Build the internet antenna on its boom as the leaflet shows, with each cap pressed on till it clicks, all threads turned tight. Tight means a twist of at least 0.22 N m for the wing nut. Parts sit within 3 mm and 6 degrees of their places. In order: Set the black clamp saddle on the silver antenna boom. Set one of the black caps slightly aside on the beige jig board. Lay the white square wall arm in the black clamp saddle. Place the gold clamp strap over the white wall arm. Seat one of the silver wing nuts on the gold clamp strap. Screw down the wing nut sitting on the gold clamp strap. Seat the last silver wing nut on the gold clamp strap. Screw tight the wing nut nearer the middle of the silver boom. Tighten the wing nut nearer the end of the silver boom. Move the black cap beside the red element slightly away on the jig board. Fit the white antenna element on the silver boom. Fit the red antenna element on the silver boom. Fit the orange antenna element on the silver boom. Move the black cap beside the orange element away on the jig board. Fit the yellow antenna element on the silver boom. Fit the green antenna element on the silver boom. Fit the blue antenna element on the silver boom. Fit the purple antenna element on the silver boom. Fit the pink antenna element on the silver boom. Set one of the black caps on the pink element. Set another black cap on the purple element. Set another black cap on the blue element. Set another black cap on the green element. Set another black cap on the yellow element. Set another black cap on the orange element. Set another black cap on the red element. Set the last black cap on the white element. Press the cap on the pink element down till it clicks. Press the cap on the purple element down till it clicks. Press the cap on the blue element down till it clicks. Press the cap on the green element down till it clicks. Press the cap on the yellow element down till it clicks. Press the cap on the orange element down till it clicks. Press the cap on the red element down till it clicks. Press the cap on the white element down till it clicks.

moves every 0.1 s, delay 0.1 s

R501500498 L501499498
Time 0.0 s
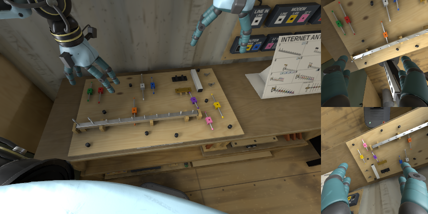C556 R539555342500600500403500525112t519434631i519566631m481566631r481434631e577514277 L447579329500600500597500475112t519566631i519434631m481434631r481566631e390514278 E514556

R501502498 L501501498
R501508498e499509501 L501507499e501508501
R501516499e499518501 L501516499e501517501
R501524499e499525501 L500525499e501524501
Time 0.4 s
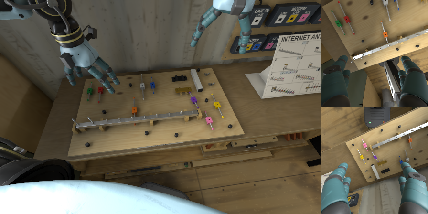C556 R539555342500600500403500525112t519434631i519566631m481566631r481434631e577514277 L447580329500600500597500475112t519566631i519434631m481434631r481566631e390515279 E514556

R501530499e501528501 L500531499e501526502
R501530498e501528501 L500530498e501526502
R501528498e500527501 L501527498e501526502
R501524498e499526501 L501524498e501525501
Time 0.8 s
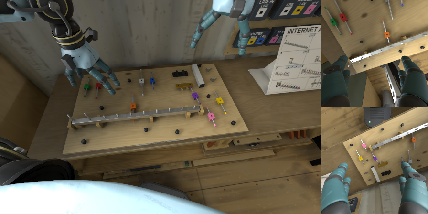C556 R539556342500600500403500525112t519434631i519566631m481566631r481434631e577514277 L447581329500600500597500475112t519566631i519434631m481434631r481566631e390515278 E514556

R501523498e499526501 L501523498e501524501
R500523498e499526501 L500523498e501524501
R500524498e499525501 L500523499e501524501
R501521498e498524500 L501520499e501523500
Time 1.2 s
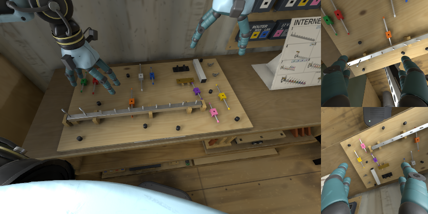C556 R539556342500600500403500525112t519434631i519566631m481566631r481434631e577515277 L447581329500600500597500475112t519566631i519434631m481434631r481566631e390515279 E514556

R501513499e497519500 L501513499e502518500
hold
hold
R501500498
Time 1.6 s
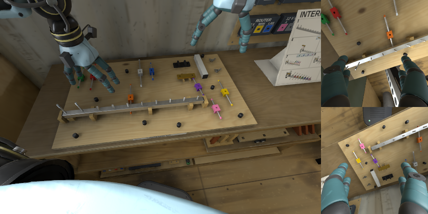C556 R539554342500600500403500525112t519434631i519566631m481566631r481434631e577514277 L447579329500600500597500475112t519566631i519434631m481434631r481566631e390514278 E514556

hold
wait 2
L500500499
L497499499501499500500
L492497499501497499500
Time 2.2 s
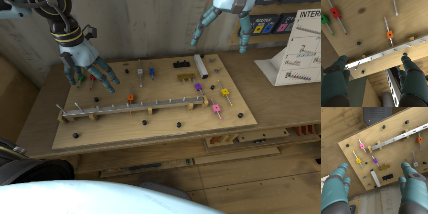C556 R539555342500600500403500525112t519434631i519566631m481566631r481434631e577514277 L446579329500600500597500475112t519566631i519434631m481434631r481566631e390515278 E514556

L486496499501494499500e492506490
L480496499501492498500e489509486
L476496498501490498500e486513483
L474496497501490496500e484519482
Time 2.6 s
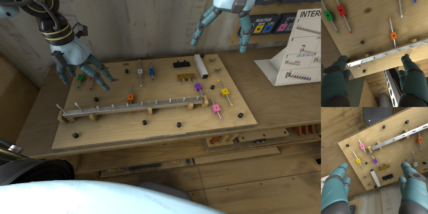C556 R539554342500600500403500525112t519434631i519566631m481566631r481434631e577514277 L440578329503600501599497483112t519566631i519434631m481434631r481566631e385518273 E514556

L475499496500489495500e483524483
L478502495499490494500e483529485
L483505494498492494500e484534490
L490507494498494494500e487537496
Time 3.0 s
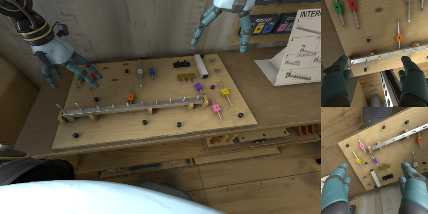C556 R539554342500600500403500525112t519434631i519566631m481566631r481434631e577514277 L432578328511599501599490496112t519566631i519434631m481434631r481566631e379528267 E514556

L498509495498497494500e489540501
L506509496497500495500e493541510
L513508497497503496500e497539518
L518506499498506498500e501533524
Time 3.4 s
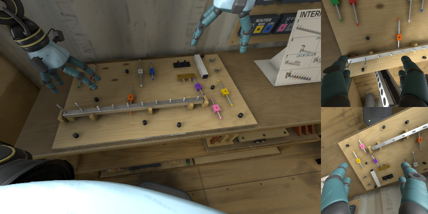C556 R539555342500600500403500525112t519434631i519566631m481566631r481434631e577514277 L433582327518598498598482498112t519566631i519434631m481434631r481566631e377541269 E514556

L522504500499508500500
L524501500500509503500e509521530
Re499499501 L523498501500509505500e512513531
Re498499501 L521496501501509506500e513505530
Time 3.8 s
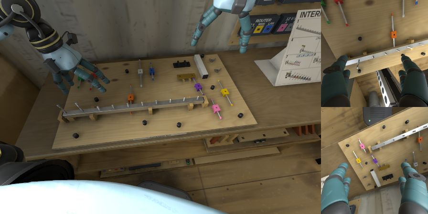C556 R539555342500600500403500525112t519434631i519566631m481566631r481434631e577514277 L441583327515599496598484488112t519566631i519434631m481434631r481566631e379550279 E514556

Re497500501 L517494502502509508500e513498527
L514493502503508508500e513495522
L511492502503506508500e511494519
L508493501503505507500e510492515
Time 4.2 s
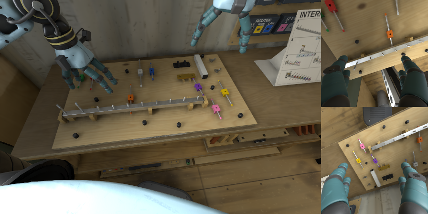C556 R539555342500600500403500525112t519434631i519566631m481566631r481434631e577514277 L445581328507600497597493479112t519566631i519434631m481434631r481566631e382549285 E514556

L505494500503503506500e508492511
L503496500502502504500
L502498499
hold
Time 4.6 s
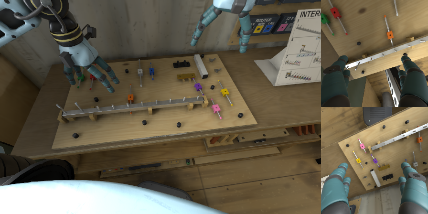C556 R539555342500600500403500525112t519434631i519566631m481566631r481434631e577514277 L447579329500600500597500475112t519566631i519434631m481434631r481566631e385546290 E514556

hold
hold
hold
L501499497
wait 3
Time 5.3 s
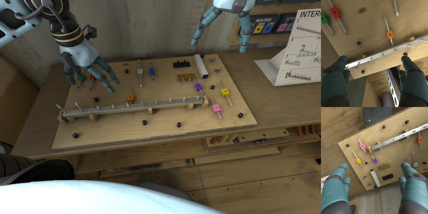C556 R539555342500600500403500525112t519434631i519566631m481566631r481434631e577514277 L447579329500600500597500475112t519566631i519434631m481434631r481566631e385546290 E514556

R508504492500498500500t500506500i500494500m500494500r500506500 L501499499
R518509484500496500500t500512500i500488500m500488500r500512500
R532516472500492500500t500511500
R544521462500489500500t500511500i500489500m500489500r500511500
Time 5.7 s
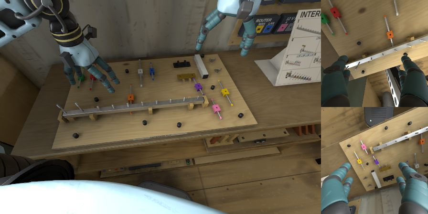C556 R542557339500600500403500522099t519443632i519558632m481558632r481442632e581514275 L447579329500600499597500475112t519566631i519434631m481434631r481566631e385546290 E514556

R552526455500487500500t500511500i500489500m500489500r500511500
R556528451500486500500t500511500i500489500m500489500r500511500
R557529449499485500500t500511500i500490500m500490500r500510500
R558530449499484500500t500509500i500490500m500490500r500510500
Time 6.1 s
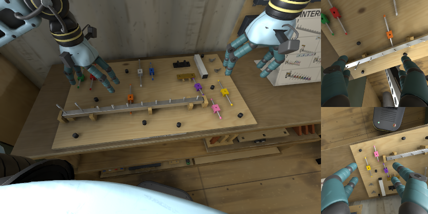C556 R562567322500600501400500505070t519458631i519544632m481544632r481456632e605518259 L447579329500600500597500475112t519566631i519434631m481434631r481566631e385546290 E514556

R558530449499485500500t500503500i500494500m500494500r500506500
R558531449499485500500t500503500
R558530449499485500500t500504499i500495499m500495499r500505499
R558531449499485499500t500511498i500485498m500485498r500515498
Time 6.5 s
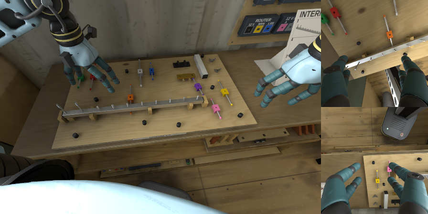C556 R582578305499600501401499486058t519463631i519538631m481538631r481462631e620531238 L447579329500600499597500475112t519566631i519434631m481434631r481566631e385546290 E514556

R558530449499485499500t500503499i500495499m500495499r500505499
R558531449499485499500t500497500i500502500m500502500r500498500
R558531449499485499500t500494501
R558531449499485499500
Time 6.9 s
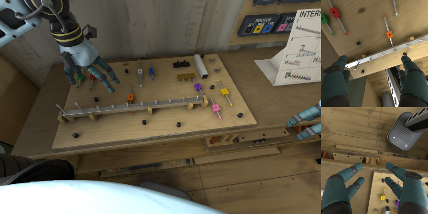C556 R602589288499600502405500468053t519465631i519534631m481534631r481466631e624547215 L447579329500600500597500475112t519566631i519434631m481434631r481566631e385546290 E514556

R558530449499485499500e486543443
R558530449499485499500e481539450
R555529452499486499500e479530454
R550527456499487498500
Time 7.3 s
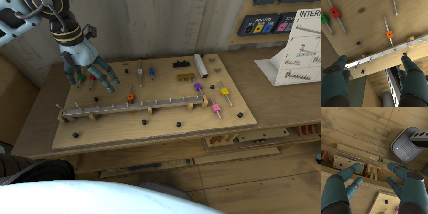C556 R622599271498600502412499452056t519463631i519536631m481536631r481464631e618561196 L447579329500600500597500475112t519566631i519434631m481434631r481566631e385546290 E514556

R539521464498490498500
R528514474498492498500
R516507485
hold
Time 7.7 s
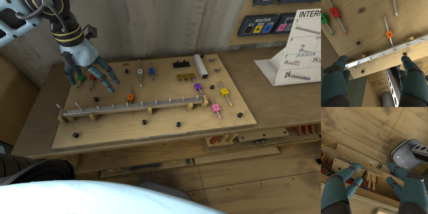C556 R633605261499600500418500443056t519463631i519536631m481536631r481464631e614564188 L447579329500600500597500475112t519566631i519434631m481434631r481566631e385546291 E514556

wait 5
R499499499
hold
hold
B500500502
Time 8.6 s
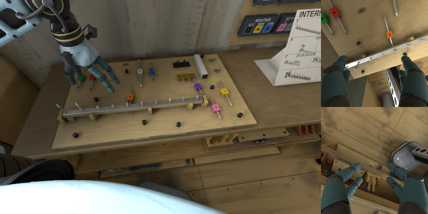C556 R634605261500600500418500443056t519463631i519536631m481536631r481464631e614564188 L447579329500600500597500475112t519566631i519434631m481434631r481566631e385546291 E514556

B501500508
B501500517
B502500527
B502500536
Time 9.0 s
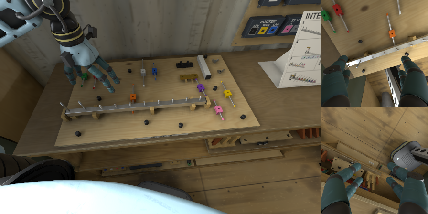C556 R634605261500600500418500443056t519463631i519536631m481536631r481464631e614564188 L447579329500600500597500475112t519566631i519434631m481434631r481566631e385546291 E514556

B503499545
B504499553
B505499559
B505500565
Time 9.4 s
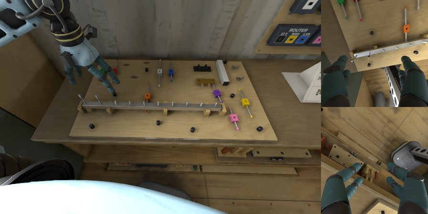C556 R634605261500600500418500443056t519463631i519536631m481536631r481464631e614564188 L447579329500600500597500475112t519566631i519434631m481434631r481566631e385546291 E514556

B505500571
B505500576
B505499579
B505499581
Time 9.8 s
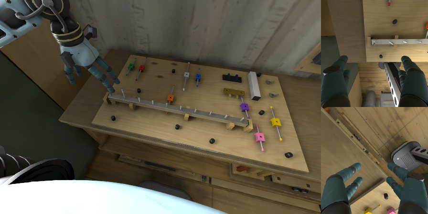C556 R634605261500600500418500443056t519463631i519536631m481536631r481464631e613564184 L447579329500600500597500475112t519566631i519434631m481434631r481566631e387546293 E514556

B506500582
B506500582
B506499582
B506499580
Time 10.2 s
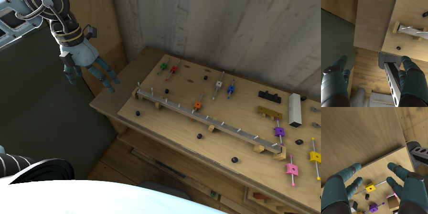C556 R634605261500600500418500443056t519463631i519536631m481536631r481464631e614564188 L447579329500600500597500475112t519566631i519434631m481434631r481566631e385546290 E514556

R499499498501500500500 B506500576
B505500572
B504500568
B504499562
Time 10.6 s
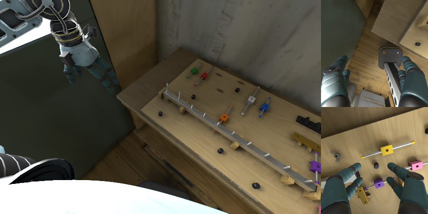C556 R634605260500600500418500443056t519463631i519536631m481536631r481464631e614564188 L447579329500600500597500475112t519566631i519434631m481434631r481566631e385546290 E514556

R500500499 B504499554
B503500547
B503500539
B502500530
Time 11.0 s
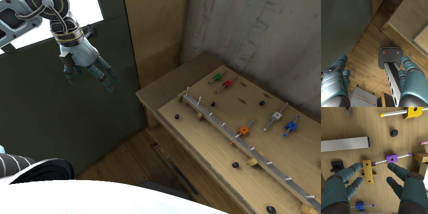C556 R634605261500600500418500443056t519463631i519536631m481536631r481464631e614564188 L447579329500600500597500475112t519566631i519434631m481434631r481566631e385546290 E514556

B502500521
B501500512
hold
hold
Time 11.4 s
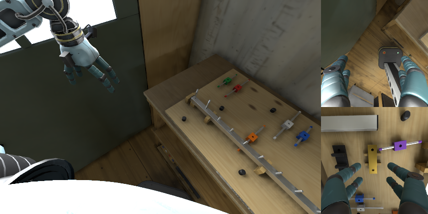C556 R634605261500600500418500443056t519463631i519536631m481536631r481464631e614564188 L447579329500600500597500475112t519566631i519434631m481434631r481566631e385546290 E514556

hold
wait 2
E494500
E475498
E444496
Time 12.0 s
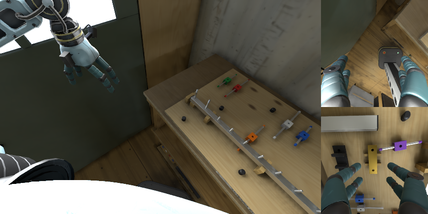C556 R633605262500600500419500442056t519463631i519536631m481536631r481464631e614564189 L446579329500600500597500476112t519566631i519434631m481434631r481566631e384546289 E514556

E411494
E381493
E362492
E354491
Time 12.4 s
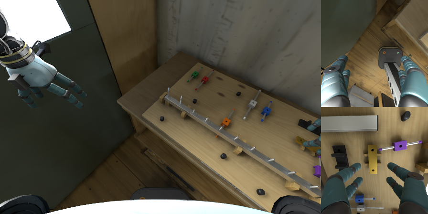C555 R613606310500600500446500416056t519463631i519536631m481536631r481464631e622565235 L414580302500600500599500514112t519566631i519434631m481434631r481566631e372547242 E492555

E360491
E378492
E406494
E442496
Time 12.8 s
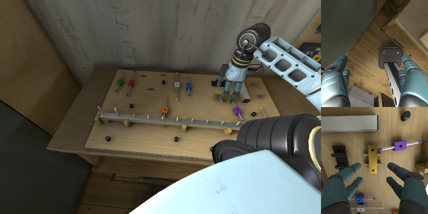C553 R552606360500600500501500400056t519463631i519536631m481536631r481464631e601565303 L390580244500600500575500566112t519566631i519434631m481434631r481566631e387547171 E459552

hold
hold
hold
hold
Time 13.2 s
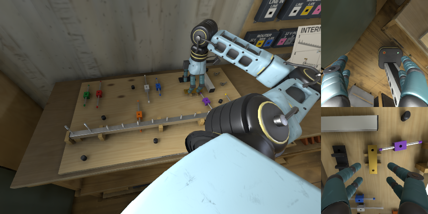C552 R533607366500600500516500401056t519463631i519536631m481536631r481464631e590566317 L389580228500600500565500576112t519566631i519434631m481434631r481566631e397548155 E450552

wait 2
R500494505
R500491513
R500494528
R500502541
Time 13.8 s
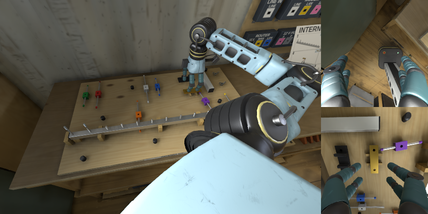C552 R533605369500600500516500401056t519463631i519536631m481536631r481464631e588564320 L389580228500600500565500576112t519566631i519434631m481434631r481566631e397548155 E450552

R500510549
R501514549
R501512540
R501509529
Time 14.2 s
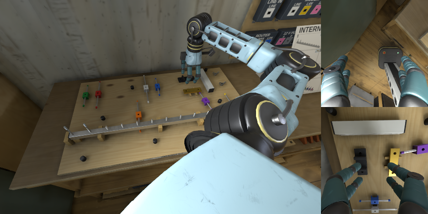C552 R533608384500600499516499401056t519463631i519536631m481536631r481464631e583559327 L390580228500600500565500576112t519566631i519434631m481434631r481566631e397548155 E450552

R500504516
hold
hold
hold
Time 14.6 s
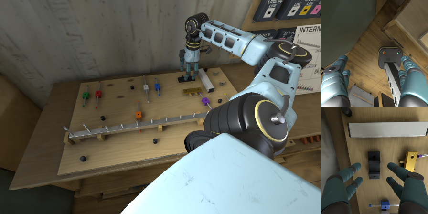C552 R533610391500600500516500401056t519463631i519536631m481536631r481464631e579556331 L390580228500600500565500576112t519566631i519434631m481434631r481566631e398548155 E450552

hold
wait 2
R501504499500499499500t500505500i500495500m500495500r500505500
R501508499
R501512499t500505500i500495500m500495500r500505500
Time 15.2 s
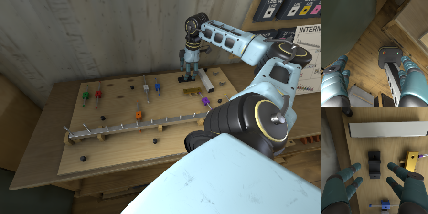C552 R533611392500600500516500401052t519466631i519534631m481534631r481466631e579556331 L390580228500600500565500576112t519566631i519434631m481434631r481566631e398548155 E450552

R501514499t500505500i500495500m500495500r500505500
R501513499t500505500i500495500m500495500r500505500
R500510499t500505500i500495500m500495500r500505500
R500506499t500505500i500495500m500495500r500505500
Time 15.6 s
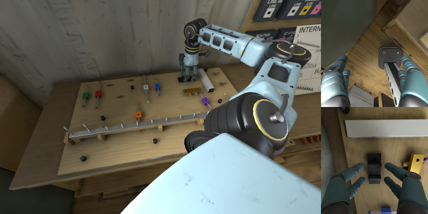C552 R533616392501600500517500401041t519472631i519529631m481529631r481471631e579556331 L390580228500600500565500576112t519566631i519434631m481434631r481566631e398548155 E450552

Rt500505500i500495500m500495500r500505500
Rt500505500i500495500m500495500r500505500
Rt500505500i500495500m500495500r500505500
Rt500503500i500495500m500495500r500505500
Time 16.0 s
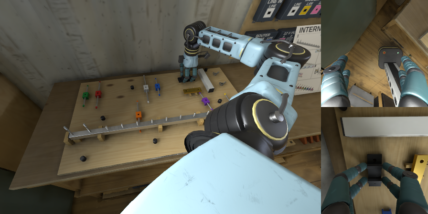C552 R533617392501600500517500401030t519477631i519524631m481523631r481477631e579556331 L390580228500600500565500576112t519566631i519434631m481434631r481566631e398548155 E450552

Rt500503499i500495499m500496499r500504499
Rt500509497i500486496m500486496r500513496
Rt500515494i500478491m500478491r500522491
Rt500516494i500475490m500475490r500524490
R500497498m500476490
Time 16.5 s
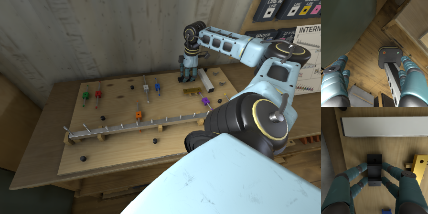C552 R533617392501600500517500401026t519479631i519522631m481522631r481479631e579556331 L390580228500600500565500576112t519566631i519434631m481434631r481566631e398548155 E450552

R497488496
R492478492i500476490
R477471482
R461469471
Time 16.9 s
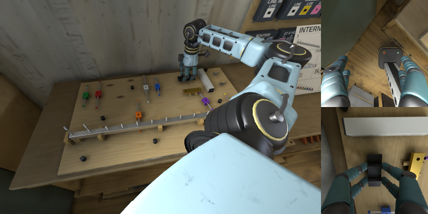C552 R531612390500600500517500401026t519480630i519522631m481521631r481479631e579556331 L390580228500600500565500576112t519566631i519434631m481434631r481566631e397548155 E450552

R446474460
R438480454
R435486451
R434488450
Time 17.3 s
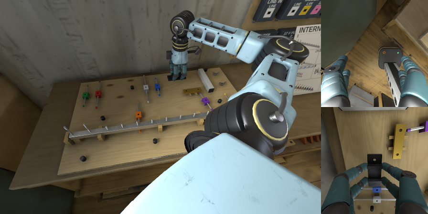C552 R512604377501600501517501401026t519480630i519522631m481521631r481479631e574553335 L390580228500600500565500576112t519566631i519434631m481434631r481566631e398547155 E450552

R433489450e465479522 Le501500500
R433490449e458474522
R433490449
R434490449
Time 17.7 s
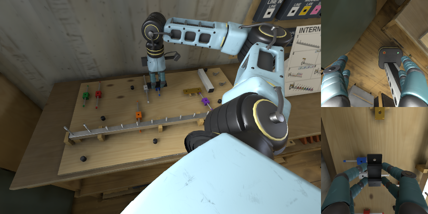C552 R489601360501600501517500401026t519480630i519522631m481521631r481479631e561545343 L390581228500600500565500576112t519566631i519434631m481434631r481566631e398548155 E450552

R433489449
R433490449
R433490449e430475503
R433490450
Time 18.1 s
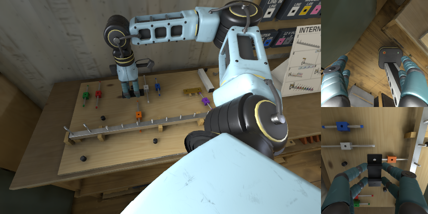C552 R466597343502600501517500401026t519480630i519522631m481521631r481479631e538536347 L390581228500600500565500576112t519566631i519434631m481434631r481566631e398548155 E450552

R433490450
R433490450
R436490452
R442491455
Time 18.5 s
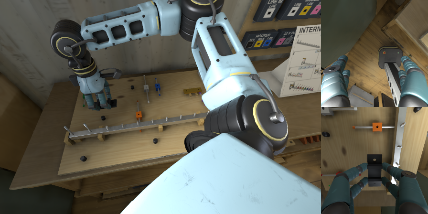C552 R442593326502600500517500401026t519480630i519522631m481521631r481479631e513530342 L390581228500600500565500576112t519566631i519434631m481434631r481566631e398548155 E450552

R455493465
R468495475
R483497486
hold
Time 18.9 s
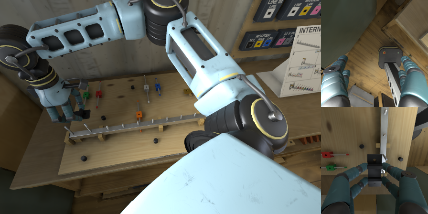C552 R427591315502600500517500401026t519480630i519522631m481521631r481479631e500530336 L390581228500600500565500576112t519566631i519434631m481434631r481566631e398548155 E450552

hold
hold
hold
hold
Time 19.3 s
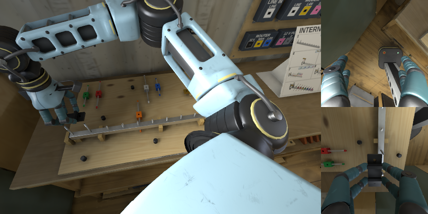C552 R426591314501600500517500401026t519480630i519522631m481521631r481479631e499530336 L390581228500600500565500576112t519566631i519434631m481434631r481566631e398548155 E450552

hold
R502500501
hold
hold
R502499501
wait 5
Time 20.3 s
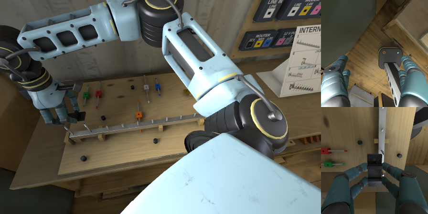C552 R426591314501600500517500401026t519480630i519522631m481521631r481479631e499530336 L390581228500600500565500576112t519566631i519434631m481434631r481566631e398548155 E450552

hold
R505500495500499500500
R509500489e501496499
R511501486500499499500e502495499
R511502485499499499500
R508505490499499499500
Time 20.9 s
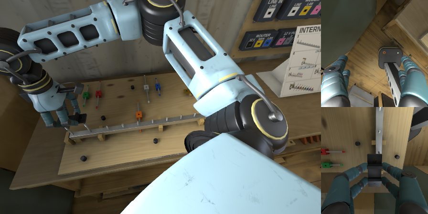C552 R428591312501600500518500402026t519480630i519522631m481521631r481479631e500529336 L390581228500600500565500576112t519566631i519434631m481434631r481566631e398548155 E450552

R505510495
R503519499
R502528500
R501533500
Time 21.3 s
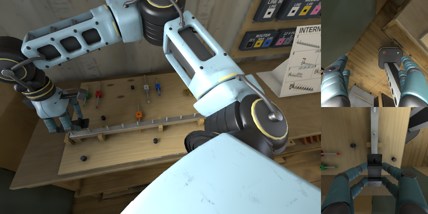C552 R430596309502600499519499402026t519480630i519522631m481521631r481479631e500531336 L390581228500600500565500576112t519566631i519434631m481434631r481566631e398548155 E450552

R501533500
R502523500
R502512500
hold
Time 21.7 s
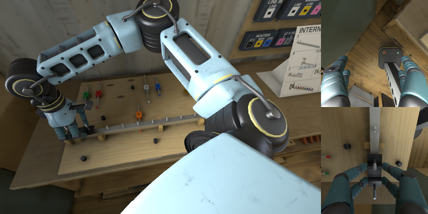C552 R430606309502600499519499402026t519480630i519522631m481521631r481479631e498535337 L390581228500600500565500576112t519566631i519434631m481434631r481566631e398548155 E450552

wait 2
R501499500t500511497i500481493m500482493r500517494
Rt500504499i500493498m500494498r500506498
R501498500t500499500i500501500m500501500r500499500
R501496500t500497500i500503500m500503500r500497500
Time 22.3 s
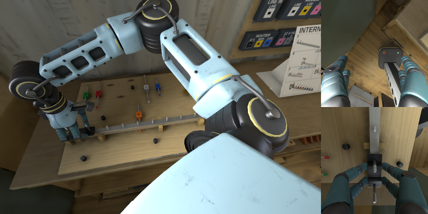C552 R430606309502600499519499402027t519479631i519522631m481522631r481478631e498535337 L390581228500600500565500576112t519566631i519434631m481434631r481566631e398548155 E450552

R502488500t500495500i500505500m500505500r500495500
R502477500t500494500i500505500m500505500r500495500
R502463498500498500500t500496500
R501456495500495501500i500501500m500502500
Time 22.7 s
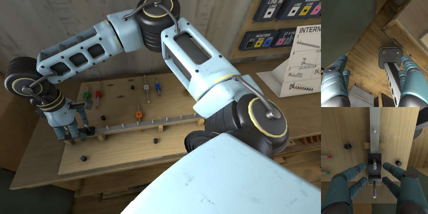C552 R430601309502600499519499402038t519473631i519527631m481527631r481473631e500532337 L390581228500600500565500576112t519566631i519434631m481434631r481566631e398548155 E450552

R502464485499487502500
R503480475498479503500
R503495470497475503500
R503505471498475503500
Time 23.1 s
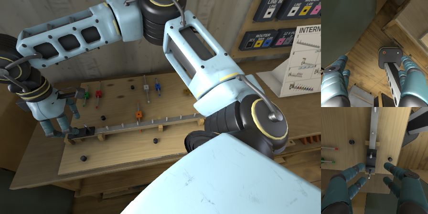C552 R430591305500600499531499405040t519472631i519528631m481528631r481472631e500529336 L390581228500600500565500576112t519566631i519434631m481434631r481566631e398548155 E450552

R503513471498476503500
R503520470498475503500
R504532470498475504500e489512497
R504542472498476504500
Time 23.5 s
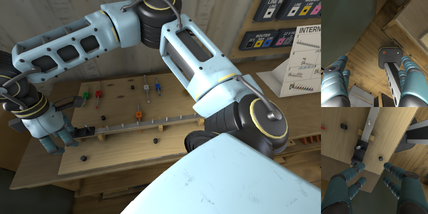C552 R430596293497600496562498421040t519472631i519528631m481528631r481472631e496532335 L390581228500600500565500576112t519566631i519434631m481434631r481566631e398548155 E450552

R503541481499483503500
R502533490
R502519497500497501500
R502508499
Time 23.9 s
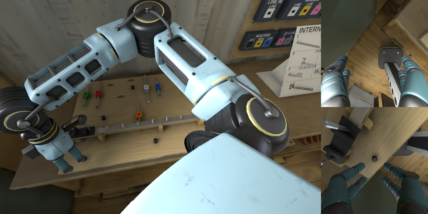C552 R431609286495600494576500434040t519472631i519528631m481528631r481472631e493537334 L390581228500600500565500576112t519566631i519434631m481434631r481566631e398548155 E450552

hold
hold
hold
hold
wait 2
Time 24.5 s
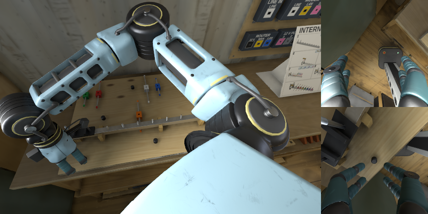C552 R431610286495600494576500435040t519472631i519528631m481528631r481472631e493537334 L390581228500600500565500576112t519566631i519434631m481434631r481566631e398548155 E450552

R501504500t500505500i500495500m500495500r500504500
R501508500
R501513500i500495500m500495500r500504500
R501514500t500504500i500495500m500495500r500504500
R501513500t500504500i500495500m500495500r500504500
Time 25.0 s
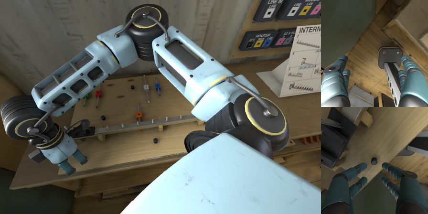C552 R431613286495600494576500435030t519477631i519523631m481523631r481476631e493539334 L390581228500600500565500576112t519566631i519434631m481434631r481566631e398548155 E450552

R502511500t500504500i500495500m500495500r500504500
R502507500t500504500i500495500m500495500r500504500
Rt500504500i500495500m500495500r500504500
Rt500504500i500495500m500495500r500504500
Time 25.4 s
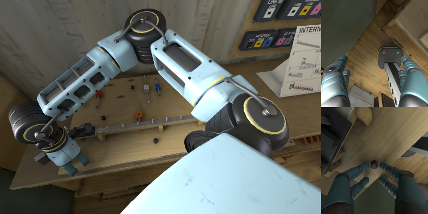C552 R431617286495600494576500435019t519482631i519517631m481518631r481480631e492540334 L390581228500600500565500576112t519566631i519434631m481434631r481566631e398548155 E450552

Rt500504500i500495500m500495500r500504500
Rt500504500i500495500m500495500r500504500
Rt500499500i500500499m500495500r500504500
Rt500499500i500500499m500495500r500504500
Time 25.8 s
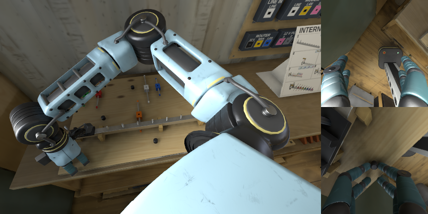C552 R431617286495600494576500435013t519485631i519514632m481512631r481485631e492540334 L390581228500600500565500576112t519566631i519434631m481434631r481566631e398548155 E450552

Rm500495500r500504500
Rm500495500r500504500
Rt500501500m500499500r500499500
Rt500507498i500490497m500492496r500508497
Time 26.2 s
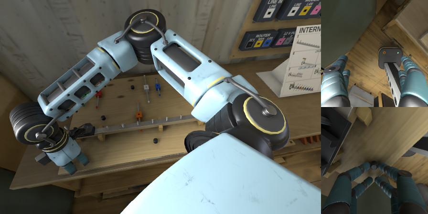C552 R431617286495600494576500435015t519484631i519515631m481506631r481489631e492540334 L390581228500600500565500576112t519566631i519434631m481434631r481566631e398548155 E450552

Rt500513495i500482492m500484491r500516492
Rt500516492i500476488m500480487r500521488
R501498500t500515493m500482489r500519490
R503489501m500482489r500519490
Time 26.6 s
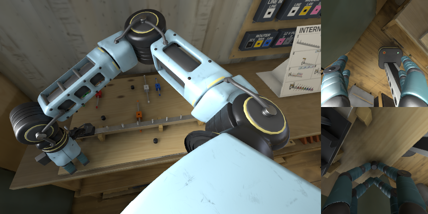C552 R431617286495600494576500435010t519487630i519513631m481503629r481493629e492540334 L390581228500600500565500576112t519566631i519434631m481434631r481566631e398548155 E450552

R506481502i500476488
R512483504
R517493505
R515508505
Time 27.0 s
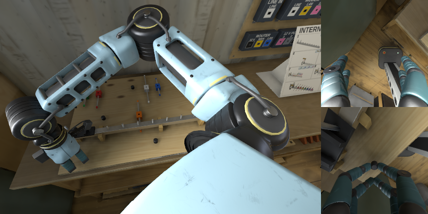C552 R433612287494600494576500435010t519487630i519513631m481503629r481493629e496538336 L390581228500600500565500576112t519566631i519434631m481434631r481566631e398548155 E450552

R511517504
R505516501
R503509500
hold
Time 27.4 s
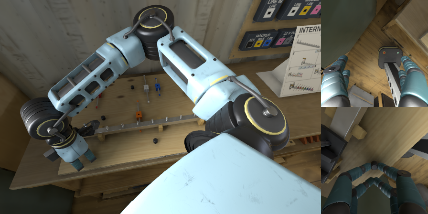C552 R436617288495600494576500435010t519487630i519513631m481503629r481493629e496540337 L390581228500600500565500576112t519566631i519434631m481434631r481566631e398548155 E450552

hold
hold
Rt500511496i500482491m500486492r500514493
R501498501t500504499i500494498m500495498r500505498
Rt500499500i500501500m500501500r500499500
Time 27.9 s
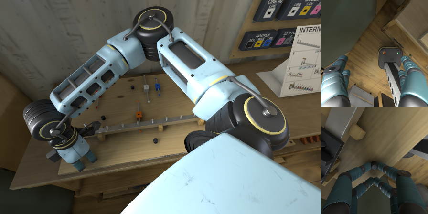C552 R436617288495600494576500435010t519487630i519513631m481503629r481492629e496540337 L390581228500600500565500576112t519566631i519434631m481434631r481566631e398548155 E450552

R501496500t500497500i500503500m500503500r500497500
R501488500t500495500i500505500m500505500r500495500
R502477500t500482500i500517500m500523501r500482501
R503464501500501500500t500479500i500521500m500529501r500475501
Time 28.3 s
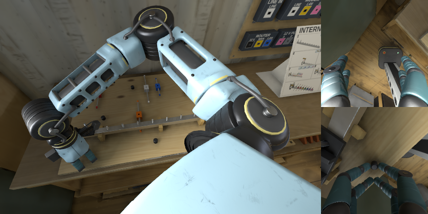C552 R436615288495600494576500435019t519482630i519517631m481508629r481488630e497538337 L390581228500600500565500576112t519566631i519434631m481434631r481566631e398548155 E450552

R507456504500503500500t500484500m500525501r500478501
R521459515500510499500m500515500
R536468527499518498500
R551481538499526497500r500497500e559490521
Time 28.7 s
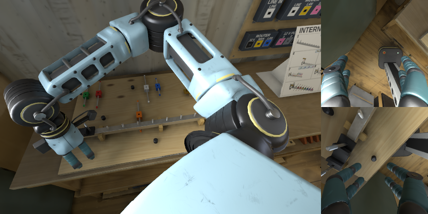C552 R440601291494600494571500430056t519463631i519536631m481534631r481465631e506532341 L390581228501600500565500576112t519566631i519434631m481434631r481566631e398548155 E450552

R560491545499531497500m500502500
R564498548499533497500
R565502548500534496500
R566503548500534496500
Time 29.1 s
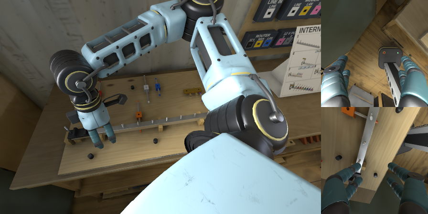C552 R460598306494600495541497409057t519463631i519537631m481537631r481463631e533534347 L390581228501600500565500576112t519566631i519434631m481434631r481566631e398548155 E450552

R566504548500535496500
R566503548500535497500
R565504548500535496500
R565504548500534496500
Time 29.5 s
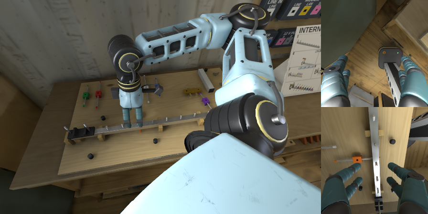C552 R482598323495600496501496400057t519463631i519537631m481537631r481463631e563545342 L390581228501600500565500576112t519566631i519434631m481434631r481566631e398548155 E450552

R565504548500534496500
R566503548501534497500e553540457
R566503548501535497500e543537457
R565504547501535497500e531531461
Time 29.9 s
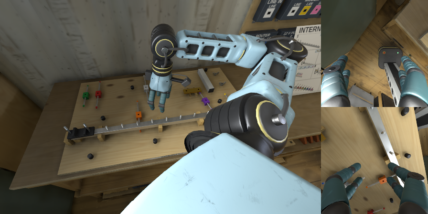C552 R502599338496600497466496406057t519463631i519537631m481537631r481463631e579556331 L390581228500600500565500576112t519566631i519434631m481434631r481566631e398548155 E450552

R565505548500535496500e527515465
R565504548501535497500e521502470
R566504548501535497500e518491475
R566503548502535497500
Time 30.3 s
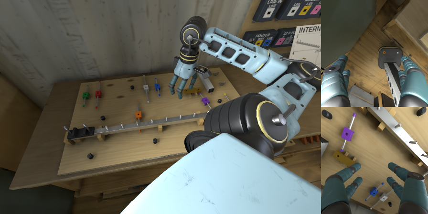C552 R526601357497600497427496432057t519463631i519537631m481537631r481463631e591563316 L390581228500600500565500576112t519566631i519434631m481434631r481566631e397548155 E450552

R566503548501534497500
R562504545502532497500
R556506541502529498500e501498499
R542510530502522498500
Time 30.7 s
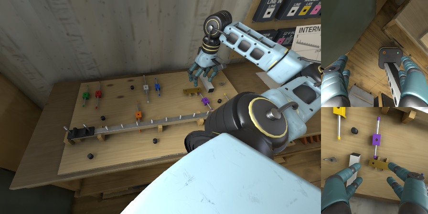C552 R548602374499600498406498466057t519463631i519537631m481537631r481463631e593560313 L389581228500600500565500576112t519566631i519434631m481434631r481566631e397548155 E450552

R528512519501514498500
R515510509501507498500
hold
hold
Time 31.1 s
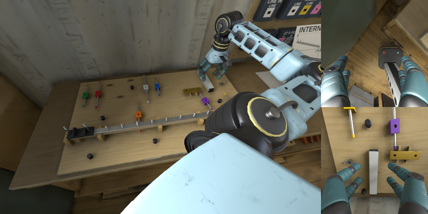C552 R557606380500600499402500481057t519463631i519537631m481537631r481463631e592560313 L389580228500600500565500576112t519566631i519434631m481434631r481566631e397548155 E450552

hold
hold
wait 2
R499499498
hold
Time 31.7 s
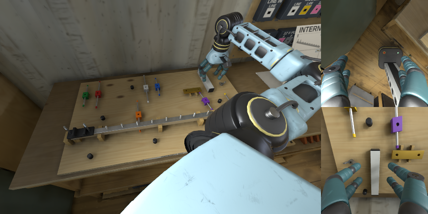C552 R558606380500600500402500482057t519463631i519537631m481537631r481463631e593560313 L389580228500600500565500576112t519566631i519434631m481434631r481566631e397548155 E450552

hold
hold
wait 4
R499503506t500505500i500495500m500495500r500505500
R498507514500501500500
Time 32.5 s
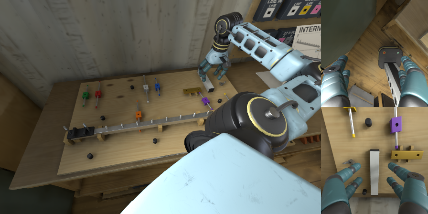C552 R557606381500600500402500482056t519464631i519536631m481536631r481464631e592560314 L389580228500600500565500576112t519566631i519434631m481434631r481566631e397548155 E450552

R497514520t500505500i500495500m500495500r500505500
R496518520t500505500i500495500m500495500r500505500
R497519514t500505500i500495500m500495500r500505500
R499517506t500505500i500495500m500495500r500505500
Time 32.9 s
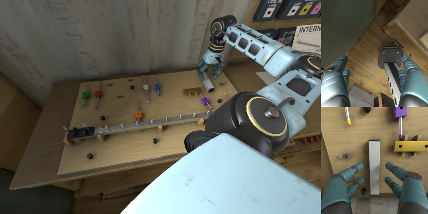C552 R556612387501600499402500483043t519471631i519530631m481530631r481470631e589558319 L389580228500600500565500576112t519566631i519434631m481434631r481566631e397548155 E450552

R500511501t500504500i500495500m500495500r500505500
Rt500504500i500495500m500495500r500505500
Rt500504500i500495500m500495500r500505500
Rt500504500i500495500m500495500r500505500
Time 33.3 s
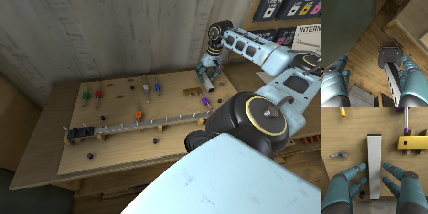C552 R556615388500600500402500483033t519476631i519525631m481525631r481475631e589558319 L389580228500600500565500576112t519566631i519434631m481434631r481566631e397548155 E450552

Rt500504500i500495500m500495500r500505500
Rt500504500i500495500m500495500r500505500
Rt500504500i500495500m500495500r500505500
Rt500504500i500495500m500496500r500505500
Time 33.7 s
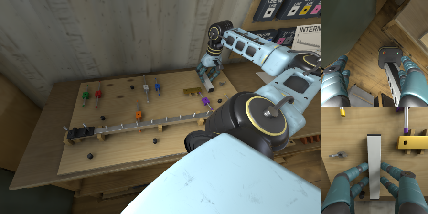C552 R556615388500600500402500483024t519480631i519520631m481520631r481480631e589558319 L389580228500600500565500576112t519566631i519434631m481434631r481566631e397548155 E450552

Rt500502500i500497499m500497499r500504499
Rt500507497i500487495m500487495r500513495
Rt500513495i500479491m500478491r500521491
R500498498t500515494i500476489m500476489r500524489
R496490496500497501500e500504499
R490481492500493501500
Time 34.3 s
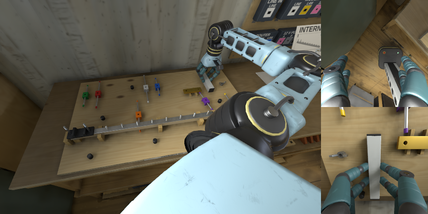C552 R556614388500600499402500482019t519482630i519518630m481518631r481482631e589558319 L389580228500600500565500576112t519566631i519434631m481434631r481566631e397548155 E450552

R475474483501482500500i500478490
R460472474501471500500
R446474465500462500500
R439476460499457500500e493498510
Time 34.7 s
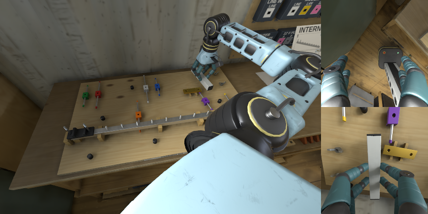C552 R544605381500600501411500454019t519482630i519518630m481518631r481482631e589558319 L389580228500600500565500576112t519566631i519434631m481434631r481566631e397548155 E450552

R436478458499454500500e488498516
R435479458500453500500
R434480457499452501500
R434480457499452501500
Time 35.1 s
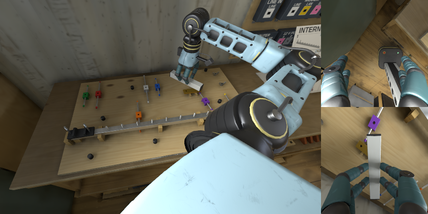C552 R524599368501600501443501418019t519482630i519518630m481518631r481482631e586558323 L390581228500600500565500576112t519566631i519434631m481434631r481566631e397548155 E450552

R435480457499452501500
R435480457499453501500
R435480457500453501500
R434480456500453501500
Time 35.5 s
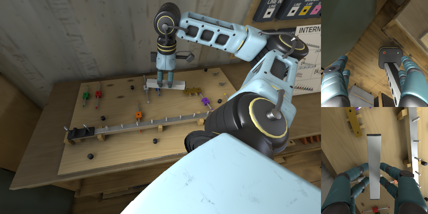C552 R498592352500600501504501400019t519482630i519518630m481518631r481482631e572550337 L390581228500600500565500576112t519566631i519434631m481434631r481566631e397548155 E450552

R434480456500453500500
R434480456499452500500e435473524
R434480457499452501500e431472517
R434480457499453501500e429473510
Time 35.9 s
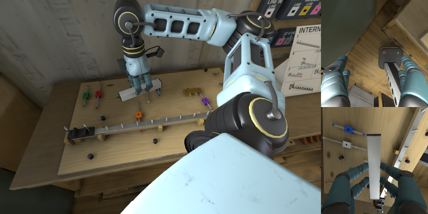C552 R475585338501600501557500418019t519482630i519518630m481518631r481482631e550541346 L390581228500600500565500576112t519566631i519434631m481434631r481566631e398548155 E450552

R434480457499453501500
R434480456499453501500
R434482456500452501500
R435486456500453501500
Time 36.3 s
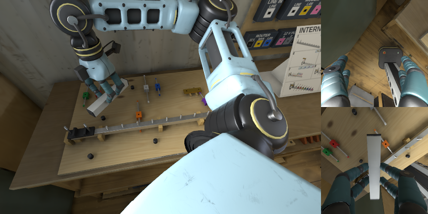C552 R452578323501600501592499462019t519482630i519518630m481518631r481482631e524534346 L390581228500600500565500576112t519566631i519434631m481434631r481566631e398548155 E450552

R439500459500456501500
R446517464499461502500
R460537474499471502500e460513486
R475548483500481502500
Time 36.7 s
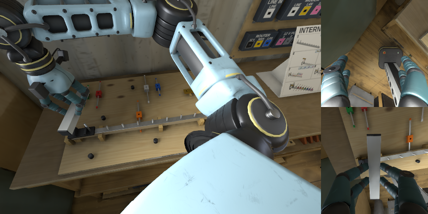C552 R433582311501600500600499509019t519482630i519518630m481518631r481482631e503535340 L390581228500600500565500576112t519566631i519434631m481434631r481566631e398548155 E450552

R489546492500490501500
R497536497
R500521499
hold
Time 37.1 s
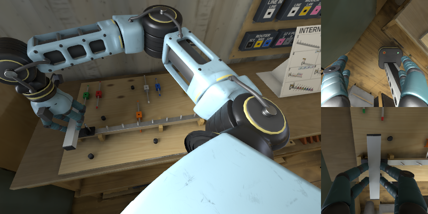C552 R430596309500600501598499517019t519482630i519518630m481518631r481482631e500540339 L390581228500600500565500576112t519566631i519434631m481434631r481566631e398548155 E450552

hold
R501500500500500501500
hold
hold
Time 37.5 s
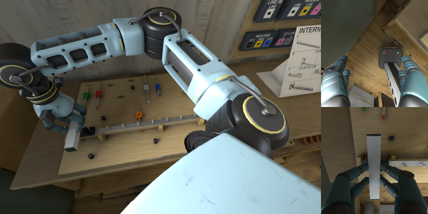C552 R429596309500600501598500517019t519482630i519518630m481518631r481482631e500540339 L390581228500600500565500576112t519566631i519434631m481434631r481566631e398548155 E450552

R502499500
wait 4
R502499501
hold
hold
hold
R502504500499500500500
R503509500
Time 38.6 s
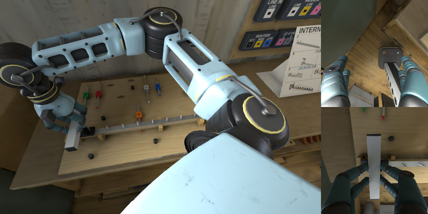C552 R430596309500600501598500517019t519482630i519518630m481518631r481482631e500540339 L390581228500600500565500576112t519566631i519434631m481434631r481566631e398548155 E450552

R503512500
R502511500
R502511500
R501510500
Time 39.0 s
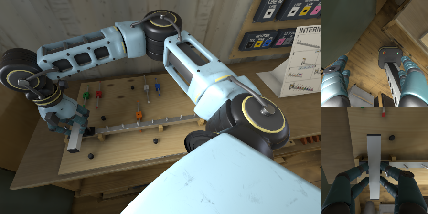C552 R430600309500600500598500517019t519482630i519518630m481518631r481482631e500542340 L390581228500600500565500576112t519566631i519434631m481434631r481566631e398548155 E450552

R502507500
hold
hold
hold
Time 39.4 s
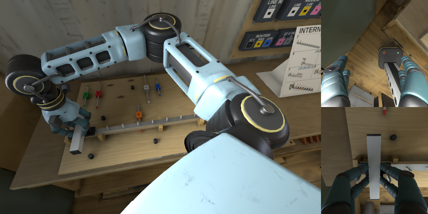C552 R430603309500600500598500517019t519482630i519518630m481518631r481482631e501543340 L390581228500600500565500576112t519566631i519434631m481434631r481566631e398548155 E450552

Rt500507498i500488496m500488496r500512496
R501499500t500501500i500500501m500499500r500499500
R501498500t500498500i500502500m500502500r500498500
R501496500t500496500i500504500m500504500r500496500
R501488500t500489500i500511500m500511500r500489500
R502478500t500477500i500523500m500523500r500477500
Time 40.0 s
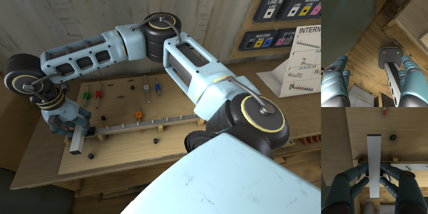C552 R430601309500600500598500518030t519477631i519523631m481523631r481477631e500543340 L390581228500600500565500576112t519566631i519434631m481434631r481566631e398548155 E450552

R502473500t500469500i500532500m500532500r500469500
R505473502t500473500i500529500m500529500r500472500
R515477509
R530482518i500509499r500491499
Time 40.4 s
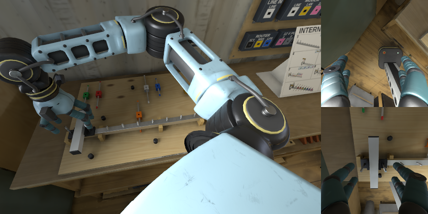C552 R432592310499600500598501517093t519444631i519554632m481554632r481446632e502539340 L390581228500600500565500576112t519566631i519434631m481434631r481566631e398548155 E450552

R547492528501500500500
R560501536
R568509540
R571513542502500499500e578510512
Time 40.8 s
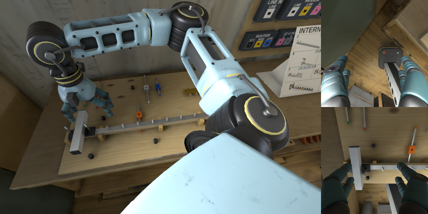C552 R449591321498600501598501517098t519443631i519557631m481557631r481443631e522540347 L390581228500600500565500576112t519566631i519434631m481434631r481566631e398548155 E450552

R572515542
R572515541502499499500
R571514541
R571514541502500499500
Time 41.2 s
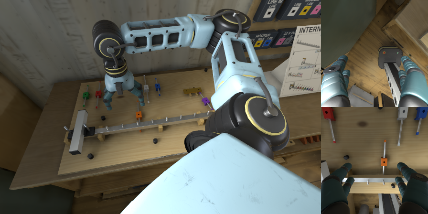C552 R474596336498600503598501518099t519443631i519557631m481557631r481443631e550545346 L390581228501600500565500576112t519566631i519434631m481434631r481566631e398548155 E450552

R571515542502500499500
R571515542502500499500
R572515542502499499500
R572515541502500499500e551516458
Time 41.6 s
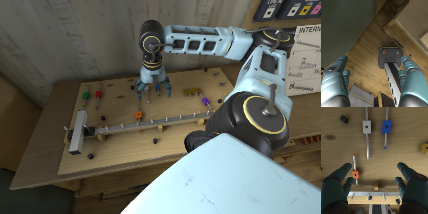C552 R498601350498600504598501518099t519443631i519557631m481557631r481443631e574552335 L390581228500600500565500576112t519566631i519434631m481434631r481566631e398548155 E450552

R572515541503500499500e544514458
R570514541e535514461
R567514539
R561513536502500499500
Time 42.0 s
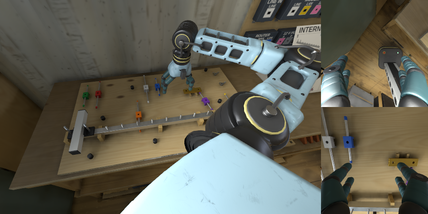C552 R522606365497600506598501518099t519443631i519558631m481557631r481443631e588557321 L390581228500600500565500576112t519566631i519434631m481434631r481566631e397548155 E450552

R549511528
R535507520502499499500
R520503511
R510501504
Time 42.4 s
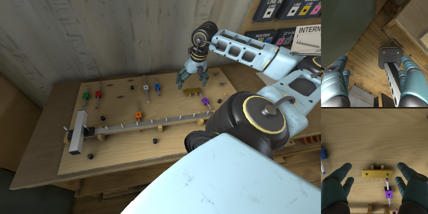C552 R535609373498600507598501519099t519443631i519558631m481557631r481443631e591557316 L389581228500600500565500576112t519566631i519434631m481434631r481566631e397548155 E450552

hold
hold
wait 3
R499500499
hold
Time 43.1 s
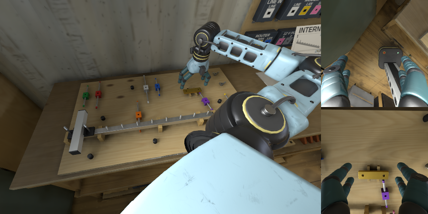C552 R536609373499600508598500519099t519443631i519558631m481557631r481443631e592557315 L389581228500600500565500576112t519566631i519434631m481434631r481566631e397548155 E450552

hold
R500499499
hold
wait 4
R500504498500501500500
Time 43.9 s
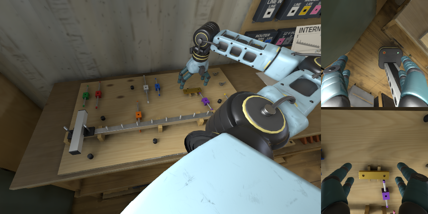C552 R536609373499600508598500519099t519443631i519558631m481557631r481443631e592557315 L389581228500600500565500576112t519566631i519434631m481434631r481566631e397548155 E450552

R500508497500502500500
R500513497
R500514497
R500513498e500502500
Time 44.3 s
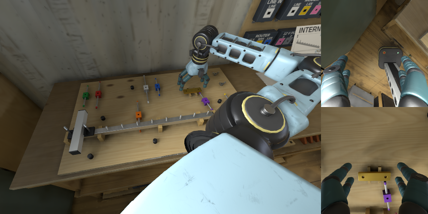C552 R536613373499600508598500517099t519443631i519558631m481557631r481443631e592557315 L389581228500600500565500576112t519566631i519434631m481434631r481566631e397548155 E450552

R500511498e500503500
hold
hold
R501500499
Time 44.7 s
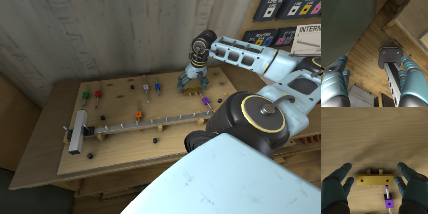C552 R536616373499600508598500517099t519443631i519558631m481557631r481443631e592557315 L389580228500600500565500576112t519566631i519434631m481434631r481566631e397548155 E450552

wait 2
Rt500511500i500489500m500489500r500511500
Rt500505501i500493501m500494501r500507501
Rt500503500i500496500m500497500r500504500
Rt500504500i500496500m500497500r500504500
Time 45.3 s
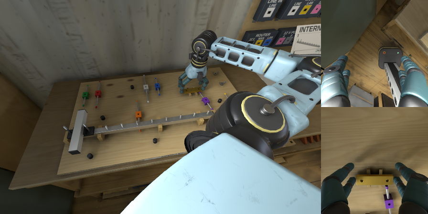C552 R536616373499600508598500517086t519448632i519551632m481551632r481449632e592557315 L389580228500600500565500576112t519566631i519434631m481434631r481566631e397548155 E450552

Rt500503499
Rt500504500i500496500r500504500
Rt500502500i500495500m500496500r500505500
Rt500509500i500486500m500485500r500516500
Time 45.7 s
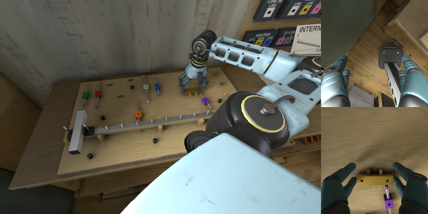C552 R536616373499600508598500517078t519453631i519547631m481550632r481451631e592557315 L389580228500600500565500576112t519566631i519434631m481434631r481566631e397548155 E450552

Rt500515500i500477499m500475500r500526499
Rt500512500m500476500r500524499
Rt500493500i500510500m500497500r500501500
Ri500517500m500496499
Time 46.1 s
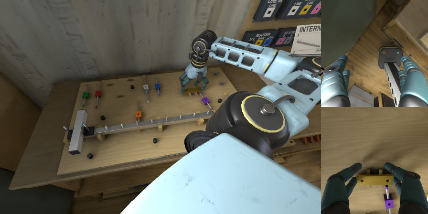C552 R536616373499600508598500517050t519464631i519530631m481549632r481452631e592557315 L389580228500600500565500576112t519566631i519434631m481434631r481566631e397548155 E450552

Rr500502500
Rm500494499
Rm500494500r500504500
Rr500505500
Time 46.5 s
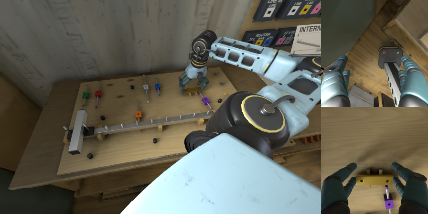C552 R536616372499600508598500517076t519454631i519546631m481549630r481450631e592557315 L389580228500600500565500576112t519566631i519434631m481434631r481566631e397548155 E450552

R499494498m500494501r500506500
R496484497m500493501r500507500
R485475491
R470469482m500492501r500508501
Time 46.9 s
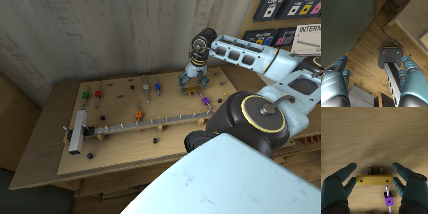C552 R534612372499600508598500517076t519453631i519546631m481549631r481451631e591556316 L389580228500600500565500576112t519566631i519434631m481434631r481566631e397548155 E450552

R454470472
R443475465m500491501r500509501
R436481461
R433486459
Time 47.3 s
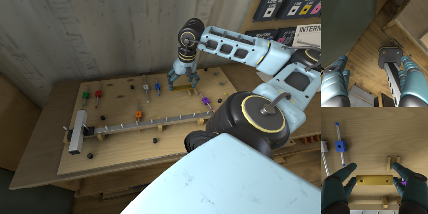C552 R519603363499600508598499517076t519453631i519546631m481549631r481451631e588555321 L389580228500600500565500576112t519566631i519434631m481434631r481566631e397548155 E450552

R432488459m500490501r500510501
R432488459m500490500r500511500
R432488458m500489500e441484539
R432488458e434482535
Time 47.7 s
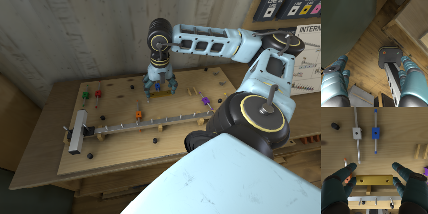C552 R492599347500600508598499517076t519453631i519546631m481549631r481451631e569550339 L390580228500600500565500576112t519566631i519434631m481434631r481566631e397548155 E450552

R432488458r500512500e428479529
R432489458m500488500e425481522
R432488459e422482514
R432488459r500513501e420482505
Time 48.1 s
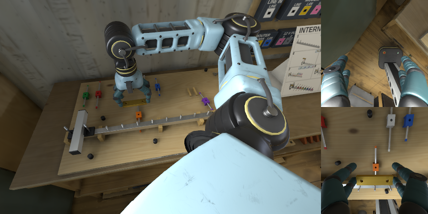C552 R468595333500600508598499517076t519453631i519546631m481549631r481451631e543544348 L390581228500600500565500576112t519566631i519434631m481434631r481566631e398548155 E450552

R432488458m500487501
R432488458r500514501
R434490460m500486500
R438492462r500515500
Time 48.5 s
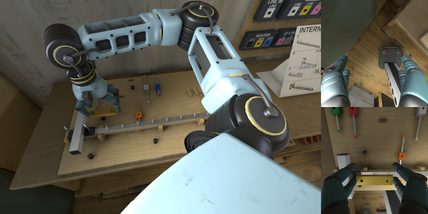C552 R445591320500600508598499517076t519453631i519546631m481549631r481452631e515539345 L390580228500600500565500576112t519566631i519434631m481434631r481566631e398548155 E450552

R449497469m500485500
R465504478m500485500
R480507488m500484500r500516500
R492506495
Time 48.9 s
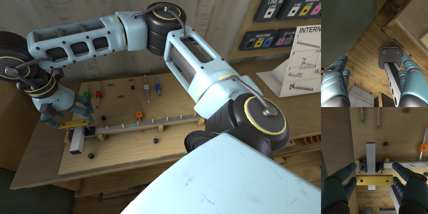C552 R430592311500600508598499517076t519453631i519546631m481549631r481452631e500538339 L390581228500600500565500576112t519566631i519434631m481434631r481566631e398548155 E450552

hold
Rm500483500r500517500
hold
Rm500482500
Rr500518500
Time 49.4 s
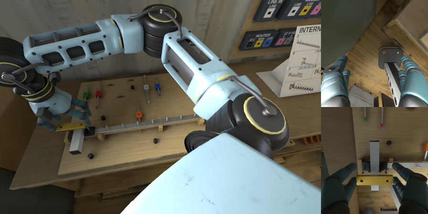C552 R429592310499600508598500517076t519453631i519546631m481549631r481452631e500539339 L390580228500600500565500576112t519566631i519434631m481434631r481566631e398548155 E450552

hold
R502499501m500481500
Rr500519499
R502499501
Rm500480500
Rr500520499
hold
Rm500479499
hold
Rm500478499r500521499
hold
Rm500478499
Rm500477499r500522499
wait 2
R501501505498500500500m500476499r500523499
R500503510497500501500
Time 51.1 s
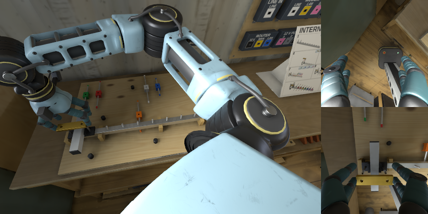C552 R429593311499600508598500517076t519453631i519546631m481548631r481452631e500539339 L390580228500600500565500576112t519566631i519434631m481434631r481566631e398548155 E450552

R500506510
R501509505m500475499
R501515501r500524499
R501519499m500475498
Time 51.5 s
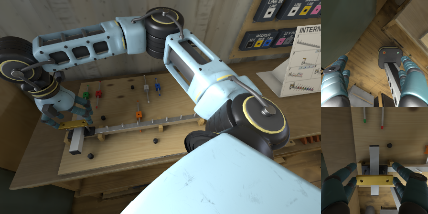C552 R429596313498600505598501517076t519453631i519546631m481548631r481452631e501541340 L390580228500600500565500576112t519566631i519434631m481434631r481566631e398548155 E450552

R501515500m500474498
Rr500525499
R502501500
hold
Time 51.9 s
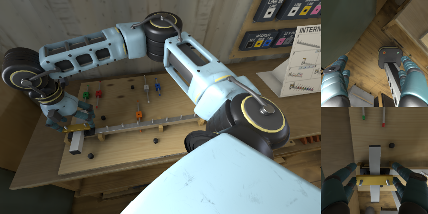C552 R429600313498600505598501517076t519453631i519546631m481548631r481452631e501543340 L390580228500600500565500576112t519566631i519434631m481434631r481566631e398548155 E450552

Rm500473498r500526499
hold
Rt500497500i500504500m500476499r500524500
Rt500490500i500511500m500483502r500516503
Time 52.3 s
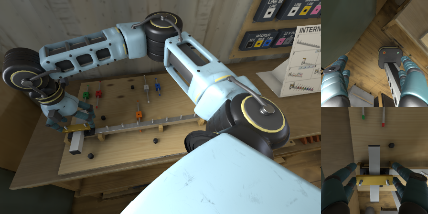C552 R429600313498600505598501517077t519453631i519547631m481548631r481452631e501543340 L390580228500600500565500576112t519566631i519434631m481434631r481566631e398548155 E450552

Ri500510500m500485503r500514503
R501498500m500487503r500513503
R501498500m500488502r500512502
R501496500m500490502r500510502
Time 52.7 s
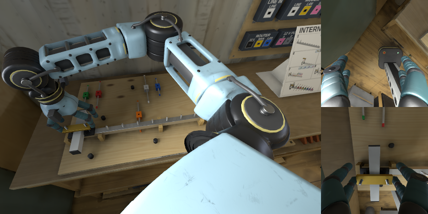C552 R429599313498600505598501517095t519444631i519556631m481548633r481451633e501543340 L390580228500600500565500576112t519566631i519434631m481434631r481566631e398548155 E450552

R501492500m500491501r500509501
R501486500m500493501r500507501
R502481500m500494500r500506500
R502482500m500496500r500505500
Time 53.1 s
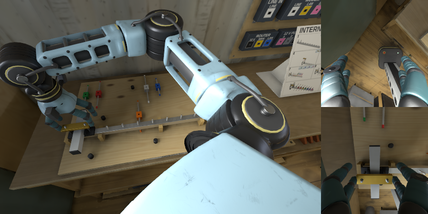C552 R429596313498600505598501517096t519444631i519556631m481549633r481451634e501541340 L390580228500600500565500576112t519566631i519434631m481434631r481566631e398548155 E450552

R502486500m500497499r500503499
R501491500m500499499r500502499
Rm500500499r500500499
Rm500501500r500499499
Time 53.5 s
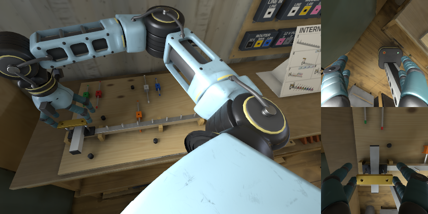C552 R429592313498600505598501517096t519444631i519556631m481550632r481450632e501539340 L390580228500600500565500576112t519566631i519434631m481434631r481566631e398548155 E450552

Rm500502500r500498499
Rm500505499r500495499
Rm500506499r500494499
hold
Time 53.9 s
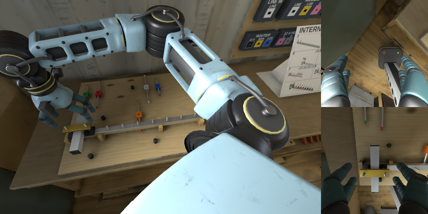C552 R429592313498600505598501517096t519444631i519556631m481554632r481447631e501539340 L390580228500600500565500576112t519566631i519434631m481434631r481566631e398548155 E450552

R505497501500501500500t500510500i500490500m500491500r500511500e502495500
R512491505500503500500t500511500i500488500m500489500r500512500
R525488511499507500500t500511500i500489500m500489500r500512500
R544492520499512500500t500511500i500489500m500490500r500511500
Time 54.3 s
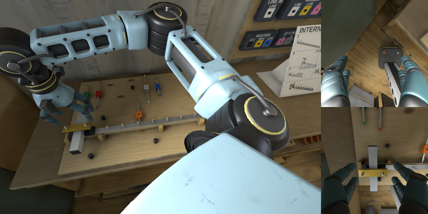C552 R432590315498600505599501514076t519454631i519546631m481546632r481456631e505538341 L390580228501600500565500576112t519566631i519434631m481434631r481566631e398548155 E450552

R560499527499517500500t500511500i500489500m500489500r500512500
R570506532499520501500t500511500i500489500m500489500r500512500
R575509534499522500500t500512500i500489500m500489500r500512500
R576511535499523500500t500512500i500488500m500488500r500512500
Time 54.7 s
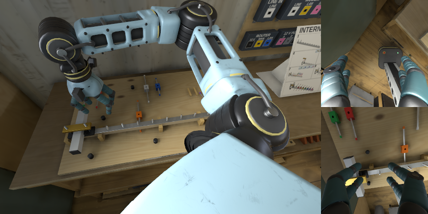C552 R451590323497600505600503495054t519466631i519536631m481535632r481467631e521539347 L390580228501600500565500576112t519566631i519434631m481434631r481566631e398548155 E450552

R577511535499523499500t500506500i500489500m500489500r500505500
R577512534499523499500t500505500i500494500m500494500r500505500
R577511534498523499500t500503499i500498499m500497499r500503499
R577511534499523499500t500507498i500492497m500492497r500510497
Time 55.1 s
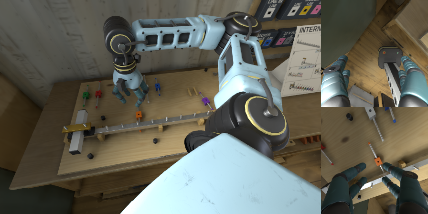C552 R480594337498600503594503465033t519476631i519525631m481525632r481476631e557547344 L390580228501600500565500576112t519566631i519434631m481434631r481566631e398548155 E450552

R576511534499522499500t500501500i500498500m500498500r500501500
R577512534499522499500
R577511535499523499500m500502501e555518452
R577511534499523499500e547518451
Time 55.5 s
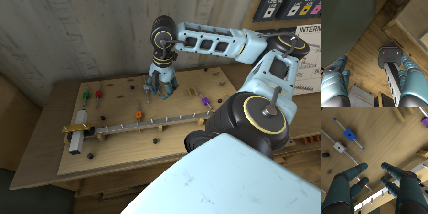C552 R507598349498600502581503441030t519477631i519523631m481522631r481478631e581553329 L390580228500600500565500576112t519566631i519434631m481434631r481566631e397548155 E450552

R576511534500523499500e539517452
R576512534500523499500e529514457
R577511534500523499500
R577511535499522499500
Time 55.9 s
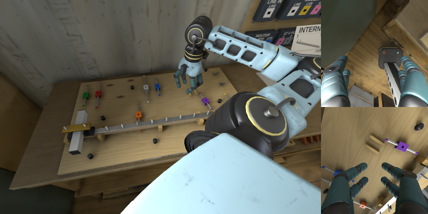C552 R532603361498600501562502421030t519477631i519523631m481523631r481477631e593559314 L389581228500600500565500576112t519566631i519434631m481434631r481566631e397548155 E450552

R577511535499522499500e511503477
R577511535500523499500e508503482
R576511533500522498500e504503490
R572510531500521498500e501500498
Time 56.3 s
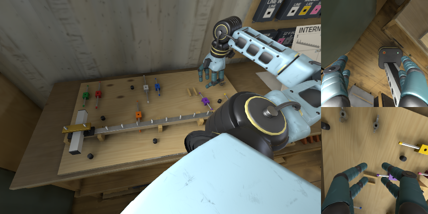C552 R559607374498600500538500408030t519477631i519523631m481523631r481477631e596560307 L389581228500600500565500576112t519566631i519434631m481434631r481566631e397548155 E450552

R562509527500518498500e499498503
R547506520501514498500e499498503
R531504513501510499500e499498503
R517501506501505499500e499500503
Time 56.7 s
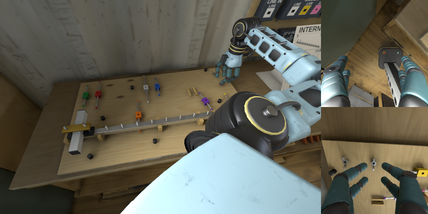C552 R575609381499600499522499402030t519477631i519523631m481523631r481477631e595559307 L389580228500600500565500576112t519566631i519434631m481434631r481566631e397548155 E450552

R507500502
hold
hold
hold
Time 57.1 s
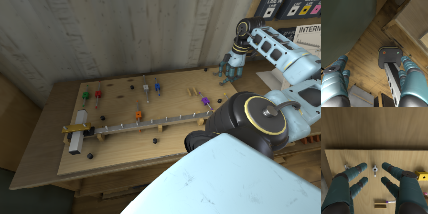C552 R578609382500600500519500402030t519477631i519523631m481523631r481477631e595559308 L389580228500600500565500576112t519566631i519434631m481434631r481566631e397548155 E450552

hold
hold
R499499498
hold
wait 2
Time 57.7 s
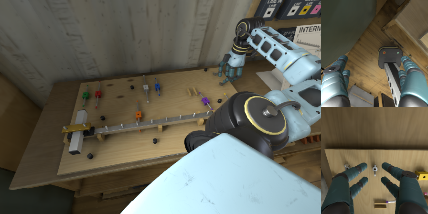C552 R578609382500600500519500402030t519477631i519523631m481523631r481477631e595559308 L389580228500600500565500576112t519566631i519434631m481434631r481566631e397548155 E450552

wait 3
R500504498500501500500t500506500i500495500m500495500r500505500
R499509498500502500500
R499513498t500506500i500494500m500494500r500506500
R499514498500502500500t500506500i500494500m500494500r500506500
R500513498t500506500i500494500m500494500r500505500
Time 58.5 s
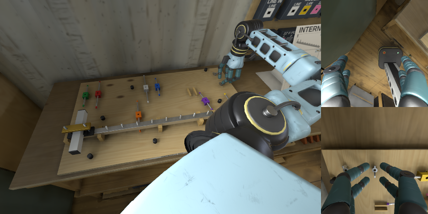C552 R578613382500600500518500402018t519483631i519518631m481518631r481482631e595560307 L389580228500600500565500576112t519566631i519434631m481434631r481566631e397548155 E450552

R500510499t500506500i500494500m500494500r500505500
R501506499t500506500i500494500m500494500r500506500
Rt500506500i500494500m500494500r500505500
Rt500506500i500494500m500494500r500506500
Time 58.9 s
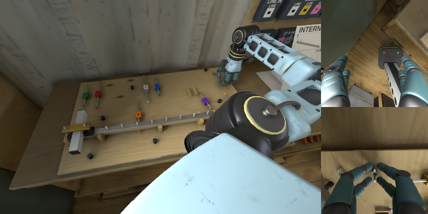C552 R577616382500600499517499401006t519490631i519512631m481512631r481487631e595560307 L389580228500600500565500576112t519566631i519434631m481434631r481566631e397548155 E450552

Ri500494500m500494500r500506500
Rt500501499i500498499m500498499r500502499
Rt500506496i500490495m500490495r500510495
R500500499t500512493i500482489m500481489r500519489
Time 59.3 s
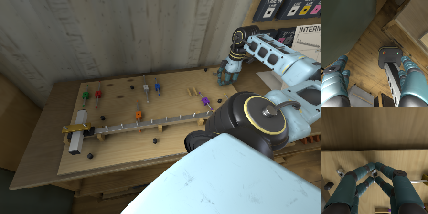C552 R578616382500600500517500401000t519494631i519508632m481508632r481491632e595560307 L389580228500600500565500576112t519566631i519434631m481434631r481566631e397548155 E450552

Rt500515492i500478487m500476486r500524486
hold
hold
hold
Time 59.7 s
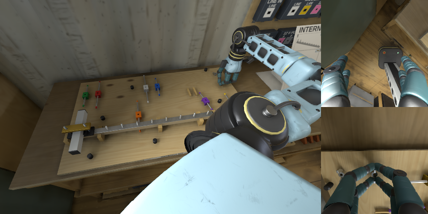C552 R578616382500600500517500401000t519496630i519505630m481507631r481492631e595560307 L389580228500600500565500576112t519566631i519434631m481434631r481566631e397548155 E450552

R499498498500499500500
R495490496500495500500
R488482493500489500500
R471478486501475500500e502500495
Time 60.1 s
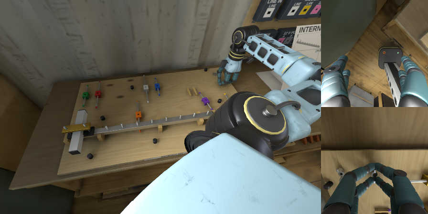C552 R577616381500600499518499402000t519496630i519506630m481507631r481492631e595560307 L389580228500600500565500576112t519566631i519434631m481434631r481566631e397548155 E450552

R454479478500460500500e501502497
R440482472500448500500e500501500
R434486468500442500500e498498505
R431489467500439501500e495498511
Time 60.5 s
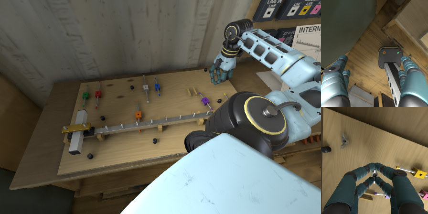C552 R560608374501600500563500422000t519496630i519506630m481507631r481492631e596559307 L389580228500600500565500576112t519566631i519434631m481434631r481566631e397548155 E450552

R430490466499438501500e492495518
R430491466499438501500e488495524
R430491466499438501500e485494529
R430490466499438501500e479493535
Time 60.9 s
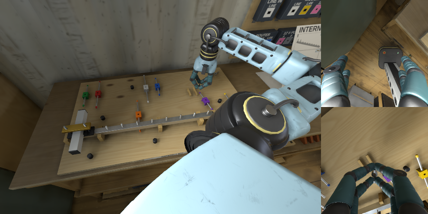C552 R539605364501600501597499476000t519496630i519506630m481507631r481492631e594558312 L389580228500600500565500576112t519566631i519434631m481434631r481566631e397548155 E450552

R430490466499438501500e471491541
R430490466499438501500e465489544
R430491466499438501500
R430491466499438501500
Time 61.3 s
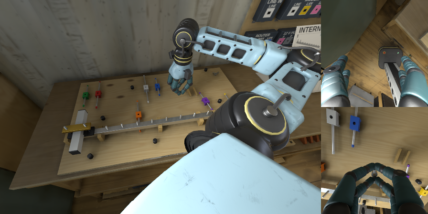C552 R512601352501600500582499557000t519496630i519506630m481507631r481492631e581554329 L390580228500600500565500576112t519566631i519434631m481434631r481566631e397548155 E450552

R429490466499438501500
R429490466500438501500
R429490466499438501500e430481533
R430490466499438501500
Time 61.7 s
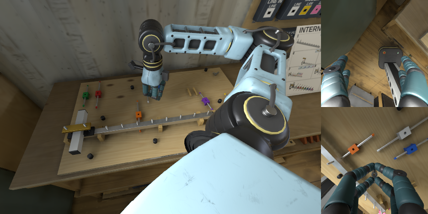C552 R487598341501600501522499598000t519496630i519506630m481507631r481492631e560548343 L390580228500600500565500576112t519566631i519434631m481434631r481566631e398548155 E450552

R430490466499438501500
R430490466500438501500
R429490466500438501500
R429491466499438501500e423490495
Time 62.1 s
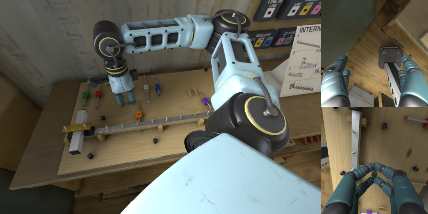C552 R463595330501600501450500586000t519496630i519506630m481507631r481492631e533543348 L390580228500600500565500576112t519566631i519434631m481434631r481566631e398548155 E450552

R430491466499438501500e424491487
R434491468499441502500
R440492470500446502500
R453493477500458502500
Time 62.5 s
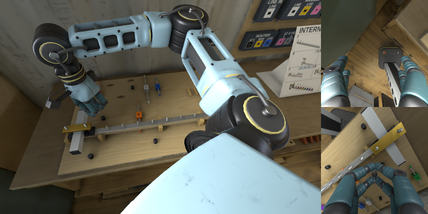C552 R439592319501600500405501531000t519496630i519506630m481507631r481492631e508540343 L390581228500600500565500576112t519566631i519434631m481434631r481566631e398548155 E450552

R467495483500470501500
R483497491500483501500
hold
R499499499
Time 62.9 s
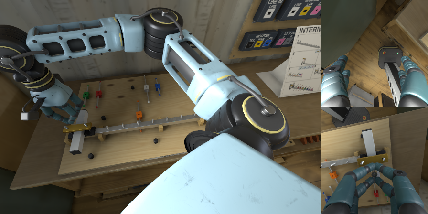C552 R428590313501600500400501497000t519496630i519506630m481507631r481492631e500540339 L390581228500600500565500576112t519566631i519434631m481434631r481566631e398548155 E450552

hold
hold
R501500500
hold
hold
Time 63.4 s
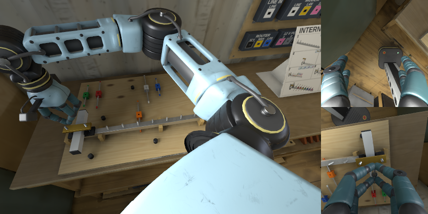C552 R427591313500600500400500496000t519496630i519506630m481507631r481492631e499540339 L390581228500600500565500576112t519566631i519434631m481434631r481566631e398548155 E450552

hold
hold
R503499501
hold
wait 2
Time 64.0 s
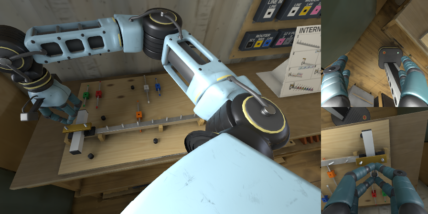C552 R428590313500600500400500496000t519496630i519506630m481507631r481492631e500540339 L390581228500600500565500576112t519566631i519434631m481434631r481566631e398548155 E450552

hold
R497500493500496500500
R492501487500491501500
R488502481500488501500
R488503481500488501500
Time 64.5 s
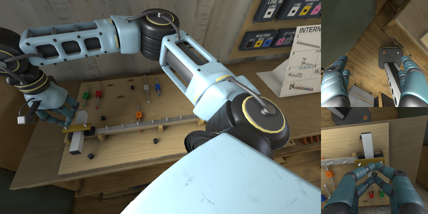C552 R425591310500600500401500488000t519496630i519506630m481507631r481492631e497541337 L390581228500600500565500576112t519566631i519434631m481434631r481566631e398548155 E450552

R492505486500491500500
R497508493
R501510499
R502510500500500501500
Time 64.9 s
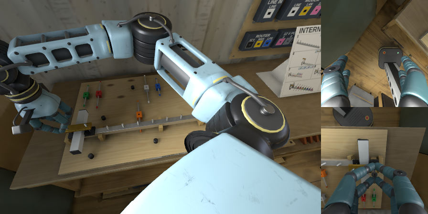C552 R423593306500600500402500480000t519496630i519506630m481507631r481492631e494542336 L390581228500600500565500576112t519566631i519434631m481434631r481566631e398548155 E450552

R502507500
R502503500r500522487
hold
hold
R500500501499524500500
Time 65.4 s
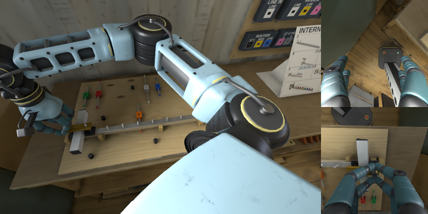C552 R423595306499600501402499480000t519496630i519506630m481507631r481493630e494543336 L390581228500600500565500576112t519566631i519434631m481434631r481566631e398548155 E450552

R499500501499549500500
R498500501500567500500e496494496
R498501501500572500500
R499501502500573500500
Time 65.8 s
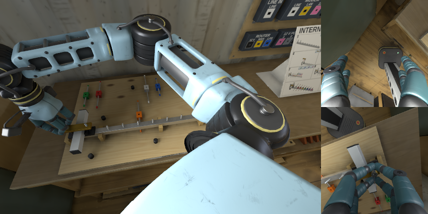C552 R422595306500600501407499536000t519496630i519506630m481507631r481493630e493541335 L390581228500600500565500576112t519566631i519434631m481434631r481566631e398548155 E450552

R499500503499573500500
R500500504499573500500
R501500504500573500500
R502500504500573500500e501494499
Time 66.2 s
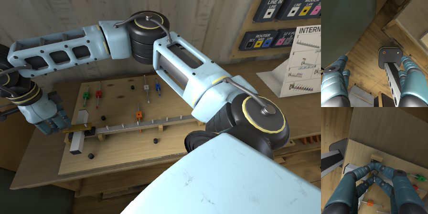C552 R421595307500600500468500595000t519496630i519506630m481507631r481493630e493540334 L390581228500600500565500576112t519566631i519434631m481434631r481566631e398548155 E450552

R503500504500573500500e501493499
R503500503500573500500
R504500503500573500500
R505501503500573500500
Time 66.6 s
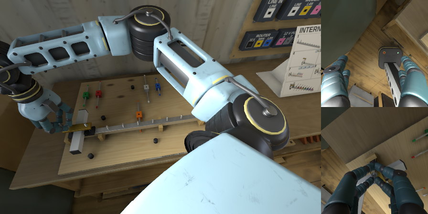C552 R421595309501600500553500585000t519496630i519506630m481507631r481493630e493537334 L390580228500600500565500576112t519566631i519434631m481434631r481566631e398548155 E450552

R505500502500573500500
R505500501500573500500
R505500501500573500500e503492500
R505500500500573500500e502490499
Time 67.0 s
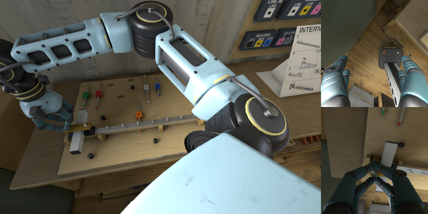C552 R422595309500600499597500523000t519496630i519506630m481507631r481493630e495536335 L390580228500600500565500576112t519566631i519434631m481434631r481566631e398548155 E450552

R504500499500573500500
R504500498500573500500
R504500497500573500500
R503500497500573500500
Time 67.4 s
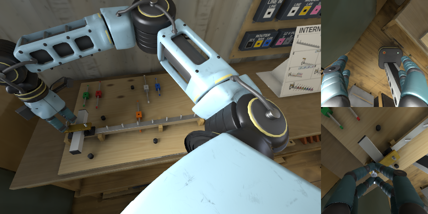C552 R423595309499600499580500440000t519496630i519506630m481507631r481493630e496533335 L390581228500600500565500576112t519566631i519434631m481434631r481566631e398548155 E450552

R502501497499573500500
R502500497499573500500e499489495
R501500497499572500500
R500500497499572499500
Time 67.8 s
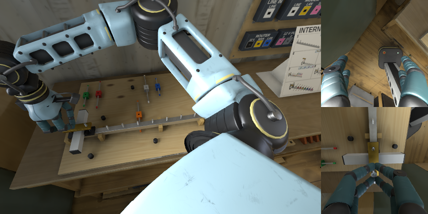C552 R424595308499600500493499400000t519496630i519506630m481507631r481493630e496529333 L390581228500600500565500576112t519566631i519434631m481434631r481566631e398548155 E450552

R500500497500569499500
R500500498500549500500
R501500499500525500500
hold
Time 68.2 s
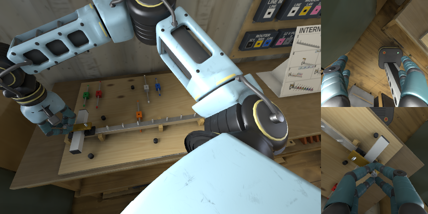C552 R423595307499600500429500430000t519496630i519506630m481507631r481493630e495526332 L390581228500600500565500576112t519566631i519434631m481434631r481566631e398548155 E450552

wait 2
Rm500478487
Rt500508495i500486492m500484491r500515492
R502498501t500498499i500498498m500497497r500503498
R502497501500498500500t500491501i500507501m500506500r500494501
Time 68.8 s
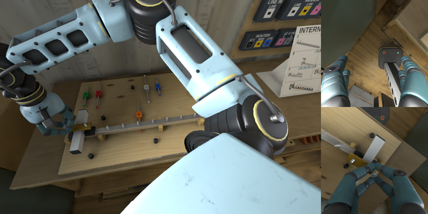C552 R423595307499600500427499432000t519495630i519506630m481507631r481493630e495526332 L390581228500600500565500576112t519566631i519434631m481434631r481566631e398548155 E450552

R500491503500487500500t500491501i500508501m500507500r500492501
R498486504500472500500m500507500r500492501
R498487503500455500500m500504500r500496500
R499492502500442500500i500502500m500501500r500499500
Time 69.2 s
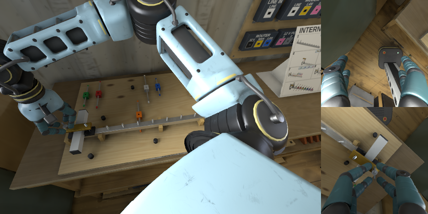C552 R423592308499600500442499418011t519486631i519513631m481514631r481485631e495526332 L390581228500600500565500576112t519566631i519434631m481434631r481566631e398548155 E450552

R500496501500435500500
R501499500501433500500
R502499500501432500500
R502500500500436500500e500506502
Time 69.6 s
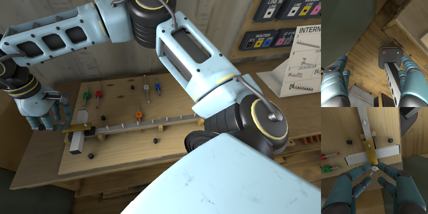C552 R422591308500600500515500401012t519486631i519514631m481515631r481485631e495530333 L390581228500600500565500576112t519566631i519434631m481434631r481566631e398548155 E450552

R502500500500455500500
R502500500500477500500
hold
hold
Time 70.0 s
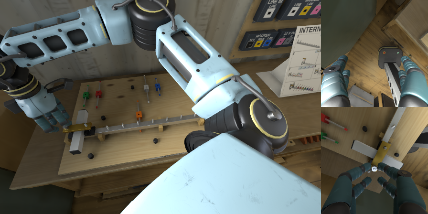C552 R422591308500600500561500421013t519486631i519514631m481515631r481485631e495530333 L390581228500600500565500576112t519566631i519434631m481434631r481566631e398548155 E450552

hold
R501499500500477501500t500504500i500495500m500496500r500505500
R501499500500454501500
R502500500500438500500t500504500i500495500m500496500r500505500
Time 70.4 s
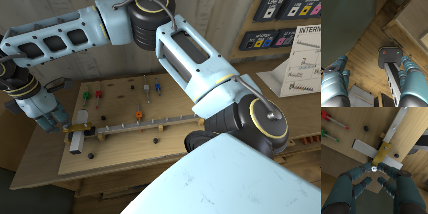C552 R422591308500600500572500430009t519487631i519513631m481513631r481487631e495531334 L390581228500600500565500576112t519566631i519434631m481434631r481566631e398548155 E450552

R502500500500434500500t500505500i500495500m500496500r500505500
R502500500500433500500i500495500m500496500r500505500
R501499500500432501500t500505500i500495500m500496500r500505500
R501500500500432501500m500496500r500504500
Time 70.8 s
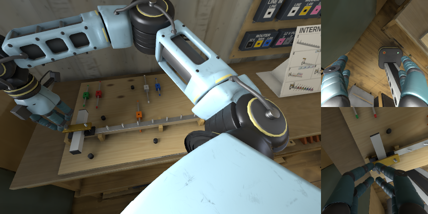C552 R423591308500600500600500502000t519492631i519507631m481509631r481493631e495535334 L390581228500600500565500576112t519566631i519434631m481434631r481566631e398548155 E450552

R501499500500432501500t500501500i500497499m500499500r500502499
R502500500500432500500t500504498i500493497m500494498r500507497e499503500
R502499500500432500500i500492497
R502500500501432501500
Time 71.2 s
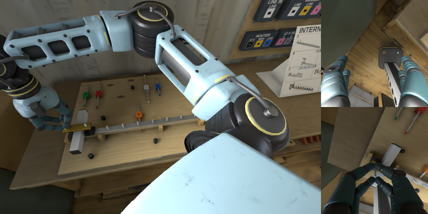C552 R422591308500600500566500575000t519494631i519506632m481507631r481495631e494536335 L390581228500600500565500576112t519566631i519434631m481434631r481566631e398548155 E450552

R501500500500432501500
R501501500500432501500
R501502501500433500500i500494497m500495498
R502505500500433500500r500505498
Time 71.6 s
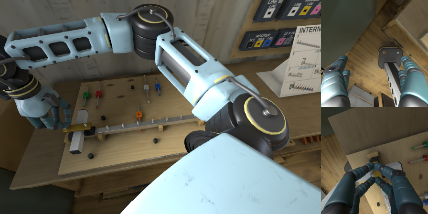C552 R422591308500600500500500600000t519494631i519506632m481507631r481495631e494538335 L390580228500600500565500576112t519566631i519434631m481434631r481566631e398548155 E450552

R502508500500440500500
R502508500500479500500t500503499
R501506500500524500500m500496498
R501503500500557500500i500495498e500496499
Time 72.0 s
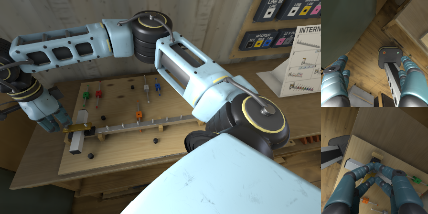C552 R422593308500600500442500581000t519493631i519506631m481507631r481495631e494541336 L390580228500600500565500576112t519566631i519434631m481434631r481566631e398548155 E450552

R501501500500570500500
R502500500500573500500
R502500500500573500500t500503498i500495497
R502500500500573500500t500502498r500504498
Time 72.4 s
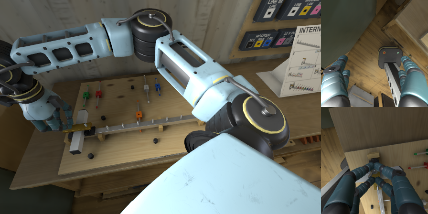C552 R422594308500600500520500598000t519493631i519506631m481508631r481495631e494539335 L390581228500600500565500576112t519566631i519434631m481434631r481566631e398548155 E450552

R502500500500573500500
R502500500500573500500i500496498e500492498
R502499500500573500500m500496498
R502499500500573500500
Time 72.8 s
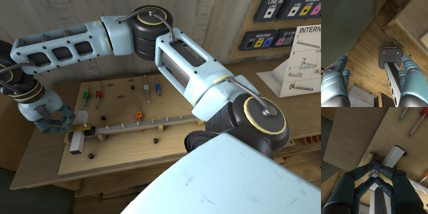C552 R422594308500600500588500547000t519493630i519505631m481507631r481495631e495537335 L390581228500600500565500576112t519566631i519434631m481434631r481566631e398548155 E450552

R502499500500573500500
R502500500500572500500
R502500500500572500500t500502499i500497498
R501500500500573500500
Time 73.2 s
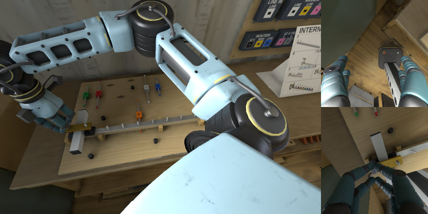C552 R423594308500600500593500462000t519492630i519505630m481508631r481495631e495535335 L390581228500600500565500576112t519566631i519434631m481434631r481566631e398548155 E450552

R501499500500573500500e499490496
R501499500500573500500r500503498
R501499500499573500500i500497499m500497498
R501500500499573500500
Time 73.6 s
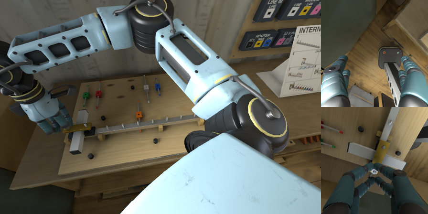C552 R422594308500600500530500405000t519492630i519505630m481508631r481495631e495532333 L390581228500600500565500576112t519566631i519434631m481434631r481566631e398548155 E450552

R502500500499573500500
R502500500500573500500
R502500500500569500500i500497499
R502500500500548500500
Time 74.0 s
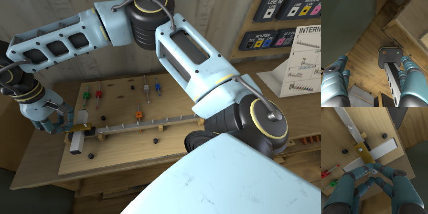C552 R422595308500600500454500411000t519492630i519505630m481508630r481495630e495530333 L390581228500600500565500576112t519566631i519434631m481434631r481566631e398548155 E450552

R502500500500525500500
hold
hold
hold
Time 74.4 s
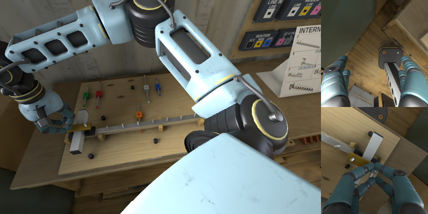C552 R423595308500600500421500438000t519492630i519506631m481508630r481495630e495528332 L390581228500600500565500576112t519566631i519434631m481434631r481566631e398548155 E450552

R501496500500475500500
R502492500500451500500e500503501
R501489500500433500500e500503501
R502491500500428500500
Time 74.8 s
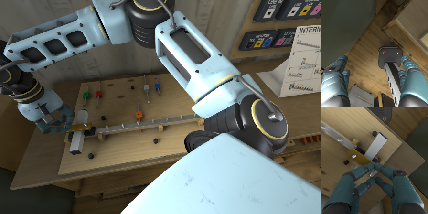C552 R423593308500600500447500415000t519492630i519506631m481508630r481495630e495529332 L390581228500600500565500576112t519566631i519434631m481434631r481566631e398548155 E450552

R501494500500427500500
R502497501500427500500
R501499501500427500500
R502499500500427500500
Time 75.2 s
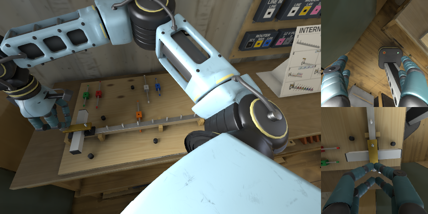C552 R422591308500600500532500405000t519492630i519506631m481508630r481495630e495532334 L390581228500600500565500576112t519566631i519434631m481434631r481566631e398548155 E450552

R501499500500427501500
R502500500500427501500
R502500500500427501500
R502500500500427500500e500505501
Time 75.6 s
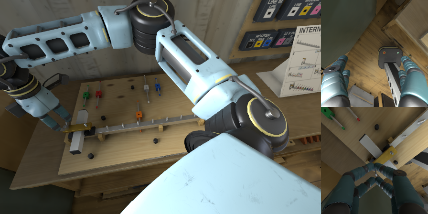C552 R422591308500600499594500465000t519492630i519506631m481508630r481495630e495535335 L390581228500600500565500576112t519566631i519434631m481434631r481566631e398548155 E450552

R501500500501427500500
R501502500501427500500
R501506499500427501500
R502508500500435501500
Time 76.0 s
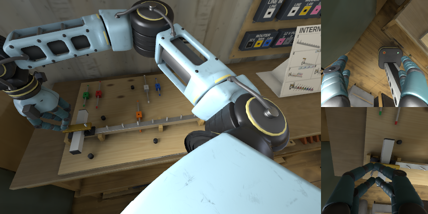C552 R422591308500600500586500550000t519492630i519506631m481508630r481495630e494537335 L390581228500600500565500576112t519566631i519434631m481434631r481566631e398548155 E450552

R502508500500476500500
R502506501500523500500
R501503500500557500500
R501501500500570500500e500493498
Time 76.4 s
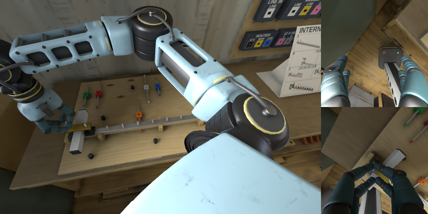C552 R423594308500600500576500566000t519492630i519506631m481508630r481495630e494538335 L390581228500600500565500576112t519566631i519434631m481434631r481566631e398548155 E450552

R502500500500573500500
R502500500500573500500
R502500500500573500500
R501500500500573500500t500502499
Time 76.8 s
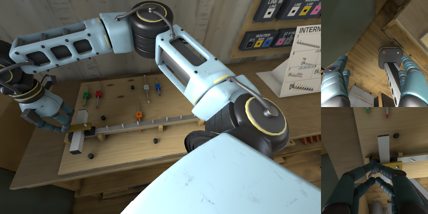C552 R423594308500600500600500495000t519492630i519505630m481508630r481495630e494536335 L390581228500600500565500576112t519566631i519434631m481434631r481566631e398548155 E450552

R501500500500573500500
R501500500500573500500i500498499
R501500500500573500500r500502499e500491497
R502500500500573500500m500497499
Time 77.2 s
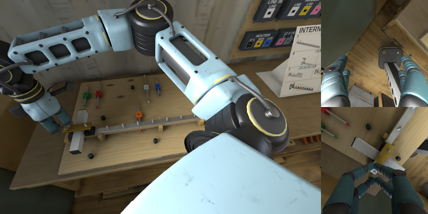C552 R422594308500600500550500414000t519492630i519505630m481508630r481495630e494533334 L390581228500600500565500576112t519566631i519434631m481434631r481566631e398548155 E450552

R502500500500573500500
R501500500500573500500
R502500500499573500500
R502500500500569500500
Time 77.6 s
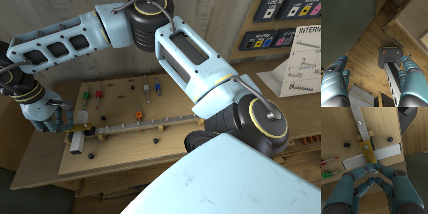C552 R422595308500600500476500403000t519492630i519505630m481508630r481495630e495531333 L390581228500600500565500576112t519566631i519434631m481434631r481566631e398548155 E450552

R502500500500549500500
R502500500500526500500
hold
hold
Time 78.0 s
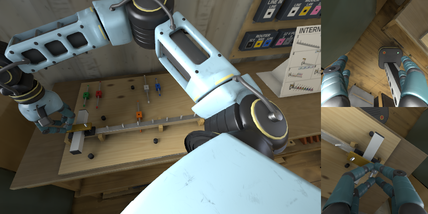C552 R423595308500600500422500438000t519492630i519505630m481508630r481495630e495529332 L390581228500600500565500576112t519566631i519434631m481434631r481566631e398548155 E450552

hold
R502496500500475501500
R502492500500450501500
R501490500500433501500
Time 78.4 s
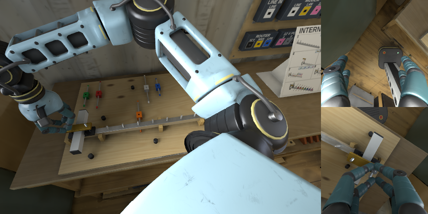C552 R423594308500600500431500427000t519492630i519506630m481508630r481495630e495530333 L390581228500600500565500576112t519566631i519434631m481434631r481566631e398548155 E450552

R501491501500428500500e499505501
R501494500500427500500e498504500
R501497500501427500500
R501498500501427500500
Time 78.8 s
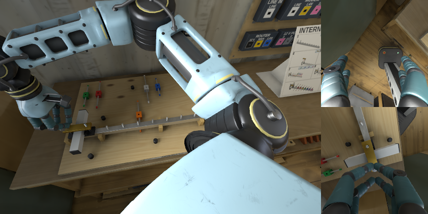C552 R422591308500600499511499401000t519492630i519506630m481508630r481495630e495531333 L390581228500600500565500576112t519566631i519434631m481434631r481566631e398548155 E450552

R502499501501427500500
R502499500500427500500
R502500500500427500500r500503499
R501500500500427501500
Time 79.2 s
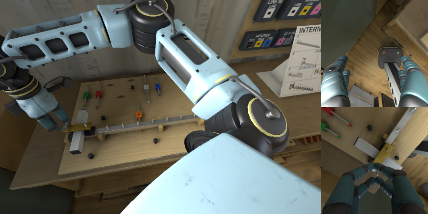C552 R423591308500600500584500445000t519492630i519506630m481508630r481495630e495534334 L390581228500600500565500576112t519566631i519434631m481434631r481566631e398548155 E450552

R501500500500427501500
R502500500500427500500
R502502500500427500500
R502505500500427500500
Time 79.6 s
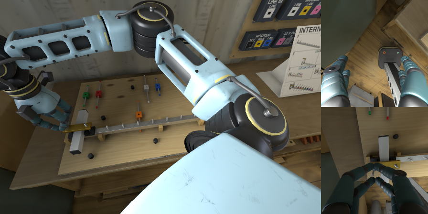C552 R422591308500600500595500530000t519492630i519506630m481508630r481495630e494537335 L390581228500600500565500576112t519566631i519434631m481434631r481566631e398548155 E450552

R501508500500435501500e499507501
R501508500500476501500e499502500
R502507500500523500500
R502503500500557500500
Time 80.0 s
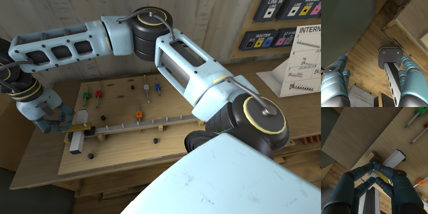C552 R422594308500600500564500577000t519492630i519506630m481508630r481495630e494539335 L390580228500600500565500576112t519566631i519434631m481434631r481566631e398548155 E450552

R502501500500570500500m500496499
R501500500500573500500
R502500500500573500500
R502500500500573500500
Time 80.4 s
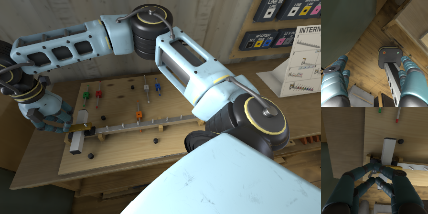C552 R422594308500600500600500506000t519492630i519505630m481508630r481495630e494537335 L390581228500600500565500576112t519566631i519434631m481434631r481566631e398548155 E450552

R502500500500573500500
R501500500500573500500i500498499e500491497
R501500500500573500500
R501500500500573500500
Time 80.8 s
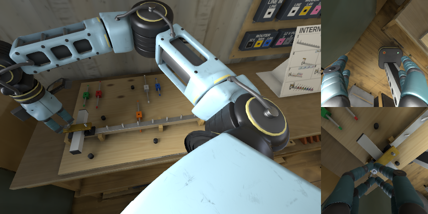C552 R422594308500600500568500427000t519492630i519505630m481508631r481495630e494534334 L390581228500600500565500576112t519566631i519434631m481434631r481566631e398548155 E450552

R501500500500573500500
R502500500499573500500
R502500500499574500500
R502500500500574500500
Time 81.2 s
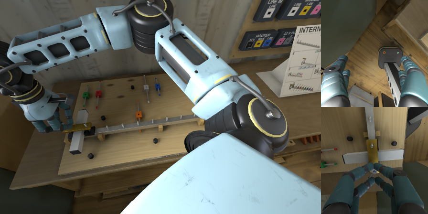C552 R422594308500600500498500400000t519492630i519505630m481508631r481495630e494533334 L390581228500600500565500576112t519566631i519434631m481434631r481566631e398548155 E450552

R502500500500569500500
R502500500500548500500
R502500500500525500500
hold
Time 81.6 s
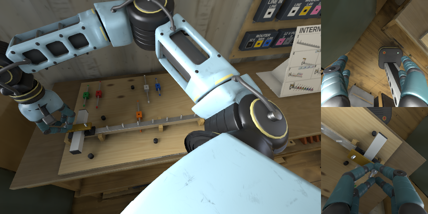C552 R423595308500600500424500435000t519492630i519505630m481508631r481495630e495530333 L390581228500600500565500576112t519566631i519434631m481434631r481566631e398548155 E450552

Rm500497499
hold
R502499500500496501500
R502496500500475501500
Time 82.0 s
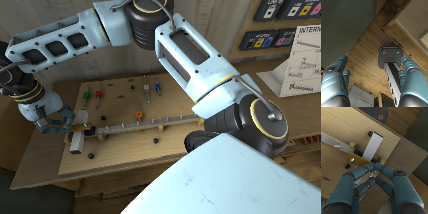C552 R423595308500600500422500437000t519492630i519505630m481508631r481495630e495530333 L390581228500600500565500576112t519566631i519434631m481434631r481566631e398548155 E450552

R502492500500452500500
R501490500500435500500m500497498e499504501
R501491500500429500500e499504501
R501494501500427500500e499505501
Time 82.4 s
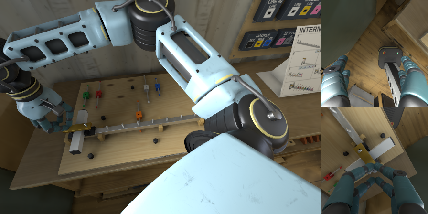C552 R422592308500600500478500403000t519492630i519505630m481508630r481495630e495531333 L390581228500600500565500576112t519566631i519434631m481434631r481566631e398548155 E450552

R501497501500427500500
R502499500500427500500
R502499500500427500500
R502500500500427500500
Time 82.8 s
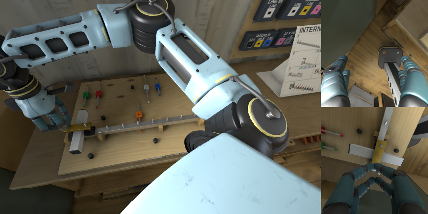C552 R423591308500600500561500421000t519492630i519505630m481508630r481495630e495534334 L390580228500600500565500576112t519566631i519434631m481434631r481566631e398548155 E450552

R501499500500427501500
R501500500500427501500
R502500500500427501500
R502501500500427500500
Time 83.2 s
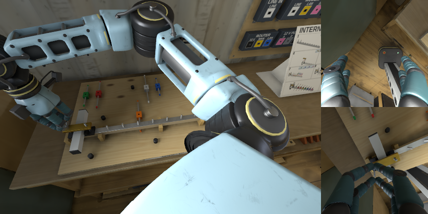C552 R422591308500600499600500498000t519492630i519505630m481508630r481495630e495537335 L390580228500600500565500576112t519566631i519434631m481434631r481566631e398548155 E450552

R502502500501427500500e498504500
R501505500500427501500
R501508500500435501500
R501508500500476501500
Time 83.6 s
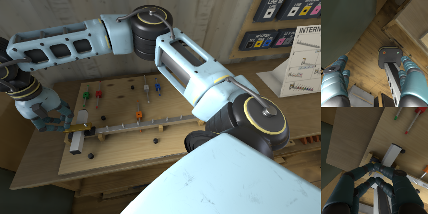C552 R422593308500600500567500575000t519492630i519505630m481508630r481495630e494539335 L390581228500600500565500576112t519566631i519434631m481434631r481566631e398548155 E450552

R502506500500523500500
R502504500500557500500
R502501500500570500500
R502500500500573500500
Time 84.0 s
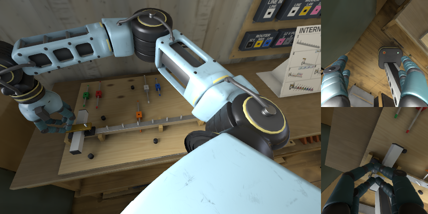C552 R422595308500600500592500539000t519492630i519505630m481508630r481495630e494539335 L390581228500600500565500576112t519566631i519434631m481434631r481566631e398548155 E450552

R502500500500573500500e500492498
R502500500500573500500t500499501i500502501m500500501r500498501
R501500500500573500500
R501500500499573500500t500500501m500499501
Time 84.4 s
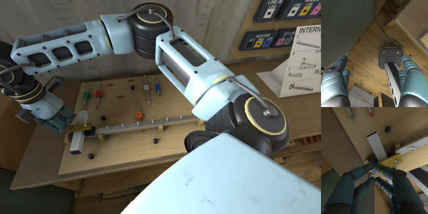C552 R423595308500600500588500453000t519491631i519505630m481509631r481494631e495537335 L390581228500600500565500576112t519566631i519434631m481434631r481566631e398548155 E450552

R501500500499573500500t500502500m500497500r500499500
R501500500500573500500t500506496i500491495m500489494r500510494
R501500500500573500500t500515491i500478486m500476485r500523485
R501500500500573500500t500516490i500475483m500474483r500526483e501491497
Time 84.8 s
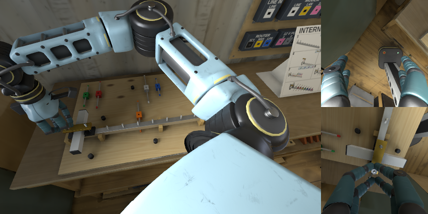C552 R422595308500600500520500402000t519493630i519504629m481506630r481496629e494535334 L390581228500600500565500576112t519566631i519434631m481434631r481566631e398548155 E450552

R502499500500574500500t500508495i500486491m500484490r500516491
R502499500499574500500t500501499i500496497m500494496r500506497
R502500500499569500500t500497500i500502500m500500499r500500499
R502500501499548500500t500498501m500500499r500499500
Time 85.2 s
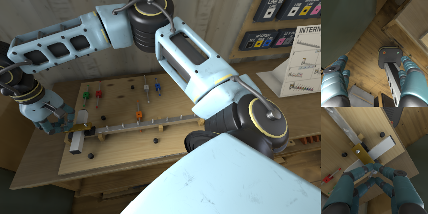C552 R423595308500600500437500422000t519492629i519505629m481508630r481496629e495531333 L390581228500600500565500576112t519566631i519434631m481434631r481566631e398548155 E450552

R502500501500525500500
Rt500504498i500495497m500493496r500505497
Rt500513493i500482489m500480488r500517489
Rt500520488i500472480m500471479r500527479
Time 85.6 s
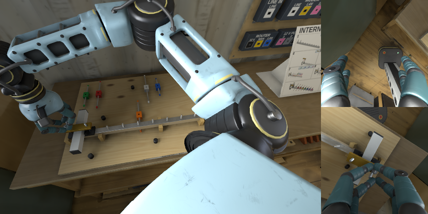C552 R423595308500600500422500438000t519492629i519504628m481508629r481496628e495531333 L390581228500600500565500576112t519566631i519434631m481434631r481566631e398548155 E450552

Rt500514492i500480487m500478486r500520486
R501497499500487500500t500507497i500489494m500488493r500510494
R501493499500463500500t500500501i500499500m500498499r500500499
R501491500500442500500t500497502i500504502m500502501r500496502
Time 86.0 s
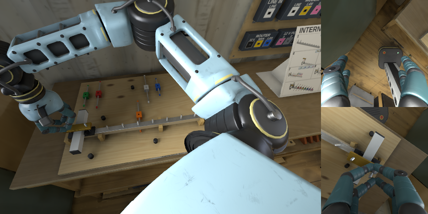C552 R422594308500600500432500426000t519492629i519504628m481507628r481496628e495531333 L390581228500600500565500576112t519566631i519434631m481434631r481566631e398548155 E450552

R502490501500431500500t500497501m500502501r500497501
R502492501500428501500
R502495500500427500500t500508496i500488494m500488494r500512494
R501498500500427501500t500518490i500475484m500475484r500525484e499505501
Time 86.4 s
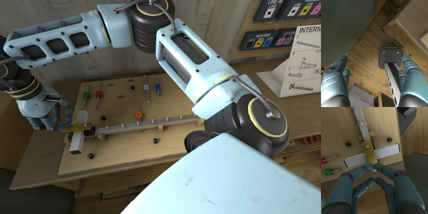C552 R423591308500600499511499401000t519491629i519505629m481508629r481494628e495533334 L390581228500600500565500576112t519566631i519434631m481434631r481566631e398548155 E450552

R501499499501427500500t500520488i500472479m500471479r500528479
R501500499501427501500t500513493i500481487m500480487r500520487
R502500500501427500500t500506497i500490494m500489494r500511494
R502500501500427500500t500500501i500499500m500499500r500501500
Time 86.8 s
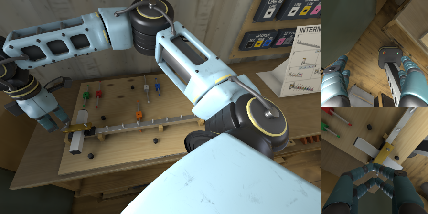C552 R422591308500600500584500445000t519493628i519503627m481507628r481496627e495535335 L390581228500600500565500576112t519566631i519434631m481434631r481566631e398548155 E450552

R502500500500427500500t500497502i500504502m500503502r500497502
R501500500500427501500t500497501m500502501r500497501
R501501500500427501500
R502503500500427500500t500508496i500488493m500487493r500512493
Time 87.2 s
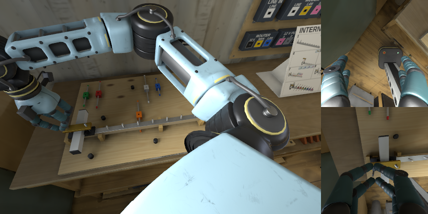C552 R422591308500600500595500530001t519489630i519507629m481509629r481493629e494538335 L390581228500600500565500576112t519566631i519434631m481434631r481566631e398548155 E450552

R502507500500427500500t500518491i500476484m500475484r500525484
R502508500500453500500t500520489i500472480m500472480r500528480
R501508500500500501500t500513494i500481488m500480488r500520488e499502500
R501505500500543501500t500506497i500490494m500489494r500511494e499496499
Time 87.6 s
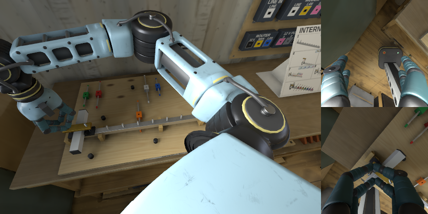C552 R423594308500600500564500577000t519493628i519503627m481506628r481496627e494541336 L390581228500600500565500576112t519566631i519434631m481434631r481566631e398548155 E450552

R501502500500565500500t500499501i500499500m500499500r500501500
R502500500500572500500t500497502i500504502m500503502r500497502
R502500500500573500500t500497501r500497501
R502500500500573500500i500503501m500501500
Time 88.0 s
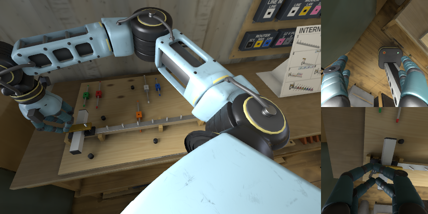C552 R422595308500600500600500506000t519490630i519505628m481509629r481495629e494539335 L390581228500600500565500576112t519566631i519434631m481434631r481566631e398548155 E450552

R502500500500573500500t500508496i500491495m500488494r500510494
R502500500500573500500t500517491i500479486m500476484r500523485
R501500500499573500500t500520488i500475481m500472480r500527480e501492498
R501500500499573500500t500513493i500483488m500480487r500518488
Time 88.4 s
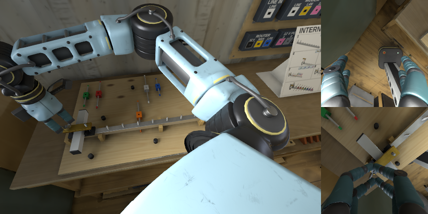C552 R423595308500600500568500427000t519492628i519502626m481507628r481497627e495537335 L390581228500600500565500576112t519566631i519434631m481434631r481566631e398548155 E450552

R501500500500573500500t500506497i500492495m500490494r500509495
R502500500500573500500t500499501i500502501m500499500r500499501
R502500500500574500500t500496502i500506503m500503502r500495503
R502500501499574500500m500503501r500495502
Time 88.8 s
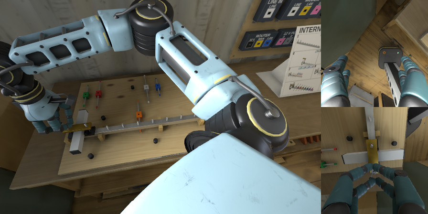C552 R422595308499600500498500400000t519491629i519503627m481509628r481496627e495534334 L390581228500600500565500576112t519566631i519434631m481434631r481566631e398548155 E450552

R501500501499573500500
R501500501499560500500t500509496i500490495m500489494r500508495
R501500501500536500500t500518490i500477485m500475484r500521486
R502500500500515500500t500521488i500473481m500472480r500525481
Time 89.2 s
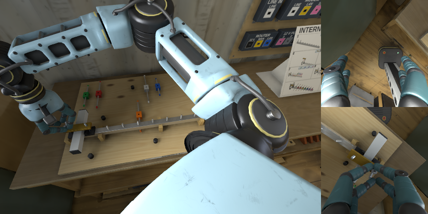C552 R422595308500600500426500433000t519492629i519503627m481508628r481496627e495532334 L390581228500600500565500576112t519566631i519434631m481434631r481566631e398548155 E450552

Rt500513493i500482489m500481488r500517489
Rt500506498i500492496m500490495r500508496
Rt500500501i500501500m500499500r500498501
R502499500500496500500t500497501i500505502m500503502r500494503
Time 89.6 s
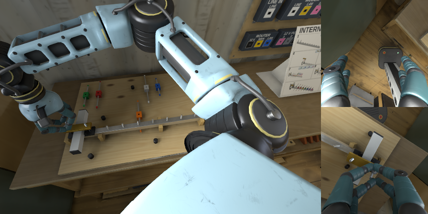C552 R422595308500600500422500438000t519491629i519503627m481508628r481497626e495532333 L390581228500600500565500576112t519566631i519434631m481434631r481566631e398548155 E450552

R502496500500476500500t500497501i500505502
R502493501500452500500
R501490501500435500500t500508497i500489495m500488494r500510495
R501491500500429500500t500518491i500476485m500475485r500524485
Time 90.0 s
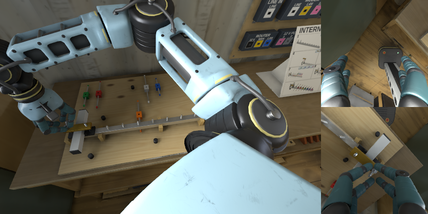C552 R423593308500600500457500410000t519490629i519506628m481509628r481494628e495533334 L390580228500600500565500576112t519566631i519434631m481434631r481566631e398548155 E450552

R501494500500427500500t500521488i500472480m500471480r500528480
R501497500500427500500t500514493i500481488m500480488r500519488e498504500
R502499500500427501500t500507497i500490495m500490495r500510495
R502499500500427501500t500500501i500499500m500499500r500501500
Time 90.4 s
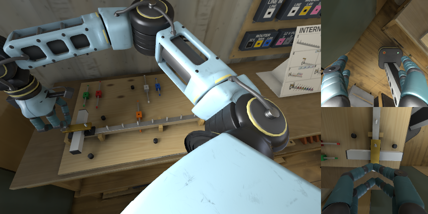C552 R422591308500600500543500410000t519493628i519503627m481507628r481496627e495535334 L390581228500600500565500576112t519566631i519434631m481434631r481566631e398548155 E450552

R502499500500427501500t500497502i500504502m500504502r500496502
R501499500501427500500
R501500500501427500500t500499500
R501500499500427501500t500509496i500489494m500488494r500512494
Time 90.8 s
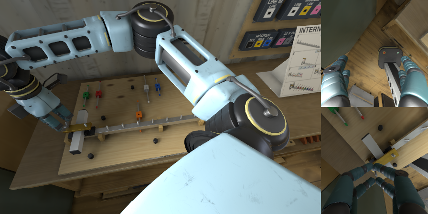C552 R422591308500600500597500476000t519490630i519506629m481510629r481493629e494537335 L390581228500600500565500576112t519566631i519434631m481434631r481566631e398548155 E450552

R502501500500427500500t500518490i500476485m500475484r500524484
R502502500500427501500t500520488i500472480m500471480r500528480
R502505500500427501500t500513493i500481488m500480488r500519488
R502508500500435500500t500506497i500490495m500489495r500510495
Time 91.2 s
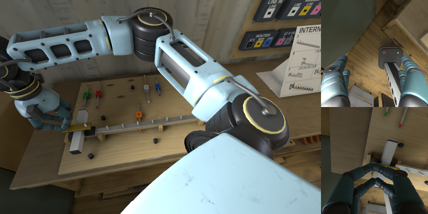C552 R422592308500600500580500560000t519493628i519503627m481507627r481497627e494540336 L390581228500600500565500576112t519566631i519434631m481434631r481566631e398548155 E450552

R501509500500476500500t500499500i500499500m500499500r500501500e499504500
R501508500500523500500t500496502i500504502m500503502r500496502e499499499
R501505500500557500500t500497501
R502502500500570500500
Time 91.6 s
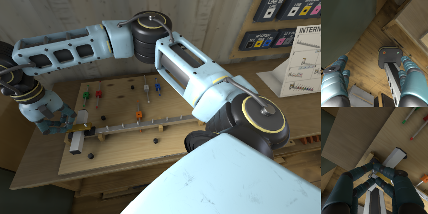C552 R422595308500600500582500558000t519489630i519505628m481509629r481494628e494540336 L390581228500600500565500576112t519566631i519434631m481434631r481566631e398548155 E450552

R502501500500573500500t500509496i500490494m500489493r500510494
R502501500500573500500t500518490i500478485m500476484r500523485
R501501500500573500500t500521488i500474481m500472480r500527480
R501500500500573500500t500513493i500482489m500481488r500518488
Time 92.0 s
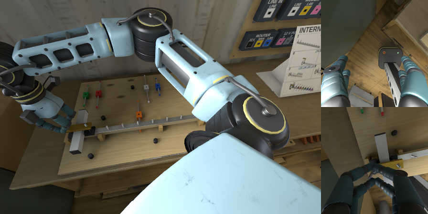C552 R422595308500600500596500474000t519493628i519502626m481507627r481497627e494539335 L390580228500600500565500576112t519566631i519434631m481434631r481566631e398548155 E450552

R501500500500573500500t500507497i500491495m500490494r500509495
R502500500500573500500t500500501i500501501m500499500r500499501e500492498
R502500500500573500500t500497502i500505503m500503502r500495503
R502500500500574500500i500505502r500495502
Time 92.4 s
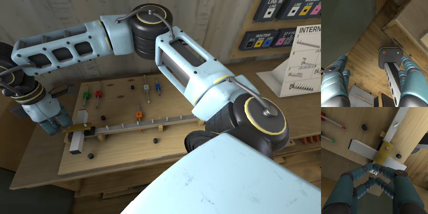C552 R422595308500600500541500409000t519490630i519504627m481509629r481495627e494537335 L390580228500600500565500576112t519566631i519434631m481434631r481566631e398548155 E450552

R501500500499574500500t500499500m500502501
R501500501499573500500t500509496i500490495m500488494r500510495
R501500501499573500500t500518490i500477486m500475484r500522486
R501500501500569500500t500520488i500473481m500471480r500527481
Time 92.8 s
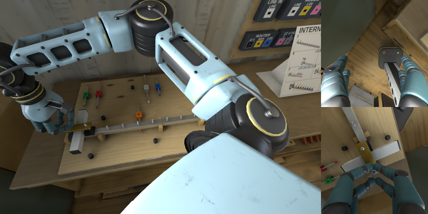C552 R422595308500600500455500411000t519492629i519503627m481507628r481497627e495535334 L390581228500600500565500576112t519566631i519434631m481434631r481566631e398548155 E450552

R502500500500549500500t500513492i500482488m500479487r500518488
R502500500500525500500t500506497i500491495m500489494r500509495
Rt500499500i500501500m500498499r500499500
Rt500497501i500505502m500503501r500495502
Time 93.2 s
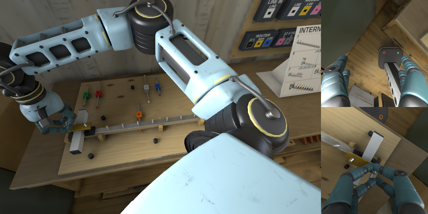C552 R422595308500600500422500438000t519491629i519503627m481508628r481497626e495533334 L390581228500600500565500576112t519566631i519434631m481434631r481566631e398548155 E450552

Ri500505502m500502501
Rt500499501r500496502
Rt500506498i500493497m500492496r500504498
Rt500516493i500480489m500478488r500517490
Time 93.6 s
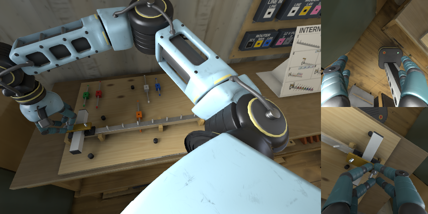C552 R422595308500600500422500438000t519490629i519505628m481510629r481496627e495533334 L390581228500600500565500576112t519566631i519434631m481434631r481566631e398548155 E450552

Rt500521488i500472481m500471480r500525482
Rt500515492i500479486m500478486r500520487
Rt500508496i500488493m500487493r500511494
R501499500500498500500t500504498i500493496m500492496r500506497
R501497500500488500500t500498500i500501499m500500499r500498500
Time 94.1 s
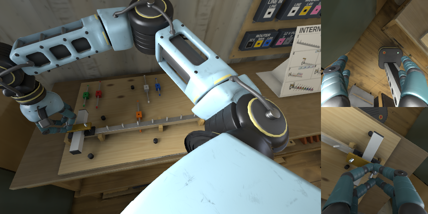C552 R422596308500600500422500437000t519492629i519503627m481507628r481496627e494533334 L390580228500600500565500576112t519566631i519434631m481434631r481566631e398548155 E450552

R502496500500476500500t500487502i500515503m500513502r500484503
R502492500500463501500t500480503i500525504m500522504r500475504
R502488500500458501500t500483502m500520503
R502486500500466500500t500492501i500513502m500511502r500487502
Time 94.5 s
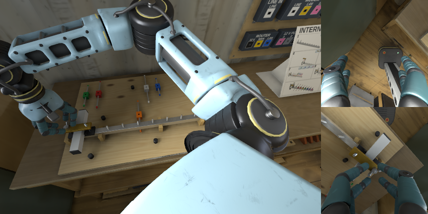C552 R423593308499600500450499413031t519475632i519522631m481524631r481476630e495534334 L390581228500600500565500576112t519566631i519434631m481434631r481566631e398548155 E450552

R503487501500479500500i500504500m500503500r500496500
R508485504500490500500t500502500m500499500r500501500
R517484509500495500500i500499500m500498500
R534489520500496500500r500502500e532493517
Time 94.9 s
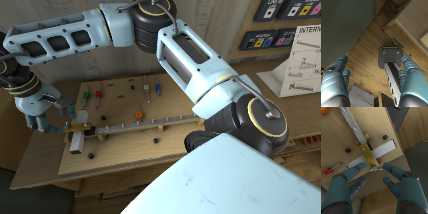C552 R425588309500600500468500405036t519474632i519526631m481527631r481473631e497532336 L390581228500600500565500576112t519566631i519434631m481434631r481566631e398548155 E450552

R551497531500496500500t500502499i500498500m500498500r500502500
R563504539500495500500
R569508542500495499500t500501500r500502500
R572511543500494499500m500499500
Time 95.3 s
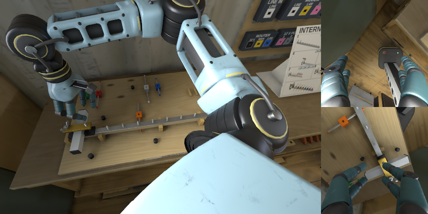C552 R444588321499600500474499403032t519476631i519525631m481525631r481475631e517533344 L390580228500600500565500576112t519566631i519434631m481434631r481566631e398548155 E450552

R572512543500494499500t500501500i500499500m500499500
R572512543500494499500m500499500
R572511543500494499500i500499500m500499500r500501500
R572511543500494499500m500499500
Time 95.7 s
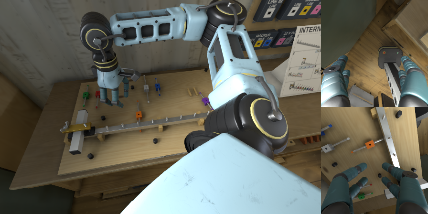C552 R468592336498600499481499402031t519477631i519524631m481524631r481476631e545540347 L390580228501600500565500576112t519566631i519434631m481434631r481566631e398548155 E450552

R572512543501494499500
R572512543501494498500
R572512543501494498500
R572512543500494498500
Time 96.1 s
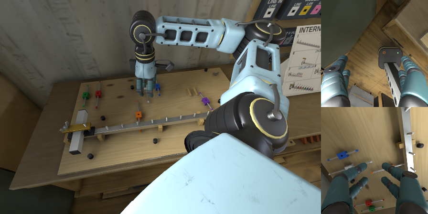C552 R493596351499600499489499401031t519477631i519524631m481524631r481477631e569549339 L390580228500600500565500576112t519566631i519434631m481434631r481566631e398548155 E450552

R572512543500494499500e543523466
R572511543501494499500
R572511543501494499500
R572512543501494499500
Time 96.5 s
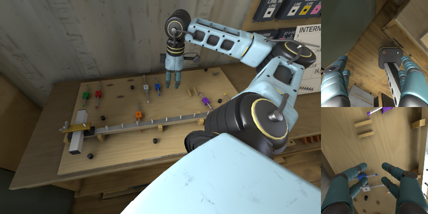C552 R517600366498600499497499400031t519477631i519524631m481523631r481477631e583557327 L390580228500600500565500576112t519566631i519434631m481434631r481566631e397548155 E450552

R573512543501494499500e517512478
R573512543501495499500e511509485
R572511543501495498500e507505490
R572512543501494498500e503501496
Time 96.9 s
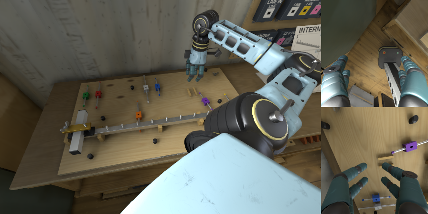C552 R542605382498600499504499400031t519477631i519524631m481523631r481477631e587560321 L390581228500600500565500576112t519566631i519434631m481434631r481566631e397548155 E450552

R571511543501494499500e499499501
R569511540501494499500
R563509537502495499500
R550507529502496498500
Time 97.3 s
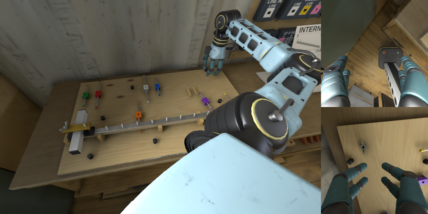C552 R565609396498600498511499401031t519477631i519523631m481523631r481477631e586559323 L389580228500600500565500576112t519566631i519434631m481434631r481566631e397548155 E450552

R536504520
R520502511
hold
R503500501501500499500
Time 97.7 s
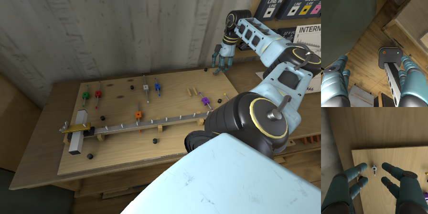C552 R575610401499600499513499401031t519477631i519524631m481523631r481477631e584557326 L389580228500600500565500576112t519566631i519434631m481434631r481566631e397548155 E450552

hold
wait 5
R500498498
R499498498
hold
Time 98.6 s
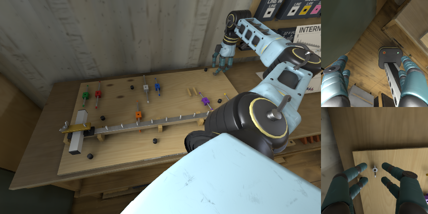C552 R575610401500600500513500401031t519477631i519524631m481523631r481477631e584557325 L389580228500600500565500576112t519566631i519434631m481434631r481566631e397548155 E450552

R499499498
hold
hold
hold
R499503498500498500500t500505500i500496500m500495500r500504500
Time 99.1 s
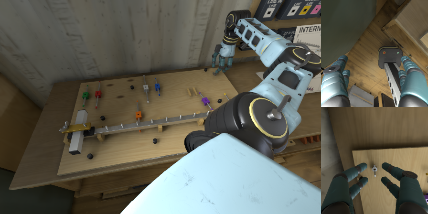C552 R574610401500600500513500401031t519477631i519524631m481523631r481477631e584557325 L389580228500600500565500576112t519566631i519434631m481434631r481566631e397548155 E450552

R498507497500497500500
R498512497500497500500i500496500m500495500
R499514497t500505500i500496500m500495500r500504500
R500513498i500496500m500495500r500504500
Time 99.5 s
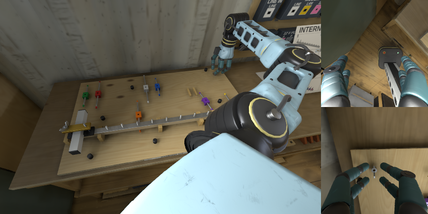C552 R574614401500600500516500401021t519482631i519519631m481518631r481481631e584557325 L389580228500600500565500576112t519566631i519434631m481434631r481566631e397548155 E450552

R500510499t500505500i500496500m500495500
Rt500505500i500496500m500495500r500504500
R500502499t500505500i500496500m500495500r500504500
Rt500505500i500496500m500495500
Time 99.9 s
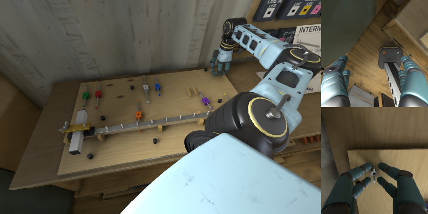C552 R574616401500600500516500401011t519488631i519515631m481513631r481485631e584557325 L389580228500600500565500576112t519566631i519434631m481434631r481566631e397548155 E450552

Rt500505500i500496500m500495500r500504500
Rt500505500i500496500m500495500r500504500
Rt500505500i500496500m500495500
Rt500503500i500496500m500496500r500504500
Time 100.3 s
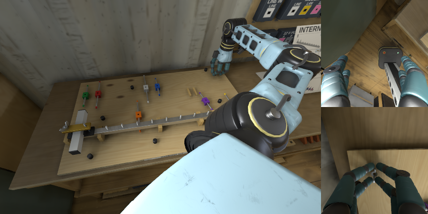C552 R574617401500600500516500401000t519494631i519510631m481507631r481489631e584557325 L389580228500600500565500576112t519566631i519434631m481434631r481566631e397548155 E450552

Ri500496500m500500499r500499500
Ri500499500m500498499r500501500
Rt500507497i500491496m500489495r500510496
Rt500512493i500484491m500481490r500519491
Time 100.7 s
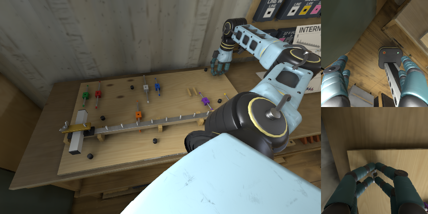C552 R574617401500600500516500401000t519496631i519508631m481506631r481489631e584557325 L389580228500600500565500576112t519566631i519434631m481434631r481566631e397548155 E450552

R499497498500499500500t500510495i500485492m500482491r500517492
R495490495500495500500t500509495
R489482491500488500500i500485493r500517492e504504494
R474478482500473500500i500485492m500482491e507506490
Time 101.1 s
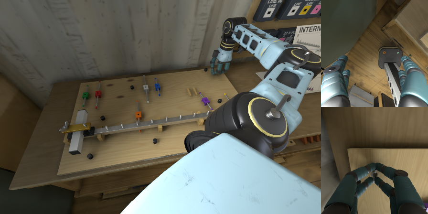C552 R572614400500600500522500402000t519497630i519507630m481505631r481490631e585558324 L389580228500600500565500576112t519566631i519434631m481434631r481566631e397548155 E450552

R459478473500458500500t500511494i500483491m500481490r500518491e509506487
R447482465500447500500t500512493i500481489m500479488r500520489e509505487
R442486461500441501500t500514492i500479488m500477486r500522488e506502492
R439488459500438501500e503500496
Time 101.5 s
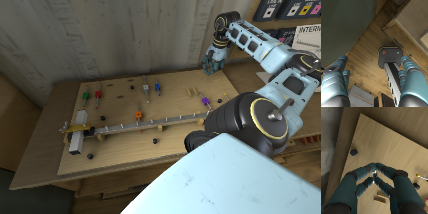C552 R556608390501600501571500429000t519497630i519507630m481505631r481490631e588560320 L389580228500600500565500576112t519566631i519434631m481434631r481566631e397548155 E450552

R439490458499437501500e500499500
R438490458499437500500i500479488r500522488e496498506
R439490458499437500500e493497510
R438491458499437501500e489494515
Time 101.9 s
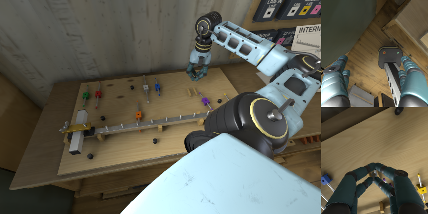C552 R535604376501600501600499497000t519497630i519507630m481505631r481490631e587559321 L389580228500600500565500576112t519566631i519434631m481434631r481566631e397548155 E450552

R438491458499437501500e485492519
R439491459499437501500
R439490459499437501500
R438490459499437501500
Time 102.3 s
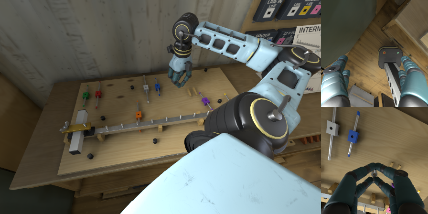C552 R516602364500600501580499560000t519497630i519507630m481505631r481490631e584557326 L390580228500600500565500576112t519566631i519434631m481434631r481566631e397548155 E450552

R438491458499438501500
R438491458499438500500
R439491458499437500500
R439490458499437501500e445478527
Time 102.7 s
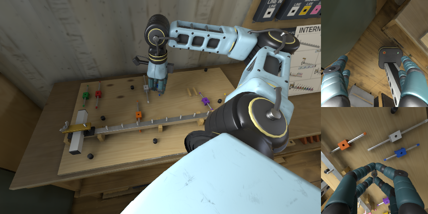C552 R492598348501600501508499600000t519497630i519507630m481505631r481490631e567549340 L390581228500600500565500576112t519566631i519434631m481434631r481566631e398548155 E450552

R439490458499437501500e440477523
R438490458499437501500e434475518
R438491458499437501500
R439491459499437501500
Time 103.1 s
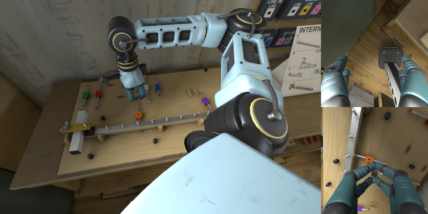C552 R473595336500600501445500584000t519497630i519507630m481505631r481490631e551543346 L390580228500600500565500576112t519566631i519434631m481434631r481566631e398548155 E450552

R439491459499438501500
R442491460500441501500
R447492463500446501500
R459494471500457501500e453494490
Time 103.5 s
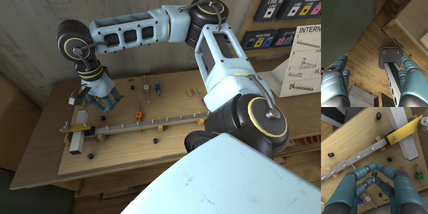C552 R450591321500600501402500518000t519497630i519507630m481505631r481490631e522537346 L390581228500600500565500576112t519566631i519434631m481434631r481566631e398548155 E450552

R471496479499469501500
R484497488499483501500
Rt500511494i500482490m500480489r500519490
R499499498500498501500t500509495i500485492m500484491r500516492
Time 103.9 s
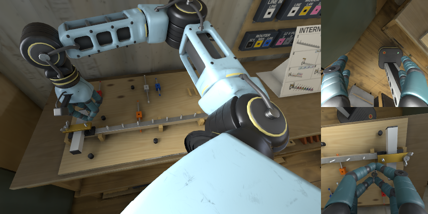C552 R442590316500600500400500490000t519497630i519507630m481505631r481490631e513536344 L390581228500600500565500576112t519566631i519434631m481434631r481566631e398548155 E450552

R501500500
hold
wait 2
R502500500
R503500501
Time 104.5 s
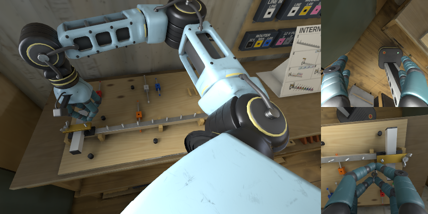C552 R442590316499600500401499490000t519497630i519507630m481505631r481490631e513536344 L390581228500600500565500576112t519566631i519434631m481434631r481566631e398548155 E450552

hold
hold
hold
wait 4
R496500493500496500500
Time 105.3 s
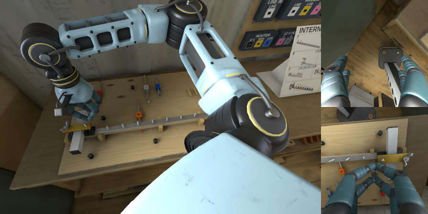C552 R442591316499600500401499490000t519497630i519507630m481505631r481490631e514536344 L390581228500600500565500576112t519566631i519434631m481434631r481566631e398548155 E450552

R492501486500493500500
R488502481500490500500
R488503480500491500500
R492506486500493500500
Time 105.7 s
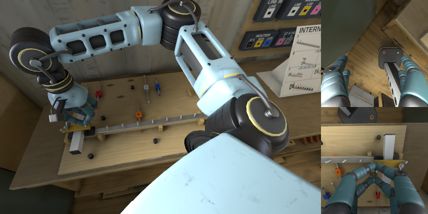C552 R438591311500600500402500480000t519497630i519507630m481505631r481490631e508536342 L390581228500600500565500576112t519566631i519434631m481434631r481566631e398548155 E450552

R497508493
R501510498
R502510500
R502509500t500511495i500483491m500481490r500518491
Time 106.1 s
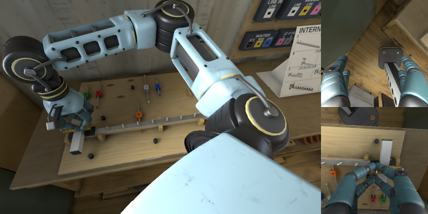C552 R437594309500600500403500477000t519497630i519507630m481505631r481490631e506537342 L390581228500600500565500576112t519566631i519434631m481434631r481566631e398548155 E450552

Rt500510495i500485492m500484491r500516492
Ri500484492m500483491r500517492
Rt499512494i500482490m500480489r500519490
Rt499513493i500480489m500478488r500521489
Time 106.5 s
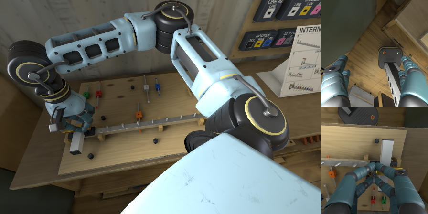C552 R437595309500600501403500477000t519497630i519507630m481505631r481490631e506538342 L390581228500600500565500576112t519566631i519434631m481434631r481566631e398548155 E450552

R502501500500504500500t500514493i500479488m500477487r500522488
R501500500500525500500m500477486
R499500500499548500500e498495498
R498500500499565500500
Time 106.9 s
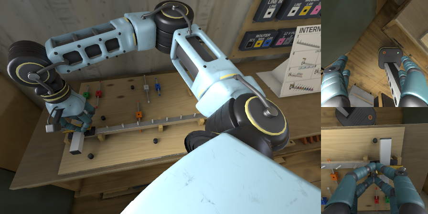C552 R437595309500600501400500502000t519497630i519507630m481505631r481490630e506537342 L390581228500600500565500576112t519566631i519434631m481434631r481566631e398548155 E450552

R498501500500571500500
R499501501500572500500t499514492
R499500501500572501500e499492497
R500500502500573501500
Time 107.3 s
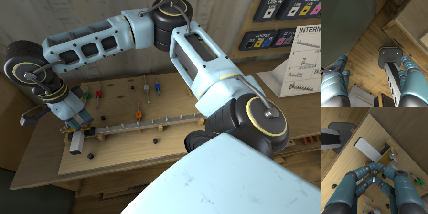C552 R436595309500600501428500570000t519497630i519507630m481505631r481490630e505536341 L390581228500600500565500576112t519566631i519434631m481434631r481566631e398548155 E450552

R500500503500573501500
R501501503500573500500
R501501503500573500500e501492498
R502501503500572500500
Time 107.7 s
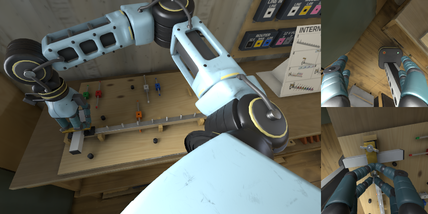C552 R436595311501600500519500598000t519497630i519507630m481505631r481490630e506532340 L390580228500600500565500576112t519566631i519434631m481434631r481566631e398548155 E450552

R503501502500572501500
R503501502500572501500
R503501502500573500500e503490498
R504501501500573500500
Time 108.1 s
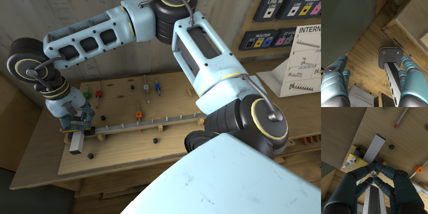C552 R436595311500600499588500548000t519497630i519507630m481505631r481490630e507530340 L390580228500600500565500576112t519566631i519434631m481434631r481566631e398548155 E450552

R504501501500573500500
R504501500500573500500
R504501499500573500500e501488495
R504501499500572500500
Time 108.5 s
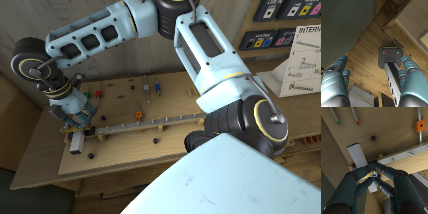C552 R437595311500600499596500473000t519497630i519507630m481505631r481490630e508527339 L390581228500600500565500576112t519566631i519434631m481434631r481566631e398548155 E450552

R504501498500572499500
R503501498500573499500
R503501497500573499500
R502501497500573499500e497484490
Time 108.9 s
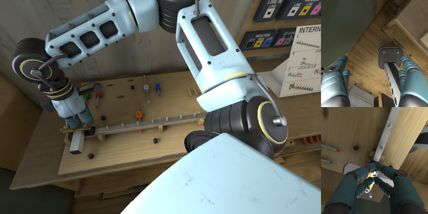C552 R438595311499600499530499405000t519497630i519507630m481505631r481490630e508522337 L390581228500600500565500576112t519566631i519434631m481434631r481566631e398548155 E450552

R502501497500572499500
R501501497500572500500
R501501497500568500500
R501501498500548500500
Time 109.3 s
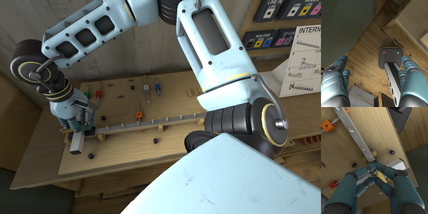C552 R438596310499600500456499410000t519497630i519507630m481505631r481490630e508517334 L390581228500600500565500576112t519566631i519434631m481434631r481566631e398548155 E450552

R501501499500525499500
hold
hold
hold
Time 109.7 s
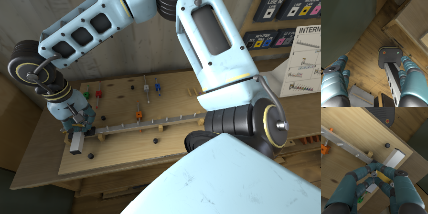C552 R438596309499600500429500429000t519497630i519507630m481505631r481490630e507514332 L390581228500600500565500576112t519566631i519434631m481434631r481566631e398548155 E450552

Rt500513493m500478487
R502500499t500508495i500485492m500485491r500516492
R502499499t500497499i500497498m500499498r500505498
R502497500500497500500t500490501i500506501m500509500r500496500
R500491501500486500500t500489502i500508502m500510501r500495501
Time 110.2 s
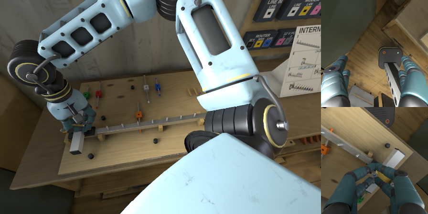C552 R438595309500600500430500429000t519493630i519507630m481508630r481490630e507514332 L390581228500600500565500576112t519566631i519434631m481434631r481566631e398548155 E450552

R499485503500471500500i500508502m500509501r500494501
R499486503500454500500m500504501r500497501
R500491502500442500500i500502500m500501500r500499500
R500497501500435500500
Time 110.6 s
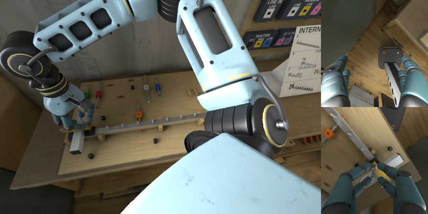C552 R437591310500600500470500405012t519486631i519514631m481515631r481485631e508517334 L390581228500600500565500576112t519566631i519434631m481434631r481566631e398548155 E450552

R501499500500433500500
R501500500500432500500e499512506
R502499500500435500500
R502500500500455500500
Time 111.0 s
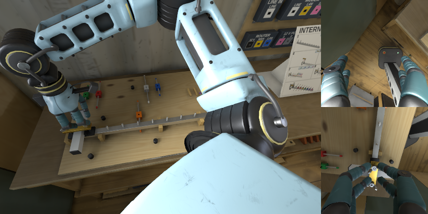C552 R437591310500600500549500413012t519486631i519514631m481515631r481485631e508521336 L390581228500600500565500576112t519566631i519434631m481434631r481566631e398548155 E450552

R501499500500477500500
hold
hold
hold
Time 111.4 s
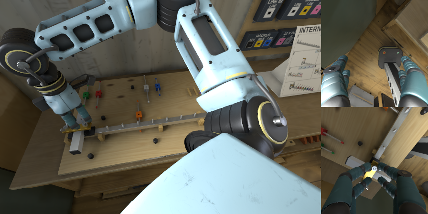C552 R437591310500600500565499424012t519486631i519514631m481515631r481485631e508522337 L390580228500600500565500576112t519566631i519434631m481434631r481566631e398548155 E450552

R502500500500477501500t500506500i500495500m500495500r500505500
R502500500500454501500
R502500500500437500500t500506500i500495500m500495500r500505500
R501500500500433500500t500506500i500495500m500495500r500505500e498509504
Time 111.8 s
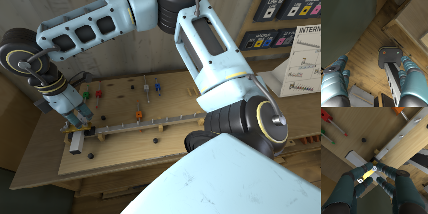C552 R437591310500600500591500458003t519491631i519510631m481511631r481490631e508524338 L390580228500600500565500576112t519566631i519434631m481434631r481566631e398548155 E450552

R501500500500432500500i500495500m500495500r500505500
R501499500500432501500i500495500m500495500r500505500
R502499500500432501500t500507497i500491496m500491496r500509496
R502499500500432501500t500505497i500493497m500494497r500506497
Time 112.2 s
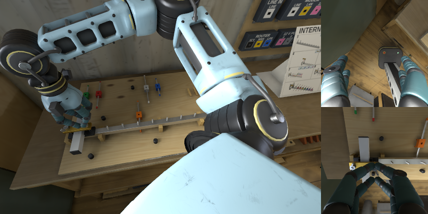C552 R437591310500600500592500538000t519495632i519507632m481507631r481494631e508528340 L390581228500600500565500576112t519566631i519434631m481434631r481566631e398548155 E450552

R502500500500432500500t500504498i500494498m500495498r500505498e499510503
R501500500500432500500t500504498i500494497m500495498r500505498
R501500500500432500500
R501500500500431500500i500494497r500505498e499507502
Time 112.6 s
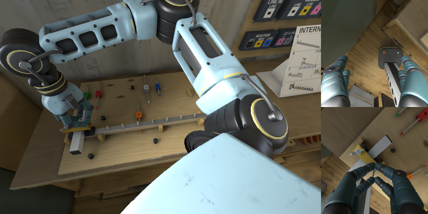C552 R437591310500600500534500594000t519495631i519507631m481507631r481494631e507531341 L390581228500600500565500576112t519566631i519434631m481434631r481566631e398548155 E450552

R501501500500431501500
R502502500500432500500
R502505500500432500500t500503499i500495498
R501508500500439500500m500495498
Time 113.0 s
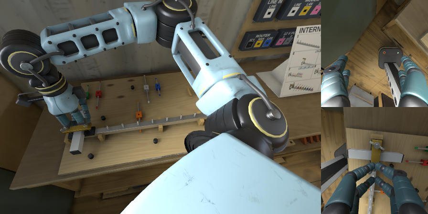C552 R437592310500600500454500589000t519495631i519507631m481507631r481494631e507534341 L390581228500600500565500576112t519566631i519434631m481434631r481566631e398548155 E450552

R501508500500477500500r500504498e500504501
R501507500500521500500t500503498e499498499
R502504500500553500500
R501501500500565501500m500496498
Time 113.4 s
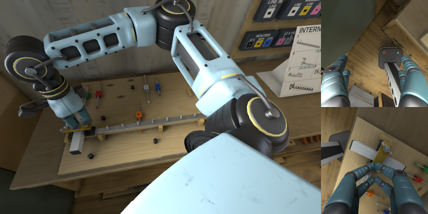C552 R437594310500600500456500590000t519495631i519507631m481506631r481494631e507535341 L390581228500600500565500576112t519566631i519434631m481434631r481566631e398548155 E450552

R502500500500567501500
R501499500500567500500i500496498e501492498
R501500500500567500500t500503499
R501499500500568500500
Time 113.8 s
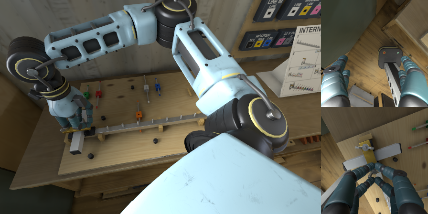C552 R437594310500600500534500594000t519495631i519507631m481507631r481494631e507533341 L390581228500600500565500576112t519566631i519434631m481434631r481566631e398548155 E450552

R502499500500568500500t500502499i500496498
R502500500500568500500e500491497
R502500500500567500500
R501500499500567500500i500497498
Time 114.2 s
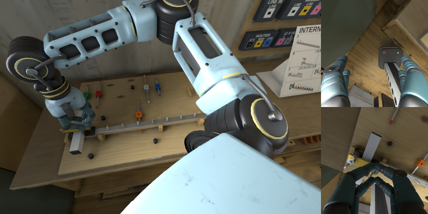C552 R437594310500600500588500548000t519494631i519507631m481507631r481494631e507531340 L390581228500600500565500576112t519566631i519434631m481434631r481566631e398548155 E450552

R501500499500567500500r500503498
R501500500500568500500m500496498
R501500500500568500500e499489495
R501499500500568500500
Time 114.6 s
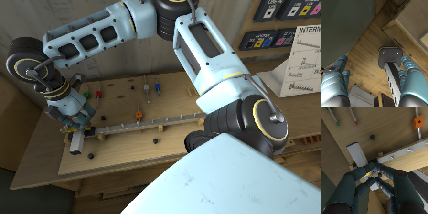C552 R437594310500600500591500459000t519494631i519507630m481507631r481494630e507527339 L390581228500600500565500576112t519566631i519434631m481434631r481566631e398548155 E450552

R501499500500567500500
R501499500500567500500
R502500500500567500500
R502500500500568500500e498487492
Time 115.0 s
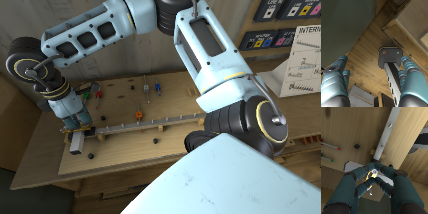C552 R437594310500600500533500406000t519494631i519507630m481506631r481494630e507523337 L390581228500600500565500576112t519566631i519434631m481434631r481566631e398548155 E450552

R501500499500568500500t500502499
R501500500500568500500i500497499
R501500500500567500500
R501499500500563500500m500497499
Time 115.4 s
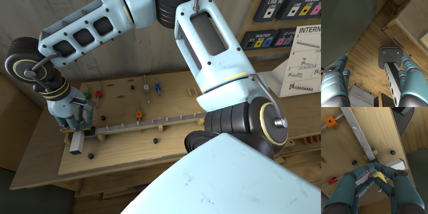C552 R437594310500600500453500412000t519494631i519507630m481506631r481494630e507518334 L390581228500600500565500576112t519566631i519434631m481434631r481566631e398548155 E450552

R501499500500545500500
Rr500503499
Rt500502499m500497498
R502500500
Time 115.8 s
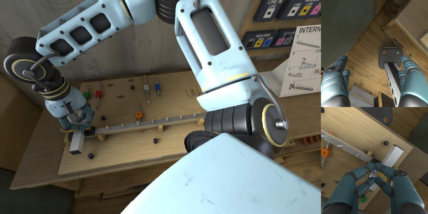C552 R437594310500600500423500436000t519494631i519507630m481507631r481493630e507516333 L390581228500600500565500576112t519566631i519434631m481434631r481566631e398548155 E450552

Ri500498499
R502499500500496500500
R501496500500476500500
R501493500500452500500
R501491500500435500500e502509507
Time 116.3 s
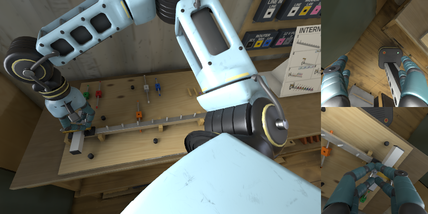C552 R437594310500600500428500430000t519494631i519507630m481507630r481494630e507517333 L390581228500600500565500576112t519566631i519434631m481434631r481566631e398548155 E450552

R502491500500429500500e502510507
R502494500500427500500e501511507
R501496500500427500500e500513507
R501499500500427500500e499513506
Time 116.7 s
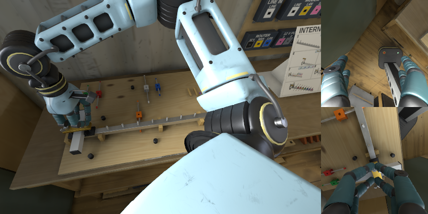C552 R437591310500600500513500401000t519494631i519507630m481507630r481494630e508521336 L390581228500600500565500576112t519566631i519434631m481434631r481566631e398548155 E450552

R501499500500427500500i500497499
R502500500500427500500
R502500500500427500500
R501500500500427500500
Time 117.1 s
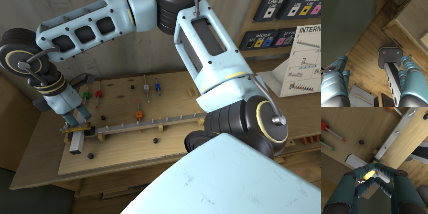C552 R437591310500600500585500447000t519494631i519507630m481507630r481494630e508526338 L390580228500600500565500576112t519566631i519434631m481434631r481566631e398548155 E450552

R501500500500427500500e499510504
R501500500500427501500
R502502500500427500500
R502505500500427500500
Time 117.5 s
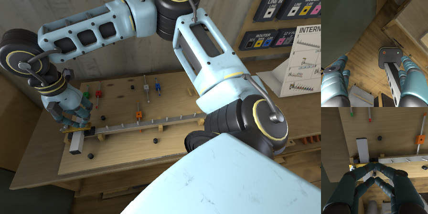C552 R437591310500600500595500532000t519494631i519507630m481507630r481494630e508529340 L390580228500600500565500576112t519566631i519434631m481434631r481566631e398548155 E450552

R501508500500435500500e498510503
R501509500500476500500
R501507499500523500500
R502504499500557500500i500496499
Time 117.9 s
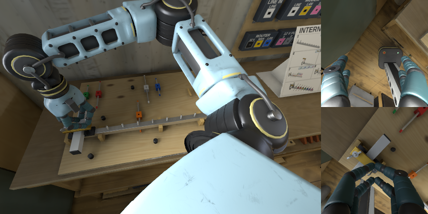C552 R437594310500600500562500578000t519494631i519507630m481507630r481494630e507532341 L390581228500600500565500576112t519566631i519434631m481434631r481566631e398548155 E450552

R502501500500570501500e501492497
R502500500500573501500
R501500500500573500500
R501500499500573500500
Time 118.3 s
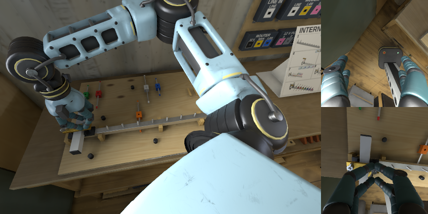C552 R437594310500600500598500519000t519494631i519506630m481507630r481494630e507530340 L390580228500600500565500576112t519566631i519434631m481434631r481566631e398548155 E450552

R501500500500573500500e499489495
R501500500500573500500
R501500500500573500500
R501500500500573500500i500498499
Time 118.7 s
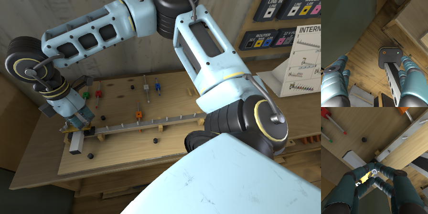C552 R437594310500600500570500428000t519494631i519506630m481507630r481494630e507525338 L390580228500600500565500576112t519566631i519434631m481434631r481566631e398548155 E450552

R501500500500573500500e499487494
R501500500500573500500
R501500500500573500500
R501500500500573500500t500502499
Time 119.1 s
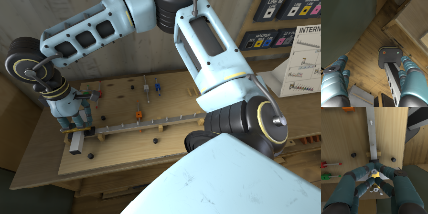C552 R437595310500600500488500401000t519494631i519507630m481507630r481494630e507521336 L390581228500600500565500576112t519566631i519434631m481434631r481566631e398548155 E450552

R501500500500569500500
R501499500500549500500
Ri500498499
R502500500500508500500
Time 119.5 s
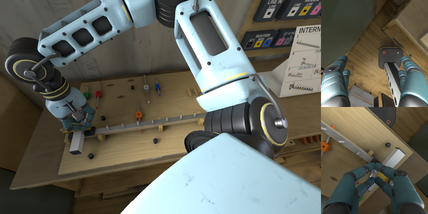C552 R437595310500600500428500431000t519494631i519507630m481507630r481494630e507518334 L390581228500600500565500576112t519566631i519434631m481434631r481566631e398548155 E450552

hold
hold
R501496500500476501500
R501492500500451501500e502505504
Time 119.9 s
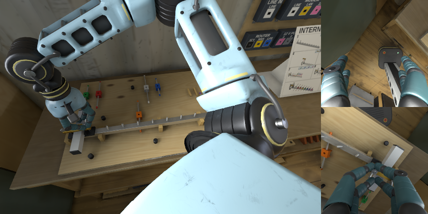C552 R437595310500600500424500435000t519494631i519507630m481507630r481494630e507518334 L390581228500600500565500576112t519566631i519434631m481434631r481566631e398548155 E450552

R501490500500433500500
R502491500500428500500
R502494500500427500500
R501497500500427500500
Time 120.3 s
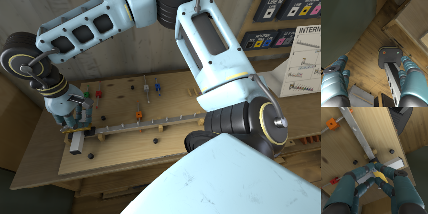C552 R437592310500600500491500400000t519494630i519507630m481507630r481494630e508521337 L390581228500600500565500576112t519566631i519434631m481434631r481566631e398548155 E450552

R501498500500427500500
R501499500500427500500e498511504
R502500500500427500500
R501500500500427501500
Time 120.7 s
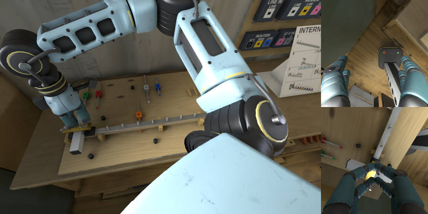C552 R437591310500600500571500430000t519494630i519507630m481507630r481494630e508526338 L390581228500600500565500576112t519566631i519434631m481434631r481566631e398548155 E450552

R501500500500427501500
R502500500500427500500
R502501500500427500500e499508503
R502502500500427500500
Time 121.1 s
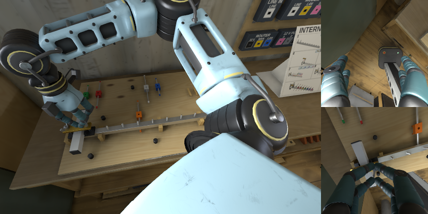C552 R437591310500600500599500511000t519494630i519507630m481507630r481494630e507530340 L390580228500600500565500576112t519566631i519434631m481434631r481566631e398548155 E450552

R501505499500427501500
R501508499500435501500
R501508500500476500500
R501507500500523500500
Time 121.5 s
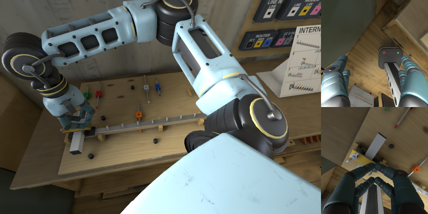C552 R437593310500600500565500576000t519494630i519507630m481507630r481494630e507532341 L390581228500600500565500576112t519566631i519434631m481434631r481566631e398548155 E450552

R501504500500557500500e499493497
R502501500500570500500
R502500500500573500500
R502500500500573500500i500497499
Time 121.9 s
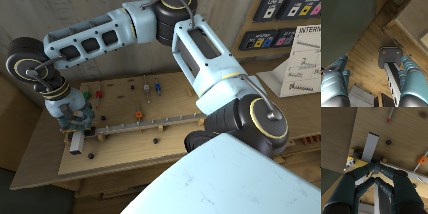C552 R437594310500600500595500530000t519494630i519507630m481507630r481494630e507531340 L390581228500600500565500576112t519566631i519434631m481434631r481566631e398548155 E450552

R501500500500573500500
R502500500500573500500e499489495
R502500500500573500500
R501500500500573500500i500498499
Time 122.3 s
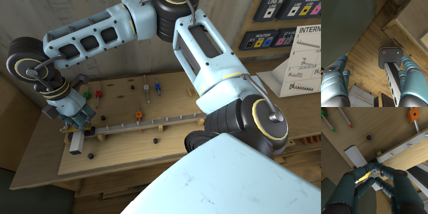C552 R437594310500600500584500445000t519494631i519506630m481507630r481494630e507527339 L390580228500600500565500576112t519566631i519434631m481434631r481566631e398548155 E450552

R501499500500573500500
R501499500500573500500
R501500500500573500500e498487493
R501500499500573500500
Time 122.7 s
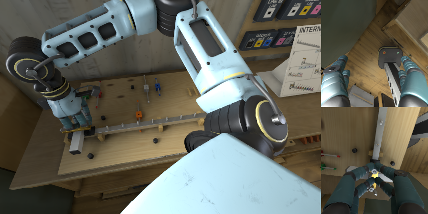C552 R437594310500600500511500401000t519494631i519507630m481507630r481494630e507523337 L390580228500600500565500576112t519566631i519434631m481434631r481566631e398548155 E450552

R501500499500574500500
R501500500500569500500
R501499500500549500500
hold
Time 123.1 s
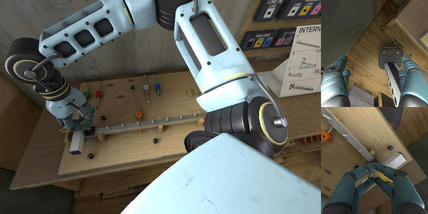C552 R437595310500600500432500427000t519494631i519507630m481507630r481494630e507519335 L390581228500600500565500576112t519566631i519434631m481434631r481566631e398548155 E450552

hold
hold
hold
R502496500500476500500
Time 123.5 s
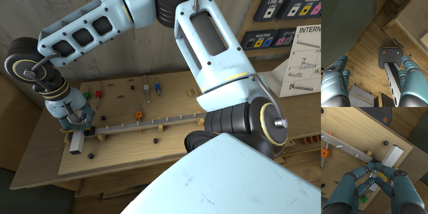C552 R437595310500600500423500436000t519494631i519507630m481507630r481494630e507519334 L390581228500600500565500576112t519566631i519434631m481434631r481566631e398548155 E450552

R502492500500451500500
R502490500500433500500e502508506
R501491500500428500500e501509505
R501494500500427500500e500510505
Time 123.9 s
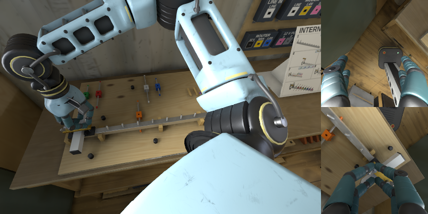C552 R437593310500600500459500409000t519494630i519507630m481507630r481494630e508521336 L390581228500600500565500576112t519566631i519434631m481434631r481566631e398548155 E450552

R501497500500427500500e500512506
R502499500500427500500
R501500500500427500500
R502500500500427500500
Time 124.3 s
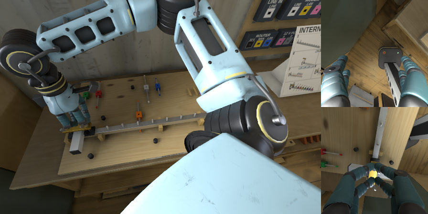C552 R437591310500600500554500416000t519494630i519507630m481507630r481494630e508525338 L390580228500600500565500576112t519566631i519434631m481434631r481566631e398548155 E450552

R501500500500427500500
R501500500500427500500e499509503
R501500500500427500500
R502500500500427501500
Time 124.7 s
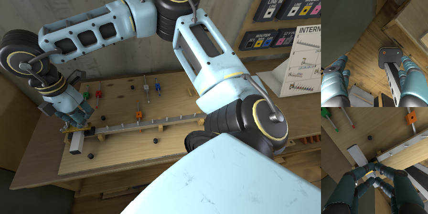C552 R437591310500600500599500489000t519494630i519507630m481507630r481494630e507529340 L390580228500600500565500576112t519566631i519434631m481434631r481566631e398548155 E450552

R502502500500427501500
R502505500500427500500
R501508500500435500500e498509502
R501508500500476500500
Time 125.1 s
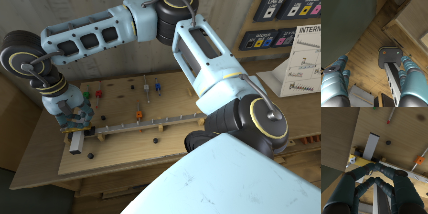C552 R437592310500600500572500570000t519494630i519507630m481507630r481494630e507533341 L390580228500600500565500576112t519566631i519434631m481434631r481566631e398548155 E450552

R501507500500523500500
R501504500500557500500
R502501500500570500500
R502500500500573500500e500491497
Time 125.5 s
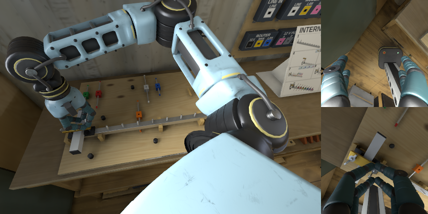C552 R437594310500600500586500550000t519494630i519507630m481507630r481494630e507532341 L390580228500600500565500576112t519566631i519434631m481434631r481566631e398548155 E450552

R502500500500573500500
R501500500500573500500
R501500500500573500500
R501500500500573500500e500489496
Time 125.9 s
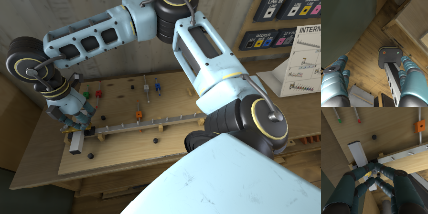C552 R437594310500600500594500465000t519494630i519507630m481507630r481494630e507529340 L390580228500600500565500576112t519566631i519434631m481434631r481566631e398548155 E450552

R501500500500573500500
R501500499500574500500
R502500499500574500500
R501500500500573500500
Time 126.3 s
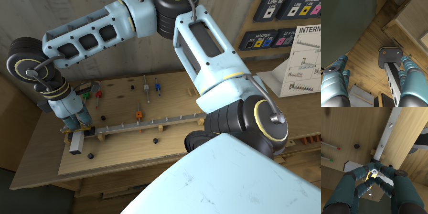C552 R437595310500600500542500409000t519494630i519507630m481507630r481494630e507526339 L390581228500600500565500576112t519566631i519434631m481434631r481566631e398548155 E450552

R501500500500573500500e498487493
R501500500500573500500
R501499500500569500500
R501499500500549500500
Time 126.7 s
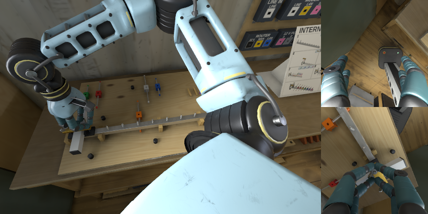C552 R437595310500600500447500415000t519494630i519507630m481507630r481494630e507521336 L390581228500600500565500576112t519566631i519434631m481434631r481566631e398548155 E450552

hold
Rm500497499
R502500500
hold
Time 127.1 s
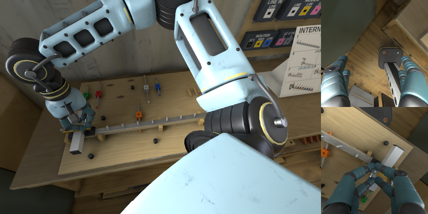C552 R437595310500600500423500436000t519494630i519507630m481507630r481494630e507520335 L390581228500600500565500576112t519566631i519434631m481434631r481566631e398548155 E450552

R502499500500496500500r500502499
R501496500500476500500
R501492500500452500500
R501490500500435500500
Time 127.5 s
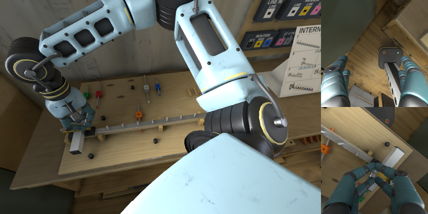C552 R437594310500600500441500419000t519494630i519507630m481507630r481494630e507521336 L390581228500600500565500576112t519566631i519434631m481434631r481566631e398548155 E450552

R502491500500429500500
R502494500500427500500e501509505
R502497500500427500500e500509504
R501499500500427500500
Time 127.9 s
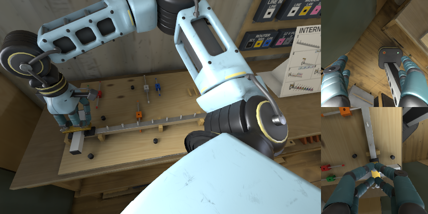C552 R437591310500600500524500403000t519494630i519507630m481507630r481494630e508524338 L390581228500600500565500576112t519566631i519434631m481434631r481566631e398548155 E450552

R501500500500427500500
R501500500500427500500r500503499
R502500500500427500500
R501499500500427501500e499509503
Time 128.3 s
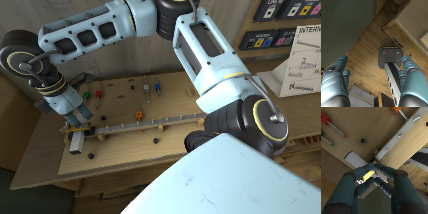C552 R437591310500600500590500457000t519494630i519507630m481507630r481494630e507529340 L390581228500600500565500576112t519566631i519434631m481434631r481566631e398548155 E450552

R502500500500427501500m500496499
R501501500500427501500
R502502500500427500500
R501505500500427500500e497510502
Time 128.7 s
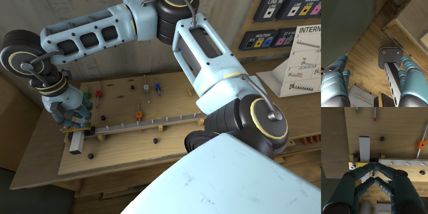C552 R437592310500600500590500543000t519494630i519507630m481507631r481493630e507532341 L390580228500600500565500576112t519566631i519434631m481434631r481566631e398548155 E450552

R501508500500435500500e498509502
R501508500500476500500e499505501
R502507500500523500500e500500500
R502504500500557500500
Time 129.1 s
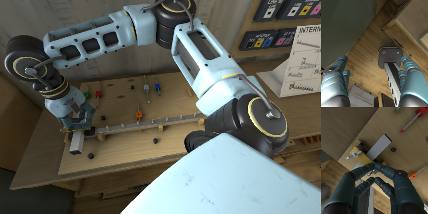C552 R437594310500600500568500574000t519494630i519507630m481506631r481493631e507534341 L390581228500600500565500576112t519566631i519434631m481434631r481566631e398548155 E450552

R502501499500570500500
R501500499500573500500
R501500500500573500500
R501500500500573500500e499490496
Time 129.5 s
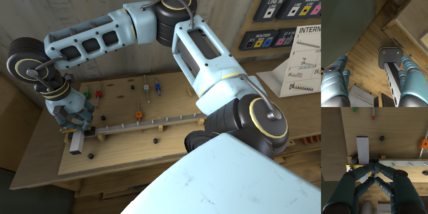C552 R437595310500600500600500497000t519494630i519507630m481507631r481494630e507532341 L390581228500600500565500576112t519566631i519434631m481434631r481566631e398548155 E450552

R501500500500573500500
R501500500501573500500
R501500500500573500500m500497498
R501500500500573500500
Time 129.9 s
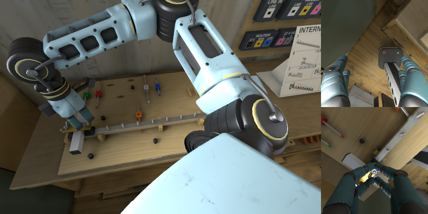C552 R437595310500600500561500421000t519494630i519507630m481507631r481494630e507528339 L390580228500600500565500576112t519566631i519434631m481434631r481566631e398548155 E450552

R501500500500573500500e499489495
R501500500500573500500
R501500500500573500500
R502500500500573500500
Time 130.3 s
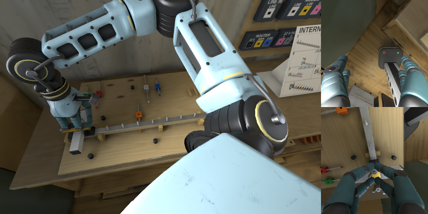C552 R437595310500600500478500403000t519494630i519507630m481507630r481494630e507524338 L390581228500600500565500576112t519566631i519434631m481434631r481566631e398548155 E450552

R502500500500570500500e499487493
R502500500500549500500
R501500500500525500500
hold
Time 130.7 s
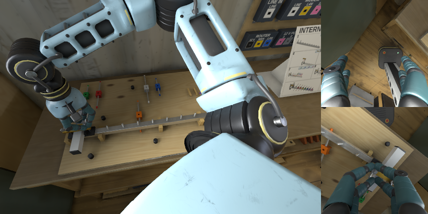C552 R437595310500600500424500435000t519494630i519507630m481507630r481494630e507521336 L390581228500600500565500576112t519566631i519434631m481434631r481566631e398548155 E450552

hold
hold
R502496500500476500500
R502492500500451500500
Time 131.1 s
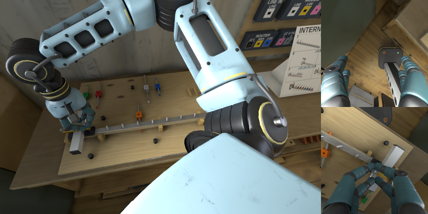C552 R437595310500600500427500431000t519494630i519507630m481507630r481494630e507521336 L390581228500600500565500576112t519566631i519434631m481434631r481566631e398548155 E450552

R502490500500433500500
R501491500500428500500
R501493500500427500500
R501497499500427500500
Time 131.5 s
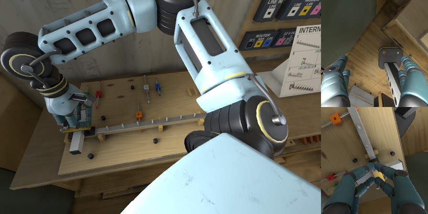C552 R437592310500600500502500400000t519494630i519507630m481507630r481494630e508525338 L390581228500600500565500576112t519566631i519434631m481434631r481566631e398548155 E450552

R501499500500427500500e500509504
R501500500500427500500
R501500500500427500500i500497499
R502499500500427500500
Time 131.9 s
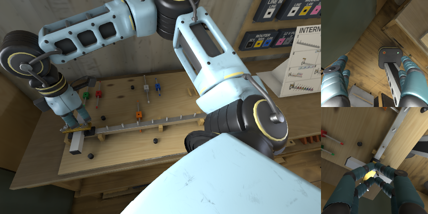C552 R437591310500600500579500438000t519494630i519507630m481507630r481494630e507528339 L390581228500600500565500576112t519566631i519434631m481434631r481566631e398548155 E450552

R502499500500427500500
R502500500500427500500e500508503
R501501500500427500500
R501502500500427501500
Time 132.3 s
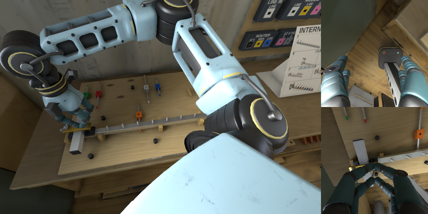C552 R437592310500600500598500522000t519494630i519507630m481507630r481494630e507532341 L390581228500600500565500576112t519566631i519434631m481434631r481566631e398548155 E450552

R501505499499427500500
R502508500500435500500
R502509500500476500500
R501507500500523501500t500503499e500498499
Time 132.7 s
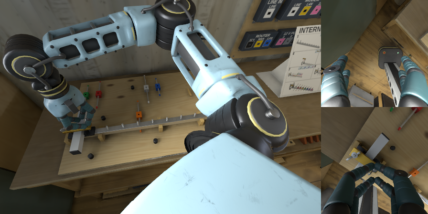C552 R437594310500600500559500581000t519494630i519507630m481507630r481494630e507536342 L390581228500600500565500576112t519566631i519434631m481434631r481566631e398548155 E450552

R501504500500557501500
R501501500500570500500
R502500500500573500500
R502500500500573500500t500502499
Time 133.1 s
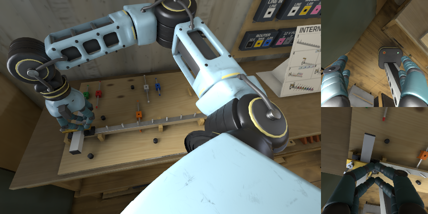C552 R437595310500600500598500519000t519494631i519507630m481507630r481494630e507533341 L390580228500600500565500576112t519566631i519434631m481434631r481566631e398548155 E450552

R502500500500573500500e500490497
R501500500500573500500
R501500499500573500500
R501500500500573500500
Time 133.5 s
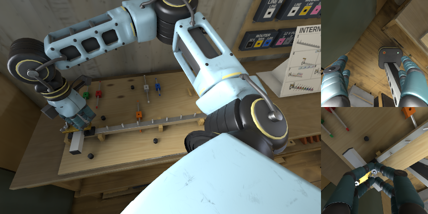C552 R437595310500600500577500436000t519494631i519507630m481507630r481494630e507530340 L390581228500600500565500576112t519566631i519434631m481434631r481566631e398548155 E450552

R501500500500573500500
R501500500500574500500e499489495
R501500500500574500500
R502499500500573500500i500498499
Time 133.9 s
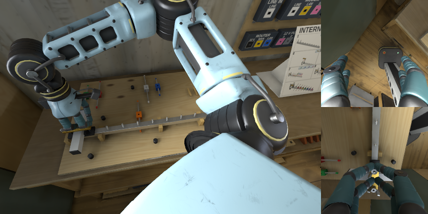C552 R437595310500600500499500400000t519494630i519507630m481507630r481494630e507526338 L390581228500600500565500576112t519566631i519434631m481434631r481566631e398548155 E450552

R501499500500573500500
R502499500500569500500
R501500500500549500500
Rt500502499
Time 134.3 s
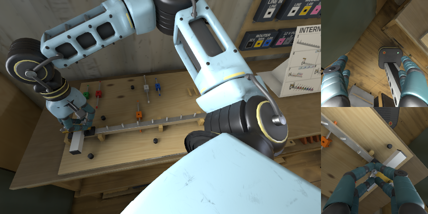C552 R437595310500600500427500431000t519494630i519507630m481507630r481494630e507523337 L390581228500600500565500576112t519566631i519434631m481434631r481566631e398548155 E450552

hold
hold
R502500500500500501500
hold
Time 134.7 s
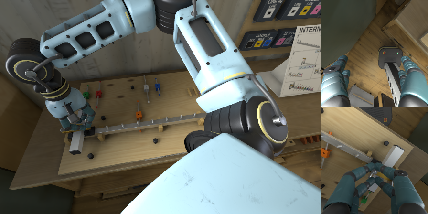C552 R437595310500600500423500436000t519494630i519507630m481507630r481494630e507523337 L390581228500600500565500576112t519566631i519434631m481434631r481566631e398548155 E450552

hold
R501496500500476500500
R501492500500451500500e500504502
R501489500500433500500e500506503
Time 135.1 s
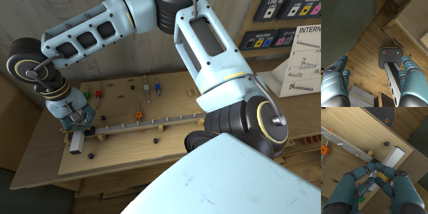C552 R437594310500600500441500420000t519494630i519507630m481507630r481494630e507524337 L390581228500600500565500576112t519566631i519434631m481434631r481566631e398548155 E450552

R502491500500428500500e501507504
R502494500500427500500e500509504
R501497500500427500500
R501499500500427500500
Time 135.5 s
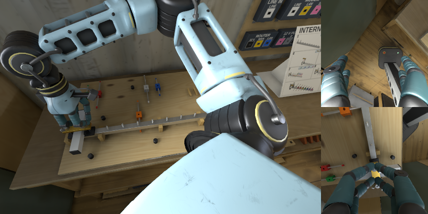C552 R437591310500600500524500403000t519494630i519507630m481507630r481494630e508526339 L390580228500600500565500576112t519566631i519434631m481434631r481566631e398548155 E450552

R501499500500427500500
R501500500500427500500
R502500500500427500500
R502500500500427501500e500508503
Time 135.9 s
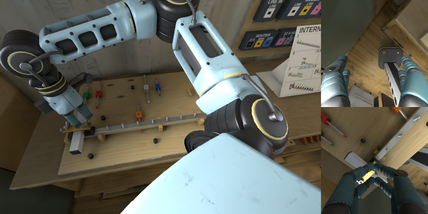C552 R437591310500600500590499457000t519494630i519507630m481507630r481494630e507531340 L390580228500600500565500576112t519566631i519434631m481434631r481566631e398548155 E450552

R502500499500427501500
R501500500500427501500
R501502500500427500500
R501505500500427500500
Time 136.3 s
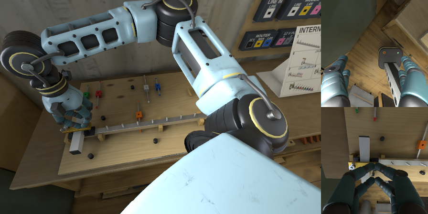C552 R437592310500600500590500543000t519494630i519507630m481507630r481494630e507534341 L390581228500600500565500576112t519566631i519434631m481434631r481566631e398548155 E450552

R501509500500435500500e499509502
R502509500500476501500i500497499e500504501
R502508500500522501500e500500500
R502505500500556500500e500496499
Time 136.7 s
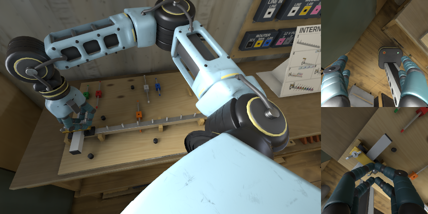C552 R437595310500600500567500574000t519494630i519507630m481507630r481494630e507536342 L390580228500600500565500576112t519566631i519434631m481434631r481566631e398548155 E450552

R501502500500568500500
R501501500500571500500
R501500500500567500500
R502500500500548500500
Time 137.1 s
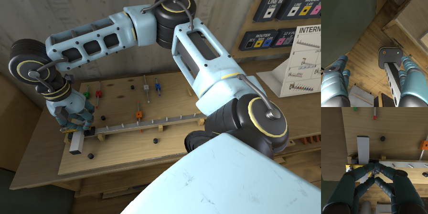C552 R437595310500600500600500501000t519494630i519507630m481507630r481494630e507534341 L390581228500600500565500576112t519566631i519434631m481434631r481566631e398548155 E450552

hold
R501500500500508500500
Ri500498499
hold
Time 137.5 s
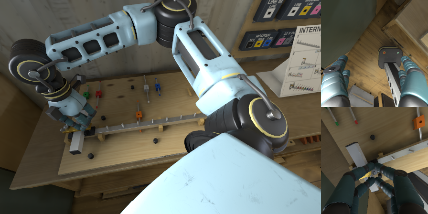C552 R437595310500600500598500479000t519494630i519507630m481507630r481494630e507533341 L390581228500600500565500576112t519566631i519434631m481434631r481566631e398548155 E450552

Rt500491501i500501499m500508501r500499499
Rt500492501i500500499m500507501r500500499
Rr500500499
Ri500497499m500502500r500501499
Ri500496499r500502499
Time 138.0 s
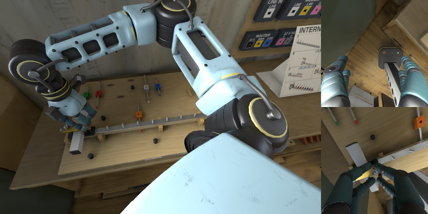C552 R437596310500600500598500479004t519486631i519506629m481513631r481495629e507533341 L390581228500600500565500576112t519566631i519434631m481434631r481566631e398548155 E450552

Rt500501500i500498500
Rr500501500
Ri500501500m500499500r500499500
Rt500501499r500500501
hold
Rt500501500
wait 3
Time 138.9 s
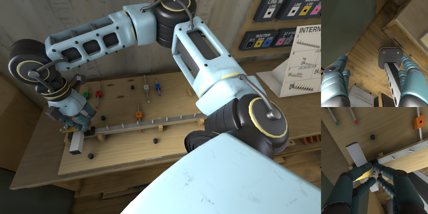C552 R437595310500600500598500479001t519488631i519505628m481513631r481496629e507533341 L390581228500600500565500576112t519566631i519434631m481434631r481566631e398548155 E450552

R502500499500520500500
R502500499500541500500e500493498
R502500500500556500500i500500501
R501499500500559500500r500499499
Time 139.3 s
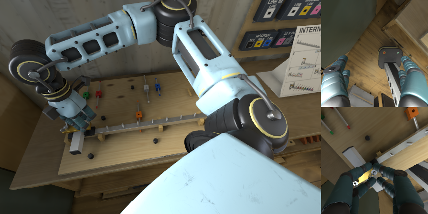C552 R437596310500600500583500444000t519488631i519504628m481513631r481496629e507532341 L390581228500600500565500576112t519566631i519434631m481434631r481566631e398548155 E450552

R501500500500560500500i500501502r500498499
R501500500500557500500i500502502
R501500500500540500500i500503502r500497500
R501500500500521500500i500504502
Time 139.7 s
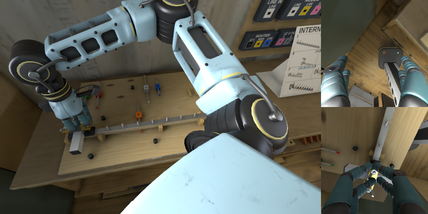C552 R437596310500600500532500405000t519488631i519504630m481513631r481495628e507530340 L390581228500600500565500576112t519566631i519434631m481434631r481566631e398548155 E450552

Ri500504501r500498502
Ri500504500r500499502
Rr500502501
R501500500500503500500i500503499r500502501
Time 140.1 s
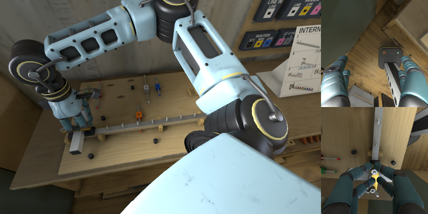C552 R437596310500600500526500403002t519488631i519506630m481513631r481495629e507530340 L390581228500600500565500576112t519566631i519434631m481434631r481566631e398548155 E450552

R502500499500520500500i500501499r500503501
R502500499500539500500e500493497
R501499499500553500500
R501499500500558500500
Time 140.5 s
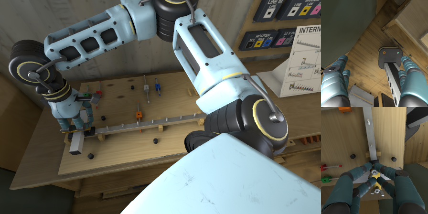C552 R437596310500600500489500401002t519488631i519506628m481513631r481498630e507528339 L390581228500600500565500576112t519566631i519434631m481434631r481566631e398548155 E450552

R501499500500559500500
R501500500500556500500i500497501r500497499
R501500500500539500500i500494500r500494499
R501500500500520500500
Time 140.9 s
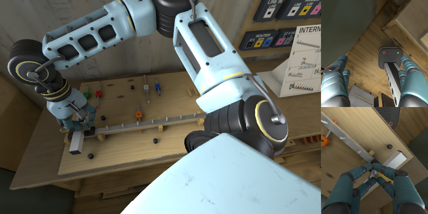C552 R437596310500600500435500424000t519488631i519504628m481513631r481497629e507525338 L390580228500600500565500576112t519566631i519434631m481434631r481566631e398548155 E450552

Ri500496501r500494499
Ri500501501r500494501
Ri500503500
Rr500497503
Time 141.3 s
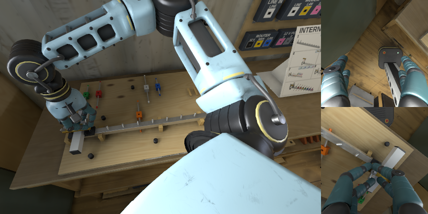C552 R437596310500600500427500432000t519487631i519502629m481513631r481494627e507525338 L390581228500600500565500576112t519566631i519434631m481434631r481566631e398548155 E450552

R502497500500488500500r500501502
R502493501500467500500r500504501
R502490501500449500500r500505501e502503502
R502489500500439500500r500502500e502503502
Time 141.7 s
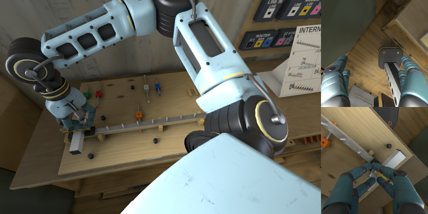C552 R437594310500600500444500417000t519488631i519504629m481513631r481496629e507525338 L390581228500600500565500576112t519566631i519434631m481434631r481566631e398548155 E450552

R501491499500436500500r500499500
R501495499500435500500
R501498500500435500500
R502500501500435500500
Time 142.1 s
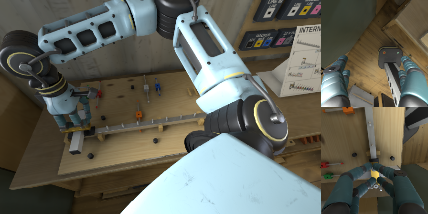C552 R437591310500600500518500402000t519488631i519504629m481513631r481496629e507527339 L390580228500600500565500576112t519566631i519434631m481434631r481566631e398548155 E450552

R502500500500435500500
R501500500500435500500e500507503
R501499500500435501500
R501499500500435501500
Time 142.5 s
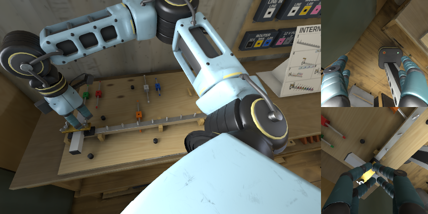C552 R437592310500600500588500452000t519488631i519504629m481513631r481496629e507531340 L390581228500600500565500576112t519566631i519434631m481434631r481566631e398548155 E450552

R502500500500435500500
R502500500500435500500
R501500500500435500500
R501501500500435500500e499506501
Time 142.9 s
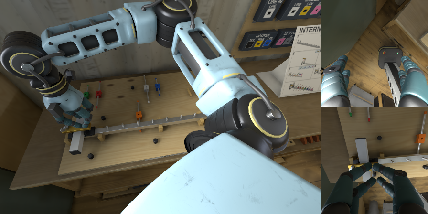C552 R437592310500600500596500528000t519488631i519504629m481513631r481496629e507534341 L390581228500600500565500576112t519566631i519434631m481434631r481566631e398548155 E450552

R501504500500435500500
R501507500500435500500
R502509500
R502509500500499501500
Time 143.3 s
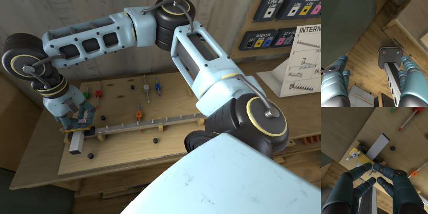C552 R437594310500600500552500585000t519488631i519504629m481513631r481496629e507537342 L390580228500600500565500576112t519566631i519434631m481434631r481566631e398548155 E450552

R502507500500536501500
R501504500500555500500e500495499
R501501500500561500500e499493498
R501500499500562500500i500502501
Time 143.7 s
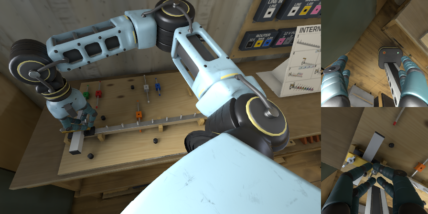C552 R437596310500600500588500548000t519488631i519504628m481513631r481496629e507536342 L390580228500600500565500576112t519566631i519434631m481434631r481566631e398548155 E450552

R501500500500562500500r500499500
R501500500500562500500i500503502r500498500
R502500500500551500500i500504503r500497500
R502500500500531500500i500505503r500496500
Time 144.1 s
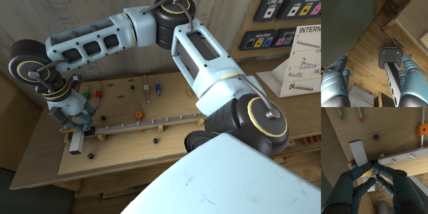C552 R437596310500600500599500484000t519488631i519504629m481513631r481496629e507535341 L390581228500600500565500576112t519566631i519434631m481434631r481566631e398548155 E450552

Rr500496501
Ri500504501
Ri500502500r500499502
Ri500500498r500501502
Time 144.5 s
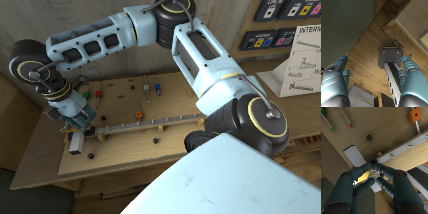C552 R437596310500600500594500467003t519488631i519507630m481513631r481494629e507534341 L390581228500600500565500576112t519566631i519434631m481434631r481566631e398548155 E450552

R501500500500511500500i500499498r500504501
R501500500500530500500i500497497r500504500e499494498
R501499500500546500500i500496497r500504499
R501499499500555500500
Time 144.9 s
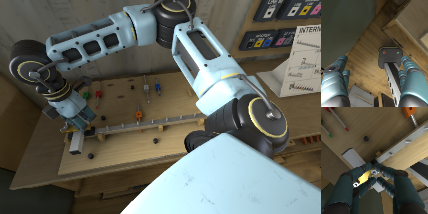C552 R437596310500600500581500442000t519488631i519504627m481513631r481498630e507533341 L390581228500600500565500576112t519566631i519434631m481434631r481566631e398548155 E450552

R501499499500557500500
R501500500500558500500i500500502r500495499
R501500500500548500500i500499502
R501500500500529500500r500494500
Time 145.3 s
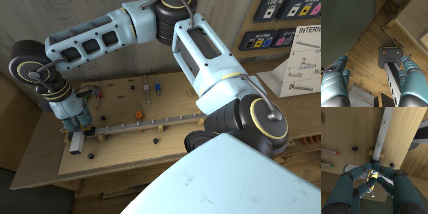C552 R437596310500600500527500404000t519488631i519502627m481513631r481497628e507531340 L390581228500600500565500576112t519566631i519434631m481434631r481566631e398548155 E450552

Ri500501503r500493501
R501500501500503500500i500504503r500493502
Ri500508504r500493503
hold
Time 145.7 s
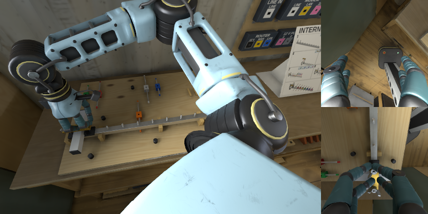C552 R437596310500600500517500401000t519487631i519503630m481513631r481493628e507531340 L390581228500600500565500576112t519566631i519434631m481434631r481566631e398548155 E450552

R502501500500510500500i500502499r500503501
R502501500500527500500i500502499r500506501e499494497
R502500499500543500500i500503499
R502500499500551500500i500502498r500507499
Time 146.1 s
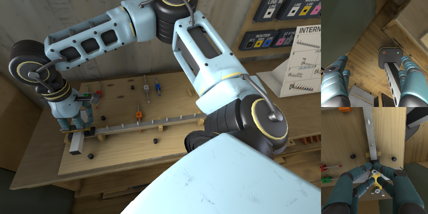C552 R437596310500600500491500400001t519488631i519505629m481513631r481495630e507529339 L390581228500600500565500576112t519566631i519434631m481434631r481566631e398548155 E450552

R502499499500554500500i500501499r500506498
R501499500500554500500r500503497
R501499500500545500500
R501500500500527501500i500499502r500496500
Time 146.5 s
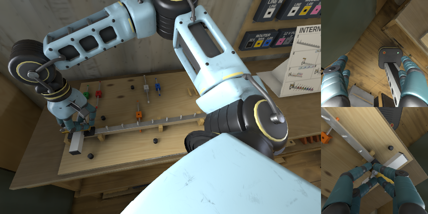C552 R437596310500600500434500425001t519488631i519504627m481514631r481500628e507526339 L390580228500600500565500576112t519566631i519434631m481434631r481566631e398548155 E450552

Ri500496501r500495501
Ri500495501r500492503
Ri500497501r500489503
Ri500501502r500488504
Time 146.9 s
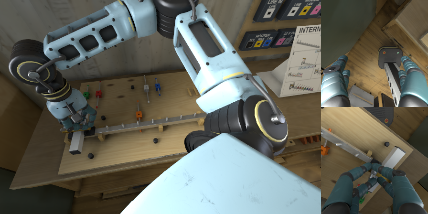C552 R437596310500600500427499432000t519487631i519500628m481513631r481497628e507526339 L390581228500600500565500576112t519566631i519434631m481434631r481566631e398548155 E450552

R502500501500496500500i500505503r500487505
R502495501500478500500i500504501
R503491501500457500500i500503500r500490504
R503489501500442500500i500502499r500493503
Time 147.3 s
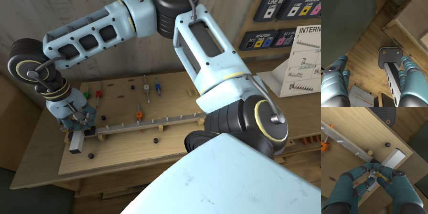C552 R437594310500600500444500417000t519488631i519504630m481513631r481488632e508527339 L390581228500600500565500576112t519566631i519434631m481434631r481566631e398548155 E450552

R502490500500436500500i500501499r500503499
R501494499500435500500r500507498e498505501
R501497499501435500500r500508497
R501499500501435500500
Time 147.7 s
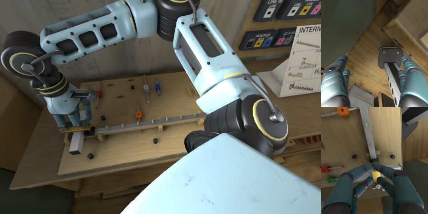C552 R437592310500600500518500402001t519488631i519505629m481513631r481492631e508529340 L390580228500600500565500576112t519566631i519434631m481434631r481566631e398548155 E450552

R501499500500434500500
R501499500500434500500r500502499
R501500500500435500500
R502500500500435500500
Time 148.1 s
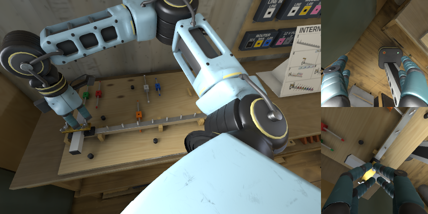C552 R437592310500600500583500444001t519488631i519505629m481513631r481495629e507532341 L390580228500600500565500576112t519566631i519434631m481434631r481566631e398548155 E450552

R502500500500435500500e500506502
R502500500500435501500
R501500500500435501500
R501501500500434500500
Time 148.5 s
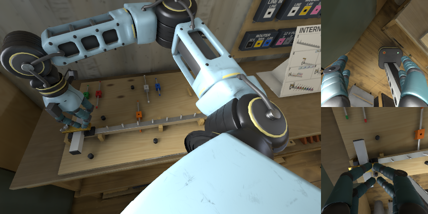C552 R437592310500600500598500520001t519488631i519505629m481513631r481495629e507534342 L390580228500600500565500576112t519566631i519434631m481434631r481566631e398548155 E450552

R501502500500434500500
R501505500500435500500e498507501
R502508500500442500500e499506501
R502509500500476500500
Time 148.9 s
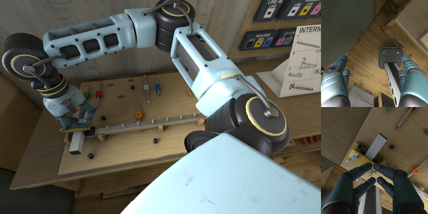C552 R437593310500600500556500583001t519488631i519505629m481513631r481495629e507537342 L390581228500600500565500576112t519566631i519434631m481434631r481566631e398548155 E450552

R502509500500515501500
R501505500500544501500
R501502500500555500500
R501500500500557500500
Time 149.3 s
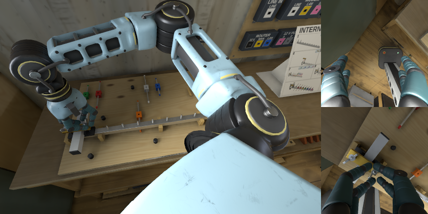C552 R437596310500600500580500561001t519488631i519505629m481513631r481496629e507537342 L390580228500600500565500576112t519566631i519434631m481434631r481566631e398548155 E450552

R501500500500557500500
R501500500500557500500i500500501r500498501e500492498
R502500500500554500500r500497501
R501500500500538500500i500501502r500495502
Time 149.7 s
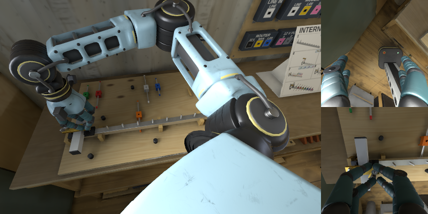C552 R437596310500600500600500497000t519488631i519503629m481513631r481497628e507535342 L390580228500600500565500576112t519566631i519434631m481434631r481566631e398548155 E450552

R501500500500520500500i500503502r500494503
Ri500505502r500492503
hold
hold
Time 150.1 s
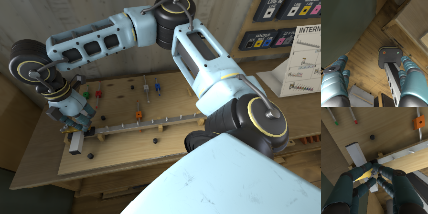C552 R437596310500600500598500480000t519488631i519503629m481513631r481497628e507535341 L390580228500600500565500576112t519566631i519434631m481434631r481566631e398548155 E450552

R501500500500517500500
R501500500500534500500
R501500500500546500500
R501500500500546500500
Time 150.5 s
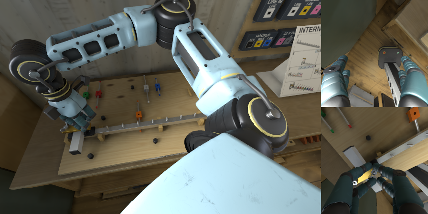C552 R437596310500600500587500451000t519488631i519503629m481513631r481497628e507534341 L390581228500600500565500576112t519566631i519434631m481434631r481566631e398548155 E450552

R501500500500533500500
R501500500500518500500
hold
Ri500503500r500497501
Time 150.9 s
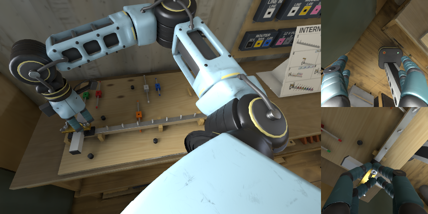C552 R437596310500600500570500428000t519488631i519503629m481513631r481497628e507533341 L390580228500600500565500576112t519566631i519434631m481434631r481566631e398548155 E450552

Ri500505501r500496502
R501500500500497500500i500507501r500494503
R501499500500481500500i500509502r500492504
R501497500500463500500i500510503r500490504
R501493500500452500500i500509504r500490504
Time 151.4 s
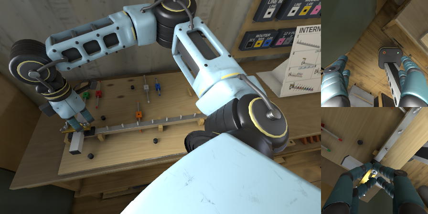C552 R437595310500600500578500437002t519488631i519507628m481513631r481495630e507534341 L390581228500600500565500576112t519566631i519434631m481434631r481566631e398548155 E450552

R501488500500451500500i500496500r500503498
R502486499500464501500e501495499
R501487499500477501500e501495499
R499492499500482500500r500503499
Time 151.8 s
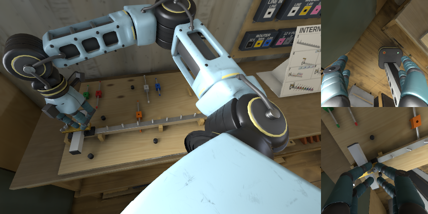C552 R437592310500600500599500484003t519488631i519507630m481513631r481494630e507533341 L390581228500600500565500576112t519566631i519434631m481434631r481566631e398548155 E450552

R495496499500478500500
R489499498500467500500
R484499497500455500500
R481499496500446500500
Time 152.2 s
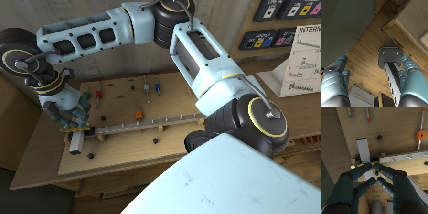C552 R434590310500600500599500516001t519488631i519505629m481513631r481495629e504535340 L390580228500600500565500576112t519566631i519434631m481434631r481566631e398548155 E450552

R480499496500441500500
R480499496500441501500
R481499496500444501500
R484500497500453501500e485503491
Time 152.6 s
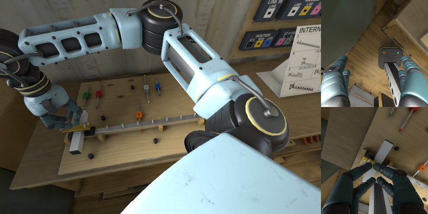C552 R428590309501600500572499569001t519488631i519505629m481513631r481495629e499537338 L390581228500600500565500576112t519566631i519434631m481434631r481566631e398548155 E450552

R489503498500465501500e489502493
R494510499500480501500
R498515499500496501500
R500514500500523501500
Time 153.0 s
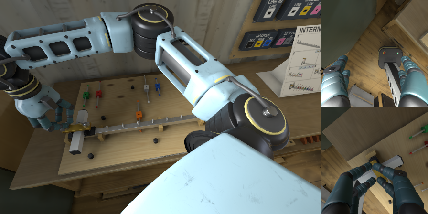C552 R423592308500600500532500595001t519488631i519505629m481513631r481495629e494538335 L390580228500600500565500576112t519566631i519434631m481434631r481566631e398548155 E450552

R501509500500547500500
R501504500500563500500
R501501500500565500500
R502500500500546500500
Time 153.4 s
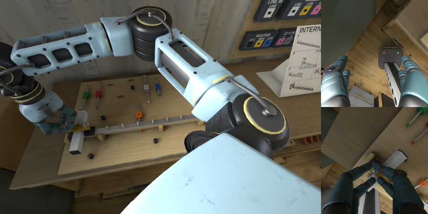C552 R422595308500600500576500565001t519488631i519505629m481513631r481496629e494538335 L390580228500600500565500576112t519566631i519434631m481434631r481566631e398548155 E450552

R502500500500524500500
Ri500504501r500497501
Ri500507502r500495502
Ri500509503r500493502
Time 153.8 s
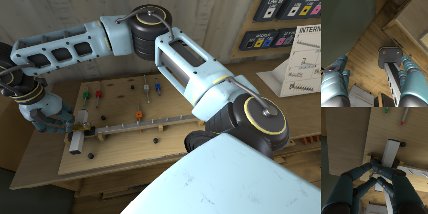C552 R422595308500600500592500539000t519488631i519502628m481513631r481497628e494538335 L390580228500600500565500576112t519566631i519434631m481434631r481566631e398548155 E450552

R502500500500503500500i500511504r500491503
R502500500500517500500i500513505r500489504
R502500500500533500500
R502500500500544500500
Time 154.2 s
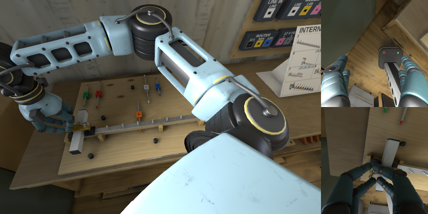C552 R422595308500600500596500529000t519488631i519503628m481513631r481496629e494538335 L390580228500600500565500576112t519566631i519434631m481434631r481566631e398548155 E450552

R502501500500546500500e499494498
R502501500500534500500
hold
hold
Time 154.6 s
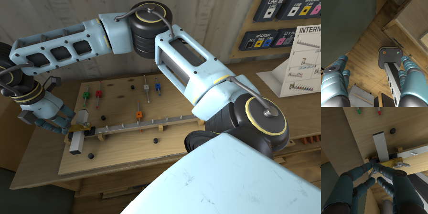C552 R422595308500600500598500482000t519488631i519504628m481513631r481494629e494536335 L390581228500600500565500576112t519566631i519434631m481434631r481566631e398548155 E450552

hold
Ri500501501r500501500
R502501500500504500500i500502501r500502500
R502501500500523500500i500503502r500503500
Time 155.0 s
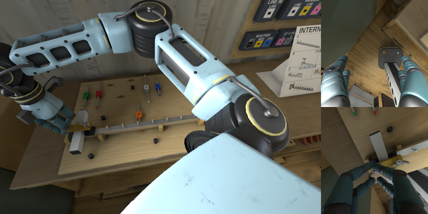C552 R422595308500600500598500480000t519488631i519503628m481513631r481495629e494536335 L390581228500600500565500576112t519566631i519434631m481434631r481566631e398548155 E450552

R502501500500540500500i500505502
R502501500500537500500i500508503
Ri500511504r500494502
hold
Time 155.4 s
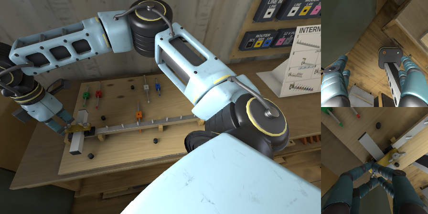C552 R422595308500600500584500446000t519487631i519501627m481514631r481501627e494535334 L390581228500600500565500576112t519566631i519434631m481434631r481566631e398548155 E450552

hold
hold
R501501500500516501500
R502501500500529501500
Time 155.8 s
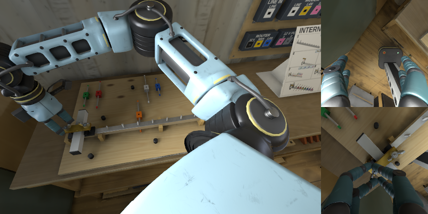C552 R422595308500600500581500441000t519487631i519501627m481514631r481501626e494535334 L390581228500600500565500576112t519566631i519434631m481434631r481566631e398548155 E450552

R502501500500528500500
hold
hold
hold
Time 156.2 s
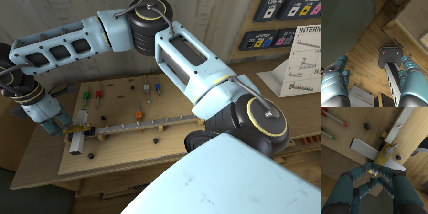C552 R422595308500600500565500424000t519487631i519501627m481514631r481502626e494534334 L390581228500600500565500576112t519566631i519434631m481434631r481566631e398548155 E450552

hold
R501501500500517500500
R501501500500530500500
R501501500500528500500
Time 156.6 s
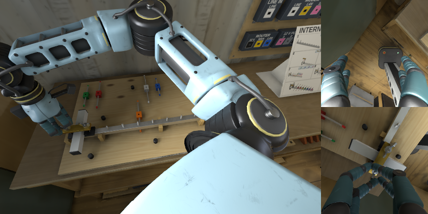C552 R422595308500600500557500418000t519487631i519501627m481514631r481502626e494534334 L390581228500600500565500576112t519566631i519434631m481434631r481566631e398548155 E450552

R501501500500516501500
hold
R501501500
hold
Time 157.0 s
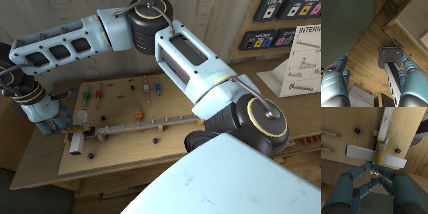C552 R422595308500600500541500409000t519487631i519501627m481515632r481503625e494534334 L390581228500600500565500576112t519566631i519434631m481434631r481566631e398548155 E450552

R501501500500504500500
R501501500500517500500
R501501500500529500500
R501501500500526500500
R501501500500516500500
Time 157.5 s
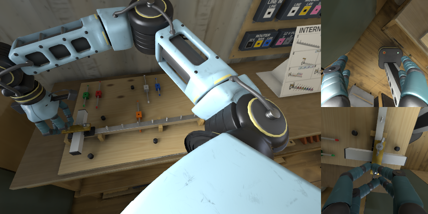C552 R422595308500600500526500404000t519487631i519500627m481515632r481505624e494533334 L390581228500600500565500576112t519566631i519434631m481434631r481566631e398548155 E450552

Ri500508503r500487506
Ri500513505r500487506
hold
hold
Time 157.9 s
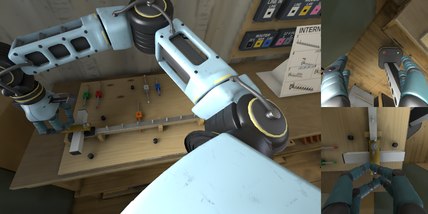C552 R422595308500600500514500401000t519486632i519498625m481516632r481505624e494533334 L390581228500600500565500576112t519566631i519434631m481434631r481566631e398548155 E450552

R500501499500480500500
R500501499500459500500
R501502500500444500500e499505501
R501502500500443500500
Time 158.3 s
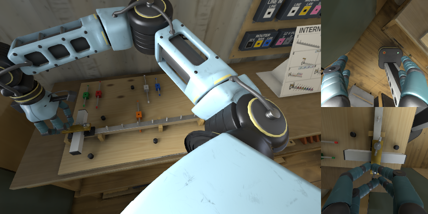C552 R422595308500600500541500409000t519487631i519502627m481514632r481500626e494534334 L390581228500600500565500576112t519566631i519434631m481434631r481566631e398548155 E450552

R502502500500459500500i500503503r500493504
R502501500500481500500r500494503
R502500500500511501500i500497501r500498502
R501499500500531501500i500497500r500502500
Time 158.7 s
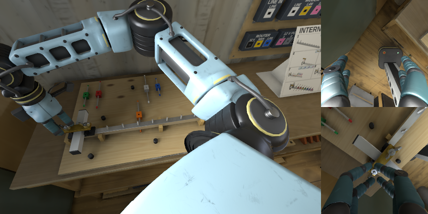C552 R422596308501600500576500435003t519488631i519507630m481513631r481493630e494535334 L390581228500600500565500576112t519566631i519434631m481434631r481566631e398548155 E450552

R501499500500530501500i500498499r500504499
R501499500500518500500i500498498r500506497
Ri500502499r500504497
Ri500505499r500501497
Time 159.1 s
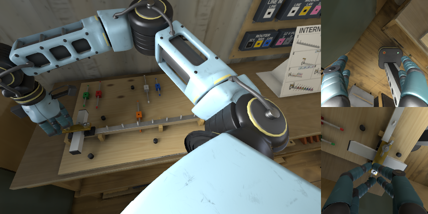C552 R422596308500600500553500415000t519488631i519502628m481513631r481498628e494534334 L390581228500600500565500576112t519566631i519434631m481434631r481566631e398548155 E450552

Ri500506500r500498499
Ri500507501r500496501
Ri500507503r500494504
Ri500505503
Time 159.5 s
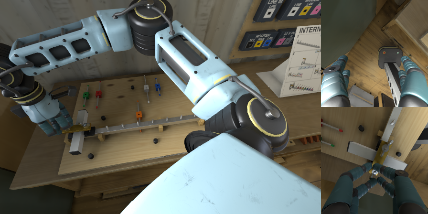C552 R422596308500600500552500415001t519488631i519505627m481513631r481498626e494534334 L390581228500600500565500576112t519566631i519434631m481434631r481566631e398548155 E450552

Ri500502503
Ri500499502r500493504
Ri500498502r500492504
Rr500491504
hold
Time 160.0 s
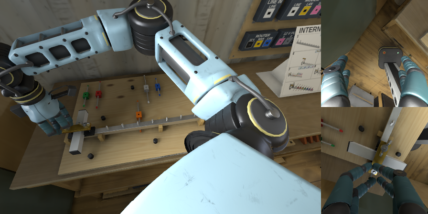C552 R422595308500600500553500415000t519488631i519502629m481513631r481496629e494534334 L390581228500600500565500576112t519566631i519434631m481434631r481566631e398548155 E450552

hold
hold
R500502501500513500500
R500502501500523500500
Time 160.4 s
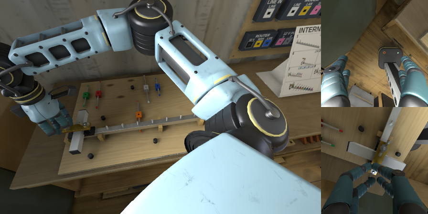C552 R422595308500600500553500415000t519487631i519501629m481513631r481495630e494534334 L390581228500600500565500576112t519566631i519434631m481434631r481566631e398548155 E450552

R501502501500522500500i500505500r500500499
R501502501i500506500
Ri500506500r500496501
Ri500508502r500491503
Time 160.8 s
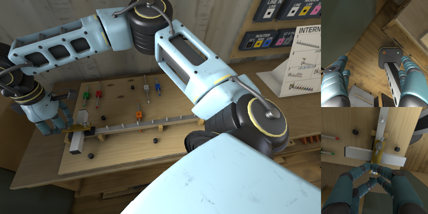C552 R422595308500600500534500406000t519486632i519499627m481513631r481499627e494534334 L390581228500600500565500576112t519566631i519434631m481434631r481566631e398548155 E450552

Ri500512504r500487505
R502500500500497500500i500513506
R502501500500480500500
R502501500500460500500
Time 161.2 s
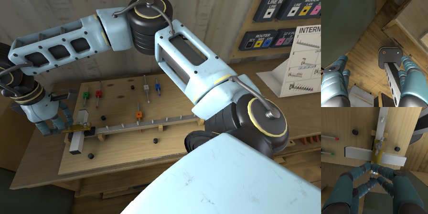C552 R422595308500600500539500408000t519487631i519501626m481513631r481498627e494534334 L390581228500600500565500576112t519566631i519434631m481434631r481566631e398548155 E450552

R502502500500445500500
R501503500500443500500i500502502r500500501
R501503500500459500500r500505500
R501503500i500496499r500506499
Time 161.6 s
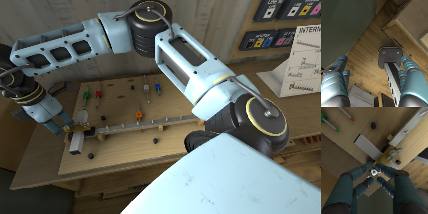C552 R422596307500600500585500448003t519488631i519507630m481513631r481493630e494536334 L390581228500600500565500576112t519566631i519434631m481434631r481566631e398548155 E450552

Rr500503499
hold
hold
hold
Rr500499500
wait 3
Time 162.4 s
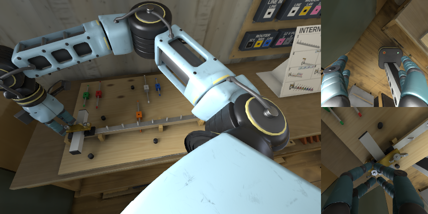C552 R422597308500600500588500452001t519488631i519505629m481513631r481495629e494537335 L390581228500600500565500576112t519566631i519434631m481434631r481566631e398548155 E450552

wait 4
R502499500500521500500e500494498
R502499500500539500500
R502500500500537500500
hold
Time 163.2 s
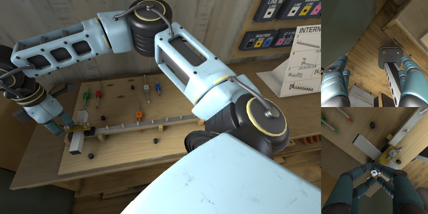C552 R422597308500600500568500427001t519488631i519505629m481513631r481495629e494535334 L390581228500600500565500576112t519566631i519434631m481434631r481566631e398548155 E450552

Ri500499499
hold
hold
R501499500500509501500i500501500
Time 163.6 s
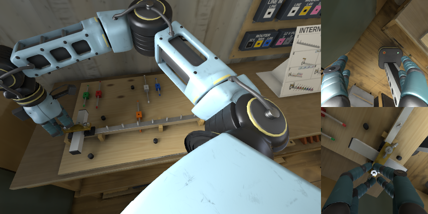C552 R422597308500600500564500423000t519488631i519504629m481513631r481496629e494534334 L390581228500600500565500576112t519566631i519434631m481434631r481566631e398548155 E450552

R501499500500516501500r500499501
R501499500500516500500i500502501
hold
hold
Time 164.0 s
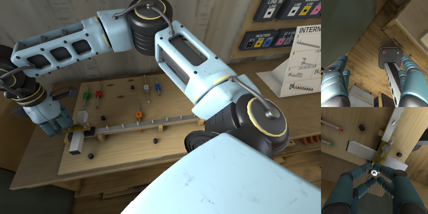C552 R422597308500600500553500415000t519488631i519504629m481513631r481496629e494534334 L390581228500600500565500576112t519566631i519434631m481434631r481566631e398548155 E450552

hold
hold
R502496500500482500500i500501500r500499500
R502493500500463500500i500500499r500500499
R501488500500451500500t500498500i500502500m500502500r500498500
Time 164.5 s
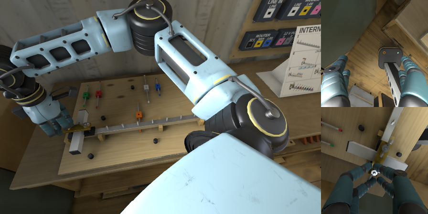C552 R422596308500600500561500421001t519488631i519505629m481513631r481496629e494534334 L390581228500600500565500576112t519566631i519434631m481434631r481566631e398548155 E450552

R501486500500452500500t500488500i500516502m500512500r500484502
R501486500500464500500t500484500i500522502m500515500r500478502
R502487501500478500500i500519502r500480502
R504485503500485500500t500494500i500512501
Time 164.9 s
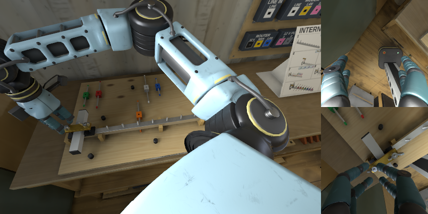C552 R422592308500600500593500462028t519475631i519520631m481523631r481481631e494534334 L390581228500600500565500576112t519566631i519434631m481434631r481566631e398548155 E450552

R508484506500484500500r500494500
R514487512499473499500r500497500
R520493518499460498500
R525500524498449498500
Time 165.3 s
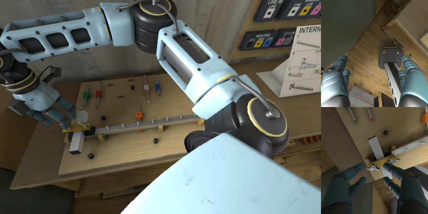C552 R425587310501600500599499487039t519472631i519527631m481528631r481473631e498534337 L390581228500600500565500576112t519566631i519434631m481434631r481566631e398548155 E450552

R527505527498442498500
R529507529498438497500e524509515
R529508528497437497500e524507513
R529514527496438497500
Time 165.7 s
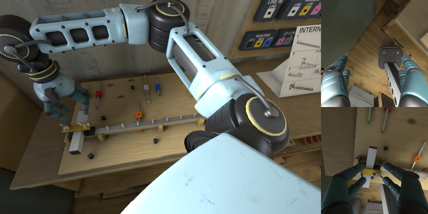C552 R434588319504600499584497554039t519472631i519528631m481528631r481472631e507537342 L390581228500600500565500576112t519566631i519434631m481434631r481566631e398548155 E450552

R528523526496441498500
R523538522497451498500
R518548516497463499500
R511546509498478499500
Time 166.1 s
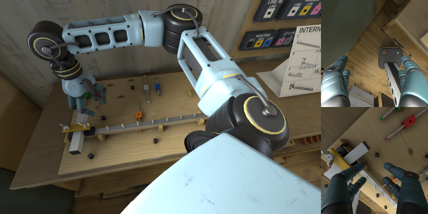C552 R443598328507600498533499595039t519472631i519528631m481528631r481472631e514543346 L390581228500600500565500576112t519566631i519434631m481434631r481566631e398548155 E450552

R505536504499489500500
R502521501
hold
hold
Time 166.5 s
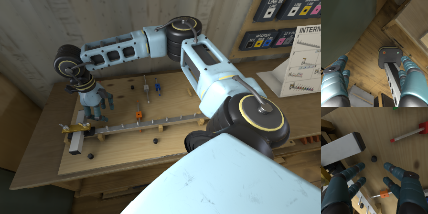C552 R445610330508600498518500598039t519472631i519528631m481528631r481472631e515548346 L390581228500600500565500576112t519566631i519434631m481434631r481566631e398548155 E450552

hold
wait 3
R501504500t500506500i500495500m500495500r500505500
R501509499
R501513499t500506500i500495500m500495500r500505500
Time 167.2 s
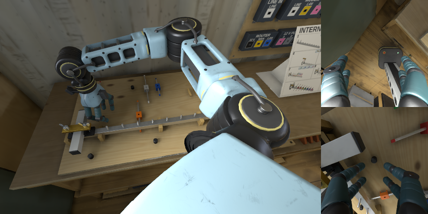C552 R445611330508600498519500598035t519475631i519526631m481526631r481474631e515548346 L390581228500600500565500576112t519566631i519434631m481434631r481566631e398548155 E450552

R501514499t500506500i500495500m500495500r500505500
R501513500t500506500i500495500m500495500r500505500
R501511500t500506500i500495500m500495500r500505500
R501507500t500506500i500495500m500495500r500505500
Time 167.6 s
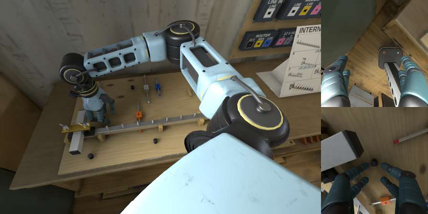C552 R445616330508600498519500598021t519482631i519520631m481520631r481480631e514550346 L390581228500600500565500576112t519566631i519434631m481434631r481566631e398548155 E450552

Rt500506500i500495500m500495500r500505500
Rt500506500i500495500m500495500r500505500
Rt500501500i500499500m500495500r500505500
Rm500495500r500505500
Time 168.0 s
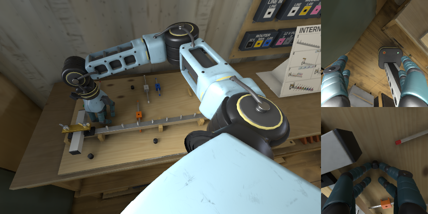C552 R444617330508600498519500598013t519488632i519517632m481515631r481486631e514550346 L390581228500600500565500576112t519566631i519434631m481434631r481566631e398548155 E450552

Rm500495500r500505500
Ri500499499m500495500r500505500
Rm500495500r500505500
Rm500495500r500505500
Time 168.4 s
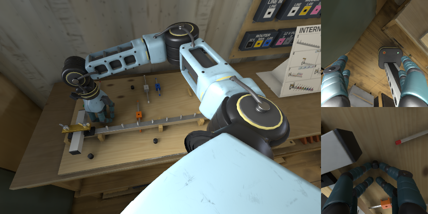C552 R444617330508600498519500598014t519487632i519517631m481509631r481491631e514550346 L390581228500600500565500576112t519566631i519434631m481434631r481566631e398548155 E450552

Rt500505498i500494498m500496498r500504498
Rt500511496i500485495m500488494r500512494
R501498499t500516493i500477490m500480488r500519488
R501490500t500516492i500475488m500479487r500521487
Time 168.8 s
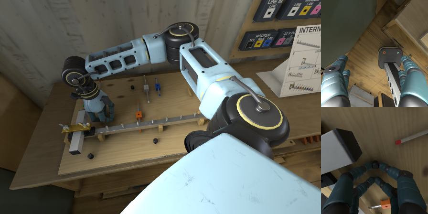C552 R445617330508600498519500598010t519489631i519516631m481506630r481494630e514550346 L390581228500600500565500576112t519566631i519434631m481434631r481566631e398548155 E450552

R502482501i500475488
R506484504m500479488r500520488
R509494506
R508507506
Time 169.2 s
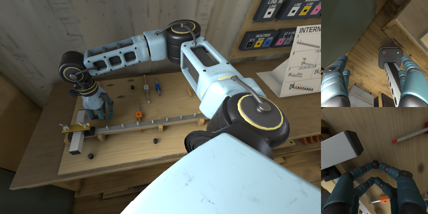C552 R445613330508600498519500598009t519490630i519516631m481505630r481495630e515549347 L390581228500600500565500576112t519566631i519434631m481434631r481566631e398548155 E450552

R505516504
R502514501
R501508500
hold
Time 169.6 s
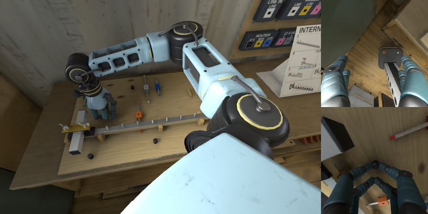C552 R447617332508600498519500598009t519490630i519516631m481505630r481495630e517551347 L390581228500600500565500576112t519566631i519434631m481434631r481566631e398548155 E450552

hold
hold
R501499500t500507497i500487495m500489495r500511495
Rt500501500i500501500m500501500r500501500
R501498500t500498500i500502500m500502500r500498500
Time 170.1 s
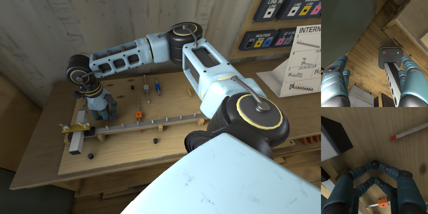C552 R447617332508600498519500598011t519489631i519517631m481506630r481494630e517551347 L390581228500600500565500576112t519566631i519434631m481434631r481566631e398548155 E450552

R501496500t500496500i500504500m500504500r500496500
R501490500t500489500i500509500m500513500r500487500
R502483500500501500500t500480500i500519500m500522501r500478501
R504480504500504500500t500484500i500513499r500480500
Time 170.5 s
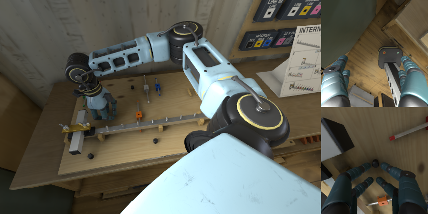C552 R447615332508600498519500598025t519482631i519523631m481514631r481487630e517550347 L390581228500600500565500576112t519566631i519434631m481434631r481566631e398548155 E450552

R509481511501508499500t500491500i500505499m500513500r500486500e507488501
R518486525503519498500i500499500e517492503
R527491539504530498500e524494504
R535495552505540497500
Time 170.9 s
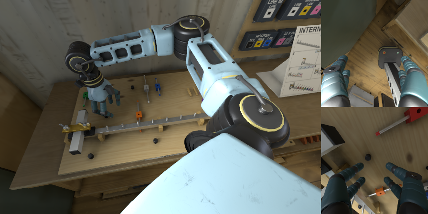C552 R452609339509600499538497593046t519469631i519531631m481530631r481470631e523547348 L390581228500600500565500576112t519566631i519434631m481434631r481566631e398548155 E450552

R540496560507545497500
R543497563508548496500
R543497563509548496500
R540499559509546497500
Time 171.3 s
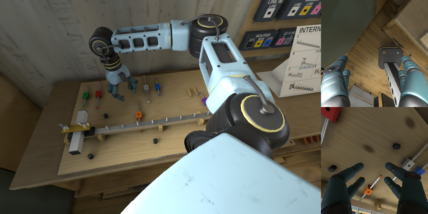C552 R466608361513599501581489558046t519469631i519531631m481531631r481469631e534547349 L390581228500600500565500576112t519566631i519434631m481434631r481566631e398548155 E450552

R536501553508541498500
R527506539506530498500
R518510525504519498500
R509508512503509499500
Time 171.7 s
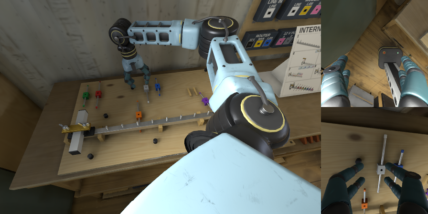C552 R475609375516599502596484522046t519469631i519531631m481531631r481469631e539548348 L390580228500600500565500576112t519566631i519434631m481434631r481566631e398548155 E450552

hold
hold
hold
R500500499
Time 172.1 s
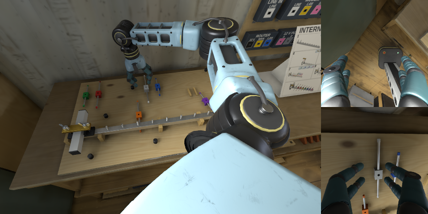C552 R477610377516599503597483517046t519469631i519531631m481531631r481469631e539548349 L390581228500600500565500576112t519566631i519434631m481434631r481566631e398548155 E450552

hold
hold
R499500498
hold
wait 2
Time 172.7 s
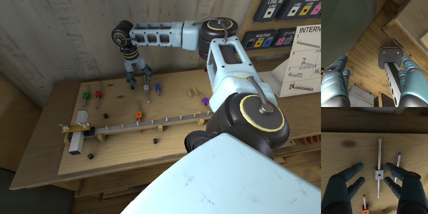C552 R476611377516599503597483517046t519469631i519531631m481531631r481469631e539548349 L390581228500600500565500576112t519566631i519434631m481434631r481566631e398548155 E450552

hold
Rt500508501i500510500m500510500r500504501
Rt500507502
Rt500507501i500509500m500510500r500504501
Rt500509500i500507500m500508500r500504501
Rt500510500m500505500r500505501
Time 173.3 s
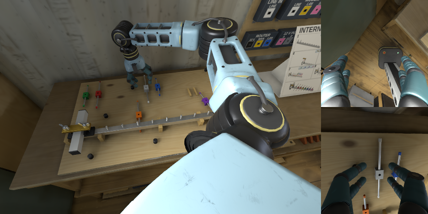C552 R476611377516599503597483517047t519477632i519540631m481540631r481473632e539548349 L390581228500600500565500576112t519566631i519434631m481434631r481566631e398548155 E450552

Rt500510500r500505501
Rt500510499r500506500
Rt500508498r500507500
Rr500507499
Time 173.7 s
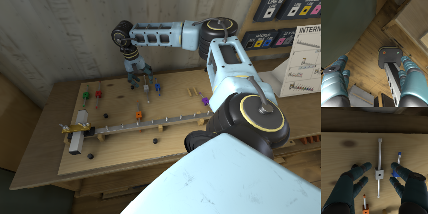C552 R476611377516599503597483517038t519490632i519544632m481544631r481479633e539548349 L390581228500600500565500576112t519566631i519434631m481434631r481566631e398548155 E450552

Rr500507499
Rr500507499
Rr500507499
Rr500507499
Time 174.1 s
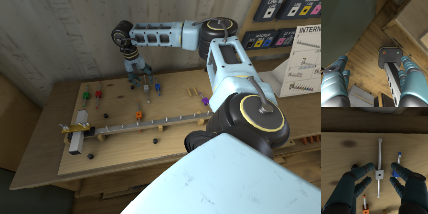C552 R476611377516599503597483517035t519493631i519544632m481544631r481487632e539548349 L390581228500600500565500576112t519566631i519434631m481434631r481566631e398548155 E450552

Rr500505499
hold
R502499500r500502499
hold
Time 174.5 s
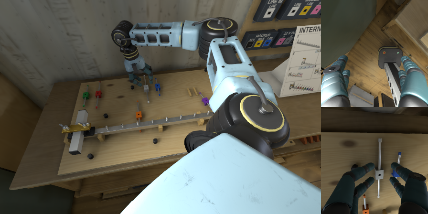C552 R476611377516599503597483517034t519493631i519544632m481544631r481493631e539548349 L390581228500600500565500576112t519566631i519434631m481434631r481566631e398548155 E450552

hold
R501499499
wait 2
R501503499
R501508499
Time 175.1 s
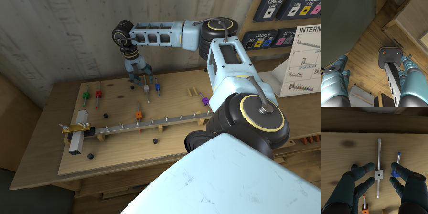C552 R477611377516599503597483517034t519493631i519544632m481544631r481494630e539548349 L390581228500600500565500576112t519566631i519434631m481434631r481566631e398548155 E450552

R500513499
R500515499
R501514499
R501511499
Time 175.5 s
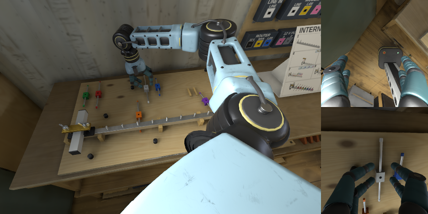C552 R476614377516599503597483517034t519493631i519544632m481544631r481494630e539550349 L390581228500600500565500576112t519566631i519434631m481434631r481566631e398548155 E450552

R501506499
hold
hold
hold
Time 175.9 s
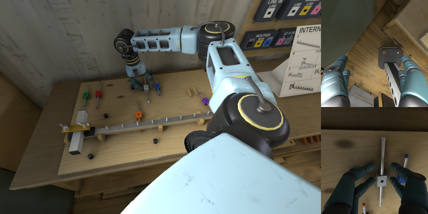C552 R476617377516599503597483517034t519493631i519544632m481544631r481494630e538551349 L390581228500600500565500576112t519566631i519434631m481434631r481566631e398548155 E450552

Rm500492500r500506497
Rm500491500r500508496
Rm500491500
Rr500505497
Rr500504497
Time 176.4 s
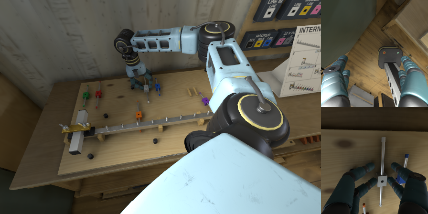C552 R476617377516599503597483517034t519493631i519544632m481536631r481500627e539551349 L390581228500600500565500576112t519566631i519434631m481434631r481566631e398548155 E450552

Rm500496500r500504497
Rm500494499
hold
Rm500493499
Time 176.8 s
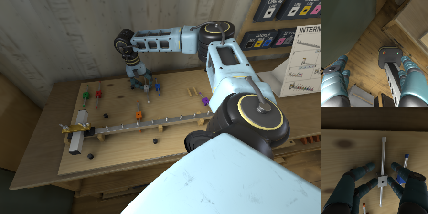C552 R476617377516599503597483517034t519493631i519544632m481536631r481501625e539551349 L390581228500600500565500576112t519566631i519434631m481434631r481566631e398548155 E450552

Rm500492499
hold
hold
R500491496499496500500e501494499
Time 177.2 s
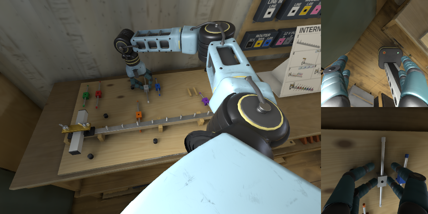C552 R476617377516599503597483517034t519493631i519544632m481534631r481500626e539551349 L390581228500600500565500576112t519566631i519434631m481434631r481566631e398548155 E450552

R499482492498489501500
R497477483496477502500
R495479474494465503500
R493483466493454503500
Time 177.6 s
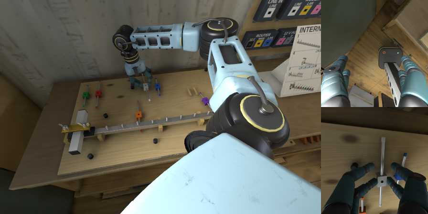C552 R476613374515599503595485529034t519493631i519544632m481534631r481500626e540548348 L390580228500600500565500576112t519566631i519434631m481434631r481566631e398548155 E450552

R492486463493447504500
R492489461493444505500
R491490460494443505500e505496499
R492491459495443505500
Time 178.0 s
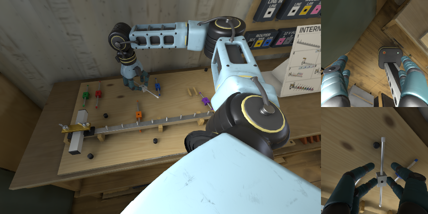C552 R472607361508600502555494583035t519493631i519544632m481534631r481500626e544547348 L390580228500600500565500576112t519566631i519434631m481434631r481566631e398548155 E450552

R491490459496443505500
R492490460497443505500
R491490460497443506500
R491491460498443506500
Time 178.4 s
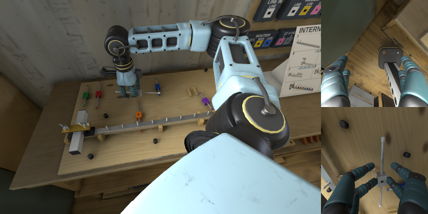C552 R469604347501600501489499599035t519493631i519544632m481534631r481500626e545547348 L390581228500600500565500576112t519566631i519434631m481434631r481566631e398548155 E450552

R492491460499443506500
R492491460501443506500e494494500
R492491460502443506500
R491490460503443507500
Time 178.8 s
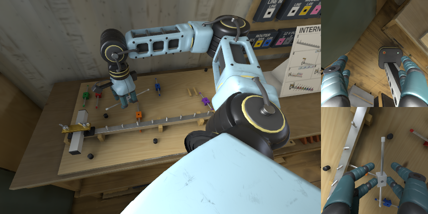C552 R466601334494600499434497575035t519493631i519544632m481534631r481500626e545546348 L390581228500600500565500576112t519566631i519434631m481434631r481566631e398548155 E450552

R492491460504444507500
R493493463505448506500
R494497468505455506500
R495503477503467504500
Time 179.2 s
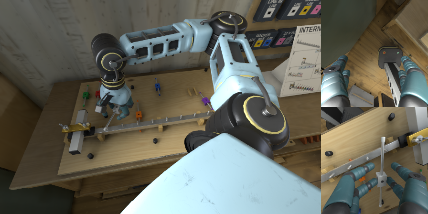C552 R462598319487599499401487509035t519493631i519544632m481534631r481500626e540545348 L390580228500600500565500576112t519566631i519434631m481434631r481566631e398548155 E450552

R497508485502478503500
R499507492
R501504497500495501500
R501501499
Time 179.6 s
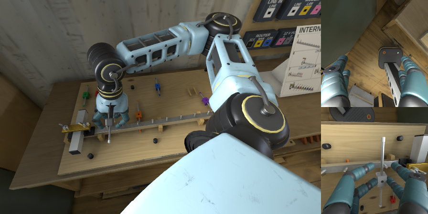C552 R461600314484599497403484484035t519493631i519544632m481534631r481500626e539546349 L390580228500600500565500576112t519566631i519434631m481434631r481566631e398548155 E450552

hold
hold
hold
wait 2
R497501494
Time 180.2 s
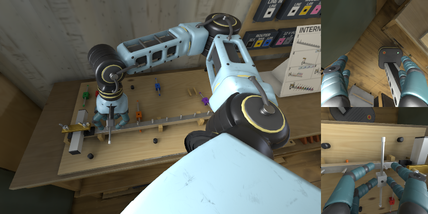C552 R461600314484599497403483483035t519493631i519544632m481534631r481500626e539546349 L390580228500600500565500576112t519566631i519434631m481434631r481566631e398548155 E450552

R493502489500501501500
R490504485
R490506485500501501500e482497500
R493509489
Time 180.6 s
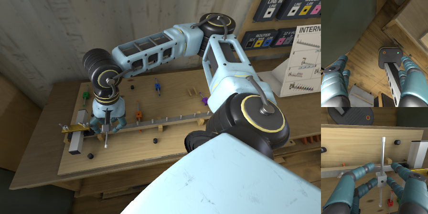C552 R458602310483599497403483484035t519493631i519544632m481534631r481500626e534546349 L390580228500600500565500576112t519566631i519434631m481434631r481566631e398548155 E450552

R497511495
R501515499500500501500
R501517500
R502513500
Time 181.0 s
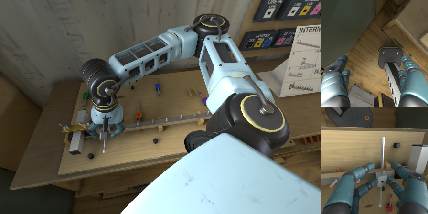C552 R457606309482598497403482484035t519493631i519544632m481534631r481500626e532546349 L390581228500600500565500576112t519566631i519434631m481434631r481566631e398548155 E450552

R501507500
hold
R501500499
hold
Rm500509500r500498502
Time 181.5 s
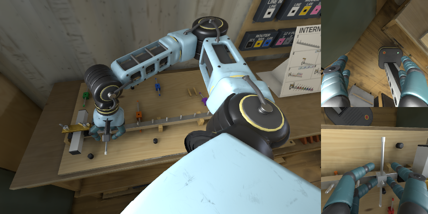C552 R457609309482598497403482484035t519493631i519544632m481534631r481500626e532548349 L390581228500600500565500576112t519566631i519434631m481434631r481566631e398548155 E450552

Rm500510500r500496503
Rm500510500
Rm500507500r500495503
Rm500502500r500494503
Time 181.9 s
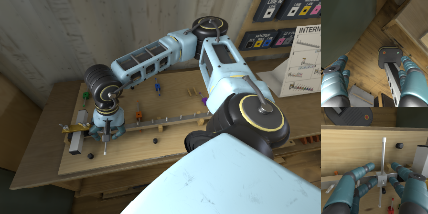C552 R457609309482598497403482484035t519493631i519544632m481543631r481499627e532548349 L390581228500600500565500576112t519566631i519434631m481434631r481566631e398548155 E450552

Rm500499500r500493503
hold
Rr500493503
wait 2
R501497500
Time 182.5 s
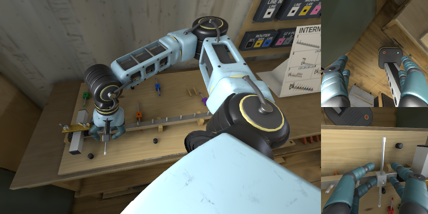C552 R457608309482598497403482484035t519493631i519544632m481543631r481498627e532548349 L390581228500600500565500576112t519566631i519434631m481434631r481566631e398548155 E450552

R501492500r500494502
R501486500
R501482500r500501500
R501482500r500504499
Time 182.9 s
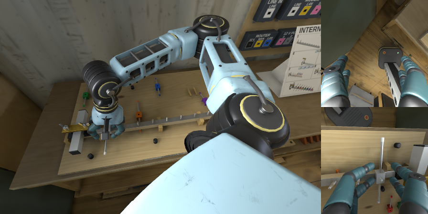C552 R457605309482598497403482484035t519493631i519544632m481543631r481493629e532546349 L390581228500600500565500576112t519566631i519434631m481434631r481566631e398548155 E450552

R501485499
R501491500
hold
hold
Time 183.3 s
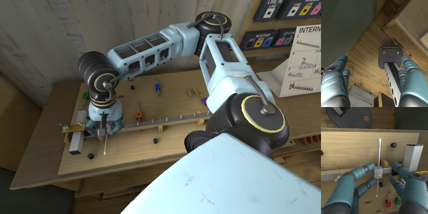C552 R457601309482598497403482484035t519493631i519544632m481543631r481497628e533545349 L390581228500600500565500576112t519566631i519434631m481434631r481566631e398548155 E450552

hold
R500490500500502500500t500488501i500483500m500483500r500483503
R499480502499506499500t500477501i500487500m500488500r500472503
R496474508497515498500t500478500
R492475515495526497500i500497499
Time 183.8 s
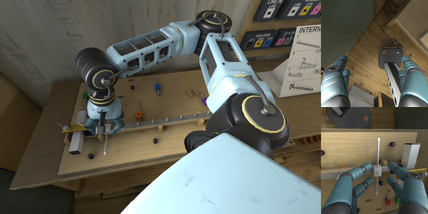C552 R456597309483598497402482488039t519477632i519533632m481533631r481479631e532543349 L390581228500600500565500576112t519566631i519434631m481434631r481566631e398548155 E450552

R488485522492538496500e495493499
R485495527491548495500e492495499
R483504531491554494500e489498499
R482509532491557494500e487501499
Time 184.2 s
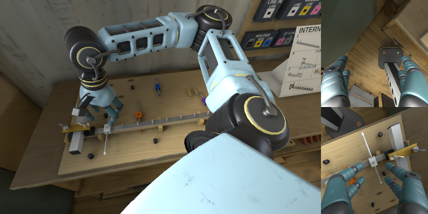C552 R452592316486599495405488527046t519469631i519531631m481532631r481469631e531542348 L390581228500600500565500576112t519566631i519434631m481434631r481566631e398548155 E450552

R482512532492558494500
R482513533492558493500
R482513533493557493500
R482513533494557492500
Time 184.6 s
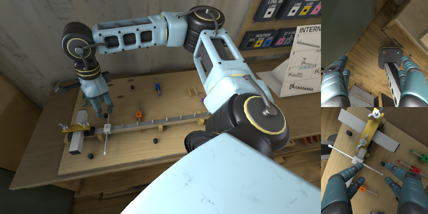C552 R446595327490599493444501583046t519469631i519531631m481532631r481469631e526542348 L390580228500600500565500576112t519566631i519434631m481434631r481566631e398548155 E450552

R482513532495558492500
R482513532495558491500e475500495
R482513532496558491500
R482513533497558491500
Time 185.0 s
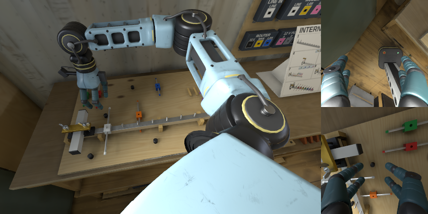C552 R438601340496599489521512597046t519469631i519531631m481532631r481469631e516543346 L390580228500600500565500576112t519566631i519434631m481434631r481566631e398548155 E450552

R482513533498558490500
R482513532498557490500
R483513530499553490500
R485511527500548491500
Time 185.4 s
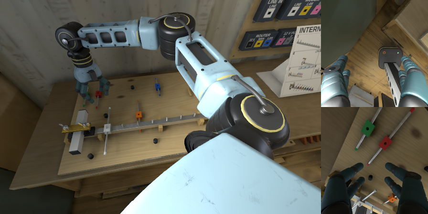C552 R432605352500599486579508560046t519469631i519531631m481532631r481469631e506546343 L390580228500600500565500576112t519566631i519434631m481434631r481566631e398548155 E450552

R489509520500538493500
R493506514501527495500
R497503507501515497500
R499501503
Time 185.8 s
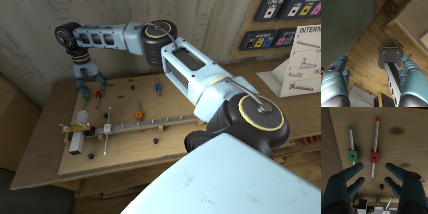C552 R428608359503599485598500520046t519469631i519531631m481532631r481469631e498548339 L390581228500600500565500576112t519566631i519434631m481434631r481566631e398548155 E450552

hold
hold
hold
hold
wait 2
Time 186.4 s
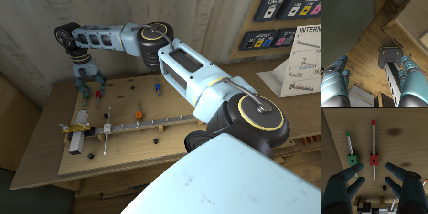C552 R428608359503599486598499517046t519469631i519531631m481532631r481469631e497548338 L390581228500600500565500576112t519566631i519434631m481434631r481566631e398548155 E450552

R501504500t500505500i500495500m500495500r500505500
R501509500
R501513499500501501500t500505500i500495500m500495500r500506500
R502515499t500505500i500495500m500495500r500506500
R502514499t500505500i500495500m500495500r500506500
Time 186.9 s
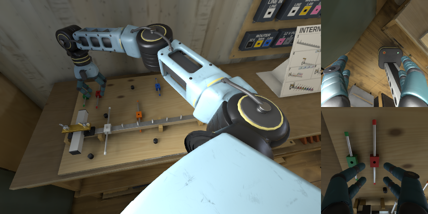C552 R427612359503599486599500517036t519474631i519526631m481527631r481474631e497550339 L390581228500600500565500576112t519566631i519434631m481434631r481566631e398548155 E450552

R502511500500500500500t500505500i500495500m500495500r500506500
Rt500505500i500495500m500495500r500506500
Rt500505500i500495500m500495500r500506500
Rt500505500i500495500m500495500r500506500
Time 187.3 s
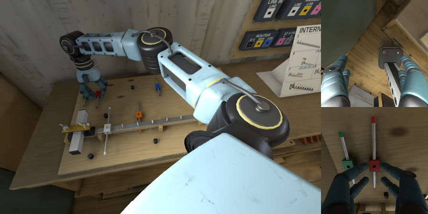C552 R428615359503599486599500517024t519480631i519521631m481521631r481481631e497551338 L390581228500600500565500576112t519566631i519434631m481434631r481566631e398548155 E450552

Rt500505500i500495500m500495500r500506500
Rt500499500i500500501m500495500r500506500
Rt500499500i500501500m500495500r500506500
Rm500495500r500506500
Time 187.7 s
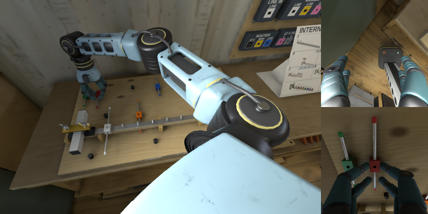C552 R428615359503599486599500517020t519483631i519519632m481516631r481487631e497551339 L390581228500600500565500576112t519566631i519434631m481434631r481566631e398548155 E450552

Ri500500499m500495500r500506500
R501500499m500495500r500506500
Rm500495500
Rm500495500
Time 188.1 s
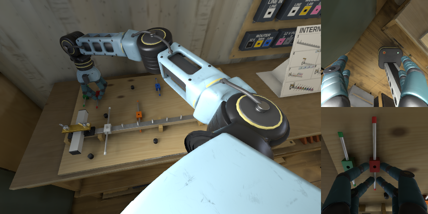C552 R428615359503599486599500517021t519482631i519519631m481510631r481494632e497551338 L390581228500600500565500576112t519566631i519434631m481434631r481566631e398548155 E450552

Rm500494500
Rt500506498i500491497m500491496r500510495
R502498500t500512495i500482493m500484490r500519489
R503490498t500511496m500486491r500517490
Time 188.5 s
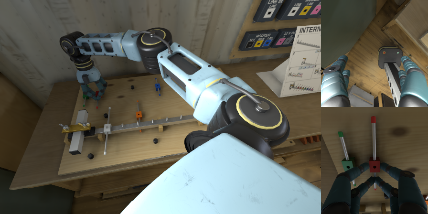C552 R427615359503599486599500517018t519483631i519518630m481506631r481496631e497551338 L390581228500600500565500576112t519566631i519434631m481434631r481566631e398548155 E450552

R505480495t500511496i500483493m500484491r500518490
R512468484t500512496i500482493m500483491r500518490
R520461472i500480492m500481490r500520489
R530464458t500513495i500479491m500480488r500521487e541476516
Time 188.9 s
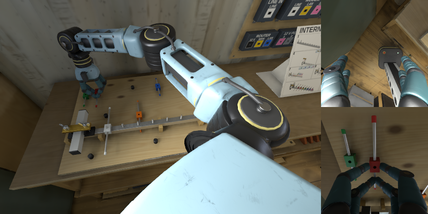C552 R430608356502599486599500517016t519484630i519517630m481507631r481497631e504546342 L390581227500600500565500576112t519566631i519434631m481434631r481566631e398548155 E450552

R538472447t500514495i500478491m500479488r500522487e544480515
R543481440t500514494i500477490m500478487r500523486e544485512
R544487437e540490509
R545490436e535493506
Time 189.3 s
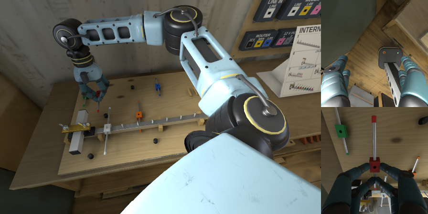C552 R442599338502599487599501517016t519485630i519517630m481507630r481497631e519540346 L390580228500600500565500576112t519566631i519434631m481434631r481566631e398548155 E450552

R544492436e531494504
R542494440
R538497446
R528503460
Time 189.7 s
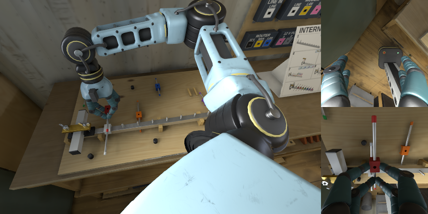C552 R456596317501599487599501517016t519485630i519517630m481507630r481497631e529538347 L390581228500600500565500576112t519566631i519434631m481434631r481566631e398548155 E450552

R519508474
R510508487
hold
R502501498
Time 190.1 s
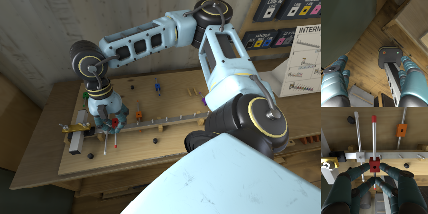C552 R462598308502599486599500517016t519485630i519517630m481507630r481497631e530539348 L390581228500600500565500576112t519566631i519434631m481434631r481566631e398548155 E450552

hold
hold
hold
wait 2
R507502506497500499500
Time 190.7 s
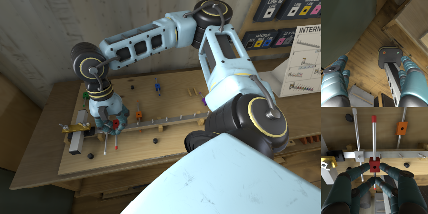C552 R462598308503599486599500517016t519485630i519517630m481507630r481497631e530539348 L390581228500600500565500576112t519566631i519434631m481434631r481566631e398548155 E450552

R512506512494501498500
R511509512
R507511507
R503515502
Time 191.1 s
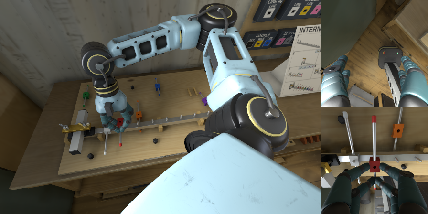C552 R465601311504598480599499516016t519485630i519517630m481507630r481497631e534541348 L390580228500600500565500576112t519566631i519434631m481434631r481566631e398548155 E450552

R501517499
R500513499
R501507500
hold
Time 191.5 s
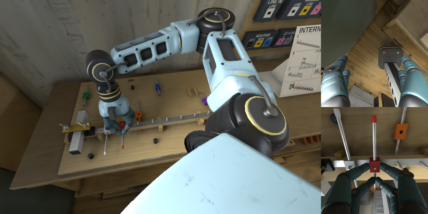C552 R465606311504598480599499516016t519485630i519517630m481507630r481497631e534543348 L390581228500600500565500576112t519566631i519434631m481434631r481566631e398548155 E450552

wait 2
Rt500510496i500482493m500483491r500518490
R501498500t500504499i500494498m500494497r500506497
Rt500499500i500501500m500501500r500499500
R501496500t500497500i500503500m500503500r500497500
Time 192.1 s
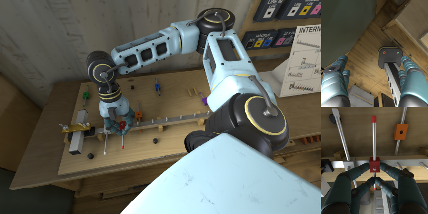C552 R465606311504598480599499516017t519484630i519518631m481508631r481496631e535543349 L390581228500600500565500576112t519566631i519434631m481434631r481566631e398548155 E450552

R501489499t500495500i500505500m500505500r500495500
R501481499t500482500i500517500m500521500r500475500
R500476499t500485500i500514500e499488498
R499475499500499500500t500492500i500507500m500516500
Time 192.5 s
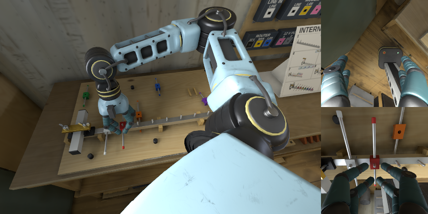C552 R465602311504598480599499516039t519472631i519528631m481519631r481483632e535541348 L390581228500600500565500576112t519566631i519434631m481434631r481566631e398548155 E450552

R494474497500497500500r500491499
R485474494500493500500
R470475488501487501500
R454477482502481502500m500501500
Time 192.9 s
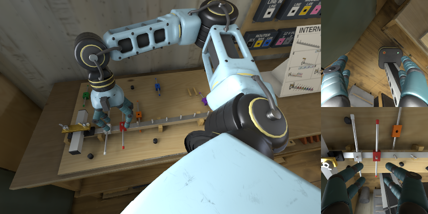C552 R462593310505598481598499521047t519469631i519531631m481530631r481470631e529537347 L390581228500600500565500576112t519566631i519434631m481434631r481566631e398548155 E450552

R442481477502476502500
R437485474502474502500
R440488475502474502500
R446490478502477502500
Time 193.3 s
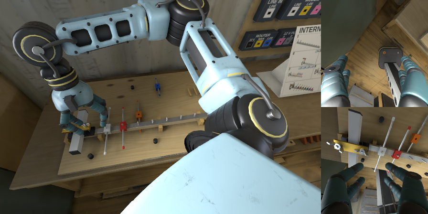C552 R442586303509598485588499547046t519469631i519531631m481531631r481469631e505533340 L390581228500600500565500576112t519566631i519434631m481434631r481566631e398548155 E450552

R459492483501482502500
R472494488501487502500
R486497494
hold
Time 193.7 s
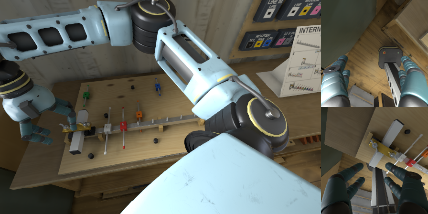C552 R428583297511599489576499565046t519469631i519531631m481531631r481469631e493533333 L390581228500600500565500576112t519566631i519434631m481434631r481566631e398548155 E450552

hold
hold
hold
R501499500
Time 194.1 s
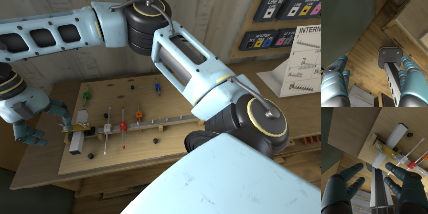C552 R427583297510599489575500566046t519469631i519531631m481531631r481469631e493533332 L390581228500600500565500576112t519566631i519434631m481434631r481566631e398548155 E450552

hold
B500500497
B500500487
B500500472
R502500501 B500499458
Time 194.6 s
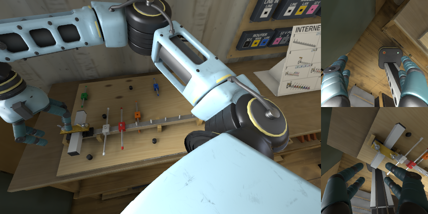C552 R427583297510599489575500566046t519469631i519531631m481531631r481469631e492533332 L390581228500600500565500576112t519566631i519434631m481434631r481566631e399548154 E450552

B500499447
B499499437
B499499430
B500499426
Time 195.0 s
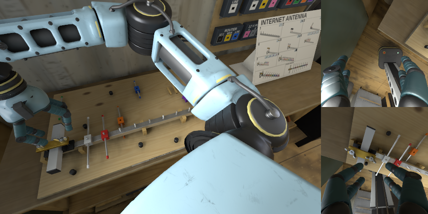C552 R427584297510599489575500566046t519469631i519531631m481531631r481469631e490533332 L390581228500600500565500576112t519566631i519434631m481434631r481566631e400548152 E450552

B500499426
B499499428
B499499434
B500499442
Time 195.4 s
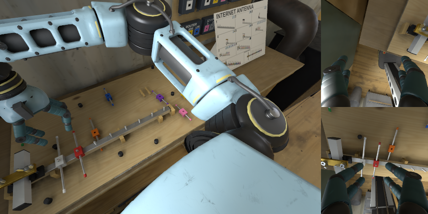C552 R427583297510599489575500566046t519469631i519531631m481531631r481469631e493533332 L390581228500600500565500576112t519566631i519434631m481434631r481566631e398548155 E450552

B500499453
B500500465
B500500480
hold
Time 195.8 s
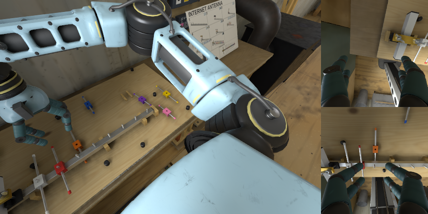C552 R427583297510599489575500566046t519469631i519531631m481531631r481469631e492533332 L390581228500600500565500576112t519566631i519434631m481434631r481566631e399548154 E450552

hold
hold
hold
hold
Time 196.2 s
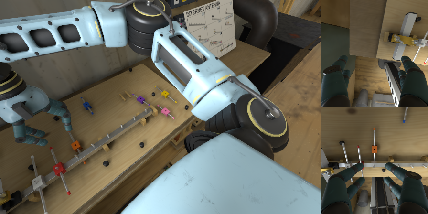C552 R427583297510599489575500566046t519469631i519531631m481531631r481469631e493533332 L390581228500600500565500576112t519566631i519434631m481434631r481566631e398548155 E450552

E505500
E526500
E558500
E589500
E605500
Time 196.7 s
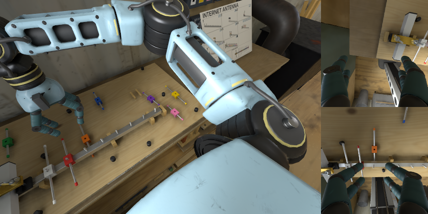C552 R440583309508599487586500550046t519469631i519531631m481531631r481469631e512533332 L391581248500600500578500563112t519566631i519434631m481434631r481566631e385548176 E461552

E602500
E578500
hold
hold
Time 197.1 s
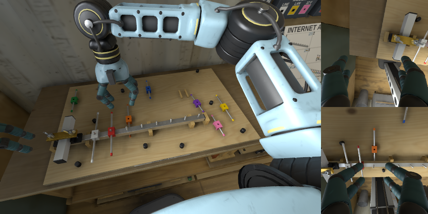C552 R470583324503599485598500518046t519469631i519531631m481531631r481469631e545533321 L403581284500600500595500532112t519566631i519434631m481434631r481566631e373548217 E481552

hold
hold
hold
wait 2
R501508499
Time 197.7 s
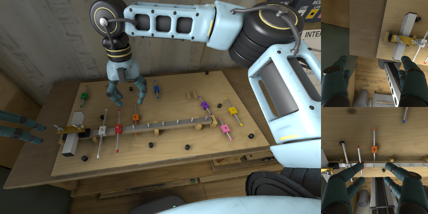C552 R474583325502599485599500514046t519469631i519531631m481531631r481469631e548533319 L405581288500600500596500528112t519566631i519434631m481434631r481566631e372548223 E483552

R501517499
R502531499
R502541499
R502548499
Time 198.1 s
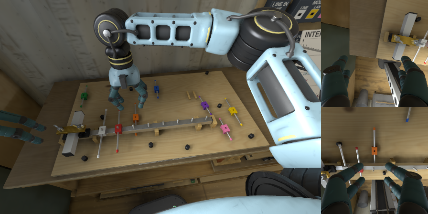C552 R474593325502599485599500514046t519469631i519531631m481531631r481469631e549537320 L405581288500600500596500528112t519566631i519434631m481434631r481566631e372548223 E483552

R501547499
R501538499
R501526499
R502514499
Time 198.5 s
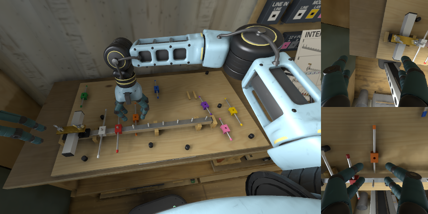C552 R474607325502599485599500514046t519469631i519531631m481531631r481469631e548543321 L405581288500600500596500528112t519566631i519434631m481434631r481566631e372548223 E483552

hold
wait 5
R502500500
hold
hold
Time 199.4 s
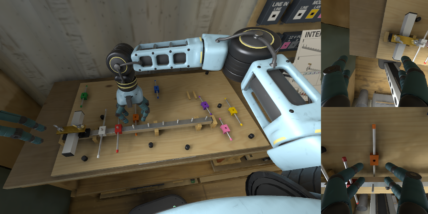C552 R474608325502599485599500514046t519469631i519531631m481531631r481469631e548544321 L405581288500600500596500528112t519566631i519434631m481434631r481566631e372548223 E483552

hold
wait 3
R501503499t500504500i500495500m500495500r500505500
R501508499
R501513499t500504500i500495500m500495500r500505500
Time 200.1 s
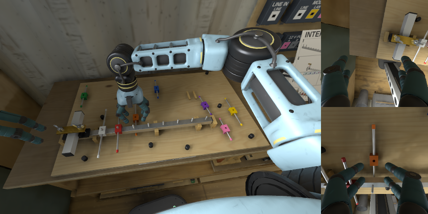C552 R474610325502599485599500514041t519471631i519528631m481528631r481472631e548545321 L405581288500600500596500528112t519566631i519434631m481434631r481566631e372548223 E483552

R501515499t500504500i500495500m500495500r500505500
R501514499t500504500i500495500m500495500r500505500
R502511499t500504500i500495500m500495500r500505500
Rt500504500i500495500m500495500r500505500
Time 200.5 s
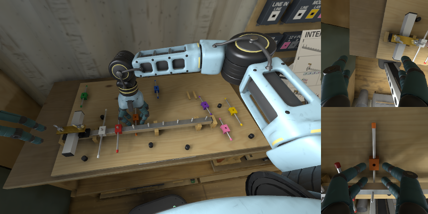C552 R474615325502599485599500514031t519476631i519523631m481523631r481477631e548547321 L405581288500600500596500528112t519566631i519434631m481434631r481566631e372548223 E483552

R501502499t500504500i500495500m500495500r500505500
Rt500504500i500495500m500495500r500505500
Rt500504500i500495500m500495500r500505500
Rt500504500i500495500m500495500r500505500
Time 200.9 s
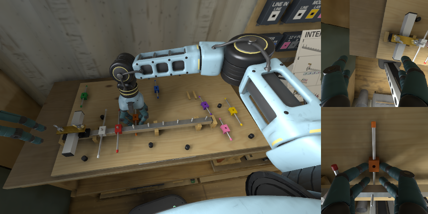C552 R474615325502599485599500514021t519481631i519518631m481517631r481483631e548547321 L405581288500600500596500528112t519566631i519434631m481434631r481566631e372548223 E483552

Rt500501500i500498500m500495500r500505500
Rt500499500i500501500m500495500r500505500
Rm500495500r500505500
Rm500495500r500505500
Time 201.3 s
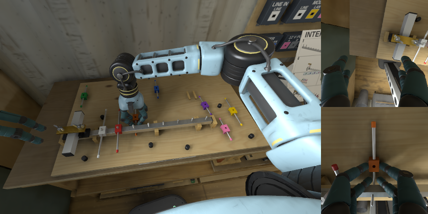C552 R474615325502599485599500514021t519480631i519518631m481511631r481489631e548547321 L405581288500600500596500528112t519566631i519434631m481434631r481566631e372548223 E483552

Rm500495500r500505500
Ri500499500m500495500r500505500
Rt500501500i500498499m500498499r500501499
Rt500507498i500488496m500490495r500509495
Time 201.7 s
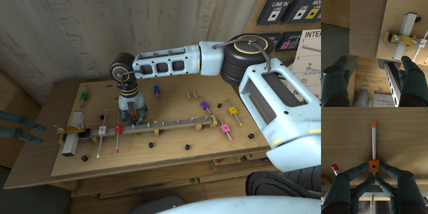C552 R474615325502599485599500514021t519480631i519518631m481507631r481493631e548547321 L405581288500600500596500528112t519566631i519434631m481434631r481566631e372548223 E483552

Rt500513496i500480492m500482490r500518490
R501499501t500516494i500476489m500478487r500522487
R501498503
R500498509i500477489
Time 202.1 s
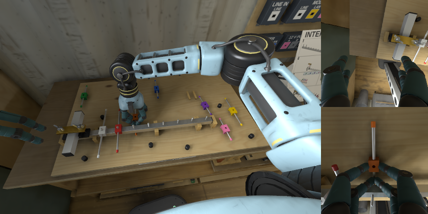C552 R474615326502599485599500514016t519483630i519515631m481505630r481495630e548547321 L405581288500600500596500528112t519566631i519434631m481434631r481566631e372548223 E483552

R499498515
R498499519
R498499520
R499498517
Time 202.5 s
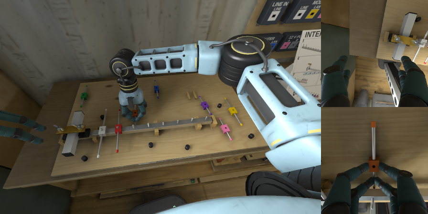C552 R473615332502599485599500514016t519483630i519515631m481505630r481495630e546548321 L405581288500600500596500528112t519566631i519434631m481434631r481566631e372548223 E483552

R500494512
R501487506
R501478500
R503464493
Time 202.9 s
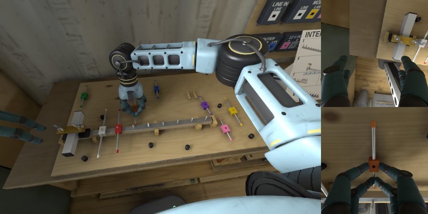C552 R473611335502599485599500514016t519483630i519515631m481505630r481495630e545547321 L405581288500600500596500528112t519566631i519434631m481434631r481566631e372548223 E483552

R505455484
R510456470e516475498
R514467457e520479498
R517482448e521484498
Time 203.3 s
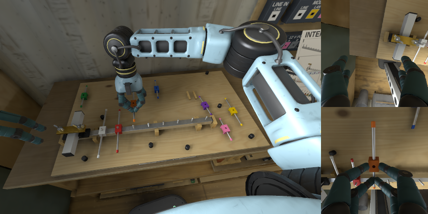C552 R475598329502599486599500514016t519483630i519515631m481505630r481495630e548541321 L405581288500600500596500528112t519566631i519434631m481434631r481566631e372548223 E483552

R517495447
R514505458
R509510472
R505509486499501500500
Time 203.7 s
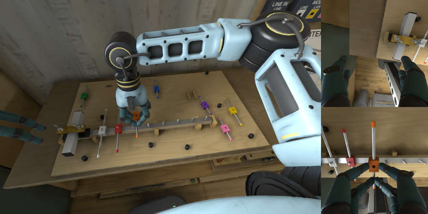C552 R480597312502599486599500514016t519483630i519515631m481505630r481495630e555537320 L405580288500600500596500528112t519566631i519434631m481434631r481566631e372548223 E483552

hold
hold
R502500498
hold
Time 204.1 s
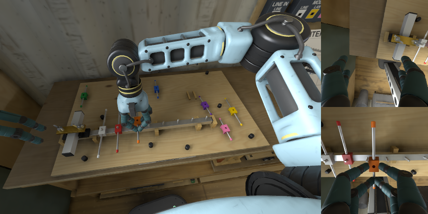C552 R480598310502599486599500513016t519483630i519515631m481505630r481495630e556537320 L405581288500600500596500528112t519566631i519434631m481434631r481566631e372548223 E483552

hold
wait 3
R492504499499500500500
R484508498498499500500
R485511498
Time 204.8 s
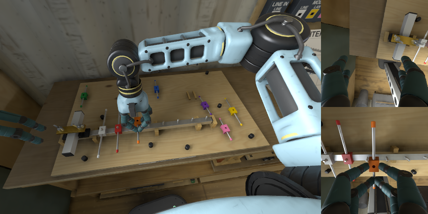C552 R479599310502599485599500513016t519483630i519515631m481505630r481495630e553538321 L405580288500600500596500528112t519566631i519434631m481434631r481566631e372548223 E483552

R492512498
R499515499
R501517499
R502513499
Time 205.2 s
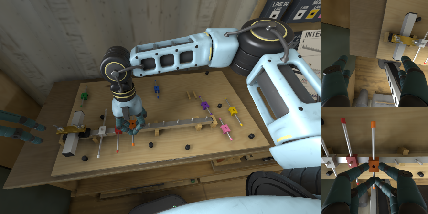C552 R476603310502599483599500514016t519483630i519515631m481505630r481495630e551540321 L405581288500600500596500528112t519566631i519434631m481434631r481566631e372548223 E483552

hold
hold
R501500500
hold
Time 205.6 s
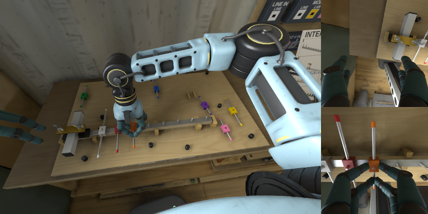C552 R476606310502599484599500514016t519483630i519515631m481505630r481495630e550542321 L405581288500600500596500528112t519566631i519434631m481434631r481566631e372548223 E483552

hold
R501499499t500508497i500487495m500488494r500512494
R501498499t500501500i500499500m500499500r500501500
Rt500498500i500502500m500502500r500498500
R501496499t500496500i500504500m500504500r500496500
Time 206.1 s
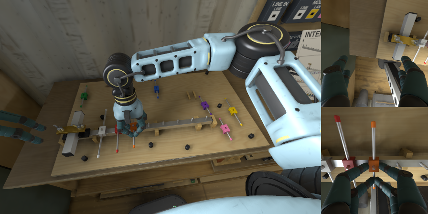C552 R475606310502599484599500514018t519482631i519516631m481506631r481494630e550542321 L405581288500600500596500528112t519566631i519434631m481434631r481566631e372548223 E483552

R501490499t500491500i500509500m500513500r500487500
R502483499t500487500i500513499m500519500r500481500
R506481497501495501500t500493501i500508500m500517501r500483501
R512484492503489502500t500499500m500511500
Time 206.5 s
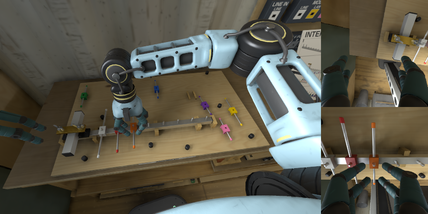C552 R476602309502599484599501515041t519470631i519527631m481522631r481477631e551540321 L405581288500600500596500528112t519566631i519434631m481434631r481566631e372548223 E483552

R523493485505476503500t500502500
R534502478508466504500
R541513474509458504500
R541521473509458504500m500501500r500499500
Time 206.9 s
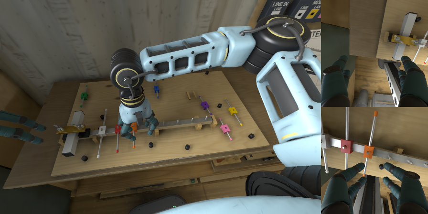C552 R485601303501600493587502549040t519472631i519528631m481527631r481473631e560539320 L405581288500600500596500528112t519566631i519434631m481434631r481566631e372548223 E483552

R532526479506468502500e522507499
R519524487504481501500e512507500
R508517494501491500500e502503500
R503508498e500503500
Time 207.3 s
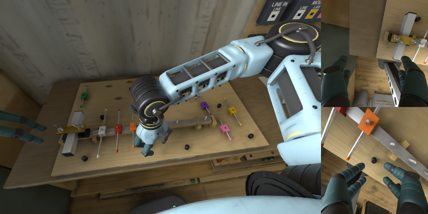C552 R493610298500600500569500572040t519472631i519528631m481528631r481472631e565541320 L405581288500600500596500528112t519566631i519434631m481434631r481566631e372548223 E483552

hold
hold
hold
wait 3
R501504499t500505500i500495500m500495500r500505500
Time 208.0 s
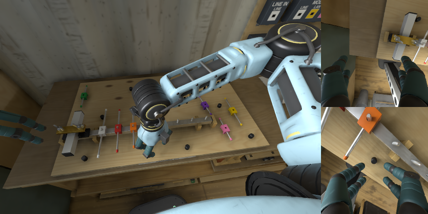C552 R494610298500600499568500573040t519472631i519528631m481528631r481472631e566541320 L405581288500600500596500528112t519566631i519434631m481434631r481566631e372548223 E483552

R501509499
R501514499501501500500t500505500i500495500m500495500r500505500
R501515499t500505500i500495500m500495500r500505500
R501514499t500505500i500495500m500495500r500505500
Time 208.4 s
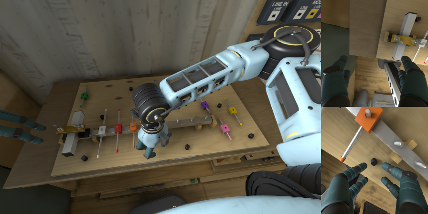C552 R494614298501600500569500572028t519478631i519522631m481522631r481478631e565543321 L405580288500600500596500528112t519566631i519434631m481434631r481566631e372548223 E483552

R500511499t500505500i500495500m500495500r500505500
Rt500505500i500495500m500495500r500505500
Rt500505500i500495500m500495500r500505500
R501500500t500505500i500495500m500495500r500505500
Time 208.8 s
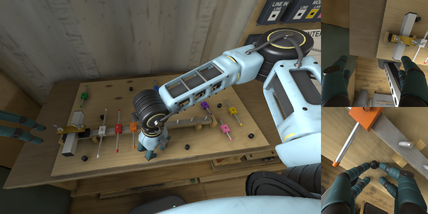C552 R493617298500600500569500572016t519484631i519517631m481517631r481483631e564544321 L405581288500600500596500528112t519566631i519434631m481434631r481566631e372548223 E483552

Rt500505500i500495500m500495500r500505500
Rt500499500i500501500m500495500r500505500
Rt500499500i500501500m500495500r500505500
Rm500495500r500505500
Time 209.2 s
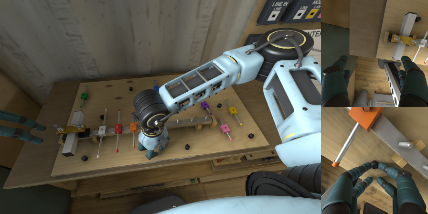C552 R493617298500600500569500572015t519485631i519516631m481511631r481489631e564544321 L405581288500600500596500528112t519566631i519434631m481434631r481566631e372548223 E483552

Rm500495500r500505500
Rm500495500r500505500
Rt500503499i500495499m500497499r500504499
Rt500510496i500485494m500488494r500512493
R502498499t500515494i500477490m500480489r500520488
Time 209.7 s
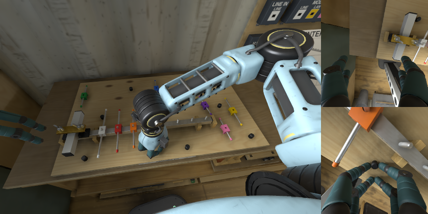C552 R493617298500600500569500572013t519486631i519515631m481507631r481493631e564544321 L405581288500600500596500528112t519566631i519434631m481434631r481566631e372548223 E483552

R503491498t500516493i500476488m500478487r500522486
R505484498r500521487
R511482496
R516487494
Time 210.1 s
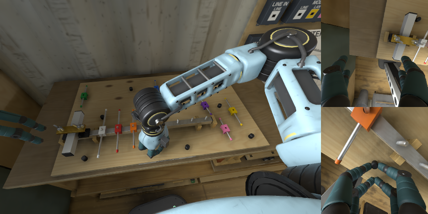C552 R494615298500600500569500572010t519488630i519514631m481505630r481495630e565543320 L405581288500600500596500528112t519566631i519434631m481434631r481566631e372548223 E483552

R520496493
R521506493
R516514495
R510517497
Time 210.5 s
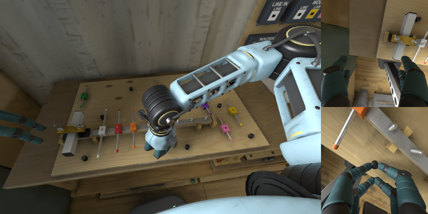C552 R501613296500600500569500572010t519488630i519514631m481505630r481495630e572543319 L405580288500600500596500528112t519566631i519434631m481434631r481566631e372548223 E483552

R504513498
hold
hold
R501500499
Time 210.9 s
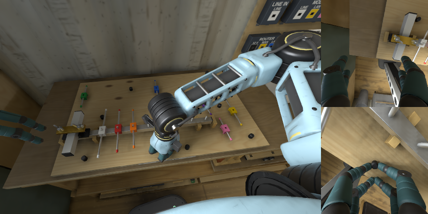C552 R502617295500600500569500572010t519488630i519514631m481505630r481495630e572545319 L405581288500600500596500528112t519566631i519434631m481434631r481566631e372548223 E483552

hold
Rt500511495i500482492m500484491r500516491
Rt500504499i500494498m500494498r500506498
R501499499t500499500i500501500m500501500r500499500
R501498499t500497500i500503500m500503500r500497500
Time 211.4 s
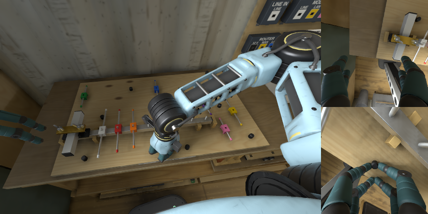C552 R502617295500600500569500572012t519487631i519515631m481506631r481494631e572545319 L405581288500600500596500528112t519566631i519434631m481434631r481566631e372548223 E483552

R501496499t500495500i500505500m500505500r500495500
R501488499t500482500i500517499m500520500r500480500
R501480500m500522500r500478500
R501475500t500489500i500510500m500518500r500482500
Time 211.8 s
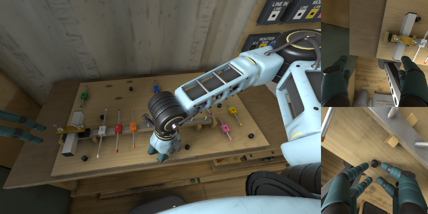C552 R502614295500600500569500572039t519472631i519528631m481521631r481479631e573543319 L405581288500600500596500528112t519566631i519434631m481434631r481566631e372548223 E483552

R503474501r500490500
R511474505499502500500e515487492
R522475511498505499500
R540479520497510499500
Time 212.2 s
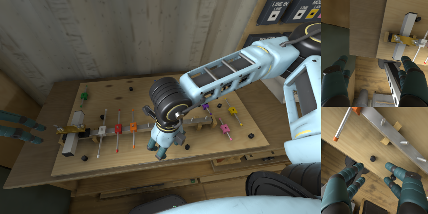C552 R504606296500600500570500572046t519469631i519531631m481530631r481470631e576540317 L405581288500600500596500528112t519566631i519434631m481434631r481566631e372548223 E483552

R555484527497514499500
R566488533497516499500
R570492535497517498500
R571494535496517497500
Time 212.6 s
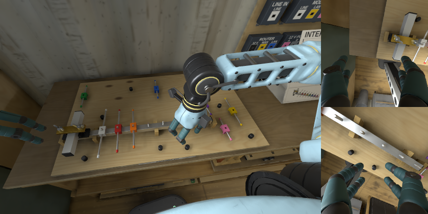C552 R525600308500600495582503557046t519469631i519531631m481531631r481469631e601543302 L405581288500600500596500528112t519566631i519434631m481434631r481566631e372548223 E483552

R570495535496517497500
R570495536496517497500
R571495536497518497500
R571498536497518496500
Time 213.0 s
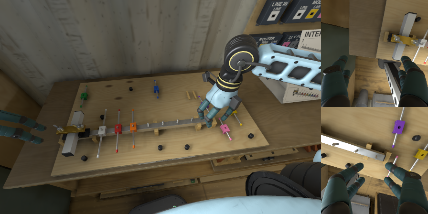C552 R549598320500599490592504539046t519469631i519531631m481531631r481469631e614549286 L405581288500600500596500528112t519566631i519434631m481434631r481566631e372548223 E483552

R570503535497517496500
R563514531497515496500
R552523526498512496500
R535528516499508496500
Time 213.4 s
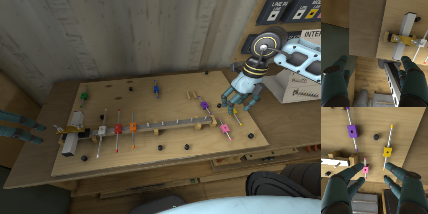C552 R571601331501599485598502521046t519469631i519531631m481531631r481469631e617551279 L405581288500600500596500528112t519566631i519434631m481434631r481566631e372548223 E483552

R519526508
R508517502
R502508500501501499500
hold
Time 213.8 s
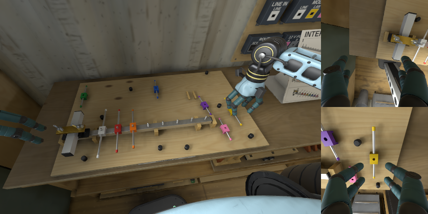C552 R576608334503599485599500517046t519469631i519531631m481531631r481469631e618552278 L405581288500600500596500528112t519566631i519434631m481434631r481566631e372548223 E483552

hold
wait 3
R499500499
hold
hold
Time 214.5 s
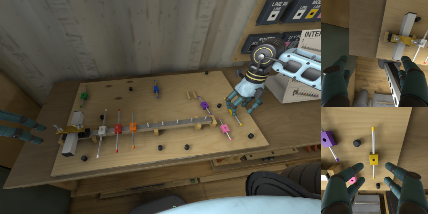C552 R576608334503599485599500517046t519469631i519531631m481531631r481469631e617552278 L405581288500600500596500528112t519566631i519434631m481434631r481566631e372548223 E483552

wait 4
R500504499t500505500i500495500m500495500r500505500
R499508500
R499513500t500505500i500495500m500495500r500505500
R499515500t500505500i500495500m500495500r500505500
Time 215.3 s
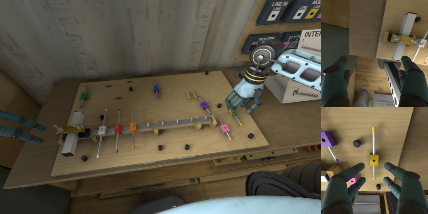C552 R576610334503599485599500517038t519473631i519527631m481527631r481473631e617552279 L405581288500600500596500528112t519566631i519434631m481434631r481566631e372548223 E483552

R500514499t500505500i500495500m500495500r500505500
R500511499t500504500i500495500m500495500r500505500
R500506499t500504500i500495500m500495500r500505500
Rt500504500i500495500m500495500r500505500
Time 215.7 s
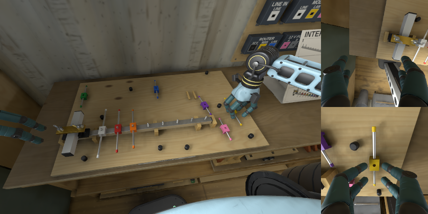C552 R576615334503599485599500517027t519479631i519522631m481522631r481478631e617553279 L405581288500600500596500528112t519566631i519434631m481434631r481566631e372548223 E483552

Rt500504500i500495500m500495500r500505500
Rt500504500i500495500m500495500r500505500
Rt500504500i500495500m500495500r500505500
Rt500499500i500500499m500495500r500505500
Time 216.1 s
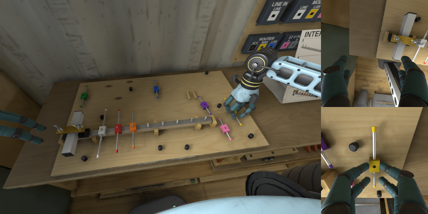C552 R576615334503599485599500517019t519482631i519518632m481516631r481484631e617553279 L405581288500600500596500528112t519566631i519434631m481434631r481566631e372548223 E483552

Ri500500499m500495500r500505500
Rm500495500r500505500
Rm500495500r500505500
Rm500495500r500505500 L500500500t500494500i500506500m500506500r500494500
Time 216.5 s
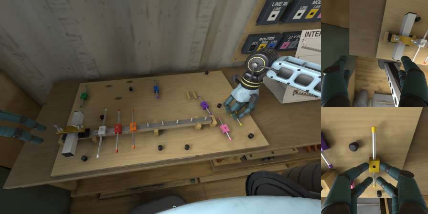C552 R576615334503599485599500517021t519481631i519518631m481510631r481490631e617553279 L405581288500600500596500528112t519566631i519434631m481434631r481566631e372548223 E483552

Rm500495500r500505500 L501503508t500488500i500512500m500512500r500488500
Rt500503499i500496499m500496498r500504498 L501507518501501500500t500488500i500512500m500512500r500488500
Rt500510497i500486496m500488494r500512494 L502512533502502500500t500489500i500511500m500511500r500489500
R500498499t500515494i500478491m500480488r500520488 L503517547503503501500t500489500i500511500m500511500r500489500
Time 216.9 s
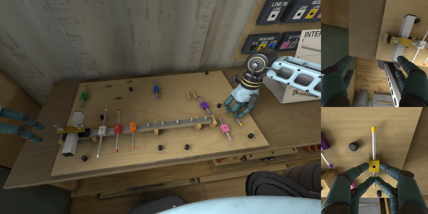C552 R576615334503599485599500517019t519482631i519517631m481507631r481493631e617553279 L405582292500600500596500528093t519554631i519445631m481445631r481555631e372548228 E483552

R499490499t500516494i500476489m500478487r500522487 L504521558504503501500t500489500i500511500m500511500r500489500
R497479498 L505524565505504501500t500489500i500511500m500511500r500489500
R488464496 L505525567505504501500t500489500i500511500m500511500r500489500
R476455492 L505525568506504501500t500489500i500511500m500511500r500489500
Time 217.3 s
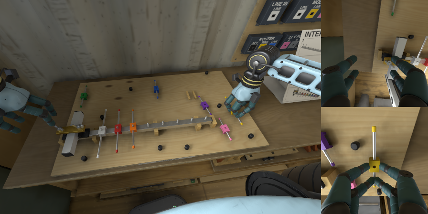C552 R575613334503599485599500517016t519484630i519516631m481505630r481495630e617552279 L406588310500600502597500524070t519542631i519456631m481456631r481544631e375550240 E483552

R458457487 L505525568506504501500t500495500i500510500m500510500r500490500e524505550
R443466482499501500500 L505525569506504502500t500496500i500505500m500505500r500495500
R433479479 L504525569506504502500t500499500i500501500m500501500r500499500
R428490477 L504525569506504502500t500494499i500507499m500507499r500493499
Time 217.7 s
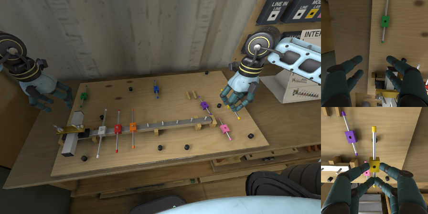C552 R560597329503599486599499516016t519484630i519516631m481505630r481495630e613549287 L408598337499600508598499519050t519533631i519467632m481467632r481533632e386552263 E483552

R426496476500501501500e468489543 L504523564506504501500t500499500i500501500m500501500r500499500
R425498476500501501500e461486545 L504520556505504502500t500495499i500508499m500508499r500492499
R425498476500502501500 L503515542t500502500i500499500m500499500r500501500
R425498475 L502511529504502502500
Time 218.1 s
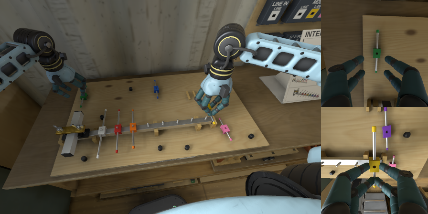C552 R538596323503599486599499516016t519484630i519516631m481505630r481495630e605546298 L410605357499599511599499515043t519530631i519470631m481470631r481530631e398554274 E483552

R424498475 L501506516
R425498475499501501500 Lt500501500
R429500477e436492530
R437503479e442494522
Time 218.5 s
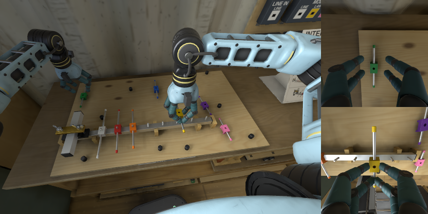C552 R509595314504599485599498514016t519484630i519516631m481505630r481495630e580541315 L410608365498599514599501513046t519531631i519469631m481469631r481531631e407555280 E483552

R453508484500501501500e456497514
R470511490
R486509495
R495505497
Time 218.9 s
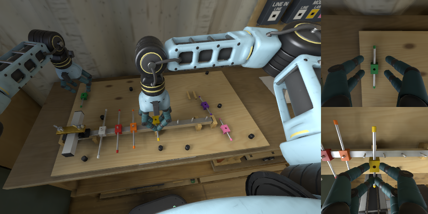C552 R494598309504599485599498513016t519484630i519516631m481505630r481495630e568541319 L410609365497599515599501513046t519531631i519469631m481469631r481531631e408555280 E483552

hold
hold
R500499499500500501500
hold
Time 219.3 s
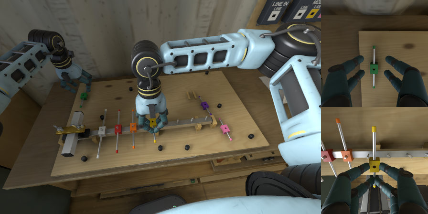C552 R493599309503599485599499513016t519484630i519516631m481505630r481495630e567541319 L410608365497599515599501513046t519531631i519469631m481469631r481531631e407555280 E483552

hold
hold
L500499498
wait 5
R492504503499501500500
R485508507
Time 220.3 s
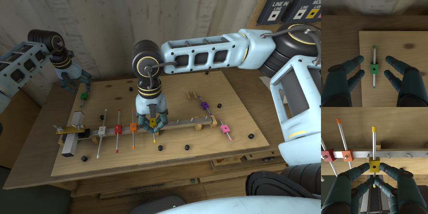C552 R493598309502599485599500513016t519484630i519516631m481505630r481495630e567541319 L410608365497599515599501513046t519531631i519469631m481469631r481531631e407555280 E483552

R486511507
R492511503
R498515500
R501517499500500501500
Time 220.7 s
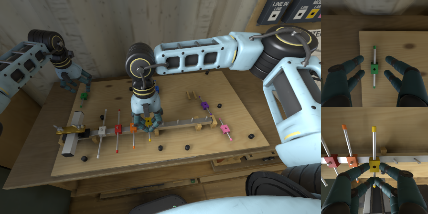C552 R488602311502599484599500512016t519484630i519516631m481505630r481495630e564543320 L410609365497599515599501513046t519531631i519469631m481469631r481531631e407555280 E483552

R501514499t500514495i500476488
hold
hold
hold
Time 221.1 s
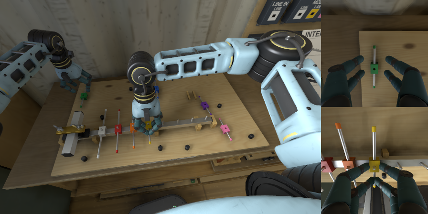C552 R488607311502599483599500512016t519484630i519516630m481505630r481495630e564545320 L410608365497599515599501513046t519531631i519469631m481469631r481531631e407555280 E483552

hold
hold
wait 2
Rt500507498i500488496m500489495r500511495 L500503498t500495500i500505500m500505500r500495500
R501499499t500501500i500501500m500499500r500499500 L500508497500500499500
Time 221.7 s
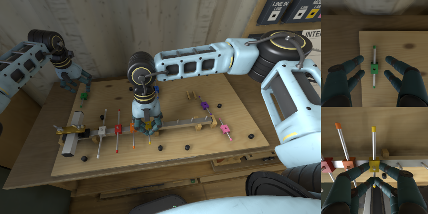C552 R488607311502599483599500512016t519483631i519516630m481505630r481495630e564545320 L410609365497599515599501513044t519530631i519470631m481470631r481530631e407555280 E483552

R501498499t500498500i500502500m500502500r500498500 L500513496t500495500i500505500m500505500r500495500
R500496499t500496500i500504500m500504500r500496500 L500514497t500495500i500505500m500505500r500495500
R500490499t500491500i500508500m500515500r500486500 L500513497t500495500i500505500m500505500r500495500
R501482499t500491500i500509500m500516500r500485500 L500511498t500495500i500505500m500505500r500495500
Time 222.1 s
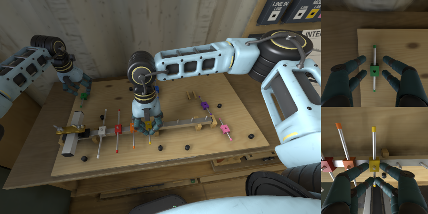C552 R488605311502599484599500512026t519479631i519521631m481511631r481489631e564545320 L410614364498599515599500513031t519523631i519476631m481476631r481524631e407557279 E483552

R507479501t500497500i500503500 Lt500495500i500505500m500505500r500495500
R515479503501500500500t500501500m500507500r500493500 Lt500495500i500505500m500505500r500495500
R533482508502500500500 Lt500495500i500505500m500505500r500495500
R550484512503500500500 Lt500495500i500505500m500505500r500495500
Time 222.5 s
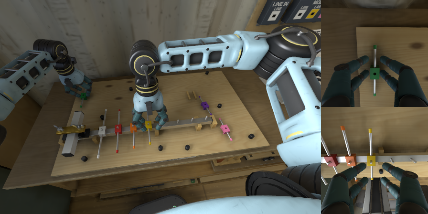C552 R491599312501599484599501512033t519475631i519524631m481523631r481477631e566542320 L410615364498599514599500513021t519518631i519481631m481481631r481519631e407558279 E483552

R565486516504500500500 Lt500495500i500505500m500505500r500498500
R573486518505500500500 Lt500495500i500505500m500500499r500500499
R576486519505500500500e565503463 Lt500495500i500505500m500500499r500500499
R577486520505500499500e562504457 L501500498t500495500i500505500
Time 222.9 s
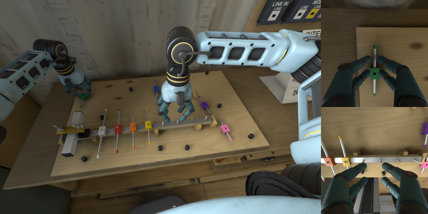C552 R517593319500600490599501512032t519476631i519524631m481524631r481476631e591542309 L410615364498599514599500513008t519511631i519487631m481482631r481519631e407558279 E483552

R577486520505500499500e555506453 Lt500495500i500505500
R576486519505500499500 Lt500495500i500505500r500500501
R572486518505500499500 Lt500496500i500505500r500500501
R566488516505500499500 Lt500499499i500502499m500503499r500497499
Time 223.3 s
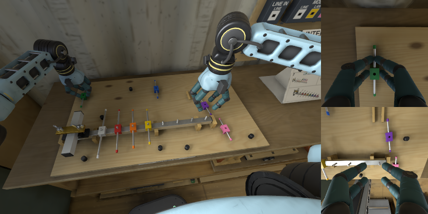C552 R543588326499600496599501512032t519476631i519524631m481524631r481476631e609545292 L410615364498599515599500513000t519506631i519492631m481482631r481519632e406558279 E483552

R552490513504500499500 Lt500494496i500510494m500512496r500488495
R537493508 Lt500489494i500518490m500520492r500479491
R520496504 Lt500487492i500521487m500523489r500476489
R508498502501500499500 Lt500488493i500520488
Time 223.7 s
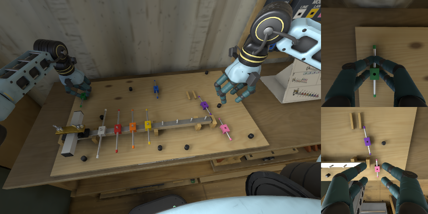C552 R558586330499600500599501512032t519476631i519524631m481524631r481476631e615548283 L410615364498599515599500513000t519504630i519495630m481484630r481516630e406558279 E483552

Lr500478490
R500499499 Lm500522490
hold
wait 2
L499499498
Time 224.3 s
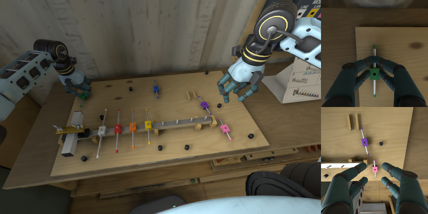C552 R558586330500600500599500512032t519476631i519524631m481524631r481476631e615548282 L410615364498599515599500513000t519505629i519495630m481484630r481516630e406558279 E483552

L498499498
Lt500493497i500512494m500514495r500486495
Lt500501500i500501499m500504499r500496499
Li500500499m500503499r500497499
hold
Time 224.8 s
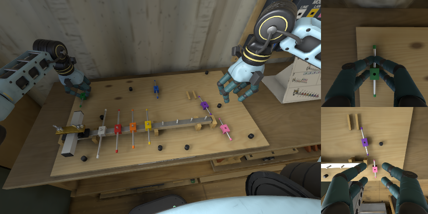C552 R558586330500600500599500512032t519476631i519524631m481524631r481476631e615548282 L409615364498599515599500513000t519507630i519493630m481483631r481518631e406558279 E483552

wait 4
L503490497
L509480494t500499500
L523471487i500503500
L539469479t500498500
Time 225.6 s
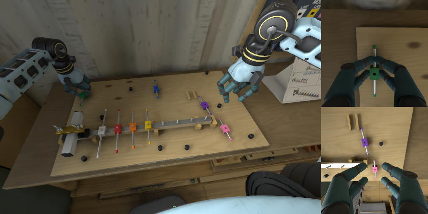C552 R558586330500600500599500512032t519476631i519524631m481524631r481476631e616548282 L411611363498599515599500513000t519507630i519493630m481483631r481518631e404556278 E483552

L554474471t500493497i500511495m500512495r500488495
L564480466t500498500i500503499m500504499r500496499
L569487464
L571489463i500502499
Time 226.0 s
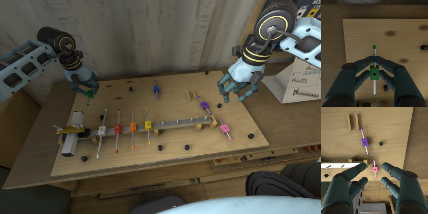C552 R558586331500600500599500512032t519476631i519524631m481524631r481476631e615548282 L430603354498599515599500513000t519506630i519493630m481483631r481518631e400553276 E483552

L571491463
L571491463
L571491463t500499499
L572491463
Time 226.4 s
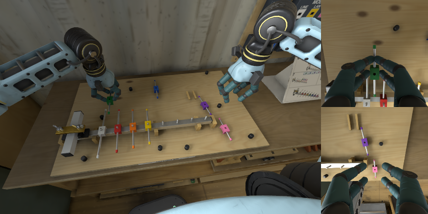C552 R558586331500600500599500512032t519476631i519524631m481524631r481476631e615548282 L455600342498599515599500513000t519506631i519493630m481483631r481518631e404552278 E483552

L572491462
L570491463t500498499i500503499
L566493465
L559496469
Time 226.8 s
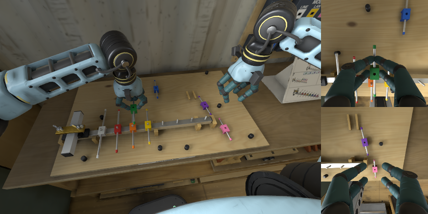C552 R558586331500600500599500512032t519476631i519524631m481524631r481476631e615548282 L479597329497599515599501513000t519506630i519493630m481483631r481518631e416551284 E483552

L544502476
L528507484
L513508491
hold
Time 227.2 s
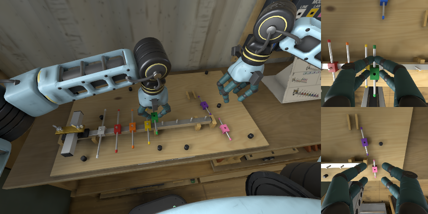C552 R558586331500600500599500512032t519476631i519524631m481524631r481476631e615548283 L494598322498599515599501513000t519506630i519493630m481483631r481518631e424551287 E483552

hold
hold
L500499499
hold
hold
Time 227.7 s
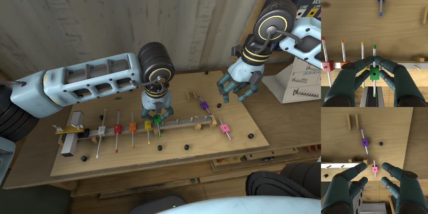C552 R558586331500600500599500512032t519476631i519524631m481524631r481476631e615548283 L495598321498599514599500513000t519506630i519493630m481483631r481518631e425551287 E483552

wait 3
L508503501500501500500
L515506503500502500500
L515509502
L508511501
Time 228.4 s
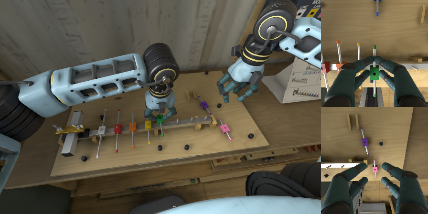C552 R558586331500600500599500512032t519476631i519524631m481524631r481476631e615548283 L499600322498599514599500511000t519506630i519493630m481483631r481518631e428552288 E483552

L502515499
L499517498
L499514498
L499507499
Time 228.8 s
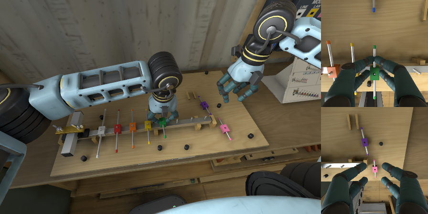C552 R558586331500600500599500512032t519476631i519524631m481524631r481476631e615548283 L500606322498599514599500511000t519506630i519493630m481483631r481518631e429554288 E483552

hold
hold
hold
hold
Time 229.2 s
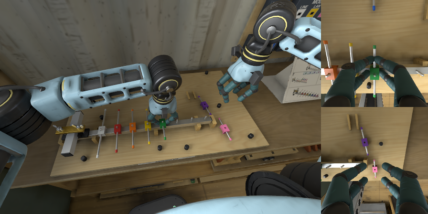C552 R558586331500600500599500512032t519476631i519524631m481524631r481476631e615548283 L500606322498599514599500511000t519506630i519493630m481483631r481518631e429555288 E483552

hold
hold
L499500500
hold
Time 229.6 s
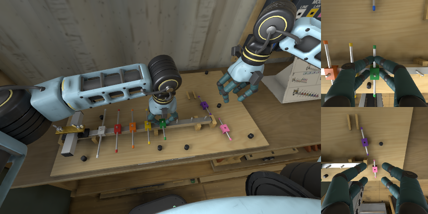C552 R558586331500600500599500512032t519476631i519524631m481524631r481476631e615548283 L500606322498599514599500511000t519506630i519493630m481483631r481518631e429555288 E483552

hold
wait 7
Rt500493500i500507500m500508500r500493500 L499499499
R497500500 L499498499t500504500i500497500m500500499r500499499
R490503504 Lt500513501i500488501m500496500r500504500
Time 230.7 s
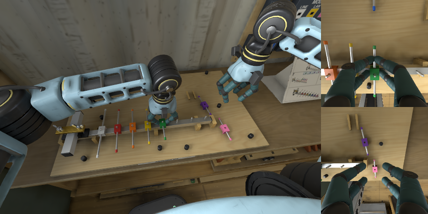C552 R558586331500600500599500512041t519471631i519528631m481528631r481472631e615548283 L499606322498599514599500511000t519507630i519493630m481483631r481518631e429555288 E483552

R480506510499500500500 L499496499t500517501i500484501m500493500r500506500
R465511519498500499500 L499490499
R451516527497500499500 L498483499i500492500
R440520532496499499500e456489553 L494480498
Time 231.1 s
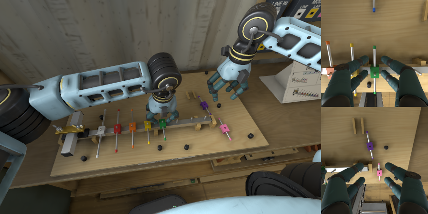C552 R550588335501600498599500512045t519469631i519531631m481531631r481470631e611547289 L499604323498599515599500511028t519523631i519479631m481477631r481523631e428554288 E483552

R434523535496499500500 L487481496499500500500
R432523536497500500500 L471484493
R431523537497500500500 L455486489498500500500
R431523537497500500500 L440488486497500499500
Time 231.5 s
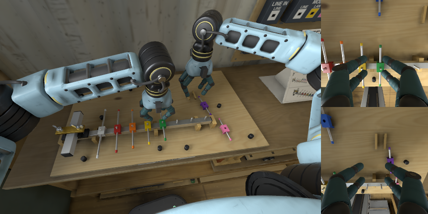C552 R525597349502600491599499513045t519469631i519531631m481531631r481470631e587544312 L491597321498599514599500511031t519524631i519476631m481476631r481524631e421551286 E483552

R431523537497500500500 L431489484496500499500
R435522535497500500500 L426490483496500500500
R441520531498500500500 L425490482496500500500
R454515524499500501500 L425490482496500501500
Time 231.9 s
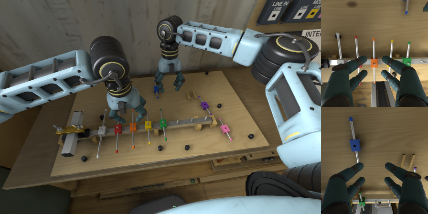C552 R505605361503599486599499513045t519469631i519531631m481531631r481470631e568547320 L470594316500599510599499511031t519524631i519476631m481476631r481524631e405551279 E483552

R468511516500500501500 L425490482496500501500
R483506508 L426490482496500501500
L426490482496500500500
L426490482496500500500
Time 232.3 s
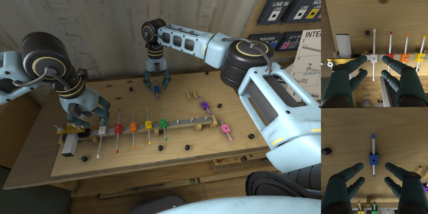C552 R495608367502599485599500513045t519469631i519531631m481531631r481470631e549550321 L441590310500600506599499511031t519524631i519476631m481476631r481524631e384551258 E483552

L427490483496500500500
R501499499 L431491484496500501500
L438492485496500501500
L452493488
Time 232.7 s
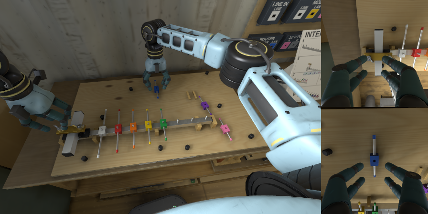C552 R495608367502599486599500513045t519469631i519531631m481531631r481470631e549550321 L417587304501600502599499511031t519524631i519476631m481476631r481524631e376551242 E483552

L466495492
L482497495
hold
L499499499
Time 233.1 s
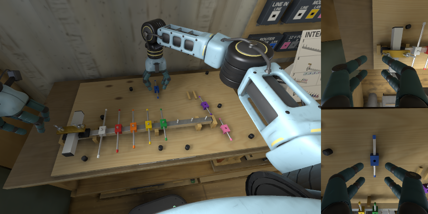C552 R495608367502599486599500513045t519469631i519531631m481531631r481470631e549550321 L408586302500600501599500511031t519524631i519476631m481476631r481524631e374551236 E483552

L501499500499499500500
hold
hold
hold
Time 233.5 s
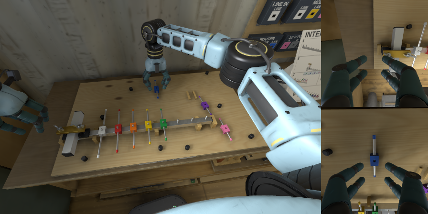C552 R495608367502599486599500513045t519469631i519531631m481531631r481470631e549550321 L408586303500600500599500512031t519524631i519476631m481476631r481524631e374551237 E483552

hold
R502499499 L502500499
L503500499
hold
L502499499
hold
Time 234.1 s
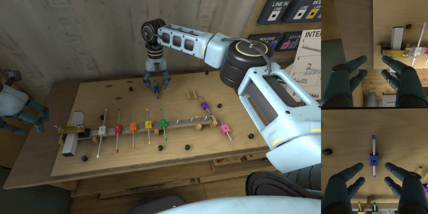C552 R495608367502599486599500513045t519469631i519531631m481531631r481470631e549550321 L408586303500600500599500512031t519524631i519476631m481476631r481524631e374551237 E483552

hold
hold
R502500499
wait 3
R501504498t500505500i500495500m500496500r500505500
R501508498
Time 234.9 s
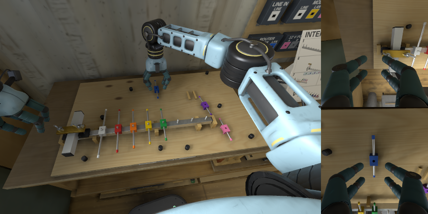C552 R495609367502599486599500513044t519470631i519530631m481531631r481470631e549550321 L408586303500600500599500512031t519524631i519476631m481476631r481524631e374551237 E483552

R501513498t500505500i500495500m500496500
R501515498t500505500i500495500m500496500r500505500
R501514498t500505500i500495500m500496500
R501511498t500505500i500495500m500496500r500504500
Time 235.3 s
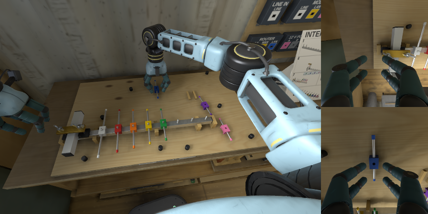C552 R495613367502599485599500513032t519476631i519525631m481527631r481475631e549552321 L408586303500600500599500512031t519524631i519476631m481476631r481524631e374551237 E483552

Rt500505500i500495500m500496500r500504500
R501502499t500505500i500495500m500496500r500504500
Rt500505500i500495500m500496500r500504500
Rt500505500i500495500m500496500r500504500
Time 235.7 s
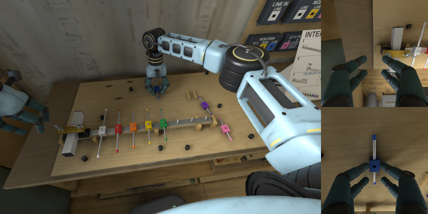C552 R495615367502599486599500513020t519482631i519519631m481521631r481480631e549553321 L408586303500600500599500512031t519524631i519476631m481476631r481524631e374551237 E483552

Rt500499500i500501500m500496500r500504500
Rt500499500m500496501r500504501
Rm500499501r500504501
Ri500499500m500502500r500505500
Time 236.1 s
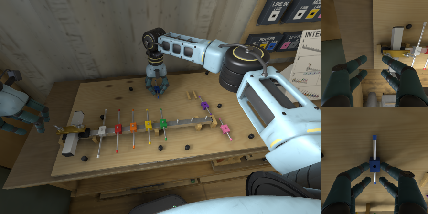C552 R495615367502599486599500513021t519482631i519520631m481518631r481485631e549553321 L408586303500600500599500512031t519524631i519476631m481476631r481524631e374551237 E483552

Ri500499500r500506500
Rr500506500
Rr500505500
Rr500506500
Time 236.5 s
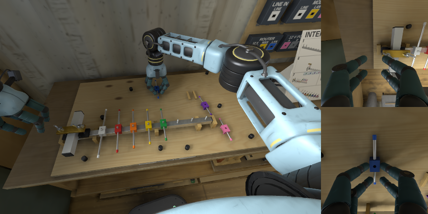C552 R495615367502599486599500513021t519482631i519519631m481520631r481491631e549553321 L408586303500600500599500512031t519524631i519476631m481476631r481524631e374551237 E483552

Rt500504499i500494498m500495499r500505498
Rt500510496i500485494m500486495r500513493
Rt500516494i500477490m500478491r500519488
Rt500516493i500476489m500480490r500518488
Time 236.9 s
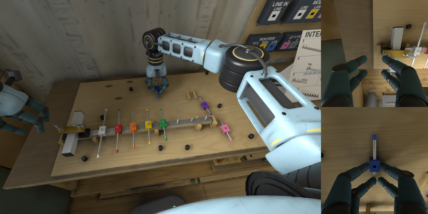C552 R495615367502599486599500513016t519484630i519517630m481512628r481500628e549553321 L408586303500600500599500512031t519524631i519476631m481476631r481524631e374551237 E483552

Rm500484493r500515491
R502498498
R503491494i500476489
R505482487t500514494
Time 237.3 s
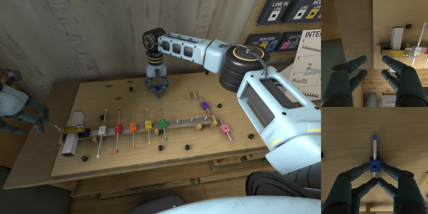C552 R495615366502599486599500513016t519485630i519517630m481511628r481500627e550553321 L408586302501600500599500512031t519524631i519476631m481476631r481524631e374551237 E483552

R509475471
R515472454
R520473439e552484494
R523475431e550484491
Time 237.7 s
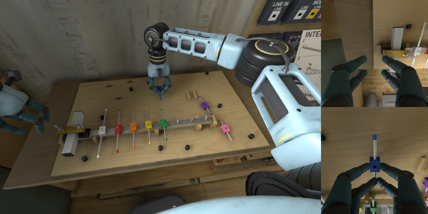C552 R499606353502599487599500513016t519485630i519517630m481511628r481500627e564548321 L408586302501600500599499512031t519524631i519476631m481476631r481524631e374551237 E483552

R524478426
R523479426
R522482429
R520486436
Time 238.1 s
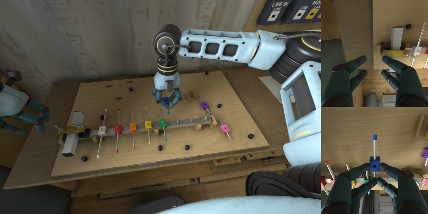C552 R506599328501599487599500513001t519491628i519508628m481511628r481500627e580544316 L408586303501600500599499512031t519524631i519476631m481476631r481524631e374551237 E483552

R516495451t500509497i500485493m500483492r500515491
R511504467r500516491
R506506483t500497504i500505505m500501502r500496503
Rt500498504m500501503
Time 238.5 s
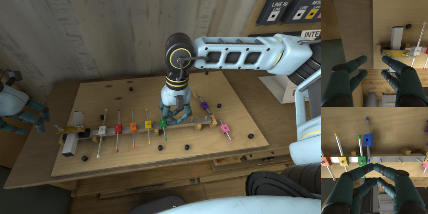C552 R510598315502599487599500513000t519493628i519505627m481511629r481500628e585544314 L408586303500600500599500512031t519524631i519476631m481476631r481524631e374551237 E483552

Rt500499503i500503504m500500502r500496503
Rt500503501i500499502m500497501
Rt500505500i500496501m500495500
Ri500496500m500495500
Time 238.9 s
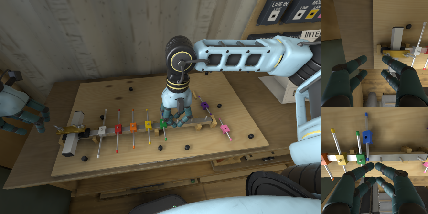C552 R511599314502599486599500513000t519493631i519508631m481510631r481495631e586544314 L408586303500600500599500512031t519524631i519476631m481476631r481524631e374551237 E483552

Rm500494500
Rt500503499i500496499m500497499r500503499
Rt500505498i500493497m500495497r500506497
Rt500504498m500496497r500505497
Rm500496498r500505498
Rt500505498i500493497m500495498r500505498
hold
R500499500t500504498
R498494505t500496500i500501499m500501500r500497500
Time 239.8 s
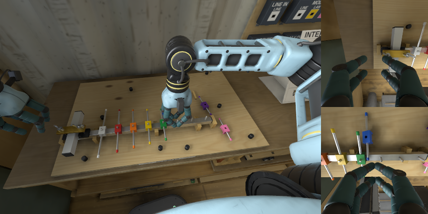C552 R511599315502599486599500513000t519495632i519507632m481508631r481496631e586544314 L408586303500600500599500512031t519524631i519476631m481476631r481524631e374551237 E483552

R496490514t500483501i500515500m500514501r500483501
R491494530t500477500i500524500m500522500r500475500e486496506
R486502546t500479500i500522500m500520500r500477500e477499510
R482511559t500488499i500514499e468502513
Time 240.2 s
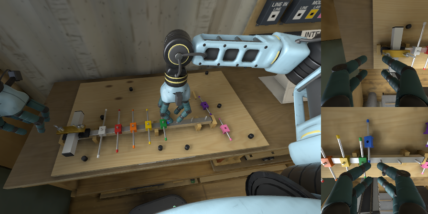C552 R508596321502599485599500513029t519477632i519522632m481522632r481479632e581543316 L408586303500600500599500512031t519524631i519476631m481476631r481524631e374551237 E483552

R480516566i500506499
R480520569
R480520569
R481519565
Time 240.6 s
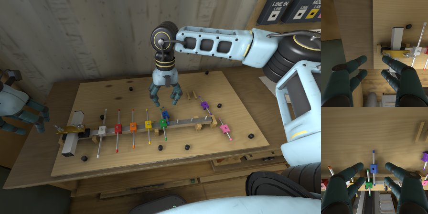C552 R501602344502599484599500513046t519469631i519531631m481531631r481469632e567546320 L408586303500600500599500512031t519524631i519476631m481476631r481524631e374551237 E483552

R483517558
R487514544
R492510531
R496505517
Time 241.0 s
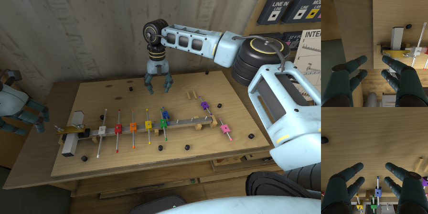C552 R496607362502599484599500513046t519469631i519531631m481531631r481469632e554549321 L408586302500600500599500512031t519524631i519476631m481476631r481524631e374551237 E483552

hold
R501500501501500500500
hold
hold
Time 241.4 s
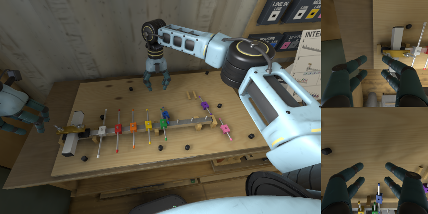C552 R495608367502599485599500513046t519469631i519531631m481531631r481469632e549550321 L408586303500600500599500512031t519524631i519476631m481476631r481524631e374551237 E483552

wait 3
R502494494501500500500t500511500i500489500m500489500r500511500
R504490488503500501500t500505499i500494499m500493499r500507499
R509492475506499501500t500504500i500496500m500496500r500505500
R513498463508499501500t500505500i500495500m500495500r500505500
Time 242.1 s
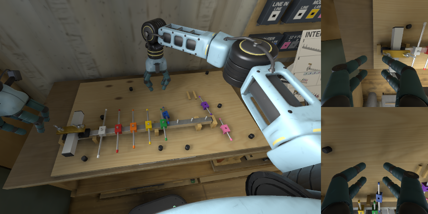C552 R496606364502599487599500513034t519475631i519525631m481524631r481475631e555548321 L408586302501600500599499512031t519524631i519476631m481476631r481524631e374551237 E483552

R516505455509499501500t500505500
R516508454509499502500
R513508462507499502500t500506498i500491498m500490497r500511497e532496493
R509506473504500501500t500501500i500499500m500499500r500501500e520498495
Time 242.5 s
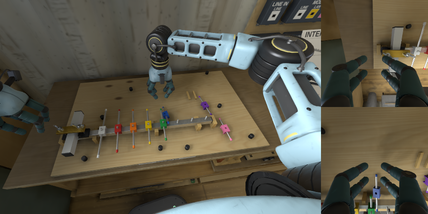C552 R500608350500600499599500514025t519480631i519521631m481520631r481479631e571547319 L408586303501600500599499512031t519524631i519476631m481476631r481524631e374551237 E483552

R505504485502500500500r500499500e510498497
hold
R501501497500500500500
hold
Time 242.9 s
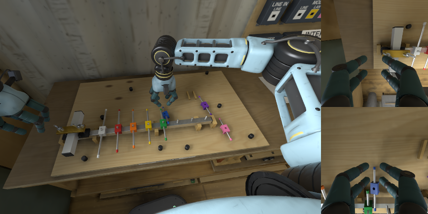C552 R502609345500600502599500515023t519481631i519520631m481519631r481481631e574546319 L408586303500600500599500512031t519524631i519476631m481476631r481524631e374551237 E483552

R501499499
hold
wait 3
R501508498
R501516497500499500500
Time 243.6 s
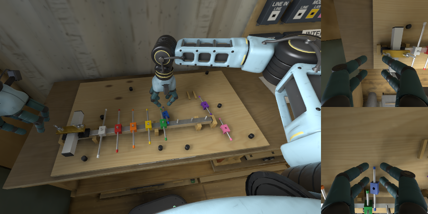C552 R502609345500600502599500514023t519480631i519520631m481519631r481480631e574546319 L408586303500600500599500512031t519524631i519476631m481476631r481524631e374551237 E483552

R501520498
R501518499
R501512499
hold
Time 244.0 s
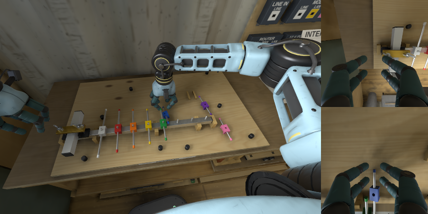C552 R502616345500600502599500515023t519480631i519520631m481519631r481480631e573549319 L408586303500600500599500512031t519524631i519476631m481476631r481524631e374551237 E483552

hold
hold
R501500499
Rt500505500i500495500m500495500r500505500
hold
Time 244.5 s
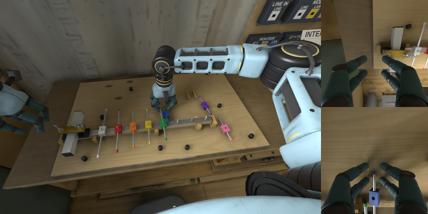C552 R502617345500600502599500515022t519481631i519519631m481519631r481481631e573549319 L408586303500600500599500512031t519524631i519476631m481476631r481524631e374551237 E483552

Rt500505500m500495500r500505500
Rt500505500i500495500m500495500r500505500
Rt500505500i500495500m500495500r500505500
Rt500505500m500495500r500505500
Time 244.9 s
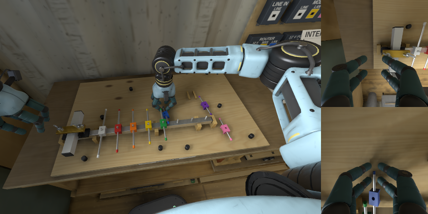C552 R502617345500600502599500515009t519488631i519513631m481513631r481487631e574549319 L408586303500600500599500512031t519524631i519476631m481476631r481524631e374551237 E483552

Rt500505500i500495500m500495500r500505500
Rt500505500i500495500m500495500r500505500
Rt500505500i500495500m500499500r500501500
Ri500495500
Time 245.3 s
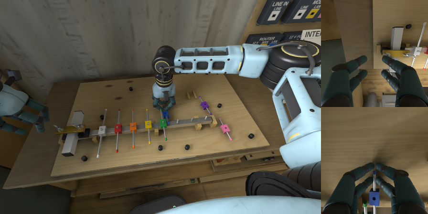C552 R502617345500600502599500515000t519494631i519508631m481510632r481490632e574549319 L408586303500600500599500512031t519524631i519476631m481476631r481524631e374551237 E483552

Rt500502499i500497499m500494498r500505498
Rt500502498i500496497m500492497r500507497
Ri500496497
Ri500496498
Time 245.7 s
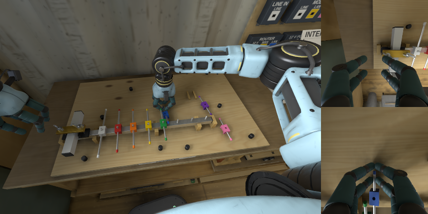C552 R502617345500600502599500515000t519494631i519507631m481509632r481490631e574549319 L408586303500600500599500512031t519524631i519476631m481476631r481524631e374551237 E483552

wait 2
R501498501
R500497503
R499496509501500501500
R499496515503500502500
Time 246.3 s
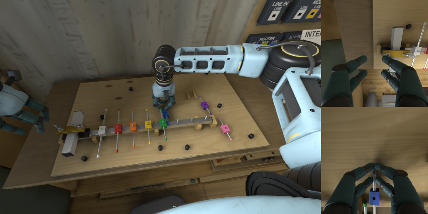C552 R502616346500600502599500515000t519494630i519507631m481509632r481491631e573549319 L408586303500600500599500512031t519524631i519476631m481476631r481524631e374551237 E483552

R500496521507500503500
R502495525511500505500
R506495527515501507500
R510496527517501508500
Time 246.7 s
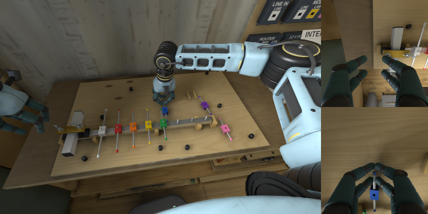C552 R502615355495599513599503515000t519494630i519507631m481509632r481491631e575549318 L408586303501600500599500512031t519524631i519476631m481476631r481524631e374551237 E483552

R512497523517501508500
R512498517516501507500
R510500510514501506500
R507501503511501505500
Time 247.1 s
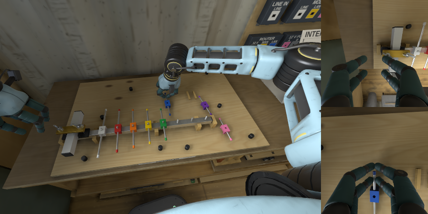C552 R505614362487594532598509515000t519494630i519507631m481509632r481491631e583550315 L408586303500600500599500512031t519524631i519476631m481476631r481524631e374551237 E483552

hold
R502500498503500502500
R501500499
hold
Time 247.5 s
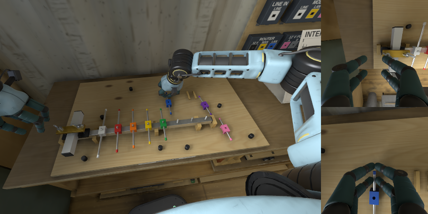C552 R506614363484591537598511515000t519494630i519507631m481509632r481491631e585550314 L408586303500600500599500512031t519524631i519476631m481476631r481524631e374551237 E483552

hold
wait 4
Rt500500499i500499499m500496498r500504498
R501498499t500490501i500509501m500507500r500494500
Rt500483501i500520501m500518500r500482500
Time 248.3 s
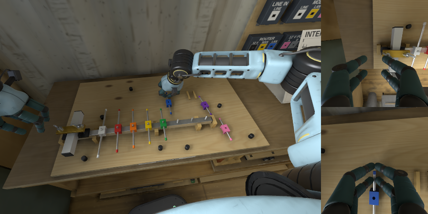C552 R506614363484591537598511515001t519492630i519509630m481510631r481490631e585550314 L408586303500600500599500512031t519524631i519476631m481476631r481524631e374551237 E483552

R501496499t500477501i500522501m500521500r500479500
R500490499
R500483499
R501480497498500499500
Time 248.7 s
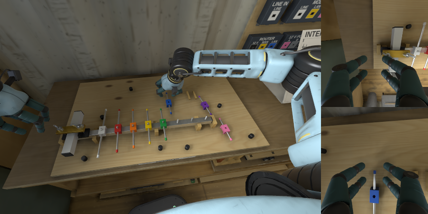C552 R506612363484591537598511515043t519470631i519529632m481529632r481470631e586549314 L408586303500600500599500512031t519524631i519476631m481476631r481524631e374551237 E483552

R501482493495500498500
R502489487489500496500
R502495481484499494500
R503499476478499492500e484493507
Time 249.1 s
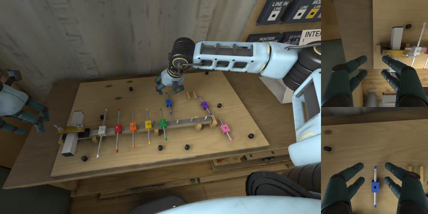C552 R507607359488595527599509514045t519469631i519531632m481531632r481469631e584547314 L408586303500600500599500512031t519524631i519476631m481476631r481524631e374551237 E483552

R504501472475499491500
R504501471474499491500
R504502472476499491500
R503502478481499493500
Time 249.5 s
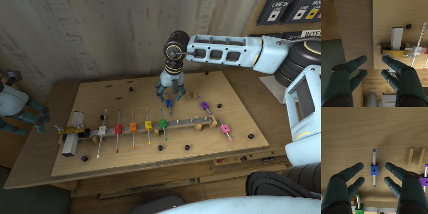C552 R508608349498600498599503514045t519469631i519531632m481531632r481469631e579546317 L408586303500600500599500512031t519524631i519476631m481476631r481524631e374551237 E483552

R502501484486499495500
R502500491
hold
R501500498499500500500
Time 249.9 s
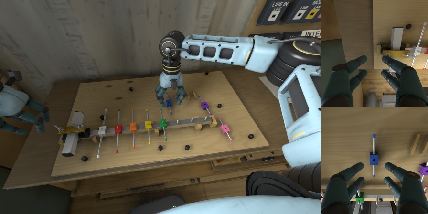C552 R509608344502599486599500515045t519469631i519531632m481531632r481469631e576547318 L408586303500600500599500512031t519524631i519476631m481476631r481524631e374551237 E483552

hold
hold
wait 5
R500504500t500505500i500494500m500494500r500505500
R500509500500501500500
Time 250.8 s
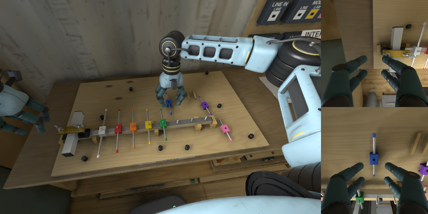C552 R509609345502599485599500515044t519470631i519530632m481530632r481469631e576547318 L408586303500600500599500512031t519524631i519476631m481476631r481524631e374551237 E483552

R500514500t500506500i500494500m500494500r500505500
R500515500t500506500i500494500m500494500r500505500
R500514499500501500500t500506500i500494500m500494500r500505500
R500511499t500506500i500494500m500494500r500505500
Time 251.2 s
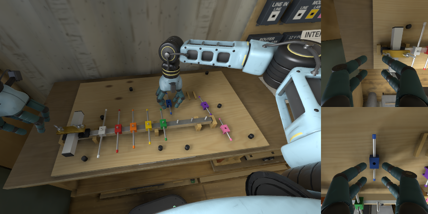C552 R508614345502599485599500514028t519478631i519522632m481522632r481476631e575549318 L408586303500600500599500512031t519524631i519476631m481476631r481524631e374551237 E483552

Rt500506500i500494500m500494500r500505500
R501502499t500506500i500494500m500494500r500505500
Rt500506500i500494500m500494500r500505500
Rt500501499i500499499m500494499r500505500
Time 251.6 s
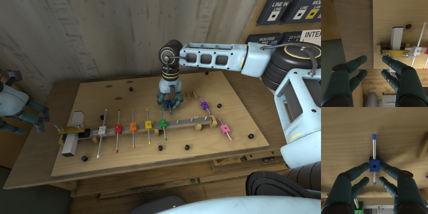C552 R508616345502599485599500513018t519483632i519518632m481516632r481481631e575550318 L408586303500600500599500512031t519524631i519476631m481476631r481524631e374551237 E483552

Rt500500499m500494500r500505500
Rm500494500r500505500
Rm500495500r500505500
Rm500494500r500505500
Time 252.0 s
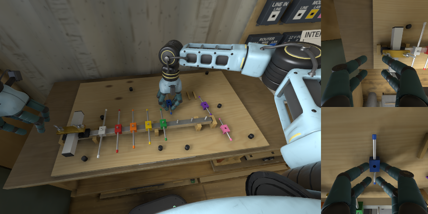C552 R509616345502599485599500513020t519482631i519518631m481509631r481487631e575550318 L408586303500600500599500512031t519524631i519476631m481476631r481524631e374551237 E483552

Rr500505500
Ri500499500r500505500
Rr500505500
Rm500498499r500502499
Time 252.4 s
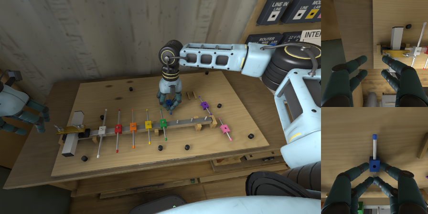C552 R509616345502599485599500513020t519482631i519519631m481506632r481492632e575550318 L408586303500600500599500512031t519524631i519476631m481476631r481524631e374551237 E483552

Rt500507497i500489496m500489494r500509495
R501498499t500513495i500480492m500481489r500517490
R501490498t500516493i500475488m500476485r500523486
R501480495m500477486r500522487
R502467485r500521488
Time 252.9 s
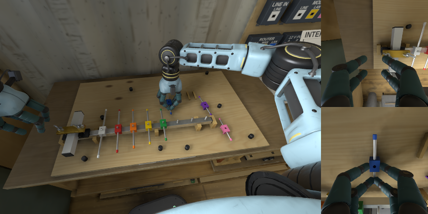C552 R509614344502599485599500513016t519484630i519517631m481504630r481493630e576549318 L408586303500600500599500512031t519524631i519476631m481476631r481524631e374551237 E483552

R503459471
R505460454
R506468441e519485490
R507478435
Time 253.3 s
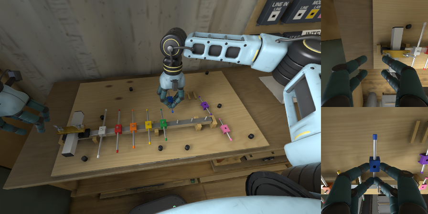C552 R510601334502599486599500513016t519484630i519517631m481504630r481493630e582544315 L408586303501600500599500512031t519524631i519476631m481476631r481524631e374551237 E483552

R506487439
R505497453
R503505469
R502507484
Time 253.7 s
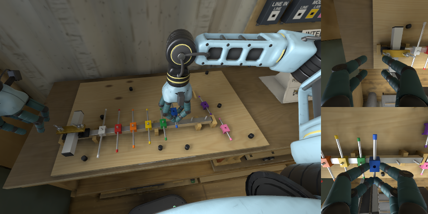C552 R511597315502599486599500513016t519484630i519517631m481504630r481493630e586542313 L408586303500600500599500512031t519524631i519476631m481476631r481524631e374551237 E483552

hold
R501501497
hold
hold
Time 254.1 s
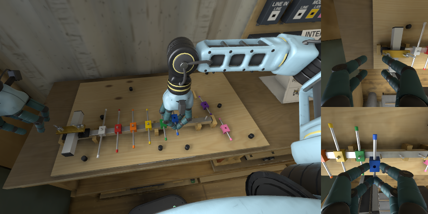C552 R511598312502599485599500513016t519484630i519517631m481504630r481493630e587543313 L408586303500600500599500512031t519524631i519476631m481476631r481524631e374551237 E483552

hold
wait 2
R508504505496500499500
R513507509494499499500
R513510509494499499500
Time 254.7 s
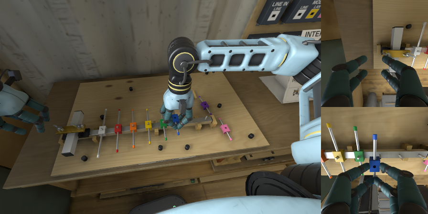C552 R513599313502598483599500513016t519484630i519517631m481504630r481493630e587543313 L408586303500600500599500512031t519524631i519476631m481476631r481524631e374551237 E483552

R508511505
R503515501
R500518499
R500514499
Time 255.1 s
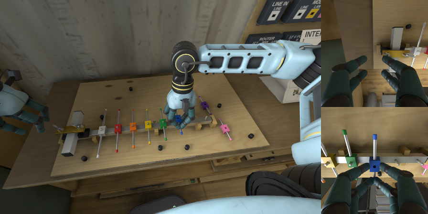C552 R515604315503598479599500514016t519484630i519517631m481504630r481493630e588546312 L408586303500600500599500512031t519524631i519476631m481476631r481524631e374551237 E483552

hold
hold
hold
Rt500511496i500481492m500483490r500516491
R500499499t500504499i500494498m500494497r500506497
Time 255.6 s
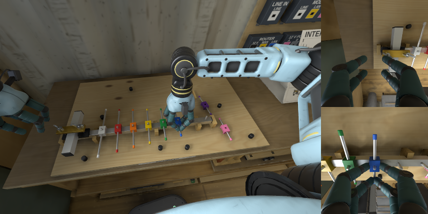C552 R515606315503598479599500514016t519484630i519517631m481504630r481493630e588547312 L408586303500600500599500512031t519524631i519476631m481476631r481524631e374551237 E483552

R501498499t500499500i500501500m500501500r500499500
R501496499t500497500i500503500m500503500r500497500
R501490499t500495500i500505500m500505500r500495500
R501483500t500482500i500517499m500524500r500479500
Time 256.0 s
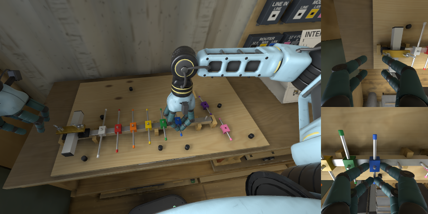C552 R515605315503598479599500514023t519481630i519520631m481507631r481490630e588546312 L408586303500600500599500512031t519524631i519476631m481476631r481524631e374551237 E483552

R506480504t500485501i500513500m500524501
R514482510501498500500t500493500i500507500m500519500r500484500e508492494
R528490521502496500500i500501500r500492500e518496488
R543497532502494500500e525502483
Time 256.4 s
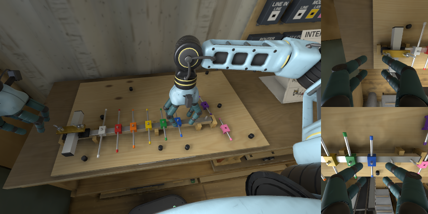C552 R519599319503598480599500516046t519469631i519531631m481529631r481471631e592544310 L408586303501600500599500512031t519524631i519476631m481476631r481524631e374551237 E483552

R554503541503493501500m500502500e530506478
R560506546503492501500e529507477
R559512545503492500500e522506481
R552517540503493500500
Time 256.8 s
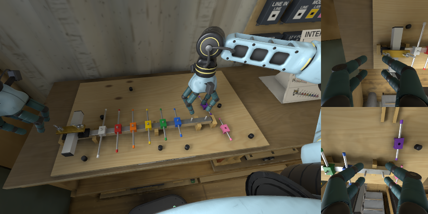C552 R538601334503598483597501525046t519469631i519531631m481531631r481469631e601546302 L408586303500600500599500512031t519524631i519476631m481476631r481524631e374551237 E483552

R537521528503495499500
R523522516502496499500
R511515507
hold
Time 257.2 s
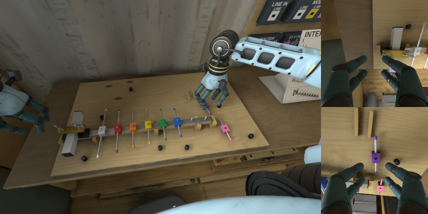C552 R548608341504599485596501529046t519469631i519531631m481531631r481469631e604548300 L408586303500600500599500512031t519524631i519476631m481476631r481524631e374551237 E483552

hold
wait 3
R499500499
hold
hold
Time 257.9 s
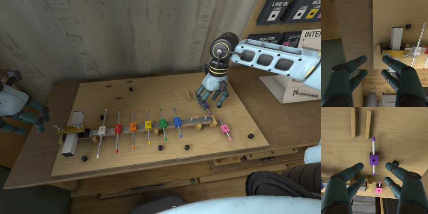C552 R549609342505599485595500530046t519469631i519531631m481531631r481469631e604549300 L408586303500600500599500512031t519524631i519476631m481476631r481524631e374551237 E483552

hold
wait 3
R499504498t500504500i500495500m500495500r500505500
R499508498
R500513498t500504500i500495500m500495500r500505500
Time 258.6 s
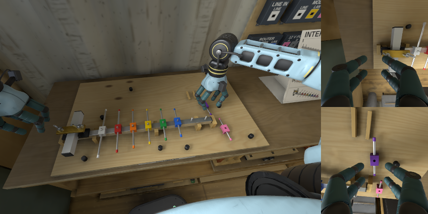C552 R548610342505599485595500530040t519472631i519528631m481528631r481472631e604549300 L408586303500600500599500512031t519524631i519476631m481476631r481524631e374551237 E483552

R500515499t500504500i500495500m500494500r500505500
R501514499t500504500i500495500m500494500r500505500
R500511499t500504500i500495500m500494500r500505500
R500506499t500504500i500495500m500494500r500505500
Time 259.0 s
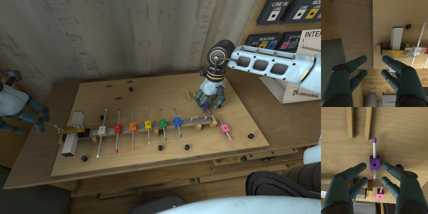C552 R548615341505599485595500530030t519477631i519523631m481522631r481478631e604550300 L408586303500600500599500512031t519524631i519476631m481476631r481524631e374551237 E483552

Rt500504500i500495500m500494500r500505500
Rt500504500i500495500m500494500r500505500
Rt500504500i500495500m500494500r500505500
Rt500504500i500495500m500494500r500505500
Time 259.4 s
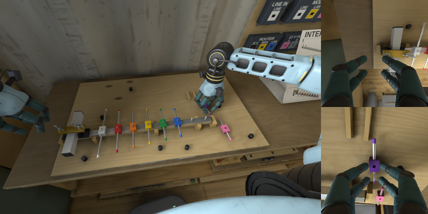C552 R548616342505599485595500530020t519481631i519518631m481515631r481483631e604551300 L408586303500600500599500512031t519524631i519476631m481476631r481524631e374551237 E483552

Rt500499500i500500501m500494500r500505500
Ri500501500m500494500r500505500
Rm500494500r500505500
Ri500500499m500494500r500505500
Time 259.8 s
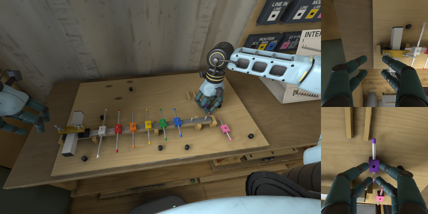C552 R548616342505599485595500530021t519480631i519518632m481509631r481488631e604551300 L408586303500600500599500512031t519524631i519476631m481476631r481524631e374551237 E483552

Rr500505500
Rr500505500
Ri500498500m500498499r500501500
Rt500507498i500489496m500489494r500509495
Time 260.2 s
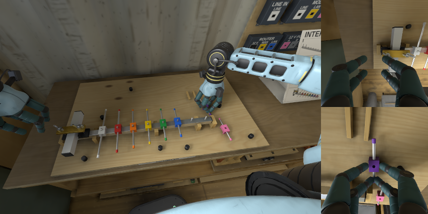C552 R548616342505599485595500530021t519480631i519518631m481505632r481493631e604551300 L408586303500600500599500512031t519524631i519476631m481476631r481524631e374551237 E483552

R500498499t500506498i500490497m500490495r500507496
R500491498t500506499i500490497m500490496r500508496
R499481496t500506498i500490496m500489495r500510495
R494468489500501500500t500507498i500489496m500488494r500511495
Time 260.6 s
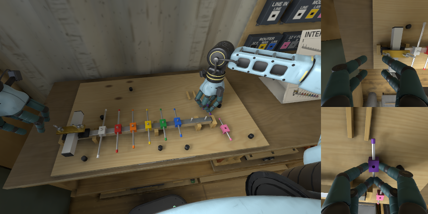C552 R548613341505599485595500530017t519482631i519515630m481504631r481493631e604550300 L408586303500600500599500512031t519524631i519476631m481476631r481524631e374551237 E483552

R488460480500504500500t500509497i500487495m500486493r500513494
R479460467500507500500i500486495m500485492r500515493
R472467455500510500500t500510497i500485494m500484491r500516492
R469478450499511500500t500511496i500483493m500483490r500517491
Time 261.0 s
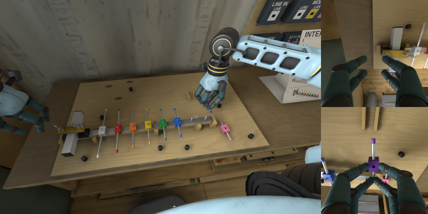C552 R543601334504599486597500525017t519482630i519515630m481504631r481493631e605548299 L408586303500600500599500512031t519524631i519476631m481476631r481524631e374551237 E483552

R471487452499510500500i500482493m500481490r500518491
R478498463498508500500t500512496i500481492m500480489r500519490
R486505476499505500500t500513495i500480491m500479488r500521489
R493506487t500514495i500479490m500478487r500522488e496498503
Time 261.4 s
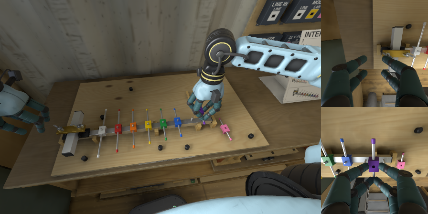C552 R534597319503599485599499514016t519482630i519515631m481503631r481493631e604546300 L408586303500600500599500512031t519524631i519476631m481476631r481524631e374551237 E483552

Rt500514494i500478489m500477486r500523487
hold
hold
R500500499
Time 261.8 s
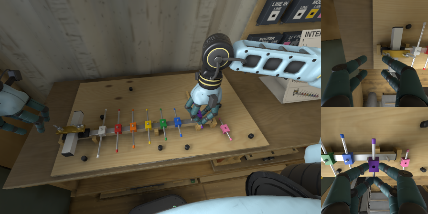C552 R533598317502599485599500513016t519483630i519515630m481503631r481493631e603546300 L408586303500600500599500512031t519524631i519476631m481476631r481524631e374551237 E483552

hold
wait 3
R493503499497500500500
R486507499494500500500
R486510499
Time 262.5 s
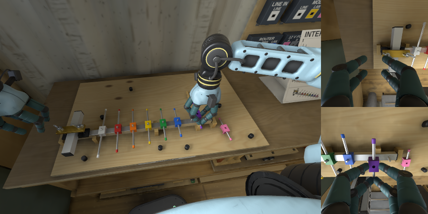C552 R530600317502598482599500513016t519483630i519515630m481503631r481493631e601546302 L408586303500600500599500512031t519524631i519476631m481476631r481524631e374551237 E483552

R492511499
R498514499
R501517499500500500500
R501515499
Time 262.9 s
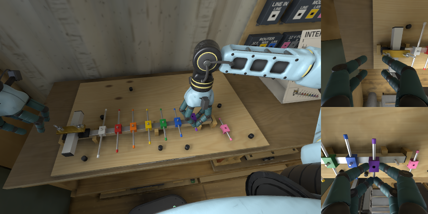C552 R528605317503598479599500513016t519483630i519515630m481503631r481493631e599547304 L408586303500600500599500512031t519524631i519476631m481476631r481524631e374551237 E483552

hold
hold
hold
Rt500510497i500482493m500482490r500518491
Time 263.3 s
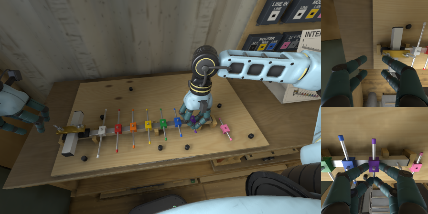C552 R529606317503598479599500513016t519483630i519515630m481503631r481493631e600548304 L408586303500600500599500512031t519524631i519476631m481476631r481524631e374551237 E483552

Rt500503499i500494498m500494497r500506497
R500498499t500499500i500501500m500501500r500499500
R500497499t500497500i500503500m500503500r500497500
R500490499t500496500i500505500m500505500r500495500
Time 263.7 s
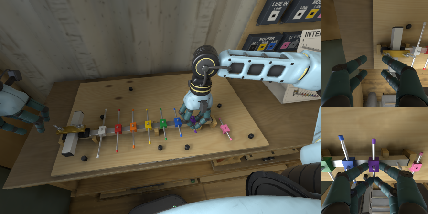C552 R528606317503598479599500513019t519481630i519517631m481505631r481491631e600548304 L408586303500600500599500512031t519524631i519476631m481476631r481524631e374551237 E483552

R501484499t500483501i500517500m500526500r500479500
R505481499t500486501i500514500
R511483498501499500500t500493500i500509500r500484500
R525489496t500501500
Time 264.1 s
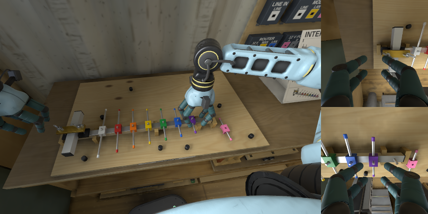C552 R530600317503598480599500513048t519467631i519531631m481528632r481472631e601546303 L408586303500600500599500512031t519524631i519476631m481476631r481524631e374551237 E483552

R540495493502498500500
R555501491502497500500
R564506490503497500500
R562513490503497500500
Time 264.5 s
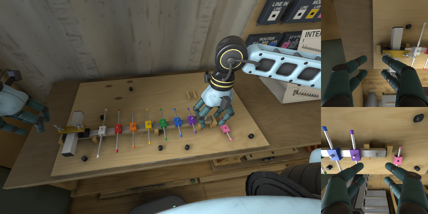C552 R546600315502598483599501516045t519469631i519531631m481531631r481469631e613549288 L408586303501600500599499512031t519524631i519476631m481476631r481524631e374551237 E483552

R553519491503497500500
R536521494
R520520496
R508513498
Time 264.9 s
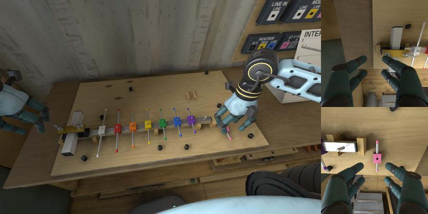C552 R561607313502599485598501518045t519469631i519531631m481531631r481469631e619553273 L408586303500600500599500512031t519524631i519476631m481476631r481524631e374551238 E483552

hold
hold
hold
hold
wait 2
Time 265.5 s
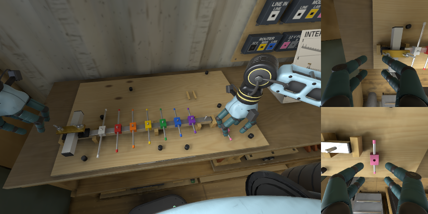C552 R561608312503599485598500518045t519469631i519531631m481531631r481469631e620553272 L408586303500600500599500512031t519524631i519476631m481476631r481524631e374551238 E483552

R501504498t500505500i500495500m500495500r500505500
R501509496500499500500
R501513496t500505500i500495500m500494500r500505500
R500515496t500505500i500495500m500494500r500506500
R500513498t500505500i500495500m500494500r500506500
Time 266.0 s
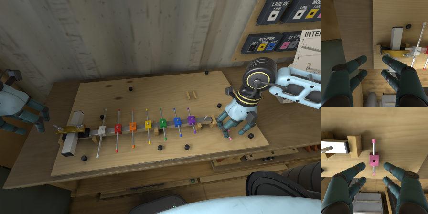C552 R562612312503599485598500519036t519474631i519526631m481526631r481474631e620553272 L408586303500600500599500512031t519524631i519476631m481476631r481524631e374551238 E483552

R500511499t500505500i500495500m500494500r500506500
R500506499t500505500i500495500m500494500r500506500
R500503499t500505500i500495500m500494500r500506500
Rt500505500i500495500m500494500r500506500
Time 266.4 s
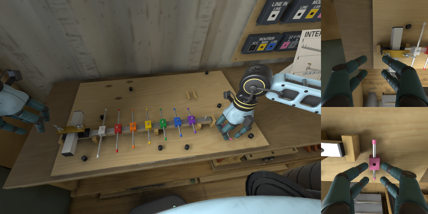C552 R562615311503599485598500519023t519481631i519521631m481519631r481481631e620553272 L408586303500600500599500512031t519524631i519476631m481476631r481524631e374551237 E483552

Rt500505500i500495500m500494500r500506500
Rt499500500i500501500m500494500r500506500
Rt500499500m500494500r500506500
Rm500494500r500506500
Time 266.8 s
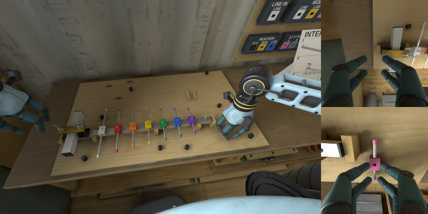C552 R562615312503599485598500519020t518483631i519519631m481512631r481488631e620553272 L408586303500600500599500512031t519524631i519476631m481476631r481524631e374551238 E483552

Ri500499500m500494500r500506500
Ri500499500m500494500r500506500
Rt500507498i500490497m500491496r500508496
Rt500514495i500481493m500484491r500516491
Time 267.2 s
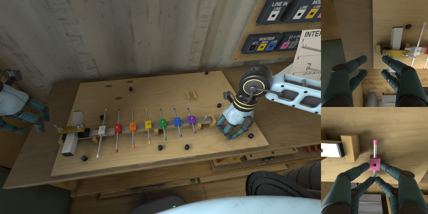C552 R562615311503599485598500519021t519482631i519519631m481506632r481494632e620553272 L408586303500600500599500512031t519524631i519476631m481476631r481524631e374551238 E483552

R500498499i500481492m500484490r500515490
R500491499t500514495i500480492m500483491r500517491
R497482500i500478491m500482490r500518490
R490471503500501500500t500514494i500477490m500481489r500519489
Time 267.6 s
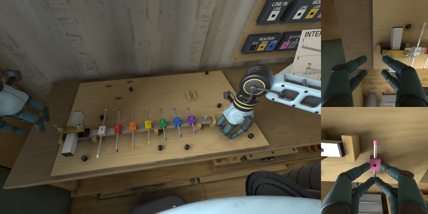C552 R562614311503599485598500519016t519485631i519518631m481505631r481495630e620553272 L408586303500600500599500512031t519524631i519476631m481476631r481524631e374551237 E483552

R480463506500502500500t500515494i500476490m500479488r500521488
R470465509500504500500t500516493i500475489m500479487r500522487
R464472511500505500500
R467482510499505500500e482490536
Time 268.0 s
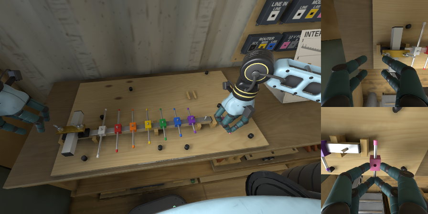C552 R554602314502599485599500516016t519485631i519518631m481505631r481495630e616551282 L408586303500600500599500512031t519524631i519476631m481476631r481524631e374551238 E483552

R474489507e485492527
R485495503e491493515
hold
hold
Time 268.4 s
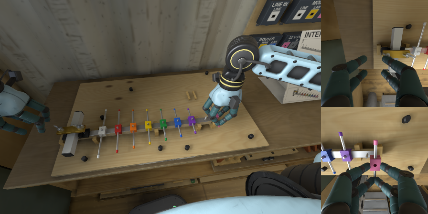C552 R546599317502599484599500513016t519485631i519518631m481505630r481495630e612549289 L408586303500600500599500512031t519524631i519476631m481476631r481524631e374551237 E483552

hold
hold
hold
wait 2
R492503501497500500500
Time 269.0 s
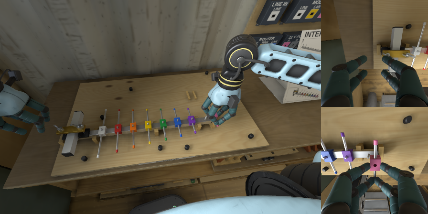C552 R546599317502599484599500513016t519485631i519518631m481505630r481495630e612549289 L408586303500600500599500512031t519524631i519476631m481476631r481524631e374551237 E483552

R484506503494499500500
R485509504
R491510502497499500500
R498514500
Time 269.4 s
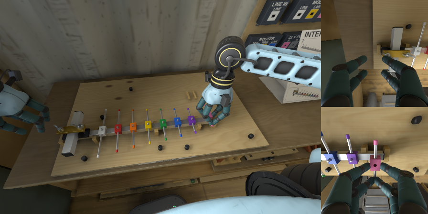C552 R542602318502598479599501514016t519485631i519518631m481505630r481495630e609548294 L408586303500600500599500512031t519524631i519476631m481476631r481524631e374551237 E483552

R500517498
R501514499
hold
hold
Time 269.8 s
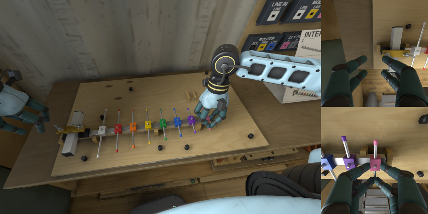C552 R541606318502598478599501514016t519485631i519518631m481505630r481495630e608549295 L408586303500600500599500512031t519524631i519476631m481476631r481524631e374551237 E483552

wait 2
Rt500508497i500487495m500489494r500511494
R500499499t500501500i500501500m500501500r500501500
R500498499t500498500i500502500m500502500r500498500
R500496499t500496500i500504500m500504500r500496500
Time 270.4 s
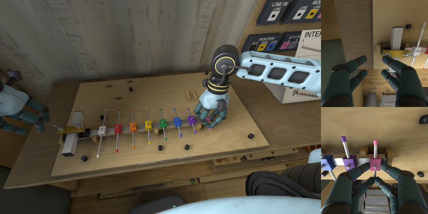C552 R541606318502598479599501514019t519484631i519520631m481507631r481493631e608549295 L408586303500600500599500512031t519524631i519476631m481476631r481524631e374551237 E483552

R500490499t500489500i500509500m500515500r500484500
R501483499t500485500i500514500m500520500r500480500
R507482497t500492500i500508500
R516486495500501500500i500501500
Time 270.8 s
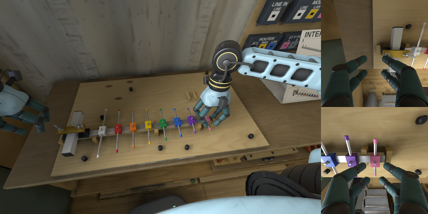C552 R542602318502598479599501514043t519471631i519531631m481524631r481476631e609548294 L408586303500600500599500512031t519524631i519476631m481476631r481524631e374551237 E483552

R532496490499503500500
R548506485499504499500r500498500
R563513481499505499500
R570517479498505499500
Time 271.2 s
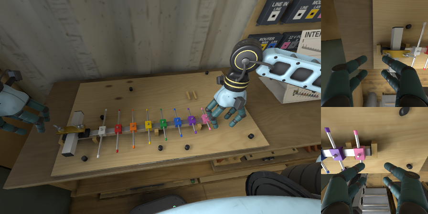C552 R556602314501598478600501509040t519472631i519528631m481528631r481472631e617551279 L408586303501600500599500512031t519524631i519476631m481476631r481524631e374551237 E483552

R570517478498505499500e518514431
R564517480498505499500e511513438
R550513484499504498500
R536509488
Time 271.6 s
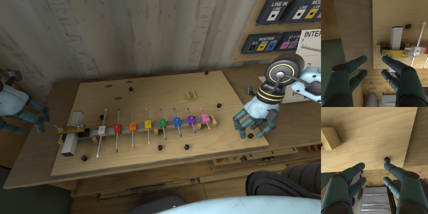C552 R578608307499597476600501503040t519472631i519528631m481528631r481472631e622556257 L408586303500600500599500512031t519524631i519476631m481476631r481524631e373551238 E483552

R520505493
R509502497
hold
hold
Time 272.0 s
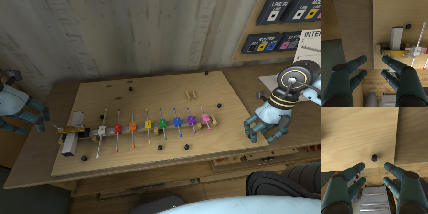C552 R584609306501597476600500503040t519472631i519528631m481528631r481472631e622556253 L408586303500600500599500512031t519524631i519476631m481476631r481524631e374551238 E483552

R500500499500501500500
hold
hold
hold
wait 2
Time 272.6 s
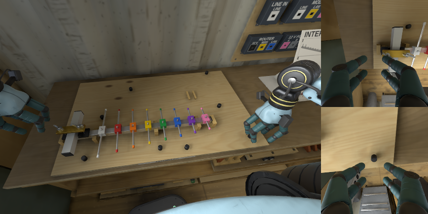C552 R584610306500597476600500502040t519472631i519528631m481528631r481472631e622556253 L408586303500600500599500512031t519524631i519476631m481476631r481524631e374551238 E483552

R500503499t500505500i500495500m500495500r500505500
R499508499
R499513499t500505500i500494500m500495500
R500515499t500505500i500494500m500495500r500504500
R500514499t500505500i500495500m500495500r500504500
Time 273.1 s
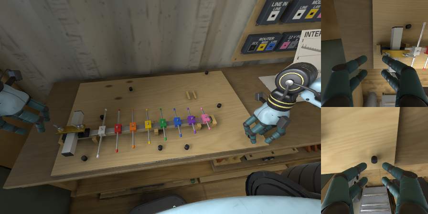C552 R584613306500597476600500502029t519477631i519523631m481523631r481477631e622556253 L408586303500600500599500512031t519524631i519476631m481476631r481524631e374551238 E483552

R500510499t500505500i500494500m500495500r500504500
R500506499t500505500i500494500m500495500r500504500
Rt500505500i500495500m500495500r500504500
Rt500505500i500494500m500495500r500504500
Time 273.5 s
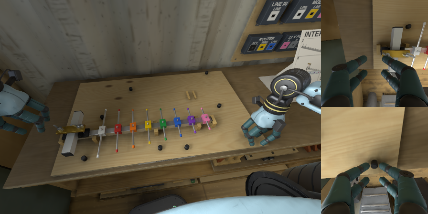C552 R584616306500597476600500502017t519484631i519516631m481517631r481481631e622555253 L408586303500600500599500512031t519524631i519476631m481476631r481524631e374551238 E483552

Rt500505500i500494500m500495500r500504500
Rt500499500i500499499m500495500r500504500
Ri500500499m500495500r500504500
Rm500495500r500504500
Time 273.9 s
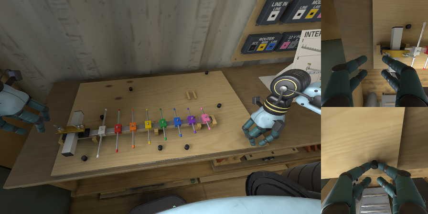C552 R584616306500597476600500502014t519485632i519515632m481512631r481486631e622555253 L408586303500600500599500512031t519524631i519476631m481476631r481524631e374551238 E483552

Rm500495500r500504500
Rt500501500m500495500r500504500
Rm500498500r500499500
Rt500507497i500490496m500492496r500508496
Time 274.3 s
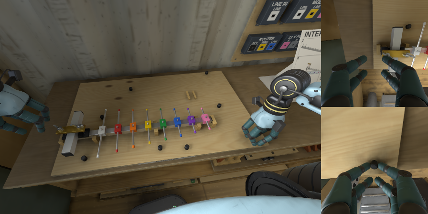C552 R584616306500597476600500502014t519484631i519515631m481506631r481490631e622555253 L408586303500600500599500512031t519524631i519476631m481476631r481524631e374551238 E483552

Rt500512495i500481492m500485491r500516492
Rt500516493i500476488m500480487r500522488
R499498499r500520489
R495491500500499500500
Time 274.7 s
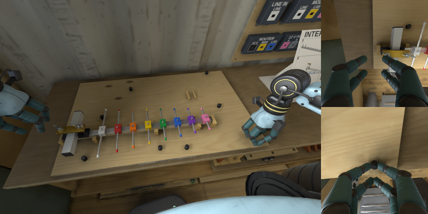C552 R584616306500597476600500502010t519487630i519513630m481503629r481493629e622555253 L408586303500600500599500512031t519524631i519476631m481476631r481524631e374551238 E483552

R488482502m500482489
R472475507500498500500t500514494
R456471512500496500500
R441472516500495500500
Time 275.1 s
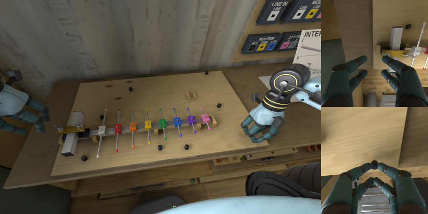C552 R578610307501597476600500503010t519487630i519513630m481503629r481493629e622554261 L408586303500600500599500512031t519524631i519476631m481476631r481524631e373551238 E483552

R433474518500495500500
R433477518500495501500
R438480516500496501500
R451485512500497501500e473487548
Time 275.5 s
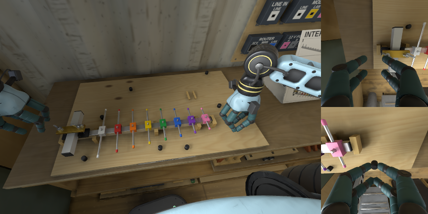C552 R556601314503597476600499510010t519487630i519513630m481503629r481493629e615550284 L408586303500600500599500512031t519524631i519476631m481476631r481524631e374551237 E483552

R465489508500498501500
R481494504
hold
hold
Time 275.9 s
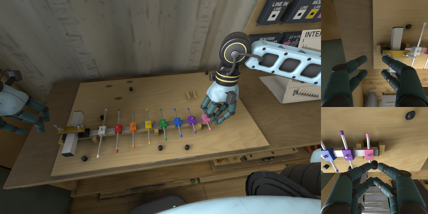C552 R544598317503597476599500512010t519487630i519513630m481503629r481493629e610548293 L408586303500600500599500512031t519524631i519476631m481476631r481524631e374551237 E483552

hold
hold
hold
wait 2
R495503503500499500500
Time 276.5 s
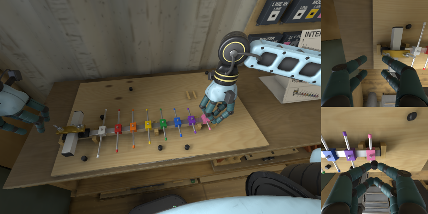C552 R544598317503597476599500512010t519487630i519513630m481503629r481493629e609548293 L408586303500600500599500512031t519524631i519476631m481476631r481524631e374551237 E483552

R491508506
R491512505
R495514502
R499510500
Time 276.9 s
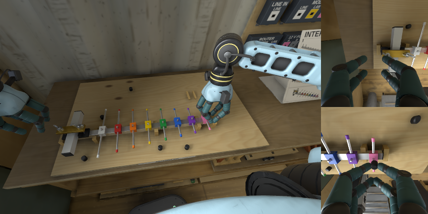C552 R542601319503597476599500513010t519487630i519513630m481503629r481493629e607548296 L408586303500600500599500512031t519524631i519476631m481476631r481524631e374551237 E483552

hold
R500501499
hold
hold
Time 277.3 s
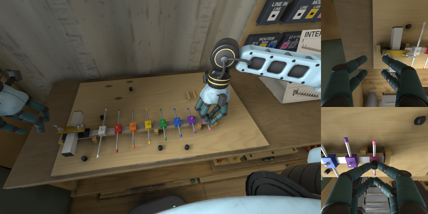C552 R542603319503597476599500513010t519487630i519513630m481503629r481493629e607548296 L408586303500600500599500512031t519524631i519476631m481476631r481524631e374551237 E483552

R500499499t500507497i500488495m500490495r500510495
Rt500499500i500499500m500501500r500501500
R500498499t500498500i500502500m500502500r500498500
R500497499t500496500i500504500m500504500r500496500
R500490499t500490500i500510499m500515500r500487500
R501484500t500486500i500515500m500520501r500483501
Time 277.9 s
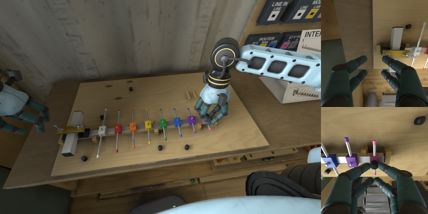C552 R541602319503597476599500513017t519483630i519516631m481507630r481490630e607548296 L408586303500600500599500512031t519524631i519476631m481476631r481524631e374551237 E483552

R503482502t500491500i500510500m500518501r500485501
R507485506501501500500
R517493516503502500500m500506500
R527501526506503500500
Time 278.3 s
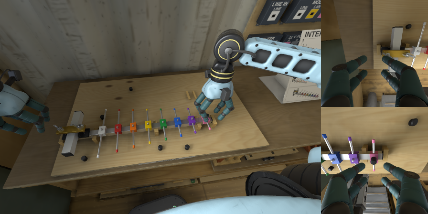C552 R543597320503597477599500512039t519473630i519528631m481526631r481474631e608547295 L408586303500600500599500512031t519524631i519476631m481476631r481524631e374551237 E483552

R537510537508505500500r500498500
R543516543509506500500
R542522542509506500500
R537526535508505500500
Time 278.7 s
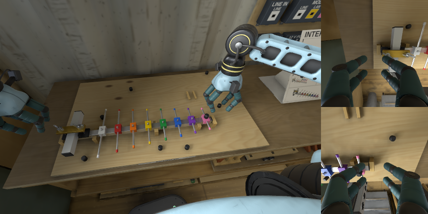C552 R555600334501599485600500506039t519473630i519528631m481528631r481472631e612549290 L408586303500600500599500512031t519524631i519476631m481476631r481524631e374551237 E483552

R524526523506503500500
R514523512
R505515504503500500500
R502507501
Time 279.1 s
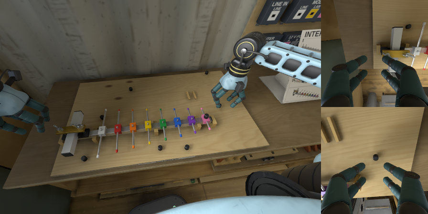C552 R563609342500600490600500503039t519473630i519528631m481528631r481472631e613551288 L408586303500600500599500512031t519524631i519476631m481476631r481524631e374551237 E483552

hold
hold
hold
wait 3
R500504499t500504500i500496500m500496500r500504500
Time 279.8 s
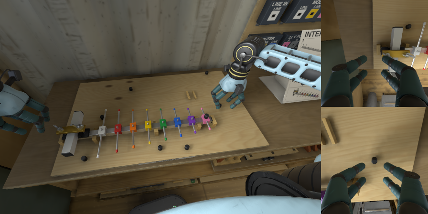C552 R564610342500600492600500503039t519473630i519528631m481528631r481472631e613551288 L408586303500600500599500512031t519524631i519476631m481476631r481524631e374551237 E483552

R500509498
R500513498i500496500m500496500
R500514498t500504500i500496500m500496500r500504500
R500513499t500504501i500496501m500496501r500504501
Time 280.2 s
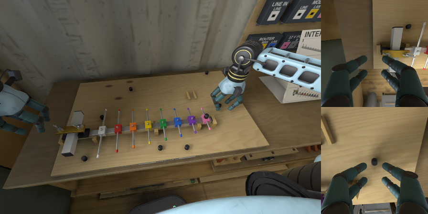C552 R564614342500600492600500503030t519477630i519523631m481524631r481476631e613552288 L408586303500600500599500512031t519524631i519476631m481476631r481524631e374551237 E483552

R500511499i500496501m500496501
R500507499t500504500i500495500m500496500r500504500
Rt500505500i500494500m500495500r500505500
Rt500505500i500494500m500494500r500505500
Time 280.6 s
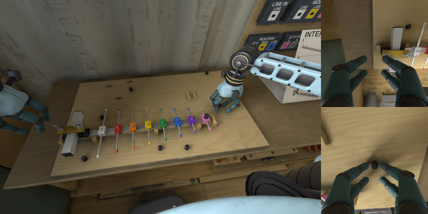C552 R564617342500600492600500503020t519482631i519518631m481519631r481480631e613552288 L408586303500600500599500512031t519524631i519476631m481476631r481524631e374551237 E483552

Rt500505500i500495500m500495500r500505500
R500499499t500505500i500494500m500495500r500505500
Rt500501500i500499500m500494500r500505500
Rr500505500
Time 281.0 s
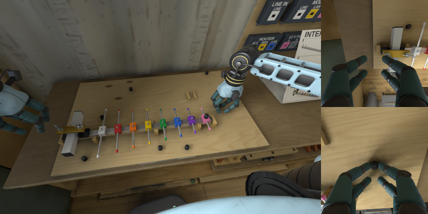C552 R564617342500600492600500503013t519486632i519515632m481513631r481486631e613552288 L408586303500600500599500512031t519524631i519476631m481476631r481524631e374551237 E483552

Rm500495500r500505500
Rm500494500r500505500
Rr500505500
Rm500496500r500505500
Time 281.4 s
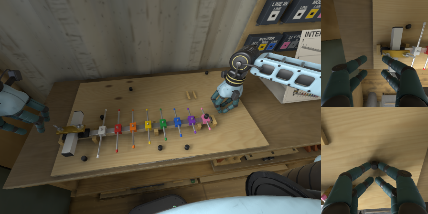C552 R564617342500600492600500503014t519485631i519515632m481507631r481492631e613552288 L408586303500600500599500512031t519524631i519476631m481476631r481524631e374551237 E483552

Rt500505498i500492497m500495497r500505497
Rt500511496i500483493m500486493r500513493
R500498499t500516493i500475488m500479487r500521487
R499490499t500516492i500475487m500478486r500521487
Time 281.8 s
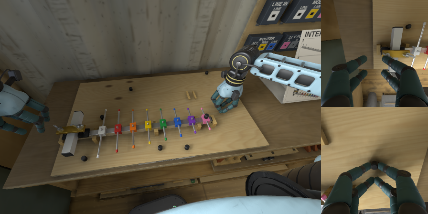C552 R564617342500600492600500503010t519487631i519513631m481505630r481494630e613552288 L408586303500600500599500512031t519524631i519476631m481476631r481524631e374551237 E483552

R498479497t500516493
R492465492m500479487
R483455485500499500500
R470456474500497500500
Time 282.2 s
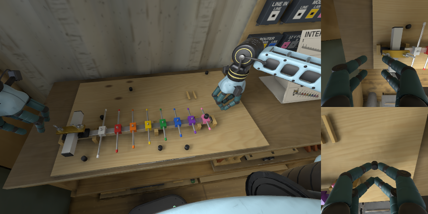C552 R561607340500600492600500503010t519488630i519513631m481505630r481494630e613551287 L408586303500600500599500512031t519524631i519476631m481476631r481524631e374551237 E483552

R457462465499496500500e492488510
R449474458499495500500
R445484454499495500500
R447493455499495500500
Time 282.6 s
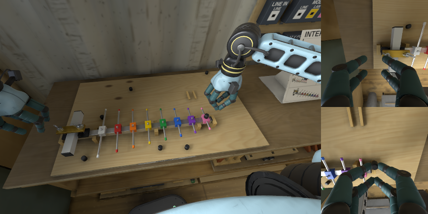C552 R545596327501600493600500509010t519488630i519513631m481505630r481494630e610547292 L408586303500600500599500512031t519524631i519476631m481476631r481524631e374551237 E483552

R453499459499496500500
R465505470499497501500
R478510480499498501500
R489509489
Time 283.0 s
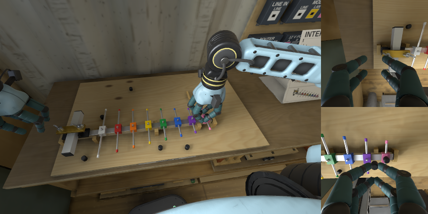C552 R532597316502600492599499513010t519488630i519513631m481505630r481494630e605545299 L408586303500600500599500512031t519524631i519476631m481476631r481524631e374551237 E483552

hold
R499501498
hold
hold
hold
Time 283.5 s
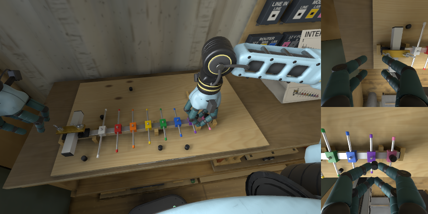C552 R530598315501600492599500513010t519488630i519513631m481505630r481494630e604546300 L408586303500600500599500512031t519524631i519476631m481476631r481524631e374551237 E483552

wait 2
R496504502500500499500
R492508505500500498500
R492513505
R495514503
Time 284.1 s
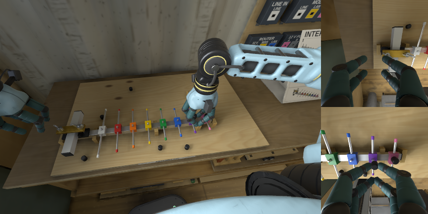C552 R528601317503600491599498513010t519488630i519513631m481505630r481494630e601546302 L408586303500600500599500512031t519524631i519476631m481476631r481524631e374551237 E483552

R499510500501500499500
hold
hold
hold
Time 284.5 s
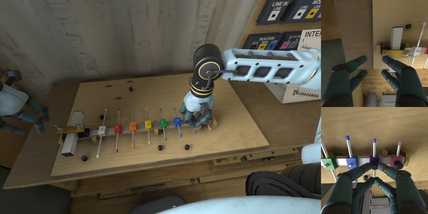C552 R528603317504600492599497513009t519488630i519513631m481505630r481494630e600547303 L408586303500600500599500512031t519524631i519476631m481476631r481524631e374551237 E483552

hold
Rt500511495i500480491m500484491r500516491
Rt500504499i500493498m500494498r500506498
R500499499t500499500i500501500m500501500r500499500
R500497499t500497500i500503500m500503500r500497500
R500490499t500495500i500505500m500505500r500495500e499492500
R501483500500501500500t500483500i500516499m500520500r500481500e500490499
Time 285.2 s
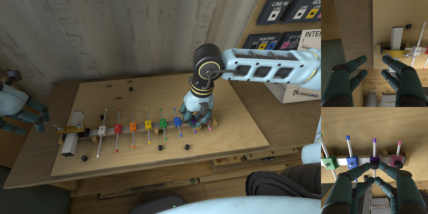C552 R528602317504600492599497513016t519484631i519517632m481508631r481491630e600546303 L408586303500600500599500512031t519524631i519476631m481476631r481524631e374551237 E483552

R503480505501505500500t500487500i500513499m500520500e501492498
R506483513502513500500t500492500i500508499r500485500
R510491527505526500500i500502500
R515500540507539500500m500503500
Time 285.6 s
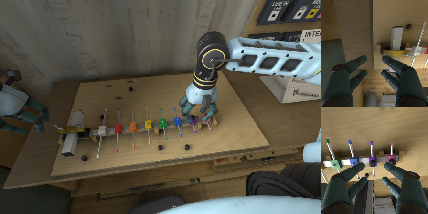C552 R530596321503600494600497499040t519472631i519528631m481527631r481473631e602544302 L408586303500600500599500512031t519524631i519476631m481476631r481524631e374551237 E483552

R520506551508549501500
R522508557509555503500
R523508560509558504500
R524508561510559505500e500501500
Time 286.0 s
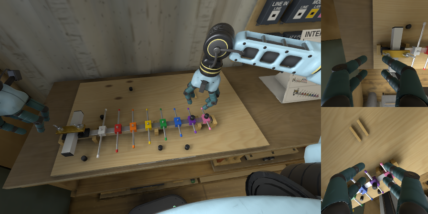C552 R536599340499600503580503440040t519472631i519528631m481527631r481472631e603546300 L408586303500600500599500512031t519524631i519476631m481476631r481524631e374551237 E483552

R524509562509559507500
R523509562509559509500
R523509562508559511500
R523508562508559512500
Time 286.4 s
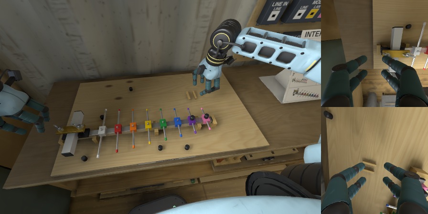C552 R544602363495599514521515403040t519472631i519528631m481527631r481472631e602547301 L408586303500600500599500512031t519524631i519476631m481476631r481524631e374551237 E483552

R524508562507559513500
R523509562507558515500
R523509562506558517500e483504514
R523509561506557518500e479504517
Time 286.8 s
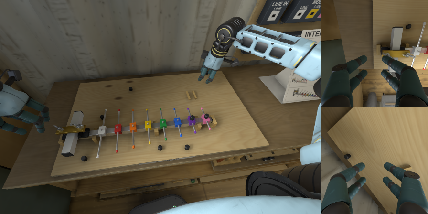C552 R552605385492597525450518415040t519472631i519528631m481527631r481472631e598549306 L408586303500600500599500512031t519524631i519476631m481476631r481524631e374551237 E483552

R522507558505554519500
R520507553505549518500
R516505541504538515500
R511504529503527511500
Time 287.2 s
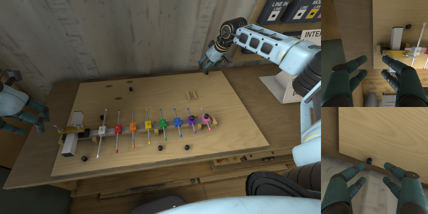C552 R560608404489593534409505459040t519472631i519528631m481527631r481472631e589551312 L408586303500600500599500512031t519524631i519476631m481476631r481524631e374551237 E483552

R506502515502515506500
R502500506502507503500
hold
hold
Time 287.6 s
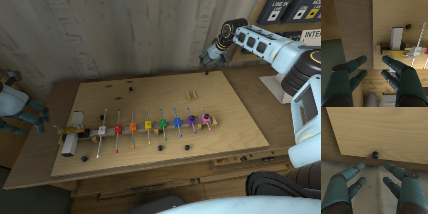C552 R561608408489592537404500471040t519472631i519528631m481527631r481472631e587552313 L408586303500600500599500512031t519524631i519476631m481476631r481524631e374551237 E483552

hold
hold
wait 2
R499504497t500505500i500495500m500495500r500504500
R499508496
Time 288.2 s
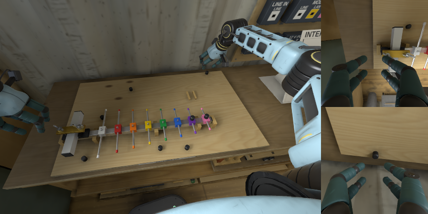C552 R561609408489592538404500471038t519473631i519528631m481527631r481473631e587552313 L408586303500600500599500512031t519524631i519476631m481476631r481524631e374551237 E483552

R499513496t500505500i500495500r500504500
R500515496t500505500i500495500m500495500r500504500
R500514497t500504500i500495500m500496500r500504500
R500511498t500505500i500495500m500496500r500504500
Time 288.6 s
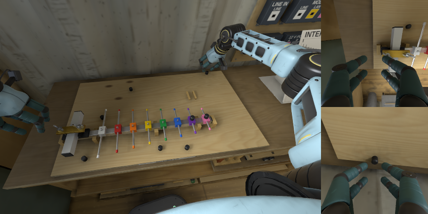C552 R561614407489592538404500471026t519479631i519521631m481521631r481478631e588554313 L408586303500600500599500512031t519524631i519476631m481476631r481524631e374551237 E483552

Rt500504500i500495500m500496500r500504500
Rt500504500i500495500m500496500r500504500
Rt500505500i500495500m500496500r500504500
Ri500495500m500496500r500504500
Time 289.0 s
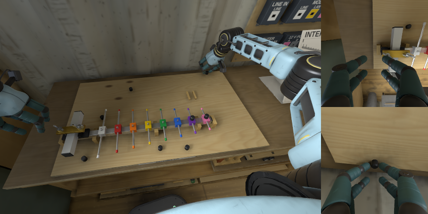C552 R561616407489592538404500471015t519484631i519516631m481516631r481482631e587554313 L408586303500600500599500512031t519524631i519476631m481476631r481524631e374551237 E483552

Rt500505500i500495500m500496500r500504500
Rt500499500i500500499m500496500r500504500
R500500499i500500499m500496500r500504500
Rm500496500r500504500
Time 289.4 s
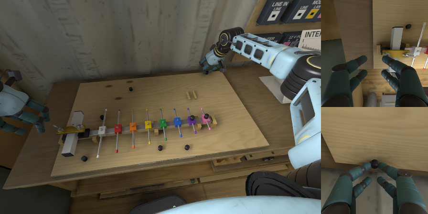C552 R561616407489592538404500471014t519485631i519516631m481512631r481487631e587554313 L408586303500600500599500512031t519524631i519476631m481476631r481524631e374551237 E483552

Rm500496501r500504501
Rt500501500i500498500m500499500r500501500
Rt500507497i500490496m500492496r500508496
Rt500513495i500481492m500484491r500516492
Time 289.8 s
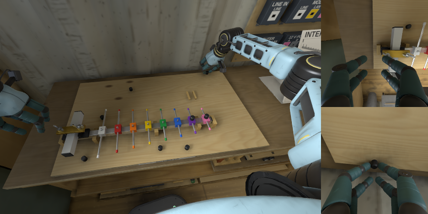C552 R561616407489592538404500471013t519485631i519514631m481508630r481491630e587554313 L408586303500600500599500512031t519524631i519476631m481476631r481524631e374551237 E483552

Rt500516493i500477488m500480488r500520489
R499497498m500483490
R497490493499498499500i500477489
R493482486499495499500
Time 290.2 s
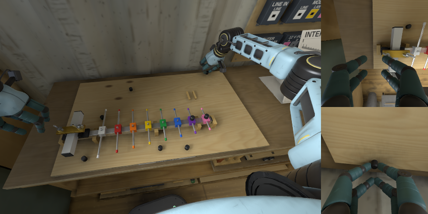C552 R561615407489592537404500471010t519487630i519513630m481505628r481494629e588554312 L408586303500600500599500512031t519524631i519476631m481476631r481524631e374551237 E483552

R484477470498487498500
R475476455497480497500
R467479441495473497500
R463482433495469497500
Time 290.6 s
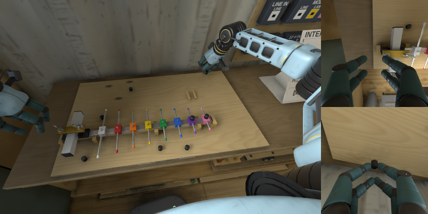C552 R553607393485593532412502452010t519487630i519513630m481505628r481494629e596551307 L408586303500600500599500512031t519524631i519476631m481476631r481524631e374551237 E483552

R461485429495467498500
R460486428496467499500e517495484
R460487428496466500500e513496487
R460487429497466500500e510494489
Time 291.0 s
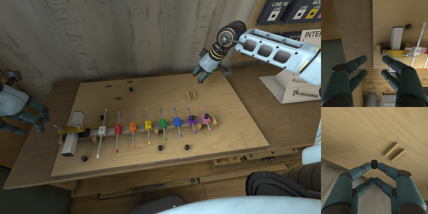C552 R541603372478595523433502426010t519487630i519513630m481505628r481494629e602550302 L408586303500600500599500512031t519524631i519476631m481476631r481524631e374551237 E483552

R460488429497466501500e508498492
R460487428498466503500e506498493
R460487428498466504500
R461488429499467505500
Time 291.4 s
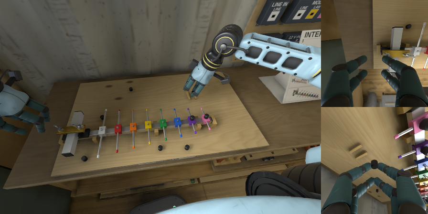C552 R525598345469595509473500404010t519487630i519513630m481505628r481494629e606548298 L408586303500600500599500512031t519524631i519476631m481476631r481524631e374551237 E483552

R463489432500469505500
R466492438500471506500
R474500453500478505500
R483506469500485504500
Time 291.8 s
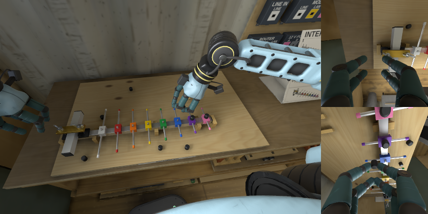C552 R513595323463593498506500400010t519487630i519513630m481505628r481494629e605548299 L408586303500600500599500512031t519524631i519476631m481476631r481524631e374551237 E483552

R491507483
hold
hold
hold
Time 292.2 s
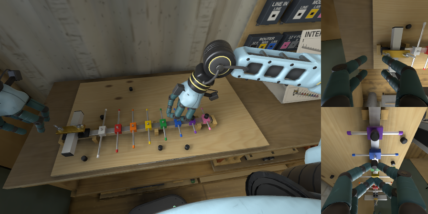C552 R510597319461592496513500401010t519487630i519513630m481505628r481494629e605548299 L408586303500600500599500512031t519524631i519476631m481476631r481524631e374551237 E483552

hold
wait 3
R501504498499499501500
R502509498
R502513498
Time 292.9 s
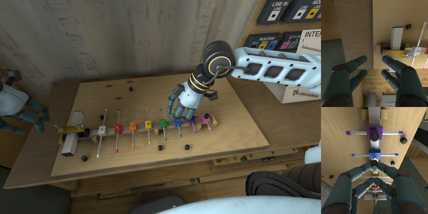C552 R510598319461592494513499401010t519487630i519513630m481505628r481494629e605549299 L408586303500600500599500512031t519524631i519476631m481476631r481524631e374551237 E483552

R501514499
R501510499
hold
R500501499500500500500
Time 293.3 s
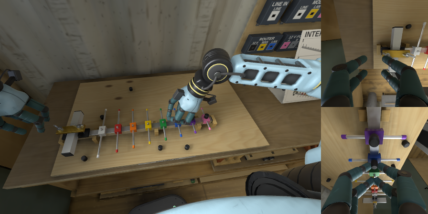C552 R511602319460592494514499401010t519487630i519513630m481505628r481494629e605550299 L408586303500600500599500512031t519524631i519476631m481476631r481524631e374551237 E483552

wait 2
Rt500511496i500482492m500487493r500513493
R501499499t500504499i500494498m500496498r500504498
Rt500499500i500501500m500501500r500499500
R500497499t500497500i500503500m500503500r500497500
R500490499t500495500i500505500m500505500r500495500
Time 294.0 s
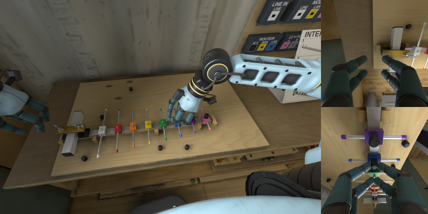C552 R511602319461592494514499401013t519485631i519515631m481506629r481492629e605550299 L408586303500600500599500512031t519524631i519476631m481476631r481524631e374551237 E483552

R500482499t500485500i500515500m500518501r500483501
R502480497501496499500t500488500i500512500m500518502r500483502
R503482494502491498500m500515502r500486502
R506489488505480496500t500498500m500508501r500492501
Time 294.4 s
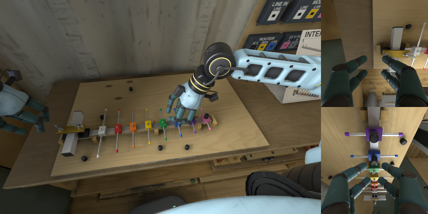C552 R511596319461592494516500401038t519473631i519526631m481521630r481478630e605548299 L408586303500600500599500512031t519524631i519476631m481476631r481524631e374551237 E483552

R508495482507470494500i500501500m500505500e496493504
R511500476508460493500m500503500
R513502473507453492500
R514503471506449493500r500499500
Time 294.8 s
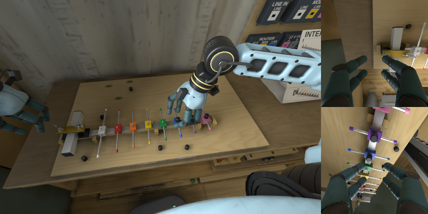C552 R514595312471595489551505414040t519472631i519528631m481528631r481473631e604547300 L408586303500600500599500512031t519524631i519476631m481476631r481524631e374551237 E483552

R514503471504448494500
R514506471502448495500
R514510472500450495500
R512520475498456497500e490504509
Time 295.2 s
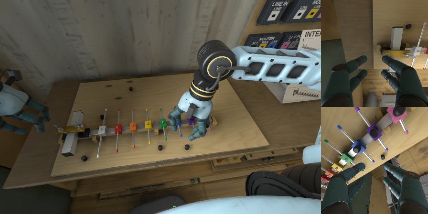C552 R519597302488597481592503461040t519472631i519528631m481528631r481472631e601547303 L408586303500600500599500512031t519524631i519476631m481476631r481524631e374551237 E483552

R510529479497464498500e491508508
R507531486497476499500e493510506
R504528492499487499500e497508504
R502517496 Le500497499
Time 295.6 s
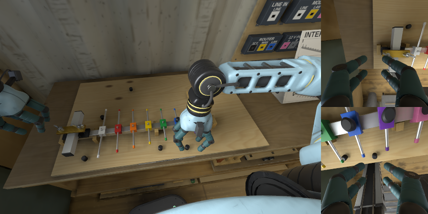C552 R523606296500597475600500501040t519472631i519528631m481528631r481472631e599550305 L408586303500600500599500512031t519524631i519476631m481476631r481524631e374551237 E483552

R501508498
hold
hold
hold
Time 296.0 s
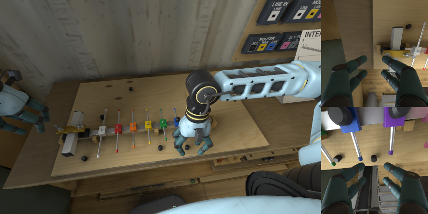C552 R523609295501597475600500503040t519472631i519528631m481528631r481472631e598550305 L408586303500600500599500512031t519524631i519476631m481476631r481524631e374550237 E483552

hold
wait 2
R500504499t500504500i500495500m500495500r500505500
R499509499
R499513499t500504500r500505500
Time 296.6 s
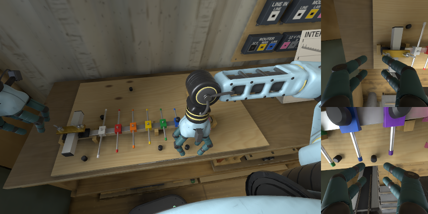C552 R523611295501597475600500503034t519474631i519525631m481525631r481475631e598551306 L408586303500600500599500512031t519524631i519476631m481476631r481524631e374550237 E483552

R499515499t500504500i500496500m500496500r500505500
R500513499t500504500i500496500m500496500r500505500
R501511499t500504500i500496500m500496500r500505500
R501506499t500504500i500496500m500496500r500505500
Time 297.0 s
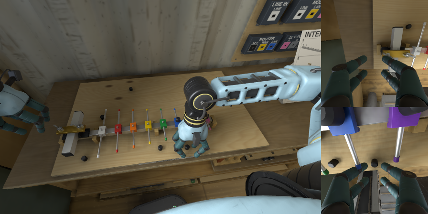C552 R522616295501597475600500503025t519479631i519521631m481521631r481481631e598552306 L408586303500600500599500512031t519524631i519476631m481476631r481524631e374550237 E483552

Rt500504500i500496500m500496500r500505500
Rt500504500i500496500m500496500r500505500
R500500499t500504500i500496500m500496500r500505500
Rt500504500i500496500m500496500r500505500
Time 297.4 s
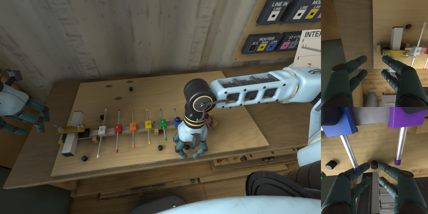C552 R522616295501597475600500503017t519483631i519517631m481517631r481486631e598553306 L408586303500600500599500512031t519524631i519476631m481476631r481524631e374550237 E483552

Rt500504500i500496500m500496500r500505500
Rt500499500i500501500m500501500r500505500
Ri500501500r500505500
Rr500505500
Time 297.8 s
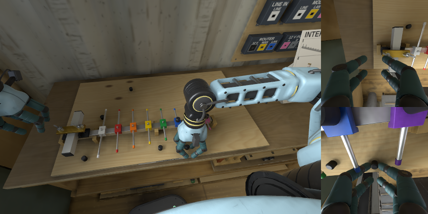C552 R522616295501597475600500503015t519484631i519516631m481515631r481492631e598553306 L408586303500600500599500512031t519524631i519476631m481476631r481524631e374550237 E483552

Rt500502499i500496499m500497499r500503499
Rt500509497i500487495m500487495r500510494
Rt500504500i500495500m500496500r500502500
Rt500498501i500501501m500498502
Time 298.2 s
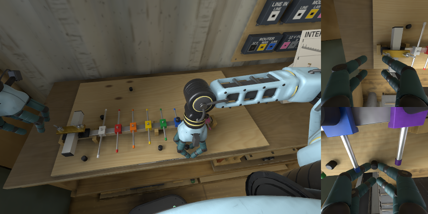C552 R522616295501597475600500503012t519486631i519514631m481511630r481496630e598553306 L408586303500600500599500512031t519524631i519476631m481476631r481524631e374550237 E483552

R501498499i500501500m500499502
R500491500m500497501
R499480501m500495500
R496465504m500494500
R491455508500498500500t500506498i500492497m500492496r500508496
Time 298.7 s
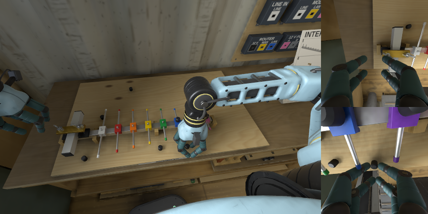C552 R522614295501597475600500503015t519484631i519515631m481509632r481495631e598552306 L408586303500600500599500512031t519524631i519476631m481476631r481524631e374550237 E483552

R479454517499496500500t500512495i500483493m500484491r500517491
R469461526499495500500t500501500i500499500m500496499r500503499
R461475533499494500500t500505498i500491497m500487495r500510495
R461488534500494500500t500511495i500482492m500479489r500519489
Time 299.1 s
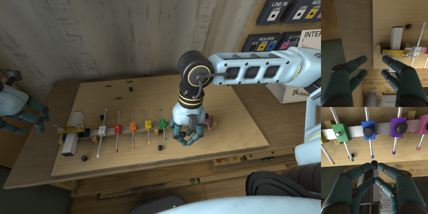C552 R515597302502597475600500507012t519485631i519514631m481508632r481496631e588546313 L408586303500600500599500512031t519524631i519476631m481476631r481524631e374550237 E483552

R469500526500495500500t500515493i500477488m500474485r500524485
R480507517501497501500
R491507508501498501500r500523486
R497504503i500478489
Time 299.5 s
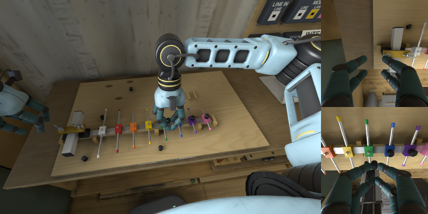C552 R505597311503597475599500513010t519487630i519513630m481506631r481496631e579546317 L408586303500600500599500512031t519524631i519476631m481476631r481524631e374550237 E483552

hold
hold
hold
R501500499
hold
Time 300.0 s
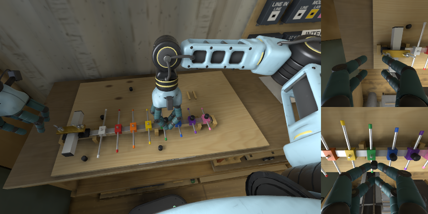C552 R504598312503597475599500513010t519487630i519513630m481506631r481496631e578546317 L408586303500600500599500512031t519524631i519476631m481476631r481524631e374550237 E483552

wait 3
R501500499
hold
hold
R497503503
R493507506500500499500
R493512506
R496514503
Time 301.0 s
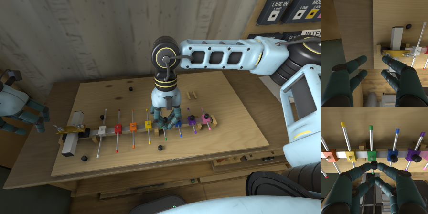C552 R503599313504597475599499513010t519487630i519513630m481506631r481496631e576547318 L408586303500600500599500512031t519524631i519476631m481476631r481524631e374550237 E483552

R499510500
R501505499t500513495i500477488
hold
hold
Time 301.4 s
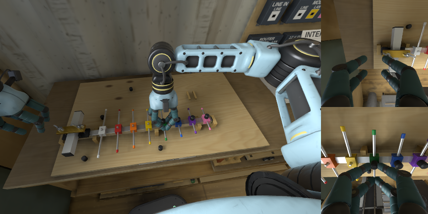C552 R502603314504597475599499513010t519487630i519513630m481506631r481496631e576548318 L408586303500600500599500512031t519524631i519476631m481476631r481524631e374550237 E483552

hold
R501499499t500507498i500488495m500487494r500512494
Rt500501500i500501500m500501500r500501500
R501498499t500498500i500502500m500502500r500498500
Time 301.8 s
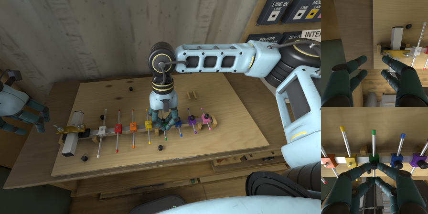C552 R502603314504597475599499513011t519486630i519513630m481507632r481495631e576548318 L408586303500600500599500512031t519524631i519476631m481476631r481524631e374550237 E483552

R501497499t500496500i500504500m500504500r500496500
R501490499t500489500i500510500m500514499r500484499e499494500
R501484499t500483500i500516500m500519499r500479500e501489499
R501481498500497501500t500490500i500510500e501490499
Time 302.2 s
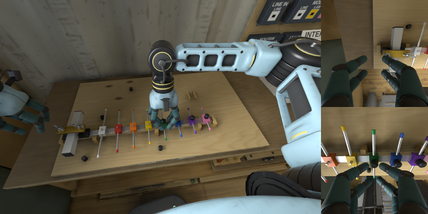C552 R502600313504597475599499513031t519475631i519523631m481519631r481483631e576546318 L408586303500600500599500512031t519524631i519476631m481476631r481524631e374550237 E483552

R501483496501492502500t500497500r500489500
R501488492502482504500i500501500
R501494488504472505500
R502499484505460507500
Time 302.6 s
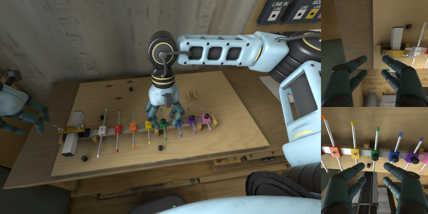C552 R502595312504598479595503531039t519472631i519528631m481528631r481472631e576544318 L408586303500600500599500512031t519524631i519476631m481476631r481524631e374550237 E483552

R502502481505452507500
R502503480505448506500
R502504480506447505500e496501502
R502507480505447504500e494500502
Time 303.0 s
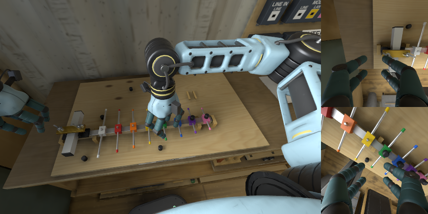C552 R503596305507599489560505580039t519472631i519528631m481528631r481472631e575545318 L408586303500600500599500512031t519524631i519476631m481476631r481524631e374550237 E483552

R502512480505449503500
R502522483504456501500
R502529486503465500500
R502530491501477500500
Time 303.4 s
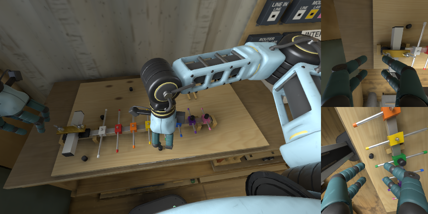C552 R503603300508600499509500600039t519472631i519528631m481528631r481472631e572548319 L408586303500600500599500512031t519524631i519476631m481476631r481524631e374550237 E483552

R502526495500488500500
R501516498
R501508498500499500500
hold
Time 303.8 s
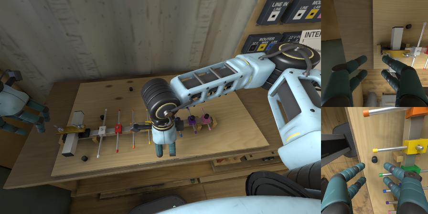C552 R503610299509600500498500600039t519472631i519528631m481528631r481472631e572551319 L408586303500600500599500512031t519524631i519476631m481476631r481524631e374550237 E483552

R501500499
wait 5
R501504500t500504500i500496500m500495500r500505500
R501509500
R502513500t500504500i500496500r500505500
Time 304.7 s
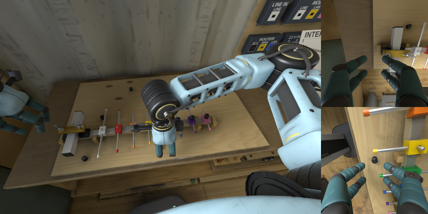C552 R503611299509600500498500600036t519474631i519526631m481526631r481474631e572552320 L408586303500600500599500512031t519524631i519476631m481476631r481524631e374550237 E483552

R501515499t500504500i500496500m500495500r500505500
R501513499t500504500i500496500m500496500r500505500
R501511499t500504500i500496500m500496500r500505500
Rt500504500i500496500m500496500r500505500
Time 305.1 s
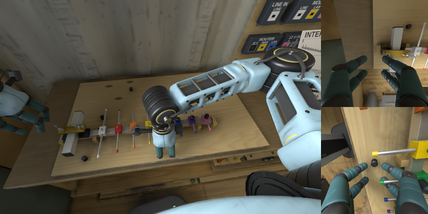C552 R503616299509600500498500600026t519479631i519522631m481521631r481480631e572554319 L408586303500600500599500512031t519524631i519476631m481476631r481524631e374550237 E483552

R501503499t500504500i500496500m500496500r500505500
Rt500504500i500496500m500496500r500505500
Rt500504500i500496500m500496500r500505500
Rt500504500i500496500m500496500r500505500
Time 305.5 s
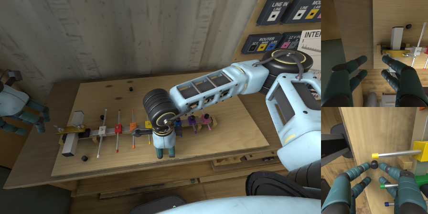C552 R503617299509600500498500600017t519484631i519517631m481516631r481485631e572554319 L408586303500600500599500512031t519524631i519476631m481476631r481524631e374550237 E483552

Rt500504500i500496500m500496500r500505500
Rt500499500i500501500m500496500r500505500
Rm500496500r500505500
Rm500496500r500505500
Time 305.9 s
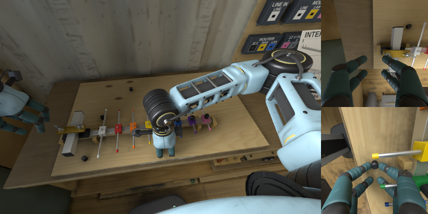C552 R503617299509600500498500600014t519485631i519516631m481512631r481491631e572554319 L408586303500600500599500512031t519524631i519476631m481476631r481524631e374550237 E483552

Rm500496500r500504500
Rm500496500
Rm500498500
Rt500505498i500491497m500492496r500509495
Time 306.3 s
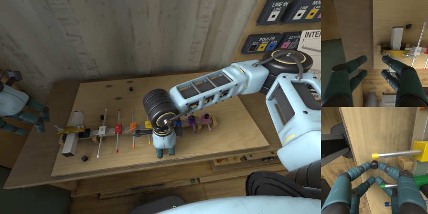C552 R503617299509600500498500600016t519484631i519517631m481508631r481494632e572554319 L408586303500600500599500512031t519524631i519476631m481476631r481524631e374550237 E483552

R501498500t500504500i500496500m500496500r500502499
R500489500t500500501i500501501m500497500
R500477501501503501500t500504498i500492497m500490496r500510495
R497463504501511501500t500510495i500482492m500482490r500520489
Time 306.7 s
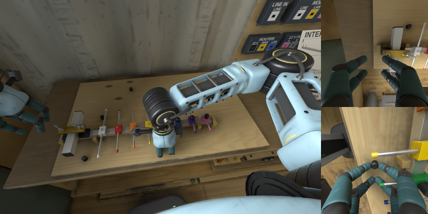C552 R503615299509600500498500600014t519486631i519516631m481507632r481494631e572554319 L408586303500600500599500512031t519524631i519476631m481476631r481524631e374550237 E483552

R493456508500521501500t500514493i500477488m500477486r500525485
R487460514500534500500i500479489e492479501
R483470518499545500500i500479490
R481482521499551500500
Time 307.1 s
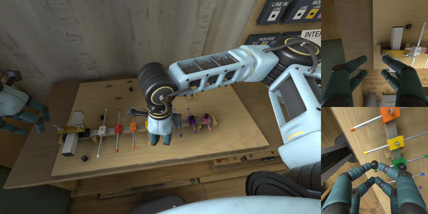C552 R499600303508600497533500594010t519487630i519513630m481506631r481496631e570546320 L408585303500600500599500512031t519524631i519476631m481476631r481524631e374550237 E483552

R482492521499550500500
R486498517500540500500
R491500511500528500500
R496500505501516500500
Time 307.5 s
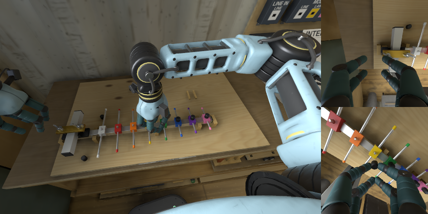C552 R494598310505600493576501566010t519487630i519513630m481506631r481496631e567545320 L408585303500600500599500512031t519524631i519476631m481476631r481524631e374550237 E483552

R499499502
hold
hold
hold
R501500499
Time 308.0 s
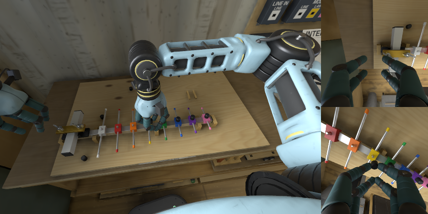C552 R493598310505600493580500561010t519487630i519513630m481506631r481496631e567545320 L408585303500600500599500512031t519524631i519476631m481476631r481524631e374550237 E483552

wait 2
R496504503499500500500
R492508506
R492513505499499500500
R496514502
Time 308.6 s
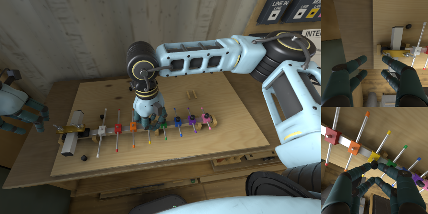C552 R491600312505600492579501561010t519487630i519513630m481506631r481496631e564546321 L408585303500600500599500512031t519524631i519476631m481476631r481524631e374550237 E483552

R500510500
hold
R501501499
hold
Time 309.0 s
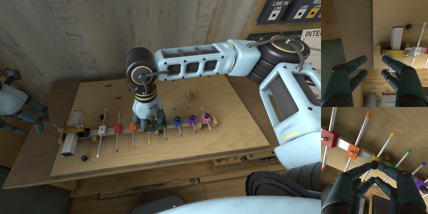C552 R491603312505600492579501561010t519487630i519513630m481506631r481496631e564547321 L408585303500600500599500512031t519524631i519476631m481476631r481524631e374550237 E483552

hold
Rt500510496i500483492m500483490r500518490
R501499499t500503499i500494498m500494497r500506497
R501498499t500499500i500501500m500501500r500499500
R501497499t500497500i500503500m500503500r500497500
R501490499t500495500i500505500m500505500r500495500
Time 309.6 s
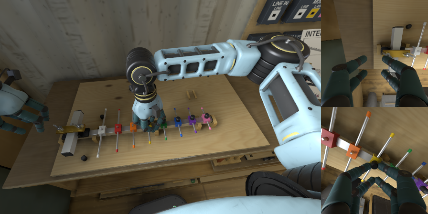C552 R491603312505600492579501561013t519486630i519515630m481508631r481494631e564547321 L408585303500600500599500512031t519524631i519476631m481476631r481524631e374550237 E483552

R501483500500501500500t500483501i500516500m500519500r500479500
R499481503500504500500t500486501i500513501r500479500
R497484507501510500500t500493501i500508501m500514500
R493491515503520501500i500502500
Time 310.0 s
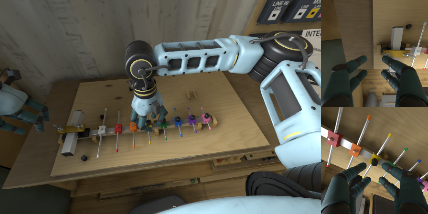C552 R490597313505600492581501559040t519471631i519527631m481524631r481477631e564545321 L408585303500600500599500512031t519524631i519476631m481476631r481524631e374550237 E483552

R489498524504531503500
R485504533505542504500e495499501
R482507539504550506500m500501500e494500501
R480509542504554507500e493501501
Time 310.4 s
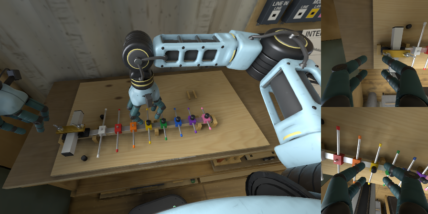C552 R486597322500600495597502524039t519472631i519528631m481527631r481472631e562545321 L408586303500600500599500512031t519524631i519476631m481476631r481524631e374550237 E483552

R480510543503556508500e492503501
R480509543502556509500
R480509543501556509500
R480510543499555510500
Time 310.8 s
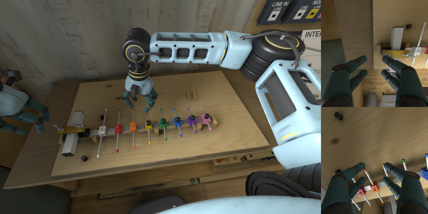C552 R478601337490599502590510458039t519472631i519528631m481528631r481472631e559546321 L408586303500600500599500512031t519524631i519476631m481476631r481524631e374550237 E483552

R480510543498555512500
R479510544496555513500
R479510544495555514500
R479510543493555514500
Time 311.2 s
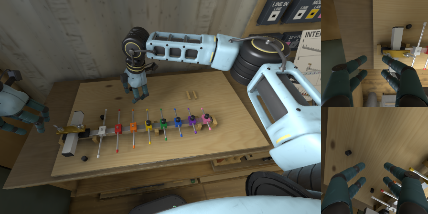C552 R470604353480598508543516411039t519472631i519528631m481528631r481472631e553549322 L408586303500600500599500512031t519524631i519476631m481476631r481524631e374550237 E483552

R480509543493554515500
R481509540492550515500
R483508536492545514500
R487506528493535512500
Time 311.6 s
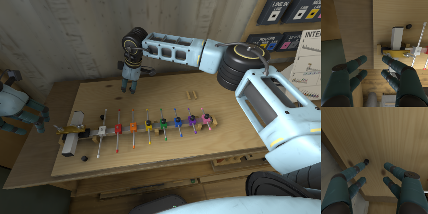C552 R464607366472595513487510401039t519472631i519528631m481528631r481472631e547552321 L408586303500600500599500512031t519524631i519476631m481476631r481524631e374550237 E483552

R492504520496525509500
R496502511498514505500
hold
hold
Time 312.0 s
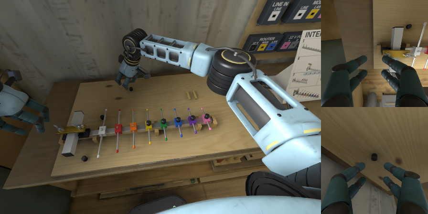C552 R460609375466592518453500412039t519472631i519528631m481528631r481472631e541555320 L408586302500600500599500512031t519524631i519476631m481476631r481524631e374550237 E483552

hold
hold
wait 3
R502504498t500505500i500495500m500495500r500505500
R502508497
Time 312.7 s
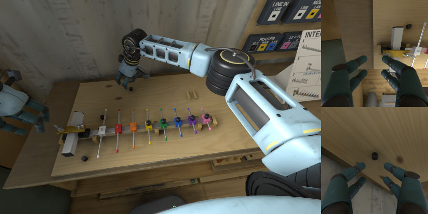C552 R460609375466592518452500412038t519474631i519527631m481527631r481473631e541555320 L408586303501600500599500512031t519524631i519476631m481476631r481524631e374550237 E483552

R502513496t500505500m500495500r500505500
R502514497t500505500i500496500m500495500r500505500
R502514498t500505500i500496500m500495500r500505500
R502510499t499505500i500496500m500495500r500505500
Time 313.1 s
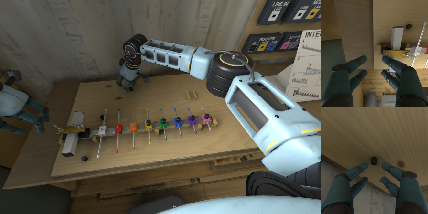C552 R460614374466592518452500412025t519480631i519522631m481521631r481479631e542557320 L408586303501600500599500512031t519524631i519476631m481476631r481524631e374550237 E483552

R501506499t499505500i500496500m500495500r500505500
Rt500505500i500496500m500495500r500505500
Rt500505500i500496500m500495500r500505500
Rt500505500i500496500m500495500r500505500
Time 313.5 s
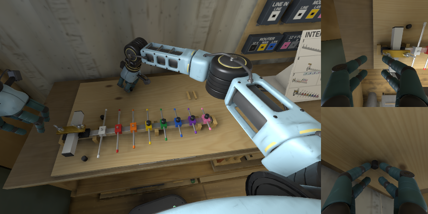C552 R460616374466592518452500412015t519486631i519517631m481515631r481485631e541558320 L408586303501600500599500512031t519524631i519476631m481476631r481524631e374550237 E483552

Rt500505500i500496500m500495500r500505500
Rt500500499i500501500m500495500r500505500
Rt500499499m500495500r500505500
Rm500495500r500505500
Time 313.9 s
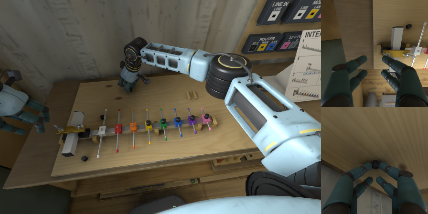C552 R460616374466592518452500412015t518487631i519518631m481510631r481490631e541558320 L408586303501600500599500512031t519524631i519476631m481476631r481524631e374550237 E483552

Rm500495500r500505500
Rt500502500i500496499m500496499r500503499
Rt500509497i500486495m500488494r500511494
R502498498t500514494i500478491m500480488r500520489
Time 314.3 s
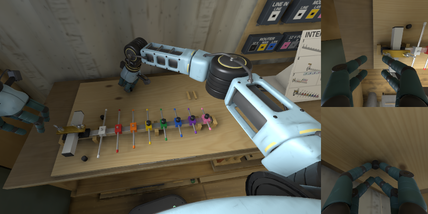C552 R460616374466592518452500412012t518488631i519516631m481506631r481494631e541558320 L408586303501600500599500512031t519524631i519476631m481476631r481524631e374550237 E483552

R503490493t500515493i500476489m500478486r500522487
R504480485500499500500t500515493m500478487
R508473467500498500500
R511470448500497500500
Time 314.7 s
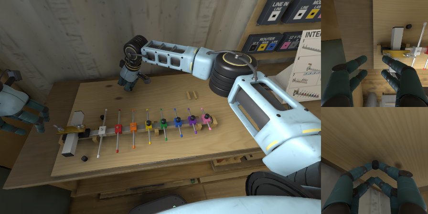C552 R461611369466592518453500412010t518489630i519515630m481505630r481495630e546555321 L408586302501600500599499512031t519524631i519476631m481476631r481524631e374550237 E483552

R514472432500496500500e541481502 Le500500501
R516474423499496500500e537482500
R517477419499496500500e532483498
R517479419499496500500e525486497
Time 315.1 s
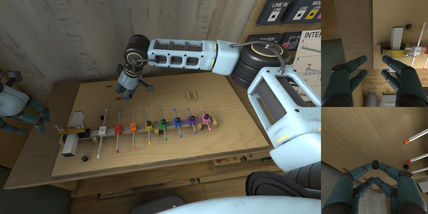C552 R465602345465592518457501410010t518489630i519515630m481505630r481495630e560549321 L408587303501600500599499512031t519524631i519476631m481476631r481524631e374550237 E483552

R516481422498495500500e519488497
R514484429498495499500e511488497
R511493445
R508503462499498499500
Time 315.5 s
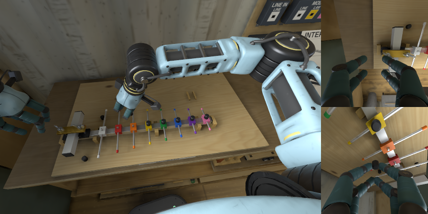C552 R469596322464592516461500408010t518489630i519515630m481505630r481495630e565545321 L408586303501600500599499512031t519524631i519476631m481476631r481524631e374550237 E483552

R505505480
hold
hold
hold
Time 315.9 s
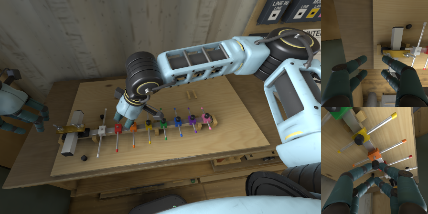C552 R471597315465592515462500408010t518489630i519515630m481505630r481495630e566544320 L408585303500600500599500512031t519524631i519476631m481476631r481524631e374550237 E483552

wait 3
R501500499
hold
hold
R502503500
R502508501500499501500
R502512501
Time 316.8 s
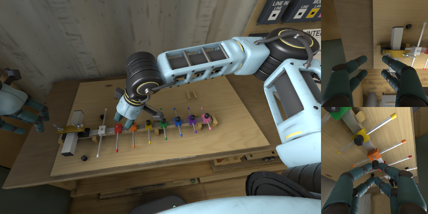C552 R471597316465592514462500408010t518489630i519515630m481505630r481495630e566545320 L408585303500600500599500512031t519524631i519476631m481476631r481524631e374550237 E483552

R502514500
R501510500500500500500
R501505499
hold
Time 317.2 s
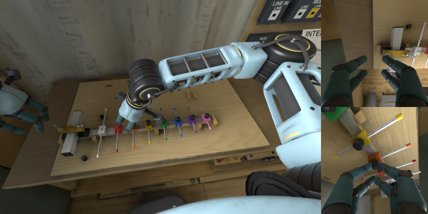C552 R471602316464592514463499407010t518489630i519515630m481505630r481495630e566547320 L408585303500600500599500512031t519524631i519476631m481476631r481524631e374550237 E483552

hold
Rt500507497i500488495m500489494r500511494 L507499501500508500500t500504500i500496500m500496500r500504500
R501499499t500501500i500501500m500499500r500499500 L514499503500518500500
Rt500498500i500502500m500502500r500498500 L525499507500532500500
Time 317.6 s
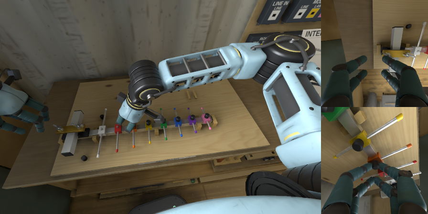C552 R471602316464592514462499407010t518489630i519516631m481505630r481494630e566547321 L409585303501600500600499507035t519526631i519475631m481474631r481526631e374550239 E483552

R501497500t500496500i500504500m500504500r500496500 L532499512501544500500
R501490499t500491500i500509500m500513500r500488500 L538499519501552500500e513498534
R502483500t500490500m500513500r500488500 L538498526501555500500
R506479501500500499500t500495500i500503500 L534498529500549500500
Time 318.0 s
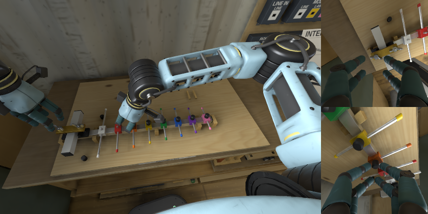C552 R471601316464592514462499407020t518484630i519520631m481510631r481489631e566546320 L418585307500600500593500463039t519528631i519472631m481472631r481528631e377550246 E483552

R514480505499500498500i500497500m500506500r500495500 L527499529500541500500
R530483510498500496500 L520501527501531500500
R546487516497500493500 L515504525501526500500
R560489521496500490500i500499500 L515517527501526500500
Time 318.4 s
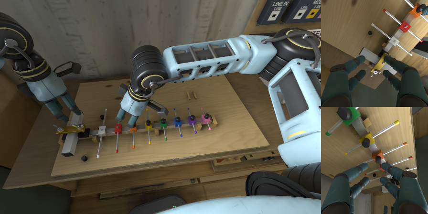C552 R478594318467594513462499407026t518479631i519521631m481521631r481480631e574543318 L429586318500600500558500419039t519528631i519472631m481472631r481528631e385550260 E483552

R568490525496500489500 L516532530501527500500
R572490527496500488500 L513548526501522500500
R573490527495500488500e541498477 L509556517501515500500
R573490526495500487500e536498477 L504551507501508500500
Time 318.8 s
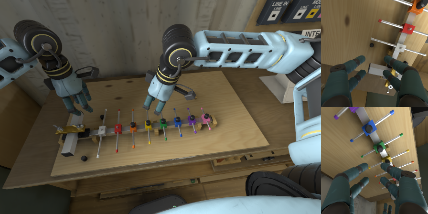C552 R497591326477597509462499407026t518479631i519521631m481521631r481479631e586544313 L433595327500600499534499406039t519528631i519472631m481472631r481528631e389553266 E483552

R571490525495500487500e531499478 L501538501
R568491524496500488500e525500480 L500521499
R561492522496500489500
R548494517497500491500 L500502499
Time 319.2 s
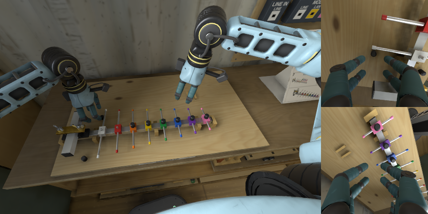C552 R525587336492600502462499407026t518479631i519521631m481521631r481479631e600543303 L434610329500600500528500404039t519528631i519472631m481472631r481528631e390559267 E483552

R534496512498500493500
R519497506 L499500498
R508498502500500497500
hold
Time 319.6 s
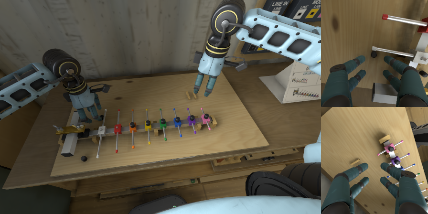C552 R537586340499600500462499407026t518479631i519521631m481521631r481479631e602544301 L434610329500600500528500404039t519528631i519472631m481472631r481528631e390559266 E483552

hold
hold
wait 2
L499500499
L498500499
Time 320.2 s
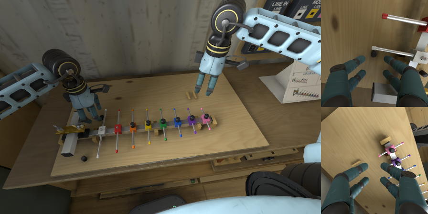C552 R537586340500600500462500407026t518479631i519521631m481521631r481479631e602544301 L434610329500600500528500404039t519528631i519472631m481472631r481528631e390559266 E483552

hold
hold
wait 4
L500503500t500495500i500505500m500505500r500495500
L500508500
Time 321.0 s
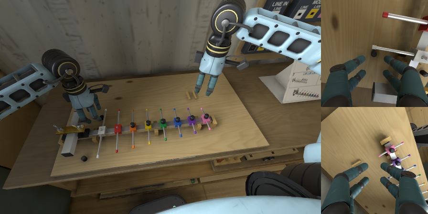C552 R537586340500600500462500407026t518479631i519521631m481521631r481479631e602544301 L434610329500600500528500404039t519528631i519472631m481472631r481528631e390560266 E483552

L500513501t500495500i500505500r500495500
L500515500t500495500i500506500m500504500r500495500
L500513500t500495500i500505500m500504500r500495500
L500511499t500495500i500506500m500504500r500495500
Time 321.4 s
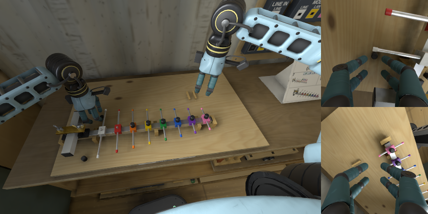C552 R537586340500600500462500407026t518479631i519521631m481521631r481479631e602544301 L434615330500600500528500404026t519521631i519479631m481477631r481522631e391562266 E483552

Lt500495500i500506500m500504500r500495500
L500503499t500495500i500505500m500504500r500495500
Lt500495500i500506500m500504500r500495500
Lt500495500i500506500m500504500r500495500
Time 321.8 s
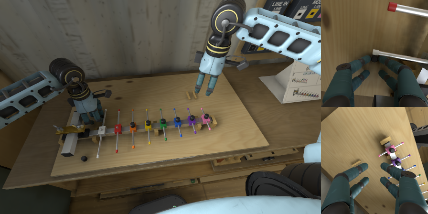C552 R537586340500600500462500407026t518479631i519521631m481521631r481479631e602544301 L434617330500600500528500404014t519515631i519485631m481482631r481516631e391562266 E483552

Lt500500499i500501499m500504500r500495500
Lt500500499i500500499m500504500r500495500
Lm500504500r500495500
Lm500498500r500495500
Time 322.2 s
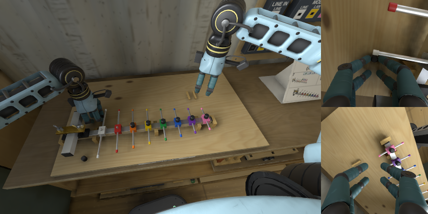C552 R537586340500600500462500407026t518479631i519521631m481521631r481479631e602544301 L434617330500600500528500404014t519515631i519485631m481486631r481510631e391562266 E483552

Lr500495500
Lt500498499i500505498m500503499r500497498
Lt500492497i500514495m500514495r500490494
Lt500486494i500522490m500522490r500483489
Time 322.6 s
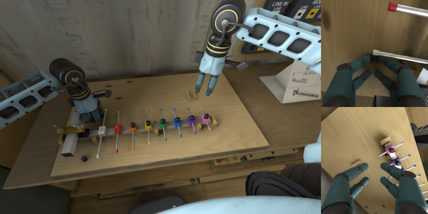C552 R537586340500600500462500407026t518479631i519521631m481521631r481479631e602544301 L434617330500600500528500404014t519515631i519485631m481486631r481506631e391562266 E483552

Lt500484493i500523488m500521489r500482489
L500498499i500522489m500519490
L500490498
L501479497
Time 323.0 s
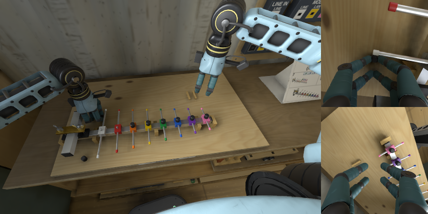C552 R537586340500600500462500407026t518479631i519521631m481521631r481479631e602544301 L434617330500600500528500404010t519513630i519487631m481492629r481503628e391562266 E483552

L505465494500501500500
L511454490500502500500
L523454480500505500500
L533461471500507500500
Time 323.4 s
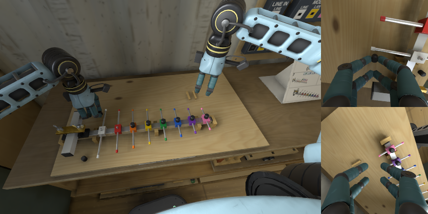C552 R537586340500600500462500407026t518479631i519521631m481521631r481479631e602544301 L436605328500600501526501404010t519513630i519487631m481492629r481503628e390557267 E483552

L540475465499509500500
L541487465499509500500
L533500472499508500500
R499500499 L521508481
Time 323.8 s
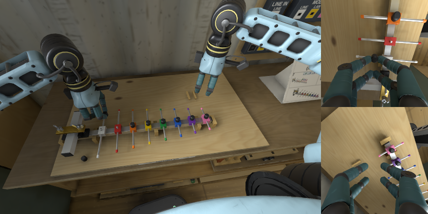C552 R537586340500600500462500407026t518479631i519521631m481521631r481479631e602544301 L449596317500600501516501401010t519513630i519487631m481492629r481503628e392555269 E483552

L511508489
L504505495500501499500
L501501497
hold
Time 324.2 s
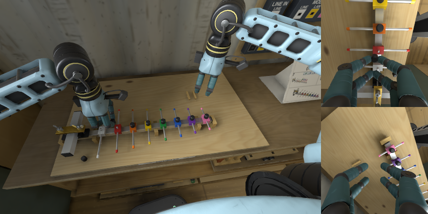C552 R537586340500600500462500407026t518479631i519521631m481521631r481479631e602544301 L454599313500600500513500401010t519513630i519487631m481492629r481503628e392556269 E483552

hold
hold
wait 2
L504503496
L508508492500500501500
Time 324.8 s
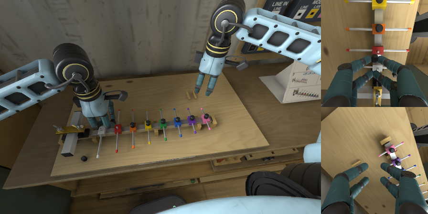C552 R537586340500600500462500407026t518479631i519521631m481521631r481479631e602544301 L454599313500600500513500401010t519513630i519487631m481492629r481503628e392556269 E483552

L508512492
L505514495
L501510498
hold
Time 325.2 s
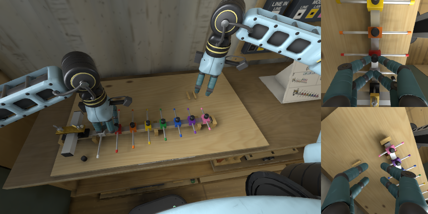C552 R537586340500600500462500407026t518479631i519521631m481521631r481479631e602544301 L456603311499600500513500401010t519513630i519487631m481492629r481503628e393558269 E483552

hold
L500500499
hold
Lt500489495i500517492m500514493r500487493
L500499499t500496499i500506498m500505498r500496498
Lt500501500i500499500m500499500r500501500
L500498499t500503500i500497500m500497500r500503500
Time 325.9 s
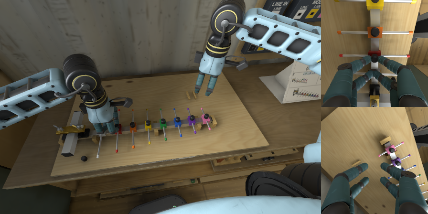C552 R537586340500600500462500407026t518479631i519521631m481521631r481479631e602544301 L456604312499600500513500401011t519514630i519486631m481492629r481504629e393558269 E483552

L500497499t500505500i500495500m500495500r500505500
L500490499t500515500i500485500m500485501r500520502
L499483498500499500500t500513500i500488500m500484501r500520502
L498480496500495500500t500508500m500487501r500517501
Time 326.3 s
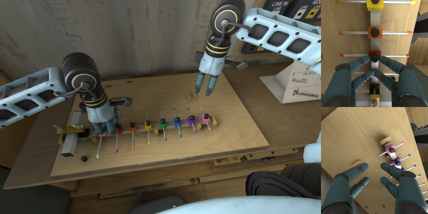C552 R537586340500600500462500407026t518479631i519521631m481521631r481479631e602544301 L456603312499600500513501401024t519520631i519480631m481486630r481510629e393558270 E483552

L497481493500490500500r500509501
L494484487499478499500
L491488481499466499500e489493489
L488491474499454498500m500499500
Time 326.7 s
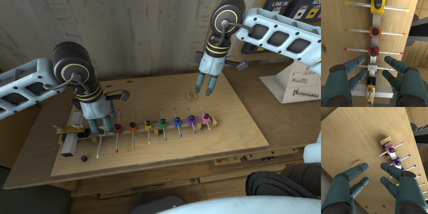C552 R537586340500600500462500407026t518479631i519521631m481521631r481479631e602544301 L455595309500600500530500405040t519529631i519472631m481473631r481527631e391555268 E483552

L486491471499447498500r500501500
L486492469498443498500
L485492470498442499500
L486492472497441499500
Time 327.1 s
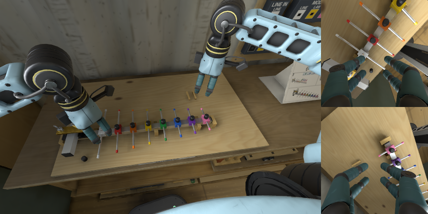C552 R537586340500600500462500407026t518479631i519521631m481521631r481479631e602544301 L450593299503600500581498441040t519529631i519472631m481473631r481528631e384554260 E483552

L486492476497441499500
Re499501501 L487492481497441499500e487492479
L487492485496441499500
L488491489496441499500
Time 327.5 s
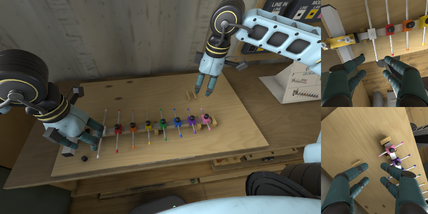C552 R537586340500600500462500407026t518479631i519521631m481521631r481479631e602544301 L446590292504600499600496508040t519529631i519472631m481473631r481528631e379551252 E483552

R500499499 L488492493496441499500
L488496495496442499500
L488502496495444499500
L489515497496450499500
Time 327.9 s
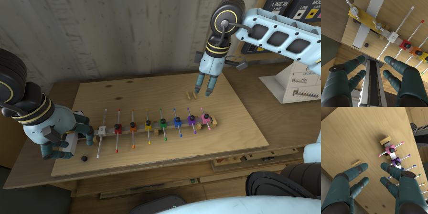C552 R537586340500600500462500407026t518479631i519521631m481521631r481479631e602544301 L441588289507600499570496572040t519529631i519472631m481473631r481528631e377550246 E483552

L491529497496458500500
L494543498497470500500
L496550498498481500500
L498545498e499513494
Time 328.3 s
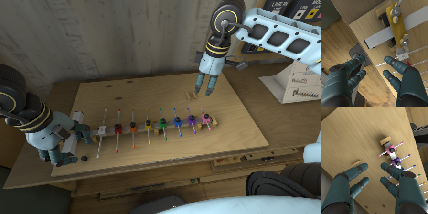C552 R537586340500600500462500407026t518479631i519521631m481521631r481479631e602544301 L438599289508600497529500596040t519529631i519472631m481473631r481528631e375555242 E483552

L500533498e499509496
L500518498501499501500e499504498
hold
L500502499
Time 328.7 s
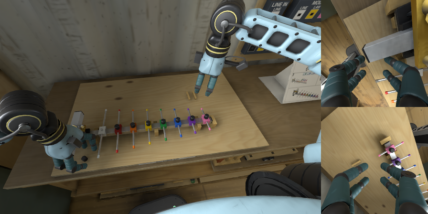C552 R537586340500600500462500407026t518479631i519521631m481521631r481479631e602544301 L438610288508600497523501597040t519529631i519472631m481473631r481528631e375557241 E483552

hold
hold
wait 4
L501504499t500496501i500505500m500504501r500495500
L501509499
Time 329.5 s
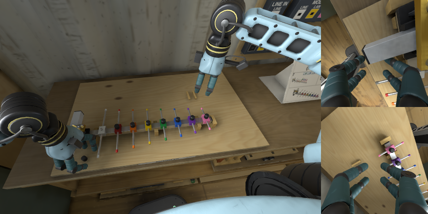C552 R537586340500600500462500407026t518479631i519521631m481521631r481479631e602544301 L438610289508600498523500597040t519528631i519472631m481473631r481528631e375557241 E483552

L501513499t500496500m500504500r500494500
L500514499t500494500i500505500m500505500r500494500
L500513498i500505500m500505500r500494500
L500511498t500495500m500505500r500494500
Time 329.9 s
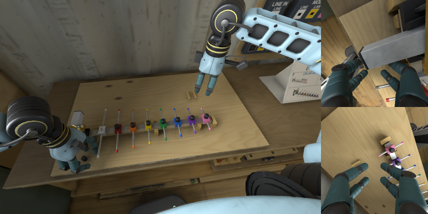C552 R537586340500600500462500407026t518479631i519521631m481521631r481479631e602544301 L438614289508600498523500597028t519522631i519478631m481478631r481521631e375559241 E483552

L500507499t500495500i500504500m500505500r500494500
Lt500495500i500504500m500505500r500494500
Lt500495500i500504500m500505500r500494500
Lt500495500i500504500m500505500r500494500
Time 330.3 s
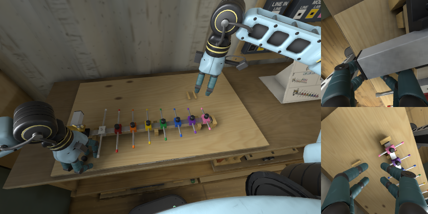C552 R537586340500600500462500407026t518479631i519521631m481521631r481479631e602544301 L438617289508600498523500597017t519516631i519483631m481484631r481514631e375560241 E483552

Lt500495500i500504500m500505500r500494500
Lt500499500i500499500m500505500r500494500
Lm500505500r500494500
Lm500505500
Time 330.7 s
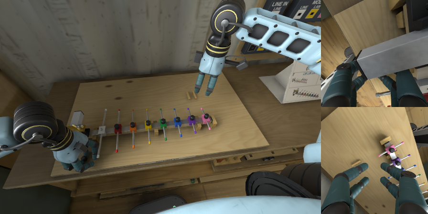C552 R537586340500600500462500407026t518479631i519521631m481521631r481479631e602544301 L438617289508600498523500597014t519513632i519483631m481489631r481507631e375560241 E483552

Li500501500m500505500
Lt500496499i500504499m500504498r500496498
Lt500490496i500514495m500512494r500487493
L500498499t500485493i500522490m500520488r500478487
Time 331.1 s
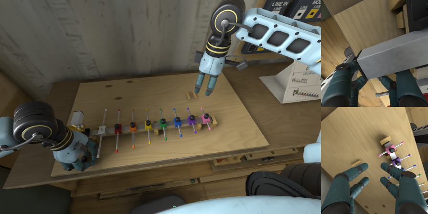C552 R537586340500600500462500407026t518479631i519521631m481521631r481479631e602544301 L438617289508600498523500597014t519513631i519483631m481492632r481506632e375560241 E483552

L500488499t500485492i500524488m500522486r500477485
L500475500500501499500i500524488m500522487r500477486
L503456503500505500500
L506444508500510500500t500486494
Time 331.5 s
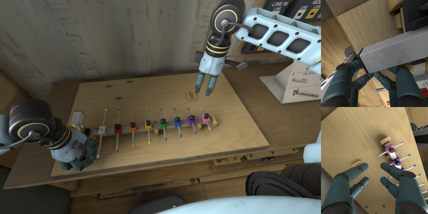C552 R537586340500600500462500407026t518479631i519521631m481521631r481479631e602544301 L438612289508600498524500597010t519510630i519484631m481493630r481504631e375557241 E483552

L510445515500519500500
L514455521500526500500e513483534
L514471521500527500500
L513486520500525501500
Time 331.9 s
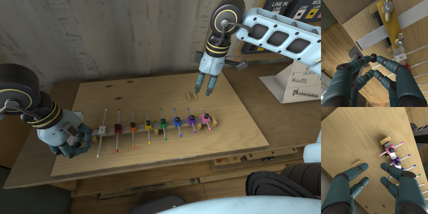C552 R537586340500600500462500407026t518479631i519521631m481521631r481479631e602544301 L442594294507600496546500589010t519511630i519485631m481493630r481504631e379552251 E483552

L514498520500527500500
L515507522500529500500
L513515519500525500500
L509519513500517500500
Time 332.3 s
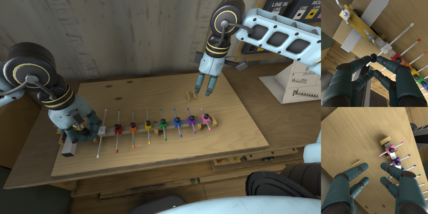C552 R537586340500600500462500407026t518479631i519521631m481521631r481479631e602544301 L447594302505600493572501569010t519511630i519485631m481493630r481504631e385553261 E483552

L504515506
L501508501
hold
hold
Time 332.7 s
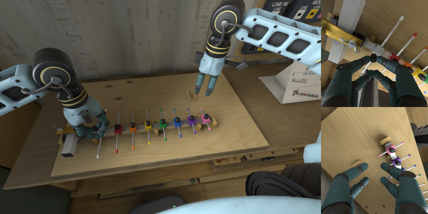C552 R537586340500600500462500407026t518479631i519521631m481521631r481479631e602544301 L448599304504600492579501561010t519511630i519485631m481493630r481504631e386554262 E483552

hold
hold
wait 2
L503503504501500499500
L507507508
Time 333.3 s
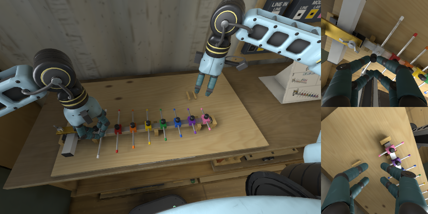C552 R537586340500600500462500407026t518479631i519521631m481521631r481479631e602544301 L449599305505600493579501561010t519511630i519485631m481493630r481504631e386554262 E483552

L506512508
L503514504
L501510500
L500505498
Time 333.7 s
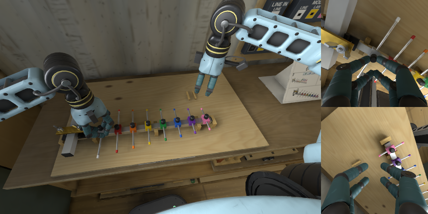C552 R537586340500600500462500407026t518479631i519521631m481521631r481479631e602544301 L450603307505600493579500561010t519510630i519485631m481493630r481504631e387556264 E483552

hold
L500500499500501500500
hold
hold
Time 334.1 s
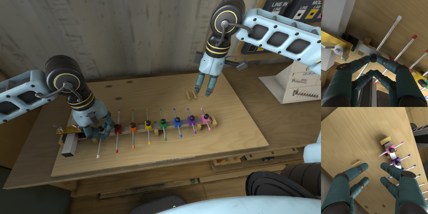C552 R537586340500600500462500407026t518479631i519521631m481521631r481479631e602544301 L450603307505600493580500561010t519510630i519485631m481493630r481504631e388557264 E483552

R500500498500499500500m500499500 Lt500487494i500523489m500521488r500478487
R500501495500493500500t500501500i500497500m500497500r500502500 L499499499t500494498i500512496m500510496r500489495
R500503491500485500500t500506498i500490497m500490497r500510497 Lt500501500i500499500m500499500r500501500
R501506485500472500500t500501500i500497499m500497499r500503499 L500498499t500502500i500498500m500498500r500502500
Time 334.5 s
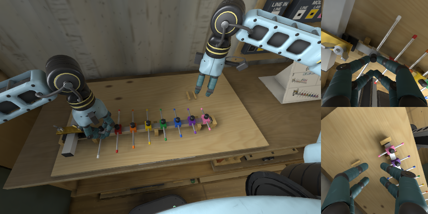C552 R537587339500600500469500405021t518481630i519518630m481518630r481482630e602544301 L450603307505600493580500560011t519512631i519484631m481492631r481504631e388556264 E483552

R502509479500461500500t500507499i500490497m500489497r500511497 L500496499t500504500i500496500m500496500r500504500
R502511475500452501500t500500501i500499501m500499501r500501501 L500488499t500509500i500491500m500489500r500515500
R502512472500447501500t500506498i500491497m500491497r500509497 L500480498t500509500i500491500m500489500
R502513471499444501500t500497501i500506502m500506502r500494502 L500475498t500505500i500497500
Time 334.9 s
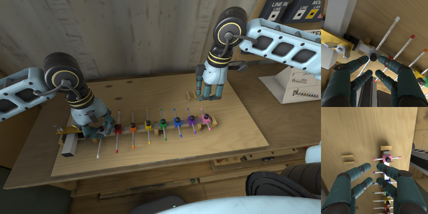C552 R538591331499600500522500402011t518485630i519512629m481511629r481488629e606546297 L450600307505600493580500561027t519520631i519476631m481484631r481515631e388555264 E483552

R503512471499444501500 L498474498i500503500m500495500
R502512472499447501500 L489475495i500504500
R502510475500453501500 L478476490501500501500r500501500
R501508480500464500500 L461480481
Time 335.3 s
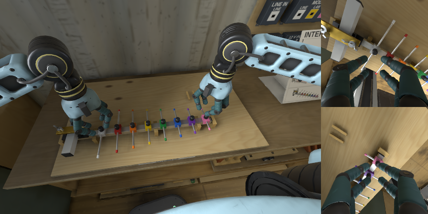C552 R538595322499600499576500435019t518482631i519517631m481517631r481483631e609549293 L447591306505600494580500560026t519521631i519478631m481479631r481520631e386552262 E483552

R500505486500474500500 L445485475502500502500
L435492470502500502500
R499501496500494500500 L430496468502500502500
L429498467502499502500
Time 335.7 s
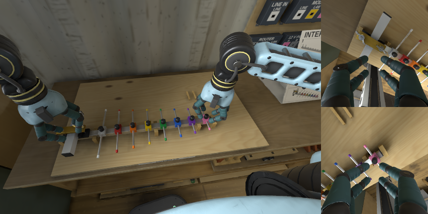C552 R539597319499600498589500454020t518482631i519518631m481517631r481483631e610549292 L430587298504600497580499561026t519521631i519479631m481479631r481521631e378551249 E483552

L430498468502500502500
R501499499500500500500 L434498470502500503500
L441498473
L454498478501500502500
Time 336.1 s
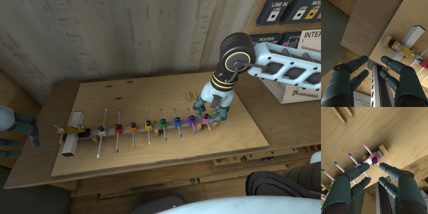C552 R539597319499600498589500455020t518482631i519518631m481517631r481482631e610549292 L404587287502600500580499561026t519521631i519479631m481479631r481521631e372551220 E483552

L467499484501500502500
L482500491
L492500496
hold
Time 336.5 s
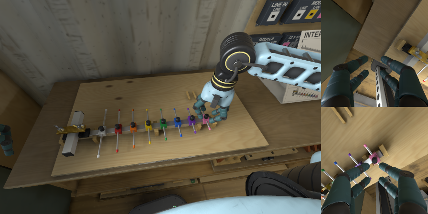C552 R539597319499600498589500455020t518482631i519518631m481517631r481482631e610549292 L395586283501600501580499561026t519521631i519479631m481479631r481521631e372550213 E483552

hold
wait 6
Rt500508500i500495500m500495500r500505500 L501499499
hold
Rt500508500i500495500m500495500r500505500
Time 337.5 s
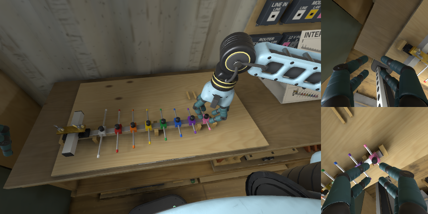C552 R539597319499600498589500455014t518486631i519516631m481516631r481484631e610549292 L395586283500600501580500561026t519521631i519479631m481479631r481521631e372550212 E483552

Rt500507499i500494499m500494499r500506499 L501500499
Ri500494499m500494499r500506499
Ri500494499m500493499r500506499
Ri500494499m500495499r500505499
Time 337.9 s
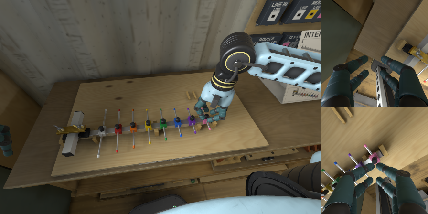C552 R539597319499600498589500455000t518494630i519509630m481509630r481491630e610549292 L395586283500600501580500561026t519521631i519479631m481479631r481521631e372550212 E483552

hold
Rr500503499
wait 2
R501505499
R501511499
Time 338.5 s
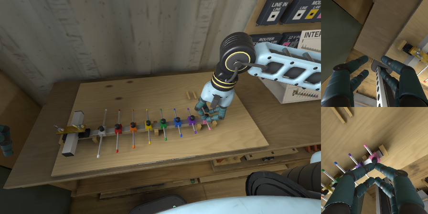C552 R539597319499600498589500455000t518493630i519507630m481507630r481493630e610549292 L395586283500600501580499561026t519521631i519479631m481479631r481521631e372550212 E483552

R501517500
R500519500
R500517500
R499514499t500502500i500497499
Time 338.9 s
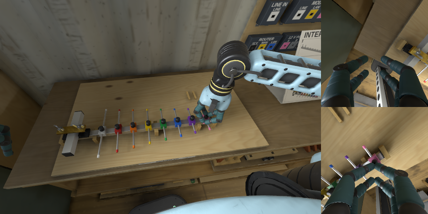C552 R539602320499600499589500455000t518493630i519507630m481507630r481493630e611551293 L395587284500600501580499561026t519521631i519479631m481479631r481521631e372550213 E483552

R500514499t500503500i500494498
Rt501503500i500491498
Rt501503500i500493499
Rt501504501i500494500
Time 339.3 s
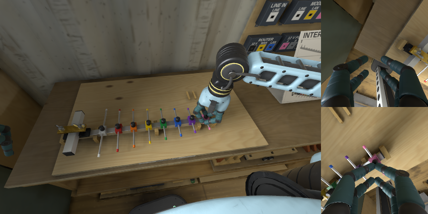C552 R539602320500600501589500455000t519494630i519508629m481507630r481493630e611551293 L395587284500600501580499561026t519521631i519479631m481479631r481521631e372550214 E483552

hold
R501511500
R501503500
R501494499496499501500e499496500
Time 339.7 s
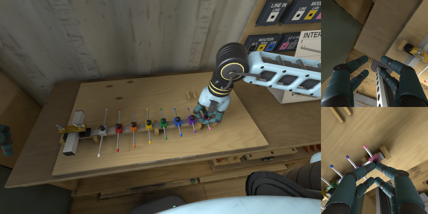C552 R539602320500600501589500455000t519496631i519509630m481507630r481493630e611551293 L395587284500600501580499561026t519521631i519479631m481479631r481521631e372550214 E483552

R496490498497496501500e495492505
R488489497498491501500t499499498i500495497e491491511
R476491493499483501500t499499498i500496497e484494520
R468496491500477500500i500497498e479494526
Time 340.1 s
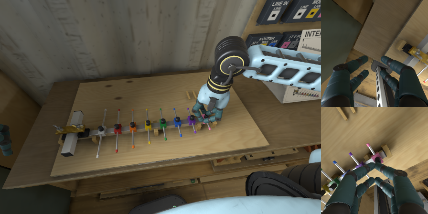C552 R536598319499600498592500461000t519494631i519507631m481507630r481493630e609548294 L395586283500600500580500561026t519521631i519479631m481479631r481521631e372550212 E483552

R472502493500479500500e480496523
R482506496500486500500e486499515
R492512498
R498515498500498501500
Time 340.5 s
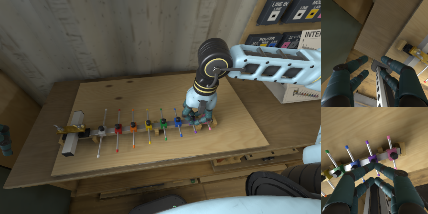C552 R527600317500600498599499483000t518493630i519507630m481507630r481493630e602547302 L395586283500600500580499561026t519521631i519479631m481479631r481521631e372550212 E483552

R500515498
R500514499t500502500i500496499
Rt500503500i500494499
Rt501504500i500492499
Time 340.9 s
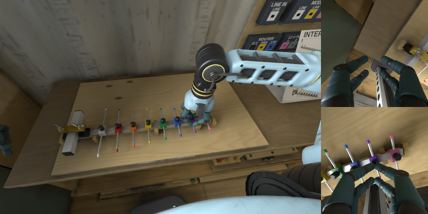C552 R527601318500600500599500483000t518494630i519508629m481507630r481493630e602548303 L395586284500600501580499561026t519521631i519479631m481479631r481521631e372550214 E483552

Rt501505500i500494500
R501501501500500500500t501506500
Rt501506499i500494500
hold
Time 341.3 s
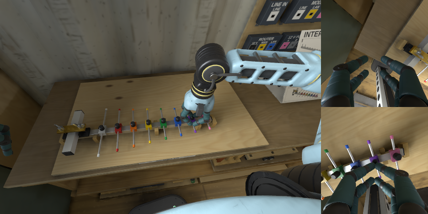C552 R527601317501600501599500483000t519495631i519508631m481507630r481493630e602548303 L395586284500600501580499561026t519521631i519479631m481479631r481521631e372550213 E483552

Rt499499497i500493496
Rt499499498i500492496
R501501501i500491495
R500498501t500501500i500488494
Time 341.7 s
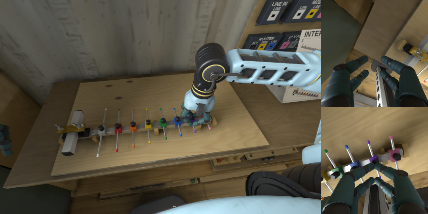C552 R527601317500600501599500483000t518493630i519507630m481507630r481493630e601548303 L395586284500600501580499561026t519521631i519479631m481479631r481521631e372550213 E483552

R498494500499499501500i500488494
R494492499499495501500
R487491497499489500500i500494497
R476494495498481500500i500499499
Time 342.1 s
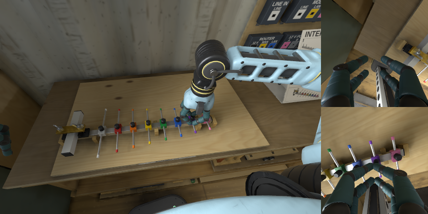C552 R525599317500600500599500489000t518492631i519504629m481507630r481493630e600547304 L395586283500600501580500561026t519521631i519479631m481479631r481521631e372550213 E483552

R470498494498477501500i500500501
R475503495498481501500
R485507497499488501500i500499500
R494512498
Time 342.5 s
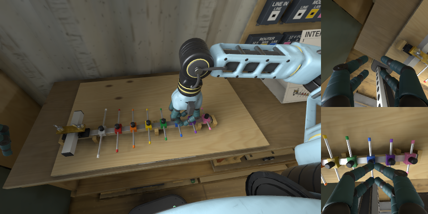C552 R516599316500600497599500511000t518493631i519506630m481507630r481493630e593547310 L395586283500600501580499561026t519521631i519479631m481479631r481521631e372550212 E483552

R498516498
R500516498
R501516499t500502500
Rt500500502i500495498
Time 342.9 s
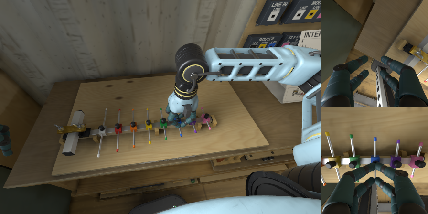C552 R515601316499600499599501513000t518497628i519510631m481507630r481493630e592548312 L395586284500600501580499561026t519521631i519479631m481479631r481521631e372550214 E483552

R503514500t501497505i500490496
Rt501497505i500488495
R502501502500500500500t501496505
Rt501493505i500487494
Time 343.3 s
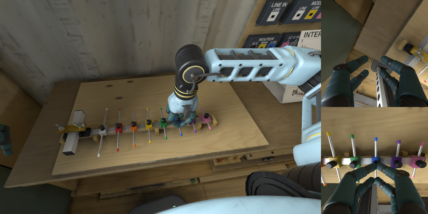C552 R515601317499600500599501513000t519498629i519510631m481507630r481493630e592548312 L395586284500600501580499561026t519521631i519479631m481479631r481521631e373550214 E483552

Rt501489506i500489496
Rt501488504i500494497
Rt501487503i500496498 L500500500
R500504500t501487501
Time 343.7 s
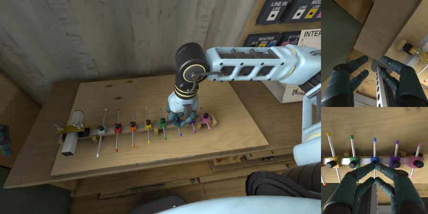C552 R515601316499600500599501513002t519488633i519506629m481507630r481493630e591548311 L395586284500600501580499561026t519521631i519479631m481479631r481521631e372550213 E483552

Rt500501498i500497500
R500501499t500508497i500495500
R500499499t499509498i500494500
R499497499t499506498i500493499
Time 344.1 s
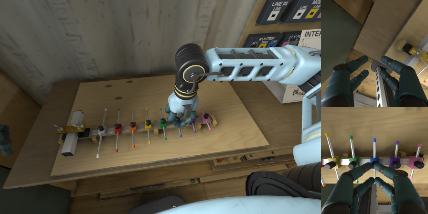C552 R515601316499600500599501513000t519491631i519506630m481507630r481493630e591547311 L395586283500600501580500561026t519521631i519479631m481479631r481521631e372550213 E483552

R494494498t500504499i500492498
R488492497499500500500i500491496
R476493495498500499500i500494496
R466496493498500499500t500503499i500499498
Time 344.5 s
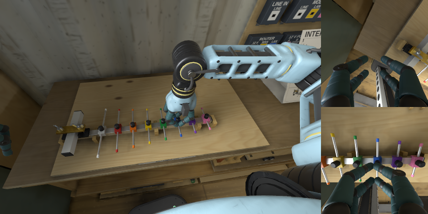C552 R512599315499600499599501513000t519492631i519504630m481507630r481493630e590547312 L395586283500600501580500561026t519521631i519479631m481479631r481521631e372550213 E483552

R468501493i500500499
R478505495499501500500
R490511497i500499499
R497515498
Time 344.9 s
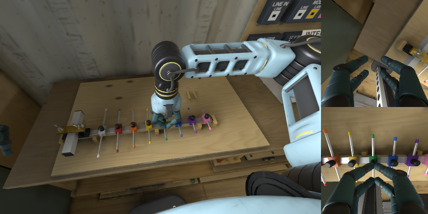C552 R502600314501600497599500513000t519493631i519506630m481507630r481493630e578547317 L395586283500600501580499561026t519521631i519479631m481479631r481521631e373550212 E483552

R500516498
R501517499t500503499i500496499
R501517499t500504499i500493499
Rt499504499i500494500
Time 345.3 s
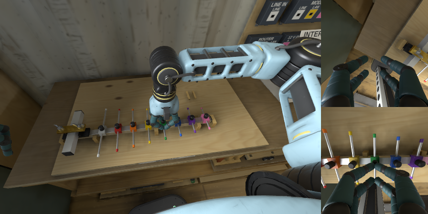C552 R501601315500600499599500512000t519494630i519508629m481507630r481493630e577548319 L395586284500600501580499561026t519521631i519479631m481479631r481521631e372550214 E483552

Rt499505499
Rt499506499
Rt499507499
R502515499
R502507500
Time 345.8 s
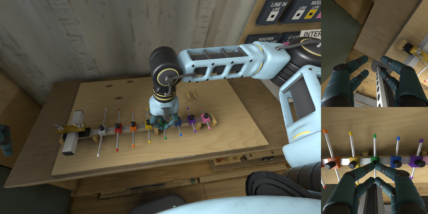C552 R501601315500600500599500512000t519495630i519509629m481507630r481493630e578547319 L395586284500600501580499561026t519521631i519479631m481479631r481521631e372550214 E483552

R502498500
R497493499
R490491498t500499498e488492503
R477492495t501498499i500494498
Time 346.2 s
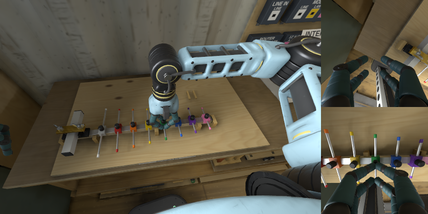C552 R500599313500600497599500512000t518495631i519508631m481507630r481493630e576546318 L395586283500600500580500561026t519521631i519479631m481479631r481521631e372550212 E483552

R465495492i500496498
R467500493
R477505496
R490511498
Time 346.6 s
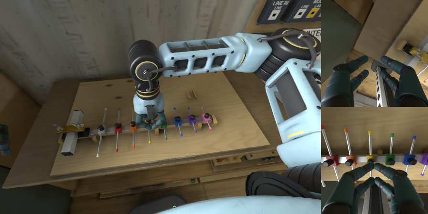C552 R489598312501600497599500513000t519493630i519506630m481507630r481493630e565544321 L395585283500600501580499561026t519521631i519479631m481479631r481521631e373550213 E483552

R497515499i500498499
R500516499
R500517499i500498500
R499516499499499500500t500502500i500497501
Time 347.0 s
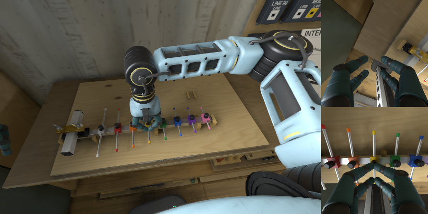C552 R487601312500600499599500512000t519492630i519505627m481507630r481493630e563545322 L395585284500600501580500561026t519521631i519479631m481479631r481521631e371550214 E483552

Rt499505499i500494500
Rt499507499
Rt499509498
Rt499511497
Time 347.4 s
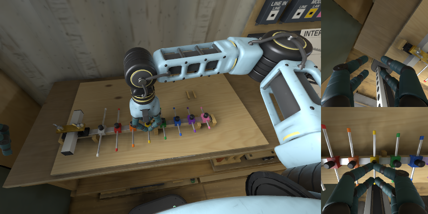C552 R487601313500600500599500513000t518493631i519505627m481507630r481493630e563545322 L395585284500600501580499561026t519521631i519479631m481479631r481521631e372550214 E483552

Rt499512496i500494500
R500507500t500512495i500494500
R500497500
R496493499
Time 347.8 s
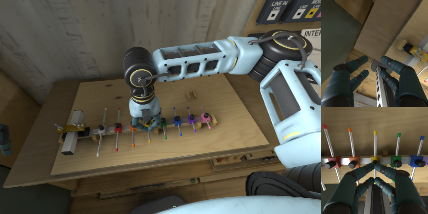C552 R487600312500600499599500513000t518495631i519507628m481507630r481493630e563545322 L395585284500600501580499561026t519521631i519479631m481479631r481521631e372550214 E483552

R490491498t500499499i500496501
R478492495i500496499
R467495493
R468500494i500498499
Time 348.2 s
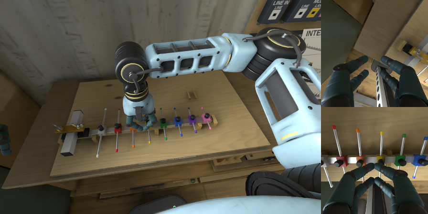C552 R481598311501600497599500513000t518493631i519506630m481507630r481493630e556544321 L395585283500600501580499561026t519521631i519479631m481479631r481521631e372550213 E483552

R477505496
R489511498
R497515499
R501516499
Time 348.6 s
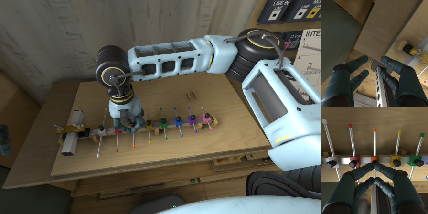C552 R474600310501600497599500513000t518493631i519506629m481507630r481493630e550545322 L395585283500600501580499561026t519521631i519479631m481479631r481521631e372550213 E483552

R501517499i500498500
R499516499i500497501
R499515499t500504499i500494500
Rt500506498
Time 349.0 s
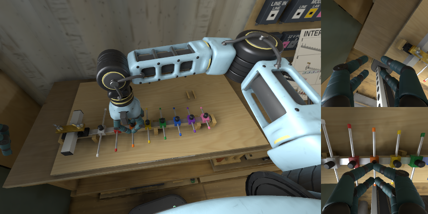C552 R474601311500600499599500513000t518492630i519505626m481507630r481493630e549546323 L395585284500600501580499561026t519521631i519479631m481479631r481521631e371550214 E483552

Rt500508498
Rt500510497
Rt500512496
Rt500513496i500494500
R500516499
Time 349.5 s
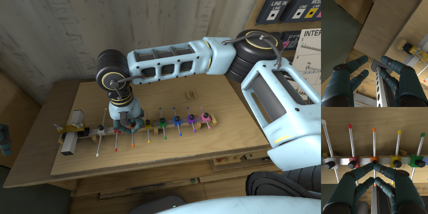C552 R474601311500600500599500513000t518494631i519506627m481507630r481493630e549545323 L395585284500600501580499561026t519521631i519479631m481479631r481521631e372550214 E483552

hold
hold
R501506500
R500496500
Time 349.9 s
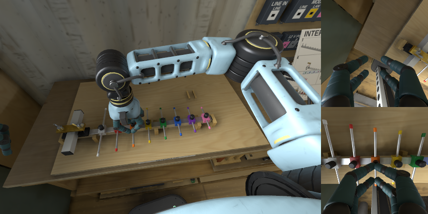C552 R474601311500600500599500513000t519496631i519507627m481507630r481493630e549545323 L395585284500600501580499561026t519521631i519479631m481479631r481521631e372550214 E483552

R495492499
R488490498t500498499i500495501
R476492494i500496499
R467496492
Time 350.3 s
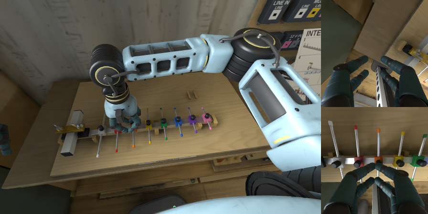C552 R471598309501600497599500513000t519494631i519507630m481507630r481493630e548544321 L395585283500600500580499561026t519521631i519479631m481479631r481521631e372550213 E483552

R469501494i500498499
R479506497
R491512499
R498516499
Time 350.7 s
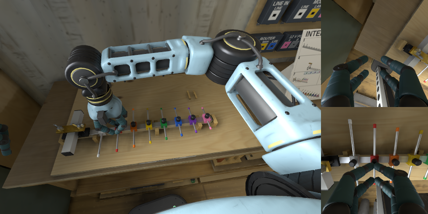C552 R461599308501600497599500513000t519493631i519506629m481507630r481493630e537545319 L395585283500600501579499561026t519521631i519479631m481479631r481521631e373550213 E483552

R501515498
R500517498i500499501
R499516499t500503499i500498501
Rt500506498i500494500
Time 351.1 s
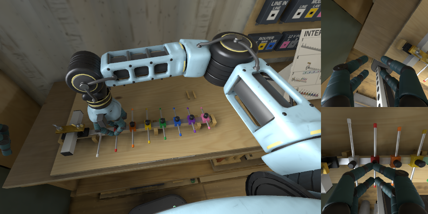C552 R460601309500600499599500513000t519492631i519504626m481507630r481493630e536546320 L395585284500600501580500561026t519521631i519479631m481479631r481521631e371550214 E483552

Rt500508497
Rt500510496
Rt500512495
Rt500514494
R499515499t500515493i500494500
R500516499
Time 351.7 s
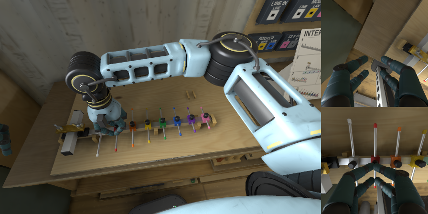C552 R460601309500600500599500513000t519494630i519505626m481507630r481493630e536545320 L395585284500600501580499561026t519521631i519479631m481479631r481521631e372550214 E483552

hold
hold
R500505500
R499495500
R493491499497504500500
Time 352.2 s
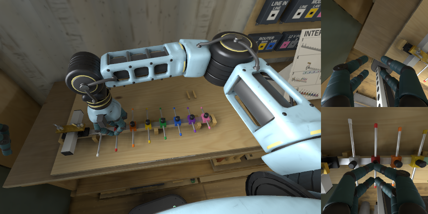C552 R460601309500600499599500513000t519495630i519506627m481507630r481493630e536545320 L395585284500600501580499561026t519521631i519479631m481479631r481521631e372550214 E483552

R486490498498509500500t500499500i500496501
R474492494499518500500i500497500
R464496492499523500500t500499500
R467501494500521500500
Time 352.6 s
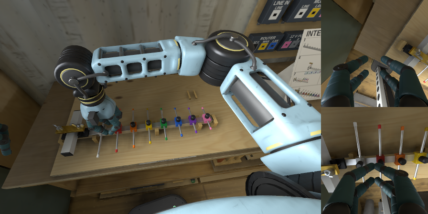C552 R454598307501600497600499499000t519493631i519506629m481507630r481493630e528544316 L395585283500600501580499561026t519521631i519479631m481479631r481521631e372550213 E483552

R478506497500514500500
R490512499
R498516499
R501515499
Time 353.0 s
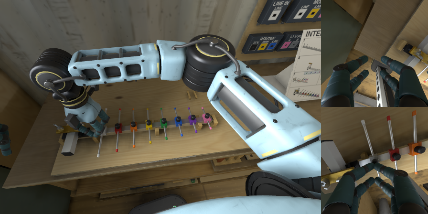C552 R447600306501600496599499483000t519493631i519506629m481507630r481493630e523545314 L396585283500600501579499561026t519521631i519479631m481479631r481521631e373550213 E483552

R500516499500500501500i500499502
R499516500t500504498i500497501
Rt500507497i500495500
Rt500510496i500494500
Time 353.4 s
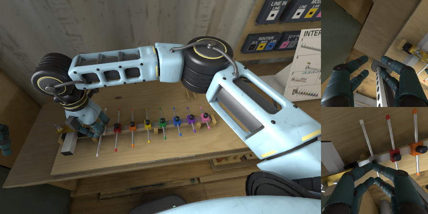C552 R446601307500600499598500482000t519492631i519503626m481507630r481493630e521546315 L395585284500600501580500561026t519521631i519479631m481479631r481521631e371550214 E483552

Rt500512496
Rt500514495
Rt500516494i500494500
hold
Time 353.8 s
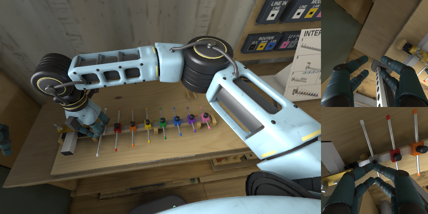C552 R446601307500600499598500482000t519494631i519505626m481507630r481493630e522545315 L395585284500600501580499561026t519521631i519479631m481479631r481521631e372550214 E483552

R500516500
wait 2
R500507500t500500499i500499501m500499500r500501500
R500499500t500499500i500501500m500499500r500501500
R500492500t500497500i500503500m500502500r500498500
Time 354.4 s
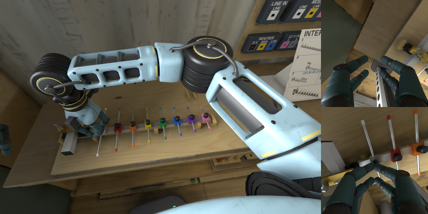C552 R446601307500600499598500482000t519494631i519506627m481507630r481493630e522545315 L395585284500600501580499561026t519521631i519479631m481479631r481521631e372550214 E483552

R502485500t500495500i500505500m500504500r500496500
R510481501t500487500i500513502m500512500r500488500
R519482504t500481501i500521504m500519501r500482501
R535486511i500516504r500484501
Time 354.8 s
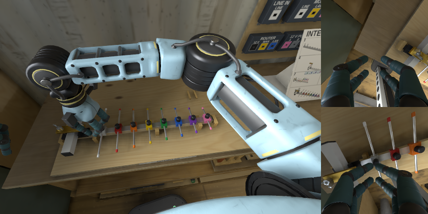C552 R448596307500600497599500483013t519485631i519514628m481514630r481486630e526543315 L396585283500600501580499561026t519521631i519479631m481479631r481521631e373550213 E483552

R549490517500500500500t500491500
R562493522m500505500r500495500
R570494525i500502500
R573494525e569498508
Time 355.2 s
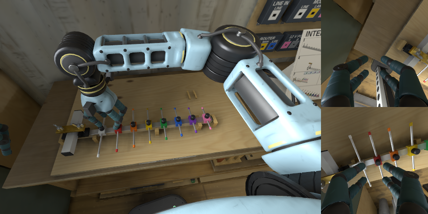C552 R464593313499600497598501483038t519472631i519527631m481527631r481473631e545542320 L395585283500600501580499561026t519521631i519479631m481479631r481521631e373550213 E483552

R574493525i500501500r500499500e569496501
R573493525501500499500e568498495
R573494526
R573494526
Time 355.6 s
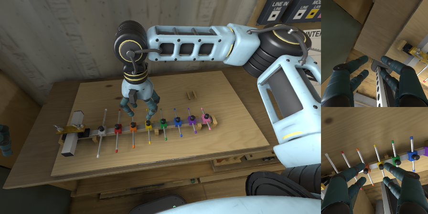C552 R489591322499600498598501483039t519472631i519528631m481528631r481472631e569542319 L395586283500600501580499561026t519521631i519479631m481479631r481521631e372550212 E483552

R574494526
R574494526
R573494525
R568494524
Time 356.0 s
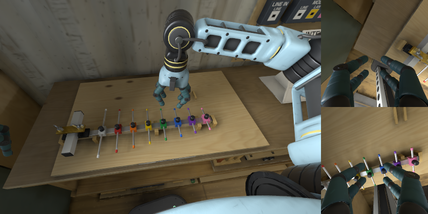C552 R514589331499600498598501483039t519472631i519528631m481528631r481472631e591545311 L395586283500600501580499561026t519521631i519479631m481479631r481521631e372550212 E483552

R562494521501500498500
R548496516
R534497511
R519498506
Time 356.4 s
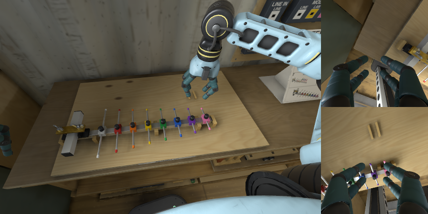C552 R534587338499600499598500483039t519472631i519528631m481528631r481472631e601546303 L395586283500600501580499561026t519521631i519479631m481479631r481521631e372550212 E483552

hold
hold
hold
hold
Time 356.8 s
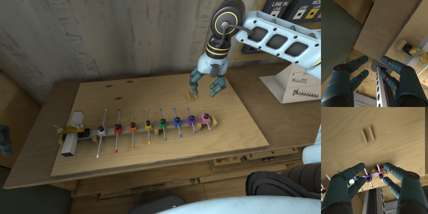C552 R537587339500600499598500483039t519472631i519528631m481528631r481472631e602546302 L395586283500600501580499561026t519521631i519479631m481479631r481521631e372550212 E483552

hold
hold
hold
hold
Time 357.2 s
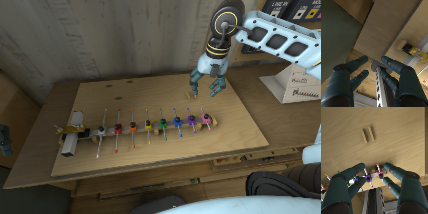C552 R537587339500600499598500483039t519472631i519528631m481528631r481472631e602546302 L395586283500600501580500561026t519521631i519479631m481479631r481521631e372550212 E483552

hold
hold
hold
hold
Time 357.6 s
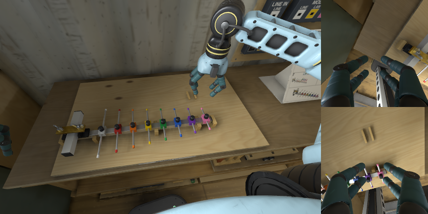C552 R537587339500600499598499483039t519472631i519528631m481528631r481472631e602546302 L395586283500600501580499561026t519521631i519479631m481479631r481521631e372550212 E483552

done
